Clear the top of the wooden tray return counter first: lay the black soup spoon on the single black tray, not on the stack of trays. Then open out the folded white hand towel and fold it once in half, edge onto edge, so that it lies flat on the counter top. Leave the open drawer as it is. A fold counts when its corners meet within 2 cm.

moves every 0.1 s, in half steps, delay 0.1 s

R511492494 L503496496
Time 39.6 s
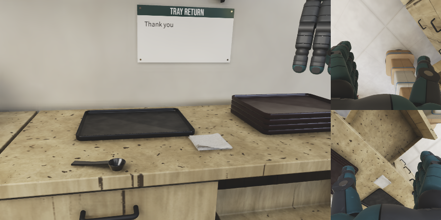C516 R586511388500600500443500418156t500404681i543593684m514593684r486593684l457593684e662416365 L422541284500600500557500582156t500597680i543407683m514407683r486407683l457407683e483493229

R511496494 L503500496
R512504492e500512500 L501508496e496502507
R512514492e500522500 L501520496e496514507
R509524494e498532500 L501530496e496524507
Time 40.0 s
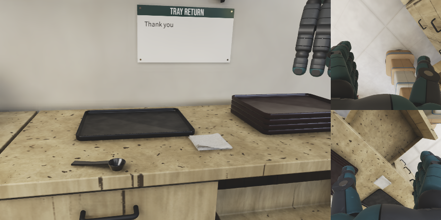C516 R586512388500600500443500418156t500404681i543593684m514593684r486593684l457593684e662417365 L422542284500600500557500582156t500597680i543407683m514407683r486407683l457407683e483494229

R509534496e498538500 L501538496e496532507
R509544494e500546500 L503548496e499538506
R509550494e507562504 L503554496e501540506
R509544494e513576507 L501546496e498536508
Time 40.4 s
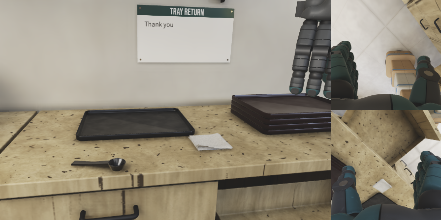C516 R586523388499600500443500418156t500404681i543593684m514593684r486593684l457593684e661425365 L422553284500600500557500582156t500597680i543407683m514407683r486407683l457407683e483503229

R509538494e516596509 L501540496e496536507
R509536494e513586507 L501538496e496534507
R509540494e509584506 L503544496e498536508
R509540494e507574505 L501542496e496536507
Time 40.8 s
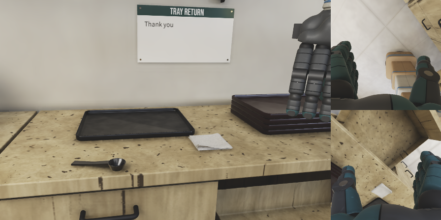C516 R586534388500600500443500418156t500404681i543593684m514593684r486593684l457593684e664445367 L422564284500600500557500582156t500597680i543407683m514407683r486407683l457407683e483516229

R509538494e504560503 L501542496e496536507
R509536496e504558503 L501538496e496534507
R509536496e503564505 L503538496e496534507
R509536496500500500500e503562505 L503536496e496534507
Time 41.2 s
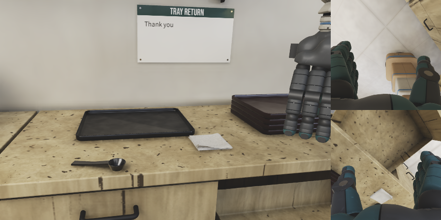C516 R586545388500600500443500418156t500404681i543593684m514593684r486593684l457593684e664456367 L422574283500600500557500582156t500597680i543407683m514407683r486407683l457407683e483526229

R509534496e500546502 L502536498e496534507
R509534496500500498500e500552502 L500536498e496532507
R509538494e505574507 L501540496e496536507
R507540493e501558504 L501538496e497536505
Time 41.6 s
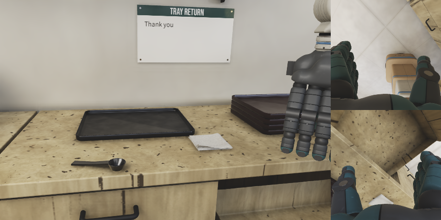C516 R586554388501600500443500418156t500404681i543593684m514593684r486593684l457593684e663466367 L422583284500600500557500582156t500597680i543407683m514407683r486407683l457407683e483535229

R509536496498500500500e494530501 L503534496e495536507
R509528496e484506497 L501528496e495536507
R507518495e488506498 L501522496e495524507
R509506494e498512500 L500508498e496510509
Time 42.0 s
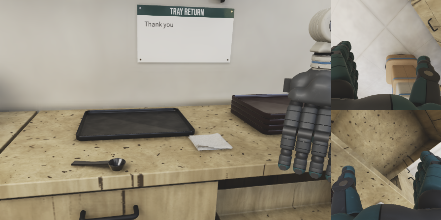C516 R586562388501600499443500418156t500404681i543593684m514593684r486593684l457593684e661468367 L422590283500600500557500582156t500597680i543407683m514407683r486407683l457407683e482543229

Re500510500
hold
R511494494
hold
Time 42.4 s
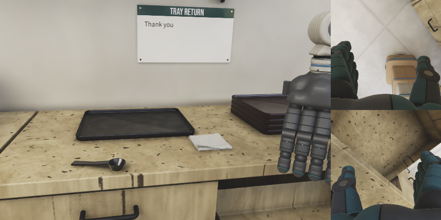C516 R586562388501600499443500418156t500404681i543593684m514593684r486593684l457593684e661468367 L422590284500600500557500582156t500597680i543407683m514407683r486407683l457407683e482544229

hold
R502488502504492499500t500505500i500495500m500495500r500495500l500495500e522586514
R492484511508484500500t500511500i500489500m500489500r500489500l500489500e522640523
R480484518510476500500t500511500i500489500m500489500r500489500l500489500e501654527
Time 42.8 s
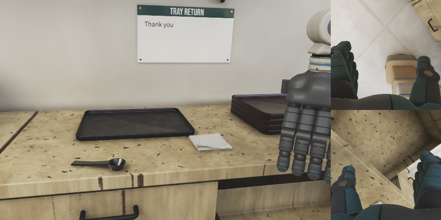C516 R584561390501600501448502414153t500409681i543588684m514588684r486588684l457588684e663480369 L422591283500600500557500582156t500597680i543407683m514407683r486407683l457407683e482545229

R466476528516466501500t500510499i500489500m500489500r500489500l500489500e472660529
R448472537520456502500t500509499i500489500m500489500r500489500l500489500
R432466546524446501500t500510499i500489499m500489499r500489499l500489499
R424466552527440499500t500510499i500490499m500490499r500490499l500490499
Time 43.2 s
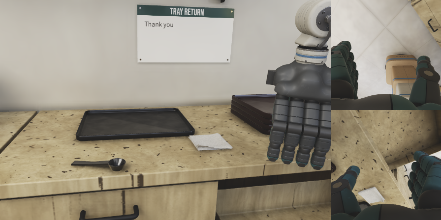C516 R574557397498599512473511404130t500419681i543575684m514575684r486575684l457575684e658501373 L422590284500600500557500582156t500597680i543407683m514407683r486407683l457407683e482544229

R420464554529438500500t500510500i500489500m500489500r500489500l500489500
R421466552529436500500t500511500i500488500m500488500r500488500l500488500
R421468548527434497500t500511500i500488500m500488500r500488500l500488500
R419474541526430493500t500511500i500488500m500488500r500488500l500488500
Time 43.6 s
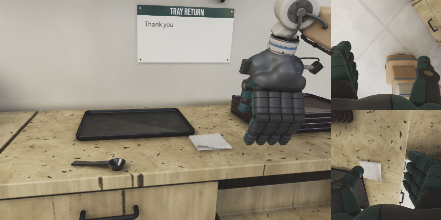C516 R556550409489595528520530407105t500430681i543561684m514561684r486561684l457561684e640521376 L422591284500600500557500582156t500597680i543407683m514407683r486407683l457407683e482544229

R414484532525428489500t500511500i500488500m500488500r500488500l500488500
R413490526523428484500t500511500i500488500m500488500r500488500l500488500
R414492522522430482500t500511500i500489500m500489500r500489500l500489500
R415492518520430482500t500511500i500495500m500495500r500495500l500495500
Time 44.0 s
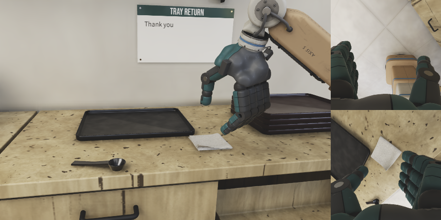C516 R535547417481592535572537442076t500443681i543545684m514545684r486545684l457545684e614533375 L422591284500600500557500582156t500597680i543407683m514407683r486407683l457407683e482545229

R416494512518428481500t500511500i500496500m500496500r500496500l500496500
R420498503516428481500t500502500
R423502489512426480500t500509498i500493499m500493499r500493499l500493499
R425506479510426480500t500504500i500499500m500499500r500499500l500499500
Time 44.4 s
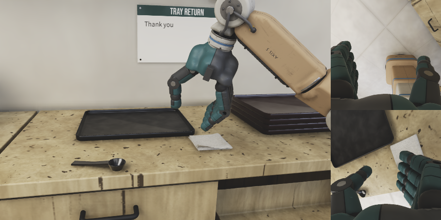C516 R519548419477592532595529486066t500450681i543542684m514542684r486542684l457542684e600535372 L422591284500600500557500582156t500597680i543407683m514407683r486407683l457407683e482545229

R425508477509428477500t500502500i500499500m500499500r500499500l500499500
R423508475507428477500t500502500i500502500m500502500r500502500l500502500
R427508467504428478500t500502500
R431510458502426480500
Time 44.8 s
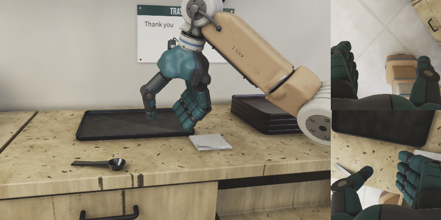C516 R501550413478595522588510547061t500454680i543541683m514541683r486541683l457541683e578532366 L422591284500600500557500582156t500597680i543407683m514407683r486407683l457407683e482545229

R434512444498426479500
R439514437496428481500
R441514435493432482500
R448512443495438483500
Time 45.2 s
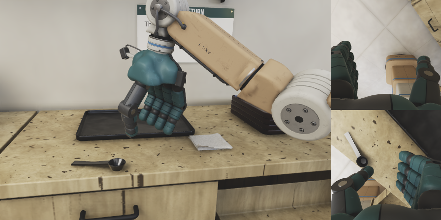C516 R488554402484598509556502583061t500455680i543541683m514541683r486541683l457541683e566528361 L422591284500600500557500582156t500597680i543407683m514407683r486407683l457407683e482545229

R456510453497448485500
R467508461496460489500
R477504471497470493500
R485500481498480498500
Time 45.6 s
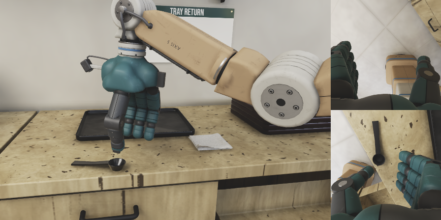C516 R479557392493600500521501598061t500455680i543541683m514541683r486541683l457541683e554519354 L422591283500600500557500582156t500597680i543407683m514407683r486407683l457407683e482545229

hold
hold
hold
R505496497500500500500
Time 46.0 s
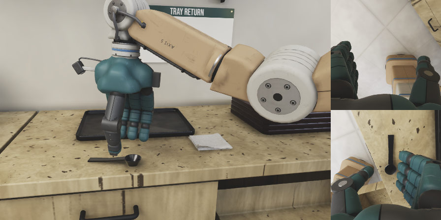C516 R477557391494600500515501599061t500455680i543541683m514541683r486541683l457541683e551517353 L422591283500600500557500582156t500597680i543407683m514407683r486407683l457407683e482545229

hold
R510498500
R527502509500498498500
R541506520500496498500
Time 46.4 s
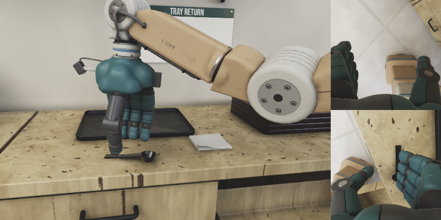C516 R478557391494600500515501599061t500455680i543541683m514541683r486541683l457541683e552517353 L422591283500600500557500582156t500597680i543407683m514407683r486407683l457407683e482545229

R546510525500496498500 L504496499
R543516521
R525524509500498500500
R510526502
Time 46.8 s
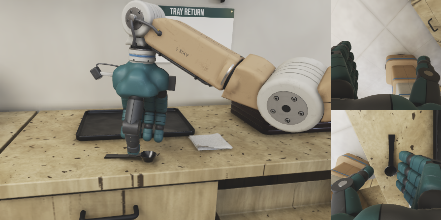C516 R487562397495600500512501599061t500455680i543541683m514541683r486541683l457541683e558524357 L422591283500600500557500582156t500597680i543407683m514407683r486407683l457407683e482545229

R503514496
hold
hold
hold
R503498496
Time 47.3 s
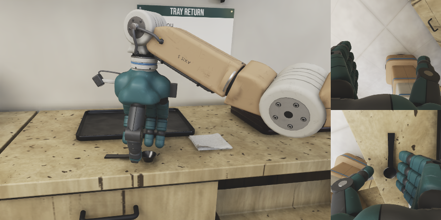C516 R487564397496600500512501599061t500455680i543541683m514541683r486541683l457541683e559525356 L422591284500600500557500582156t500597680i543407683m514407683r486407683l457407683e482545229

R501502496
R503506496
R503508496
R503508496
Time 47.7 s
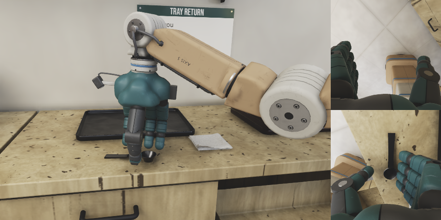C516 R487566397496600500512501599061t500455680i543541683m514541683r486541683l457541683e559525356 L422591284500600500557500582156t500597680i543407683m514407683r486407683l457407683e482545229

R503506496
R504506499
R504508499
R505510497
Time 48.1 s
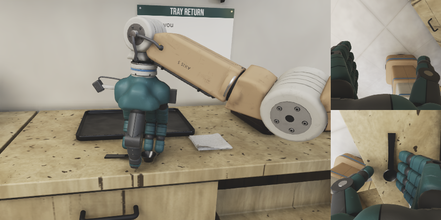C516 R487568397496600500512501599061t500455680i543541683m514541683r486541683l457541683e559526356 L422591283500600500557500582156t500597680i543407683m514407683r486407683l457407683e482545229

R503508496
R503506496
R503496496
hold
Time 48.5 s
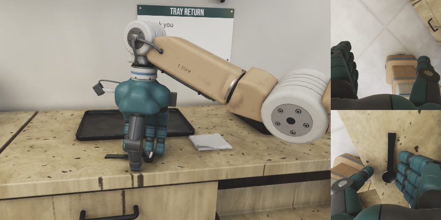C516 R487569397496600500512500599060t500455680i543541683m514541683r486541683l457541683e559527355 L422591283500600500557500582156t500597680i543407683m514407683r486407683l457407683e482545229

hold
hold
hold
hold
R507494504t500504500i500497500m500497500r500497500l500497500
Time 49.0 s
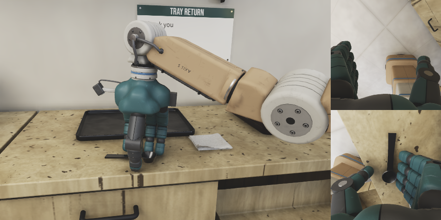C516 R487569397496600500512501599060t500455680i543541683m514541683r486541683l457541683e559527355 L422591283500600500557500582156t500597680i543407683m514407683r486407683l457407683e482545229

R515494509t500505500i500496500m500496500r500496500l500496500
R519494506t500505500i500496500m500496500r500496500l500496500
R522496500t500505500i500496500m500496500r500496500l500496500
R519496496t500505500i500496500m500496500r500496500l500496500
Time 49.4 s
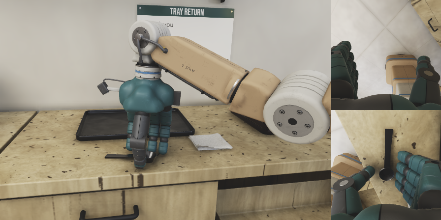C516 R490569399495600500512501599053t500459680i543537683m514537683r486537683l457537683e561528357 L422591284500600500557500582156t500597680i543407683m514407683r486407683l457407683e482545229

R515498495t500505500i500496500m500496500r500496500l500496500
Rt500505500i500496500m500496500r500496500l500496500
R503498496t500505500i500496500m500496500r500496500l500496500
Rt500505500i500496500m500496500r500496500l500496500
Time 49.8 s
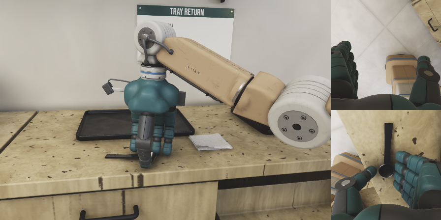C516 R492569398495600500512501599043t500464680i543533683m514533683r486533683l457533683e563530357 L422591283500600500557500582156t500597680i543407683m514407683r486407683l457407683e482545229

R503496495t500505500i500496500m500496500r500496500l500496500
Rt500505500i500496500m500496500r500496500l500496500
Rt500505500i500496500m500496500r500496500l500496500
Rt500505500i500496500m500496500r500496500l500496500
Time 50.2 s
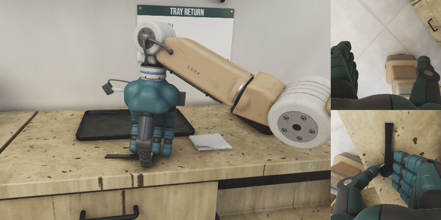C516 R492569398496600500512501599034t500468680i543528683m514528683r486528683l457528683e563530357 L422591284500600500557500582156t500597680i543407683m514407683r486407683l457407683e482545229

Rt500499500i500496500m500500501r500501500l500496500
Rt500499500i500496500m500501500l500496500
Ri500495500l500495500
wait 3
Ri500495500l500495500
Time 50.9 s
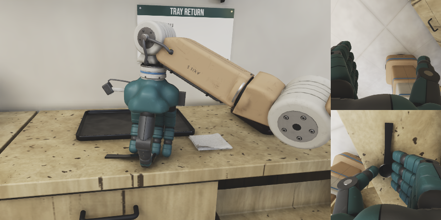C516 R492569398496600500512501599033t500468681i543526683m514526683r486526683l457526683e563530357 L422591284500600500557500582156t500597680i543407683m514407683r486407683l457407683e482545229

R503494495
Rt500508497i500497499m500497499r500497499l500497499
Rt500518494i500493498m500493498r500493498l500493498 L503496496
R505496497t500527490i500489497m500489497r500489497l500489497
Rt500527490m500489497r500489497
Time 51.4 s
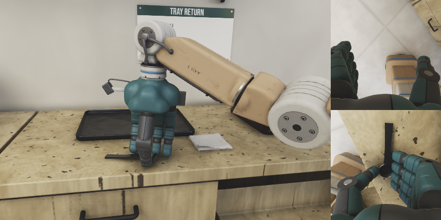C516 R492569398496600500512501599029t500470680i543525683m514525683r486525683l457525683e563530357 L422591283500600500557500582156t500597680i543407683m514407683r486407683l457407683e482545229

Rm500488496r500488496
R501482506505502503500i500489496l500489496
R498462520511504506500
R502450539514504511500
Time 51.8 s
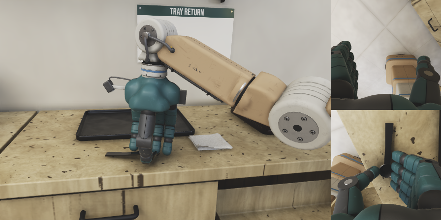C516 R492566400493600504513497599028t500471680i543525683m514525683r486525683l457525683e564530358 L422591283500600500557500582156t500597680i543407683m514407683r486407683l457407683e482545229

R509450557514504513500
R518458575514506513500
R524466586516506513500
R527474589516504511500
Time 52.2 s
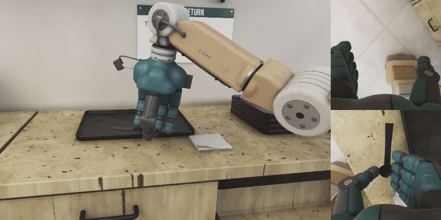C516 R494558414486598513517489598028t500471680i543525683m514525683r486525683l457525683e568526362 L422591283500600500557500582156t500597680i543407683m514407683r486407683l457407683e482545229

R527478589514504511500
R524482586514504511500
R522490584512504511500
R520498583512504511500
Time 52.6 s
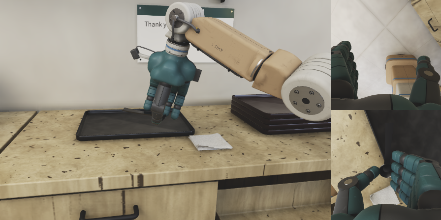C516 R499555435478595523521481596028t500471680i543525683m514525683r486525683l457525683e574521369 L422591283500600500557500582156t500597680i543407683m514407683r486407683l457407683e482545229

R521502582513504509500
R518508573511504508500
R516516562509504506500
R513526539507504504500
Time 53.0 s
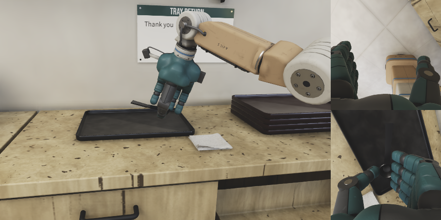C516 R502557453473592530525477594028t500471680i543525683m514525683r486525683l457525683e575514372 L422591284500600500557500582156t500597680i543407683m514407683r486407683l457407683e482545229

R506536511
R501528494
R502510490
hold
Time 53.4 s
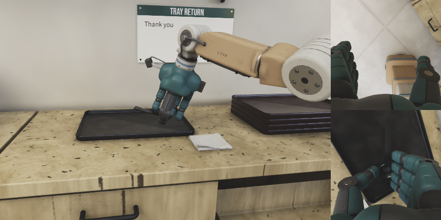C516 R503564457473591532526475593028t500471680i543525683m514525683r486525683l457525683e574513372 L422591284500600500557500582156t500597680i543407683m514407683r486407683l457407683e482545229

hold
hold
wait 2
R504494491
hold
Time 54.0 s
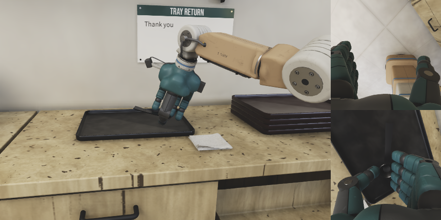C516 R503564457473591532526475593028t500471680i543525683m514525683r486525683l457525683e575513372 L422591284500600500557500582156t500597680i543407683m514407683r486407683l457407683e482545229

R504494491
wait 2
R504496493
R504500493
R505504493
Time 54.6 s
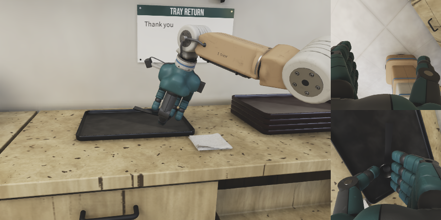C516 R503564457473591532526475593028t500471680i543525683m514525683r486525683l457525683e575514372 L422591283500600500557500582156t500597680i543407683m514407683r486407683l457407683e482545229

R505506493
R505508493
R504506491
R504506491
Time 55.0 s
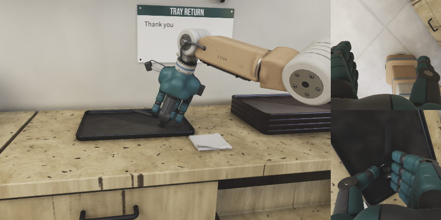C516 R503567457473591532526475593028t500471680i543525683m514525683r486525683l457525683e575515371 L422591284500600500557500582156t500597680i543407683m514407683r486407683l457407683e482545229

R504504493
R505504493
R504494491t500524491i500489497m500488496r500488496l500489497
hold
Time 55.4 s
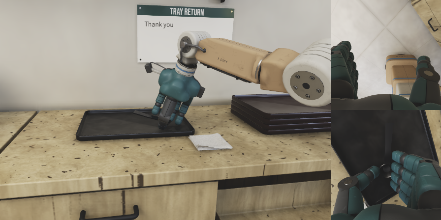C516 R503567457473591532526475593028t500471679i543525683m514525683r486525683l457525683e575515371 L422590283500600500557500582156t500597680i543407683m514407683r486407683l457407683e482545229

R503494495
hold
R505494493
hold
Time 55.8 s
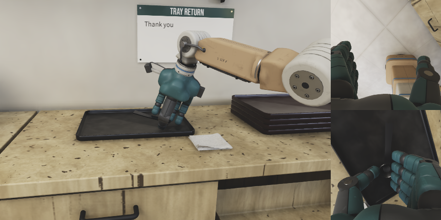C516 R503567457473591532526475593028t500471680i543525683m514525683r486525683l457525683e575515371 L422591284500600500557500582156t500597680i543407683m514407683r486407683l457407683e482545229

Rt500515495i500493498m500493498r500493498l500494498
Rt500503500i500499500m500499500r500499500l500499500
Rt500499500i500501500m500501500r500501500l500501500
Rt500499500i500501500m500502500r500502500l500501500
Rt500498500i500502500m500502500r500502500l500502500
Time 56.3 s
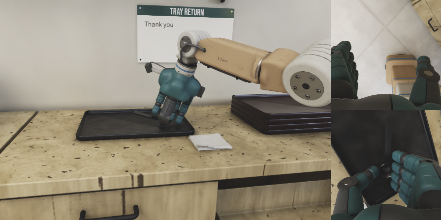C516 R503567457473591532526475593031t500469680i543526683m514526684r486526684l457526683e575515371 L422591283500600500557500582156t500597680i543407683m514407683r486407683l457407683e482545229

Rt500498500i500502500m500502500r500502500l500502500
Rt500492500i500508500m500509500r500509500l500508500
Rt500487500i500510500m500510500r500511500l500510500
Rt500485500
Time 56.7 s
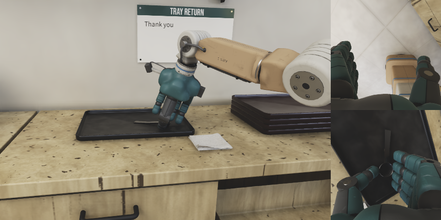C516 R503567457473591532526475593036t500468680i543530684m514530684r486530684l457530684e575515371 L422591283500600500557500582156t500597680i543407683m514407683r486407683l457407683e482545229

Rt500486500
Rt500488500i500502500m500502500r500502500l500502500
hold
Rt500492501
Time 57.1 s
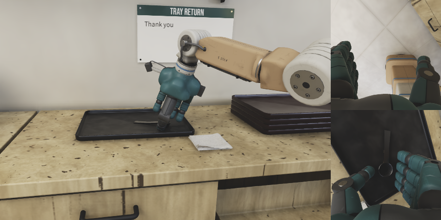C516 R503567457473591532526475593055t500457679i543538684m514538684r486538684l457538684e575515371 L422590283500600500557500582156t500597680i543407683m514407683r486407683l457407683e482545229

Rt500494501
Rt500495501
Rt500496501
Rt500497502
R504500491t500498502 L503494496
R504490491e487478495 L503484496e496478507
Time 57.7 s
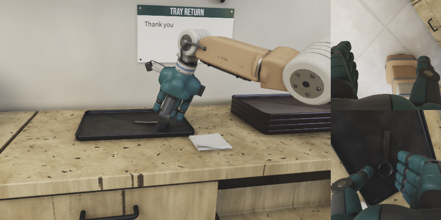C516 R503566457473591532526475593058t500455680i543538684m514538684r486538684l457538684e575514372 L422590283500600500557500582156t500597680i543407683m514407683r486407683l457407683e482545229

R504476493502500500500t500498501e487460493 L501470496e496460507
R504456493t500501500e485442493 L501456496e496446509
R506442491t500505499e485432495 L503448496e496440509
R506440491e483428495 L503444496e496440511
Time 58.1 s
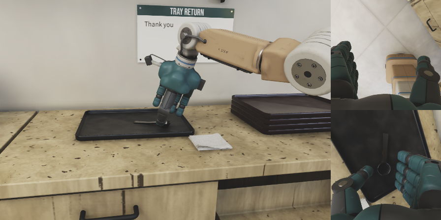C516 R503560457473591532526475593059t500454681i543538684m514538684r486538684l457538684e575510371 L422583283500600500557500582156t500597680i543407683m514407683r486407683l457407683e482539228

R505448493e481430494 L503450496e496442511
R505454493e481432494 L501456496e496444509
R504456491t500502500e481434494 L501458496e496444509
R504454491e481434494 L503456496e496444509
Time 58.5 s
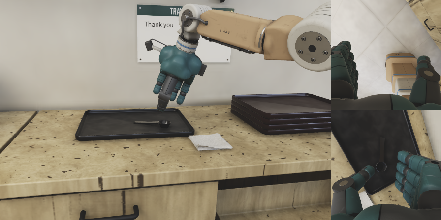C516 R503550457473591532526475593055t500457680i543538684m514538684r486538684l457538684e575499371 L422573283500600500557500582156t500597680i543407683m514407683r486407683l457407683e482529229

R506454491e481434494 L503456496e496444511
R506454491e481434494 L503456496e496444511
R506456491e481434494 L503458496e496444511
R506464489e481436494 L503466496e498446510
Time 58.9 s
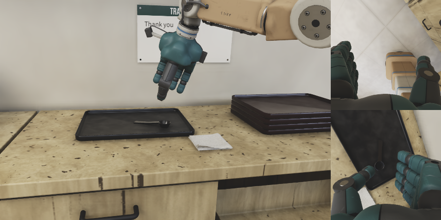C516 R503541457473591532526474593054t500458680i543538684m514538684r486538684l457538684e574489371 L422564283500600500557500582156t500597680i543407683m514407683r486407683l457407683e483519229

R506478489e481450494 L501480496e498458510
Re483468495 Le496476511
L503498496
hold
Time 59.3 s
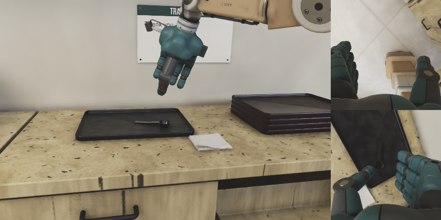C516 R503538457473591532526475593054t500458680i543538684m514538684r486538684l457538684e574482370 L422561283500600500557500582156t500597680i543407683m514407683r486407683l457407683e483513229

hold
hold
R514498480496510501500t500505500i500495500m500495500r500495500l500495500
R522506470490520500500t500507498i500497499m500497499r500497499l500497499
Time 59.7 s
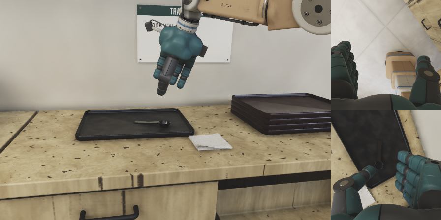C516 R503538457473591532527475593054t500459680i543538684m514538684r486538684l457538684e574483370 L422561283500600500557500582156t500597680i543407683m514407683r486407683l457407683e483514229

R532514461485530501500t500502500i500498500m500498500r500498500l500498500
R540518453482540500500t500503500i500498500m500498500r500498500l500498500
R550524445476552499500t500511497i500495499m500495499r500495499l500495499
R553530439471560500500t500502500i500499500m500499500r500499500l500499500
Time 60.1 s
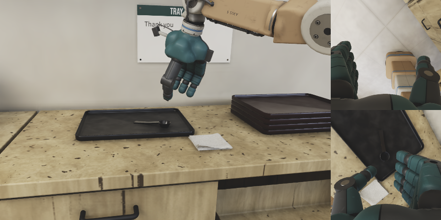C516 R510542449481594528551485585046t500463680i543534683m514534683r486534683l457534683e579491370 L422561283500600500557500582156t500597680i543407683m514407683r486407683l457407683e483514229

R560534434467564502500t500509498i500496499m500496499r500496499l500496499
R562536433467566500500t500496502i500501501m500501501r500501501l500501501
R559536436469560500500
R557536438474552499500
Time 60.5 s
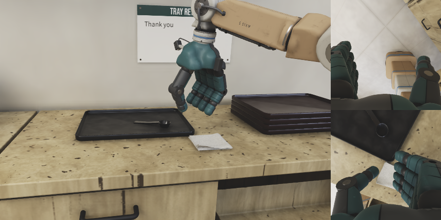C516 R523550435490599513585501552039t500467679i543532683m514532683r486532683l457532683e587500370 L422561283500600500557500582156t500597680i543407683m514407683r486407683l457407683e483514229

R554534443478546500500
R544534452480538500500t500499500
R528538471486524499500
R513540486492510498500
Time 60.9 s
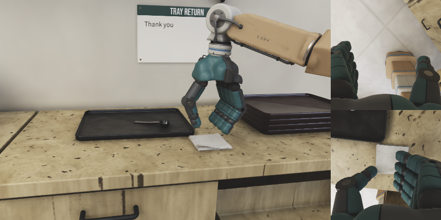C516 R533559425493600501597507522044t500464681i543533684m514533684r486533684l457533684e598508369 L422560283500600500557500582156t500597680i543407683m514407683r486407683l457407683e483513229

R505526493
R501506494500500500500
hold
hold
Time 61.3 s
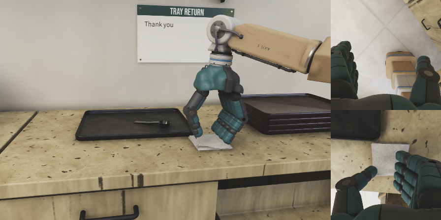C516 R534564424493600499598507520043t500464680i543533684m514533684r486533684l457533684e599511367 L422561284500600500557500582156t500597680i543407683m514407683r486407683l457407683e483513229

R503494496
hold
R500494500
hold
hold
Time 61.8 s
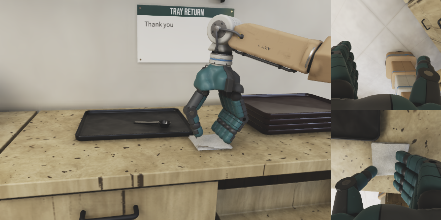C516 R534564424493600499598507520043t500464680i543533684m514533684r486533684l457533684e599510367 L422561283500600500557500582156t500597680i543407683m514407683r486407683l457407683e483513229

R503494496
hold
hold
R491496504
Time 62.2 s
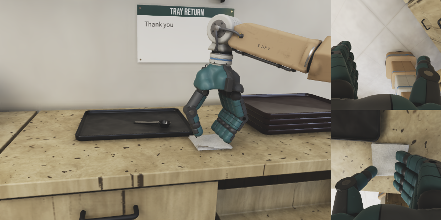C516 R534564424493600499598507520044t500464680i543533684m514533684r486533684l457533684e599510368 L422560283500600500557500582156t500597680i543407683m514407683r486407683l457407683e483513229

R482496511
R485494505
hold
hold
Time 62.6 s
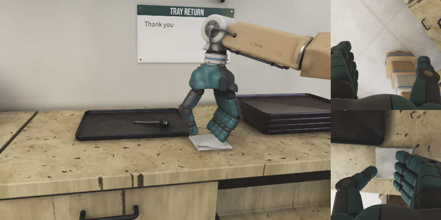C516 R531564426493600498598507520044t500464680i543533684m514533684r486533684l457533684e595508368 L422561284500600500557500582156t500597680i543407683m514407683r486407683l457407683e483513229

hold
R503496496
hold
R501498496
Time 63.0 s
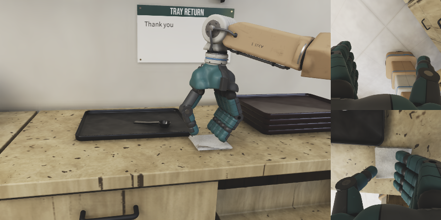C516 R531564426493600499598507520044t500464680i543533684m514533684r486533684l457533684e595508368 L422561283500600500557500582156t500597680i543407683m514407683r486407683l457407683e483514229

R501500496
R501504496
R501504496
R501504496
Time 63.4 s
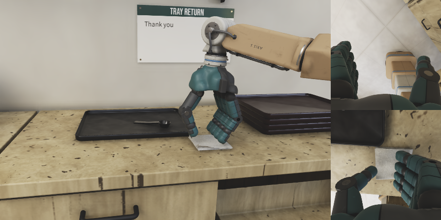C516 R531566426493600499598507520044t500464680i543533684m514533684r486533684l457533684e595508368 L422560283500600500557500582156t500597680i543407683m514407683r486407683l457407683e483513229

R501504496
R501504496
R501504496
R501506496
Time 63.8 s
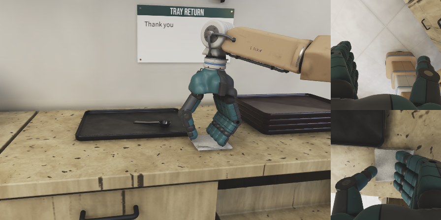C516 R531567427493600499598507520044t500464680i543533684m514533684r486533684l457533684e594509367 L422561283500600500557500582156t500597680i543407683m514407683r486407683l457407683e483513229

R503506496
R503506496
R501508494
R501494494
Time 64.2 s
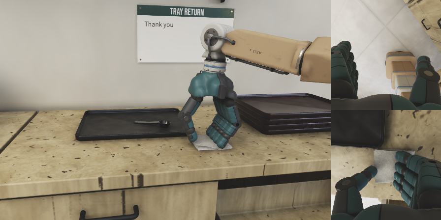C516 R531569427493600499598507520043t500464680i543533684m514533684r486533684l457533684e594509367 L422560283500600500557500582156t500597680i543407683m514407683r486407683l457407683e483513229

hold
hold
hold
hold
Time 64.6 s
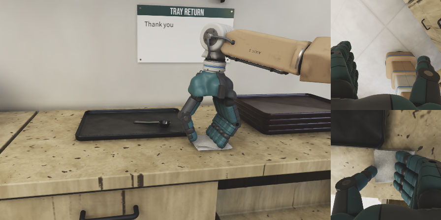C516 R531569427494600499598507520043t500464680i543533684m514533684r486533684l457533684e594509367 L422561284500600500557500582156t500597680i543407683m514407683r486407683l457407683e483513229

hold
R503496496t500505500i500495500m500495500r500495500l500495500
R505496495500502502500i500494500m500494500r500494500l500494500
R507496493t500505500i500494500m500494500r500494500l500494500
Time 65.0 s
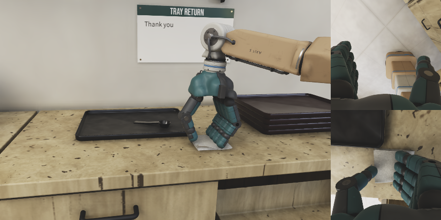C516 R531569427493600499598507520040t500466680i543531684m514531684r486531684l457531684e594509367 L422561283500600500557500582156t500597680i543407683m514407683r486407683l457407683e483513229

R507496493500500502500t500505500i500494500m500494500r500494500l500494500
R505496495t500505500i500494500m500494500r500494500l500494500
R505496495t500505500i500494500m500494500r500494500l500494500
R507496495500500502500t500505500i500494500m500494500r500494500l500494500
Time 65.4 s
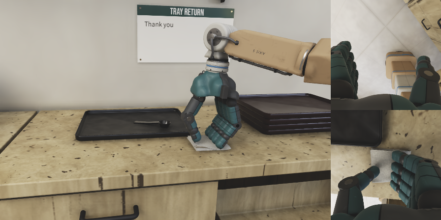C516 R532569426492600499598508519025t500472680i543523684m514523684r486523684l457523684e596510367 L422561283500600500557500582156t500597680i543407683m514407683r486407683l457407683e483513229

R507496495499500504500t500505500i500494500m500494500r500494500l500494500
R507496493t500505500i500494500m500494500r500494500l500494500
R507496493499500504500t500505500i500494500m500494500r500494500l500494500
R507496495t500505500i500495500m500495500r500495500l500495500
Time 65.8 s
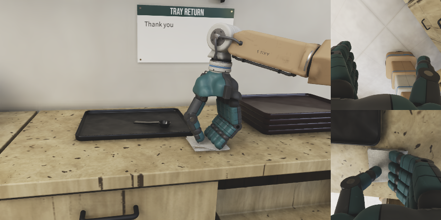C516 R533569426490599498598510519013t500477680i543515684m514515684r486515684l457515684e599511367 L422560283500600500557500582156t500597680i543407683m514407683r486407683l457407683e483513229

R507496495499500504500t500505500i500495500m500495500r500495500l500495500
R505496493499500504500t500505500i500495500m500495500r500495500l500495500
R507496493499500504500t500505500i500495500m500495500r500495500l500495500
R505496495499500504500t500505500i500495500m500495500r500495500l500495500
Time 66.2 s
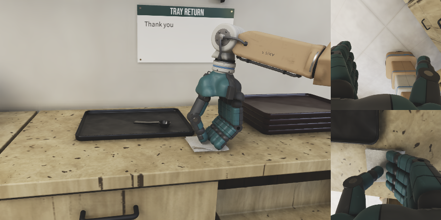C516 R534569425488599498597513519003t500481680i543510684m514510684r486510684l457510684e601512367 L422561283500600500557500582156t500597680i543407683m514407683r486407683l457407683e483513229

R505498497t500505500i500495500m500495500r500495500l500495500
Rt500505500i500495500m500495500r500495500l500495500
R501498496t500505500
Rt500505500
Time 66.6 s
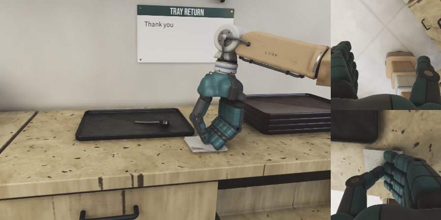C516 R535569425486599497597514519000t500486681i543505684m514505684r486505684l457505684e603512367 L422561283500600500557500582156t500597680i543407683m514407683r486407683l457407683e483513229

Rt500506500
Rt500507499
Rt500504498
Rt500511495i500495498m500495498r500495498l500495498
Rt500520490i500491496m500491496r500491496l500491496
Rt500528485i500487494m500487494r500487494l500487494
Rt500527485i500488494m500488494r500488494l500488494
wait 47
R493484486
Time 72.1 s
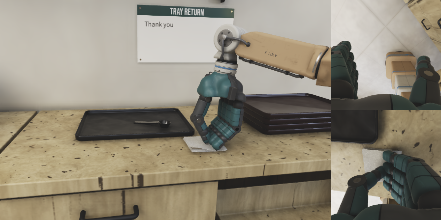C516 R535569425486599497597514519000t500490680i543503684m514503684r486503684l457503684e603512367 L422561283500600500557500582156t500597680i543407683m514407683r486407683l457407683e483513229

R483474474500500498500
R471476462501500496500
R464488454501500496500
R466500457501500496500
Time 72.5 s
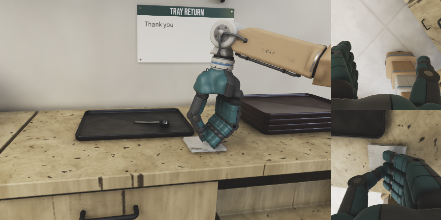C516 R530566420488599498597512519000t500490680i543503684m514503684r486503684l457503684e599514365 L422560283500600500557500582156t500597680i543407683m514407683r486407683l457407683e483513229

R474504466501500496500t500499500i500504500m500505500r500505500l500504500
R487502481
R498498491t500522488i500489495m500490495r500490495l500489495
Rt500526485i500485494m500486494r500486494l500485494
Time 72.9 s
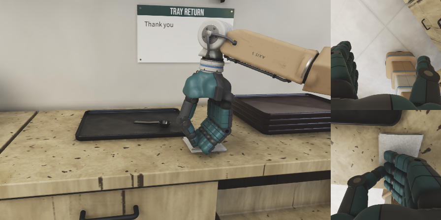C516 R525567414490600498598510519000t500489680i543506684m514506684r486506684l457506684e596516363 L422561283500600500557500582156t500597680i543407683m514407683r486407683l457407683e483513229

hold
Rm500488495r500488495l500488495
Rt500524487i500488495
Rt500514492i500496497m500496497r500496497l500496497
Rt500496498i500510499m500508499r500508499l500510499
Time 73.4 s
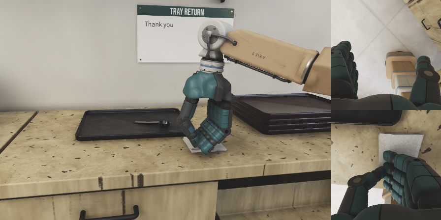C516 R525567414490600498598510519000t500491679i543504683m514504683r486504683l457504683e596516363 L422561283500600500557500582156t500597680i543407683m514407683r486407683l457407683e483513229

Rt500483501i500517500m500515500r500515500l500517500
Rt500482502i500518501m500512500r500512500l500518501
Ri500513501m500513501r500513501l500513501
hold
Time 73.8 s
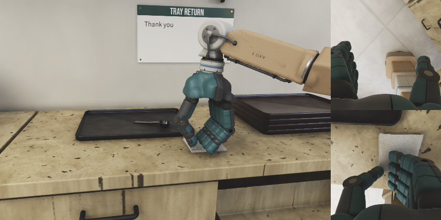C516 R525567414490599498598510519014t500479680i543519683m514519683r486519683l457519683e596516363 L422560283500600500557500582156t500597680i543407683m514407683r486407683l457407683e483513229

hold
hold
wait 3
R500498498
R500502500500500498500
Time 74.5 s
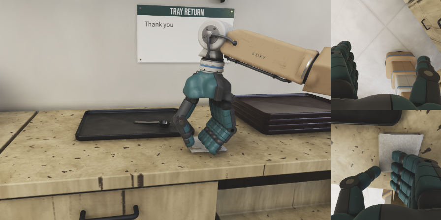C516 R525567414490599498598510519025t500473681i543524684m514524684r486524684l457524684e596516363 L422561283500600500557500582156t500597680i543407683m514407683r486407683l457407683e483513229

R500504500
R500504498
R503506496
R503506495
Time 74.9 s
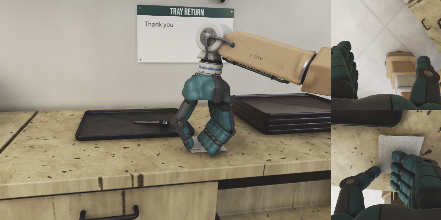C516 R525569415491600498598509519025t500473681i543524684m514524684r486524684l457524684e595516363 L422561283500600500557500582156t500597680i543407683m514407683r486407683l457407683e483513229

R501494496
R501494496
hold
hold
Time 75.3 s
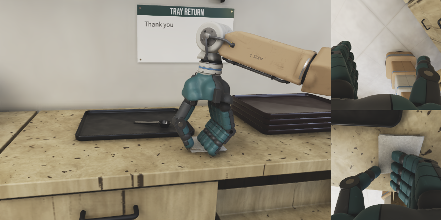C516 R525569415491600498598509519025t500473681i543524684m514524684r486524684l457524684e595516363 L422561284500600500557500582156t500597680i543407683m514407683r486407683l457407683e483513229

hold
hold
R503496496t500504500i500496500m500496500r500496500l500496500
R505498497t500506500i500495500m500495500r500495500l500495500
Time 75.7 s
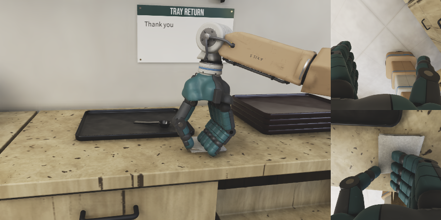C516 R525569415491600498598509519025t500473681i543524684m514524684r486524684l457524684e595516363 L422561283500600500557500582156t500597680i543407683m514407683r486407683l457407683e483513229

R509498498i500495500m500495500r500495500l500495500
R509498498499500504500t500506500i500495500m500495500r500495500l500495500
R509498498t500506500i500495500m500495500r500495500l500495500
R509498498499500506500t500511496i500496499m500496499r500496499l500496499
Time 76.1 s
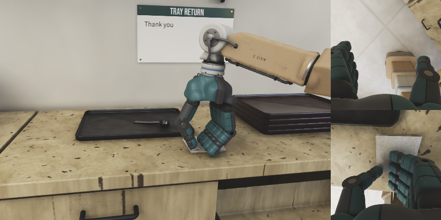C516 R526569415490599498598511519011t500480681i543517684m514517684r486517684l457517684e597516363 L422560283500600500557500582156t500597680i543407683m514407683r486407683l457407683e483513229

R507500497499500506500t500520491i500492497m500492497r500492497l500492497
R505498497t500521491i500491497m500491497r500491497l500491497
Rt500512495i500494498m500494498r500494498l500494498
Rt500504499i500497500m500497500r500497500l500497500
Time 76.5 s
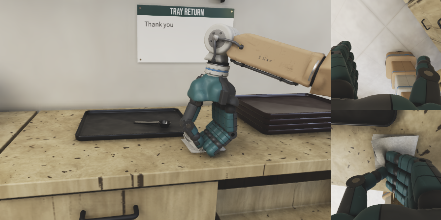C516 R527570415487599497597513519000t500493676i543511682m514511682r486511682l457511682e600517363 L422560284500600500557500582156t500597680i543407683m514407683r486407683l457407683e483513229

Rt500501500i500499500m500499500r500499500l500499500
Rt500498501
Rt500496502i500501500m500501500r500501500l500501500
R499498496502500492500t500495503i500501501m500501501r500501501l500501501
R496500497503500484500
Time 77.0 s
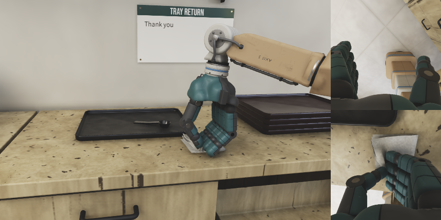C516 R527570415488599498597512519000t500490677i543511682m514511682r486511682l457511682e600517363 L422560283500600500557500582156t500597680i543407683m514407683r486407683l457407683e483513229

R493500495504500480500t500496502i500502501m500502501r500502501l500502501
R495500495505500483500i500501501m500501501r500501501l500501501
R499500496504500489500
R501502496501500496500t500498501
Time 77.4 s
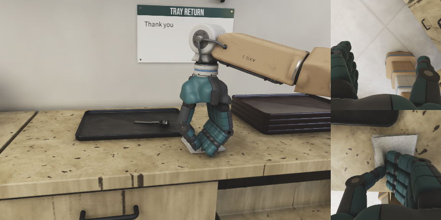C516 R526570415501600501598499520000t500487679i543512683m514512683r486512683l457512683e590515361 L422561283500600500557500582156t500597680i543407683m514407683r486407683l457407683e483513229

R503502496
hold
hold
hold
R505502497t500497501i500501500m500501500r500501500l500501500
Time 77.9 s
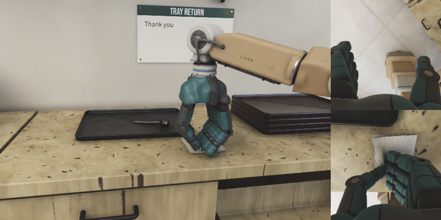C516 R526570415502600501598498520000t500487679i543512683m514512683r486512683l457512683e589515361 L422561283500600500557500582156t500597680i543407683m514407683r486407683l457407683e483513229

R511502498t500491502i500508501m500508501r500508501l500508501
R518500500500500498500t500480502i500517501m500517501r500517501l500517501
R522500500t500474501i500520500m500520500r500520500l500520500
R522502500t500476500i500518499m500518499r500517499l500517499
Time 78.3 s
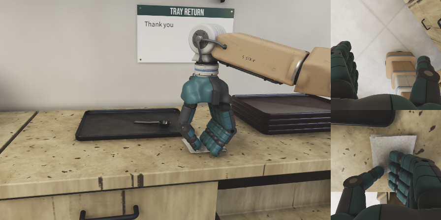C516 R528570415502600501598498520018t500479680i543522684m514522684r486522684l457522684e591515362 L422561283500600500557500582156t500597680i543407683m514407683r486407683l457407683e483513229

R520502500t500478500i500512500m500516499r500512500l500512500
R518502500t500481500
Rt500485500i500503500m500504500r500503500l500503500
Rt500488500l500501500
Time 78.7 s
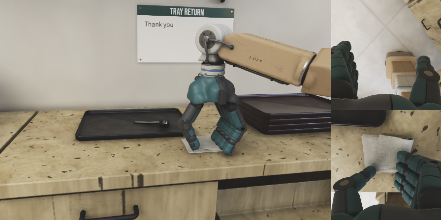C516 R532570416502600501598498520051t500460679i543537683m514537683r486537683l457537683e594516362 L422561283500600500557500582156t500597680i543407683m514407683r486407683l457407683e483513229

Rm500501500
Rt500502500i500499500m500499500r500499500l500499500
Rt500512499i500496499m500496499r500496499l500496499
Rt500520497i500493499m500493499r500493499l500493499
Rt500522496i500492499m500492499r500492499l500492499
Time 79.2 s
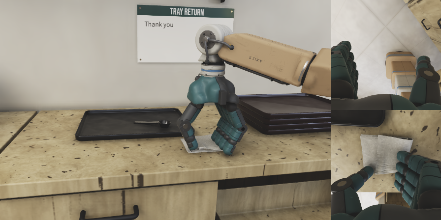C516 R532570416502600501598498520054t500456679i543536683m514536683r486536683l457536683e594516362 L422560283500600500557500582156t500597680i543407683m514407683r486407683l457407683e483513229

Rt500515497
Rt500507500i500495500m500495500r500495500l500495500
Rt500500501
Rt500497502
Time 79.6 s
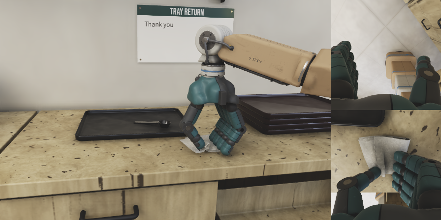C516 R532570416503600501598497520028t500474676i543528682m514528682r486528682l457528682e594516362 L422560283500600500557500582156t500597680i543407683m514407683r486407683l457407683e483513229

Rt500497502
R503498496t500496502i500499501m500499501r500499501l500499501
hold
Rt500497502
R501500496
R501502496
hold
Ri500499500m500499500r500499500l500499500
hold
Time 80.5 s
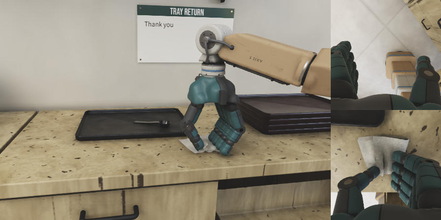C516 R532570416502600501598498520029t500471680i543526683m514526683r486526683l457526683e594516362 L422560283500600500557500582156t500597680i543407683m514407683r486407683l457407683e483513229

hold
R505504497t500497500i500501500m500501500r500501500l500501500
R513504498500500502500t500486501i500512501m500512501r500512501l500512501
R521504498t500473501i500527501m500527501r500527501l500527501
R523504498t500468501i500526501m500526501r500526501l500526501
R522506500t500471500i500528499m500528499r500528499l500524500
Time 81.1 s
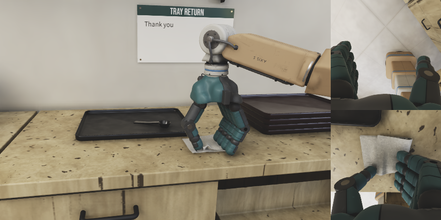C516 R534570416501600501598498520058t500458680i543541684m514541684r486541684l457541684e597516363 L422561283500600500557500582156t500597680i543407683m514407683r486407683l457407683e483513229

R520506500t500474499i500517499m500522498l500514499
R518506500t500479498i500508499m500510499r500508499
R518506500t500485498i500501500m500502500
R517504497t500490498i500499500m500499500r500499500
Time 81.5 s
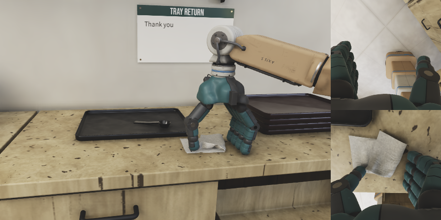C516 R538570417500600501598500520103t500432680i543561683m514561683r486561683l457561683e601517363 L422561284500600500557500582156t500597680i543407683m514407683r486407683l457407683e483513229

R513502496t500495499
Rt500499500
Rt500502500
Rt500505501
Rt500507501
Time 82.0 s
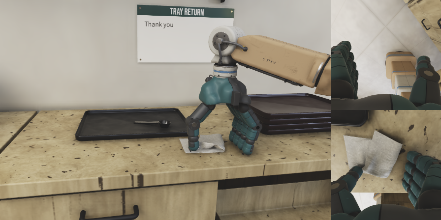C516 R540571418501600500598499520108t500427679i543560683m514560683r486560683l457560683e602517364 L422560283500600500557500582156t500597680i543407683m514407683r486407683l457407683e483513229

Rt500508501
R503492496t500509501
R501474496500500500500t500509501
R495456495499500504500t500508501
R489450494498500510500t500503501
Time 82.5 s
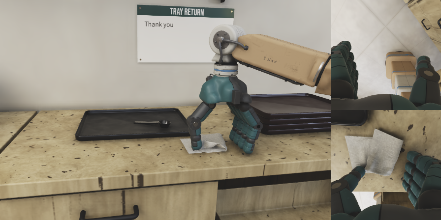C516 R539568417501600500598499520099t500435680i543560683m514560683r486560683l457560683e603516365 L422561284500600500557500582156t500597680i543407683m514407683r486407683l457407683e483513229

R491462492498500512500
R497480495
Rt500499500
hold
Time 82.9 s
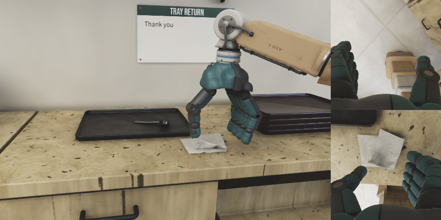C516 R538562417495600499598505520098t500437680i543560683m514560683r486560683l457560683e605514366 L422560283500600500557500582156t500597680i543407683m514407683r486407683l457407683e483513229

hold
R499494496500500498500t500504500i500495500m500495500r500495500l500495500
R495492495501500496500t500510500i500490500m500490500r500490500l500490500
R493492495502500498500t500512500i500488500m500488500r500488500l500488500
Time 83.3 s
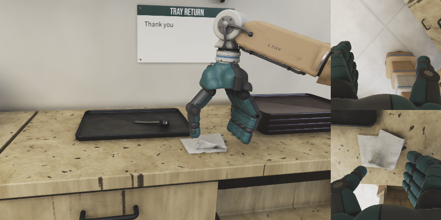C516 R537562417496600499598504520094t500438680i543558683m514558683r486558683l457558683e603514366 L422560283500600500557500582156t500597680i543407683m514407683r486407683l457407683e483513229

R495492495501500504500t500512500i500488500m500488500r500488500l500488500
R495492495t500512500i500488500m500488500r500488500l500488500
R496492497t500512500i500488500m500488500r500488500l500488500
R495494495t500512500i500488500m500488500r500488500l500488500
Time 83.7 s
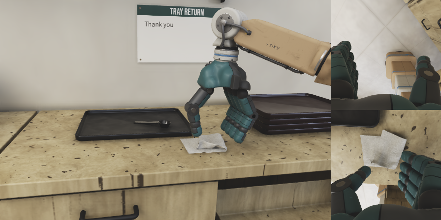C516 R536561417494600499598506520070t500449681i543545684m514545684r486545684l457545684e604514366 L422560283500600500557500582156t500597680i543407683m514407683r486407683l457407683e483513229

R493494495t500512500i500488500m500488500r500488500l500488500
R493494495t500512500i500495500m500495500r500495500l500495500
R495494495t500506500i500495500m500495500r500495500l500495500
R495496495t500506500i500496500m500496500r500496500l500496500
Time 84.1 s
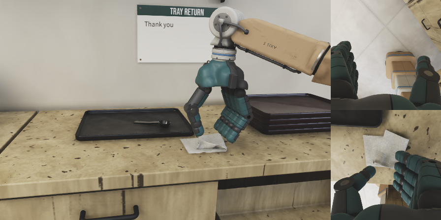C516 R534560416494600499598506520045t500461681i543532684m514532684r486532684l457532684e602514366 L422561283500600500557500582156t500597680i543407683m514407683r486407683l457407683e483513229

R495496497t500503499i500499500m500499500r500499500l500499500
R495496497t500511497i500496499m500496499r500496499l500496499
R495496495t500502500i500499500m500499500r500499500l500499500
R495498495t500507498i500497499m500497499r500497499l500497499
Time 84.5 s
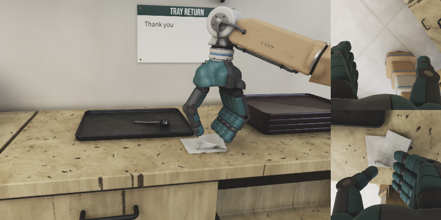C516 R533560416494600499598506520036t500467680i543529683m514529683r486529683l457529683e600514366 L422560283500600500557500582156t500597680i543407683m514407683r486407683l457407683e483513229

R495498495t500499501i500500501m500500501r500500501l500500501
R495498495i500501500m500501500r500501500l500501500
R495498495
R495498497
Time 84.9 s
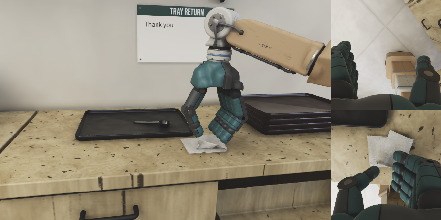C516 R531561416495600499598505520032t500470680i543528683m514528683r486528683l457528683e599514365 L422561283500600500557500582156t500597680i543407683m514407683r486407683l457407683e483513229

R495498497
R495498495
R495500495
hold
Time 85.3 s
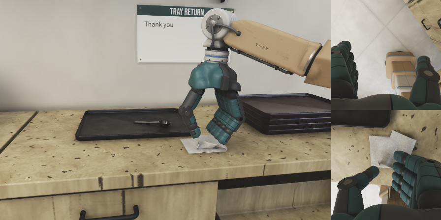C516 R529562416495600499598506520034t500469680i543529683m514529683r486529683l457529683e597514365 L422561283500600500557500582156t500597680i543407683m514407683r486407683l457407683e483513229

hold
hold
R493496503500500498500t500505500i500495500m500495500r500495500l500495500
R486496509501502496500i500490500m500490500r500490500l500490500
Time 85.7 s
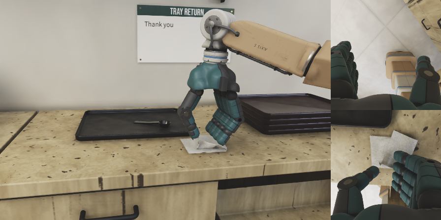C516 R529562416495600499598505520034t500469680i543529683m514529683r486529683l457529683e597514365 L422560283500600500557500582156t500597680i543407683m514407683r486407683l457407683e483513229

R479496512501502494500t500505500i500495500m500495500r500495500l500495500
R479496512502500492500t500505500i500496500m500496500r500496500l500496500
R479496512504500493500t500505500i500497500m500497500r500497500l500497500
R484498511503500495500t500502499i500499500m500499500r500499500l500499500
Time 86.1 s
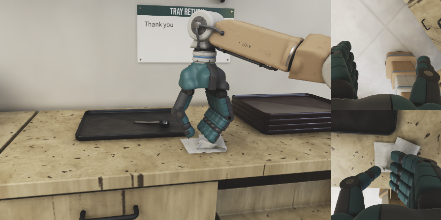C516 R524562419500600499598500519021t500474680i543521683m514521683r486521683l457521683e588509365 L422561284500600500557500582156t500597680i543407683m514407683r486407683l457407683e483513229

R493508503t500509497i500496499m500496499r500496499l500496499
R500516498t500502499i500499500m500499500r500499500l500499500
R505518497t500508497i500497499m500497499r500497499l500497499
R503512496t500499502i500500501m500500501r500500501l500500501
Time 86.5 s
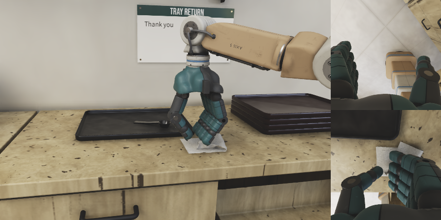C516 R523565421502600500598498520014t500479679i543518683m514518683r486518683l457518683e583507364 L422561283500600500557500582156t500597680i543407683m514407683r486407683l457407683e483514229

R501506496t500501500i500499500m500499500r500499500l500499500
Rt500506498i500497499m500497499r500497499l500497499
Rt500498501i500501500m500501500r500501500l500501500
hold
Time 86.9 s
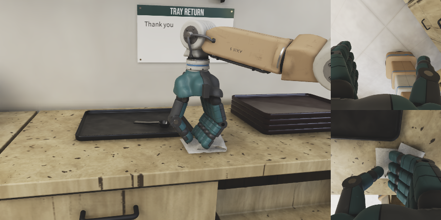C516 R523567421502600500598498520009t500482678i543517683m514517683r486517683l457517683e583508364 L422561283500600500557500582156t500597680i543407683m514407683r486407683l457407683e483514229

Ri500502501m500502501r500502501l500502501
hold
R501498494
R501502494
R503506495
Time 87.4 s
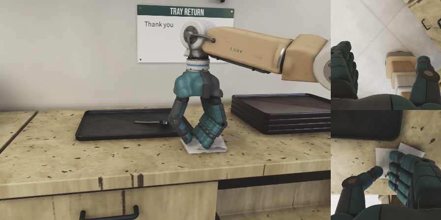C516 R523568421502600500598498520014t500479680i543519683m514519683r486519683l457519683e583508363 L422561283500600500557500582156t500597680i543407683m514407683r486407683l457407683e483513229

R503506496
R503506496
R501506496
R503496495
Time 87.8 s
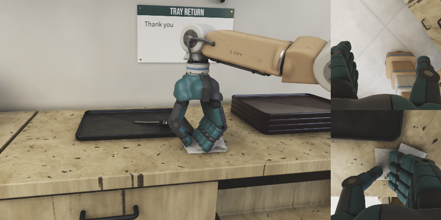C516 R523570421502600500598498520014t500479680i543519683m514519683r486519683l457519683e583508363 L422560283500600500557500582156t500597680i543407683m514407683r486407683l457407683e483513229

hold
hold
R501496496
L503496495
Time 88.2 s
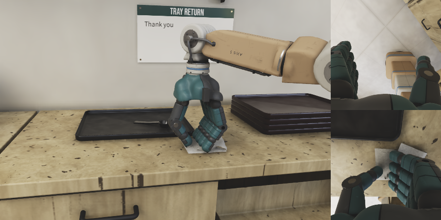C516 R523570421502600500598498520014t500479680i543519683m514519683r486519683l457519683e583508363 L422561284500600500557500582156t500597680i543407683m514407683r486407683l457407683e483513229

Rt500499501
hold
R501498496
R501500496
hold
R503502496
Rt500498500
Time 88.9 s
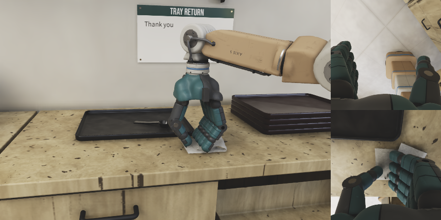C516 R523570421502600500598498520014t500479680i543519683m514519683r486519683l457519683e583508363 L422560283500600500557500582156t500597680i543407683m514407683r486407683l457407683e483514229

hold
Rt500498501
Rt500498501
Rt500495501i500503500m500503500r500503500l500503500
R513502496t500488501i500510500m500510500r500510500l500509500
R523502498t500480500i500518500m500518500r500518500l500514500
R529504500t500473499i500523499m500524499r500524499l500517500
R527504499t500473498i500515500m500523499r500523499l500513500
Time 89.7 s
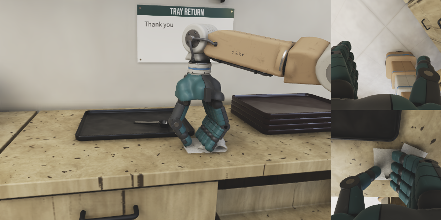C516 R524570421501600501598498520030t500472680i543527683m514527683r486527683l457527683e585509364 L422561283500600500557500582156t500597680i543407683m514407683r486407683l457407683e483513229

R519504498t500476499m500518499r500518499
Rt500482499i500503501m500513499r500513499
Rt500496500i500501501m500507500r500507500l500500501
Rt500516499i500495500m500496500r500496500l500494500
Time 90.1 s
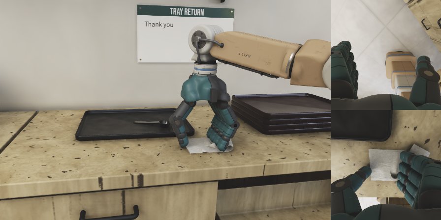C516 R527570422502600501598498520072t500447679i543544683m514544683r486544683l457544683e588510364 L422561283500600500557500582156t500597680i543407683m514407683r486407683l457407683e483513229

Rt500503501i500498500m500499500r500499500l500498500
Rt500505501i500496500m500496500r500496500l500496500
Rt500502500i500499500m500499500r500499500l500499500
R503500496t500514499i500495500m500495500r500495500l500495500
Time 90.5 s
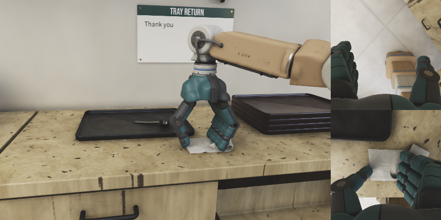C516 R528570422502600501598498520065t500452680i543543683m514543683r486543683l457543683e588510364 L422560283500600500557500582156t500597680i543407683m514407683r486407683l457407683e483514229

R507496495498500510500t500524495i500491499m500491499r500491499l500491499
R513494496496500520500t500528493i500488498m500488498r500488498l500488498
R515498497497500516500t500525493i500487498m500487498r500487498l500487498
R511500498t500519495i500488499m500488499r500488499l500488499
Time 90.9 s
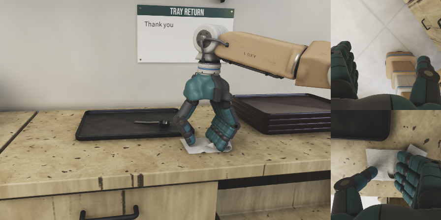C516 R529570422496600500598504520039t500470677i543535682m514535682r486535682l457535682e593512365 L422561283500600500557500582156t500597680i543407683m514407683r486407683l457407683e483513229

R507500497t500513497i500489499m500489499r500489499l500489499
R499496494500500500500t500486507i500503503m500503503r500503503l500503503
R497494493t500494506i500503502m500503502r500503502l500503502
Rt500504501i500498500m500498500r500498500l500498500
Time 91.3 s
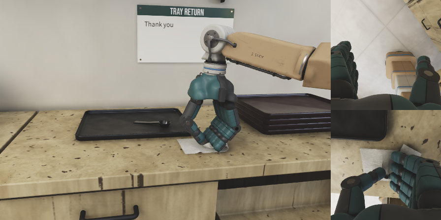C516 R530570422494600499598507520014t500484674i543524681m514524681r486524681l457524681e595512365 L422561283500600500557500582156t500597680i543407683m514407683r486407683l457407683e483513229

Rt500519493i500491498m500491498r500491498l500491498
Rt500519492i500491498m500491498r500491498l500491498
Rt500484505i500506502m500506502r500506502l500506502 L503496496
Rt500476507i500510502m500512503r500511503l500510502
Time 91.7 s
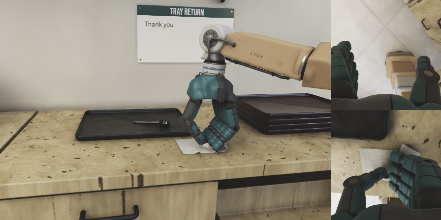C516 R530570422494600499598506520002t500491673i543519681m514519681r486519681l457519681e595512365 L422560283500600500557500582156t500597680i543407683m514407683r486407683l457407683e483514229

R501496496500500498500i500510502m500514503
R501502496502500488500i500507501m500511502r500508501l500505501
R497508495504500480500
R495506495503500484500r500504501
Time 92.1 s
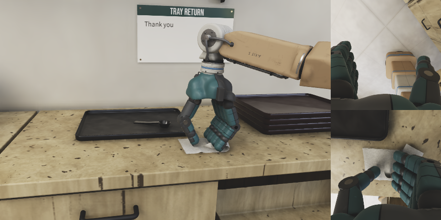C516 R529570422499600500598501520034t500470680i543529683m514529683r486529683l457529683e589511364 L422560283500600500557500582156t500597680i543407683m514407683r486407683l457407683e483514229

Rm500506501
Ri500499500m500505501
Rt500497501m500504501
R505504497t500496501r500501500
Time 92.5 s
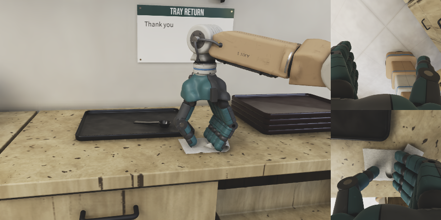C516 R528570422504600501598496520036t500470680i543531684m514531684r486531684l457531684e587510364 L422560283500600500557500582156t500597680i543407683m514407683r486407683l457407683e483513229

Ri500498500m500503501
Ri500497500r500500501
Rt500496502r500499500
R505504495t500492502i500500499m500505501r500502500l500501500
R513504496t500485501i500506499m500512500r500509499l500507499
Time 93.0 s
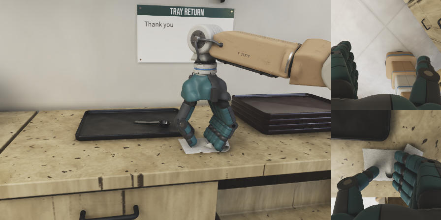C516 R528570422504600501598496520036t500469680i543531684m514531684r486531684l457531684e587510364 L422560283500600500557500582156t500597680i543407683m514407683r486407683l457407683e483513229

R521504498t500478500i500512499m500519499r500516499l500512499
R525506499t500471499i500516500m500524499r500520499l500516500
R522506500t500466498i500516500r500517500l500516500
R522504500t500464496i500516500m500517500r500516500l500516500
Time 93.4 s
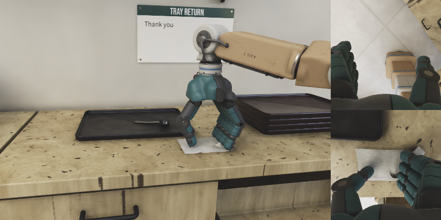C516 R532570423503600501598497520070t500451680i543547683m514547683r486547683l457547683e591511364 L422560283500600500557500582156t500597680i543407683m514407683r486407683l457407683e483513229

R523504498t500469496m500511500
R515502497t500477496i500508500l500507500
Rt500487498i500503500l500503500
Rt500496501i500499500m500499500r500499500l500499500
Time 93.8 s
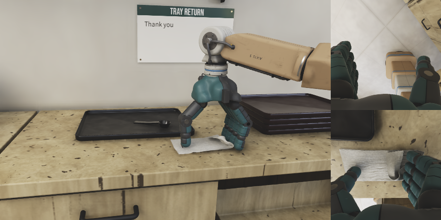C516 R536571424503600501598497520114t500420677i543560683m514560683r486560683l457560683e594512365 L422560283500600500557500582156t500597680i543407683m514407683r486407683l457407683e483513229

Rt500516504i500496500m500496500r500496500l500496500
Rt500530504i500492500m500492500r500492500l500492500
Rt500539502i500489500m500489500r500489500l500489500
Rt500534500i500490500m500490500r500490500l500490500
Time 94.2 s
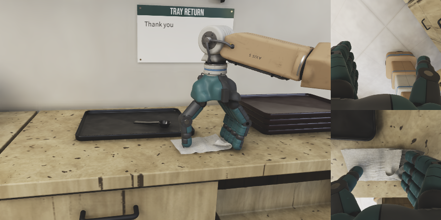C516 R535570423503600501598497520097t500432680i543555683m514555683r486555683l457555683e594512365 L422560283500600500557500582156t500597680i543407683m514407683r486407683l457407683e483514229

R507504497501502496500i500491499m500491499r500491499l500491499
Rt500513498i500490499m500490499r500490499l500490499
Rt500506500i500491500m500491500r500491500l500491500
Rt500502500i500493500m500493500r500493500l500493500
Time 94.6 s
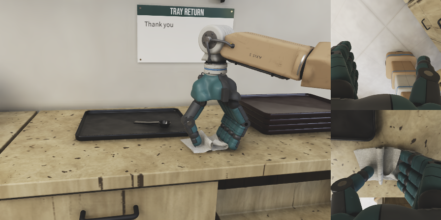C516 R535570423503600501598497520060t500456679i543543683m514543683r486543683l457543683e594512365 L422560283500600500557500582156t500597680i543407683m514407683r486407683l457407683e483513229

Ri500495500m500495500r500495500l500495500
Ri500496500m500496500r500496500l500496500
hold
Rt500500501
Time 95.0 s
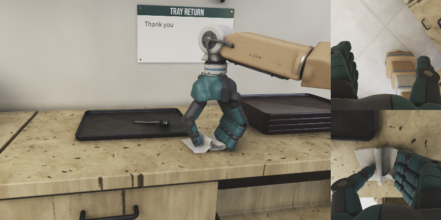C516 R535570423503600501598497520053t500457679i543536683m514536683r486536683l457536683e594512365 L422560283500600500557500582156t500597680i543407683m514407683r486407683l457407683e483513229

hold
hold
Rt500500501
Rt500499501
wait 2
R509506496500500498500t500495502i500505502m500505502r500505502l500505502
R515508497500500500500t500476505i500526505m500526505r500526505l500526505
R523508498t500458504i500546503m500546503r500546503l500546503
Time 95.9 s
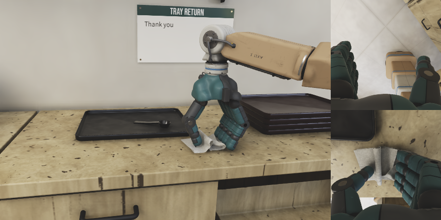C516 R536570424502600502598497520058t500454680i543538684m514538684r486538684l457538684e595512365 L422560283500600500557500582156t500597680i543407683m514407683r486407683l457407683e483513229

R529510500t500451499i500548499m500548499r500548499l500548499
R529516500t500458493i500530496m500530496r500530496l500530496
R530514502t500470490i500517496m500518496r500517496l500517496
R530510502t500480491
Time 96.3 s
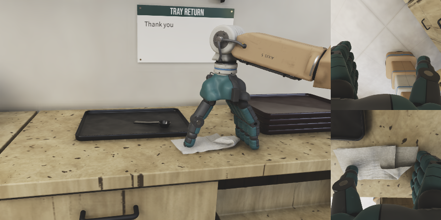C516 R541570425500600501598499520153t500408682i543587685m514587685r486587685l457587685e601513366 L422560283500600500557500582156t500597680i543407683m514407683r486407683l457407683e483513229

R531506500502500492500m500505499l500505499
R525502499r500502499l500503499
Rt500499500
Rt500503502
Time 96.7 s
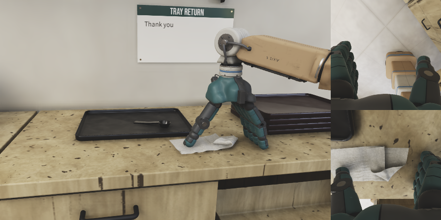C516 R546571425503600501598497520156t500392674i543593684m514593684r486593684l457593684e604514366 L422560283500600500557500582156t500597680i543407683m514407683r486407683l457407683e483513229

Rt500506504
Rt500509505
Rt500510506
Rt500511506l500501500
R507500497t500511506l500499500
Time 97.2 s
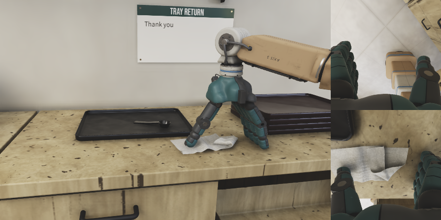C516 R546571425502600501598497520156t500395676i543594683m514594683r486594683l457594683e605514366 L422560283500600500557500582156t500597680i543407683m514407683r486407683l457407683e483513229

Rt500512506
Rt500512506
Rt500511505
Rt500511505
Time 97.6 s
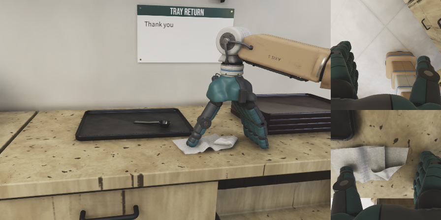C516 R546571425501600501598498520156t500401679i543593684m514593684r486593684l457593684e605514366 L422560283500600500557500582156t500597680i543407683m514407683r486407683l457407683e483513229

hold
hold
R509490498
R509472496
R503456496
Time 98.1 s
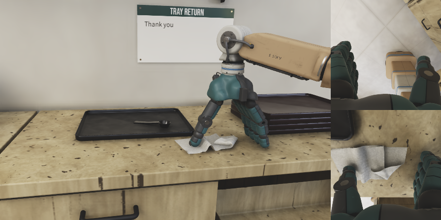C516 R547569426502600501598498520156t500407682i543593684m514593684r486593684l457593684e606514367 L422560283500600500557500582156t500597680i543407683m514407683r486407683l457407683e483513229

R499450496t500498499
R501464494t500495497
Rt500494497
hold
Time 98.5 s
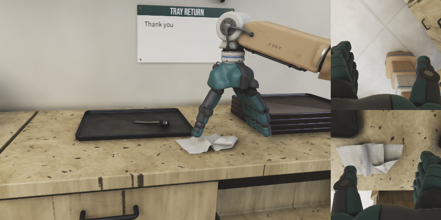C516 R547562425504600502598496520156t500408682i543593684m514593684r486593684l457593684e605511368 L422560283500600500557500582156t500597680i543407683m514407683r486407683l457407683e483514229

hold
hold
hold
R499494496t500505500i500494500m500494500r500494500l500494500
R497496495t500511500i500489500m500489500r500489500l500489500
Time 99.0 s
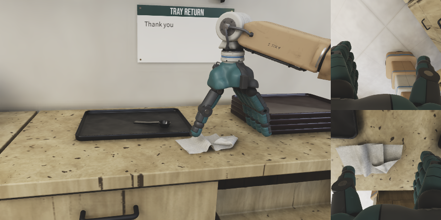C516 R547562425504600501598496520156t500405681i543593684m514593684r486593684l457593684e605511368 L422560283500600500557500582156t500597680i543407683m514407683r486407683l457407683e483514229

R496496497t500511500i500488500m500488500r500488500l500488500
R495496497t500510499i500489500m500489500r500489500l500489500
R495496495t500509499i500489500m500489500r500489500l500489500
R495496495t500510499i500489500m500489500r500489500l500489500
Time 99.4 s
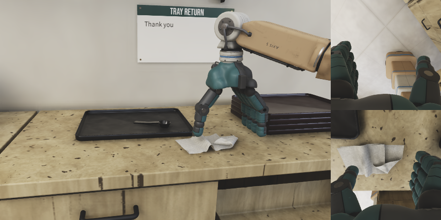C516 R545562425504600501598496520138t500416681i543580684m514580684r486580684l457580684e604511368 L422560283500600500557500582156t500597680i543407683m514407683r486407683l457407683e483514229

R495496495t500510499i500489499m500489499r500489499l500489499
R493496495t500510500i500489500m500489500r500489500l500489500
R493496496t500511500i500489500m500489500r500489500l500489500
R491494496t500511500i500488500m500488500r500488500l500488500
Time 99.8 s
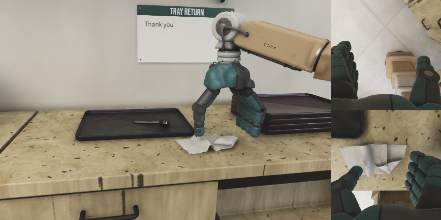C516 R544562425504600501598496520114t500427681i543566683m514566683r486566683l457566683e602511368 L422560283500600500557500582156t500597680i543407683m514407683r486407683l457407683e483514229

R491494494t500511500i500488500m500488500r500488500l500488500
R491496494500500502500t500511500i500488500m500488500r500488500l500488500
R493496496t500511500i500488500m500488500r500488500l500488500
R493496496t500511500i500488500m500488500r500488500l500488500
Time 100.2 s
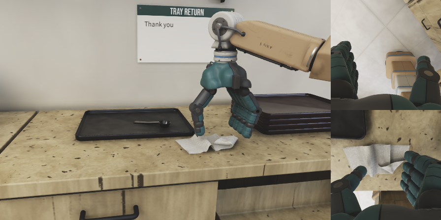C516 R541562425504600501598496520089t500438681i543552684m514552684r486552684l457552684e600510368 L422560283500600500557500582156t500597680i543407683m514407683r486407683l457407683e483514229

R491496494t500511500i500488500m500488500r500488500l500488500
R491494494t500511500i500495500m500495500r500495500l500495500
R491494494t500512500i500495500m500495500r500495500l500495500
R491494496t500507500i500499500m500499500r500499500l500499500
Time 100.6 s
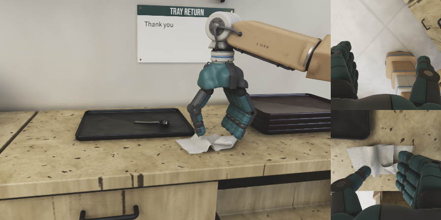C516 R539562425503600501598497520064t500449681i543539684m514539684r486539684l457539684e598510368 L422560283500600500557500582156t500597680i543407683m514407683r486407683l457407683e483514229

R491496496t500506499i500495499m500495499r500495499l500495499
R491496494t500502500i500498500m500498500r500498500l500498500
R491496494t500502500i500499500m500499500r500499500l500499500
R491494496t500511498i500496499m500496499r500496499l500496499
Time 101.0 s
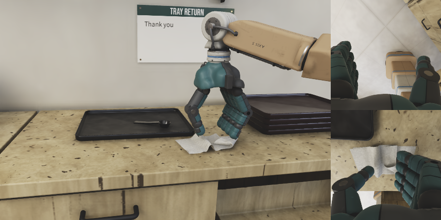C516 R537562424503600501598497520054t500456680i543536683m514536683r486536683l457536683e596510367 L422560283500600500557500582156t500597680i543407683m514407683r486407683l457407683e483514229

R491494496t500502500i500501500m500501500r500501500l500501500
R491496494t500504500i500499500m500499500r500499500l500499500
R491496494t500500501i500502500m500502500r500502500l500502500
R491496494i500501500m500501500r500501500l500501500
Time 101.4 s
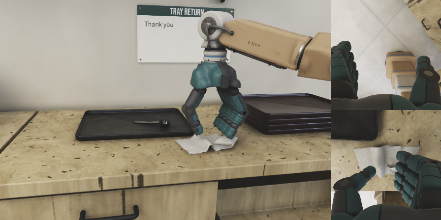C516 R534562424503600501598496520049t500461680i543535683m514535683r486535683l457535683e593509367 L422560283500600500557500582156t500597680i543407683m514407683r486407683l457407683e483514229

R491494496
R491496496
R491496494
R493496495
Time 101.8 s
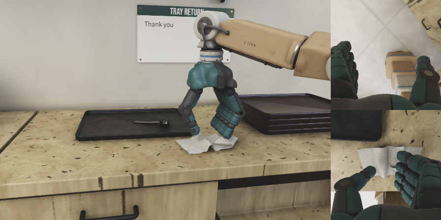C516 R532562424503600501598497520050t500461681i543536683m514536683r486536683l457536683e590508366 L422560283500600500557500582156t500597680i543407683m514407683r486407683l457407683e483514229

R495494497502500502500
R495494495
R495496495
R493496495
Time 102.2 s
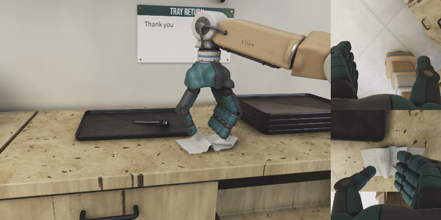C516 R530562424502600501598497520050t500461681i543536683m514536683r486536683l457536683e590508366 L422560283500600500557500582156t500597680i543407683m514407683r486407683l457407683e483514229

R493496495
R495494495
R497494495
R497494495
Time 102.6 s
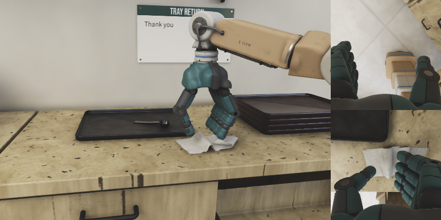C516 R528562424503600501598497520050t500461681i543536683m514536683r486536683l457536683e588507366 L422560283500600500557500582156t500597680i543407683m514407683r486407683l457407683e483514229

hold
hold
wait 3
R503496495
hold
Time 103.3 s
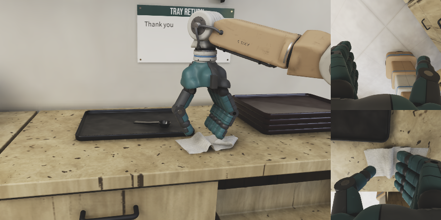C516 R528562424502600501598497520050t500461681i543536683m514536683r486536683l457536683e587507366 L422560283500600500557500582156t500597680i543407683m514407683r486407683l457407683e483514229

hold
hold
R505508497
R508522500
R511524498
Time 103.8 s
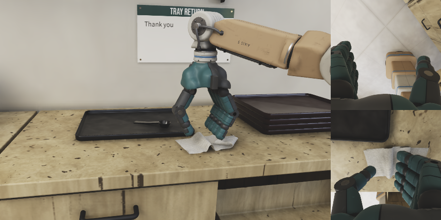C516 R528564424503600501598497520050t500461681i543536683m514536683r486536683l457536683e588508365 L422560283500600500557500582156t500597680i543407683m514407683r486407683l457407683e483514229

R509516498
R505506497
hold
hold
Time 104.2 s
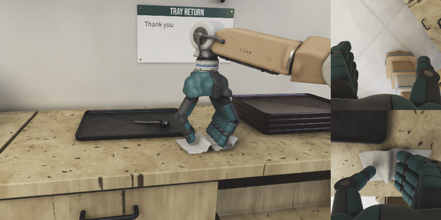C516 R529568424502600501598497520050t500461681i543536683m514536683r486536683l457536683e589509365 L422560283500600500557500582156t500597680i543407683m514407683r486407683l457407683e483514229

R503496496
R503500496
R503504496
R501506494
R501508494
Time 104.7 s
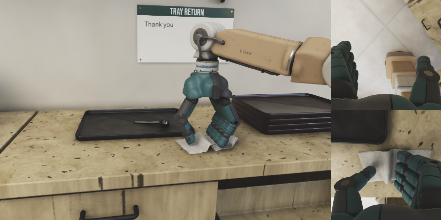C516 R529569424502600501598497520050t500461681i543536683m514536683r486536683l457536683e589509365 L422560283500600500557500582156t500597680i543407683m514407683r486407683l457407683e483514229

R503508496
R503494495
hold
hold
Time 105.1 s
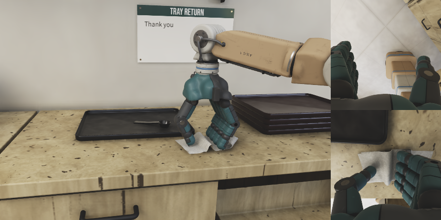C516 R529569424502600501598498520049t500461681i543536683m514536683r486536683l457536683e589510365 L422560283500600500557500582156t500597680i543407683m514407683r486407683l457407683e483514229

R501496496
L503496495
Rt500499499
R503496496
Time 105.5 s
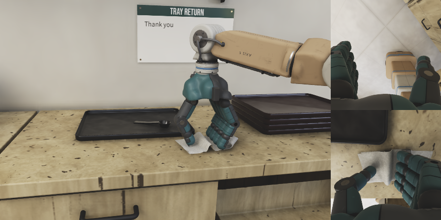C516 R529569424502600501598497520049t500461681i543536683m514536683r486536683l457536683e589509365 L422560283500600500557500582156t500597680i543407683m514407683r486407683l457407683e483514229

R503500496
R503504496t500499500
R503506496
R503508496
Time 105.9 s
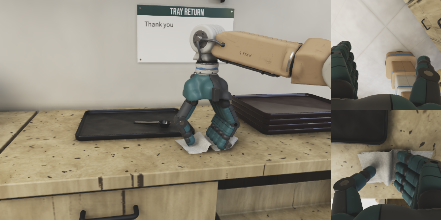C516 R529570424502600501598498520049t500461680i543536683m514536683r486536683l457536683e588509365 L422560283500600500557500582156t500597680i543407683m514407683r486407683l457407683e483514229

hold
hold
R509508498t500492500i500506500m500506500r500507500l500506500
R518508500t500484500i500512500m500512500r500515500l500512500
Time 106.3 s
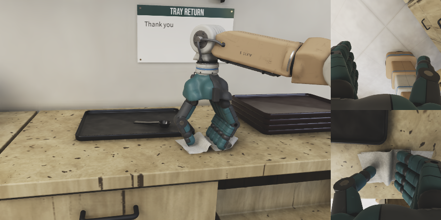C516 R529570424502600501598498520049t500461680i543536683m514536683r486536683l457536683e588509365 L422560283500600500557500582156t500597680i543407683m514407683r486407683l457407683e483513229

R526510501t500476500i500517500m500517500r500522500l500517500
R531510500t500470499i500518500m500518500r500528499l500518500
R529510500t500466498i500518500m500518500r500531498l500518500
R527510499t500463496i500518500m500518500r500534496l500518500
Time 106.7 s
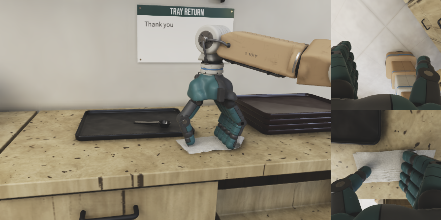C516 R533570425502600502598498520082t500445680i543553683m514553683r486553683l457553683e592511365 L422560283500600500557500582156t500597680i543407683m514407683r486407683l457407683e483513229

R525508499t500463494i500519500m500517500r500537494l500517500
R527508499t500464491i500522499m500518500r500540492l500517500
R531506500t500471492i500518500m500515501r500536492l500510501
R531504500t500491501i500521498m500518500r500538488l500511501
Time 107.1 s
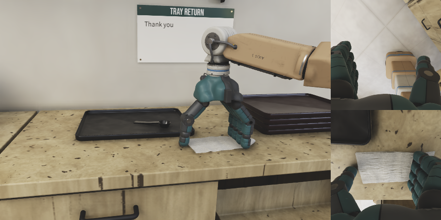C516 R538571426503600502598497520155t500402675i543583682m514583682r486583682l457583682e597512366 L422561283500600500557500582156t500597680i543407683m514407683r486407683l457407683e483513229

R523504498t500508508i500513500m500510501r500528491l500503503
R513504498t500510507i500511498m500508500r500523490l500500502
Rt500509506i500504500m500501501r500515492l500494503
Rt500509505i500500501m500497502r500512494
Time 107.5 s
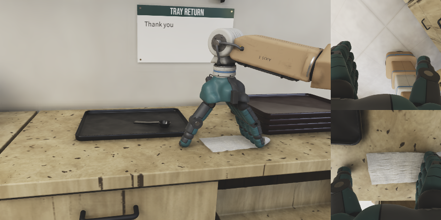C516 R541572427502600502598498520156t500398677i543602680m514602680r486602680l457602680e600513366 L422560283500600500557500582156t500597680i543407683m514407683r486407683l457407683e483514229

Rt500509505i500497502m500493504r500509495
Rt500510505i500495503m500491504r500507496
Ri500494503m500490504r500505496
R507494495t500510505i500492504m500488505r500504498
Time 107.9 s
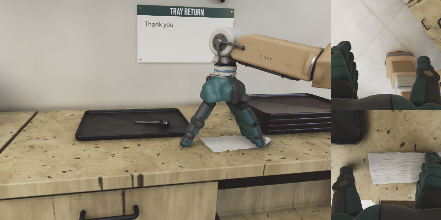C516 R542571427501600502598498520156t500401679i543601681m514601681r486602681l457601681e600512366 L422560283500600500557500582156t500597680i543407683m514407683r486407683l457407683e483513229

R505478495i500492503m500488504r500504497
R503460495t500508503i500493503m500492503r500504497
R501444494500500498500t500502501i500496501m500495501r500499500
R501450494t500496498m500498500r500499500
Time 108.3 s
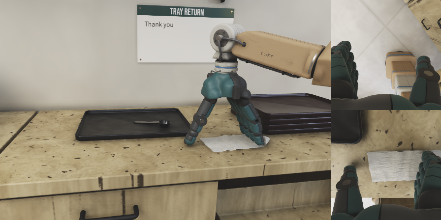C516 R542568427502600501598498520156t500408683i543595683m514595683r486595683l457595683e601512367 L422560284500600500557500582156t500597680i543407683m514407683r486407683l457407683e483514229

R501472496m500499500r500499500
Rt500495497
Rt500497498
Rt500498499
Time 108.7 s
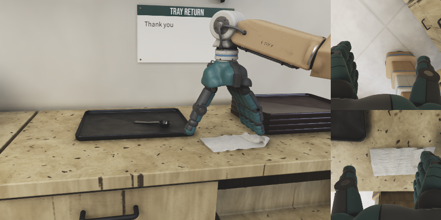C516 R542562426503600501598497520156t500405681i543593683m514593683r486593683l457593683e601510368 L422560283500600500557500582156t500597680i543407683m514407683r486407683l457407683e483514228

hold
Rt500502500i500497500m500497500r500497500l500497500
R505496495t500509500i500492500m500492500r500492500l500492500
R509496496t500512500i500488500m500488500r500488500l500488500
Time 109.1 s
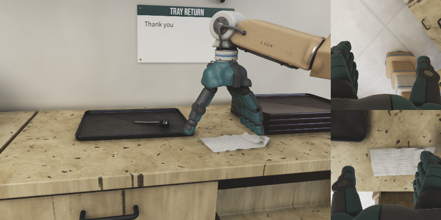C516 R542562426503600501598497520156t500405681i543591684m514591684r486591684l457591684e601510368 L422560283500600500557500582156t500597680i543407683m514407683r486407683l457407683e483514228

R511496498t500511499i500489500m500489500r500489500l500489500
R513496498t500510499i500489500m500489500r500489500l500489500
R513496498t500510499i500489500m500489500r500489500l500489500
R513496496t500511500i500489500m500489500r500489500l500489500
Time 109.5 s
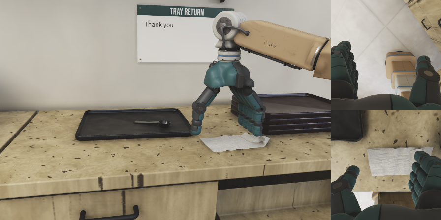C516 R544562427503600501598497520133t500418681i543577684m514577684r486577684l457577684e602510369 L422560283500600500557500582156t500597680i543407683m514407683r486407683l457407683e483514228

R513494496t500511500i500489500m500489500r500489500l500489500
R515494499t500511500i500489500m500489500r500489500l500489500
R516496499t500511500i500489500m500489500r500489500l500489500
R517496497t500511500i500496500m500496500r500496500l500496500
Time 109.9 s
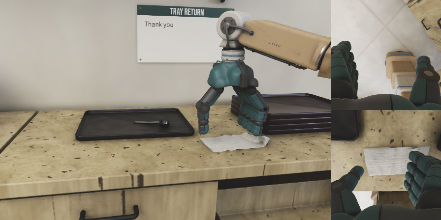C516 R547562427503600501598497520105t500431681i543562684m514562684r486562684l457562684e606510369 L422560283500600500557500582156t500597680i543407683m514407683r486407683l457407683e483514228

R515496497t500509500i500496500m500496500r500496500l500496500
R515494497t500504500i500496500m500496500r500496500l500496500
R517496497t500504500
R516496499t500506500i500498500m500498500r500498500l500498500
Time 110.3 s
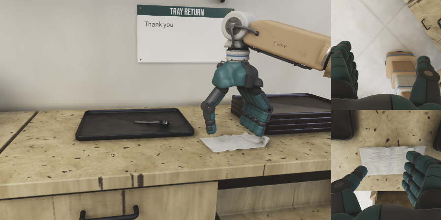C516 R551562427503600501598497520093t500438681i543557684m514557684r486557684l457557684e609510369 L422560283500600500557500582156t500597680i543407683m514407683r486407683l457407683e483514228

R515496499t500501500
R515494497t500504500i500498500m500498500r500498500l500498500
R515496497t500500499i500499500m500499500r500499500l500499500
R515496499
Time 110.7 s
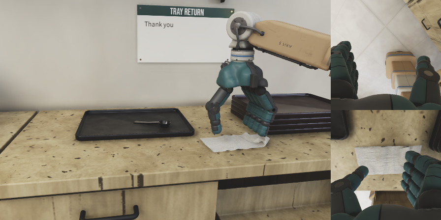C516 R553562428503600501598497520089t500441681i543556684m514556684r486556684l457556684e611510370 L422560283500600500557500582156t500597680i543407683m514407683r486407683l457407683e483514228

R515496499t500499500
R515496497
R513496496
R511494498
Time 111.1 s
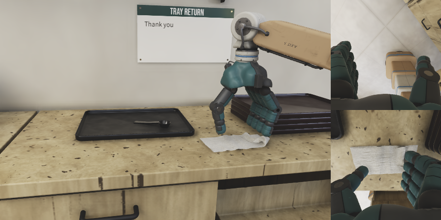C516 R556562428503600501598497520090t500441680i543556684m514556684r486556684l457556684e614510370 L422560283500600500557500582156t500597680i543407683m514407683r486407683l457407683e483514228

R509494498
R509496498
R507496497
hold
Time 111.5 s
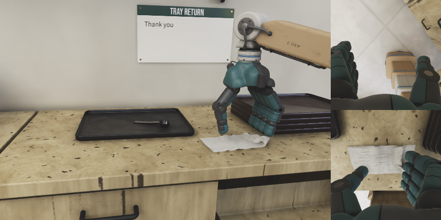C516 R558562428503600501598497520090t500440680i543556684m514556684r486556684l457556684e616510370 L422560283500600500557500582156t500597680i543407683m514407683r486407683l457407683e483514228

hold
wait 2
R496498489t500503500i500498500m500498500r500498500l500498500
R491500482t500508500i500492500m500492500r500492500l500492500
R489504482500500498500t500503500i500499500m500499500r500499500l500499500
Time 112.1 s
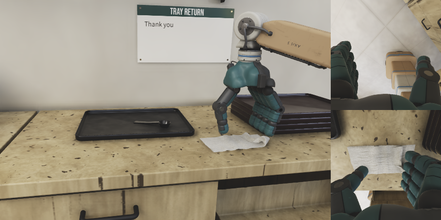C516 R558562428503600501598497520089t500441680i543556684m514556684r486556684l457556684e616510370 L422560283500600500557500582156t500597680i543407683m514407683r486407683l457407683e483514228

R491508484t500512499i500496499m500496499r500496499l500496499
R494512487t500504500i500496500m500496500r500496500l500496500
R500512492t500505500i500495500m500495500r500495500l500495500
R501512496t500505500i500498500m500498500r500498500l500498500
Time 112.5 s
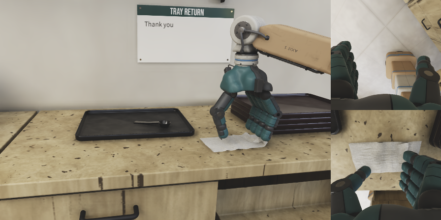C516 R555565425504600501598496520075t500449680i543549684m514549684r486549684l457549684e615513368 L422560283500600500557500582156t500597680i543407683m514407683r486407683l457407683e483514229

R501510496t500516498i500494499m500494499r500494499l500494499
R501504496t500503500i500498500m500498500r500498500l500498500
Rt500497500
hold
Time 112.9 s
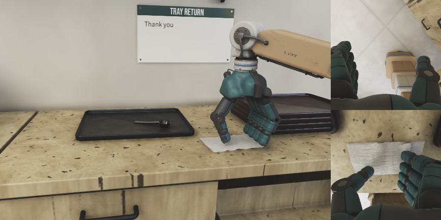C516 R555567425504600501598496520063t500457680i543545683m514545683r486545683l457545683e614514367 L422560283500600500557500582156t500597680i543407683m514407683r486407683l457407683e483514229

R503496496
hold
R500500498
R500506498
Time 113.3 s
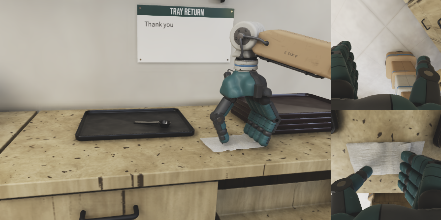C516 R555567424504600501598496520069t500451680i543546684m514546684r486546684l457546684e615514367 L422560283500600500557500582156t500597680i543407683m514407683r486407683l457407683e483514228

R501508496
R503506496
R503506496
R503506496
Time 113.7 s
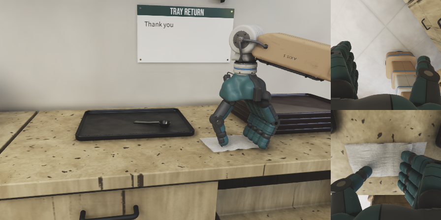C516 R555570425504600501598496520070t500451680i543546684m514546684r486546684l457546684e614515367 L422560283500600500557500582156t500597680i543407683m514407683r486407683l457407683e483514229

R501496496
hold
Rt500500501
hold
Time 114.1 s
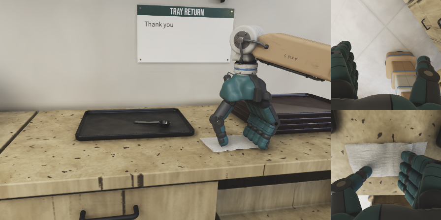C516 R555570425503600501598497520070t500451680i543546684m514546684r486546684l457546684e614515367 L422560283500600500557500582156t500597680i543407683m514407683r486407683l457407683e483513229

R503496496
hold
Rt500499500
R503500496
R503504496
hold
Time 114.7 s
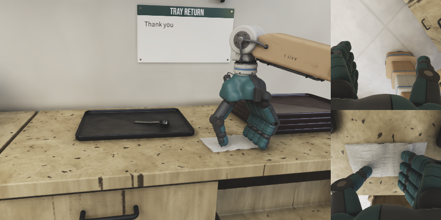C516 R555570425503600501598497520070t500451680i543546684m514546684r486546684l457546684e614515367 L422560283500600500557500582156t500597680i543407683m514407683r486407683l457407683e483513229

R503506496
hold
hold
hold
R505506497500500498500
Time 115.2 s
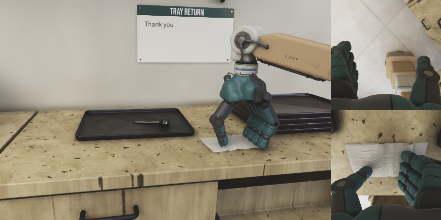C516 R555570425502600501598498520069t500451680i543546684m514546684r486546684l457546684e615515367 L422560283500600500557500582156t500597680i543407683m514407683r486407683l457407683e483513229

Rt500498501
R505506497500502498500
hold
R503506496
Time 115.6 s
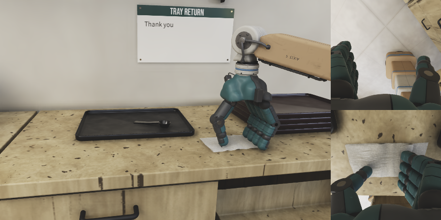C516 R555570425501600501598499520070t500451680i543546684m514546684r486546684l457546684e615515367 L422560283500600500557500582156t500597680i543407683m514407683r486407683l457407683e483513229

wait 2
R505508497t500494501i500504500m500504500r500504500l500504500
R515508499t500487500i500509500m500511500r500509500l500509500
R526508501t500479500i500515500m500519500r500515500l500515500
R530508502t500473499i500517500m500525499r500517500l500517500
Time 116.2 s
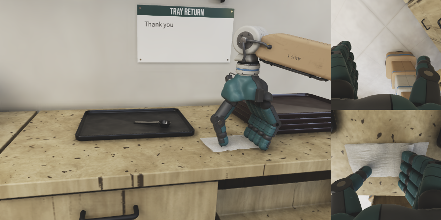C516 R556570425501600501598499520076t500448681i543550684m514550684r486550684l457550684e616514367 L422560283500600500557500582156t500597680i543407683m514407683r486407683l457407683e483513229

R530508502t500469497i500520500m500529498r500518500l500518500
R528508501t500466495i500518500r500519500l500517500
R527506499t500465493i500515500m500516500r500520499l500514500
R529504500501500496500t500470492i500516500m500516500r500524498l500516500
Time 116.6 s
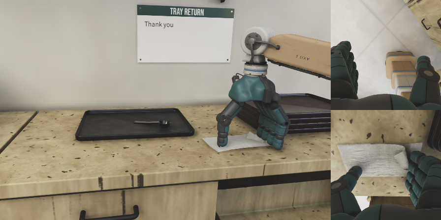C516 R563571426502600501598498519133t500416679i543575684m514575684r486575684l457575684e622514368 L422560283500600500557500582156t500597680i543407683m514407683r486407683l457407683e483513229

R526504501t500478493i500512501m500512501r500522498l500512501
R516504499t500490497r500519497
Rt500501502i500506500m500507500r500519495l500506500
Rt500509506
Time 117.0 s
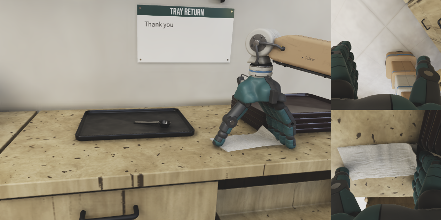C516 R566571427503600502598496520156t500392673i543591684m514591684r486591684l457591684e624513368 L422560283500600500557500582156t500597680i543407683m514407683r486407683l457407683e483513229

Rt500511507m500502500
Rt500511506m500499500
Rt500511506m500497501r500508496
Rt500511506m500496501
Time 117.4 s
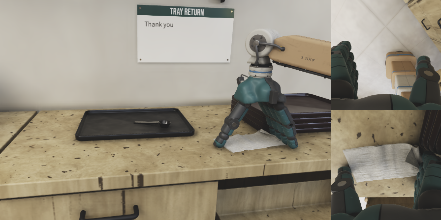C516 R566571427503600501598497520156t500397677i543597683m514597683r486597683l457597683e624514367 L422560283500600500557500582156t500597680i543407683m514407683r486407683l457407683e483513229

Rt500510505i500496501r500507497l500496501
Rt500510504m500496501r500506497
Rt500509504r500505497
Rr500505498
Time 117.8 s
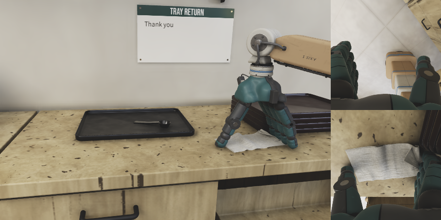C516 R566571427502600501598498520156t500402680i543597683m514597683r486597683l457597683e625513368 L422560283500600500557500582156t500597680i543407683m514407683r486407683l457407683e483513229

Rt500507503r500505498
R507502497t500507503r500504498
R509484498501500494500
R511464496502500492500r500503499
R519456498503500482500t500504502r500501500
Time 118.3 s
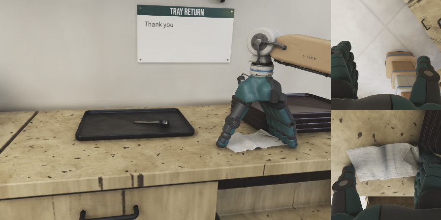C516 R566570427502600501598497520156t500406681i543595683m514595683r486595683l457595683e625513368 L422560283500600500557500582156t500597680i543407683m514407683r486407683l457407683e483513229

R527462499505500474500t500497499r500499501
R525478499505500476500t500495497r500499500
R519492498503500482500t500495498r500499500
R511498498
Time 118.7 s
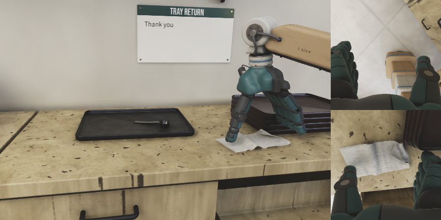C516 R572564427518598504596481519156t500406682i543594684m514594684r486594684l457594684e621512369 L422560283500600500557500582156t500597680i543407683m514407683r486407683l457407683e483513228

R505498497t500498499
hold
hold
hold
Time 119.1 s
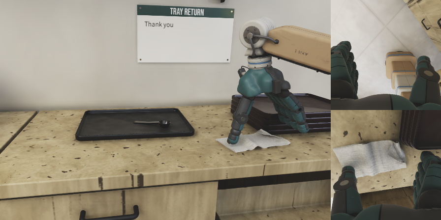C516 R573564427520598505596479519156t500404681i543593684m514593684r486593684l457593684e621512368 L422560283500600500557500582156t500597680i543407683m514407683r486407683l457407683e483514229

hold
R500496498
hold
R500496498
hold
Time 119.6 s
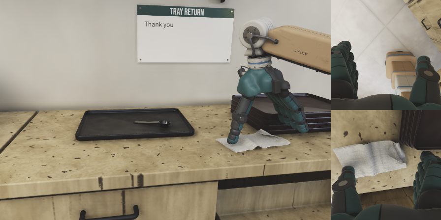C516 R573564428521598505596479519156t500404680i543593684m514593684r486593684l457593684e621512369 L422560283500600500557500582156t500597680i543407683m514407683r486407683l457407683e483513228

R501496496
hold
R501498496
R501502496
R501506496
R503508496
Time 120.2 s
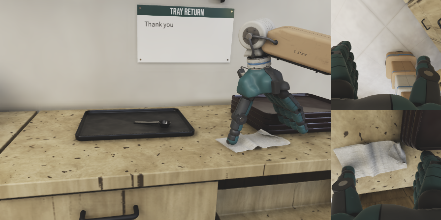C516 R572565428520598505596479519156t500404680i543593684m514593684r486593684l457593684e620513368 L422560283500600500557500582156t500597680i543407683m514407683r486407683l457407683e483513229

R502506498
R501496496
R501494496
hold
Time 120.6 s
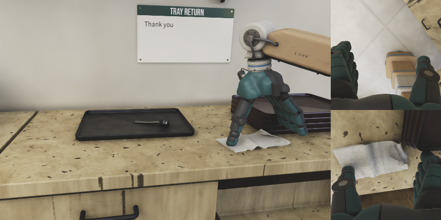C516 R572566427520598505596480520156t500404680i543593684m514593684r486593684l457593684e621513368 L422560283500600500557500582156t500597680i543407683m514407683r486407683l457407683e483513229

hold
hold
hold
R501496496
R485498493500504498500
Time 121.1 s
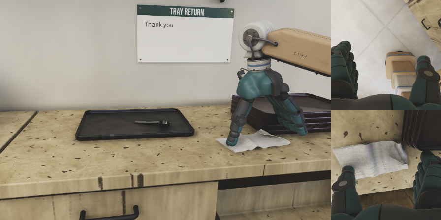C516 R572566428520598505596479519156t500404680i543593684m514593684r486593684l457593684e620513368 L422560283500600500557500582156t500597680i543407683m514407683r486407683l457407683e483513229

R467500489500508498500
R456504485500508500500
R452506482500508500500
R452508482500508498500
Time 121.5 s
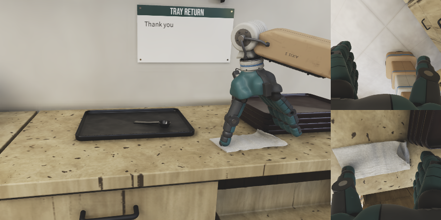C516 R566566426520598504597480515156t500404680i543593684m514593684r486593684l457593684e614514368 L422560283500600500557500582156t500597680i543407683m514407683r486407683l457407683e483513229

R452508482501508496500
R454510483501508496500
R460510484501508496500
R476510487t500499500
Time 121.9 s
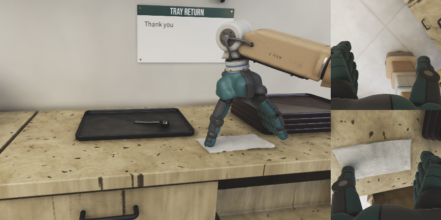C516 R555566423519598503598481510156t500404680i543593684m514593684r486593684l457593684e604514366 L422560283500600500557500582156t500597680i543407683m514407683r486407683l457407683e483513229

hold
hold
R503508495
hold
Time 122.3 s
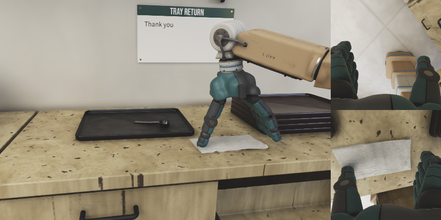C516 R552566423518598502598482508156t500402680i543593684m514593684r486593684l457593684e602514366 L422560283500600500557500582156t500597680i543407683m514407683r486407683l457407683e483513229

hold
R503506495t500501501
hold
R503504495
Rt500502500
hold
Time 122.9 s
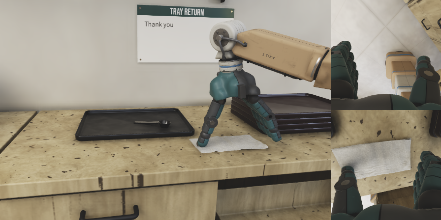C516 R552566423518598502598482508156t500403680i543593684m514593684r486593684l457593684e602514366 L422560283500600500557500582156t500597680i543407683m514407683r486407683l457407683e483513229

Rt500502500
hold
Rt500505501i500498500m500498500r500498500l500498500
R505504495499504494500t500510501i500492500m500492500r500492500l500492500
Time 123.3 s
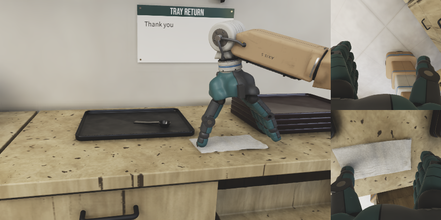C516 R551566422519598503598481508156t500403679i543593684m514593684r486593684l457593684e601514366 L422560283500600500557500582156t500597680i543407683m514407683r486407683l457407683e483513229

R503504496501508494500t500514501i500489500m500489500r500489500l500489500
R502504498501510494500t500514501i500489499m500489499r500489499l500489499
R504504499501510496500t500514501i500489500m500489500r500489500l500489500
R504504499501512496500t500514501i500489500m500489500r500489500l500489500
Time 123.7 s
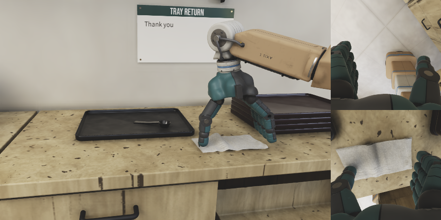C516 R551567423519598502598481503145t500411680i543582684m514582684r486582684l457582684e600514366 L422560283500600500557500582156t500597680i543407683m514407683r486407683l457407683e483513229

R502502498501514496500t500514501i500488500m500488500r500488500l500488500
R500502500501514496500t500513501i500489500m500489500r500489500l500489500
R500502500503514496500t500513501i500489500m500489500r500489500l500489500
R500502500503514496500t500513500i500489500m500489500r500489500l500489500
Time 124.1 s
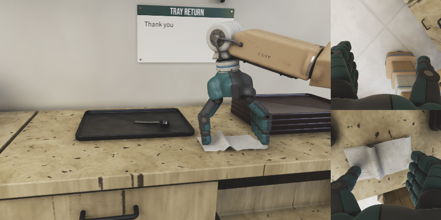C516 R550567423518598500598482493116t500425680i543567684m514567684r486567684l457567684e599513366 L422560283500600500557500582156t500597680i543407683m514407683r486407683l457407683e483514229

R498502500500514498500t500512500i500489500m500489500r500489500l500489500
R498500500500516498500t500512500i500489500m500489500r500489500l500489500
R498500500502516498500t500513500i500488500m500488500r500488500l500488500
R498498500502516498500t500513501i500488500m500488500r500488500l500488500
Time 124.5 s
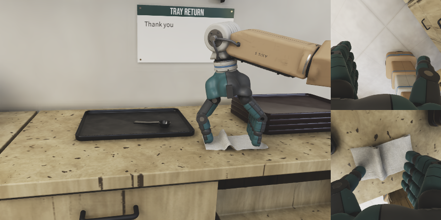C516 R549567424518598499597482484094t500435680i543555684m514555684r486555684l457555684e597512366 L422560283500600500557500582156t500597680i543407683m514407683r486407683l457407683e483514229

R496498499502518500500t500513501i500488500m500488500r500488500l500488500
R496498499502518500500t500512500i500488500m500488500r500488500l500488500
R496498499502518500500t500512500i500488500m500488500r500488500l500488500
R496496499502518500500t500512500i500487500m500487500r500487500l500487500
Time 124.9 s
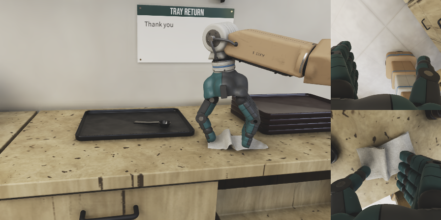C516 R547567425517598498594483470064t500450681i543539684m514539684r486539684l457539684e595510367 L422560283500600500557500582156t500597680i543407683m514407683r486407683l457407683e483514229

R494496499502518500500t500512500i500487500m500487500r500487500l500487500
R494496501502516502500t500512500i500487500m500487500r500487500l500487500
R494494501502518502500t500513500i500494500m500494500r500494500l500494500
R496494499502518502500t500513500i500494500m500494500r500494500l500494500
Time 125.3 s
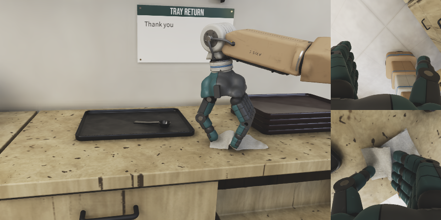C516 R546568426516599497590484459039t500460681i543525684m514525684r486525684l457525684e594509367 L422560283500600500557500582156t500597680i543407683m514407683r486407683l457407683e483514229

R494494499502518502500t500513500
R494494501502518502500t500505498i500496499m500496499r500496499l500496499
R492494500504518503500t500514495i500491498m500491498r500491498l500491498
R494496501504520501500t500505500i500499500m500499500r500499500l500499500
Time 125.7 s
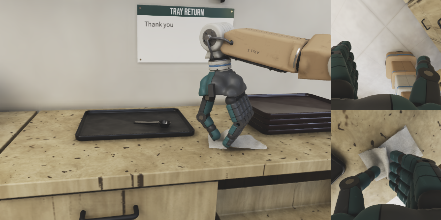C516 R544567426515599496583485447021t500473681i543520684m514520684r486520684l457520684e592507368 L422560283500600500557500582156t500597680i543407683m514407683r486407683l457407683e483514228

R496496499502520500500t500505498i500499499m500499499r500499499l500499499
R494494499502518502500t500499502i500504501m500504501r500504501l500504501
R494494499502518502500
R494494499504518503500
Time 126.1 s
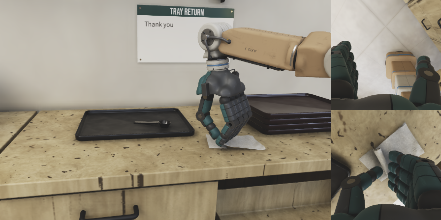C516 R542568427513599495575487435013t500479679i543517683m514517683r486517683l457517683e591506368 L422560283500600500557500582156t500597680i543407683m514407683r486407683l457407683e483514228

R494496499504518503500t500500501i500501500m500501500r500501500l500501500
R496496499502518502500
R496496499502518502500
R494494499502518502500
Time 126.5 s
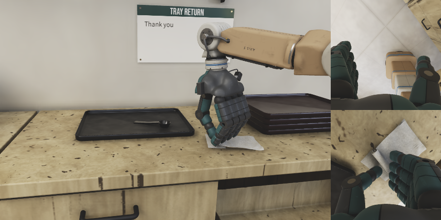C516 R541568428511599495565489425016t500477680i543519684m514519684r486519684l457519684e589504368 L422560283500600500557500582156t500597680i543407683m514407683r486407683l457407683e483514228

R494494499502518502500
R494494499502518502500
R496496497502516502500
R496494497502516502500
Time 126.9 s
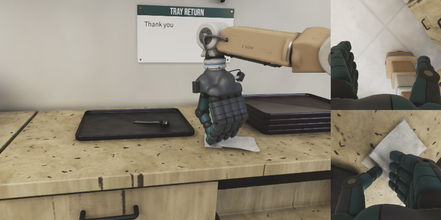C516 R539568429509599495554491416016t500477681i543519683m514519683r486519683l457519683e588503369 L422560283500600500557500582156t500597680i543407683m514407683r486407683l457407683e483514228

R496494499504516503500
R496494499504516501500
R496496497502516500500
R495494497502514502500
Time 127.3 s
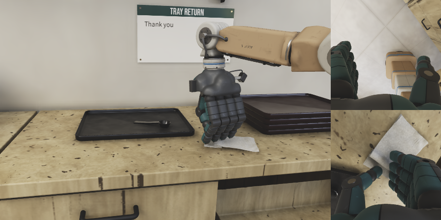C516 R538568430508600495543493410016t500477681i543519683m514519683r486519683l457519683e587502369 L422560283500600500557500582156t500597680i543407683m514407683r486407683l457407683e483514228

R496494497502514502500
R498494498502514502500
R498494498502512502500
R498494498502512500500
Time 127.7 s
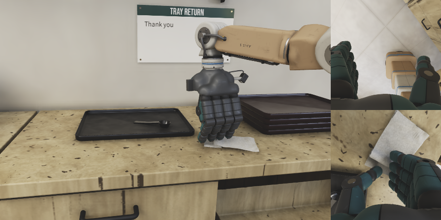C516 R536568431506600495532494405016t500477681i543519683m514519683r486519683l457519683e587501369 L422560283500600500557500582156t500597680i543407683m514407683r486407683l457407683e483514228

R499494496502512500500
R497496495502512502500
R499496496502510502500
R501494496500508500500
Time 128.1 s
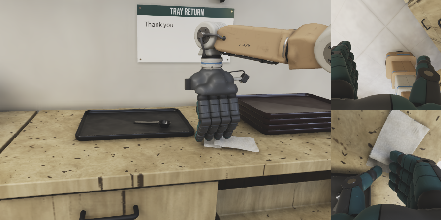C516 R535568431505600496524495403016t500477681i543519683m514519683r486519683l457519683e586501369 L422560283500600500557500582156t500597680i543407683m514407683r486407683l457407683e483514228

R501494496500508500500
R499494494502506502500
hold
hold
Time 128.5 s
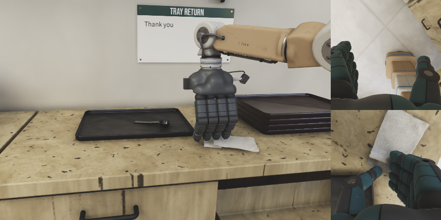C516 R534568432504600496519495402016t500477681i543519683m514519683r486519683l457519683e585500369 L422560283500600500557500582156t500597680i543407683m514407683r486407683l457407683e483514228

hold
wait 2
R504494493
hold
hold
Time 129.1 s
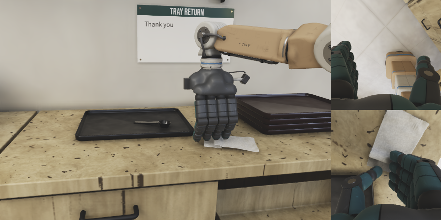C516 R534568432504600496519496402016t500477681i543519683m514519683r486519683l457519683e586501369 L422560283500600500557500582156t500597680i543407683m514407683r486407683l457407683e483514228

R505472493500496500500t500498500i500502500m500502500r500502500l500502500
R505452493500490500500t500492500i500508500m500508500r500508500l500508500
R509462494500476500500t500487500i500513500m500513500r500513500l500513500
R514484493500462500500t500488500
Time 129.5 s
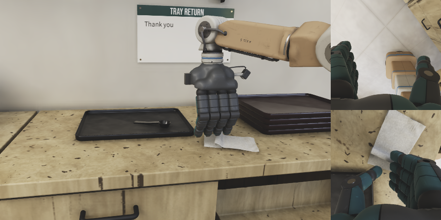C516 R535562431504600497525496403024t500474681i543524684m514524684r486524684l457524684e588500370 L422560283500600500557500582156t500597680i543407683m514407683r486407683l457407683e483514228

R516496493500448502500i500507500m500507500r500507500l500507500
R518496493500438502500
R522496494502432502500
R522496494502430502500
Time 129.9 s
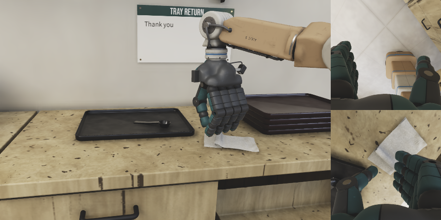C516 R538561431504600497557496418042t500465681i543533684m514533684r486533684l457533684e591502370 L422560283500600500557500582156t500597680i543407683m514407683r486407683l457407683e483514228

R520496494500432502500
R518494493500436502500
R516496493500448500500
R513498494500458500500
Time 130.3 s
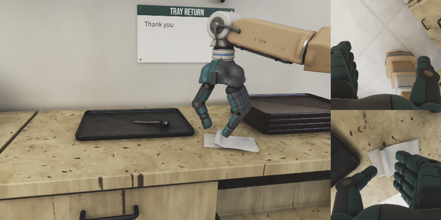C516 R542561431503600499593497462044t500464681i543533684m514533684r486533684l457533684e598506370 L422560283500600500557500582156t500597680i543407683m514407683r486407683l457407683e483514228

R509510496500472500500
R505522497500486502500
R503516496
R503502495
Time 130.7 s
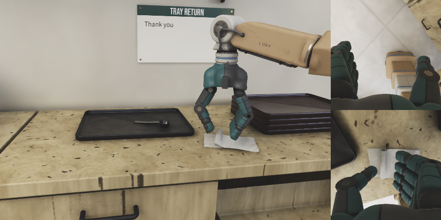C516 R543565431502600499598498480044t500464681i543533684m514533684r486533684l457533684e599507370 L422560283500600500557500582156t500597680i543407683m514407683r486407683l457407683e483514228

hold
hold
hold
R501502496
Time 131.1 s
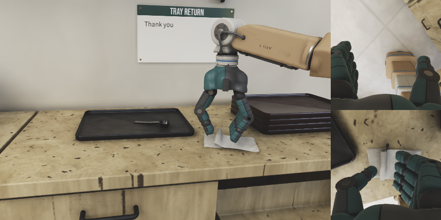C516 R544565430502600499598498480044t500464681i543533684m514533684r486533684l457533684e599508369 L422560283500600500557500582156t500597680i543407683m514407683r486407683l457407683e483514228

R501506496
R501506496
R503506496
R503506496
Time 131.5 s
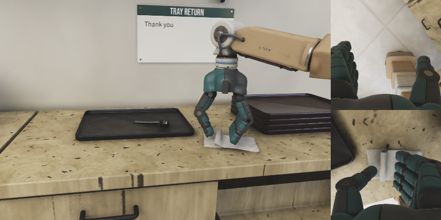C516 R543567431502600499598498480044t500464681i543533684m514533684r486533684l457533684e599508369 L422560283500600500557500582156t500597680i543407683m514407683r486407683l457407683e483514228

R503506496
R501506496
R501506494
R501506494
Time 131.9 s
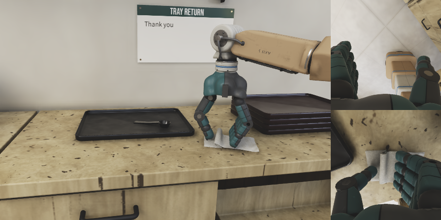C516 R544570431502600499598498480044t500464681i543533684m514533684r486533684l457533684e599509369 L422560283500600500557500582156t500597680i543407683m514407683r486407683l457407683e483514228

R503510495
R503494495
Rt500498500
hold
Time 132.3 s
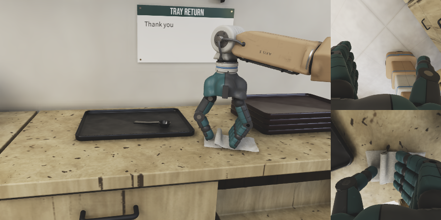C516 R544570430501600500598499480043t500465680i543533684m514533684r486533684l457533684e599509368 L422560283500600500557500582156t500597680i543407683m514407683r486407683l457407683e483514229

hold
hold
hold
R501498496
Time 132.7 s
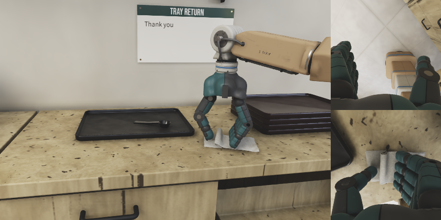C516 R544570431502600499598498480044t500464680i543533684m514533684r486533684l457533684e599509369 L422560283500600500557500582156t500597680i543407683m514407683r486407683l457407683e483514229

R501500496
R504502499502506502500
R511502504502516502500
R518500510500526500500t500498501
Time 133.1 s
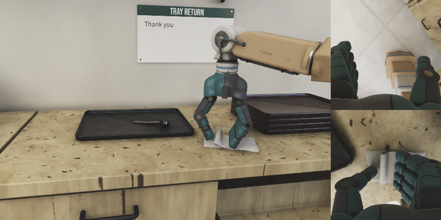C516 R544570431501600500597499476043t500464680i543533684m514533684r486533684l457533684e599509368 L422560283500600500557500582156t500597680i543407683m514407683r486407683l457407683e483514228

R520500512500532500500
R522500512500536500500
R526502511500538500500
R528502512500538500500
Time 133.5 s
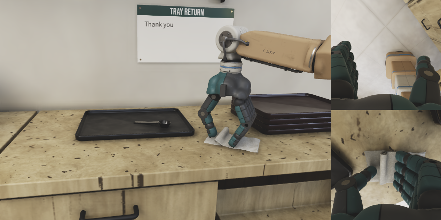C516 R547570434500600500589500454045t500463680i543533683m514533683r486533683l457533683e601508370 L422560283500600500557500582156t500597680i543407683m514407683r486407683l457407683e483513229

R529500510500536498500
R529500506498536498500
R530500504498538500500t500501500
R530500502500538500500
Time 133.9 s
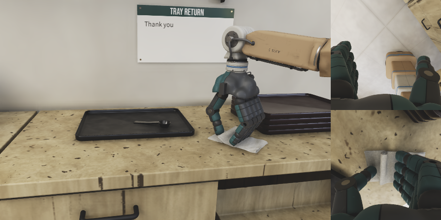C516 R552570437501600500573499432045t500463681i543533683m514533683r486533683l457533683e604506371 L422560283500600500557500582156t500597680i543407683m514407683r486407683l457407683e483514229

R531500500500538500500
R531500498500538500500
R531500498498538500500
R529500496498536500500i500501500
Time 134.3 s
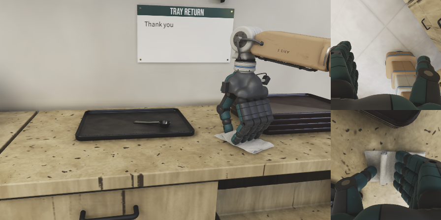C516 R558570438500600500551500414044t500463680i543533683m514533683r486533683l457533683e609507371 L422560283500600500557500582156t500597680i543407683m514407683r486407683l457407683e483514229

R530502494500536500500t500501500
R528502491500534500500
R526500491498528500500 L503496496
R518500491498520500500t500501500
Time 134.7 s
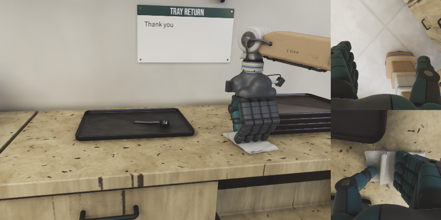C516 R564570438500600500525500403044t500463680i543533683m514533683r486533683l457533683e616508371 L422560283500600500557500582156t500597680i543407683m514407683r486407683l457407683e483514229

hold
hold
Rt500501500
hold
R506502489t500495500i500507500m500506500r500506500l500506500
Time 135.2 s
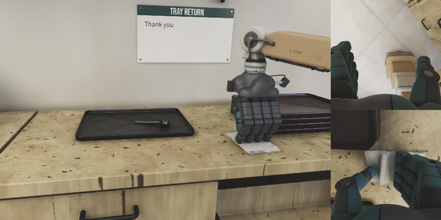C516 R565570438500600500521500402044t500463680i543533683m514533683r486533683l457533683e616508371 L422560283500600500557500582156t500597680i543407683m514407683r486407683l457407683e483514229

R508504479t500488500i500515500m500511500r500511500l500511500
R510506469498500500500t500480499i500522499m500516500r500516500l500516500
R509506465t500474499i500527499m500518500r500518500l500519500
R508506469t500470498i500531498m500518500r500520500l500523500
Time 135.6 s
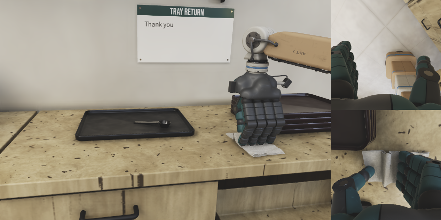C516 R566570434501600500522500402069t500451680i543546683m514546683r486546683l457546683e621510370 L422560283500600500557500582156t500597680i543407683m514407683r486407683l457407683e483514229

R506506479t500470497i500532497m500518500r500520500l500523499
R505498487t500475497i500527496m500511500r500515500l500519499
R502480490i500522496m500505500r500510500l500513499
R501460494t500499501i500509499r500501501l500504500
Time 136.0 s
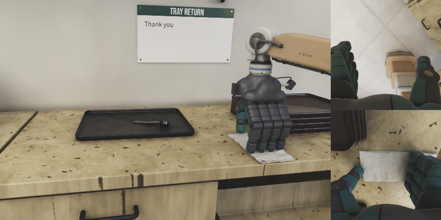C516 R567571431501600499521499402118t500425679i543569683m514569683r486569683l457569683e623511369 L422560283500600500557500582156t500597680i543407683m514407683r486407683l457407683e483513229

R501452494t500517503i500494501m500491501r500492501l500492501
R501462496t500508502i500496501m500495501r500495501l500495501
R501480496t500508501i500494500m500493500r500493500l500493500
Rt500507501i500497500m500497500r500497500l500497500
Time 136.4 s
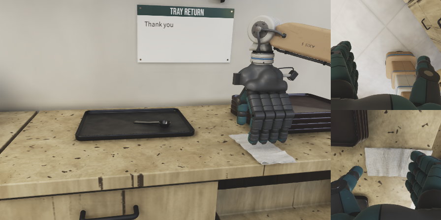C516 R567563430501600499521499402114t500428680i543568683m514568683r486568683l457568683e624508371 L422560283500600500557500582156t500597680i543407683m514407683r486407683l457407683e483514228

Rt500518501i500492501m500492501r500492501l500492501
Rt500502500i500498500m500498500r500498500l500498500
Rt500499500
R501496496500502500500t500501500i500498500m500498500r500498500l500498500
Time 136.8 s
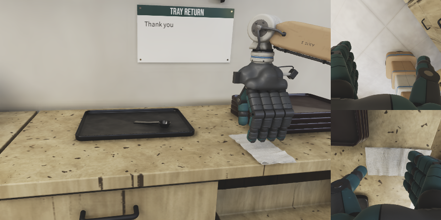C516 R567563430501600499521499402099t500437681i543562684m514562684r486562684l457562684e624508371 L422560283500600500557500582156t500597680i543407683m514407683r486407683l457407683e483514228

R503496496500512500500t500508500i500492500m500492500r500492500l500492500
R505496497500524500500t500511499i500488500m500488500r500488500l500488500
R507494497500530500500t500511500i500488500m500488500r500488500l500488500
R507494497500530500500t500511500i500488500m500488500r500488500l500488500
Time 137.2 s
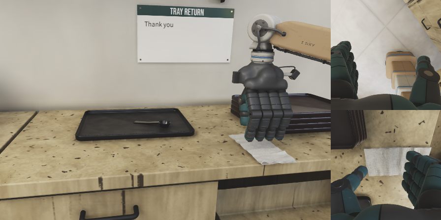C516 R567563430501600499512499401090t500440681i543556684m514556684r486556684l457556684e624508371 L422560283500600500557500582156t500597680i543407683m514407683r486407683l457407683e483514228

R505496495500528502500t500512500i500488500m500488500r500488500l500488500
R505496495500528502500t500512500i500488500m500488500r500488500l500488500
R507494497500530500500t500512500i500488500m500488500r500488500l500488500
R507496497500530500500t500512500i500488500m500488500r500488500l500488500
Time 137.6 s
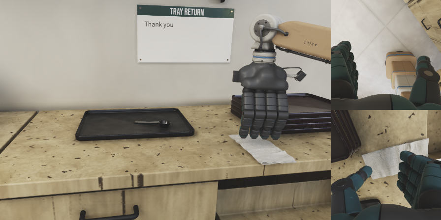C516 R568563430500600498486498401061t500454681i543540684m514540684r486540684l457540684e626507371 L422560283500600500557500582156t500597680i543407683m514407683r486407683l457407683e483514228

R507496495500528500500t500512500i500488500m500488500r500488500l500488500
R509496496500528500500t500513500i500488500m500488500r500488500l500488500
R509496496500530500500t500513500i500488500m500488500r500488500l500488500
R509496496500530500500t500513500i500495500m500495500r500495500l500495500
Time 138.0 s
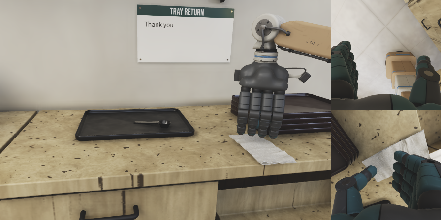C516 R569563430500600498464498407033t500466681i543526684m514526684r486526684l457526684e628507371 L422560283500600500557500582156t500597680i543407683m514407683r486407683l457407683e483514228

R507494495500528500500t500506500i500495500m500495500r500495500l500495500
R507494495500528502500t500506500i500497500m500497500r500497500l500497500
R507496495500528502500t500503499
R509496498500528500500t500509497i500496499m500496499r500496499l500496499
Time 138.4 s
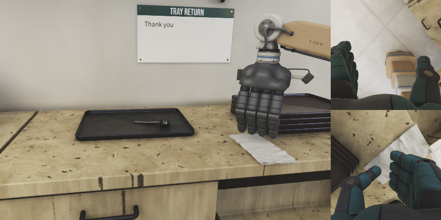C516 R570563430499600498447498416019t500475681i543520684m514520684r486520684l457520684e629507371 L422560283500600500557500582156t500597680i543407683m514407683r486407683l457407683e483514228

R509496498500530500500t500503499i500499500m500499500r500499500l500499500
R507496495500530500500t500506498i500497499m500497499r500497499l500497499
R507498495502528500500t500499501i500501500m500501500r500501500l500501500
R507500495502528500500t500499501
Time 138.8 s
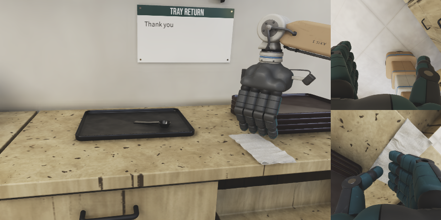C516 R572563430499600499427498432011t500480679i543517683m514517683r486517683l457517683e631507371 L422560283500600500557500582156t500597680i543407683m514407683r486407683l457407683e483514228

R507502495500530502500
R507504497500530502500
R507504497500528500500
R507502497500528500500
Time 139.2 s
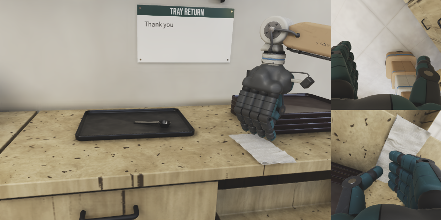C516 R573564430498600499415498448014t500479680i543518683m514518683r486518683l457518683e633507370 L422560283500600500557500582156t500597680i543407683m514407683r486407683l457407683e483514228

R507502495500528500500
R507502495500530500500
R505502497500530500500
R505502497500526500500
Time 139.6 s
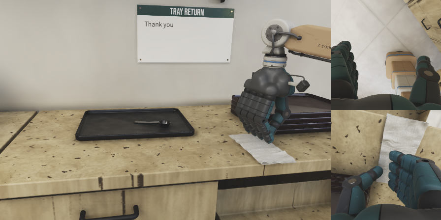C516 R574566430498600499405498468014t500479680i543518683m514518683r486518683l457518683e634507370 L422560283500600500557500582156t500597680i543407683m514407683r486407683l457407683e483514228

R503500496500516500500
hold
hold
hold
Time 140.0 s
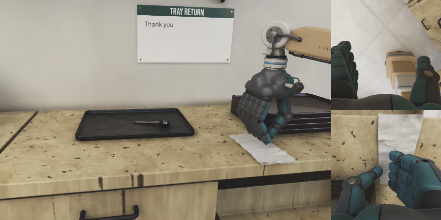C516 R575567430498600499402498481014t500479680i543518683m514518683r486518683l457518683e634508370 L422560283500600500557500582156t500597680i543407683m514407683r486407683l457407683e483514228

hold
hold
R500496498
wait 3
R501498496
R497500495
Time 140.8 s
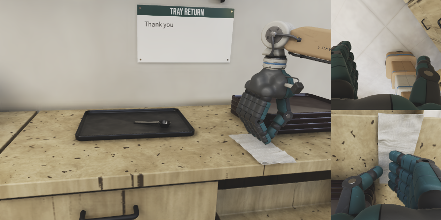C516 R575567430498600499402498481014t500479680i543518683m514518683r486518683l457518683e634508370 L422560283500600500557500582156t500597680i543407683m514407683r486407683l457407683e483514228

R495502495
R497502495
R501502496
R502502498
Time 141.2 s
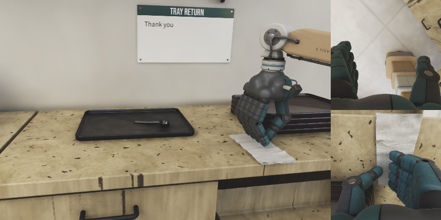C516 R574568430498600499402498480014t500479680i543518683m514518683r486518683l457518683e633509369 L422560283500600500557500582156t500597680i543407683m514407683r486407683l457407683e483514228

R502502498
R503502496
R501502496
R501502496
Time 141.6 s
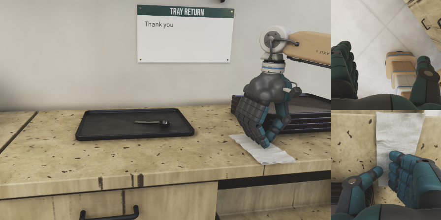C516 R574570430498600499402498481014t500479680i543518683m514518683r486518683l457518683e632509369 L422560283500600500557500582156t500597680i543407683m514407683r486407683l457407683e483514228

R501502496
R501504496
R501496496
R501496496500500500500
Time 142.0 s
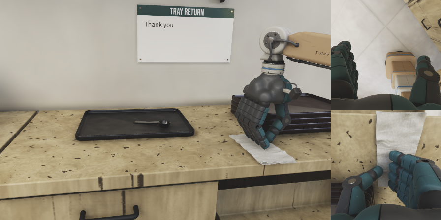C516 R574570430499600500402499480013t500479680i543518683m514518683r486518683l457518683e632509369 L422560283500600500557500582156t500597680i543407683m514407683r486407683l457407683e483513229

hold
hold
R501496496t500499501
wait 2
R501502496
R501506496
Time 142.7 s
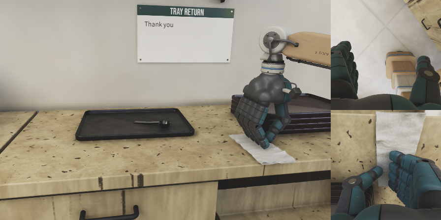C516 R574570430499600500402499480014t500479680i543518683m514518683r486518683l457518683e632510369 L422560283500600500557500582156t500597680i543407683m514407683r486407683l457407683e483513229

R501506496500500500500
hold
R501504496500500500500
hold
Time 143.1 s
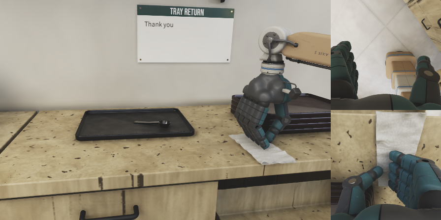C516 R574570430499600500402499480014t500479680i543518683m514518683r486518683l457518683e631510369 L422560283500600500557500582156t500597680i543407683m514407683r486407683l457407683e483513229

hold
Ri500509500m500509500r500509500l500509500
Ri500510500m500510500r500510500l500510500
Ri500510500m500510500r500510500l500510500
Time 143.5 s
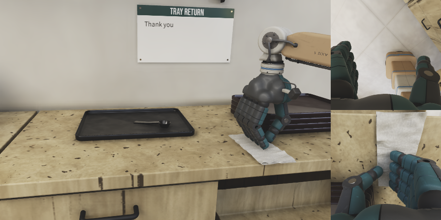C516 R574570430500600500402500480018t500479680i543522683m514522683r486522683l457522683e631510369 L422560283500600500557500582156t500597680i543407683m514407683r486407683l457407683e483513229

Ri500511501m500511501r500511501l500511501
Ri500512501m500512501r500512501l500512501
Ri500512500m500512500r500512500l500512500
Ri500512500m500512500r500512500l500512500
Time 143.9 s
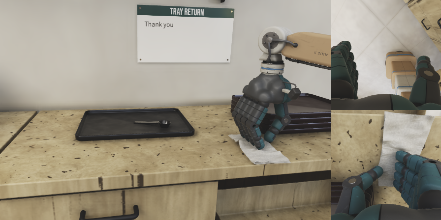C516 R574570430500600500402500480030t500479680i543535684m514535684r486535684l457535684e631510369 L422560283500600500557500582156t500597680i543407683m514407683r486407683l457407683e483513229

Ri500511500m500511500r500511500l500511500
hold
hold
hold
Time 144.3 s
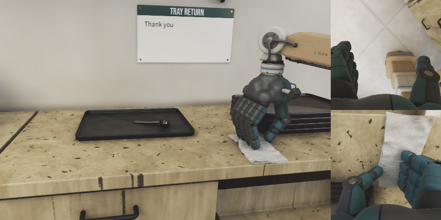C516 R574570430500600500402500480042t500479680i543547684m514547684r486547684l457547684e631510369 L422560283500600500557500582156t500597680i543407683m514407683r486407683l457407683e483513229

hold
Ri500489501m500489501r500489501l500489501
Ri500492502m500492502r500492502l500492502
Ri500491502m500491502r500491502l500491502
Ri500490501m500490501r500490501l500490501
Ri500488500m500488500r500488500l500488500
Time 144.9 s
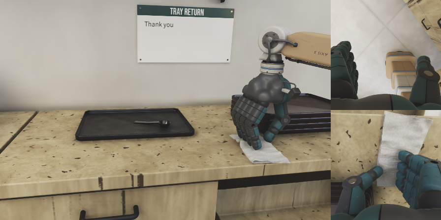C516 R573570430499600500402499480034t500479681i543539686m514539686r486539686l457539686e631510369 L422560283500600500557500582156t500597680i543407683m514407683r486407683l457407683e483513229

R507506497t500499500i500488499m500488499r500488499l500488499
Ri500488499m500488499r500488499l500488499
Ri500488498m500488498r500488498l500488498
Ri500489498m500489498r500489498l500489498
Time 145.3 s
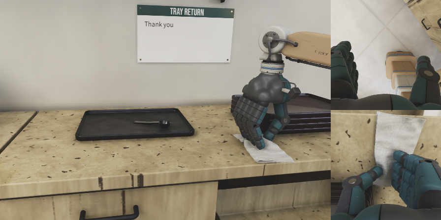C516 R573570430498600499402498480020t500479680i543524685m514524685r486524685l457524685e631509369 L422560283500600500557500582156t500597680i543407683m514407683r486407683l457407683e483513229

hold
hold
hold
hold
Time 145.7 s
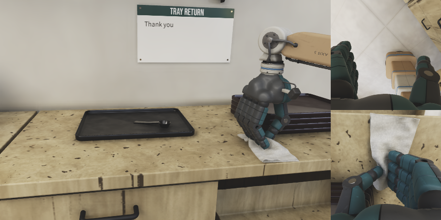C516 R573570430499600500402499480010t500480680i543516683m514516683r486516683l457516683e631510369 L422560283500600500557500582156t500597680i543407683m514407683r486407683l457407683e483513229

Ri500508500m500508500r500508500l500508500
Ri500510500m500510500r500510500l500510500
Ri500510501m500510501r500510501l500510501
Ri500512501m500512501r500512501l500512501
Ri500512501m500512501r500512501l500512501
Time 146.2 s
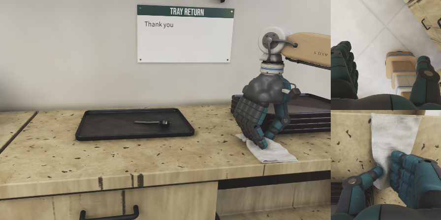C516 R573570430499600500402499480018t500480680i543524683m514524683r486524683l457524683e631510369 L422560283500600500557500582156t500597680i543407683m514407683r486407683l457407683e483513229

Ri500512501m500512501r500512501l500512501
Ri500512500m500512500r500512500l500512500
Ri500512500m500512500r500512500l500512500
Ri500512500m500512500r500512500l500512500
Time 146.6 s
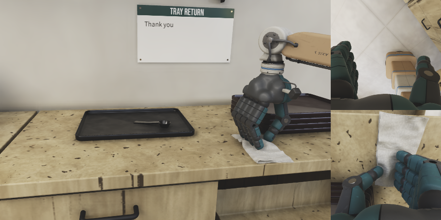C516 R574570430499600500402499480033t500480680i543539684m514539684r486539684l457539684e631510369 L422560283500600500557500582156t500597680i543407683m514407683r486407683l457407683e483513229

Ri500512499m500512499r500512499l500512499
hold
hold
hold
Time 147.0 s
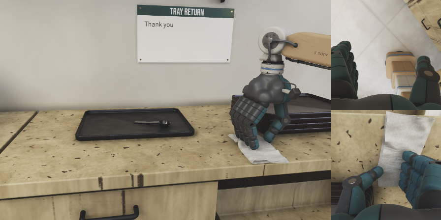C516 R574570430499600500402499480045t500480680i543551684m514551684r486551684l457551684e631510369 L422560283500600500557500582156t500597680i543407683m514407683r486407683l457407683e483513229

hold
R503504496
R501510496500500500500
R501514496500500498500
hold
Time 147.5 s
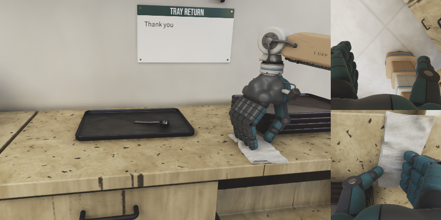C516 R574570430500600500402500480047t500480680i543552683m514552683r486552683l457552683e631510369 L423560283500600500557500582156t500597680i543407683m514407683r486407683l457407683e483513229

hold
hold
hold
Ri500512500m500512500r500512500l500512500
Ri500511500m500511500r500511500l500511500
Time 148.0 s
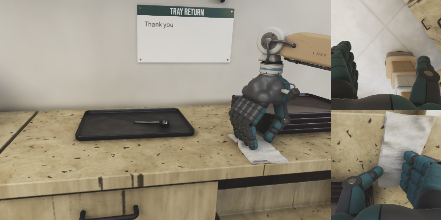C516 R573570430501600500402500480047t500480680i543552683m514552683r486552683l457552683e630510369 L422560283500600500557500582156t500597680i543407683m514407683r486407683l457407683e483513229

Ri500506501m500506501r500506501l500506501
Ri500503502m500503502r500503502l500503502
Ri500503502m500503502r500503502l500503502
Ri500504501m500504501r500504501l500504501
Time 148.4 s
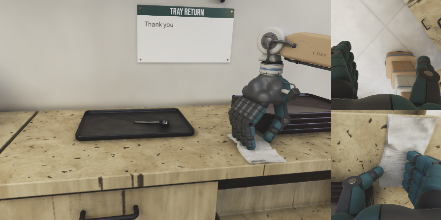C516 R574570430500600500402500480053t500480679i543560684m514560684r486560684l457560684e630510369 L423560283500600500557500582156t500597680i543407683m514407683r486407683l457407683e483513229

Ri500506501m500506501r500506501l500506501
Ri500506501m500506501r500506501l500506501
Ri500506501m500506501r500506501l500506501
Ri500507500m500507500r500507500l500507500
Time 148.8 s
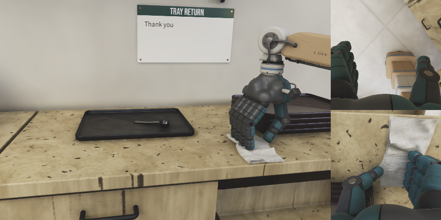C516 R574570430499600499402499480058t500480679i543564686m514564686r486564686l457564686e630510369 L423560283500600500557500582156t500597680i543407683m514407683r486407683l457407683e483513229

Ri500507500m500507500r500507500l500507500
Ri500507500m500507500r500507500l500507500
Ri500506500m500506500r500506500l500506500
Ri500506500m500506500r500506500l500506500
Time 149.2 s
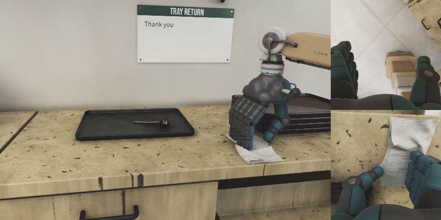C516 R573570430499600499402499480064t500480679i543570686m514570686r486570686l457570686e631510369 L422560283500600500557500582156t500597680i543407683m514407683r486407683l457407683e483513229

Ri500506500m500506500r500506500l500506500
Ri500506500m500506500r500506500l500506500
Ri500506500m500506500r500506500l500506500
Ri500506499m500506499r500506499l500506499
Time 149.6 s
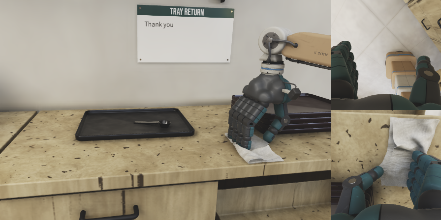C516 R573570430499600500402499480068t500480679i543574686m514574686r486574686l457574686e631510369 L422560283500600500557500582156t500597680i543407683m514407683r486407683l457407683e483513229

Ri500507499m500507499r500507499l500507499
Ri500507499m500507499r500507499l500507499
hold
Ri500506499m500506499r500506499l500506499
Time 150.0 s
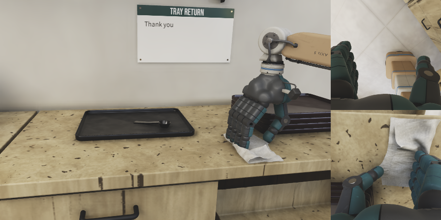C516 R573570430499600500402499480074t500481679i543581686m514581686r486581686l457581686e631510369 L422560283500600500557500582156t500597680i543407683m514407683r486407683l457407683e483513229

Ri500506499m500506499r500506499l500506499
Ri500506499m500506499r500506499l500506499
Ri500506499m500506499r500506499l500506499
Ri500506499m500506499r500506499l500506499
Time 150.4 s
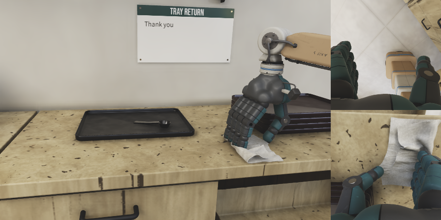C516 R573571430500600500402500480080t500481679i543587685m514587685r486587685l457587685e630510369 L422560283500600500557500582156t500597680i543407683m514407683r486407683l457407683e483513229

Ri500505499m500505499r500505499l500505499
hold
hold
R503510495500502502500
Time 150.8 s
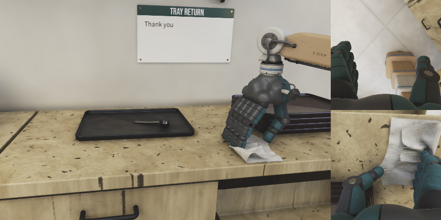C516 R573571430500600500402500480086t500481679i543592684m514592684r486592684l457592684e630510369 L422560283500600500557500582156t500597680i543407683m514407683r486407683l457407683e483513229

R503508495499502504500
R503508495499500504500
R503506495499500504500
R503504495499500504500
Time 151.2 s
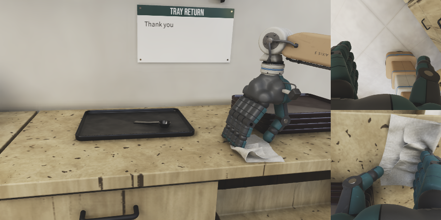C516 R574570430499600500402499480086t500481679i543593684m514593684r486593684l457593684e631510369 L422560283500600500557500582156t500597680i543407683m514407683r486407683l457407683e483513229

R503488495499500504500
R503468495
R503454495500500500500
R501452494500500498500
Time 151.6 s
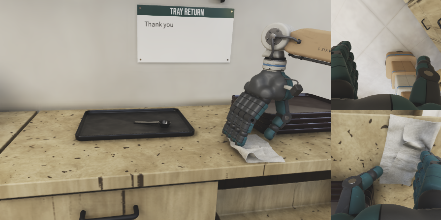C516 R574567430497600500402497480088t500479680i543593684m514593684r486593684l457593684e634508370 L422560284500600500557500582156t500597680i543407683m514407683r486407683l457407683e483513229

R501468494
R501486496
hold
R501496496i500498500m500498500r500498500l500498500
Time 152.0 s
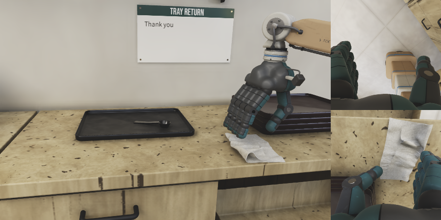C516 R574562430498600500402498480089t500478680i543593684m514593684r486593684l457593684e634506371 L422560283500600500557500582156t500597680i543407683m514407683r486407683l457407683e483514228

Ri500501498m500501498r500501498l500501498
Ri500484505m500484505r500484505l500484505
Ri500482505m500482505r500482505l500482505
Ri500482505m500482505r500482505l500482505
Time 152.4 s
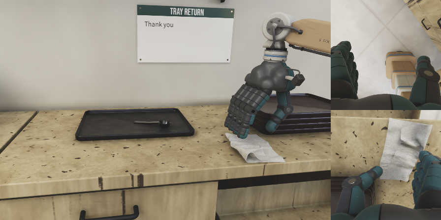C516 R574562430498600500402498480081t500478680i543585686m514585686r486585686l457585686e634505371 L422560283500600500557500582156t500597680i543407683m514407683r486407683l457407683e483514228

Ri500482504m500482504r500482504l500482504
Ri500482503m500482503r500482503l500482503
Ri500482502m500482502r500482502l500482502
Ri500482501m500482501r500482501l500482501
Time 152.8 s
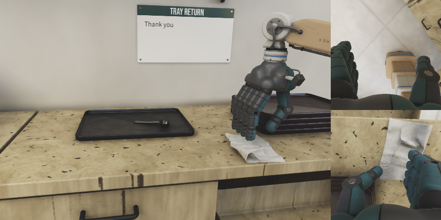C516 R574562430498600500402498480058t500478680i543562691m514562691r486562691l457562691e634506371 L422560283500600500557500582156t500597680i543407683m514407683r486407683l457407683e483514228

Ri500482500m500482500r500482500l500482500
Ri500482499m500482499r500482499l500482499
Ri500482499m500482499r500482499l500482499
Ri500482498m500482498r500482498l500482498
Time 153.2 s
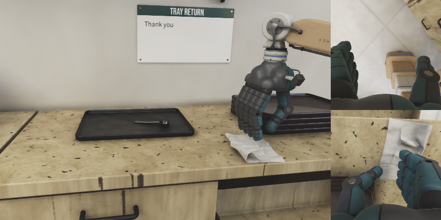C516 R574562430498600500402498480037t500478680i543541691m514541691r486541691l457541691e634506371 L422560283500600500557500582156t500597680i543407683m514407683r486407683l457407683e483514228

Rt500503500i500481495m500481495r500481495l500481495
R494500491500506500500t500501500i500489495m500489495r500489495l500489495
R481508482500518498500i500492495m500492495r500492495l500492495
R474514477500522498500t500499500
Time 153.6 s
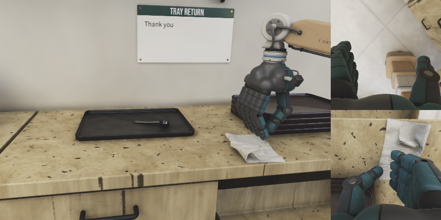C516 R572563428498600500401498486016t500479680i543521686m514521686r486521686l457521686e633507370 L423560283500600500557500582156t500597680i543407683m514407683r486407683l457407683e483514228

R478520479502518498500i500498498m500498498r500498498l500498498
R487516485502512498500i500499499m500499499r500499499l500499499
L503496495
hold
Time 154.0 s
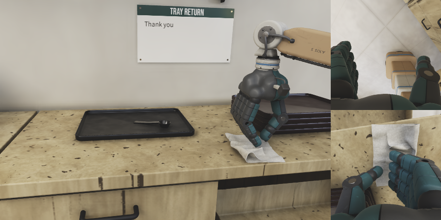C516 R568567426500600501400500496014t500479681i543518684m514518684r486518684l457518684e630511368 L422560283500600500557500582156t500597680i543407683m514407683r486407683l457407683e483514228

R502496498
hold
hold
R503498496
R505500497
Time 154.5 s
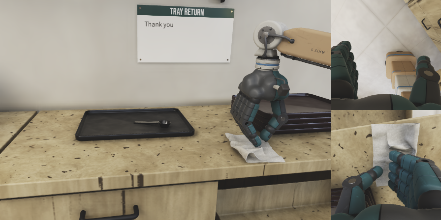C516 R568567426499600501400500496014t500478681i543518684m514518684r486518684l457518684e630511369 L422560283500600500557500582156t500597680i543407683m514407683r486407683l457407683e483514228

R507502497
R507502497
R505504497
R501504496
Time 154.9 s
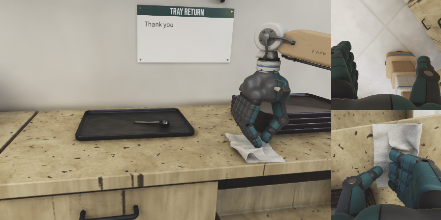C516 R569568426499600501400500496014t500478681i543518684m514518684r486518684l457518684e630511368 L422560283500600500557500582156t500597680i543407683m514407683r486407683l457407683e483514228

R501506496
R500506498
R500508498
R501496496
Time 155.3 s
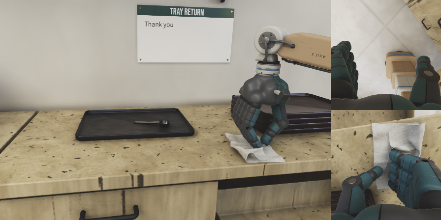C516 R569570426500600500400500496014t500479680i543518684m514518684r486518684l457518684e630512368 L422560283500600500557500582156t500597680i543407683m514407683r486407683l457407683e483514228

hold
hold
hold
hold
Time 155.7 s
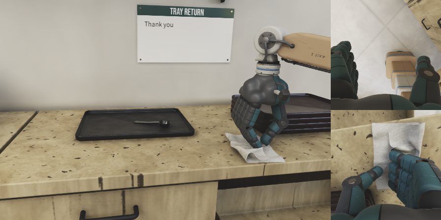C516 R569570426500600500400500496014t500479680i543518683m514518683r486518683l457518683e630512368 L422560283500600500557500582156t500597680i543407683m514407683r486407683l457407683e483514228

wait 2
R500500498
R500504498
R501506496i500501500
hold
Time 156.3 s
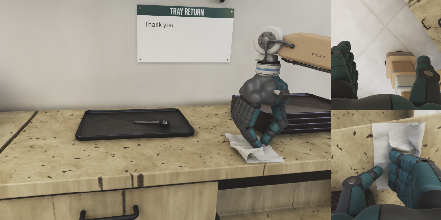C516 R569570426500600500400500496014t500479680i543518683m514518683r486518683l457518683e630512368 L422560283500600500557500582156t500597680i543407683m514407683r486407683l457407683e483514228

hold
R496506497t500494500i500507500m500507500r500506500l500506500
R491506496t500487500i500515500m500514500r500512500l500512500
R482506497t500479499i500522499m500522499r500516500l500516500
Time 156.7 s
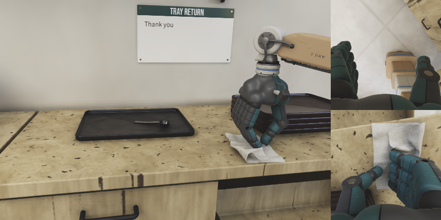C516 R569570426500600500400500496015t500478680i543519683m514519683r486519683l457519683e629512368 L423560283500600500557500582156t500597680i543407683m514407683r486407683l457407683e483513229

R480508496t500479499i500521499m500521499
R487506495t500481499i500518499m500517499
Rt500485500m500513500r500502501l500502501
Rt500493501i500508500m500507500r500501501l500501501
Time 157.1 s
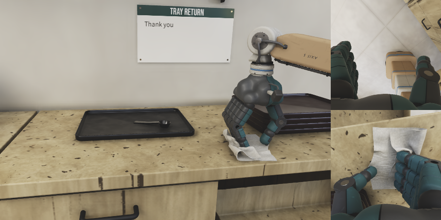C516 R565570426500600500400500495049t500461679i543536683m514536683r486536683l457536683e625513368 L422560283500600500557500582156t500597680i543407683m514407683r486407683l457407683e483513229

R505504497t500508500i500498500m500498500r500497500l500496500
Rt500519497i500492499m500492499r500492499l500492499
Rt500528493i500488498m500488498r500488498l500488498
Rt500523494
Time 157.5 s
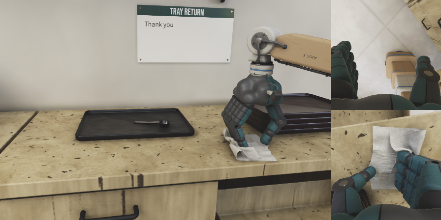C516 R565570426499600500400499495046t500464678i543536683m514536683r486536683l457536683e625513368 L423560283500600500557500582156t500597680i543407683m514407683r486407683l457407683e483514228

Rt500513498i500493500m500493500r500493500l500493500
Rt500502502
Rt500495503i500498501m500498501r500498501l500498501
Rt500494504i500499501m500499501r500499501l500499501
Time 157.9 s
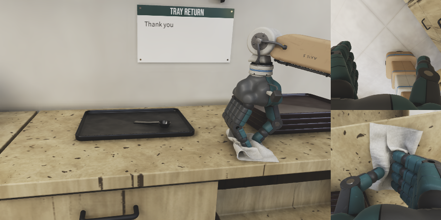C516 R564571426499600500400499496017t500483675i543526682m514526682r486526682l457526682e625513368 L422560283500600500557500582156t500597680i543407683m514407683r486407683l457407683e483514228

Rt500494503
Rt500495503i500500501m500500501r500500501l500500501
R499504496500500500500t500489503i500507502m500507502r500507502l500507502
R493504496502500502500t500476503i500519502m500519502r500519502l500519502
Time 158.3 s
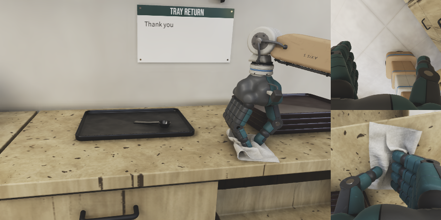C516 R564571426498600500400498496023t500477678i543525683m514525683r486525683l457525683e625513368 L422560283500600500557500582156t500597680i543407683m514407683r486407683l457407683e483514228

R487506495502500502500t500468502i500523501m500523501r500523501l500523501
R489508496t500469501i500523500m500521500r500521500l500521500
R495508495t500470500i500515499
Rt500474499i500507499
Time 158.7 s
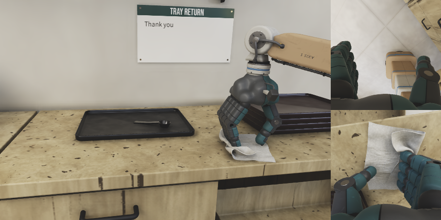C516 R561570426498600501400498495068t500455680i543549684m514549684r486549684l457549684e622513368 L422560283500600500557500582156t500597680i543407683m514407683r486407683l457407683e483514229

Rt500478499
R507508495t500484499m500501500r500501500l500501500
Ri500501500m500501500
Rt500496500i500500499m500500499r500499500l500499500
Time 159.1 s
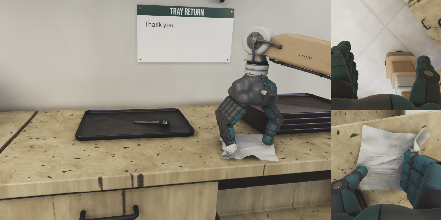C516 R561570426498600501400498495090t500437679i543553684m514553684r486553684l457553684e622514368 L423560283500600500557500582156t500597680i543407683m514407683r486407683l457407683e483514229

Rt500508501i500498500m500498500r500498500l500498500
Rt500516501i500496500m500496500r500496500l500496500
Rt500520500i500494500m500494500r500494500l500494500
Rt500516500
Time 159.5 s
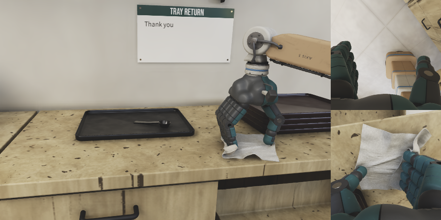C516 R561570426498600501400498496086t500439679i543551683m514551683r486551683l457551683e623514368 L423560283500600500557500582156t500597680i543407683m514407683r486407683l457407683e483514229

Rt500511500i500495500m500495500r500495500l500495500
Ri500496500m500496500r500496500l500496500
R497508495499500504500t500501501i500499500m500499500r500499500l500499500
R491508494t500490502i500511501m500511501r500511501l500511501
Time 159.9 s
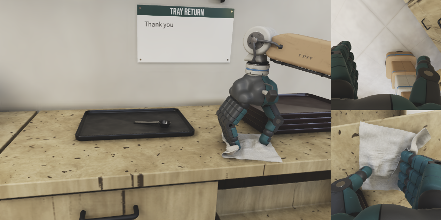C516 R561570426499600501400499496069t500451679i543545683m514545683r486545683l457545683e622513368 L422560283500600500557500582156t500597680i543407683m514407683r486407683l457407683e483513229

R485508495499500506500t500479501i500522500m500522500r500522500l500522500
R483510495t500478501i500523500m500523500r500523500l500523500
R491510494t500479499m500516499
Rt500481498
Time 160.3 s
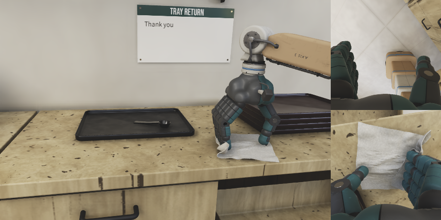C516 R558570426498600500400498496099t500438681i543563684m514563684r486563684l457563684e619514368 L422560283500600500557500582156t500597680i543407683m514407683r486407683l457407683e483513229

R507510495t500485498
Rt500489499m500501500
hold
Rt500496500i500501500
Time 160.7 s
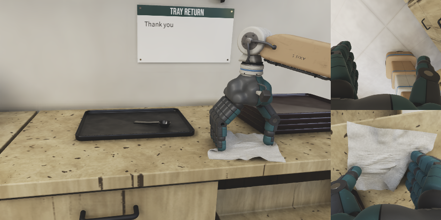C516 R557571426498600500400498496123t500421679i543570684m514570684r486570684l457570684e619514368 L423560283500600500557500582156t500597680i543407683m514407683r486407683l457407683e483514229

Rt500505501i500499500m500499500r500499500l500499500
Rt500513502i500497500m500497500r500497500l500497500
Rt500520502i500494500m500494500r500494500l500494500
Rt500521503i500494501m500494501r500494501l500494501
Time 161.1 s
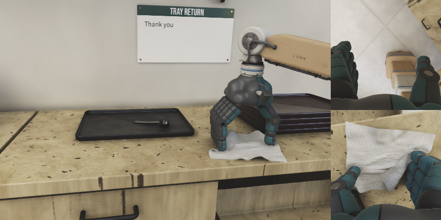C516 R558571426498600500400498496122t500421680i543569684m514569684r486569684l457569684e619514368 L423560283500600500557500582156t500597680i543407683m514407683r486407683l457407683e483514229

Rt500516501i500495500m500495500r500495500l500495500
Rt500510501
Rt500505501i500499500m500499500r500499500l500499500
R491508494498500508500t500496502i500507501m500507501r500507501l500507501
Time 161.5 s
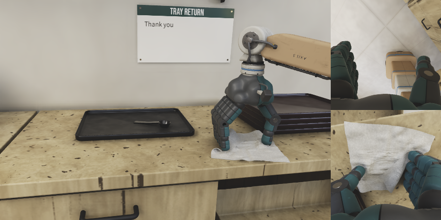C516 R558570426499600500400499496105t500432681i543563684m514563684r486563684l457563684e619514368 L423560283500600500557500582156t500597680i543407683m514407683r486407683l457407683e483513229

R487506495498502510500t500485501i500514501m500514501r500514501l500514501
R485508495t500484500i500520499m500520499r500520499l500520499
R489510494498500508500t500482499i500517499m500517499r500517499l500517499
R497510493t500485498
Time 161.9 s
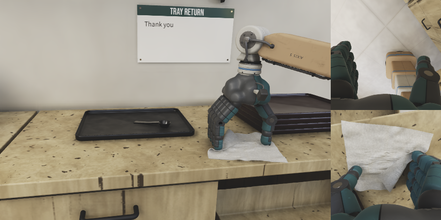C516 R555570426497600500400497497128t500421681i543576685m514576685r486576685l457576685e617514368 L422560283500600500557500582156t500597680i543407683m514407683r486407683l457407683e483513229

Rt500487497
R507508495t500492498
L503496496
Rt500498500
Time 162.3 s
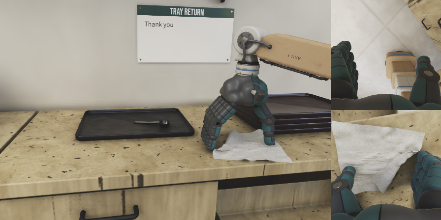C516 R554571426497600500400497496154t500406679i543586684m514586684r486586684l457586684e616514368 L422560283500600500557500582156t500597680i543407683m514407683r486407683l457407683e483514228

Rt500501501
Rt500503502
R505498497t500504502
R505480495t500506502
R503462495t500506502
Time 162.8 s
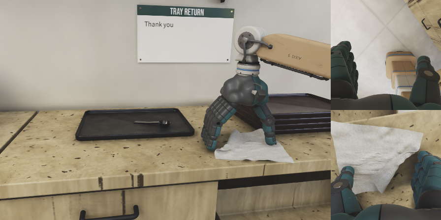C516 R555570426497600500400497496156t500405679i543586684m514586684r486586684l457586684e617514368 L422560283500600500557500582156t500597680i543407683m514407683r486407683l457407683e483514228

R503448496t500505501
R503452496
R501472496
hold
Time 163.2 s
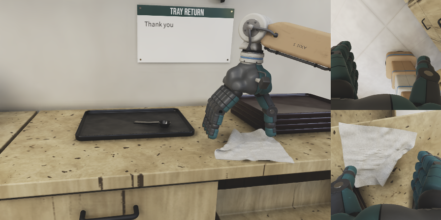C516 R555562426494600500400494496150t500410681i543586684m514586684r486586684l457586684e620510370 L422560283500600500557500582156t500597680i543407683m514407683r486407683l457407683e483514228

L502498498
hold
R501494496t500506500i500496500m500496500r500496500l500496500
Rt500519504i500482504m500482504r500482504l500482504
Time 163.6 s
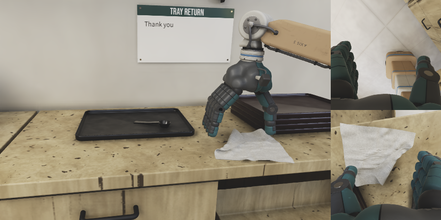C516 R555561426494600499400494496149t500411681i543586684m514586684r486586684l457586684e620510370 L422560283500600500557500582156t500597680i543407683m514407683r486407683l457407683e483514228

Rt500525505i500482504m500482504r500482504l500482504
Rt500524503i500482503m500482503r500482503l500482503
Rt500520501i500483502m500483502r500483502l500483502
Rt500516499i500486501m500486501r500486501l500486501
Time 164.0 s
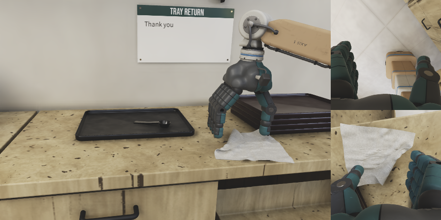C516 R555561426494600499400494497112t500431685i543568688m514568688r486568688l457568688e620510370 L422560283500600500557500582156t500597680i543407683m514407683r486407683l457407683e483514228

Rt500514498i500489500m500489500r500489500l500489500
Rt500513497i500493499m500493499r500493499l500493499
Rt500512497i500494499m500494499r500494499l500494499
Rt500509497i500494498m500494498r500494498l500494498
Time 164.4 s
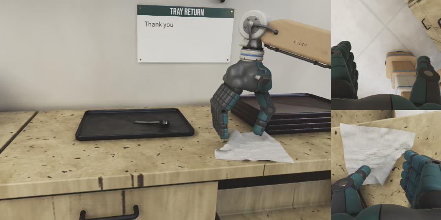C516 R555561426494600499400494497080t500448683i543554688m514554688r486554688l457554688e620510370 L422560283500600500557500582156t500597680i543407683m514407683r486407683l457407683e483514228

Ri500494498m500494498r500494498l500494498
Ri500494498m500494498r500494498l500494498
Ri500494498m500494498r500494498l500494498
R505496497500502500500t500503500i500492498m500492498r500492498l500492498
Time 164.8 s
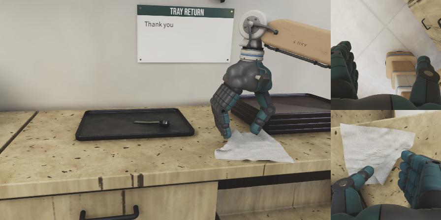C516 R555561426494600499400494497065t500456681i543546686m514546686r486546686l457546686e620510370 L422560283500600500557500582156t500597680i543407683m514407683r486407683l457407683e483514228

R513498498500510500500t500504499i500496498m500496498r500496498l500496498
R524498501500518500500t500501500i500497499m500497499r500497499l500497499
R532498502500524500500t500503499i500497499m500497499r500497499l500497499
R536500501500528500500t500500501i500499500m500499500r500499500l500499500
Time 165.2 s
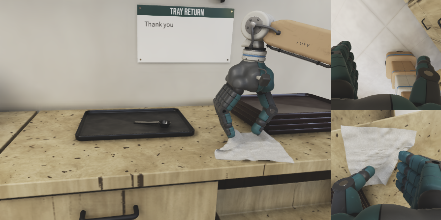C516 R557562426494600500400494504056t500458680i543540684m514540684r486540684l457540684e622510370 L422560283500600500557500582156t500597680i543407683m514407683r486407683l457407683e483514228

R538500501500530500500
R538500503500530500500
R536500503498528500500i500499500m500499500r500499500l500499500
R532504502498526498500
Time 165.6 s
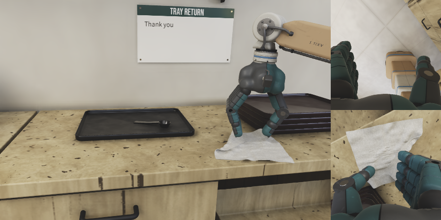C516 R565562427495600501404495526055t500458681i543539684m514539684r486539684l457539684e630508370 L423560283500600500557500582156t500597680i543407683m514407683r486407683l457407683e483514228

R522516500500518498500t500501500
R511522498500508500500
R505514497
hold
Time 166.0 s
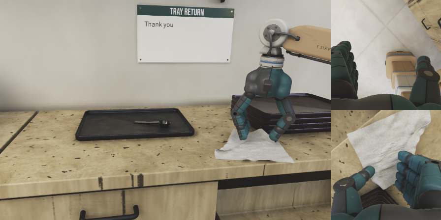C516 R570566428496600500408496539054t500458681i543538684m514538684r486538684l457538684e633509369 L423560283500600500557500582156t500597680i543407683m514407683r486407683l457407683e483514228

hold
hold
R501496496
R498500498
R496502497
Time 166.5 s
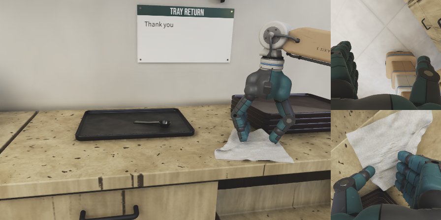C516 R570567428496600500408496539054t500458681i543538684m514538684r486538684l457538684e633509369 L423560283500600500557500582156t500597680i543407683m514407683r486407683l457407683e483514228

R496500497
R498502498
R500506498
R503506496
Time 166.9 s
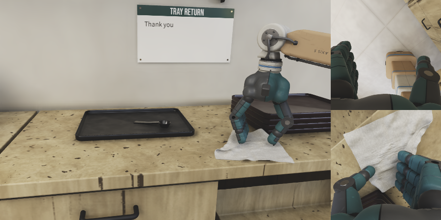C516 R569569428496600500408496539054t500458681i543538684m514538684r486538684l457538684e632510369 L422560283500600500557500582156t500597680i543407683m514407683r486407683l457407683e483514228

R503506496
R501508496
R501496496
Rt500499500
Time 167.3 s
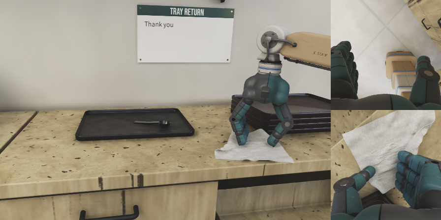C516 R569570428496600500408497539053t500459681i543538684m514538684r486538684l457538684e631511369 L423560283500600500557500582156t500597680i543407683m514407683r486407683l457407683e483514228

hold
hold
hold
hold
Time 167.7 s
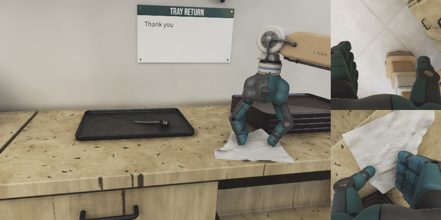C516 R569570428496600500408496539054t500459681i543538684m514538684r486538684l457538684e631511369 L423560283500600500557500582156t500597680i543407683m514407683r486407683l457407683e483514228

hold
R500498498
R500502498
hold
hold
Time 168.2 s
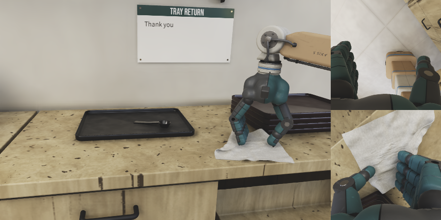C516 R569570428496600500408496539054t500459680i543538684m514538684r486538684l457538684e631511369 L423560283500600500557500582156t500597680i543407683m514407683r486407683l457407683e483514228

Rt500499500
hold
Rt500497500i500502500m500502500r500502500l500502500
R489502502t500491500i500508500m500508500r500508500l500508500
R474504509t500483499i500513500m500513500r500513500l500513500
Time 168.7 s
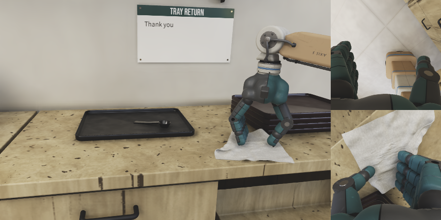C516 R569570429496600500408497539056t500458680i543539684m514539684r486539684l457539684e630511369 L423560283500600500557500582156t500597680i543407683m514407683r486407683l457407683e483514228

R467504512t500477499i500517500m500517500r500517500l500517500
R470504508t500479499
R483504503t500484499
Rt500490499
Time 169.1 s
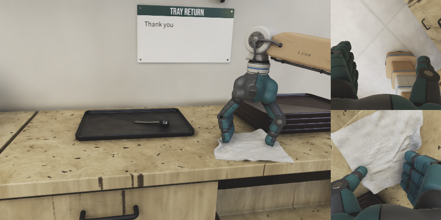C516 R563570431497600500408497539094t500436679i543556684m514556684r486556684l457556684e622511369 L422560283500600500557500582156t500597680i543407683m514407683r486407683l457407683e483514228

Rt500494500
Rt500503501i500499500m500499500r500499500l500499500
R503500496t500511502i500497500m500497500r500497500l500497500
Rt500518501i500495500m500495500r500495500l500495500
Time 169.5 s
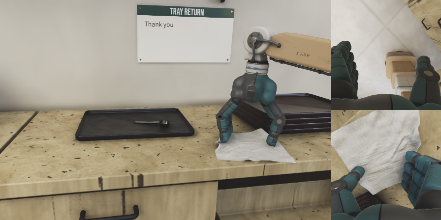C516 R563570431497600500408497539098t500432679i543556684m514556684r486556684l457556684e621511369 L423560283500600500557500582156t500597680i543407683m514407683r486407683l457407683e483514228

Rt500521501i500494500m500494500r500494500l500494500
Rt500517500i500495500m500495500r500495500l500495500
Rt500511500i500495500m500495500r500495500l500495500
Rt500506500i500495500m500495500r500495500l500495500
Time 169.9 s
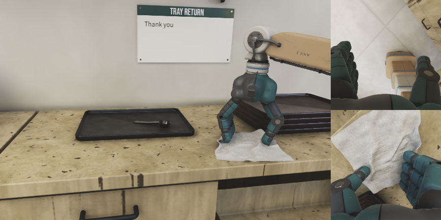C516 R563570431497600500408498539078t500447680i543551684m514551684r486551684l457551684e621511370 L423560283500600500557500582156t500597680i543407683m514407683r486407683l457407683e483514228

Ri500495500m500495500r500495500l500495500
hold
R494504499502500502500t500500501i500500501m500500501r500500501l500500501
R478506506t500489502i500512501m500512501r500512501l500512501
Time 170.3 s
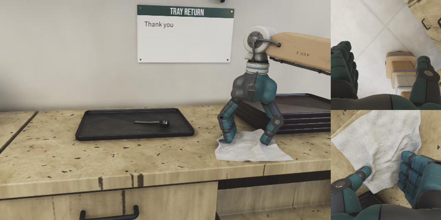C516 R563570431497600500408498539072t500449680i543546684m514546684r486546684l457546684e621511369 L423560283500600500557500582156t500597680i543407683m514407683r486407683l457407683e483514228

R467506510t500476501i500524500m500524500r500524500l500524500
R467508510t500475500i500526499m500526499r500526499l500526499
R476508506t500477499i500521499m500521499r500521499l500521499
Rt500481498
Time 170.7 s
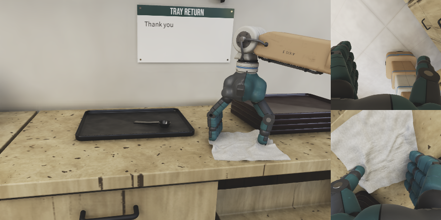C516 R556570434498600500408499538122t500425681i543572684m514572684r486572684l457572684e611509370 L422561283500600500557500582156t500597680i543407683m514407683r486407683l457407683e483514228

Rt500485498
Rt500489498
hold
R501502494502502502500t500502501
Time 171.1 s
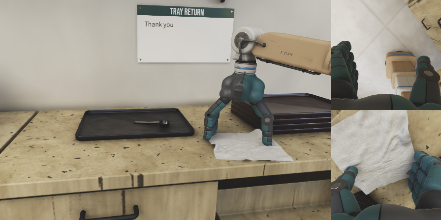C516 R556571434498600500408498538140t500411679i543577684m514577684r486577684l457577684e612509370 L423560283500600500557500582156t500597680i543407683m514407683r486407683l457407683e483514228

R501502496t500511503i500498500m500498500r500498500l500498500
Rt500518504i500495501m500495501r500495501l500495501
R501502496501500504500t500523504i500493501m500493501r500493501l500493501
Rt500518504i500495501m500495501r500495501l500495501
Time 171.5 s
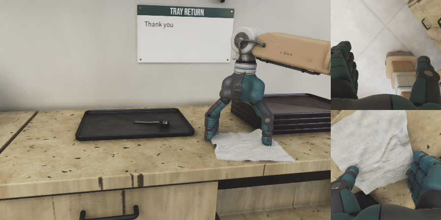C516 R556571434499600500408499539132t500417681i543575684m514575684r486575684l457575684e611509370 L423560283500600500557500582156t500597680i543407683m514407683r486407683l457407683e483514228

Rt500511502i500498500m500498500r500498500l500498500
R497496495t500504500
R497476495t500501499i500501499m500501499r500501499l500501499
R501454496t500499499
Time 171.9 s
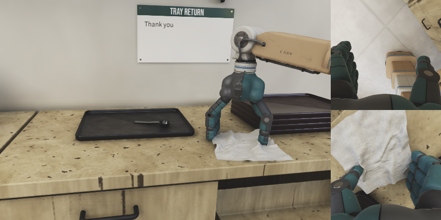C516 R556570434499600500408499539119t500426682i543571685m514571685r486571685l457571685e611509370 L422560283500600500557500582156t500597680i543407683m514407683r486407683l457407683e483514228

R503440495t500494498i500504499m500504499r500504499l500504499
R504446493t500492498i500506499m500506499r500506499l500506499 L504496493
R503470495t500494499
hold
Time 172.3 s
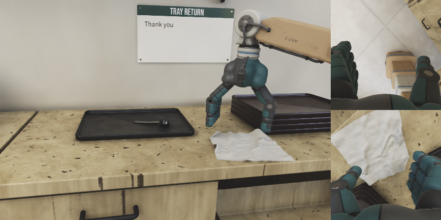C516 R556560434497600501408497539128t500422680i543576683m514576683r486576683l457576683e614506372 L423560283500600500557500582156t500597680i543407683m514407683r486407683l457407683e483514228

hold
hold
Rt500499500
R503496495t500503500i500496500m500496500r500496500l500496500
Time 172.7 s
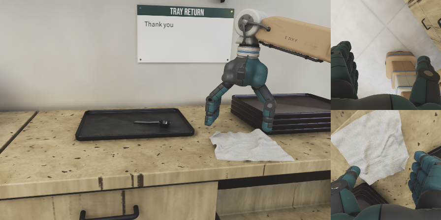C516 R556560434497600500408497539132t500419680i543578683m514578683r486578683l457578683e614506372 L423560283500600500557500582156t500597680i543407683m514407683r486407683l457407683e483514228

R511498494t500509500i500491500m500491500r500491500l500491500
R520502494t500512500i500487500m500487500r500487500l500487500
R528508493t500503501i500498501m500498501r500498501l500498501
R528514493t500513501i500495501m500495501r500495501l500495501
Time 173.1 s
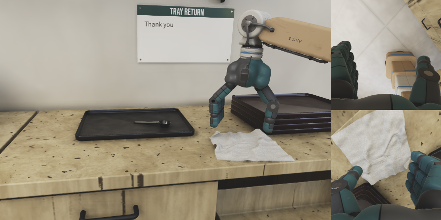C516 R559561434497600501408497539115t500427680i543568683m514568683r486568683l457568683e617506372 L423560283500600500557500582156t500597680i543407683m514407683r486407683l457407683e483514228

R524518492t500504500i500496500m500496500r500496500l500496500
R520520494i500496500m500496500r500496500l500496500
R513520494t500504500i500499500m500499500r500499500l500499500
R507518497t500515500i500494500m500494500r500494500l500494500
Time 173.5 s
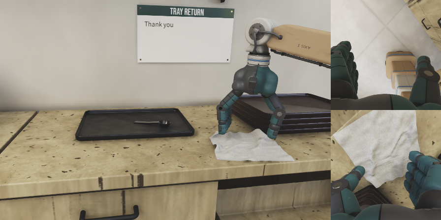C516 R564566433497600500408497539107t500432681i543565684m514565684r486565684l457565684e622508371 L423560283500600500557500582156t500597680i543407683m514407683r486407683l457407683e483514228

R503510496t500502500i500499500m500499500r500499500l500499500
Rt500497500
hold
hold
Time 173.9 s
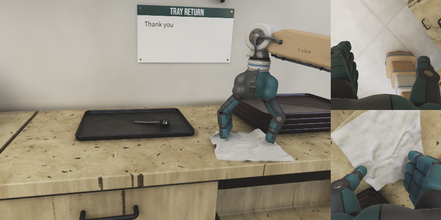C516 R564568433497600500408497539102t500436681i543563684m514563684r486563684l457563684e622509370 L423560283500600500557500582156t500597680i543407683m514407683r486407683l457407683e483514228

hold
R503500496
R503504496
R501508496
R501506496
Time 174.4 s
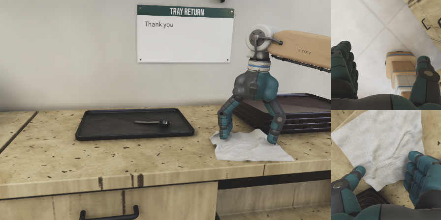C516 R564569433497600500408497539105t500433681i543564684m514564684r486564684l457564684e622510370 L423560283500600500557500582156t500597680i543407683m514407683r486407683l457407683e483514228

R501506496
R501496496
Rt500500499
hold
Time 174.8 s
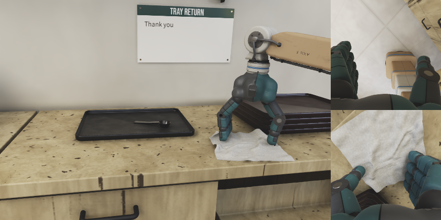C516 R564570433498600500408498539106t500432681i543564684m514564684r486564684l457564684e621510370 L423560283500600500557500582156t500597680i543407683m514407683r486407683l457407683e483514228

hold
hold
hold
R496496499t500496501i500505500m500505500r500505500l500505500
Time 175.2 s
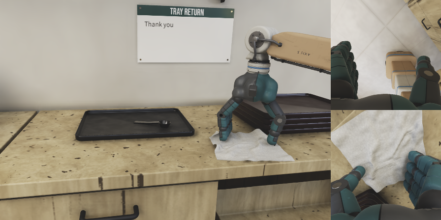C516 R564570433497600500408497539105t500433680i543564684m514564684r486564684l457564684e622510370 L423560283500600500557500582156t500597680i543407683m514407683r486407683l457407683e483514228

R483502505502500502500t500490501i500510500m500510500r500510500l500510500
R472506509t500483500i500515500m500515500r500515500l500515500
R465506511t500480499i500517499m500517499r500517499l500517499
R467504510t500479498i500516500m500516500r500516500l500516500
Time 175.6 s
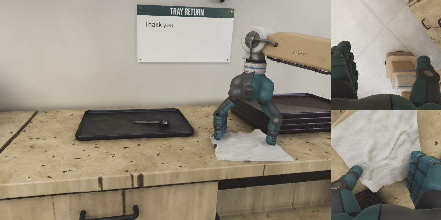C516 R561570435497600500408497539125t500422680i543573684m514573684r486573684l457573684e617509370 L423560283500600500557500582156t500597680i543407683m514407683r486407683l457407683e483514228

R476500508t500483498i500515500m500515500r500515500l500515500
R487500502t500493501
R496500497
Rt500504503
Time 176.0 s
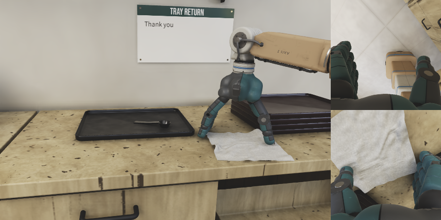C516 R555571437498600500408498539156t500400678i543592684m514592684r486592684l457592684e609508371 L422560283500600500557500582156t500597680i543407683m514407683r486407683l457407683e483514228

Rt500506503
Rt500506503
Rt500506503
hold
R501492496t500506503
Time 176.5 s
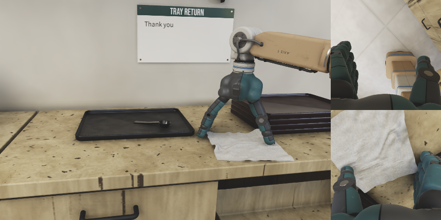C516 R555571437498600500408498539156t500401679i543593684m514593684r486593684l457593684e609508371 L423560283500600500557500582156t500597680i543407683m514407683r486407683l457407683e483514228

R501470496
R503452496t500505503
R503442495t500501500
R503452495t500498499
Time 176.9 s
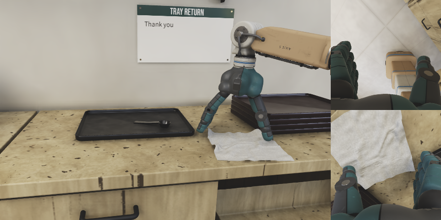C516 R555564437496600501408496539156t500406682i543593684m514593684r486593684l457593684e612506372 L423560283500600500557500582156t500597680i543407683m514407683r486407683l457407683e483514228

R501472496
hold
Rt500498499
hold
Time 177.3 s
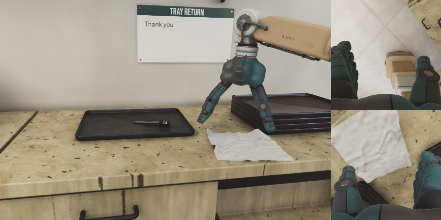C516 R555560437496600501408496539156t500405681i543593684m514593684r486593684l457593684e612505373 L423560283500600500557500582156t500597680i543407683m514407683r486407683l457407683e483514228

R504496493500496500500t500504500i500495500m500495500r500495500l500495500
R504496489500486500500t500510500i500490500m500490500r500490500l500490500
R503496486500476500500t500511499i500489499m500489499r500489499l500489499
R503496486502470500500t500509498i500490499m500490499r500490499l500490499
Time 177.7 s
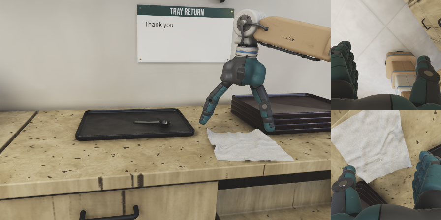C516 R555560436496600500406496535154t500408682i543588684m514588684r486588684l457588684e613505373 L423560283500600500557500582156t500597680i543407683m514407683r486407683l457407683e483514228

R503496486502466500500t500509499i500489500m500489500r500489500l500489500
R505496485500464498500t500510499i500488500m500488500r500488500l500488500
R505496485500462498500t500511500i500488500m500488500r500488500l500488500
R503498484500460500500t500511500i500489500m500489500r500489500l500489500
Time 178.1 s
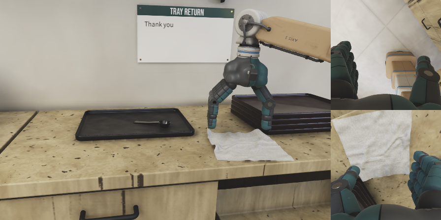C516 R556560434496600500401496510129t500420681i543574684m514574684r486574684l457574684e614506372 L423560283500600500557500582156t500597680i543407683m514407683r486407683l457407683e483514228

R505496485502458500500t500511500i500488500m500488500r500488500l500488500
R505496485502456500500t500511500i500488500m500488500r500488500l500488500
R505496483500454500500t500511500i500488500m500488500r500488500l500488500
R503496484500452498500t500511500i500488500m500488500r500488500l500488500
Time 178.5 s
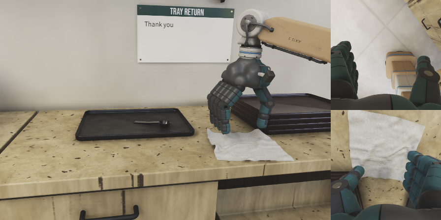C516 R557560431496600499404496472099t500433681i543558684m514558684r486558684l457558684e617507372 L423560283500600500557500582156t500597680i543407683m514407683r486407683l457407683e483514228

R505498485502450498500t500511500i500488500m500488500r500488500l500488500
R505498485502450500500t500511500i500488500m500488500r500488500l500488500
R505496487502448500500t500511500i500488500m500488500r500488500l500488500
R505494487502446500500t500511500i500488500m500488500r500488500l500488500
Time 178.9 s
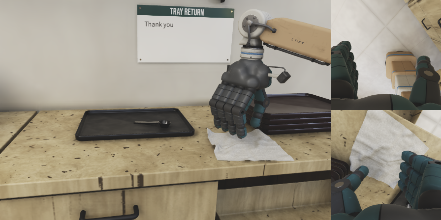C516 R557561429497600499419497442077t500443681i543546684m514546684r486546684l457546684e619508371 L423560283500600500557500582156t500597680i543407683m514407683r486407683l457407683e483514228

R505496487500446498500t500512500i500488500m500488500r500488500l500488500
R507498487500444498500t500512500i500487500m500487500r500487500l500487500
R505498487502444500500t500512500i500494500m500494500r500494500l500494500
R506496489502444500500t500512500i500494500m500494500r500494500l500494500
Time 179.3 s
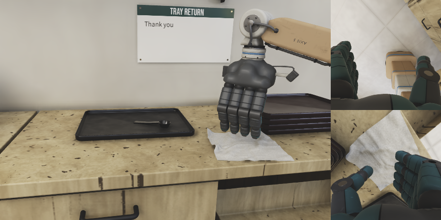C516 R558560427498600498450498413051t500455681i543531684m514531684r486531684l457531684e620509371 L423560283500600500557500582156t500597680i543407683m514407683r486407683l457407683e483514228

R508496489502444500500t500513500i500497500m500497500r500497500l500497500
R508496489502442500500t500503499
R508496491500444498500t500509497i500495499m500495499r500495499l500495499
R509496494500444498500t500505500i500500499m500500499r500500499l500500499
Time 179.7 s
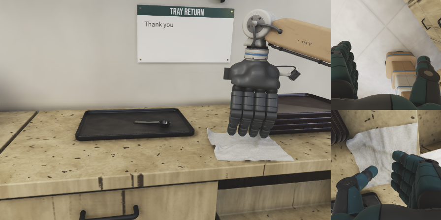C516 R559561425498600499492499400034t500466681i543526684m514526684r486526684l457526684e622510370 L423560283500600500557500582156t500597680i543407683m514407683r486407683l457407683e483514228

R509496494502444500500t500505499i500498499m500498499r500498499l500498499
R512496492502444500500t500499500i500502500m500502500r500502500l500502500
R511496494502446500500t500501500i500501500m500501500r500501500l500501500
R511496494502446500500t500506499i500498500m500498500r500498500l500498500
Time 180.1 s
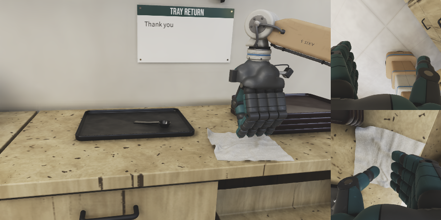C516 R561561424499600499535499406028t500470680i543524683m514524683r486524683l457524683e624510370 L423560283500600500557500582156t500597680i543407683m514407683r486407683l457407683e483514228

R511496494502446500500t500512497i500495499m500495499r500495499l500495499
R513496496502448500500
R513496496502450500500t500498502i500503501m500503501r500503501l500503501
R515496497500452500500t500494502
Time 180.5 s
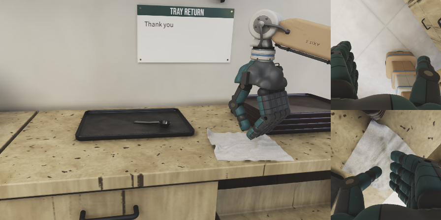C516 R564561424499600499570500428017t500478678i543521682m514521682r486521682l457521682e627510370 L423560283500600500557500582156t500597680i543407683m514407683r486407683l457407683e483514228

R517496497500454500500
R516496499502456500500t500496501
R515496499502458500500
R515494497502462500500
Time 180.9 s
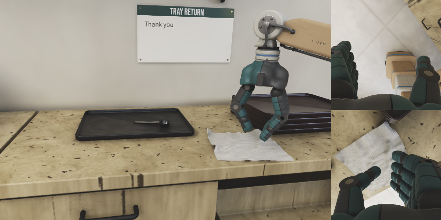C516 R567561424499600499592501461026t500473680i543525684m514525684r486525684l457525684e631508370 L423560283500600500557500582156t500597680i543407683m514407683r486407683l457407683e483514228

R517496497502464500500
R518500500500466500500
R518504500500468500500
R516508499500472500500
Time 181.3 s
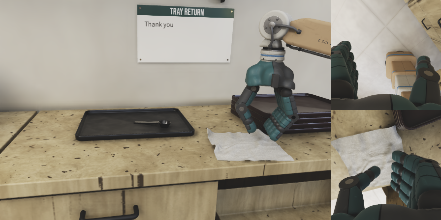C516 R570561424499600500599501485027t500472680i543525684m514525684r486525684l457525684e634508370 L423560283500600500557500582156t500597680i543407683m514407683r486407683l457407683e483514228

R516508499502478500500
R516508501502488500500
R516508499
R516510499
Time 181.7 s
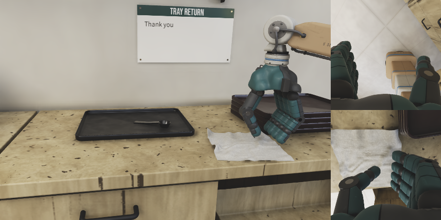C516 R574564425498600500600502502027t500472680i543525684m514525684r486525684l457525684e637508369 L423560283500600500557500582156t500597680i543407683m514407683r486407683l457407683e483514228

R516508499
R515506499
R511504498
R507500497
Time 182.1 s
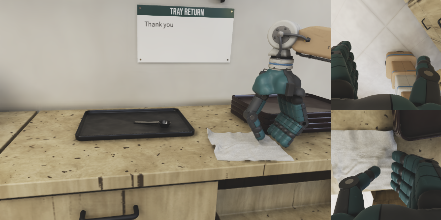C516 R577567426498600500600502502027t500472680i543525684m514525684r486525684l457525684e640508368 L423560283500600500557500582156t500597680i543407683m514407683r486407683l457407683e483514228

hold
hold
hold
R496496497500500498500
R493498496501500496500
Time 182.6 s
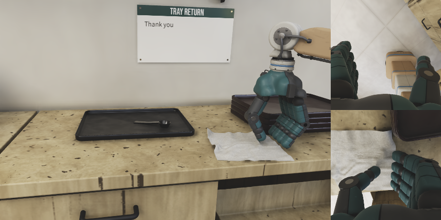C516 R578567426499600500600501502027t500472680i543525684m514525684r486525684l457525684e639508368 L423560283500600500557500582156t500597680i543407683m514407683r486407683l457407683e483514228

R491502496501500496500
R493502496
R496502497
R500504498
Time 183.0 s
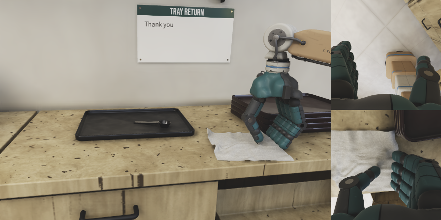C516 R575569426501600500600499502027t500472680i543525684m514525684r486525684l457525684e636510368 L422560283500600500557500582156t500597680i543407683m514407683r486407683l457407683e483514228

R502506498
R503504496
R501504496
R503506496
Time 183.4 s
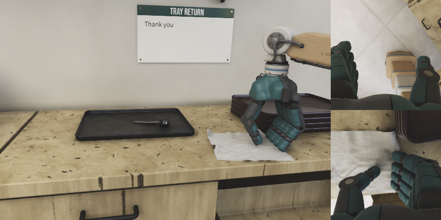C516 R575570426501600500600499502027t500472680i543525684m514525684r486525684l457525684e635511368 L423560283500600500557500582156t500597680i543407683m514407683r486407683l457407683e483514228

R501496496
hold
hold
hold
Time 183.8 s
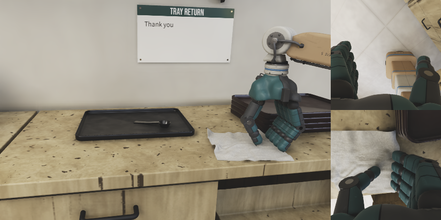C516 R575570426501600500600499502027t500472680i543525684m514525684r486525684l457525684e635511368 L423560283500600500557500582156t500597680i543407683m514407683r486407683l457407683e483514228

hold
R503496496
Rt500499501
R503500496t500498501
R503504496500500502500
hold
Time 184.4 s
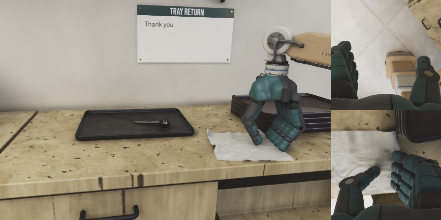C516 R575570426501600500600499502027t500472680i543525684m514525684r486525684l457525684e636511368 L423560283500600500557500582156t500597680i543407683m514407683r486407683l457407683e483514228

R503502496
hold
hold
hold
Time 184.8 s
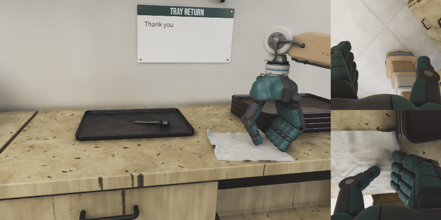C516 R575570426500600500600500502027t500472680i543525684m514525684r486525684l457525684e636510368 L423560283500600500557500582156t500597680i543407683m514407683r486407683l457407683e483514228

R501502496502500502500t500505500i500495500m500495500r500495500l500495500
R499502496
R496502497t500505500i500495500m500495500r500495500l500495500
R493502496t500505500i500495500m500495500r500495500l500495500
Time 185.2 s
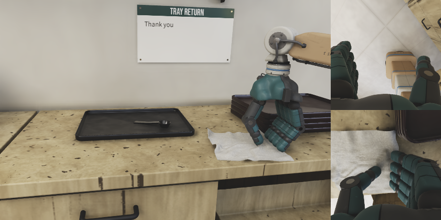C516 R575570426499600500600501502020t500475680i543521683m514521683r486521683l457521683e636510368 L423560283500600500557500582156t500597680i543407683m514407683r486407683l457407683e483514228

R493502496t500505500i500495500m500495500r500495500l500495500
R493502496502502502500t500505500i500495500m500495500r500495500l500495500
R495502495501502504500t500505500i500495500m500495500r500495500l500495500
R495502495t500505500i500495500m500495500r500495500l500495500
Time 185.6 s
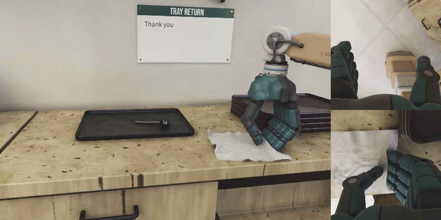C516 R574570426499600500600501502009t500480680i543515683m514515683r486515683l457515683e635511368 L423560283500600500557500582156t500597680i543407683m514407683r486407683l457407683e483514228

Rt500505500i500496500m500496500r500496500l500496500
R495502497t500505500i500496500m500496500r500496500l500496500
R496502497500500502500t500505500i500496500m500496500r500496500l500496500
Rt500505500i500496500m500496500r500496500l500496500
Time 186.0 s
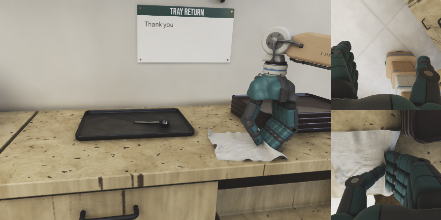C516 R573570426498600499600502502000t500486680i543509683m514509683r486509683l457509683e634511368 L423560283500600500557500582156t500597680i543407683m514407683r486407683l457407683e483514228

Rt500505500i500496500m500496500r500496500l500496500
Rt500501500i500496500m500496500r500496500l500496500
Ri500498500m500498500r500499500l500498500
Rt500506498i500498499m500498499r500498499l500498499
Rt500510496i500497498m500497498r500497498l500497498
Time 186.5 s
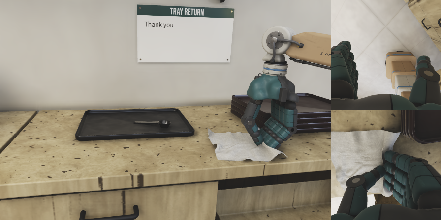C516 R573570426497600499600503502000t500486681i543508684m514508684r486508684l457508684e635511368 L423560283500600500557500582156t500597680i543407683m514407683r486407683l457407683e483514228

Rt500513495i500495498m500495498r500495498l500495498
hold
hold
Rt500512495
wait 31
R493488495
R481472494
R470460496
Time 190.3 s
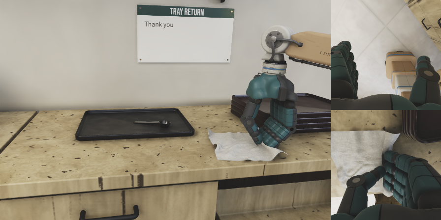C516 R571568426497600499600503501000t500487681i543507684m514507684r486507684l457507684e633510368 L423560283500600500557500582156t500597680i543407683m514407683r486407683l457407683e483514228

R462456495502500498500
R454462495
R450472496500500500500
R447484498
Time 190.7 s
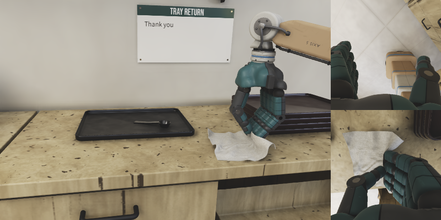C516 R562561425498600500600502502000t500487681i543507684m514507684r486507684l457507684e627510370 L423560283500600500557500582156t500597680i543407683m514407683r486407683l457407683e483514228

R446496495
R450504496
R456510495
R462514497
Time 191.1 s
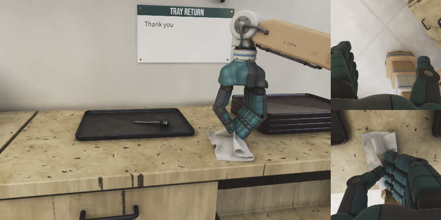C516 R551562425498600499600502502000t500487681i543507684m514507684r486507684l457507684e614511370 L423560283500600500557500582156t500597680i543407683m514407683r486407683l457407683e483514228

R468514496
R482508497
R495498497
hold
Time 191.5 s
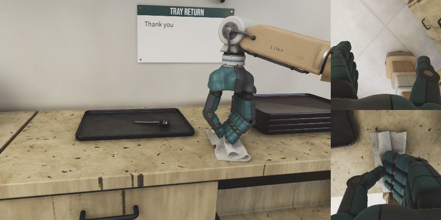C516 R545565425498600499600502502000t500487681i543507684m514507684r486507684l457507684e607512368 L422560283500600500557500582156t500597680i543407683m514407683r486407683l457407683e483514228

hold
R503496496
hold
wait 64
R507496497500498500500
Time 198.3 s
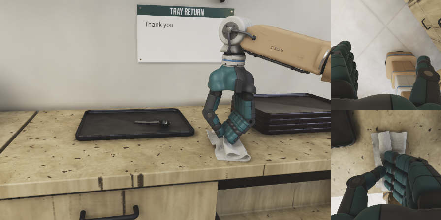C516 R545565425498600500600502502000t500487681i543507684m514507684r486507684l457507684e607512368 L423560283500600500557500582156t500597680i543407683m514407683r486407683l457407683e483514228

R511496496500496500500
R513498496502494500500
R515498497502494500500
R515500497500494500500
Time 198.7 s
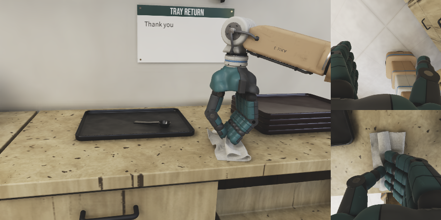C516 R547565425498600500600502506000t500487681i543507684m514507684r486507684l457507684e609512368 L423560283500600500557500582156t500597680i543407683m514407683r486407683l457407683e483514228

R513502496500494500500
R511502496500496500500
R509500498
R505496497500498500500
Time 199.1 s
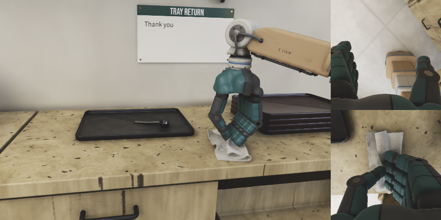C516 R549566425498600500600502509000t500487681i543507684m514507684r486507684l457507684e611513368 L423560283500600500557500582156t500597680i543407683m514407683r486407683l457407683e483514228

hold
hold
hold
hold
hold
hold
hold
hold
R503496496
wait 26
R513484494500498500500
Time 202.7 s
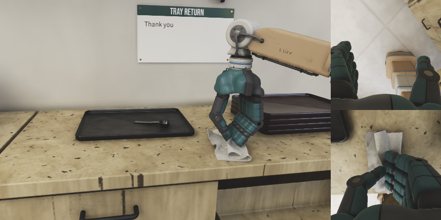C516 R550567425498600500599502510000t500487681i543507684m514507684r486507684l457507684e611513368 L423560283500600500557500582156t500597680i543407683m514407683r486407683l457407683e483514228

R524472492500496500500
R532470492
R536474493500498500500
R536478495
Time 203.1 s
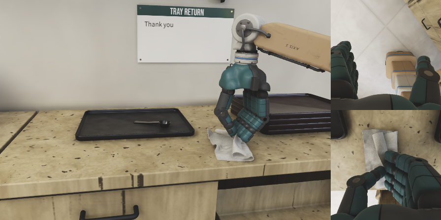C516 R555562424498600500599502512000t500487680i543507684m514507684r486507684l457507684e619511369 L423560283500600500557500582156t500597680i543407683m514407683r486407683l457407683e483514228

R533480496
R521486496
hold
hold
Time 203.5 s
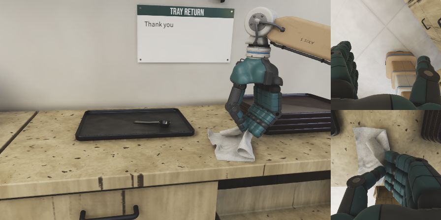C516 R560559424498600500599502512000t500487680i543507684m514507684r486507684l457507684e624509370 L423560283500600500557500582156t500597680i543407683m514407683r486407683l457407683e483514228

hold
hold
hold
hold
hold
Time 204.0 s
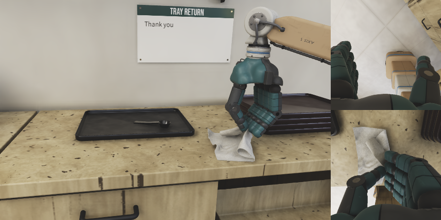C516 R560559424498600500599502512000t500487680i543507684m514507684r486507684l457507684e624509370 L423560283500600500557500582156t500597680i543407683m514407683r486407683l457407683e483514228

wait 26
R503496496
R511496498
R518496500
R520496500
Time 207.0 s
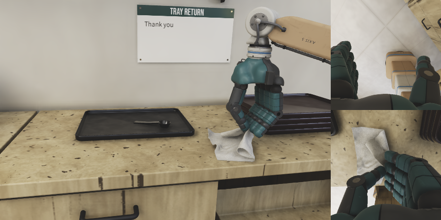C516 R561559425498600500599502512000t500488680i543507684m514507684r486507684l457507684e624509370 L423560283500600500557500582156t500597680i543407683m514407683r486407683l457407683e483514228

R517496497
R511494498
hold
hold
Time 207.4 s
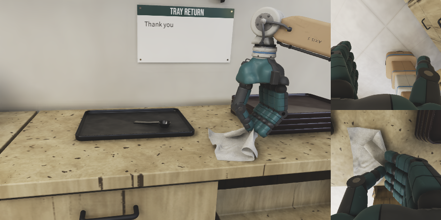C516 R564559425498600500599502512000t500488680i543507684m514507684r486507684l457507684e628508370 L423560283500600500557500582156t500597680i543407683m514407683r486407683l457407683e483514228

hold
hold
hold
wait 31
R485498495
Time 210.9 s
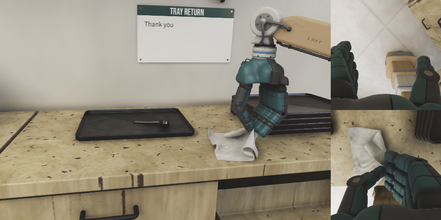C516 R564559425498600500599502512000t500488680i543507684m514507684r486507684l457507684e628508370 L423560283500600500557500582156t500597680i543407683m514407683r486407683l457407683e483514228

R468500496
R460502494
R462506495
R468510496
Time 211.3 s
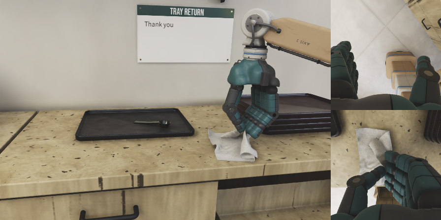C516 R557561425498600499599502512000t500488680i543507684m514507684r486507684l457507684e621510370 L422560283500600500557500582156t500597680i543407683m514407683r486407683l457407683e483514228

R472510497
R474512497
R474510497
R485506495
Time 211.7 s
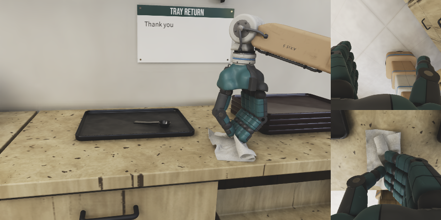C516 R551564425498600499599502512000t500488680i543507684m514507684r486507684l457507684e614512369 L423560283500600500557500582156t500597680i543407683m514407683r486407683l457407683e483514228

hold
hold
hold
R502494498
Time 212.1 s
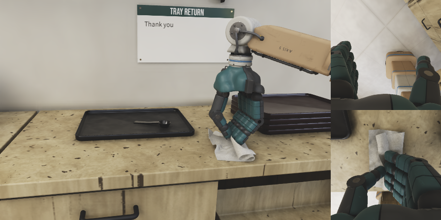C516 R549565424498600499599502512000t500488680i543507684m514507684r486507684l457507684e612512368 L423560283500600500557500582156t500597680i543407683m514407683r486407683l457407683e483514228

hold
R498498500500502500500
R496502501500506500500
R495502503500506502500
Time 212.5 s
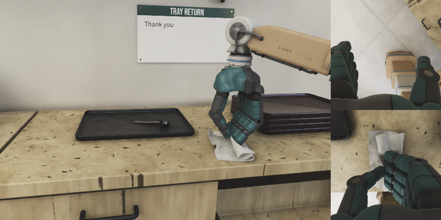C516 R549565425498600499599502510000t500488680i543507684m514507684r486507684l457507684e610512368 L423560283500600500557500582156t500597680i543407683m514407683r486407683l457407683e483514228

R495502503502506502500
R498502502502506500500
R498500500
R498498500500502500500
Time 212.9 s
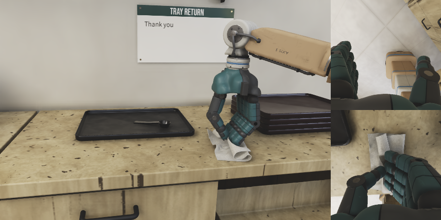C516 R548567426498600500600502507000t500488680i543507684m514507684r486507684l457507684e609512368 L423560283500600500557500582156t500597680i543407683m514407683r486407683l457407683e483514228

hold
hold
hold
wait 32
R505494493500496500500
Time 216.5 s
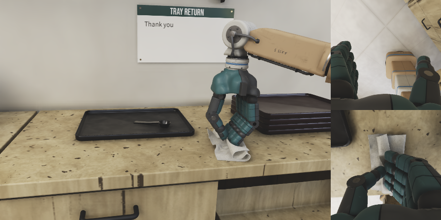C516 R547567426498600499600502506000t500488680i543507684m514507684r486507684l457507684e609512368 L423560283500600500557500582156t500597680i543407683m514407683r486407683l457407683e483514228

R510492492500492500500
R512492492502492500500
R512494492500492500500
R510494492500492500500
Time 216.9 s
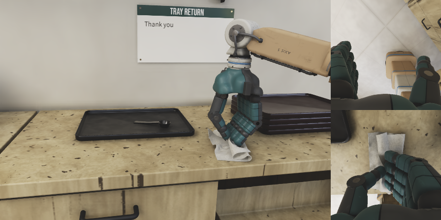C516 R549566426498600500599502511000t500488680i543507684m514507684r486507684l457507684e611512368 L423560283500600500557500582156t500597680i543407683m514407683r486407683l457407683e483514228

R507492493500494500500
R505494495500496500500
hold
hold
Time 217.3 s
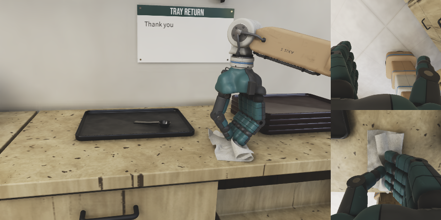C516 R550566425498600499599502516000t500488680i543507684m514507684r486507684l457507684e612512368 L423560283500600500557500582156t500597680i543407683m514407683r486407683l457407683e483514228

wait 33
Rt500507496i500499498m500499498r500499498l500499498
Rt500496499i500508500m500508500r500508500l500508500
Rt500487500i500514500m500514500r500514500l500514500
Rt500484500i500515500m500515500r500515500l500515500
Rt500487501
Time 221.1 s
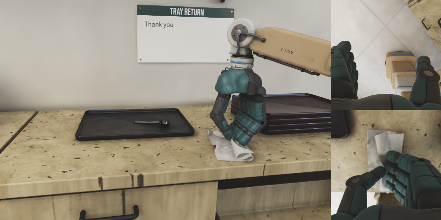C516 R550566425498600499599502516003t500485680i543514683m514514683r486514683l457514683e612512368 L423560283500600500557500582156t500597680i543407683m514407683r486407683l457407683e483514228

hold
hold
Rt500498500
R501492496
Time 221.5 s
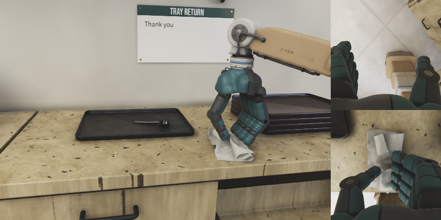C516 R550566425498600499599502516025t500473680i543524683m514524683r486524683l457524683e612512368 L423560283500600500557500582156t500597680i543407683m514407683r486407683l457407683e483514228

R501488496
R501478496
R501470496
R501464496
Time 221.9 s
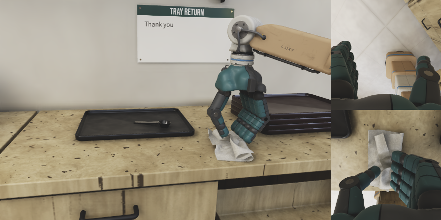C516 R550563425498600499599502516026t500472680i543524683m514524683r486524683l457524683e613512369 L423560283500600500557500582156t500597680i543407683m514407683r486407683l457407683e483514228

R503464496
R502474498
hold
hold
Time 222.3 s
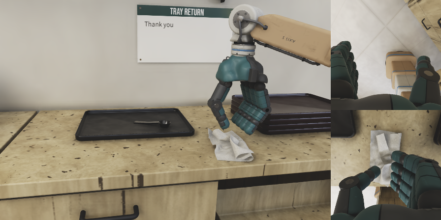C516 R550558425498600500599502516026t500472680i543524683m514524683r486524683l457524683e613509370 L423560283500600500557500582156t500597680i543407683m514407683r486407683l457407683e483514228

R501496496
hold
R501496496500504500500t500505500i500496500m500496500r500496500l500496500
R503496496500514500500
R502496498500526500500t500505500i500496500m500496500r500496500l500496500
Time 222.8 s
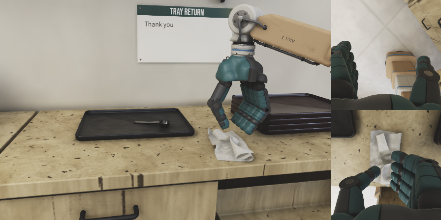C516 R550558425498600499599502513023t500474680i543523683m514523683r486523683l457523683e613509370 L423560283500600500557500582156t500597680i543407683m514407683r486407683l457407683e483514228

R504496501500536500500t500505500i500496500m500496500r500496500l500496500
R504498503500546500500t500505500i500496500m500496500r500496500l500496500
R503498505500558500500t500505500i500496500m500496500r500496500l500496500
R501498504500568500500t500505500i500496500m500496500r500496500l500496500
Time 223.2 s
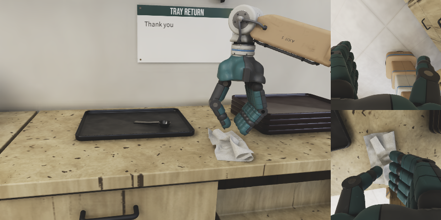C516 R550558426498600500599502488014t500479680i543518683m514518683r486518683l457518683e613509370 L423560283500600500557500582156t500597680i543407683m514407683r486407683l457407683e483514228

R503498505500572498500t500501500i500501500m500501500r500501500l500501500
R504498503500572498500t500504499i500499500m500499500r500499500l500499500
R504498503500574500500t500502500i500497500m500497500r500497500l500497500
R503498505500576500500t500504499i500498500m500498500r500498500l500498500
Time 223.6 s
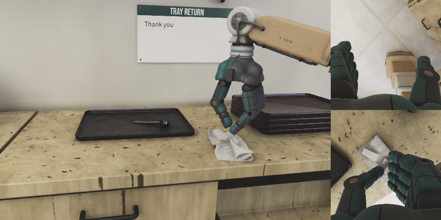C516 R551559428499600500574501433008t500482680i543516683m514516683r486516683l457516683e611509370 L423560283500600500557500582156t500597680i543407683m514407683r486407683l457407683e483514228

R503498507500574500500t500507497i500497499m500497499r500497499l500497499
R503498505500574500500t500499500i500501500m500501500r500501500l500501500
R503498505500576500500t500502500i500499500m500499500r500499500l500499500
R503498505500574500500t500504498i500498499m500498499r500498499l500498499
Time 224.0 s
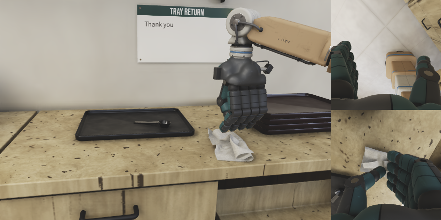C516 R551560430500600500533500405002t500486679i543514683m514514683r486514683l457514683e610508371 L423560283500600500557500582156t500597680i543407683m514407683r486407683l457407683e483514228

R503498505500576500500t500507497i500496499m500496499r500496499l500496499
R503498505500574502500t500497502i500500501m500500501r500500501l500500501
R503498505500574502500t500495502i500501501m500501501r500501501l500501501
R505498505500576500500
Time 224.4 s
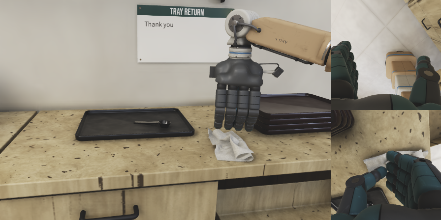C516 R552560432500600500469500405000t500488679i543512683m514512683r486512683l457512683e609507371 L423560283500600500557500582156t500597680i543407683m514407683r486407683l457407683e483514228

R505498505500574500500
R505498503500574502500
R503498505500574502500
R503498505500572502500
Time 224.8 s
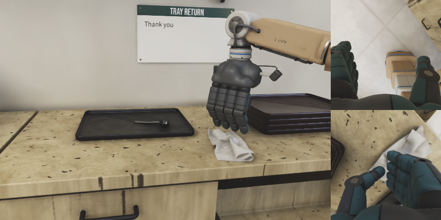C516 R552561433500600499427500432003t500484680i543513683m514513683r486513683l457513683e608506372 L423560283500600500557500582156t500597680i543407683m514407683r486407683l457407683e483514228

R504498503500570502500
R504498503500564502500
R504498501500554500500
R502496500502544500500
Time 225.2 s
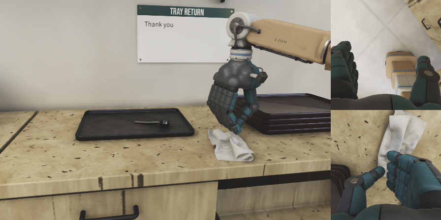C516 R553562435499600499401499483003t500484680i543513683m514513683r486513683l457513683e608505372 L423560283500600500557500582156t500597680i543407683m514407683r486407683l457407683e483514228

R502496498502532500500
R502496498500522502500
hold
hold
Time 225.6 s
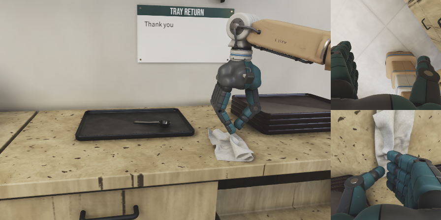C516 R553562436499600500400499505003t500484680i543513683m514513683r486513683l457513683e608505372 L423560283500600500557500582156t500597680i543407683m514407683r486407683l457407683e483514228

hold
R500500510502490500500
R499506526502484500500
R498518522500486500500
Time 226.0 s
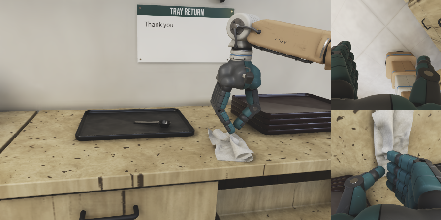C516 R553562437498600500400498502003t500484680i543513683m514513683r486513683l457513683e607505372 L423560283500600500557500582156t500597680i543407683m514407683r486407683l457407683e483514228

R500524510500492498500
R502516500502496498500
hold
hold
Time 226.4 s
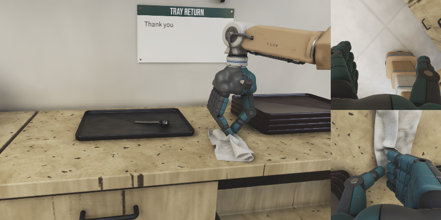C516 R552567441499600499400499495003t500484680i543513683m514513683r486513683l457513683e602502373 L422560283500600500557500582156t500597680i543407683m514407683r486407683l457407683e483514228

hold
R501496494
R501500494
R501504496
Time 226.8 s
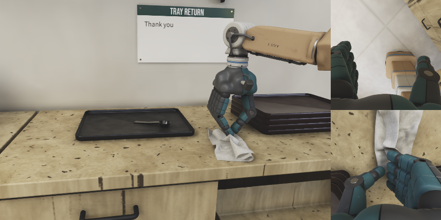C516 R552567441499600500400499495003t500484680i543513683m514513683r486513683l457513683e602503372 L423560283500600500557500582156t500597680i543407683m514407683r486407683l457407683e483514228

R503506496
R501506494
R502506492
R503508495
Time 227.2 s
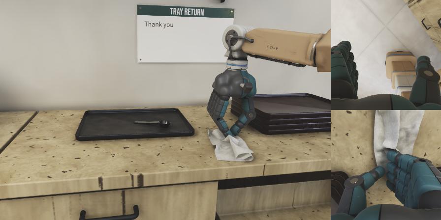C516 R552570441499600500400499495003t500484680i543513683m514513683r486513683l457513683e602503372 L423560283500600500557500582156t500597680i543407683m514407683r486407683l457407683e483514228

R503508495
R501494494t500499501
R503494495
hold
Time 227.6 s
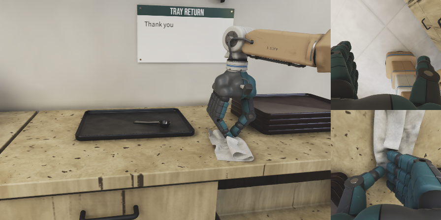C516 R552570441499600500400499495003t500484680i543513683m514513683r486513683l457513683e601503372 L423560283500600500557500582156t500597680i543407683m514407683r486407683l457407683e483514228

R503496495
hold
hold
hold
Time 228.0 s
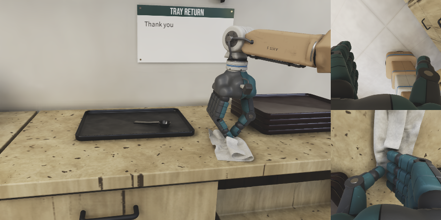C516 R552570441499600500400499495003t500484680i543513683m514513683r486513683l457513683e602503372 L423560283500600500557500582156t500597680i543407683m514407683r486407683l457407683e483514228

R503498495
R503500495
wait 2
R491502494t500493500i500508500m500507500r500506500l500506500
R481502494500500502500t500485500i500515500m500515500r500512500l500512500
R475502493t500478500i500522500m500522500r500516500l500516500
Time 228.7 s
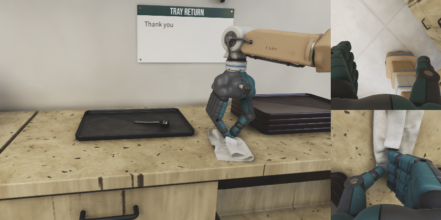C516 R551570441499600500400499495008t500482680i543516683m514516683r486516683l457516683e600503372 L423560283500600500557500582156t500597680i543407683m514407683r486407683l457407683e483514228

R475502493t500472499i500527499m500526499r500517500l500517500
R475502493t500469498i500530498m500527498r500517500l500517500
R479502492t500472498i500519499m500519499
R491502492t500478498i500506500
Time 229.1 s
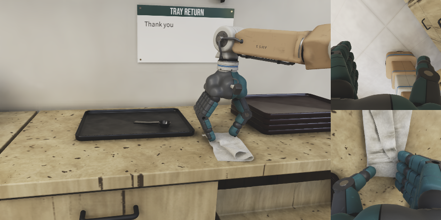C516 R545570441499600500400499495059t500456679i543541683m514541683r486541683l457541683e594500372 L422560283500600500557500582156t500597680i543407683m514407683r486407683l457407683e483514228

R499498494t500491500m500502501r500500501l500500501
R503482495t500509501i500497500m500498500r500497500l500497500
R504466493t500518501i500495500m500495500r500495500l500495500
R503456495t500519500i500495500m500495500r500495500l500495500
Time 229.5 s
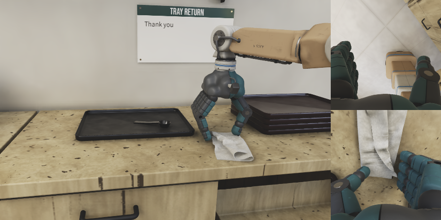C516 R544569441499600500400499495069t500448679i543543683m514543683r486543683l457543683e593500372 L423560283500600500557500582156t500597680i543407683m514407683r486407683l457407683e483514228

R503458495t500501501i500499500m500499500r500499500l500499500
R501470494t500499501
hold
hold
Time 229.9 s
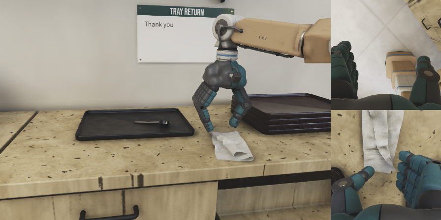C516 R544562441498600500400498495059t500456680i543541683m514541683r486541683l457541683e595499373 L423560283500600500557500582156t500597680i543407683m514407683r486407683l457407683e483514228

hold
R505496474500498500500t500505500i500495500m500495500r500495500l500495500 L503496496
R509496453t500511500i500489500m500489500r500489500l500489500
R513498443500496500500t500511500i500489500m500489500r500489500l500489500
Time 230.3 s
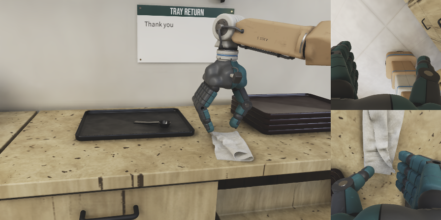C516 R544563438499600500400499494055t500458680i543539683m514539683r486539683l457539683e596501372 L422560283500600500557500582156t500597680i543407683m514407683r486407683l457407683e483514228

R513498443500496498500t500502500i500501500m500501500r500501500l500501500
R511498443498496498500t500506499i500499500m500499500r500499500l500499500
R509500445498496498500t500504500i500497500m500497500r500497500l500497500
R509508455t500502500i500498500m500498500r500498500l500498500
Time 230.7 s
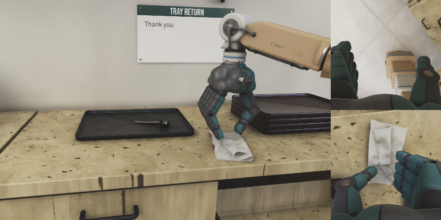C516 R547563425500600501400500491041t500466680i543532683m514532683r486532683l457532683e608512368 L423560283500600500557500582156t500597680i543407683m514407683r486407683l457407683e483514228

R507516467498498500500t500506499i500498500m500498500r500498500l500498500
R504520480t500499500i500501500m500501500r500501500l500501500
R502520492t500503500i500499500m500499500r500499500l500499500
R503512496t500500501
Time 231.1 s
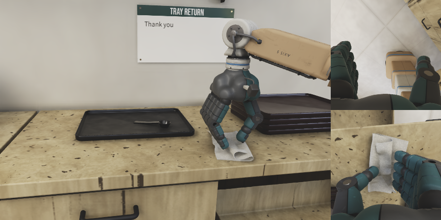C516 R547567421500600500401500490037t500468680i543531683m514531683r486531683l457531683e610515366 L423560283500600500557500582156t500597680i543407683m514407683r486407683l457407683e483514228

R503502496t500501500i500500501m500500501r500500501l500500501
Rt500505499i500498500m500498500r500498500l500498500
Rt500501500i500501500m500501500r500501500l500501500
Rt500504499i500498499m500498499r500498499l500498499
Rt500498501i500499500m500499500r500499500l500499500
hold
R501500496
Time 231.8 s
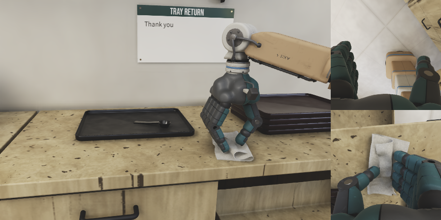C516 R548569421500600500401500490033t500470680i543529683m514529683r486529683l457529683e610516366 L423560283500600500557500582156t500597680i543407683m514407683r486407683l457407683e483514228

R501504496
R501508496
R500508498
R501496496
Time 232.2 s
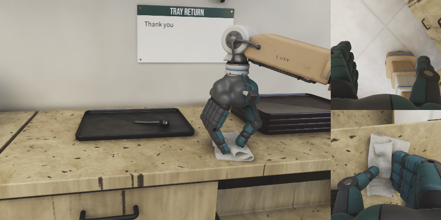C516 R547570421500600500401500490034t500469680i543529683m514529683r486529683l457529683e609516366 L423560283500600500557500582156t500597680i543407683m514407683r486407683l457407683e483514228

hold
hold
hold
Rt500499500
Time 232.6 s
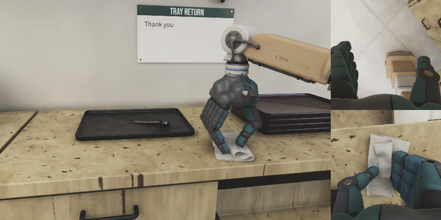C516 R547570421500600500401500490034t500469680i543529683m514529683r486529683l457529683e610516366 L423560283500600500557500582156t500597680i543407683m514407683r486407683l457407683e483514228

hold
hold
R502498498t500499500
R502500498
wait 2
Rt500498500
Rt500498501
hold
R501502496500500498500t500498501
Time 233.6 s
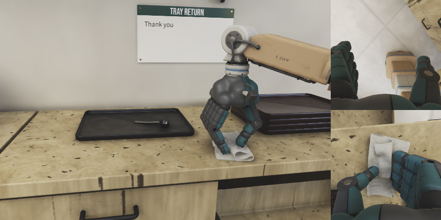C516 R547570421500600500401500490034t500469680i543529683m514529683r486529683l457529683e609516366 L423560283500600500557500582156t500597680i543407683m514407683r486407683l457407683e483514228

R501504496501500496500t500498501
hold
hold
hold
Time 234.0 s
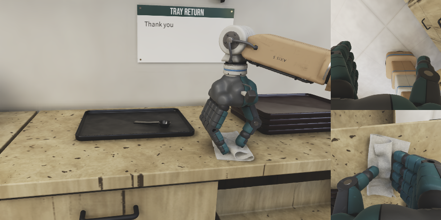C516 R547570421502600500401502490035t500468680i543529683m514529683r486529683l457529683e608516365 L423560283500600500557500582156t500597680i543407683m514407683r486407683l457407683e483514228

Rt500492500i500506500m500506500r500506500l500506500
Rt500489500i500509500m500509500r500509500l500509500
Rt500489500i500509500m500509500r500509500l500509500
Rt500490501i500507501m500507501r500507501l500507501
Ri500505501m500505501r500505501l500505501
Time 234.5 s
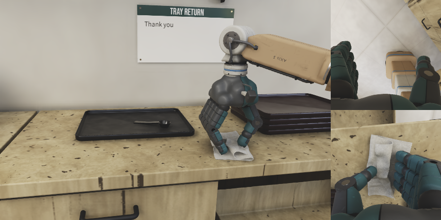C516 R547570421502600500401502490047t500462680i543534683m514534683r486534683l457534683e608516366 L423560283500600500557500582156t500597680i543407683m514407683r486407683l457407683e483514228

Rt500496501
Rt500505499i500499500m500499500r500499500l500499500
Rt500510498i500497500m500497500r500497500l500497500
Rt500513497i500496499m500496499r500496499l500496499
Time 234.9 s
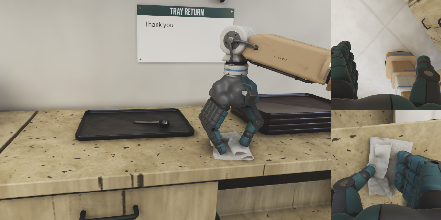C516 R548570421502600500401502490052t500459680i543536683m514536683r486536683l457536683e608516366 L423560283500600500557500582156t500597680i543407683m514407683r486407683l457407683e483514228

Ri500496499m500496499r500496499l500496499
Rt500505500i500497500m500497500r500497500l500497500
Rt500501500
Rt500499501
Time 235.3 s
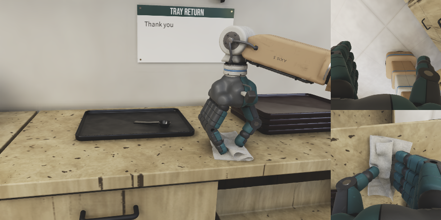C516 R547570421501600500401501490037t500470679i543532683m514532683r486532683l457532683e608516366 L423560283500600500557500582156t500597680i543407683m514407683r486407683l457407683e483514228

R503492496501500496500t500498501
R503472496501500494500
R505458495501498494500t500498501
R518456491502498492500t500495501i500502500m500502500r500502500l500502500
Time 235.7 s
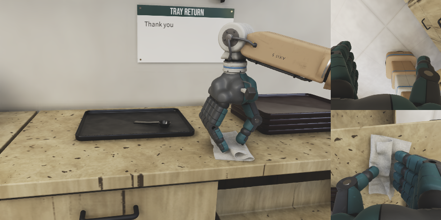C516 R547567421504600500401504489037t500468679i543531683m514531683r486531683l457531683e608515366 L423560283500600500557500582156t500597680i543407683m514407683r486407683l457407683e483514228

R533468488502498490500t500493501i500504501m500504501r500504501l500504501
R539484489502500492500
hold
Ri500501500m500501500r500501500l500501500
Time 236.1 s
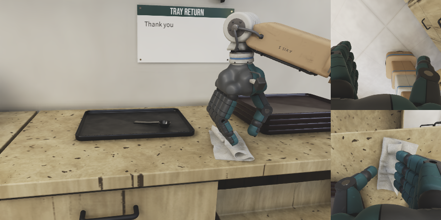C516 R554562419509600501401509489046t500463680i543535684m514535684r486535684l457535684e611514367 L423560283500600500557500582156t500597680i543407683m514407683r486407683l457407683e483514228

hold
R507496493500500498500 L501498496
R533496488501498494500
R551494488502498492500
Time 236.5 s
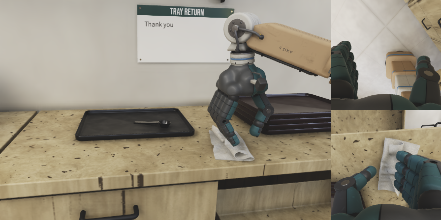C516 R555562419511599501401511489047t500462680i543535684m514535684r486535684l457535684e612515367 L422560283500600500557500582156t500597680i543407683m514407683r486407683l457407683e483514228

R536494491501498494500
R513496494
hold
hold
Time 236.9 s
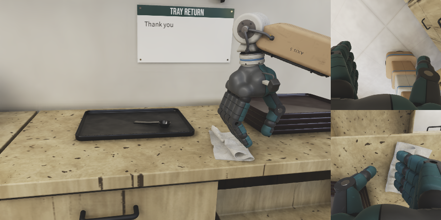C516 R561562418514599502402514487048t500462680i543535684m514535684r486535684l457535684e617515367 L423560283500600500557500582156t500597680i543407683m514407683r486407683l457407683e483514228

hold
R503498496
R501508496
R499518496
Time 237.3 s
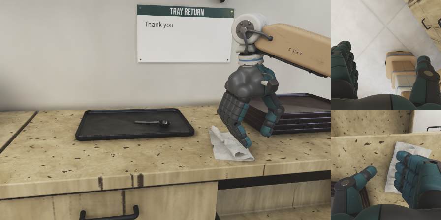C516 R561563418514599502402514487048t500462680i543535684m514535684r486535684l457535684e617516366 L423560283500600500557500582156t500597680i543407683m514407683r486407683l457407683e483514228

R497520495
R496516497
R493508496
R487502495
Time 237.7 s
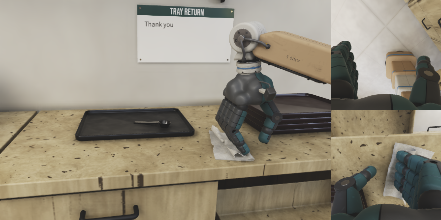C516 R560568418514599502402514487048t500462680i543535684m514535684r486535684l457535684e616517365 L423560283500600500557500582156t500597680i543407683m514407683r486407683l457407683e483514228

R483498495
R481496494
R475494493
R469496492
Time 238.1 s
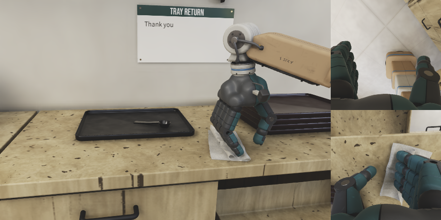C516 R556568417514599502402514487048t500462680i543535684m514535684r486535684l457535684e612518364 L423560283500600500557500582156t500597680i543407683m514407683r486407683l457407683e483514228

R469496494
R469496494
R469496492
R469494492
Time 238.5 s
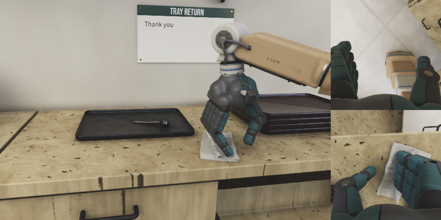C516 R549568416514599502402514487047t500462680i543535684m514535684r486535684l457535684e604518363 L423560283500600500557500582156t500597680i543407683m514407683r486407683l457407683e483514228

R469496492
R469496494
R469496494
R469494494
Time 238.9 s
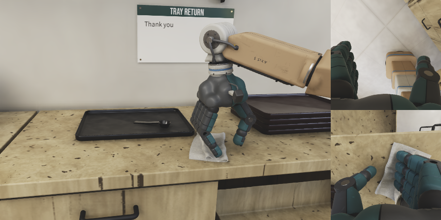C516 R541568415514599502402514487047t500462680i543535684m514535684r486535684l457535684e597517362 L423560283500600500557500582156t500597680i543407683m514407683r486407683l457407683e483514228

R471488492
R473478491
R481466492
R489458494
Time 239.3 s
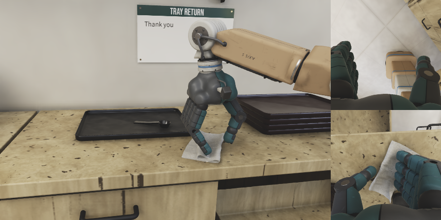C516 R535565415514599502402515487047t500462680i543535684m514535684r486535684l457535684e591515362 L423560283500600500557500582156t500597680i543407683m514407683r486407683l457407683e483514228

R497470495
L503496496
R503496496500502500500
R500496498
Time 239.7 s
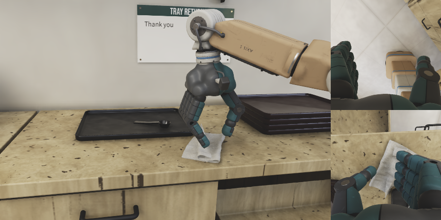C516 R534561414514599502402514487047t500462680i543535684m514535684r486535684l457535684e589513362 L423560283500600500557500582156t500597680i543407683m514407683r486407683l457407683e484514228

hold
hold
hold
R503496495499504504500t500503500i500497500m500497500r500497500l500497500
R503498495499508506500t500505500i500495500m500495500r500495500l500495500
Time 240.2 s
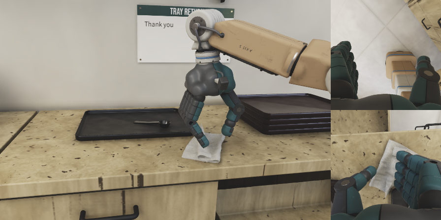C516 R533561414514599502402514488047t500462680i543535684m514535684r486535684l457535684e589513363 L423560283500600500557500582156t500597680i543407683m514407683r486407683l457407683e484514228

R503498496501510506500i500495500m500495500r500495500l500495500
R503498495500510508500t500505500i500495500m500495500r500495500l500495500
R503498495500510508500t500505500i500495500m500495500r500495500l500495500
R503498495500510508500t500505500i500495500m500495500r500495500l500495500
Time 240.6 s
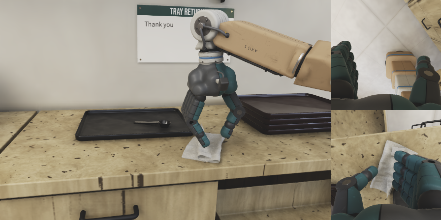C516 R534562414509600501401510494038t500466680i543530684m514530684r486530684l457530684e593514363 L423560283500600500557500582156t500597680i543407683m514407683r486407683l457407683e484514228

R501496494501510506500t500505500i500495500m500495500r500495500l500495500
R503498495499510506500t500505500i500495500m500495500r500495500l500495500
R503498495498508508500t500505500i500495500m500495500r500495500l500495500
R503498496500508508500t500504500i500495500m500495500r500495500l500495500
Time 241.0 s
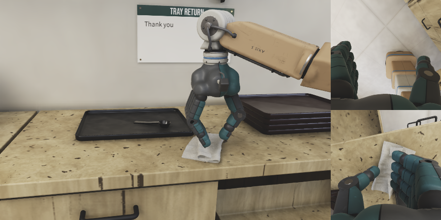C516 R534562414504600500400504502027t500471680i543524684m514524684r486524684l457524684e596515363 L423560283500600500557500582156t500597680i543407683m514407683r486407683l457407683e483514228

R501498496501510506500t500504500i500495500m500495500r500495500l500495500
R503500495499510506500t500504500i500495500m500495500r500495500l500495500
R501502494t500504500i500495500m500495500r500495500l500495500
R503506496502502502500t500504500i500495500m500495500r500495500l500495500
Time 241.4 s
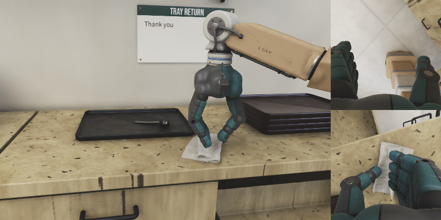C516 R534563413499600500400499509016t500476680i543518684m514518684r486518684l457518684e600516364 L423560283500600500557500582156t500597680i543407683m514407683r486407683l457407683e483514228

R500510498t500504500i500497500m500497500r500497500l500497500
R500510498500500500500t500504500
Rt500504500
Rt500499500
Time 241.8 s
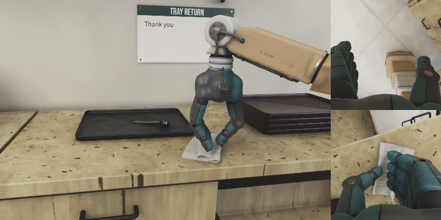C516 R534566413499600500401499510008t500480680i543513684m514513684r486513684l457513684e600517363 L423560283500600500557500582156t500597680i543407683m514407683r486407683l457407683e483514228

Rt500502499i500498499m500498499r500498499l500498499
R503496496t500501500i500499500m500499500r500499500l500499500
R503496496t500502500
Rt500505498i500498499m500498499r500498499l500498499
R501498496t500509497i500496499m500496499r500496499l500496499
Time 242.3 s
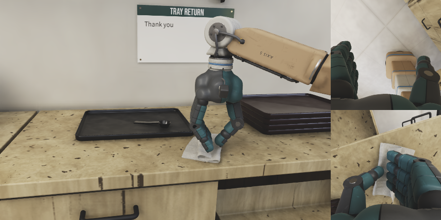C516 R534566413498600500401498510005t500482680i543512683m514512683r486512683l457512683e600517363 L423560283500600500557500582156t500597680i543407683m514407683r486407683l457407683e483514228

R499500496
R496502497i500498499m500498499r500498499l500498499
R496504497t500496502i500504501m500504501r500504501l500504501
R499506496t500495503
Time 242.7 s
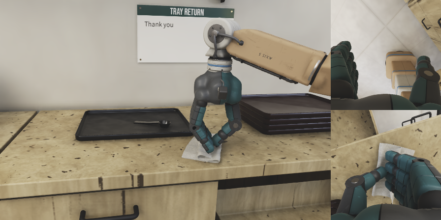C516 R533567414498600500401498510000t500489677i543509682m514509682r486509682l457509682e600517363 L423560283500600500557500582156t500597680i543407683m514407683r486407683l457407683e483514228

R501506496
R501506496
R501506496
R500506498
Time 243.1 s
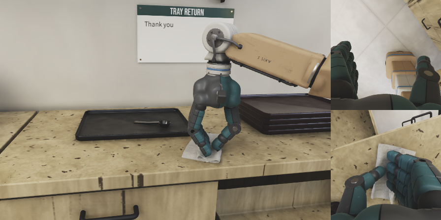C516 R533569413499600500401499510003t500485680i543513683m514513683r486513683l457513683e599518362 L423560283500600500557500582156t500597680i543407683m514407683r486407683l457407683e483514228

R502506498
R501496496
hold
hold
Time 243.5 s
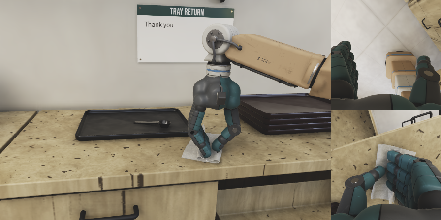C516 R533570413498600500401498510003t500484680i543513683m514513683r486513683l457513683e599518362 L423560282500600500557500582156t500597680i543407683m514407683r486407683l457407683e483514228

R503496496
hold
Rt500499500
hold
R502498498t500498500
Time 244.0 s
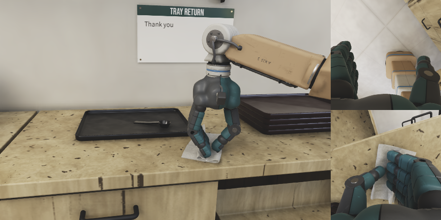C516 R533570413498600500401498510003t500484680i543513683m514513683r486513683l457513683e599518362 L423560283500600500557500582156t500597680i543407683m514407683r486407683l457407683e483514228

R502500498
hold
Rt500498501i500501501
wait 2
R503500496
R503502496501500504500
hold
R505502497
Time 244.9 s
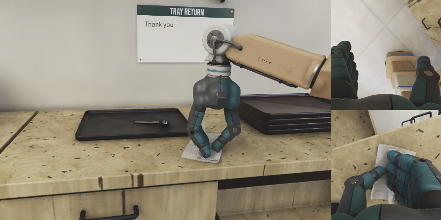C516 R533570413497600500401497510004t500484680i543513683m514513683r486513683l457513683e600518362 L423560283500600500557500582156t500597680i543407683m514407683r486407683l457407683e483514228

R503502496500500502500
hold
Rt500498502
hold
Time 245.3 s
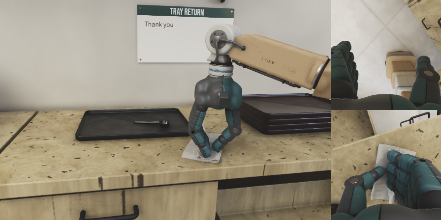C516 R533570413496600500401496510003t500484680i543513683m514513683r486513683l457513683e601519362 L423560283500600500557500582156t500597680i543407683m514407683r486407683l457407683e483514228

hold
R509502498500498500500
R523502498500490500500
R535502499500484500500t500497501i500499500
R541502500500480500500t500496501i500499500
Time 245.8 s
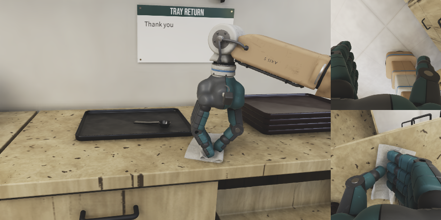C516 R536570414496600500400496505002t500485680i543513683m514513683r486513683l457513683e603519362 L423560283500600500557500582156t500597680i543407683m514407683r486407683l457407683e483514228

R542504502500480500500i500499500
R542504502500480500500i500499500
R542502504500480500500t500495501i500499500
R542504506500480500500i500499500
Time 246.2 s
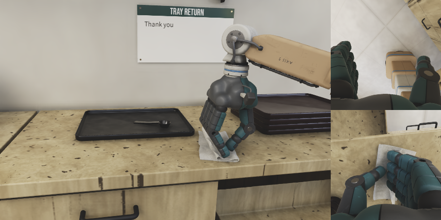C516 R544570415495600500401495490002t500485680i543513683m514513683r486513683l457513683e611519364 L423560282500600500557500582156t500597680i543407683m514407683r486407683l457407683e483514228

R539504508500480500500t500494502i500499500
R541504510500480498500i500499500
R539504510500482498500i500499500
R539504510500482500500t500494502i500499500
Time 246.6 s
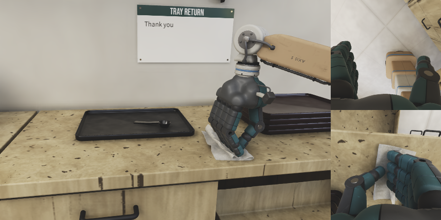C516 R552570417496600499403496475003t500485680i543513683m514513683r486513683l457513683e618517365 L423560283500600500557500582156t500597680i543407683m514407683r486407683l457407683e483514228

R529504506500486500500
R518504503
Rt500494502
hold
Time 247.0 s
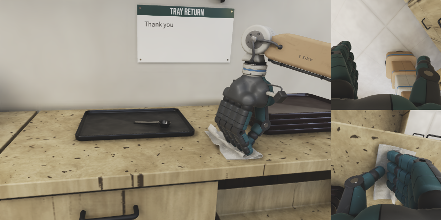C516 R556570419496600499406496467004t500484680i543513683m514513683r486513683l457513683e622516366 L423560283500600500557500582156t500597680i543407683m514407683r486407683l457407683e483514228

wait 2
L503496496
R505504497498500502500
R505506497497500504500t500494503
hold
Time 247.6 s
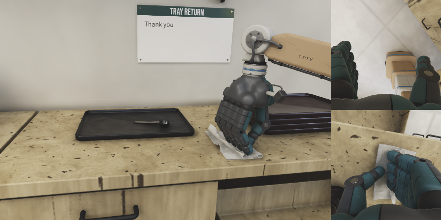C516 R556570419495600498406495467004t500484680i543513683m514513683r486513683l457513683e622516366 L423560283500600500557500582156t500597680i543407683m514407683r486407683l457407683e483514228

Ri500499500
Ri500499500
Ri500499500
Ri500499500
Ri500499500
Ri500503499m500503499r500503499l500503499
hold
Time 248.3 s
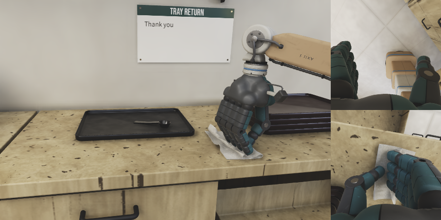C516 R556570419495600498406494467004t500484680i543514683m514514683r486514683l457514683e623515366 L423560282500600500557500582156t500597680i543407683m514407683r486407683l457407683e483514228

hold
Ri500503499m500503499r500503499l500503499
Ri500503500m500503500r500503500l500503500
Ri500504500m500504500r500504500l500504500
Ri500505500m500505500r500505500l500505500
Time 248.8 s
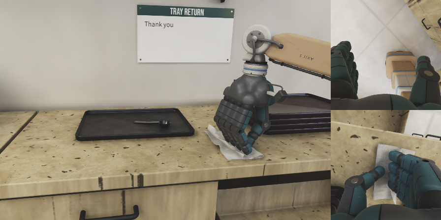C516 R556570419495600498406494467008t500484681i543518682m514518682r486518682l457518682e623515366 L423560282500600500557500582156t500597680i543407683m514407683r486407683l457407683e483514228

Ri500505500m500505500r500505500l500505500
Ri500505501m500505501r500505501l500505501
Ri500506501m500506501r500506501l500506501
Ri500506501m500506501r500506501l500506501
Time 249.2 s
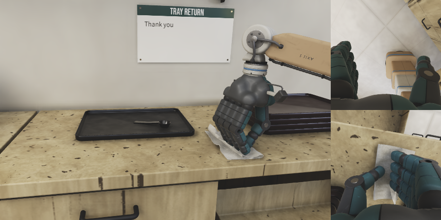C516 R556570419495600498406494467014t500484681i543523682m514523682r486523682l457523682e623515366 L423560282500600500557500582156t500597680i543407683m514407683r486407683l457407683e483514228

Ri500505500m500505500r500505500l500505500
Ri500505500m500505500r500505500l500505500
Ri500505500m500505500r500505500l500505500
Ri500506500m500506500r500506500l500506500
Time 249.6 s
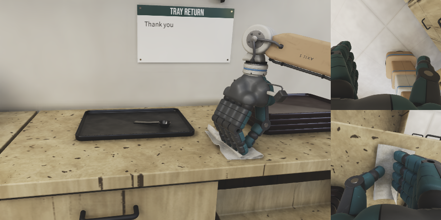C516 R556570419495600498406494467021t500484681i543530683m514530683r486530683l457530683e623515366 L423560282500600500557500582156t500597680i543407683m514407683r486407683l457407683e483514228

Ri500506500m500506500r500506500l500506500
Ri500506500m500506500r500506500l500506500
Ri500506500m500506500r500506500l500506500
Ri500506500m500506500r500506500l500506500
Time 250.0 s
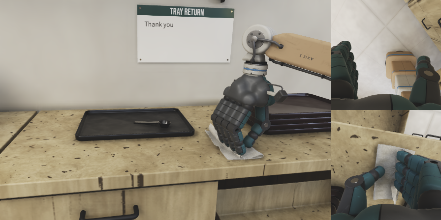C516 R556570419495600498406494467027t500484681i543536683m514536683r486536683l457536683e623515366 L423560282500600500557500582156t500597680i543407683m514407683r486407683l457407683e483514228

Ri500506500m500506500r500506500l500506500
hold
hold
hold
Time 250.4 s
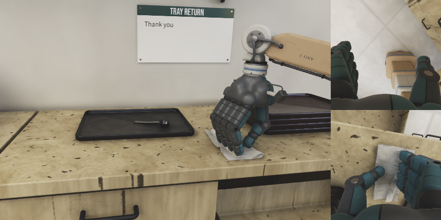C516 R556570419494600498406494467033t500484681i543543683m514543683r486543683l457543683e623515366 L423560282500600500557500582156t500597680i543407683m514407683r486407683l457407683e483514228

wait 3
R503508496500500500500
R503508496500500498500
R503508496501500496500
hold
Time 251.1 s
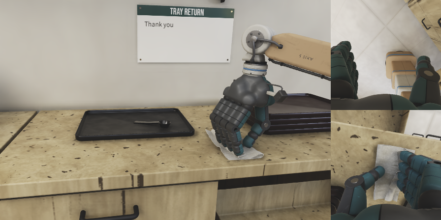C516 R556570419495600498406495467034t500484681i543543683m514543683r486543683l457543683e622516366 L423560282500600500557500582156t500597680i543407683m514407683r486407683l457407683e483514228

hold
hold
Ri500508500m500508500r500508500l500508500
hold
Ri500508500m500508500r500508500l500508500
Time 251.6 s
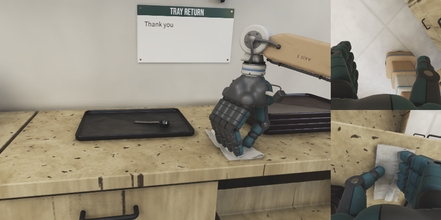C516 R556570419497600499406496467036t500484681i543545683m514545683r486545683l457545683e621516366 L423560282500600500557500582156t500597680i543407683m514407683r486407683l457407683e483514228

Ri500508500m500508500r500508500l500508500
Ri500508500m500508500r500508500l500508500
Ri500508500m500508500r500508500l500508500
Ri500508500m500508500r500508500l500508500
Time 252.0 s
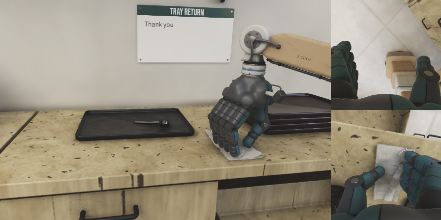C516 R556570419497600499406496467046t500484681i543555683m514555683r486555683l457555683e621516366 L423560282500600500557500582156t500597680i543407683m514407683r486407683l457407683e483514228

Ri500508499m500508499r500508499l500508499
Ri500507499m500507499r500507499l500507499
Ri500505500m500505500r500505500l500505500
hold
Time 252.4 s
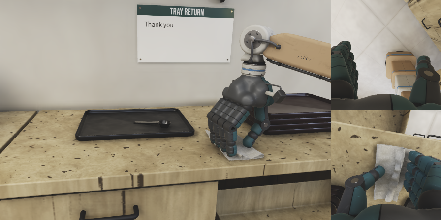C516 R556570419497600499406496467055t500484681i543565683m514565683r486565683l457565683e621516366 L423560282500600500557500582156t500597680i543407683m514407683r486407683l457407683e483514228

Ri500503500m500503500r500503500l500503500
R503504496i500503500m500503500r500503500l500503500
R503488495
R505472497
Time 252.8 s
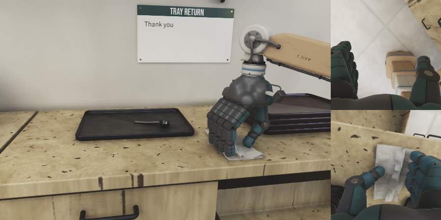C516 R556569419497600499405497467062t500482682i543569683m514569683r486569683l457569683e622516366 L423560283500600500557500582156t500597680i543407683m514407683r486407683l457407683e483514228

R501464504502508500500i500502500m500502500r500502500l500502500
R498466512502516498500
R498480512500514498500
R501492504i500502501m500502501r500502501l500502501
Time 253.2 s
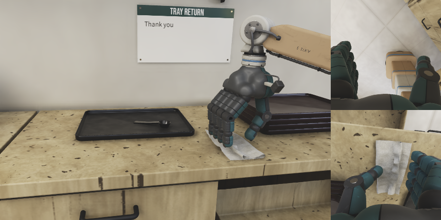C516 R556564422497600499403497474066t500479683i543571683m514571683r486571683l457571683e621513368 L423560282500600500557500582156t500597680i543407683m514407683r486407683l457407683e483514228

hold
Ri500502500m500502500r500502500l500502500 L503496496
R500492500500504500500i500503500m500503500r500503500l500503500
R499488506500510498500i500503500m500503500r500503500l500503500
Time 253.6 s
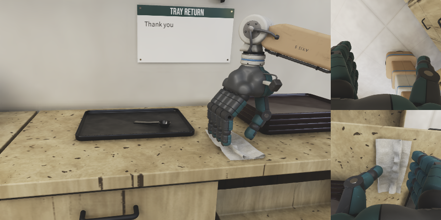C516 R556564422498600499403498476069t500478683i543573684m514573684r486573684l457573684e621513368 L423560282500600500557500582156t500597680i543407683m514407683r486407683l457407683e483514228

R499490506
R500494500i500503500m500503500r500503500l500503500
R500494498502502500500
Ri500503500m500503500r500503500l500503500
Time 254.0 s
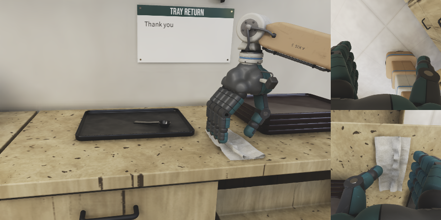C516 R556563424499600499402498480072t500478683i543576684m514576684r486576684l457576684e619512369 L423560282500600500557500582156t500597680i543407683m514407683r486407683l457407683e483514228

R503496496i500503500m500503500r500503500l500503500
hold
Ri500503500m500503500r500503500l500503500
Ri500494501m500494501r500494501l500494501
Ri500492502m500492502r500492502l500492502
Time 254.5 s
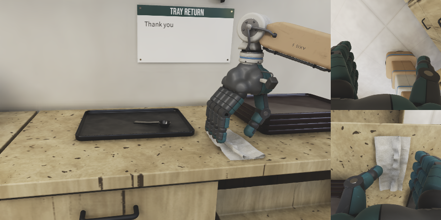C516 R556563424499600500402499481076t500478683i543580684m514580684r486580684l457580684e619512369 L423560282500600500557500582156t500597680i543407683m514407683r486407683l457407683e483514228

Ri500492502m500492502r500492502l500492502
Ri500492501m500492501r500492501l500492501
Ri500492501m500492501r500492501l500492501
Ri500492501m500492501r500492501l500492501
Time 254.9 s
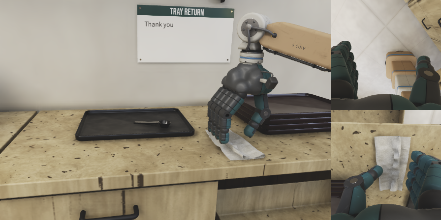C516 R556563424499600500402499481066t500478683i543570686m514570686r486570686l457570686e619512369 L423560282500600500557500582156t500597680i543407683m514407683r486407683l457407683e483514228

Ri500492501m500492501r500492501l500492501
Ri500492501m500492501r500492501l500492501
Ri500492501m500492501r500492501l500492501
Ri500492500m500492500r500492500l500492500
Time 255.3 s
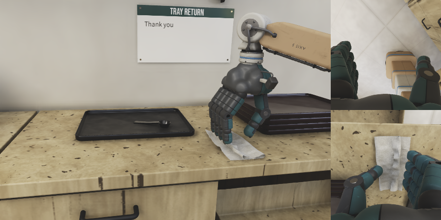C516 R556563424499600500402499481056t500478683i543560687m514560687r486560687l457560687e619512369 L423560282500600500557500582156t500597680i543407683m514407683r486407683l457407683e483514228

Ri500492500m500492500r500492500l500492500
Ri500492500m500492500r500492500l500492500
Ri500492500m500492500r500492500l500492500
Ri500492500m500492500r500492500l500492500
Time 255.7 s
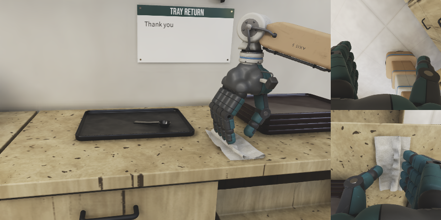C516 R556563424499600500402499481047t500478683i543551687m514551687r486551687l457551687e619512369 L423560282500600500557500582156t500597680i543407683m514407683r486407683l457407683e483514228

Ri500492500m500492500r500492500l500492500
R501498496i500492499m500492499r500492499l500492499
Ri500492499m500492499r500492499l500492499
R503500496i500493499m500493499r500493499l500493499
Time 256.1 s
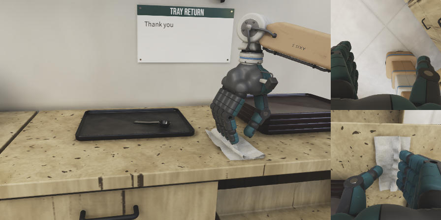C516 R556563424499600500402498481037t500478683i543542687m514542687r486542687l457542687e619512369 L423560282500600500557500582156t500597680i543407683m514407683r486407683l457407683e483514228

R502500498i500494500m500494500r500494500l500494500
R500500498i500494500m500494500r500494500l500494500
R501500496i500495500m500495500r500495500l500495500
R501500496i500494500m500494500r500494500l500494500
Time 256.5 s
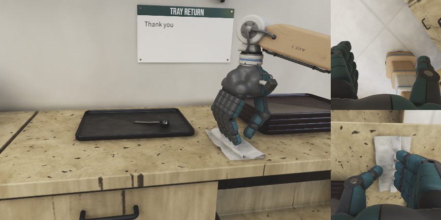C516 R556564424499600500402498481030t500478683i543534686m514534686r486534686l457534686e619512369 L423560282500600500557500582156t500597680i543407683m514407683r486407683l457407683e483514228

Ri500494500m500494500r500494500l500494500
Ri500494499m500494499r500494499l500494499
Ri500494499m500494499r500494499l500494499
Ri500494499m500494499r500494499l500494499
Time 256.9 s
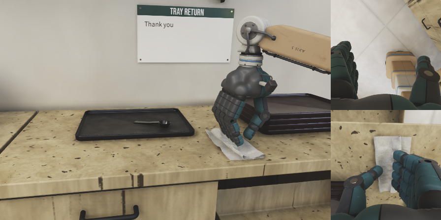C516 R556565424499600500402499481022t500478683i543526685m514526685r486526685l457526685e619512368 L423560282500600500557500582156t500597680i543407683m514407683r486407683l457407683e483514228

R503496496t500505497i500491498m500491498r500491498l500491498
Ri500490498m500490498r500490498l500490498
Ri500492499m500492499r500492499l500492499
Rt500505498i500499499m500499499r500499499l500499499
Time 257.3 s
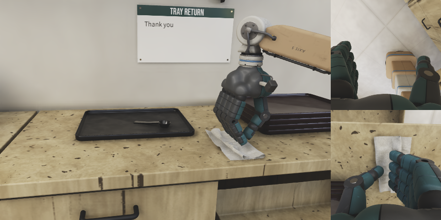C516 R556565424499600500402498481008t500482681i543516684m514516684r486516684l457516684e619512368 L423560282500600500557500582156t500597680i543407683m514407683r486407683l457407683e483514228

R501498496t500501500i500499500m500499500r500499500l500499500
Rt500502500i500499500m500499500r500499500l500499500
R501498496t500505498i500496499m500496499r500496499l500496499
R503500496t500509496i500495498m500495498r500495498l500495498
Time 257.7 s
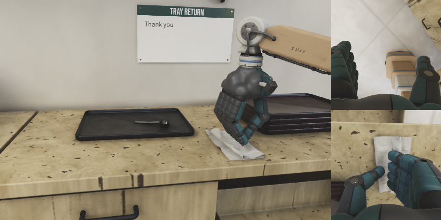C516 R556565424499600500402499481004t500484680i543514683m514514683r486514683l457514683e619513368 L423560282500600500557500582156t500597680i543407683m514407683r486407683l457407683e483514228

R503500496t500499500i500499500m500499500r500499500l500499500
R500502498
hold
R501498496
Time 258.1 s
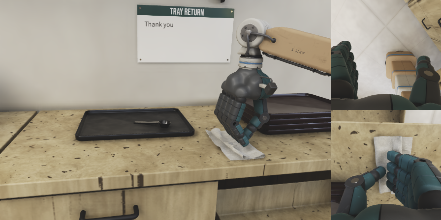C516 R556566424499600500402499481002t500485679i543513683m514513683r486513683l457513683e618513368 L423560282500600500557500582156t500597680i543407683m514407683r486407683l457407683e483514228

hold
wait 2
R501498496
R503502496
R503502496
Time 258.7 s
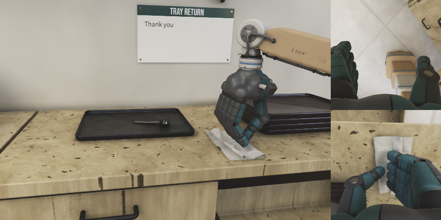C516 R556567424499600500402498481004t500484680i543513683m514513683r486513683l457513683e619513368 L423560282500600500557500582156t500597680i543407683m514407683r486407683l457407683e483514228

R503502496
R503504496
R503506496
R503506496
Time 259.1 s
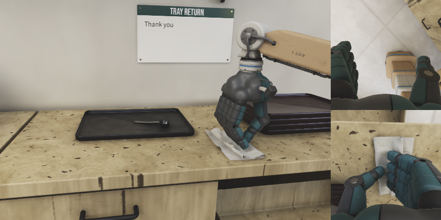C516 R556568424499600500402499481004t500484680i543513683m514513683r486513683l457513683e619514367 L423560282500600500557500582156t500597680i543407683m514407683r486407683l457407683e483514228

R500506498
R500508498
R501506496
R501496496t500499501
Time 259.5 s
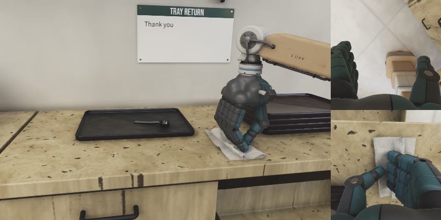C516 R556570424499600500402499481003t500484680i543513683m514513683r486513683l457513683e618514367 L423560282500600500557500582156t500597680i543407683m514407683r486407683l457407683e483514228

hold
hold
hold
hold
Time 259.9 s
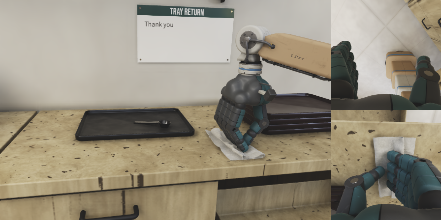C516 R556570424499600500402499481004t500484680i543513683m514513683r486513683l457513683e618514367 L423560283500600500557500582156t500597680i543407683m514407683r486407683l457407683e483514228

Rt500499501
hold
R503500496
R503504496
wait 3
Ri500503500m500503500r500503500l500503500
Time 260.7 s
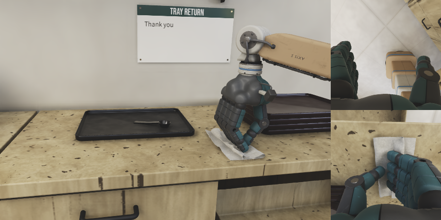C516 R556570424499600500402499481003t500484680i543513683m514513683r486513683l457513683e618515367 L423560282500600500557500582156t500597680i543407683m514407683r486407683l457407683e483514228

Ri500504500m500504500r500504500l500504500
Ri500507502m500507502r500507502l500507502
Ri500507502m500507502r500507502l500507502
Ri500508502m500508502r500508502l500508502
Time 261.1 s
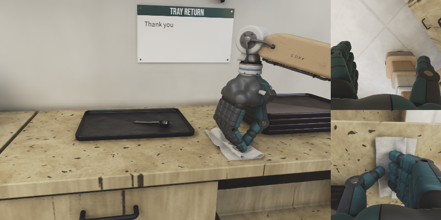C516 R556570424499600500402499481008t500484680i543518684m514518684r486518684l457518684e618515367 L423560282500600500557500582156t500597680i543407683m514407683r486407683l457407683e483514228

Ri500508502m500508502r500508502l500508502
Ri500508502m500508502r500508502l500508502
Ri500508502m500508502r500508502l500508502
Ri500508502m500508502r500508502l500508502
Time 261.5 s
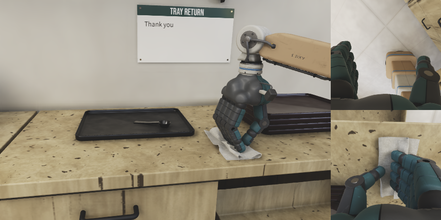C516 R556570424498600499402498481013t500485680i543524685m514524685r486524685l457524685e618514367 L423560282500600500557500582156t500597680i543407683m514407683r486407683l457407683e483514228

R501506496i500508502m500508502r500508502l500508502
Ri500508502m500508502r500508502l500508502
Ri500508501m500508501r500508501l500508501
Ri500508501m500508501r500508501l500508501
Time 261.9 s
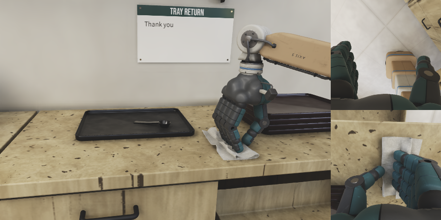C516 R556570424498600499402498480021t500483681i543530687m514530687r486530687l457530687e618514367 L423560282500600500557500582156t500597680i543407683m514407683r486407683l457407683e483514228

Ri500508501m500508501r500508501l500508501
Ri500508501m500508501r500508501l500508501
Ri500508501m500508501r500508501l500508501
Ri500508501m500508501r500508501l500508501
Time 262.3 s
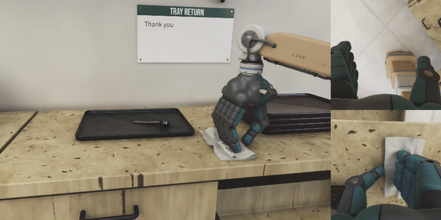C516 R556570424497600499402497480028t500483681i543537687m514537687r486537687l457537687e619514367 L423560282500600500557500582156t500597680i543407683m514407683r486407683l457407683e483514228

Ri500508501m500508501r500508501l500508501
Ri500508501m500508501r500508501l500508501
Ri500508500m500508500r500508500l500508500
Ri500508500m500508500r500508500l500508500
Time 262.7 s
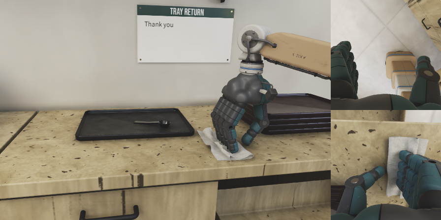C516 R556570424497600499402497480034t500483681i543543688m514543688r486543688l457543688e619514367 L423560282500600500557500582156t500597680i543407683m514407683r486407683l457407683e483514228

Ri500508500m500508500r500508500l500508500
Ri500508500m500508500r500508500l500508500
Ri500508500m500508500r500508500l500508500
Ri500508500m500508500r500508500l500508500
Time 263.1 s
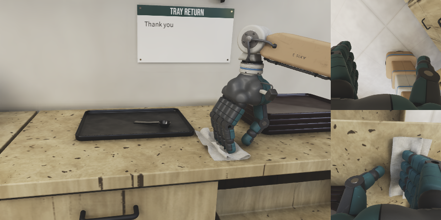C516 R556570424497600499402497481042t500483681i543551688m514551688r486551688l457551688e619514367 L423560282500600500557500582156t500597680i543407683m514407683r486407683l457407683e483514228

Ri500508500m500508500r500508500l500508500
Ri500508500m500508500r500508500l500508500
Ri500502499m500502499r500502499l500502499
Ri500501499m500501499r500501499l500501499
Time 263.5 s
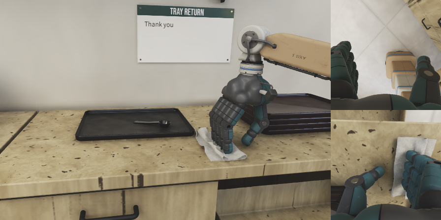C516 R556570424497600499402497481050t500483681i543559688m514559688r486560688l457560688e619514367 L423560282500600500557500582156t500597680i543407683m514407683r486407683l457407683e483514228

hold
Ri500499499m500499499r500499499l500499499
Ri500498499m500498499r500498499l500498499
hold
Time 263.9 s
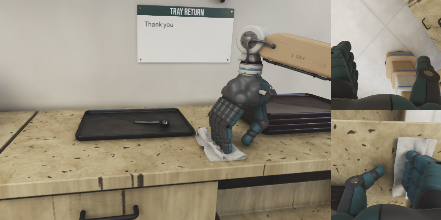C516 R556570424498600500402498481050t500484681i543559686m514559686r486559686l457559686e618514367 L423560282500600500557500582156t500597680i543407683m514407683r486407683l457407683e483514228

R501504494500500500500i500497500m500497500r500497500l500497500
Ri500497500m500497500r500497500l500497500
Ri500497499m500497499r500497499l500497499
hold
Ri500497499m500497499r500497499l500497499
Ri500497499m500497499r500497499l500497499
Ri500497499m500497499r500497499l500497499
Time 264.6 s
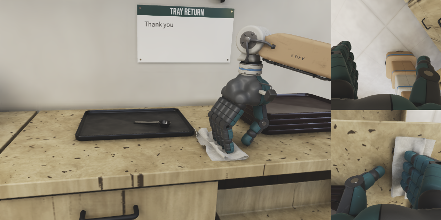C516 R556570424499600500402498480045t500484681i543554685m514554685r486554685l457554685e618514367 L423560282500600500557500582156t500597680i543407683m514407683r486407683l457407683e483514228

Ri500497499m500497499r500497499l500497499
Ri500497499m500497499r500497499l500497499
Ri500497499m500497499r500497499l500497499
R501500496501500496500
R501496496502500490500
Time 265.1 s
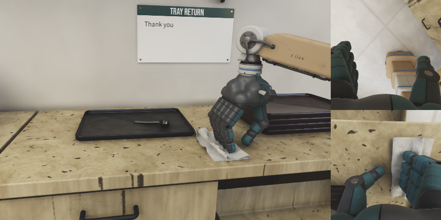C516 R556570424499600500402499480040t500484681i543550684m514550684r486550684l457550684e618514367 L423560282500600500557500582156t500597680i543407683m514407683r486407683l457407683e483514228

R509496498502500490500
R521498498
R533500500
R536500503
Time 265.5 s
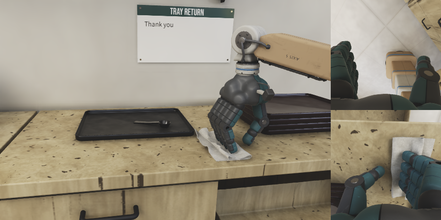C516 R557570424504600500402504480040t500483681i543549683m514549683r486549683l457549683e616515367 L422560282500600500557500582156t500597680i543407683m514407683r486407683l457407683e483514228

R534500503
R526500501
R516500499
hold
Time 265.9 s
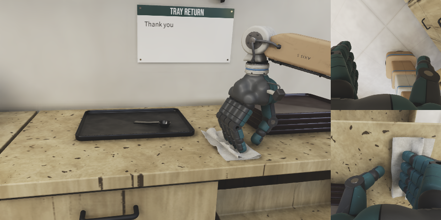C516 R564570425503600500402503480040t500483681i543549683m514549683r486549683l457549683e623514368 L423560282500600500557500582156t500597680i543407683m514407683r486407683l457407683e483514228

hold
hold
R505488497
R505476497
R503466496
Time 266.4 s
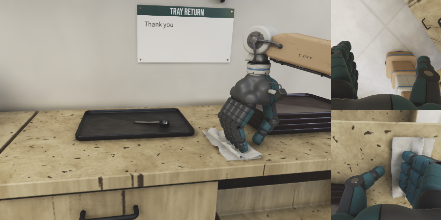C516 R565569425504600500402504480040t500483681i543549683m514549683r486549683l457549683e623513368 L423560282500600500557500582156t500597680i543407683m514407683r486407683l457407683e483514228

R501464496
R501476496
hold
hold
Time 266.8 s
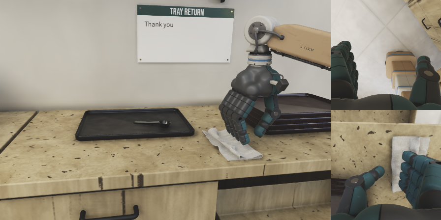C516 R565564425504600501402504480040t500483681i543549683m514549683r486549683l457549683e624511369 L423560282500600500557500582156t500597680i543407683m514407683r486407683l457407683e483514228

hold
hold
R497494495t500500499i500495500m500495500r500495500l500495500
R493494495500500502500
R491496494499500504500i500495500m500495500r500495500l500495500
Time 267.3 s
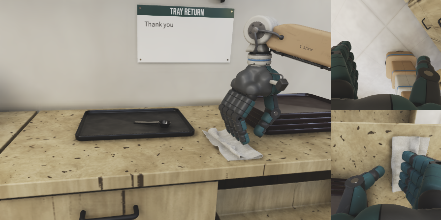C516 R564564425504600501402504480039t500483681i543548683m514548683r486548683l457548683e623511369 L423560282500600500557500582156t500597680i543407683m514407683r486407683l457407683e483514228

R489496492i500495500m500495500r500495500l500495500
R487496491502500502500i500495500m500495500r500495500l500495500
R485494493502498502500i500495500m500495500r500495500l500495500
R485494493499498504500i500495500m500495500r500495500l500495500
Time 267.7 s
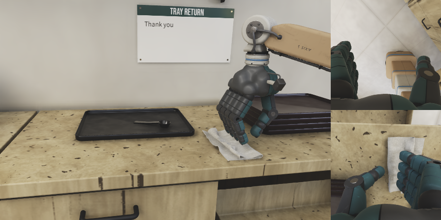C516 R562564424502600500402502480032t500483680i543542683m514542683r486542683l457542683e622512369 L423560282500600500557500582156t500597680i543407683m514407683r486407683l457407683e483514228

R485496491i500495500m500495500r500495500l500495500
R485496491500500502500i500495500m500495500r500495500l500495500
R485496491500500502500i500495500m500495500r500495500l500495500
R487496491499500504500i500495500m500495500r500495500l500495500
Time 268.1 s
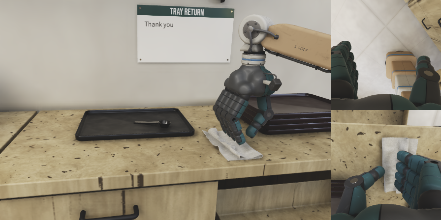C516 R558564423500600500402500479027t500483680i543536683m514536683r486536683l457536683e620512369 L423560282500600500557500582156t500597680i543407683m514407683r486407683l457407683e483514228

R489496492i500495500m500495500r500495500l500495500
R491496494502500502500i500495500m500495500r500495500l500495500
R491496494502500502500i500495500m500495500r500495500l500495500
R495500495500500502500i500495500m500495500r500495500l500495500
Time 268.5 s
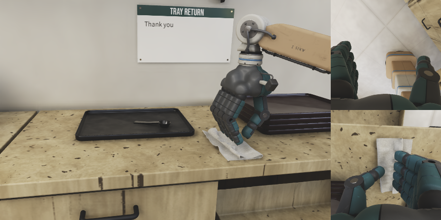C516 R555564422499600500402499479021t500483680i543530683m514530683r486530683l457530683e619513368 L423560282500600500557500582156t500597680i543407683m514407683r486407683l457407683e483514228

R499502496i500495500m500495500r500495500l500495500
R503504496i500495500m500495500r500495500l500495500
R503504496i500495500m500495500r500495500l500495500
R503504496i500495500m500495500r500495500l500495500
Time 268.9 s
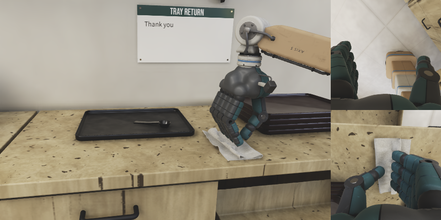C516 R554565422498600499402498479014t500483680i543523683m514523683r486523683l457523683e618513368 L423560282500600500557500582156t500597680i543407683m514407683r486407683l457407683e483514228

R501504496i500496500m500496500r500496500l500496500
Ri500495500m500495500r500495500l500495500
Ri500496500m500496500r500496500l500496500
Ri500496500m500496500r500496500l500496500
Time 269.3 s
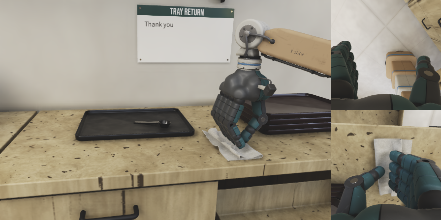C516 R554567422498600499402498479008t500483680i543518683m514518683r486518683l457518683e618514367 L423560282500600500557500582156t500597680i543407683m514407683r486407683l457407683e483514228

Rt500501500i500501500m500501500r500501500l500501500
Rt500500501i500499500m500499500r500499500l500499500
R503498496t500502500
R505502497t500505498i500497499m500497499r500497499l500497499
R504502499t500499500i500498500m500498500r500498500l500498500
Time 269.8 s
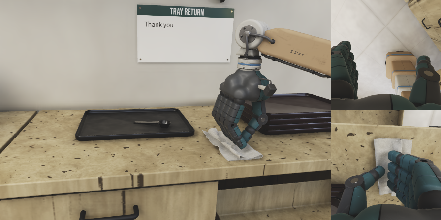C516 R554567422498600499402498479005t500484680i543515683m514515683r486515683l457515683e618514367 L423560282500600500557500582156t500597680i543407683m514407683r486407683l457407683e483514228

R504502499t500501499i500499500m500499500r500499500l500499500
R503504496t500504499i500499500m500499500r500499500l500499500
R503506496t500499500i500499500m500499500r500499500l500499500
R503506496t500498501
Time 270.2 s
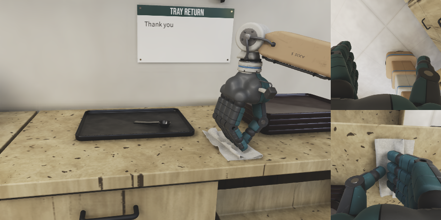C516 R555569422498600499402498479002t500486679i543514683m514514683r486514683l457514683e618514367 L423560282500600500557500582156t500597680i543407683m514407683r486407683l457407683e483514228

R501506496
R501508496
R501496496
Rt500498501
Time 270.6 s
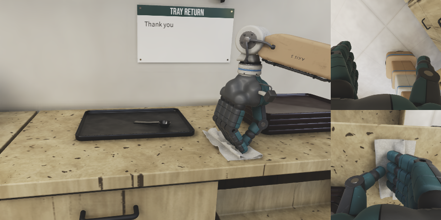C516 R555570422498600500402498479002t500485680i543513683m514513683r486513683l457513683e618515367 L423560282500600500557500582156t500597680i543407683m514407683r486407683l457407683e483514228

Rt500498501
Rt500498501
Rt500497501
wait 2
R502500498
R504504499t500497501
hold
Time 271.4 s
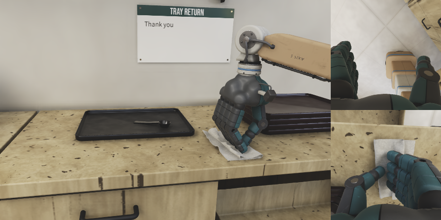C516 R555570422498600499402498479003t500484680i543513683m514513683r486513683l457513683e618515367 L423560282500600500557500582156t500597680i543407683m514407683r486407683l457407683e483514228

R503506496500500502500
hold
hold
R502506498t500496502
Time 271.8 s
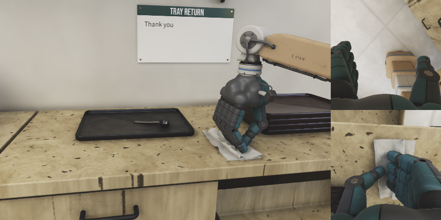C516 R555570422497600499402497479003t500485680i543513683m514513683r486513683l457513683e618515367 L423560282500600500557500582156t500597680i543407683m514407683r486407683l457407683e483514228

R502506498500500502500
hold
Rt500495502
hold
hold
Ri500503499m500503499r500503499l500503499
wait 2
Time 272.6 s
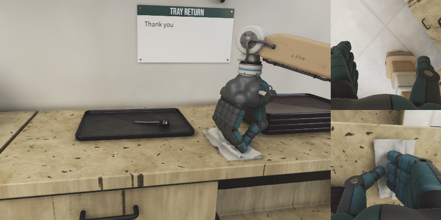C516 R555570422497600499402497479005t500484680i543515682m514515682r486515682l457515682e618515367 L423560282500600500557500582156t500597680i543407683m514407683r486407683l457407683e483514228

Ri500503500m500503500r500503500l500503500
Ri500504500m500504500r500504500l500504500
Ri500504500m500504500r500504500l500504500
Ri500504500m500504500r500504500l500504500
Ri500505501m500505501r500505501l500505501
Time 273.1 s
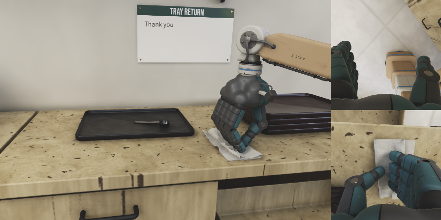C516 R555570422497600499402497479009t500484680i543519682m514519682r486519682l457519682e618515367 L423560282500600500557500582156t500597680i543407683m514407683r486407683l457407683e483514228

Ri500505501m500505501r500505501l500505501
Ri500505501m500505501r500505501l500505501
Ri500505500m500505500r500505500l500505500
Ri500505500m500505500r500505500l500505500
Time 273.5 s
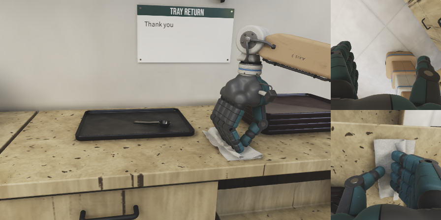C516 R555570422497600499402497479014t500484680i543524683m514524683r486524683l457524683e618515367 L423560282500600500557500582156t500597680i543407683m514407683r486407683l457407683e483514228

Ri500505500m500505500r500505500l500505500
Ri500505500m500505500r500505500l500505500
Ri500505500m500505500r500505500l500505500
Ri500506500m500506500r500506500l500506500
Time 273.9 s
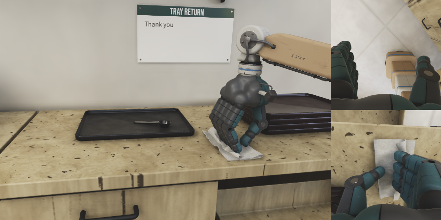C516 R555570422497600499402497479020t500484680i543530683m514530683r486530683l457530683e618515367 L423560282500600500557500582156t500597680i543407683m514407683r486407683l457407683e483514228

Ri500506500m500506500r500506500l500506500
Ri500506500m500506500r500506500l500506500
Ri500506500m500506500r500506500l500506500
Ri500505500m500505500r500505500l500505500
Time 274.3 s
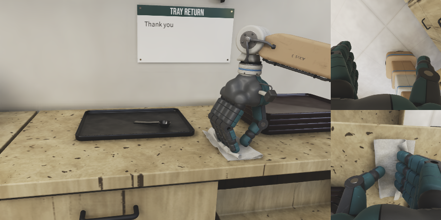C516 R555570422497600499402497479027t500484680i543537683m514537683r486537683l457537683e618515367 L423560282500600500557500582156t500597680i543407683m514407683r486407683l457407683e483514228

hold
hold
hold
hold
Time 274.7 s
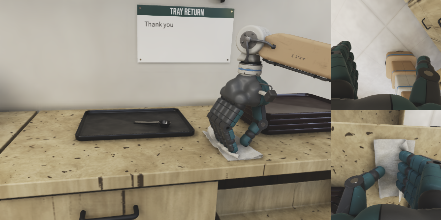C516 R555570422497600499402497479031t500484680i543542683m514542683r486542683l457542683e618515367 L423560282500600500557500582156t500597680i543407683m514407683r486407683l457407683e483514228

hold
hold
R503508496500500498500
hold
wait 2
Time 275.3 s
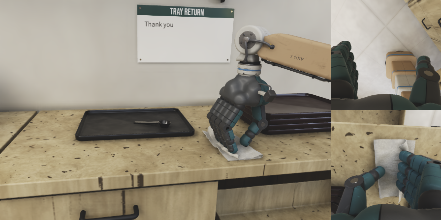C516 R555570422498600499402498478032t500484680i543542683m514542683r486542683l457542683e617515367 L423560282500600500557500582156t500597680i543407683m514407683r486407683l457407683e483514228

Ri500508501m500508501r500508501l500508501
hold
Ri500508500m500508500r500508500l500508500
Ri500508500m500508500r500508500l500508500
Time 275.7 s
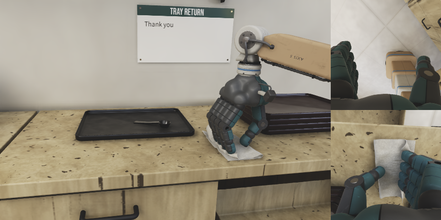C516 R555570422498600499402498478038t500484680i543548684m514548684r486548684l457548684e617515367 L423560282500600500557500582156t500597680i543407683m514407683r486407683l457407683e483514228

Ri500508500m500508500r500508500l500508500
Ri500508500m500508500r500508500l500508500
Ri500508500m500508500r500508500l500508500
Ri500508500m500508500r500508500l500508500
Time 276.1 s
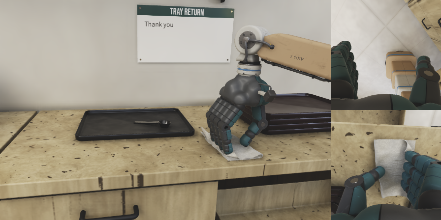C516 R555570422498600499402498478046t500484680i543556684m514556684r486556684l457556684e617515367 L423560282500600500557500582156t500597680i543407683m514407683r486407683l457407683e483514228

Ri500508499m500508499r500508499l500508499
Ri500508499m500508499r500508499l500508499
Ri500507499m500507499r500507499l500507499
hold
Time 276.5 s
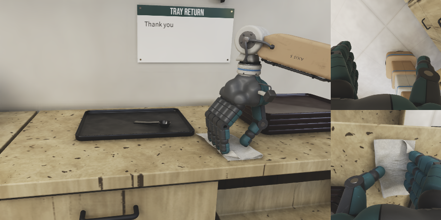C516 R555570422498600499402498478057t500484680i543567683m514567683r486567683l457567683e618515367 L423560282500600500557500582156t500597680i543407683m514407683r486407683l457407683e483514228

Ri500503500m500503500r500503500l500503500
Ri500503500m500503500r500503500l500503500
hold
Ri500502500m500502500r500502500l500502500
Ri500502500m500502500r500502500l500502500
R503506496
R503492496i500502500m500502500r500502500l500502500
R503476496
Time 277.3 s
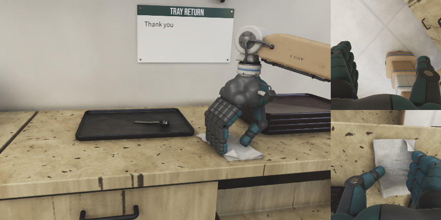C516 R555570422498600499402498479062t500484680i543572683m514572683r486572683l457572683e618515367 L423560282500600500557500582156t500597680i543407683m514407683r486407683l457407683e483514228

R505462497
R503456495t500498501i500502500m500502500r500502500l500502500
R501470494
hold
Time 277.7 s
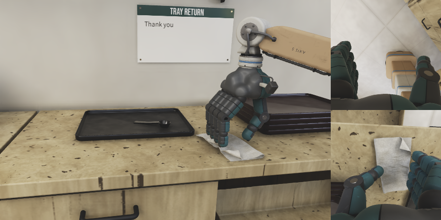C516 R555564422498600499402498479067t500480681i543573683m514573683r486573683l457573683e619513368 L423560283500600500557500582156t500597680i543407683m514407683r486407683l457407683e483514228

R500496498
hold
hold
hold
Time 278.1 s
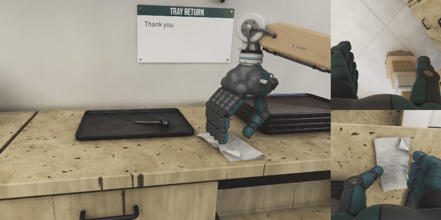C516 R555563422498600499402498479068t500480682i543574683m514574683r486574683l457574683e619512369 L423560282500600500557500582156t500597680i543407683m514407683r486407683l457407683e483514228

R501492494
R499490494
hold
hold
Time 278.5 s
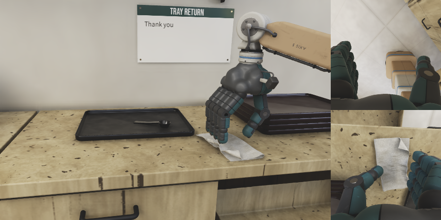C516 R555562422498600499402498479068t500480682i543574683m514574683r486574683l457574683e619512369 L423560282500600500557500582156t500597680i543407683m514407683r486407683l457407683e483514228

hold
Ri500492501m500492501r500492501l500492501
hold
Ri500492501m500492501r500492501l500492501
Ri500492501m500492501r500492501l500492501
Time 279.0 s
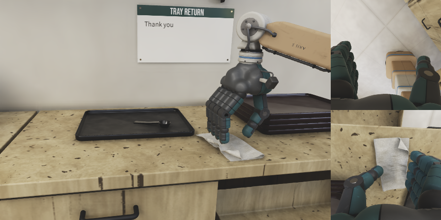C516 R555562422498600499402498479062t500480682i543568684m514568684r486568684l457568684e619512369 L423560282500600500557500582156t500597680i543407683m514407683r486407683l457407683e483514228

Ri500492501m500492501r500492501l500492501
Ri500492500m500492500r500492500l500492500
Ri500492500m500492500r500492500l500492500
Ri500492500m500492500r500492500l500492500
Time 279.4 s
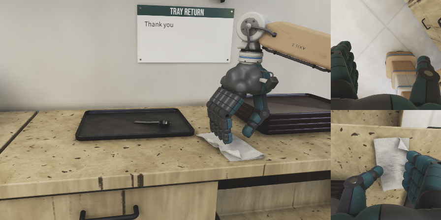C516 R555562422498600499402498479053t500480682i543559685m514559685r486559685l457559685e619512369 L423560282500600500557500582156t500597680i543407683m514407683r486407683l457407683e483514228

Ri500492500m500492500r500492500l500492500
Ri500492500m500492500r500492500l500492500
Ri500492500m500492500r500492500l500492500
Ri500492499m500492499r500492499l500492499
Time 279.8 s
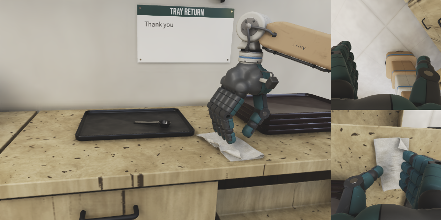C516 R555562422498600499402498479042t500480682i543548685m514548685r486548685l457548685e619512369 L423560282500600500557500582156t500597680i543407683m514407683r486407683l457407683e483514228

R503496496500498500500i500492499m500492499r500492499l500492499
R503496495500490500500i500493499m500493499r500493499l500493499
R501496494502478498500
R502496492502470498500i500497500m500497500r500497500l500497500
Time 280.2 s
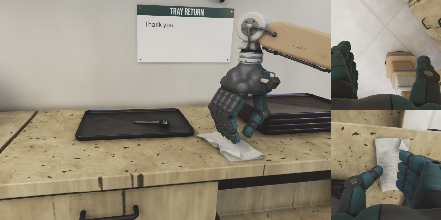C516 R555562422498600499404498473035t500480682i543540684m514540684r486540684l457540684e619512369 L423560282500600500557500582156t500597680i543407683m514407683r486407683l457407683e483514228

R502496492501466496500
R504498493501464496500
R502498492502464498500
R502496490502466498500
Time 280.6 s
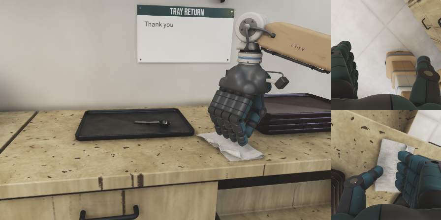C516 R555563421500600500414500449033t500480682i543538684m514538684r486538684l457538684e618513368 L423560282500600500557500582156t500597680i543407683m514407683r486407683l457407683e483514228

R502498490502468498500
R501506494500478498500
R501514496500488498500
R501510496
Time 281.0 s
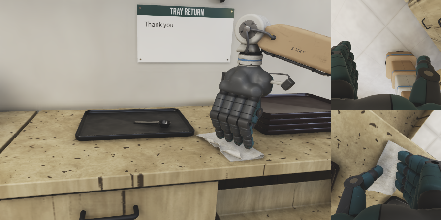C516 R555564420502600501427502432033t500480682i543538684m514538684r486538684l457538684e618514367 L423560282500600500557500582156t500597680i543407683m514407683r486407683l457407683e483514228

hold
hold
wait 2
R500498498
R498502498
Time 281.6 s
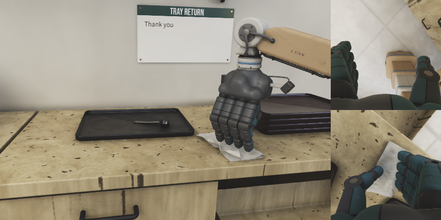C516 R555565420502600501427502431033t500480682i543538684m514538684r486538684l457538684e618515367 L423560282500600500557500582156t500597680i543407683m514407683r486407683l457407683e483514228

R499504496
R501504496
R501504496
R501504496
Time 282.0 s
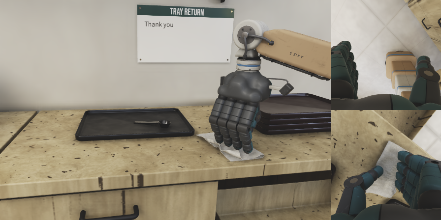C516 R555567420502600501427502431033t500480682i543538684m514538684r486538684l457538684e617516366 L423560282500600500557500582156t500597680i543407683m514407683r486407683l457407683e483514228

R501504496
R501506496
R500506498
R500506498
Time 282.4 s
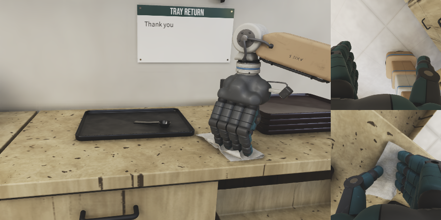C516 R555569420502600501427502431033t500480682i543538684m514538684r486538684l457538684e617517366 L423560282500600500557500582156t500597680i543407683m514407683r486407683l457407683e483514228

R501496496
hold
hold
hold
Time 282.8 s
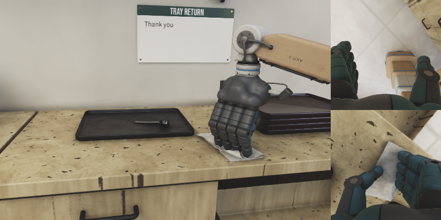C516 R555570420502600501427502431032t500480682i543538684m514538684r486538684l457538684e617517366 L423560282500600500557500582156t500597680i543407683m514407683r486407683l457407683e483514228

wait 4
R500500498
hold
hold
hold
R503500496
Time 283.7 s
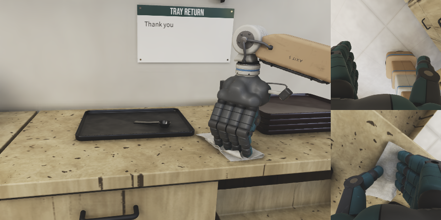C516 R555570420502600501427502431032t500480682i543538684m514538684r486538684l457538684e617517366 L423560282500600500557500582156t500597680i543407683m514407683r486407683l457407683e483514228

R510502500500508500500
R520502504500516500500
R524502503500520500500
R522502502500518500500
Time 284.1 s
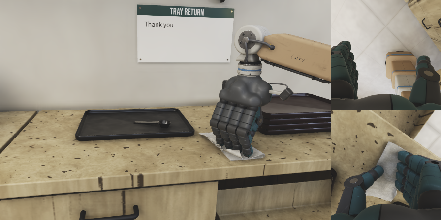C516 R557570421502600501421502439032t500481682i543538684m514538684r486538684l457538684e619516366 L423560282500600500557500582156t500597680i543407683m514407683r486407683l457407683e483514228

R516502499
hold
hold
hold
R503502496500500502500
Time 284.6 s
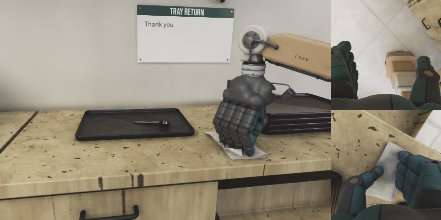C516 R559570421502600501419502442032t500481681i543538684m514538684r486538684l457538684e620516366 L423560282500600500557500582156t500597680i543407683m514407683r486407683l457407683e483514228

R505504497
R505506497500500502500
hold
hold
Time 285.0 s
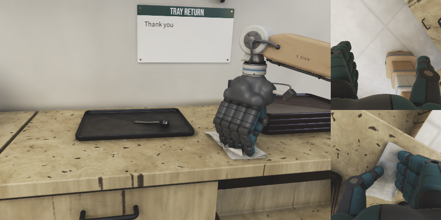C516 R559570421501600500419501442031t500481681i543538684m514538684r486538684l457538684e621515366 L423560282500600500557500582156t500597680i543407683m514407683r486407683l457407683e483514228

Ri500504500m500504500r500504500l500504500
Ri500508501m500508501r500508501l500508501
hold
Ri500508501m500508501r500508501l500508501
Ri500508500m500508500r500508500l500508500
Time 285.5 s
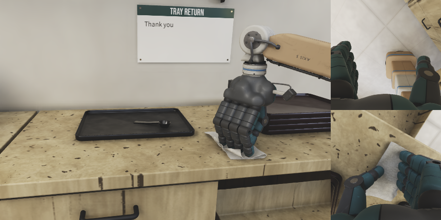C516 R559570421501600500419501442036t500482681i543543684m514543684r486543684l457543684e621515366 L423560282500600500557500582156t500597680i543407683m514407683r486407683l457407683e483514228

Ri500508500m500508500r500508500l500508500
Ri500508500m500508500r500508500l500508500
Ri500508500m500508500r500508500l500508500
Ri500508500m500508500r500508500l500508500
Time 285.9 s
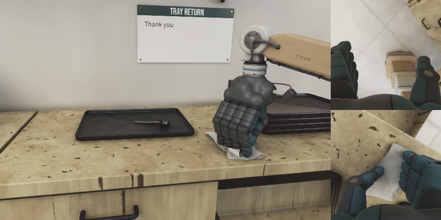C516 R559570421501600500419500442043t500482681i543551684m514551684r486551684l457551684e621515366 L423560282500600500557500582156t500597680i543407683m514407683r486407683l457407683e483514228

Ri500508500m500508500r500508500l500508500
Ri500507500m500507500r500507500l500507500
Ri500507499m500507499r500507499l500507499
Ri500506499m500506499r500506499l500506499
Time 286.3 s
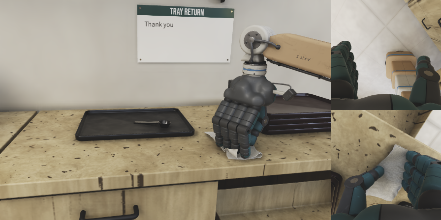C516 R559570421501600500419501442051t500482681i543559684m514559684r486559684l457559684e621515366 L423560282500600500557500582156t500597680i543407683m514407683r486407683l457407683e483514228

hold
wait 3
R501508494
hold
R503508496498500502500
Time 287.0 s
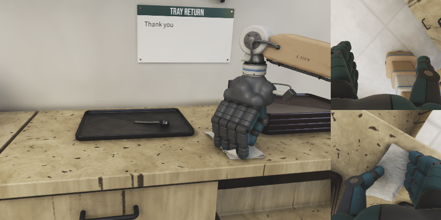C516 R559570421501600501419501442057t500482681i543564684m514564684r486564684l457564684e621516366 L423560282500600500557500582156t500597680i543407683m514407683r486407683l457407683e483514228

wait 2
Ri500505500m500505500r500505500l500505500
R501506494i500499501m500499501r500499501l500499501
Ri500499501m500499501r500499501l500499501
Ri500499501m500499501r500499501l500499501
hold
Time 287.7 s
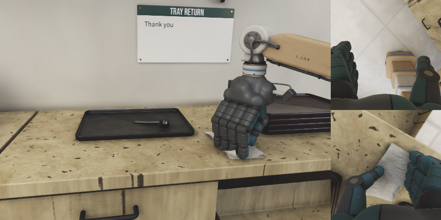C516 R559570421501600500419501442057t500482681i543565685m514565685r486565685l457565685e621515366 L423560282500600500557500582156t500597680i543407683m514407683r486407683l457407683e483514228

Ri500501501m500501501r500501501l500501501
Ri500502501m500502501r500502501l500502501
hold
Ri500503500m500503500r500503500l500503500
Ri500503500m500503500r500503500l500503500
Ri500503500m500503500r500503500l500503500
Ri500503500m500503500r500503500l500503500
Ri500503500m500503500r500503500l500503500
Ri500503500m500503500r500503500l500503500
Ri500503500m500503500r500503500l500503500
Ri500503500m500503500r500503500l500503500
R503508496497502504500i500503500m500503500r500503500l500503500
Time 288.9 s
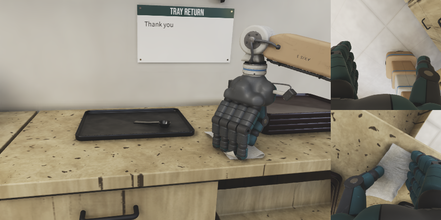C516 R559570421500600500419500442063t500482681i543571686m514571686r486571686l457571686e621515366 L423560282500600500557500582156t500597680i543407683m514407683r486407683l457407683e483514228

Ri500503500m500503500r500503500l500503500
Ri500503500m500503500r500503500l500503500
R501506494i500503500m500503500r500503500l500503500
Ri500503500m500503500r500503500l500503500
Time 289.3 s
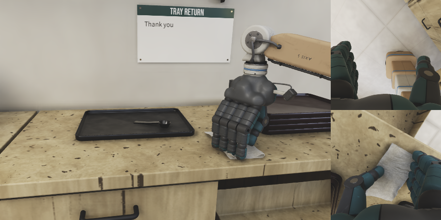C516 R559570422499600499418499442067t500482681i543575686m514575686r486575686l457575686e622515367 L423560282500600500557500582156t500597680i543407683m514407683r486407683l457407683e483514228

Ri500503500m500503500r500503500l500503500
Ri500503500m500503500r500503500l500503500
Ri500503500m500503500r500503500l500503500
Ri500503500m500503500r500503500l500503500
Ri500503500m500503500r500503500l500503500
Ri500503499m500503499r500503499l500503499
Ri500504499m500504499r500504499l500504499
hold
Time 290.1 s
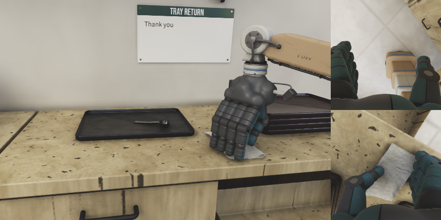C516 R559570421499600499418499442076t500482681i543583685m514583685r486583685l457583685e622515367 L423560282500600500557500582156t500597680i543407683m514407683r486407683l457407683e483514228

hold
Ri500502500m500502500r500502500l500502500
hold
Ri500502500m500502500r500502500l500502500
Ri500502500m500502500r500502500l500502500
Ri500503500m500503500r500503500l500503500
Ri500503499m500503499r500503499l500503499
Ri500504499m500504499r500504499l500504499
Ri500504499m500504499r500504499l500504499
R501492494
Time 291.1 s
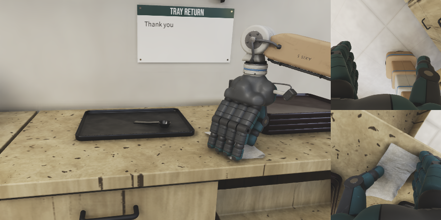C516 R559570421499600499418499442083t500482681i543591684m514591684r486591684l457591684e622515367 L423560282500600500557500582156t500597680i543407683m514407683r486407683l457407683e483514228

R501474494i500503499m500503499r500503499l500503499
R503456496500500500500i500503499m500503499r500503499l500503499
R501446496
R501450494
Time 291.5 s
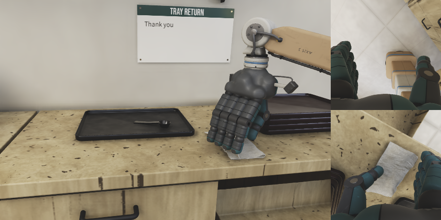C516 R559564421499600499418499442088t500480682i543594683m514594683r486594683l457594683e623513368 L423560283500600500557500582156t500597680i543407683m514407683r486407683l457407683e483514228

R501458496
R503476496
hold
hold
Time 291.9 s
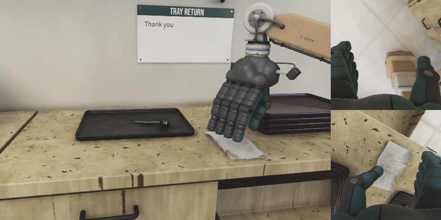C516 R559558421499600499418499442089t500480682i543595683m514595683r486595683l457595683e623510370 L423560282500600500557500582156t500597680i543407683m514407683r486407683l457407683e483514228

R501492496
R500490498
hold
hold
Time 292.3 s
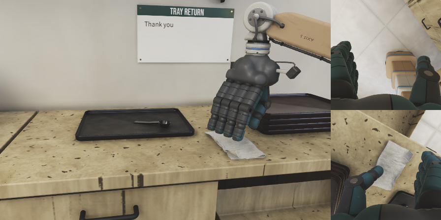C516 R559557421499600499418499442089t500480682i543595683m514595683r486595683l457595683e623509370 L423560282500600500557500582156t500597680i543407683m514407683r486407683l457407683e483514228

hold
Ri500503498m500503498r500503498l500503498
Ri500492503m500492503r500492503l500492503
Ri500492503m500492503r500492503l500492503
Ri500492503m500492503r500492503l500492503
Ri500492503m500492503r500492503l500492503
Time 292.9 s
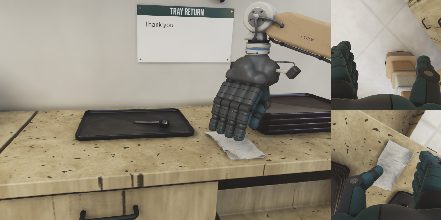C516 R559557421499600499418499442084t500480682i543590685m514590685r486590685l457590685e623509370 L423560282500600500557500582156t500597680i543407683m514407683r486407683l457407683e483514228

Ri500492502m500492502r500492502l500492502
Ri500492502m500492502r500492502l500492502
Ri500492502m500492502r500492502l500492502
Ri500492502m500492502r500492502l500492502
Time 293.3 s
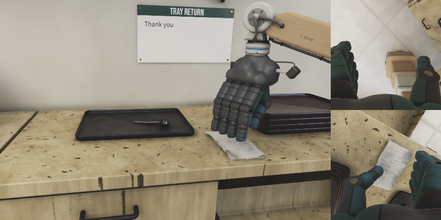C516 R559557421499600499418499442074t500480682i543580687m514580687r486580687l457580687e623509370 L423560282500600500557500582156t500597680i543407683m514407683r486407683l457407683e483514228

Ri500492502m500492502r500492502l500492502
Ri500492502m500492502r500492502l500492502
Ri500492501m500492501r500492501l500492501
Ri500492501m500492501r500492501l500492501
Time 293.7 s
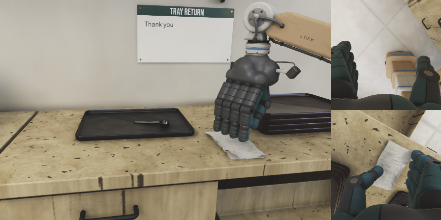C516 R559557421499600499418499442065t500480682i543571690m514571690r486571690l457571690e623509370 L423560282500600500557500582156t500597680i543407683m514407683r486407683l457407683e483514228

R500496492500504500500i500492501m500492501r500492501l500492501
R496496489502506498500i500492501m500492501r500492501l500492501
R494498487502506498500i500492501m500492501r500492501l500492501
R493498484500508498500i500492501m500492501r500492501l500492501
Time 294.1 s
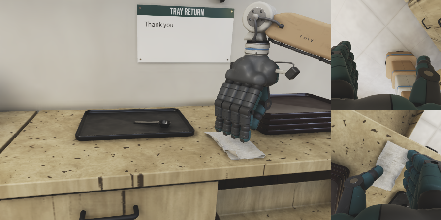C516 R558557420500600500416500445055t500480682i543561691m514561691r486561691l457561691e622510370 L423560282500600500557500582156t500597680i543407683m514407683r486407683l457407683e483514228

R491498482500508498500i500492500m500492500r500492500l500492500
R490498480502508498500i500492500m500492500r500492500l500492500
R492498480502508498500i500492500m500492500r500492500l500492500
R492500480500506500500i500492500m500492500r500492500l500492500
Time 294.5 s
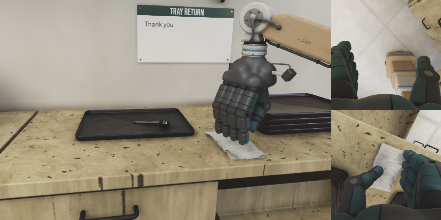C516 R556558417502600501413502450047t500480682i543552691m514552691r486552691l457552691e621512369 L423560282500600500557500582156t500597680i543407683m514407683r486407683l457407683e483514228

R490500480500506500500i500492500m500492500r500492500l500492500
R492500480500508498500i500492500m500492500r500492500l500492500
R492498480500508498500i500492499m500492499r500492499l500492499
R492498480500508498500i500492499m500492499r500492499l500492499
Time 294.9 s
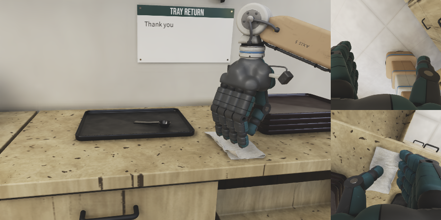C516 R554558413503600501411503455037t500480682i543543691m514543691r486543691l457543691e619515367 L423560282500600500557500582156t500597680i543407683m514407683r486407683l457407683e483514228

R491498482500506498500i500492499m500492499r500492499l500492499
R493498484502506498500i500492499m500492499r500492499l500492499
R495498485502508498500i500493499m500493499r500493499l500493499
R496500487500508498500i500495499m500495499r500495499l500495499
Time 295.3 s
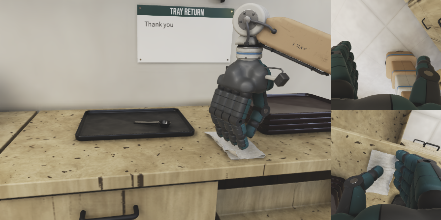C516 R552559410504600502409504460028t500480682i543534690m514534690r486534690l457534690e617517366 L423560282500600500557500582156t500597680i543407683m514407683r486407683l457407683e483514228

R498504491i500496499m500496499r500496499l500496499
R499510496i500497499m500497499r500497499l500497499
R501514496i500497499m500497499r500497499l500497499
R501514496
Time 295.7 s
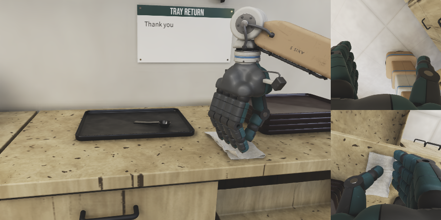C516 R551562409505600501408505462023t500480682i543529689m514529689r486529689l457529689e616519364 L423560282500600500557500582156t500597680i543407683m514407683r486407683l457407683e483514228

R502510498i500498499m500498499r500498499l500498499
R502506498i500498499m500498499r500498499l500498499
Ri500498499m500498499r500498499l500498499
Ri500498499m500498499r500498499l500498499
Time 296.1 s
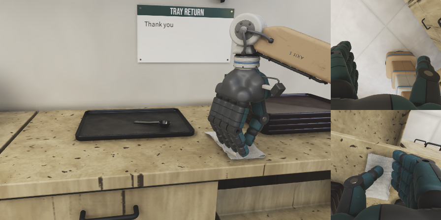C516 R552564409505600501408505462021t500480682i543526688m514526688r486526688l457526688e616520363 L423560282500600500557500582156t500597680i543407683m514407683r486407683l457407683e483514228

Ri500498499m500498499r500498499l500498499
Ri500498499m500498499r500498499l500498499
Ri500498499m500498499r500498499l500498499
R500498498i500498499m500498499r500498499l500498499
R496502497i500498499m500498499r500498499l500498499
R493506495i500498499m500498499r500498499l500498499
R491508492i500498499m500498499r500498499l500498499
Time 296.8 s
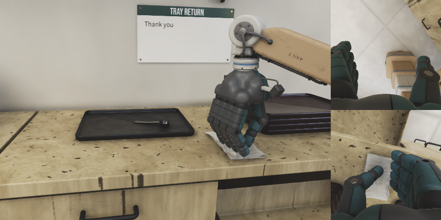C516 R551565409505600501408505462017t500480682i543523686m514523686r486523686l457523686e615520363 L423560282500600500557500582156t500597680i543407683m514407683r486407683l457407683e483514228

R489510492i500498499m500498499r500498499l500498499
R489508492i500498499m500498499r500498499l500498499
R491504492i500498499m500498499r500498499l500498499
R493502495
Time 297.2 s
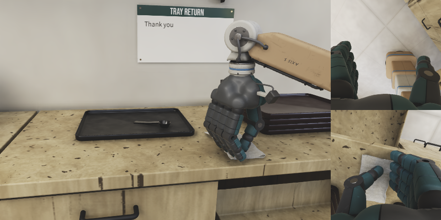C516 R548568408505600501408505462015t500480682i543521684m514521684r486521684l457521684e613522361 L423560282500600500557500582156t500597680i543407683m514407683r486407683l457407683e483514228

Ri500499499m500499499r500499499l500499499
hold
hold
R501498496
R501500496
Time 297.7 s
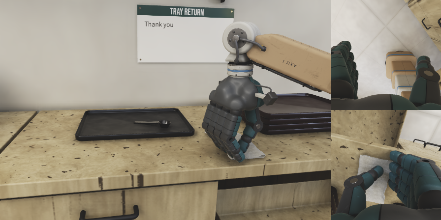C516 R548568408505600501408505462013t500480682i543519683m514519683r486519683l457519683e612522361 L423560282500600500557500582156t500597680i543407683m514407683r486407683l457407683e483514228

R501504496
R501506496
R501506496
R501496496
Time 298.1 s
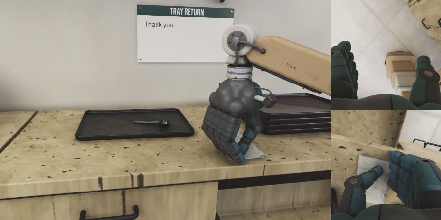C516 R548570408505600501408505462013t500480682i543519683m514519683r486519683l457519683e612523360 L423560282500600500557500582156t500597680i543407683m514407683r486407683l457407683e483514228

hold
hold
hold
hold
hold
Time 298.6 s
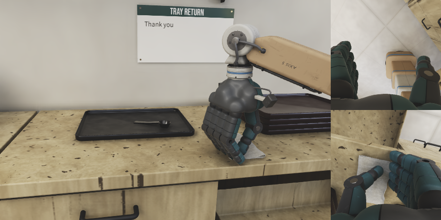C516 R548570408505600501408505462013t500480682i543519683m514519683r486519683l457519683e612523360 L423560282500600500557500582156t500597680i543407683m514407683r486407683l457407683e483514228

hold
R502498498
R502500498
hold
hold
R500502498
hold
Ri500497501m500497501r500497501l500497501
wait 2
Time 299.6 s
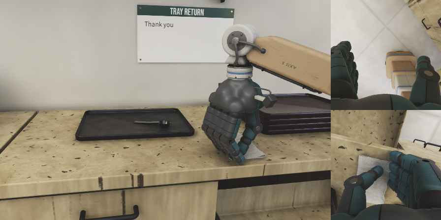C516 R547570408505600501408505462013t500480682i543518683m514518683r486518683l457518683e612523361 L423560282500600500557500582156t500597680i543407683m514407683r486407683l457407683e483514228

R505502497i500497500m500497500r500497500l500497500
R505502497i500496500m500496500r500496500l500496500
Ri500496500m500496500r500496500l500496500
hold
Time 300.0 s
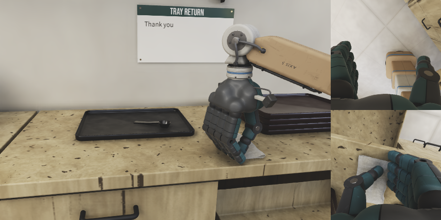C516 R547570408505600501408505462009t500480682i543514684m514514684r486514684l457514684e612523361 L423560282500600500557500582156t500597680i543407683m514407683r486407683l457407683e483514228

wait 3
Ri500503500m500503500r500503500l500503500
hold
hold
Ri500503499m500503499r500503499l500503499
Ri500503500m500503500r500503500l500503500
Ri500504500m500504500r500504500l500504500
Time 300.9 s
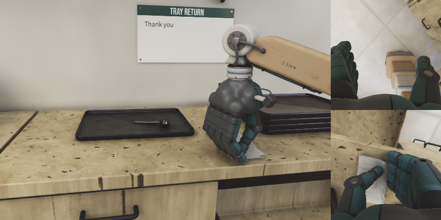C516 R548570408505600501408505462008t500480682i543514683m514514683r486514683l457514683e612523361 L423560282500600500557500582156t500597680i543407683m514407683r486407683l457407683e483514228

Ri500505501m500505501r500505501l500505501
hold
hold
hold
R501480496
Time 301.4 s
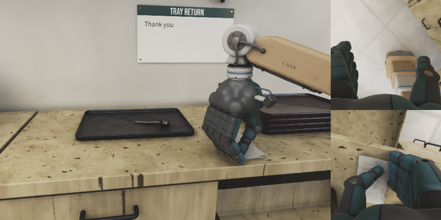C516 R548570408505600501408505462012t500480682i543518683m514518683r486518683l457518683e612523361 L423560282500600500557500582156t500597680i543407683m514407683r486407683l457407683e483514228

R500460498r500501500l500501500
R499442504
R500436510
R500448510
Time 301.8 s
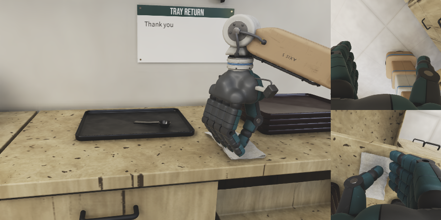C516 R547563408505600502408505462014t500480682i543519684m514519684r486519684l457519684e612520363 L423560283500600500557500582156t500597680i543407683m514407683r486407683l457407683e483514228

hold
R500494498
hold
hold
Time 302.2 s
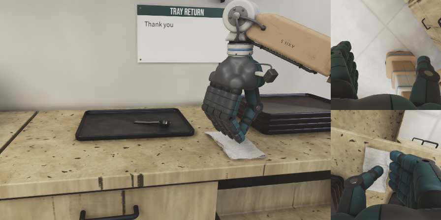C516 R547557410505600501408505462014t500480682i543519684m514519684r486519684l457519684e611516365 L423560282500600500557500582156t500597680i543407683m514407683r486407683l457407683e483514228

R502486498
R502480502502500502500
hold
hold
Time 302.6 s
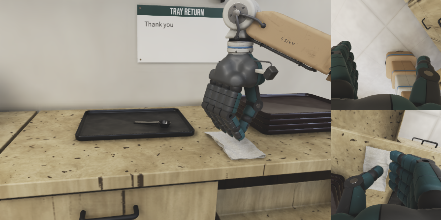C516 R547555411504600502408504462014t500480682i543519684m514519684r486519684l457519684e611515366 L423560282500600500557500582156t500597680i543407683m514407683r486407683l457407683e483514228

hold
R501496496
Rt500500499i500498500m500498500r500498500l500498500
R508482502501500504500t500494499i500503500m500503500r500503500l500503500
R519462508500500510500t500488499i500509500m500509500r500509500l500509500
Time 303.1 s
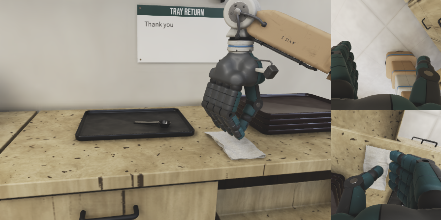C516 R547554411503600502408504462014t500479681i543519684m514519684r486519684l457519684e612515367 L423560282500600500557500582156t500597680i543407683m514407683r486407683l457407683e483514228

R527448509501500516500t500484499i500515500m500515500r500515500l500515500
R528442512500498518500t500481499i500517500m500517500r500517500l500517500
R528442512501498516500t500480500i500518500m500518500r500518500l500518500
R528444512501500516500t500479500i500518500m500518500r500518500l500518500
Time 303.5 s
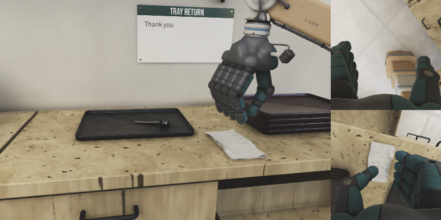C516 R552544414492600503408494461045t500464681i543535684m514535684r486535684l457535684e623508371 L423560282500600500557500582156t500597680i543407683m514407683r486407683l457407683e483514228

R528444512501500516500t500479500i500518500m500518500r500518500l500518500
R528442514501498516500t500479500i500518500m500518500r500518500l500518500
R526446511501498516500t500479499i500519499m500519499r500519499l500519499
R526452511499500516500t500479499i500519499m500519499r500519499l500519499
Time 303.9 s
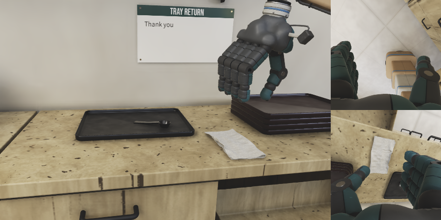C516 R558532418480598504410483460089t500442681i543557684m514557684r486557684l457557684e638495375 L423560282500600500557500582156t500597680i543407683m514407683r486407683l457407683e483514228

R517466505500500510500t500479500i500518500m500518500r500518500l500518500
R508484500t500481500i500513500m500513500r500513500l500513500
Rt500481500i500516500m500516500r500516500l500516500
Rt500481499i500513501m500513501r500513501l500513501
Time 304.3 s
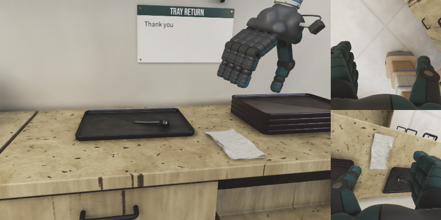C516 R560527420474596504411477460132t500420681i543578684m514578684r486578684l457578684e647486375 L423560282500600500557500582156t500597680i543407683m514407683r486407683l457407683e483514228

R501496496
Ri500507500m500507500r500507500l500507500
Ri500505499m500505499r500505499l500505499
hold
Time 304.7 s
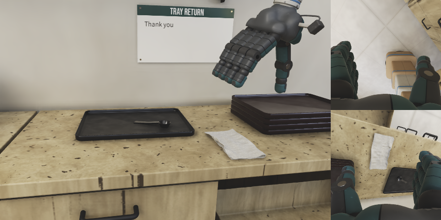C516 R560527420474596503411477461156t500404680i543591684m514591684r486591684l457591684e647486375 L423560282500600500557500582156t500597680i543407683m514407683r486407683l457407683e483514228

hold
hold
hold
hold
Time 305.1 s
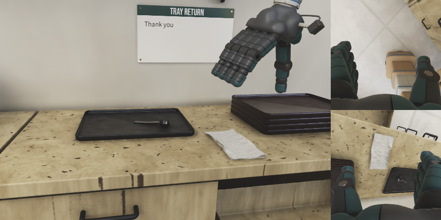C516 R560527420474596504411477461156t500403680i543593684m514593684r486593684l457593684e647486375 L423560282500600500557500582156t500597680i543407683m514407683r486407683l457407683e483514228

hold
hold
hold
hold
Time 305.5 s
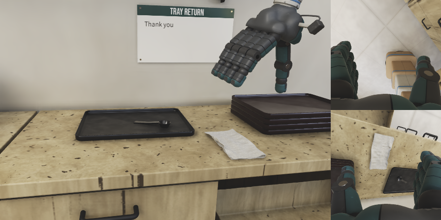C516 R560527420474596504411477461156t500403680i543593684m514593684r486593684l457593684e647486375 L423560282500600500557500582156t500597680i543407683m514407683r486407683l457407683e483514228

done
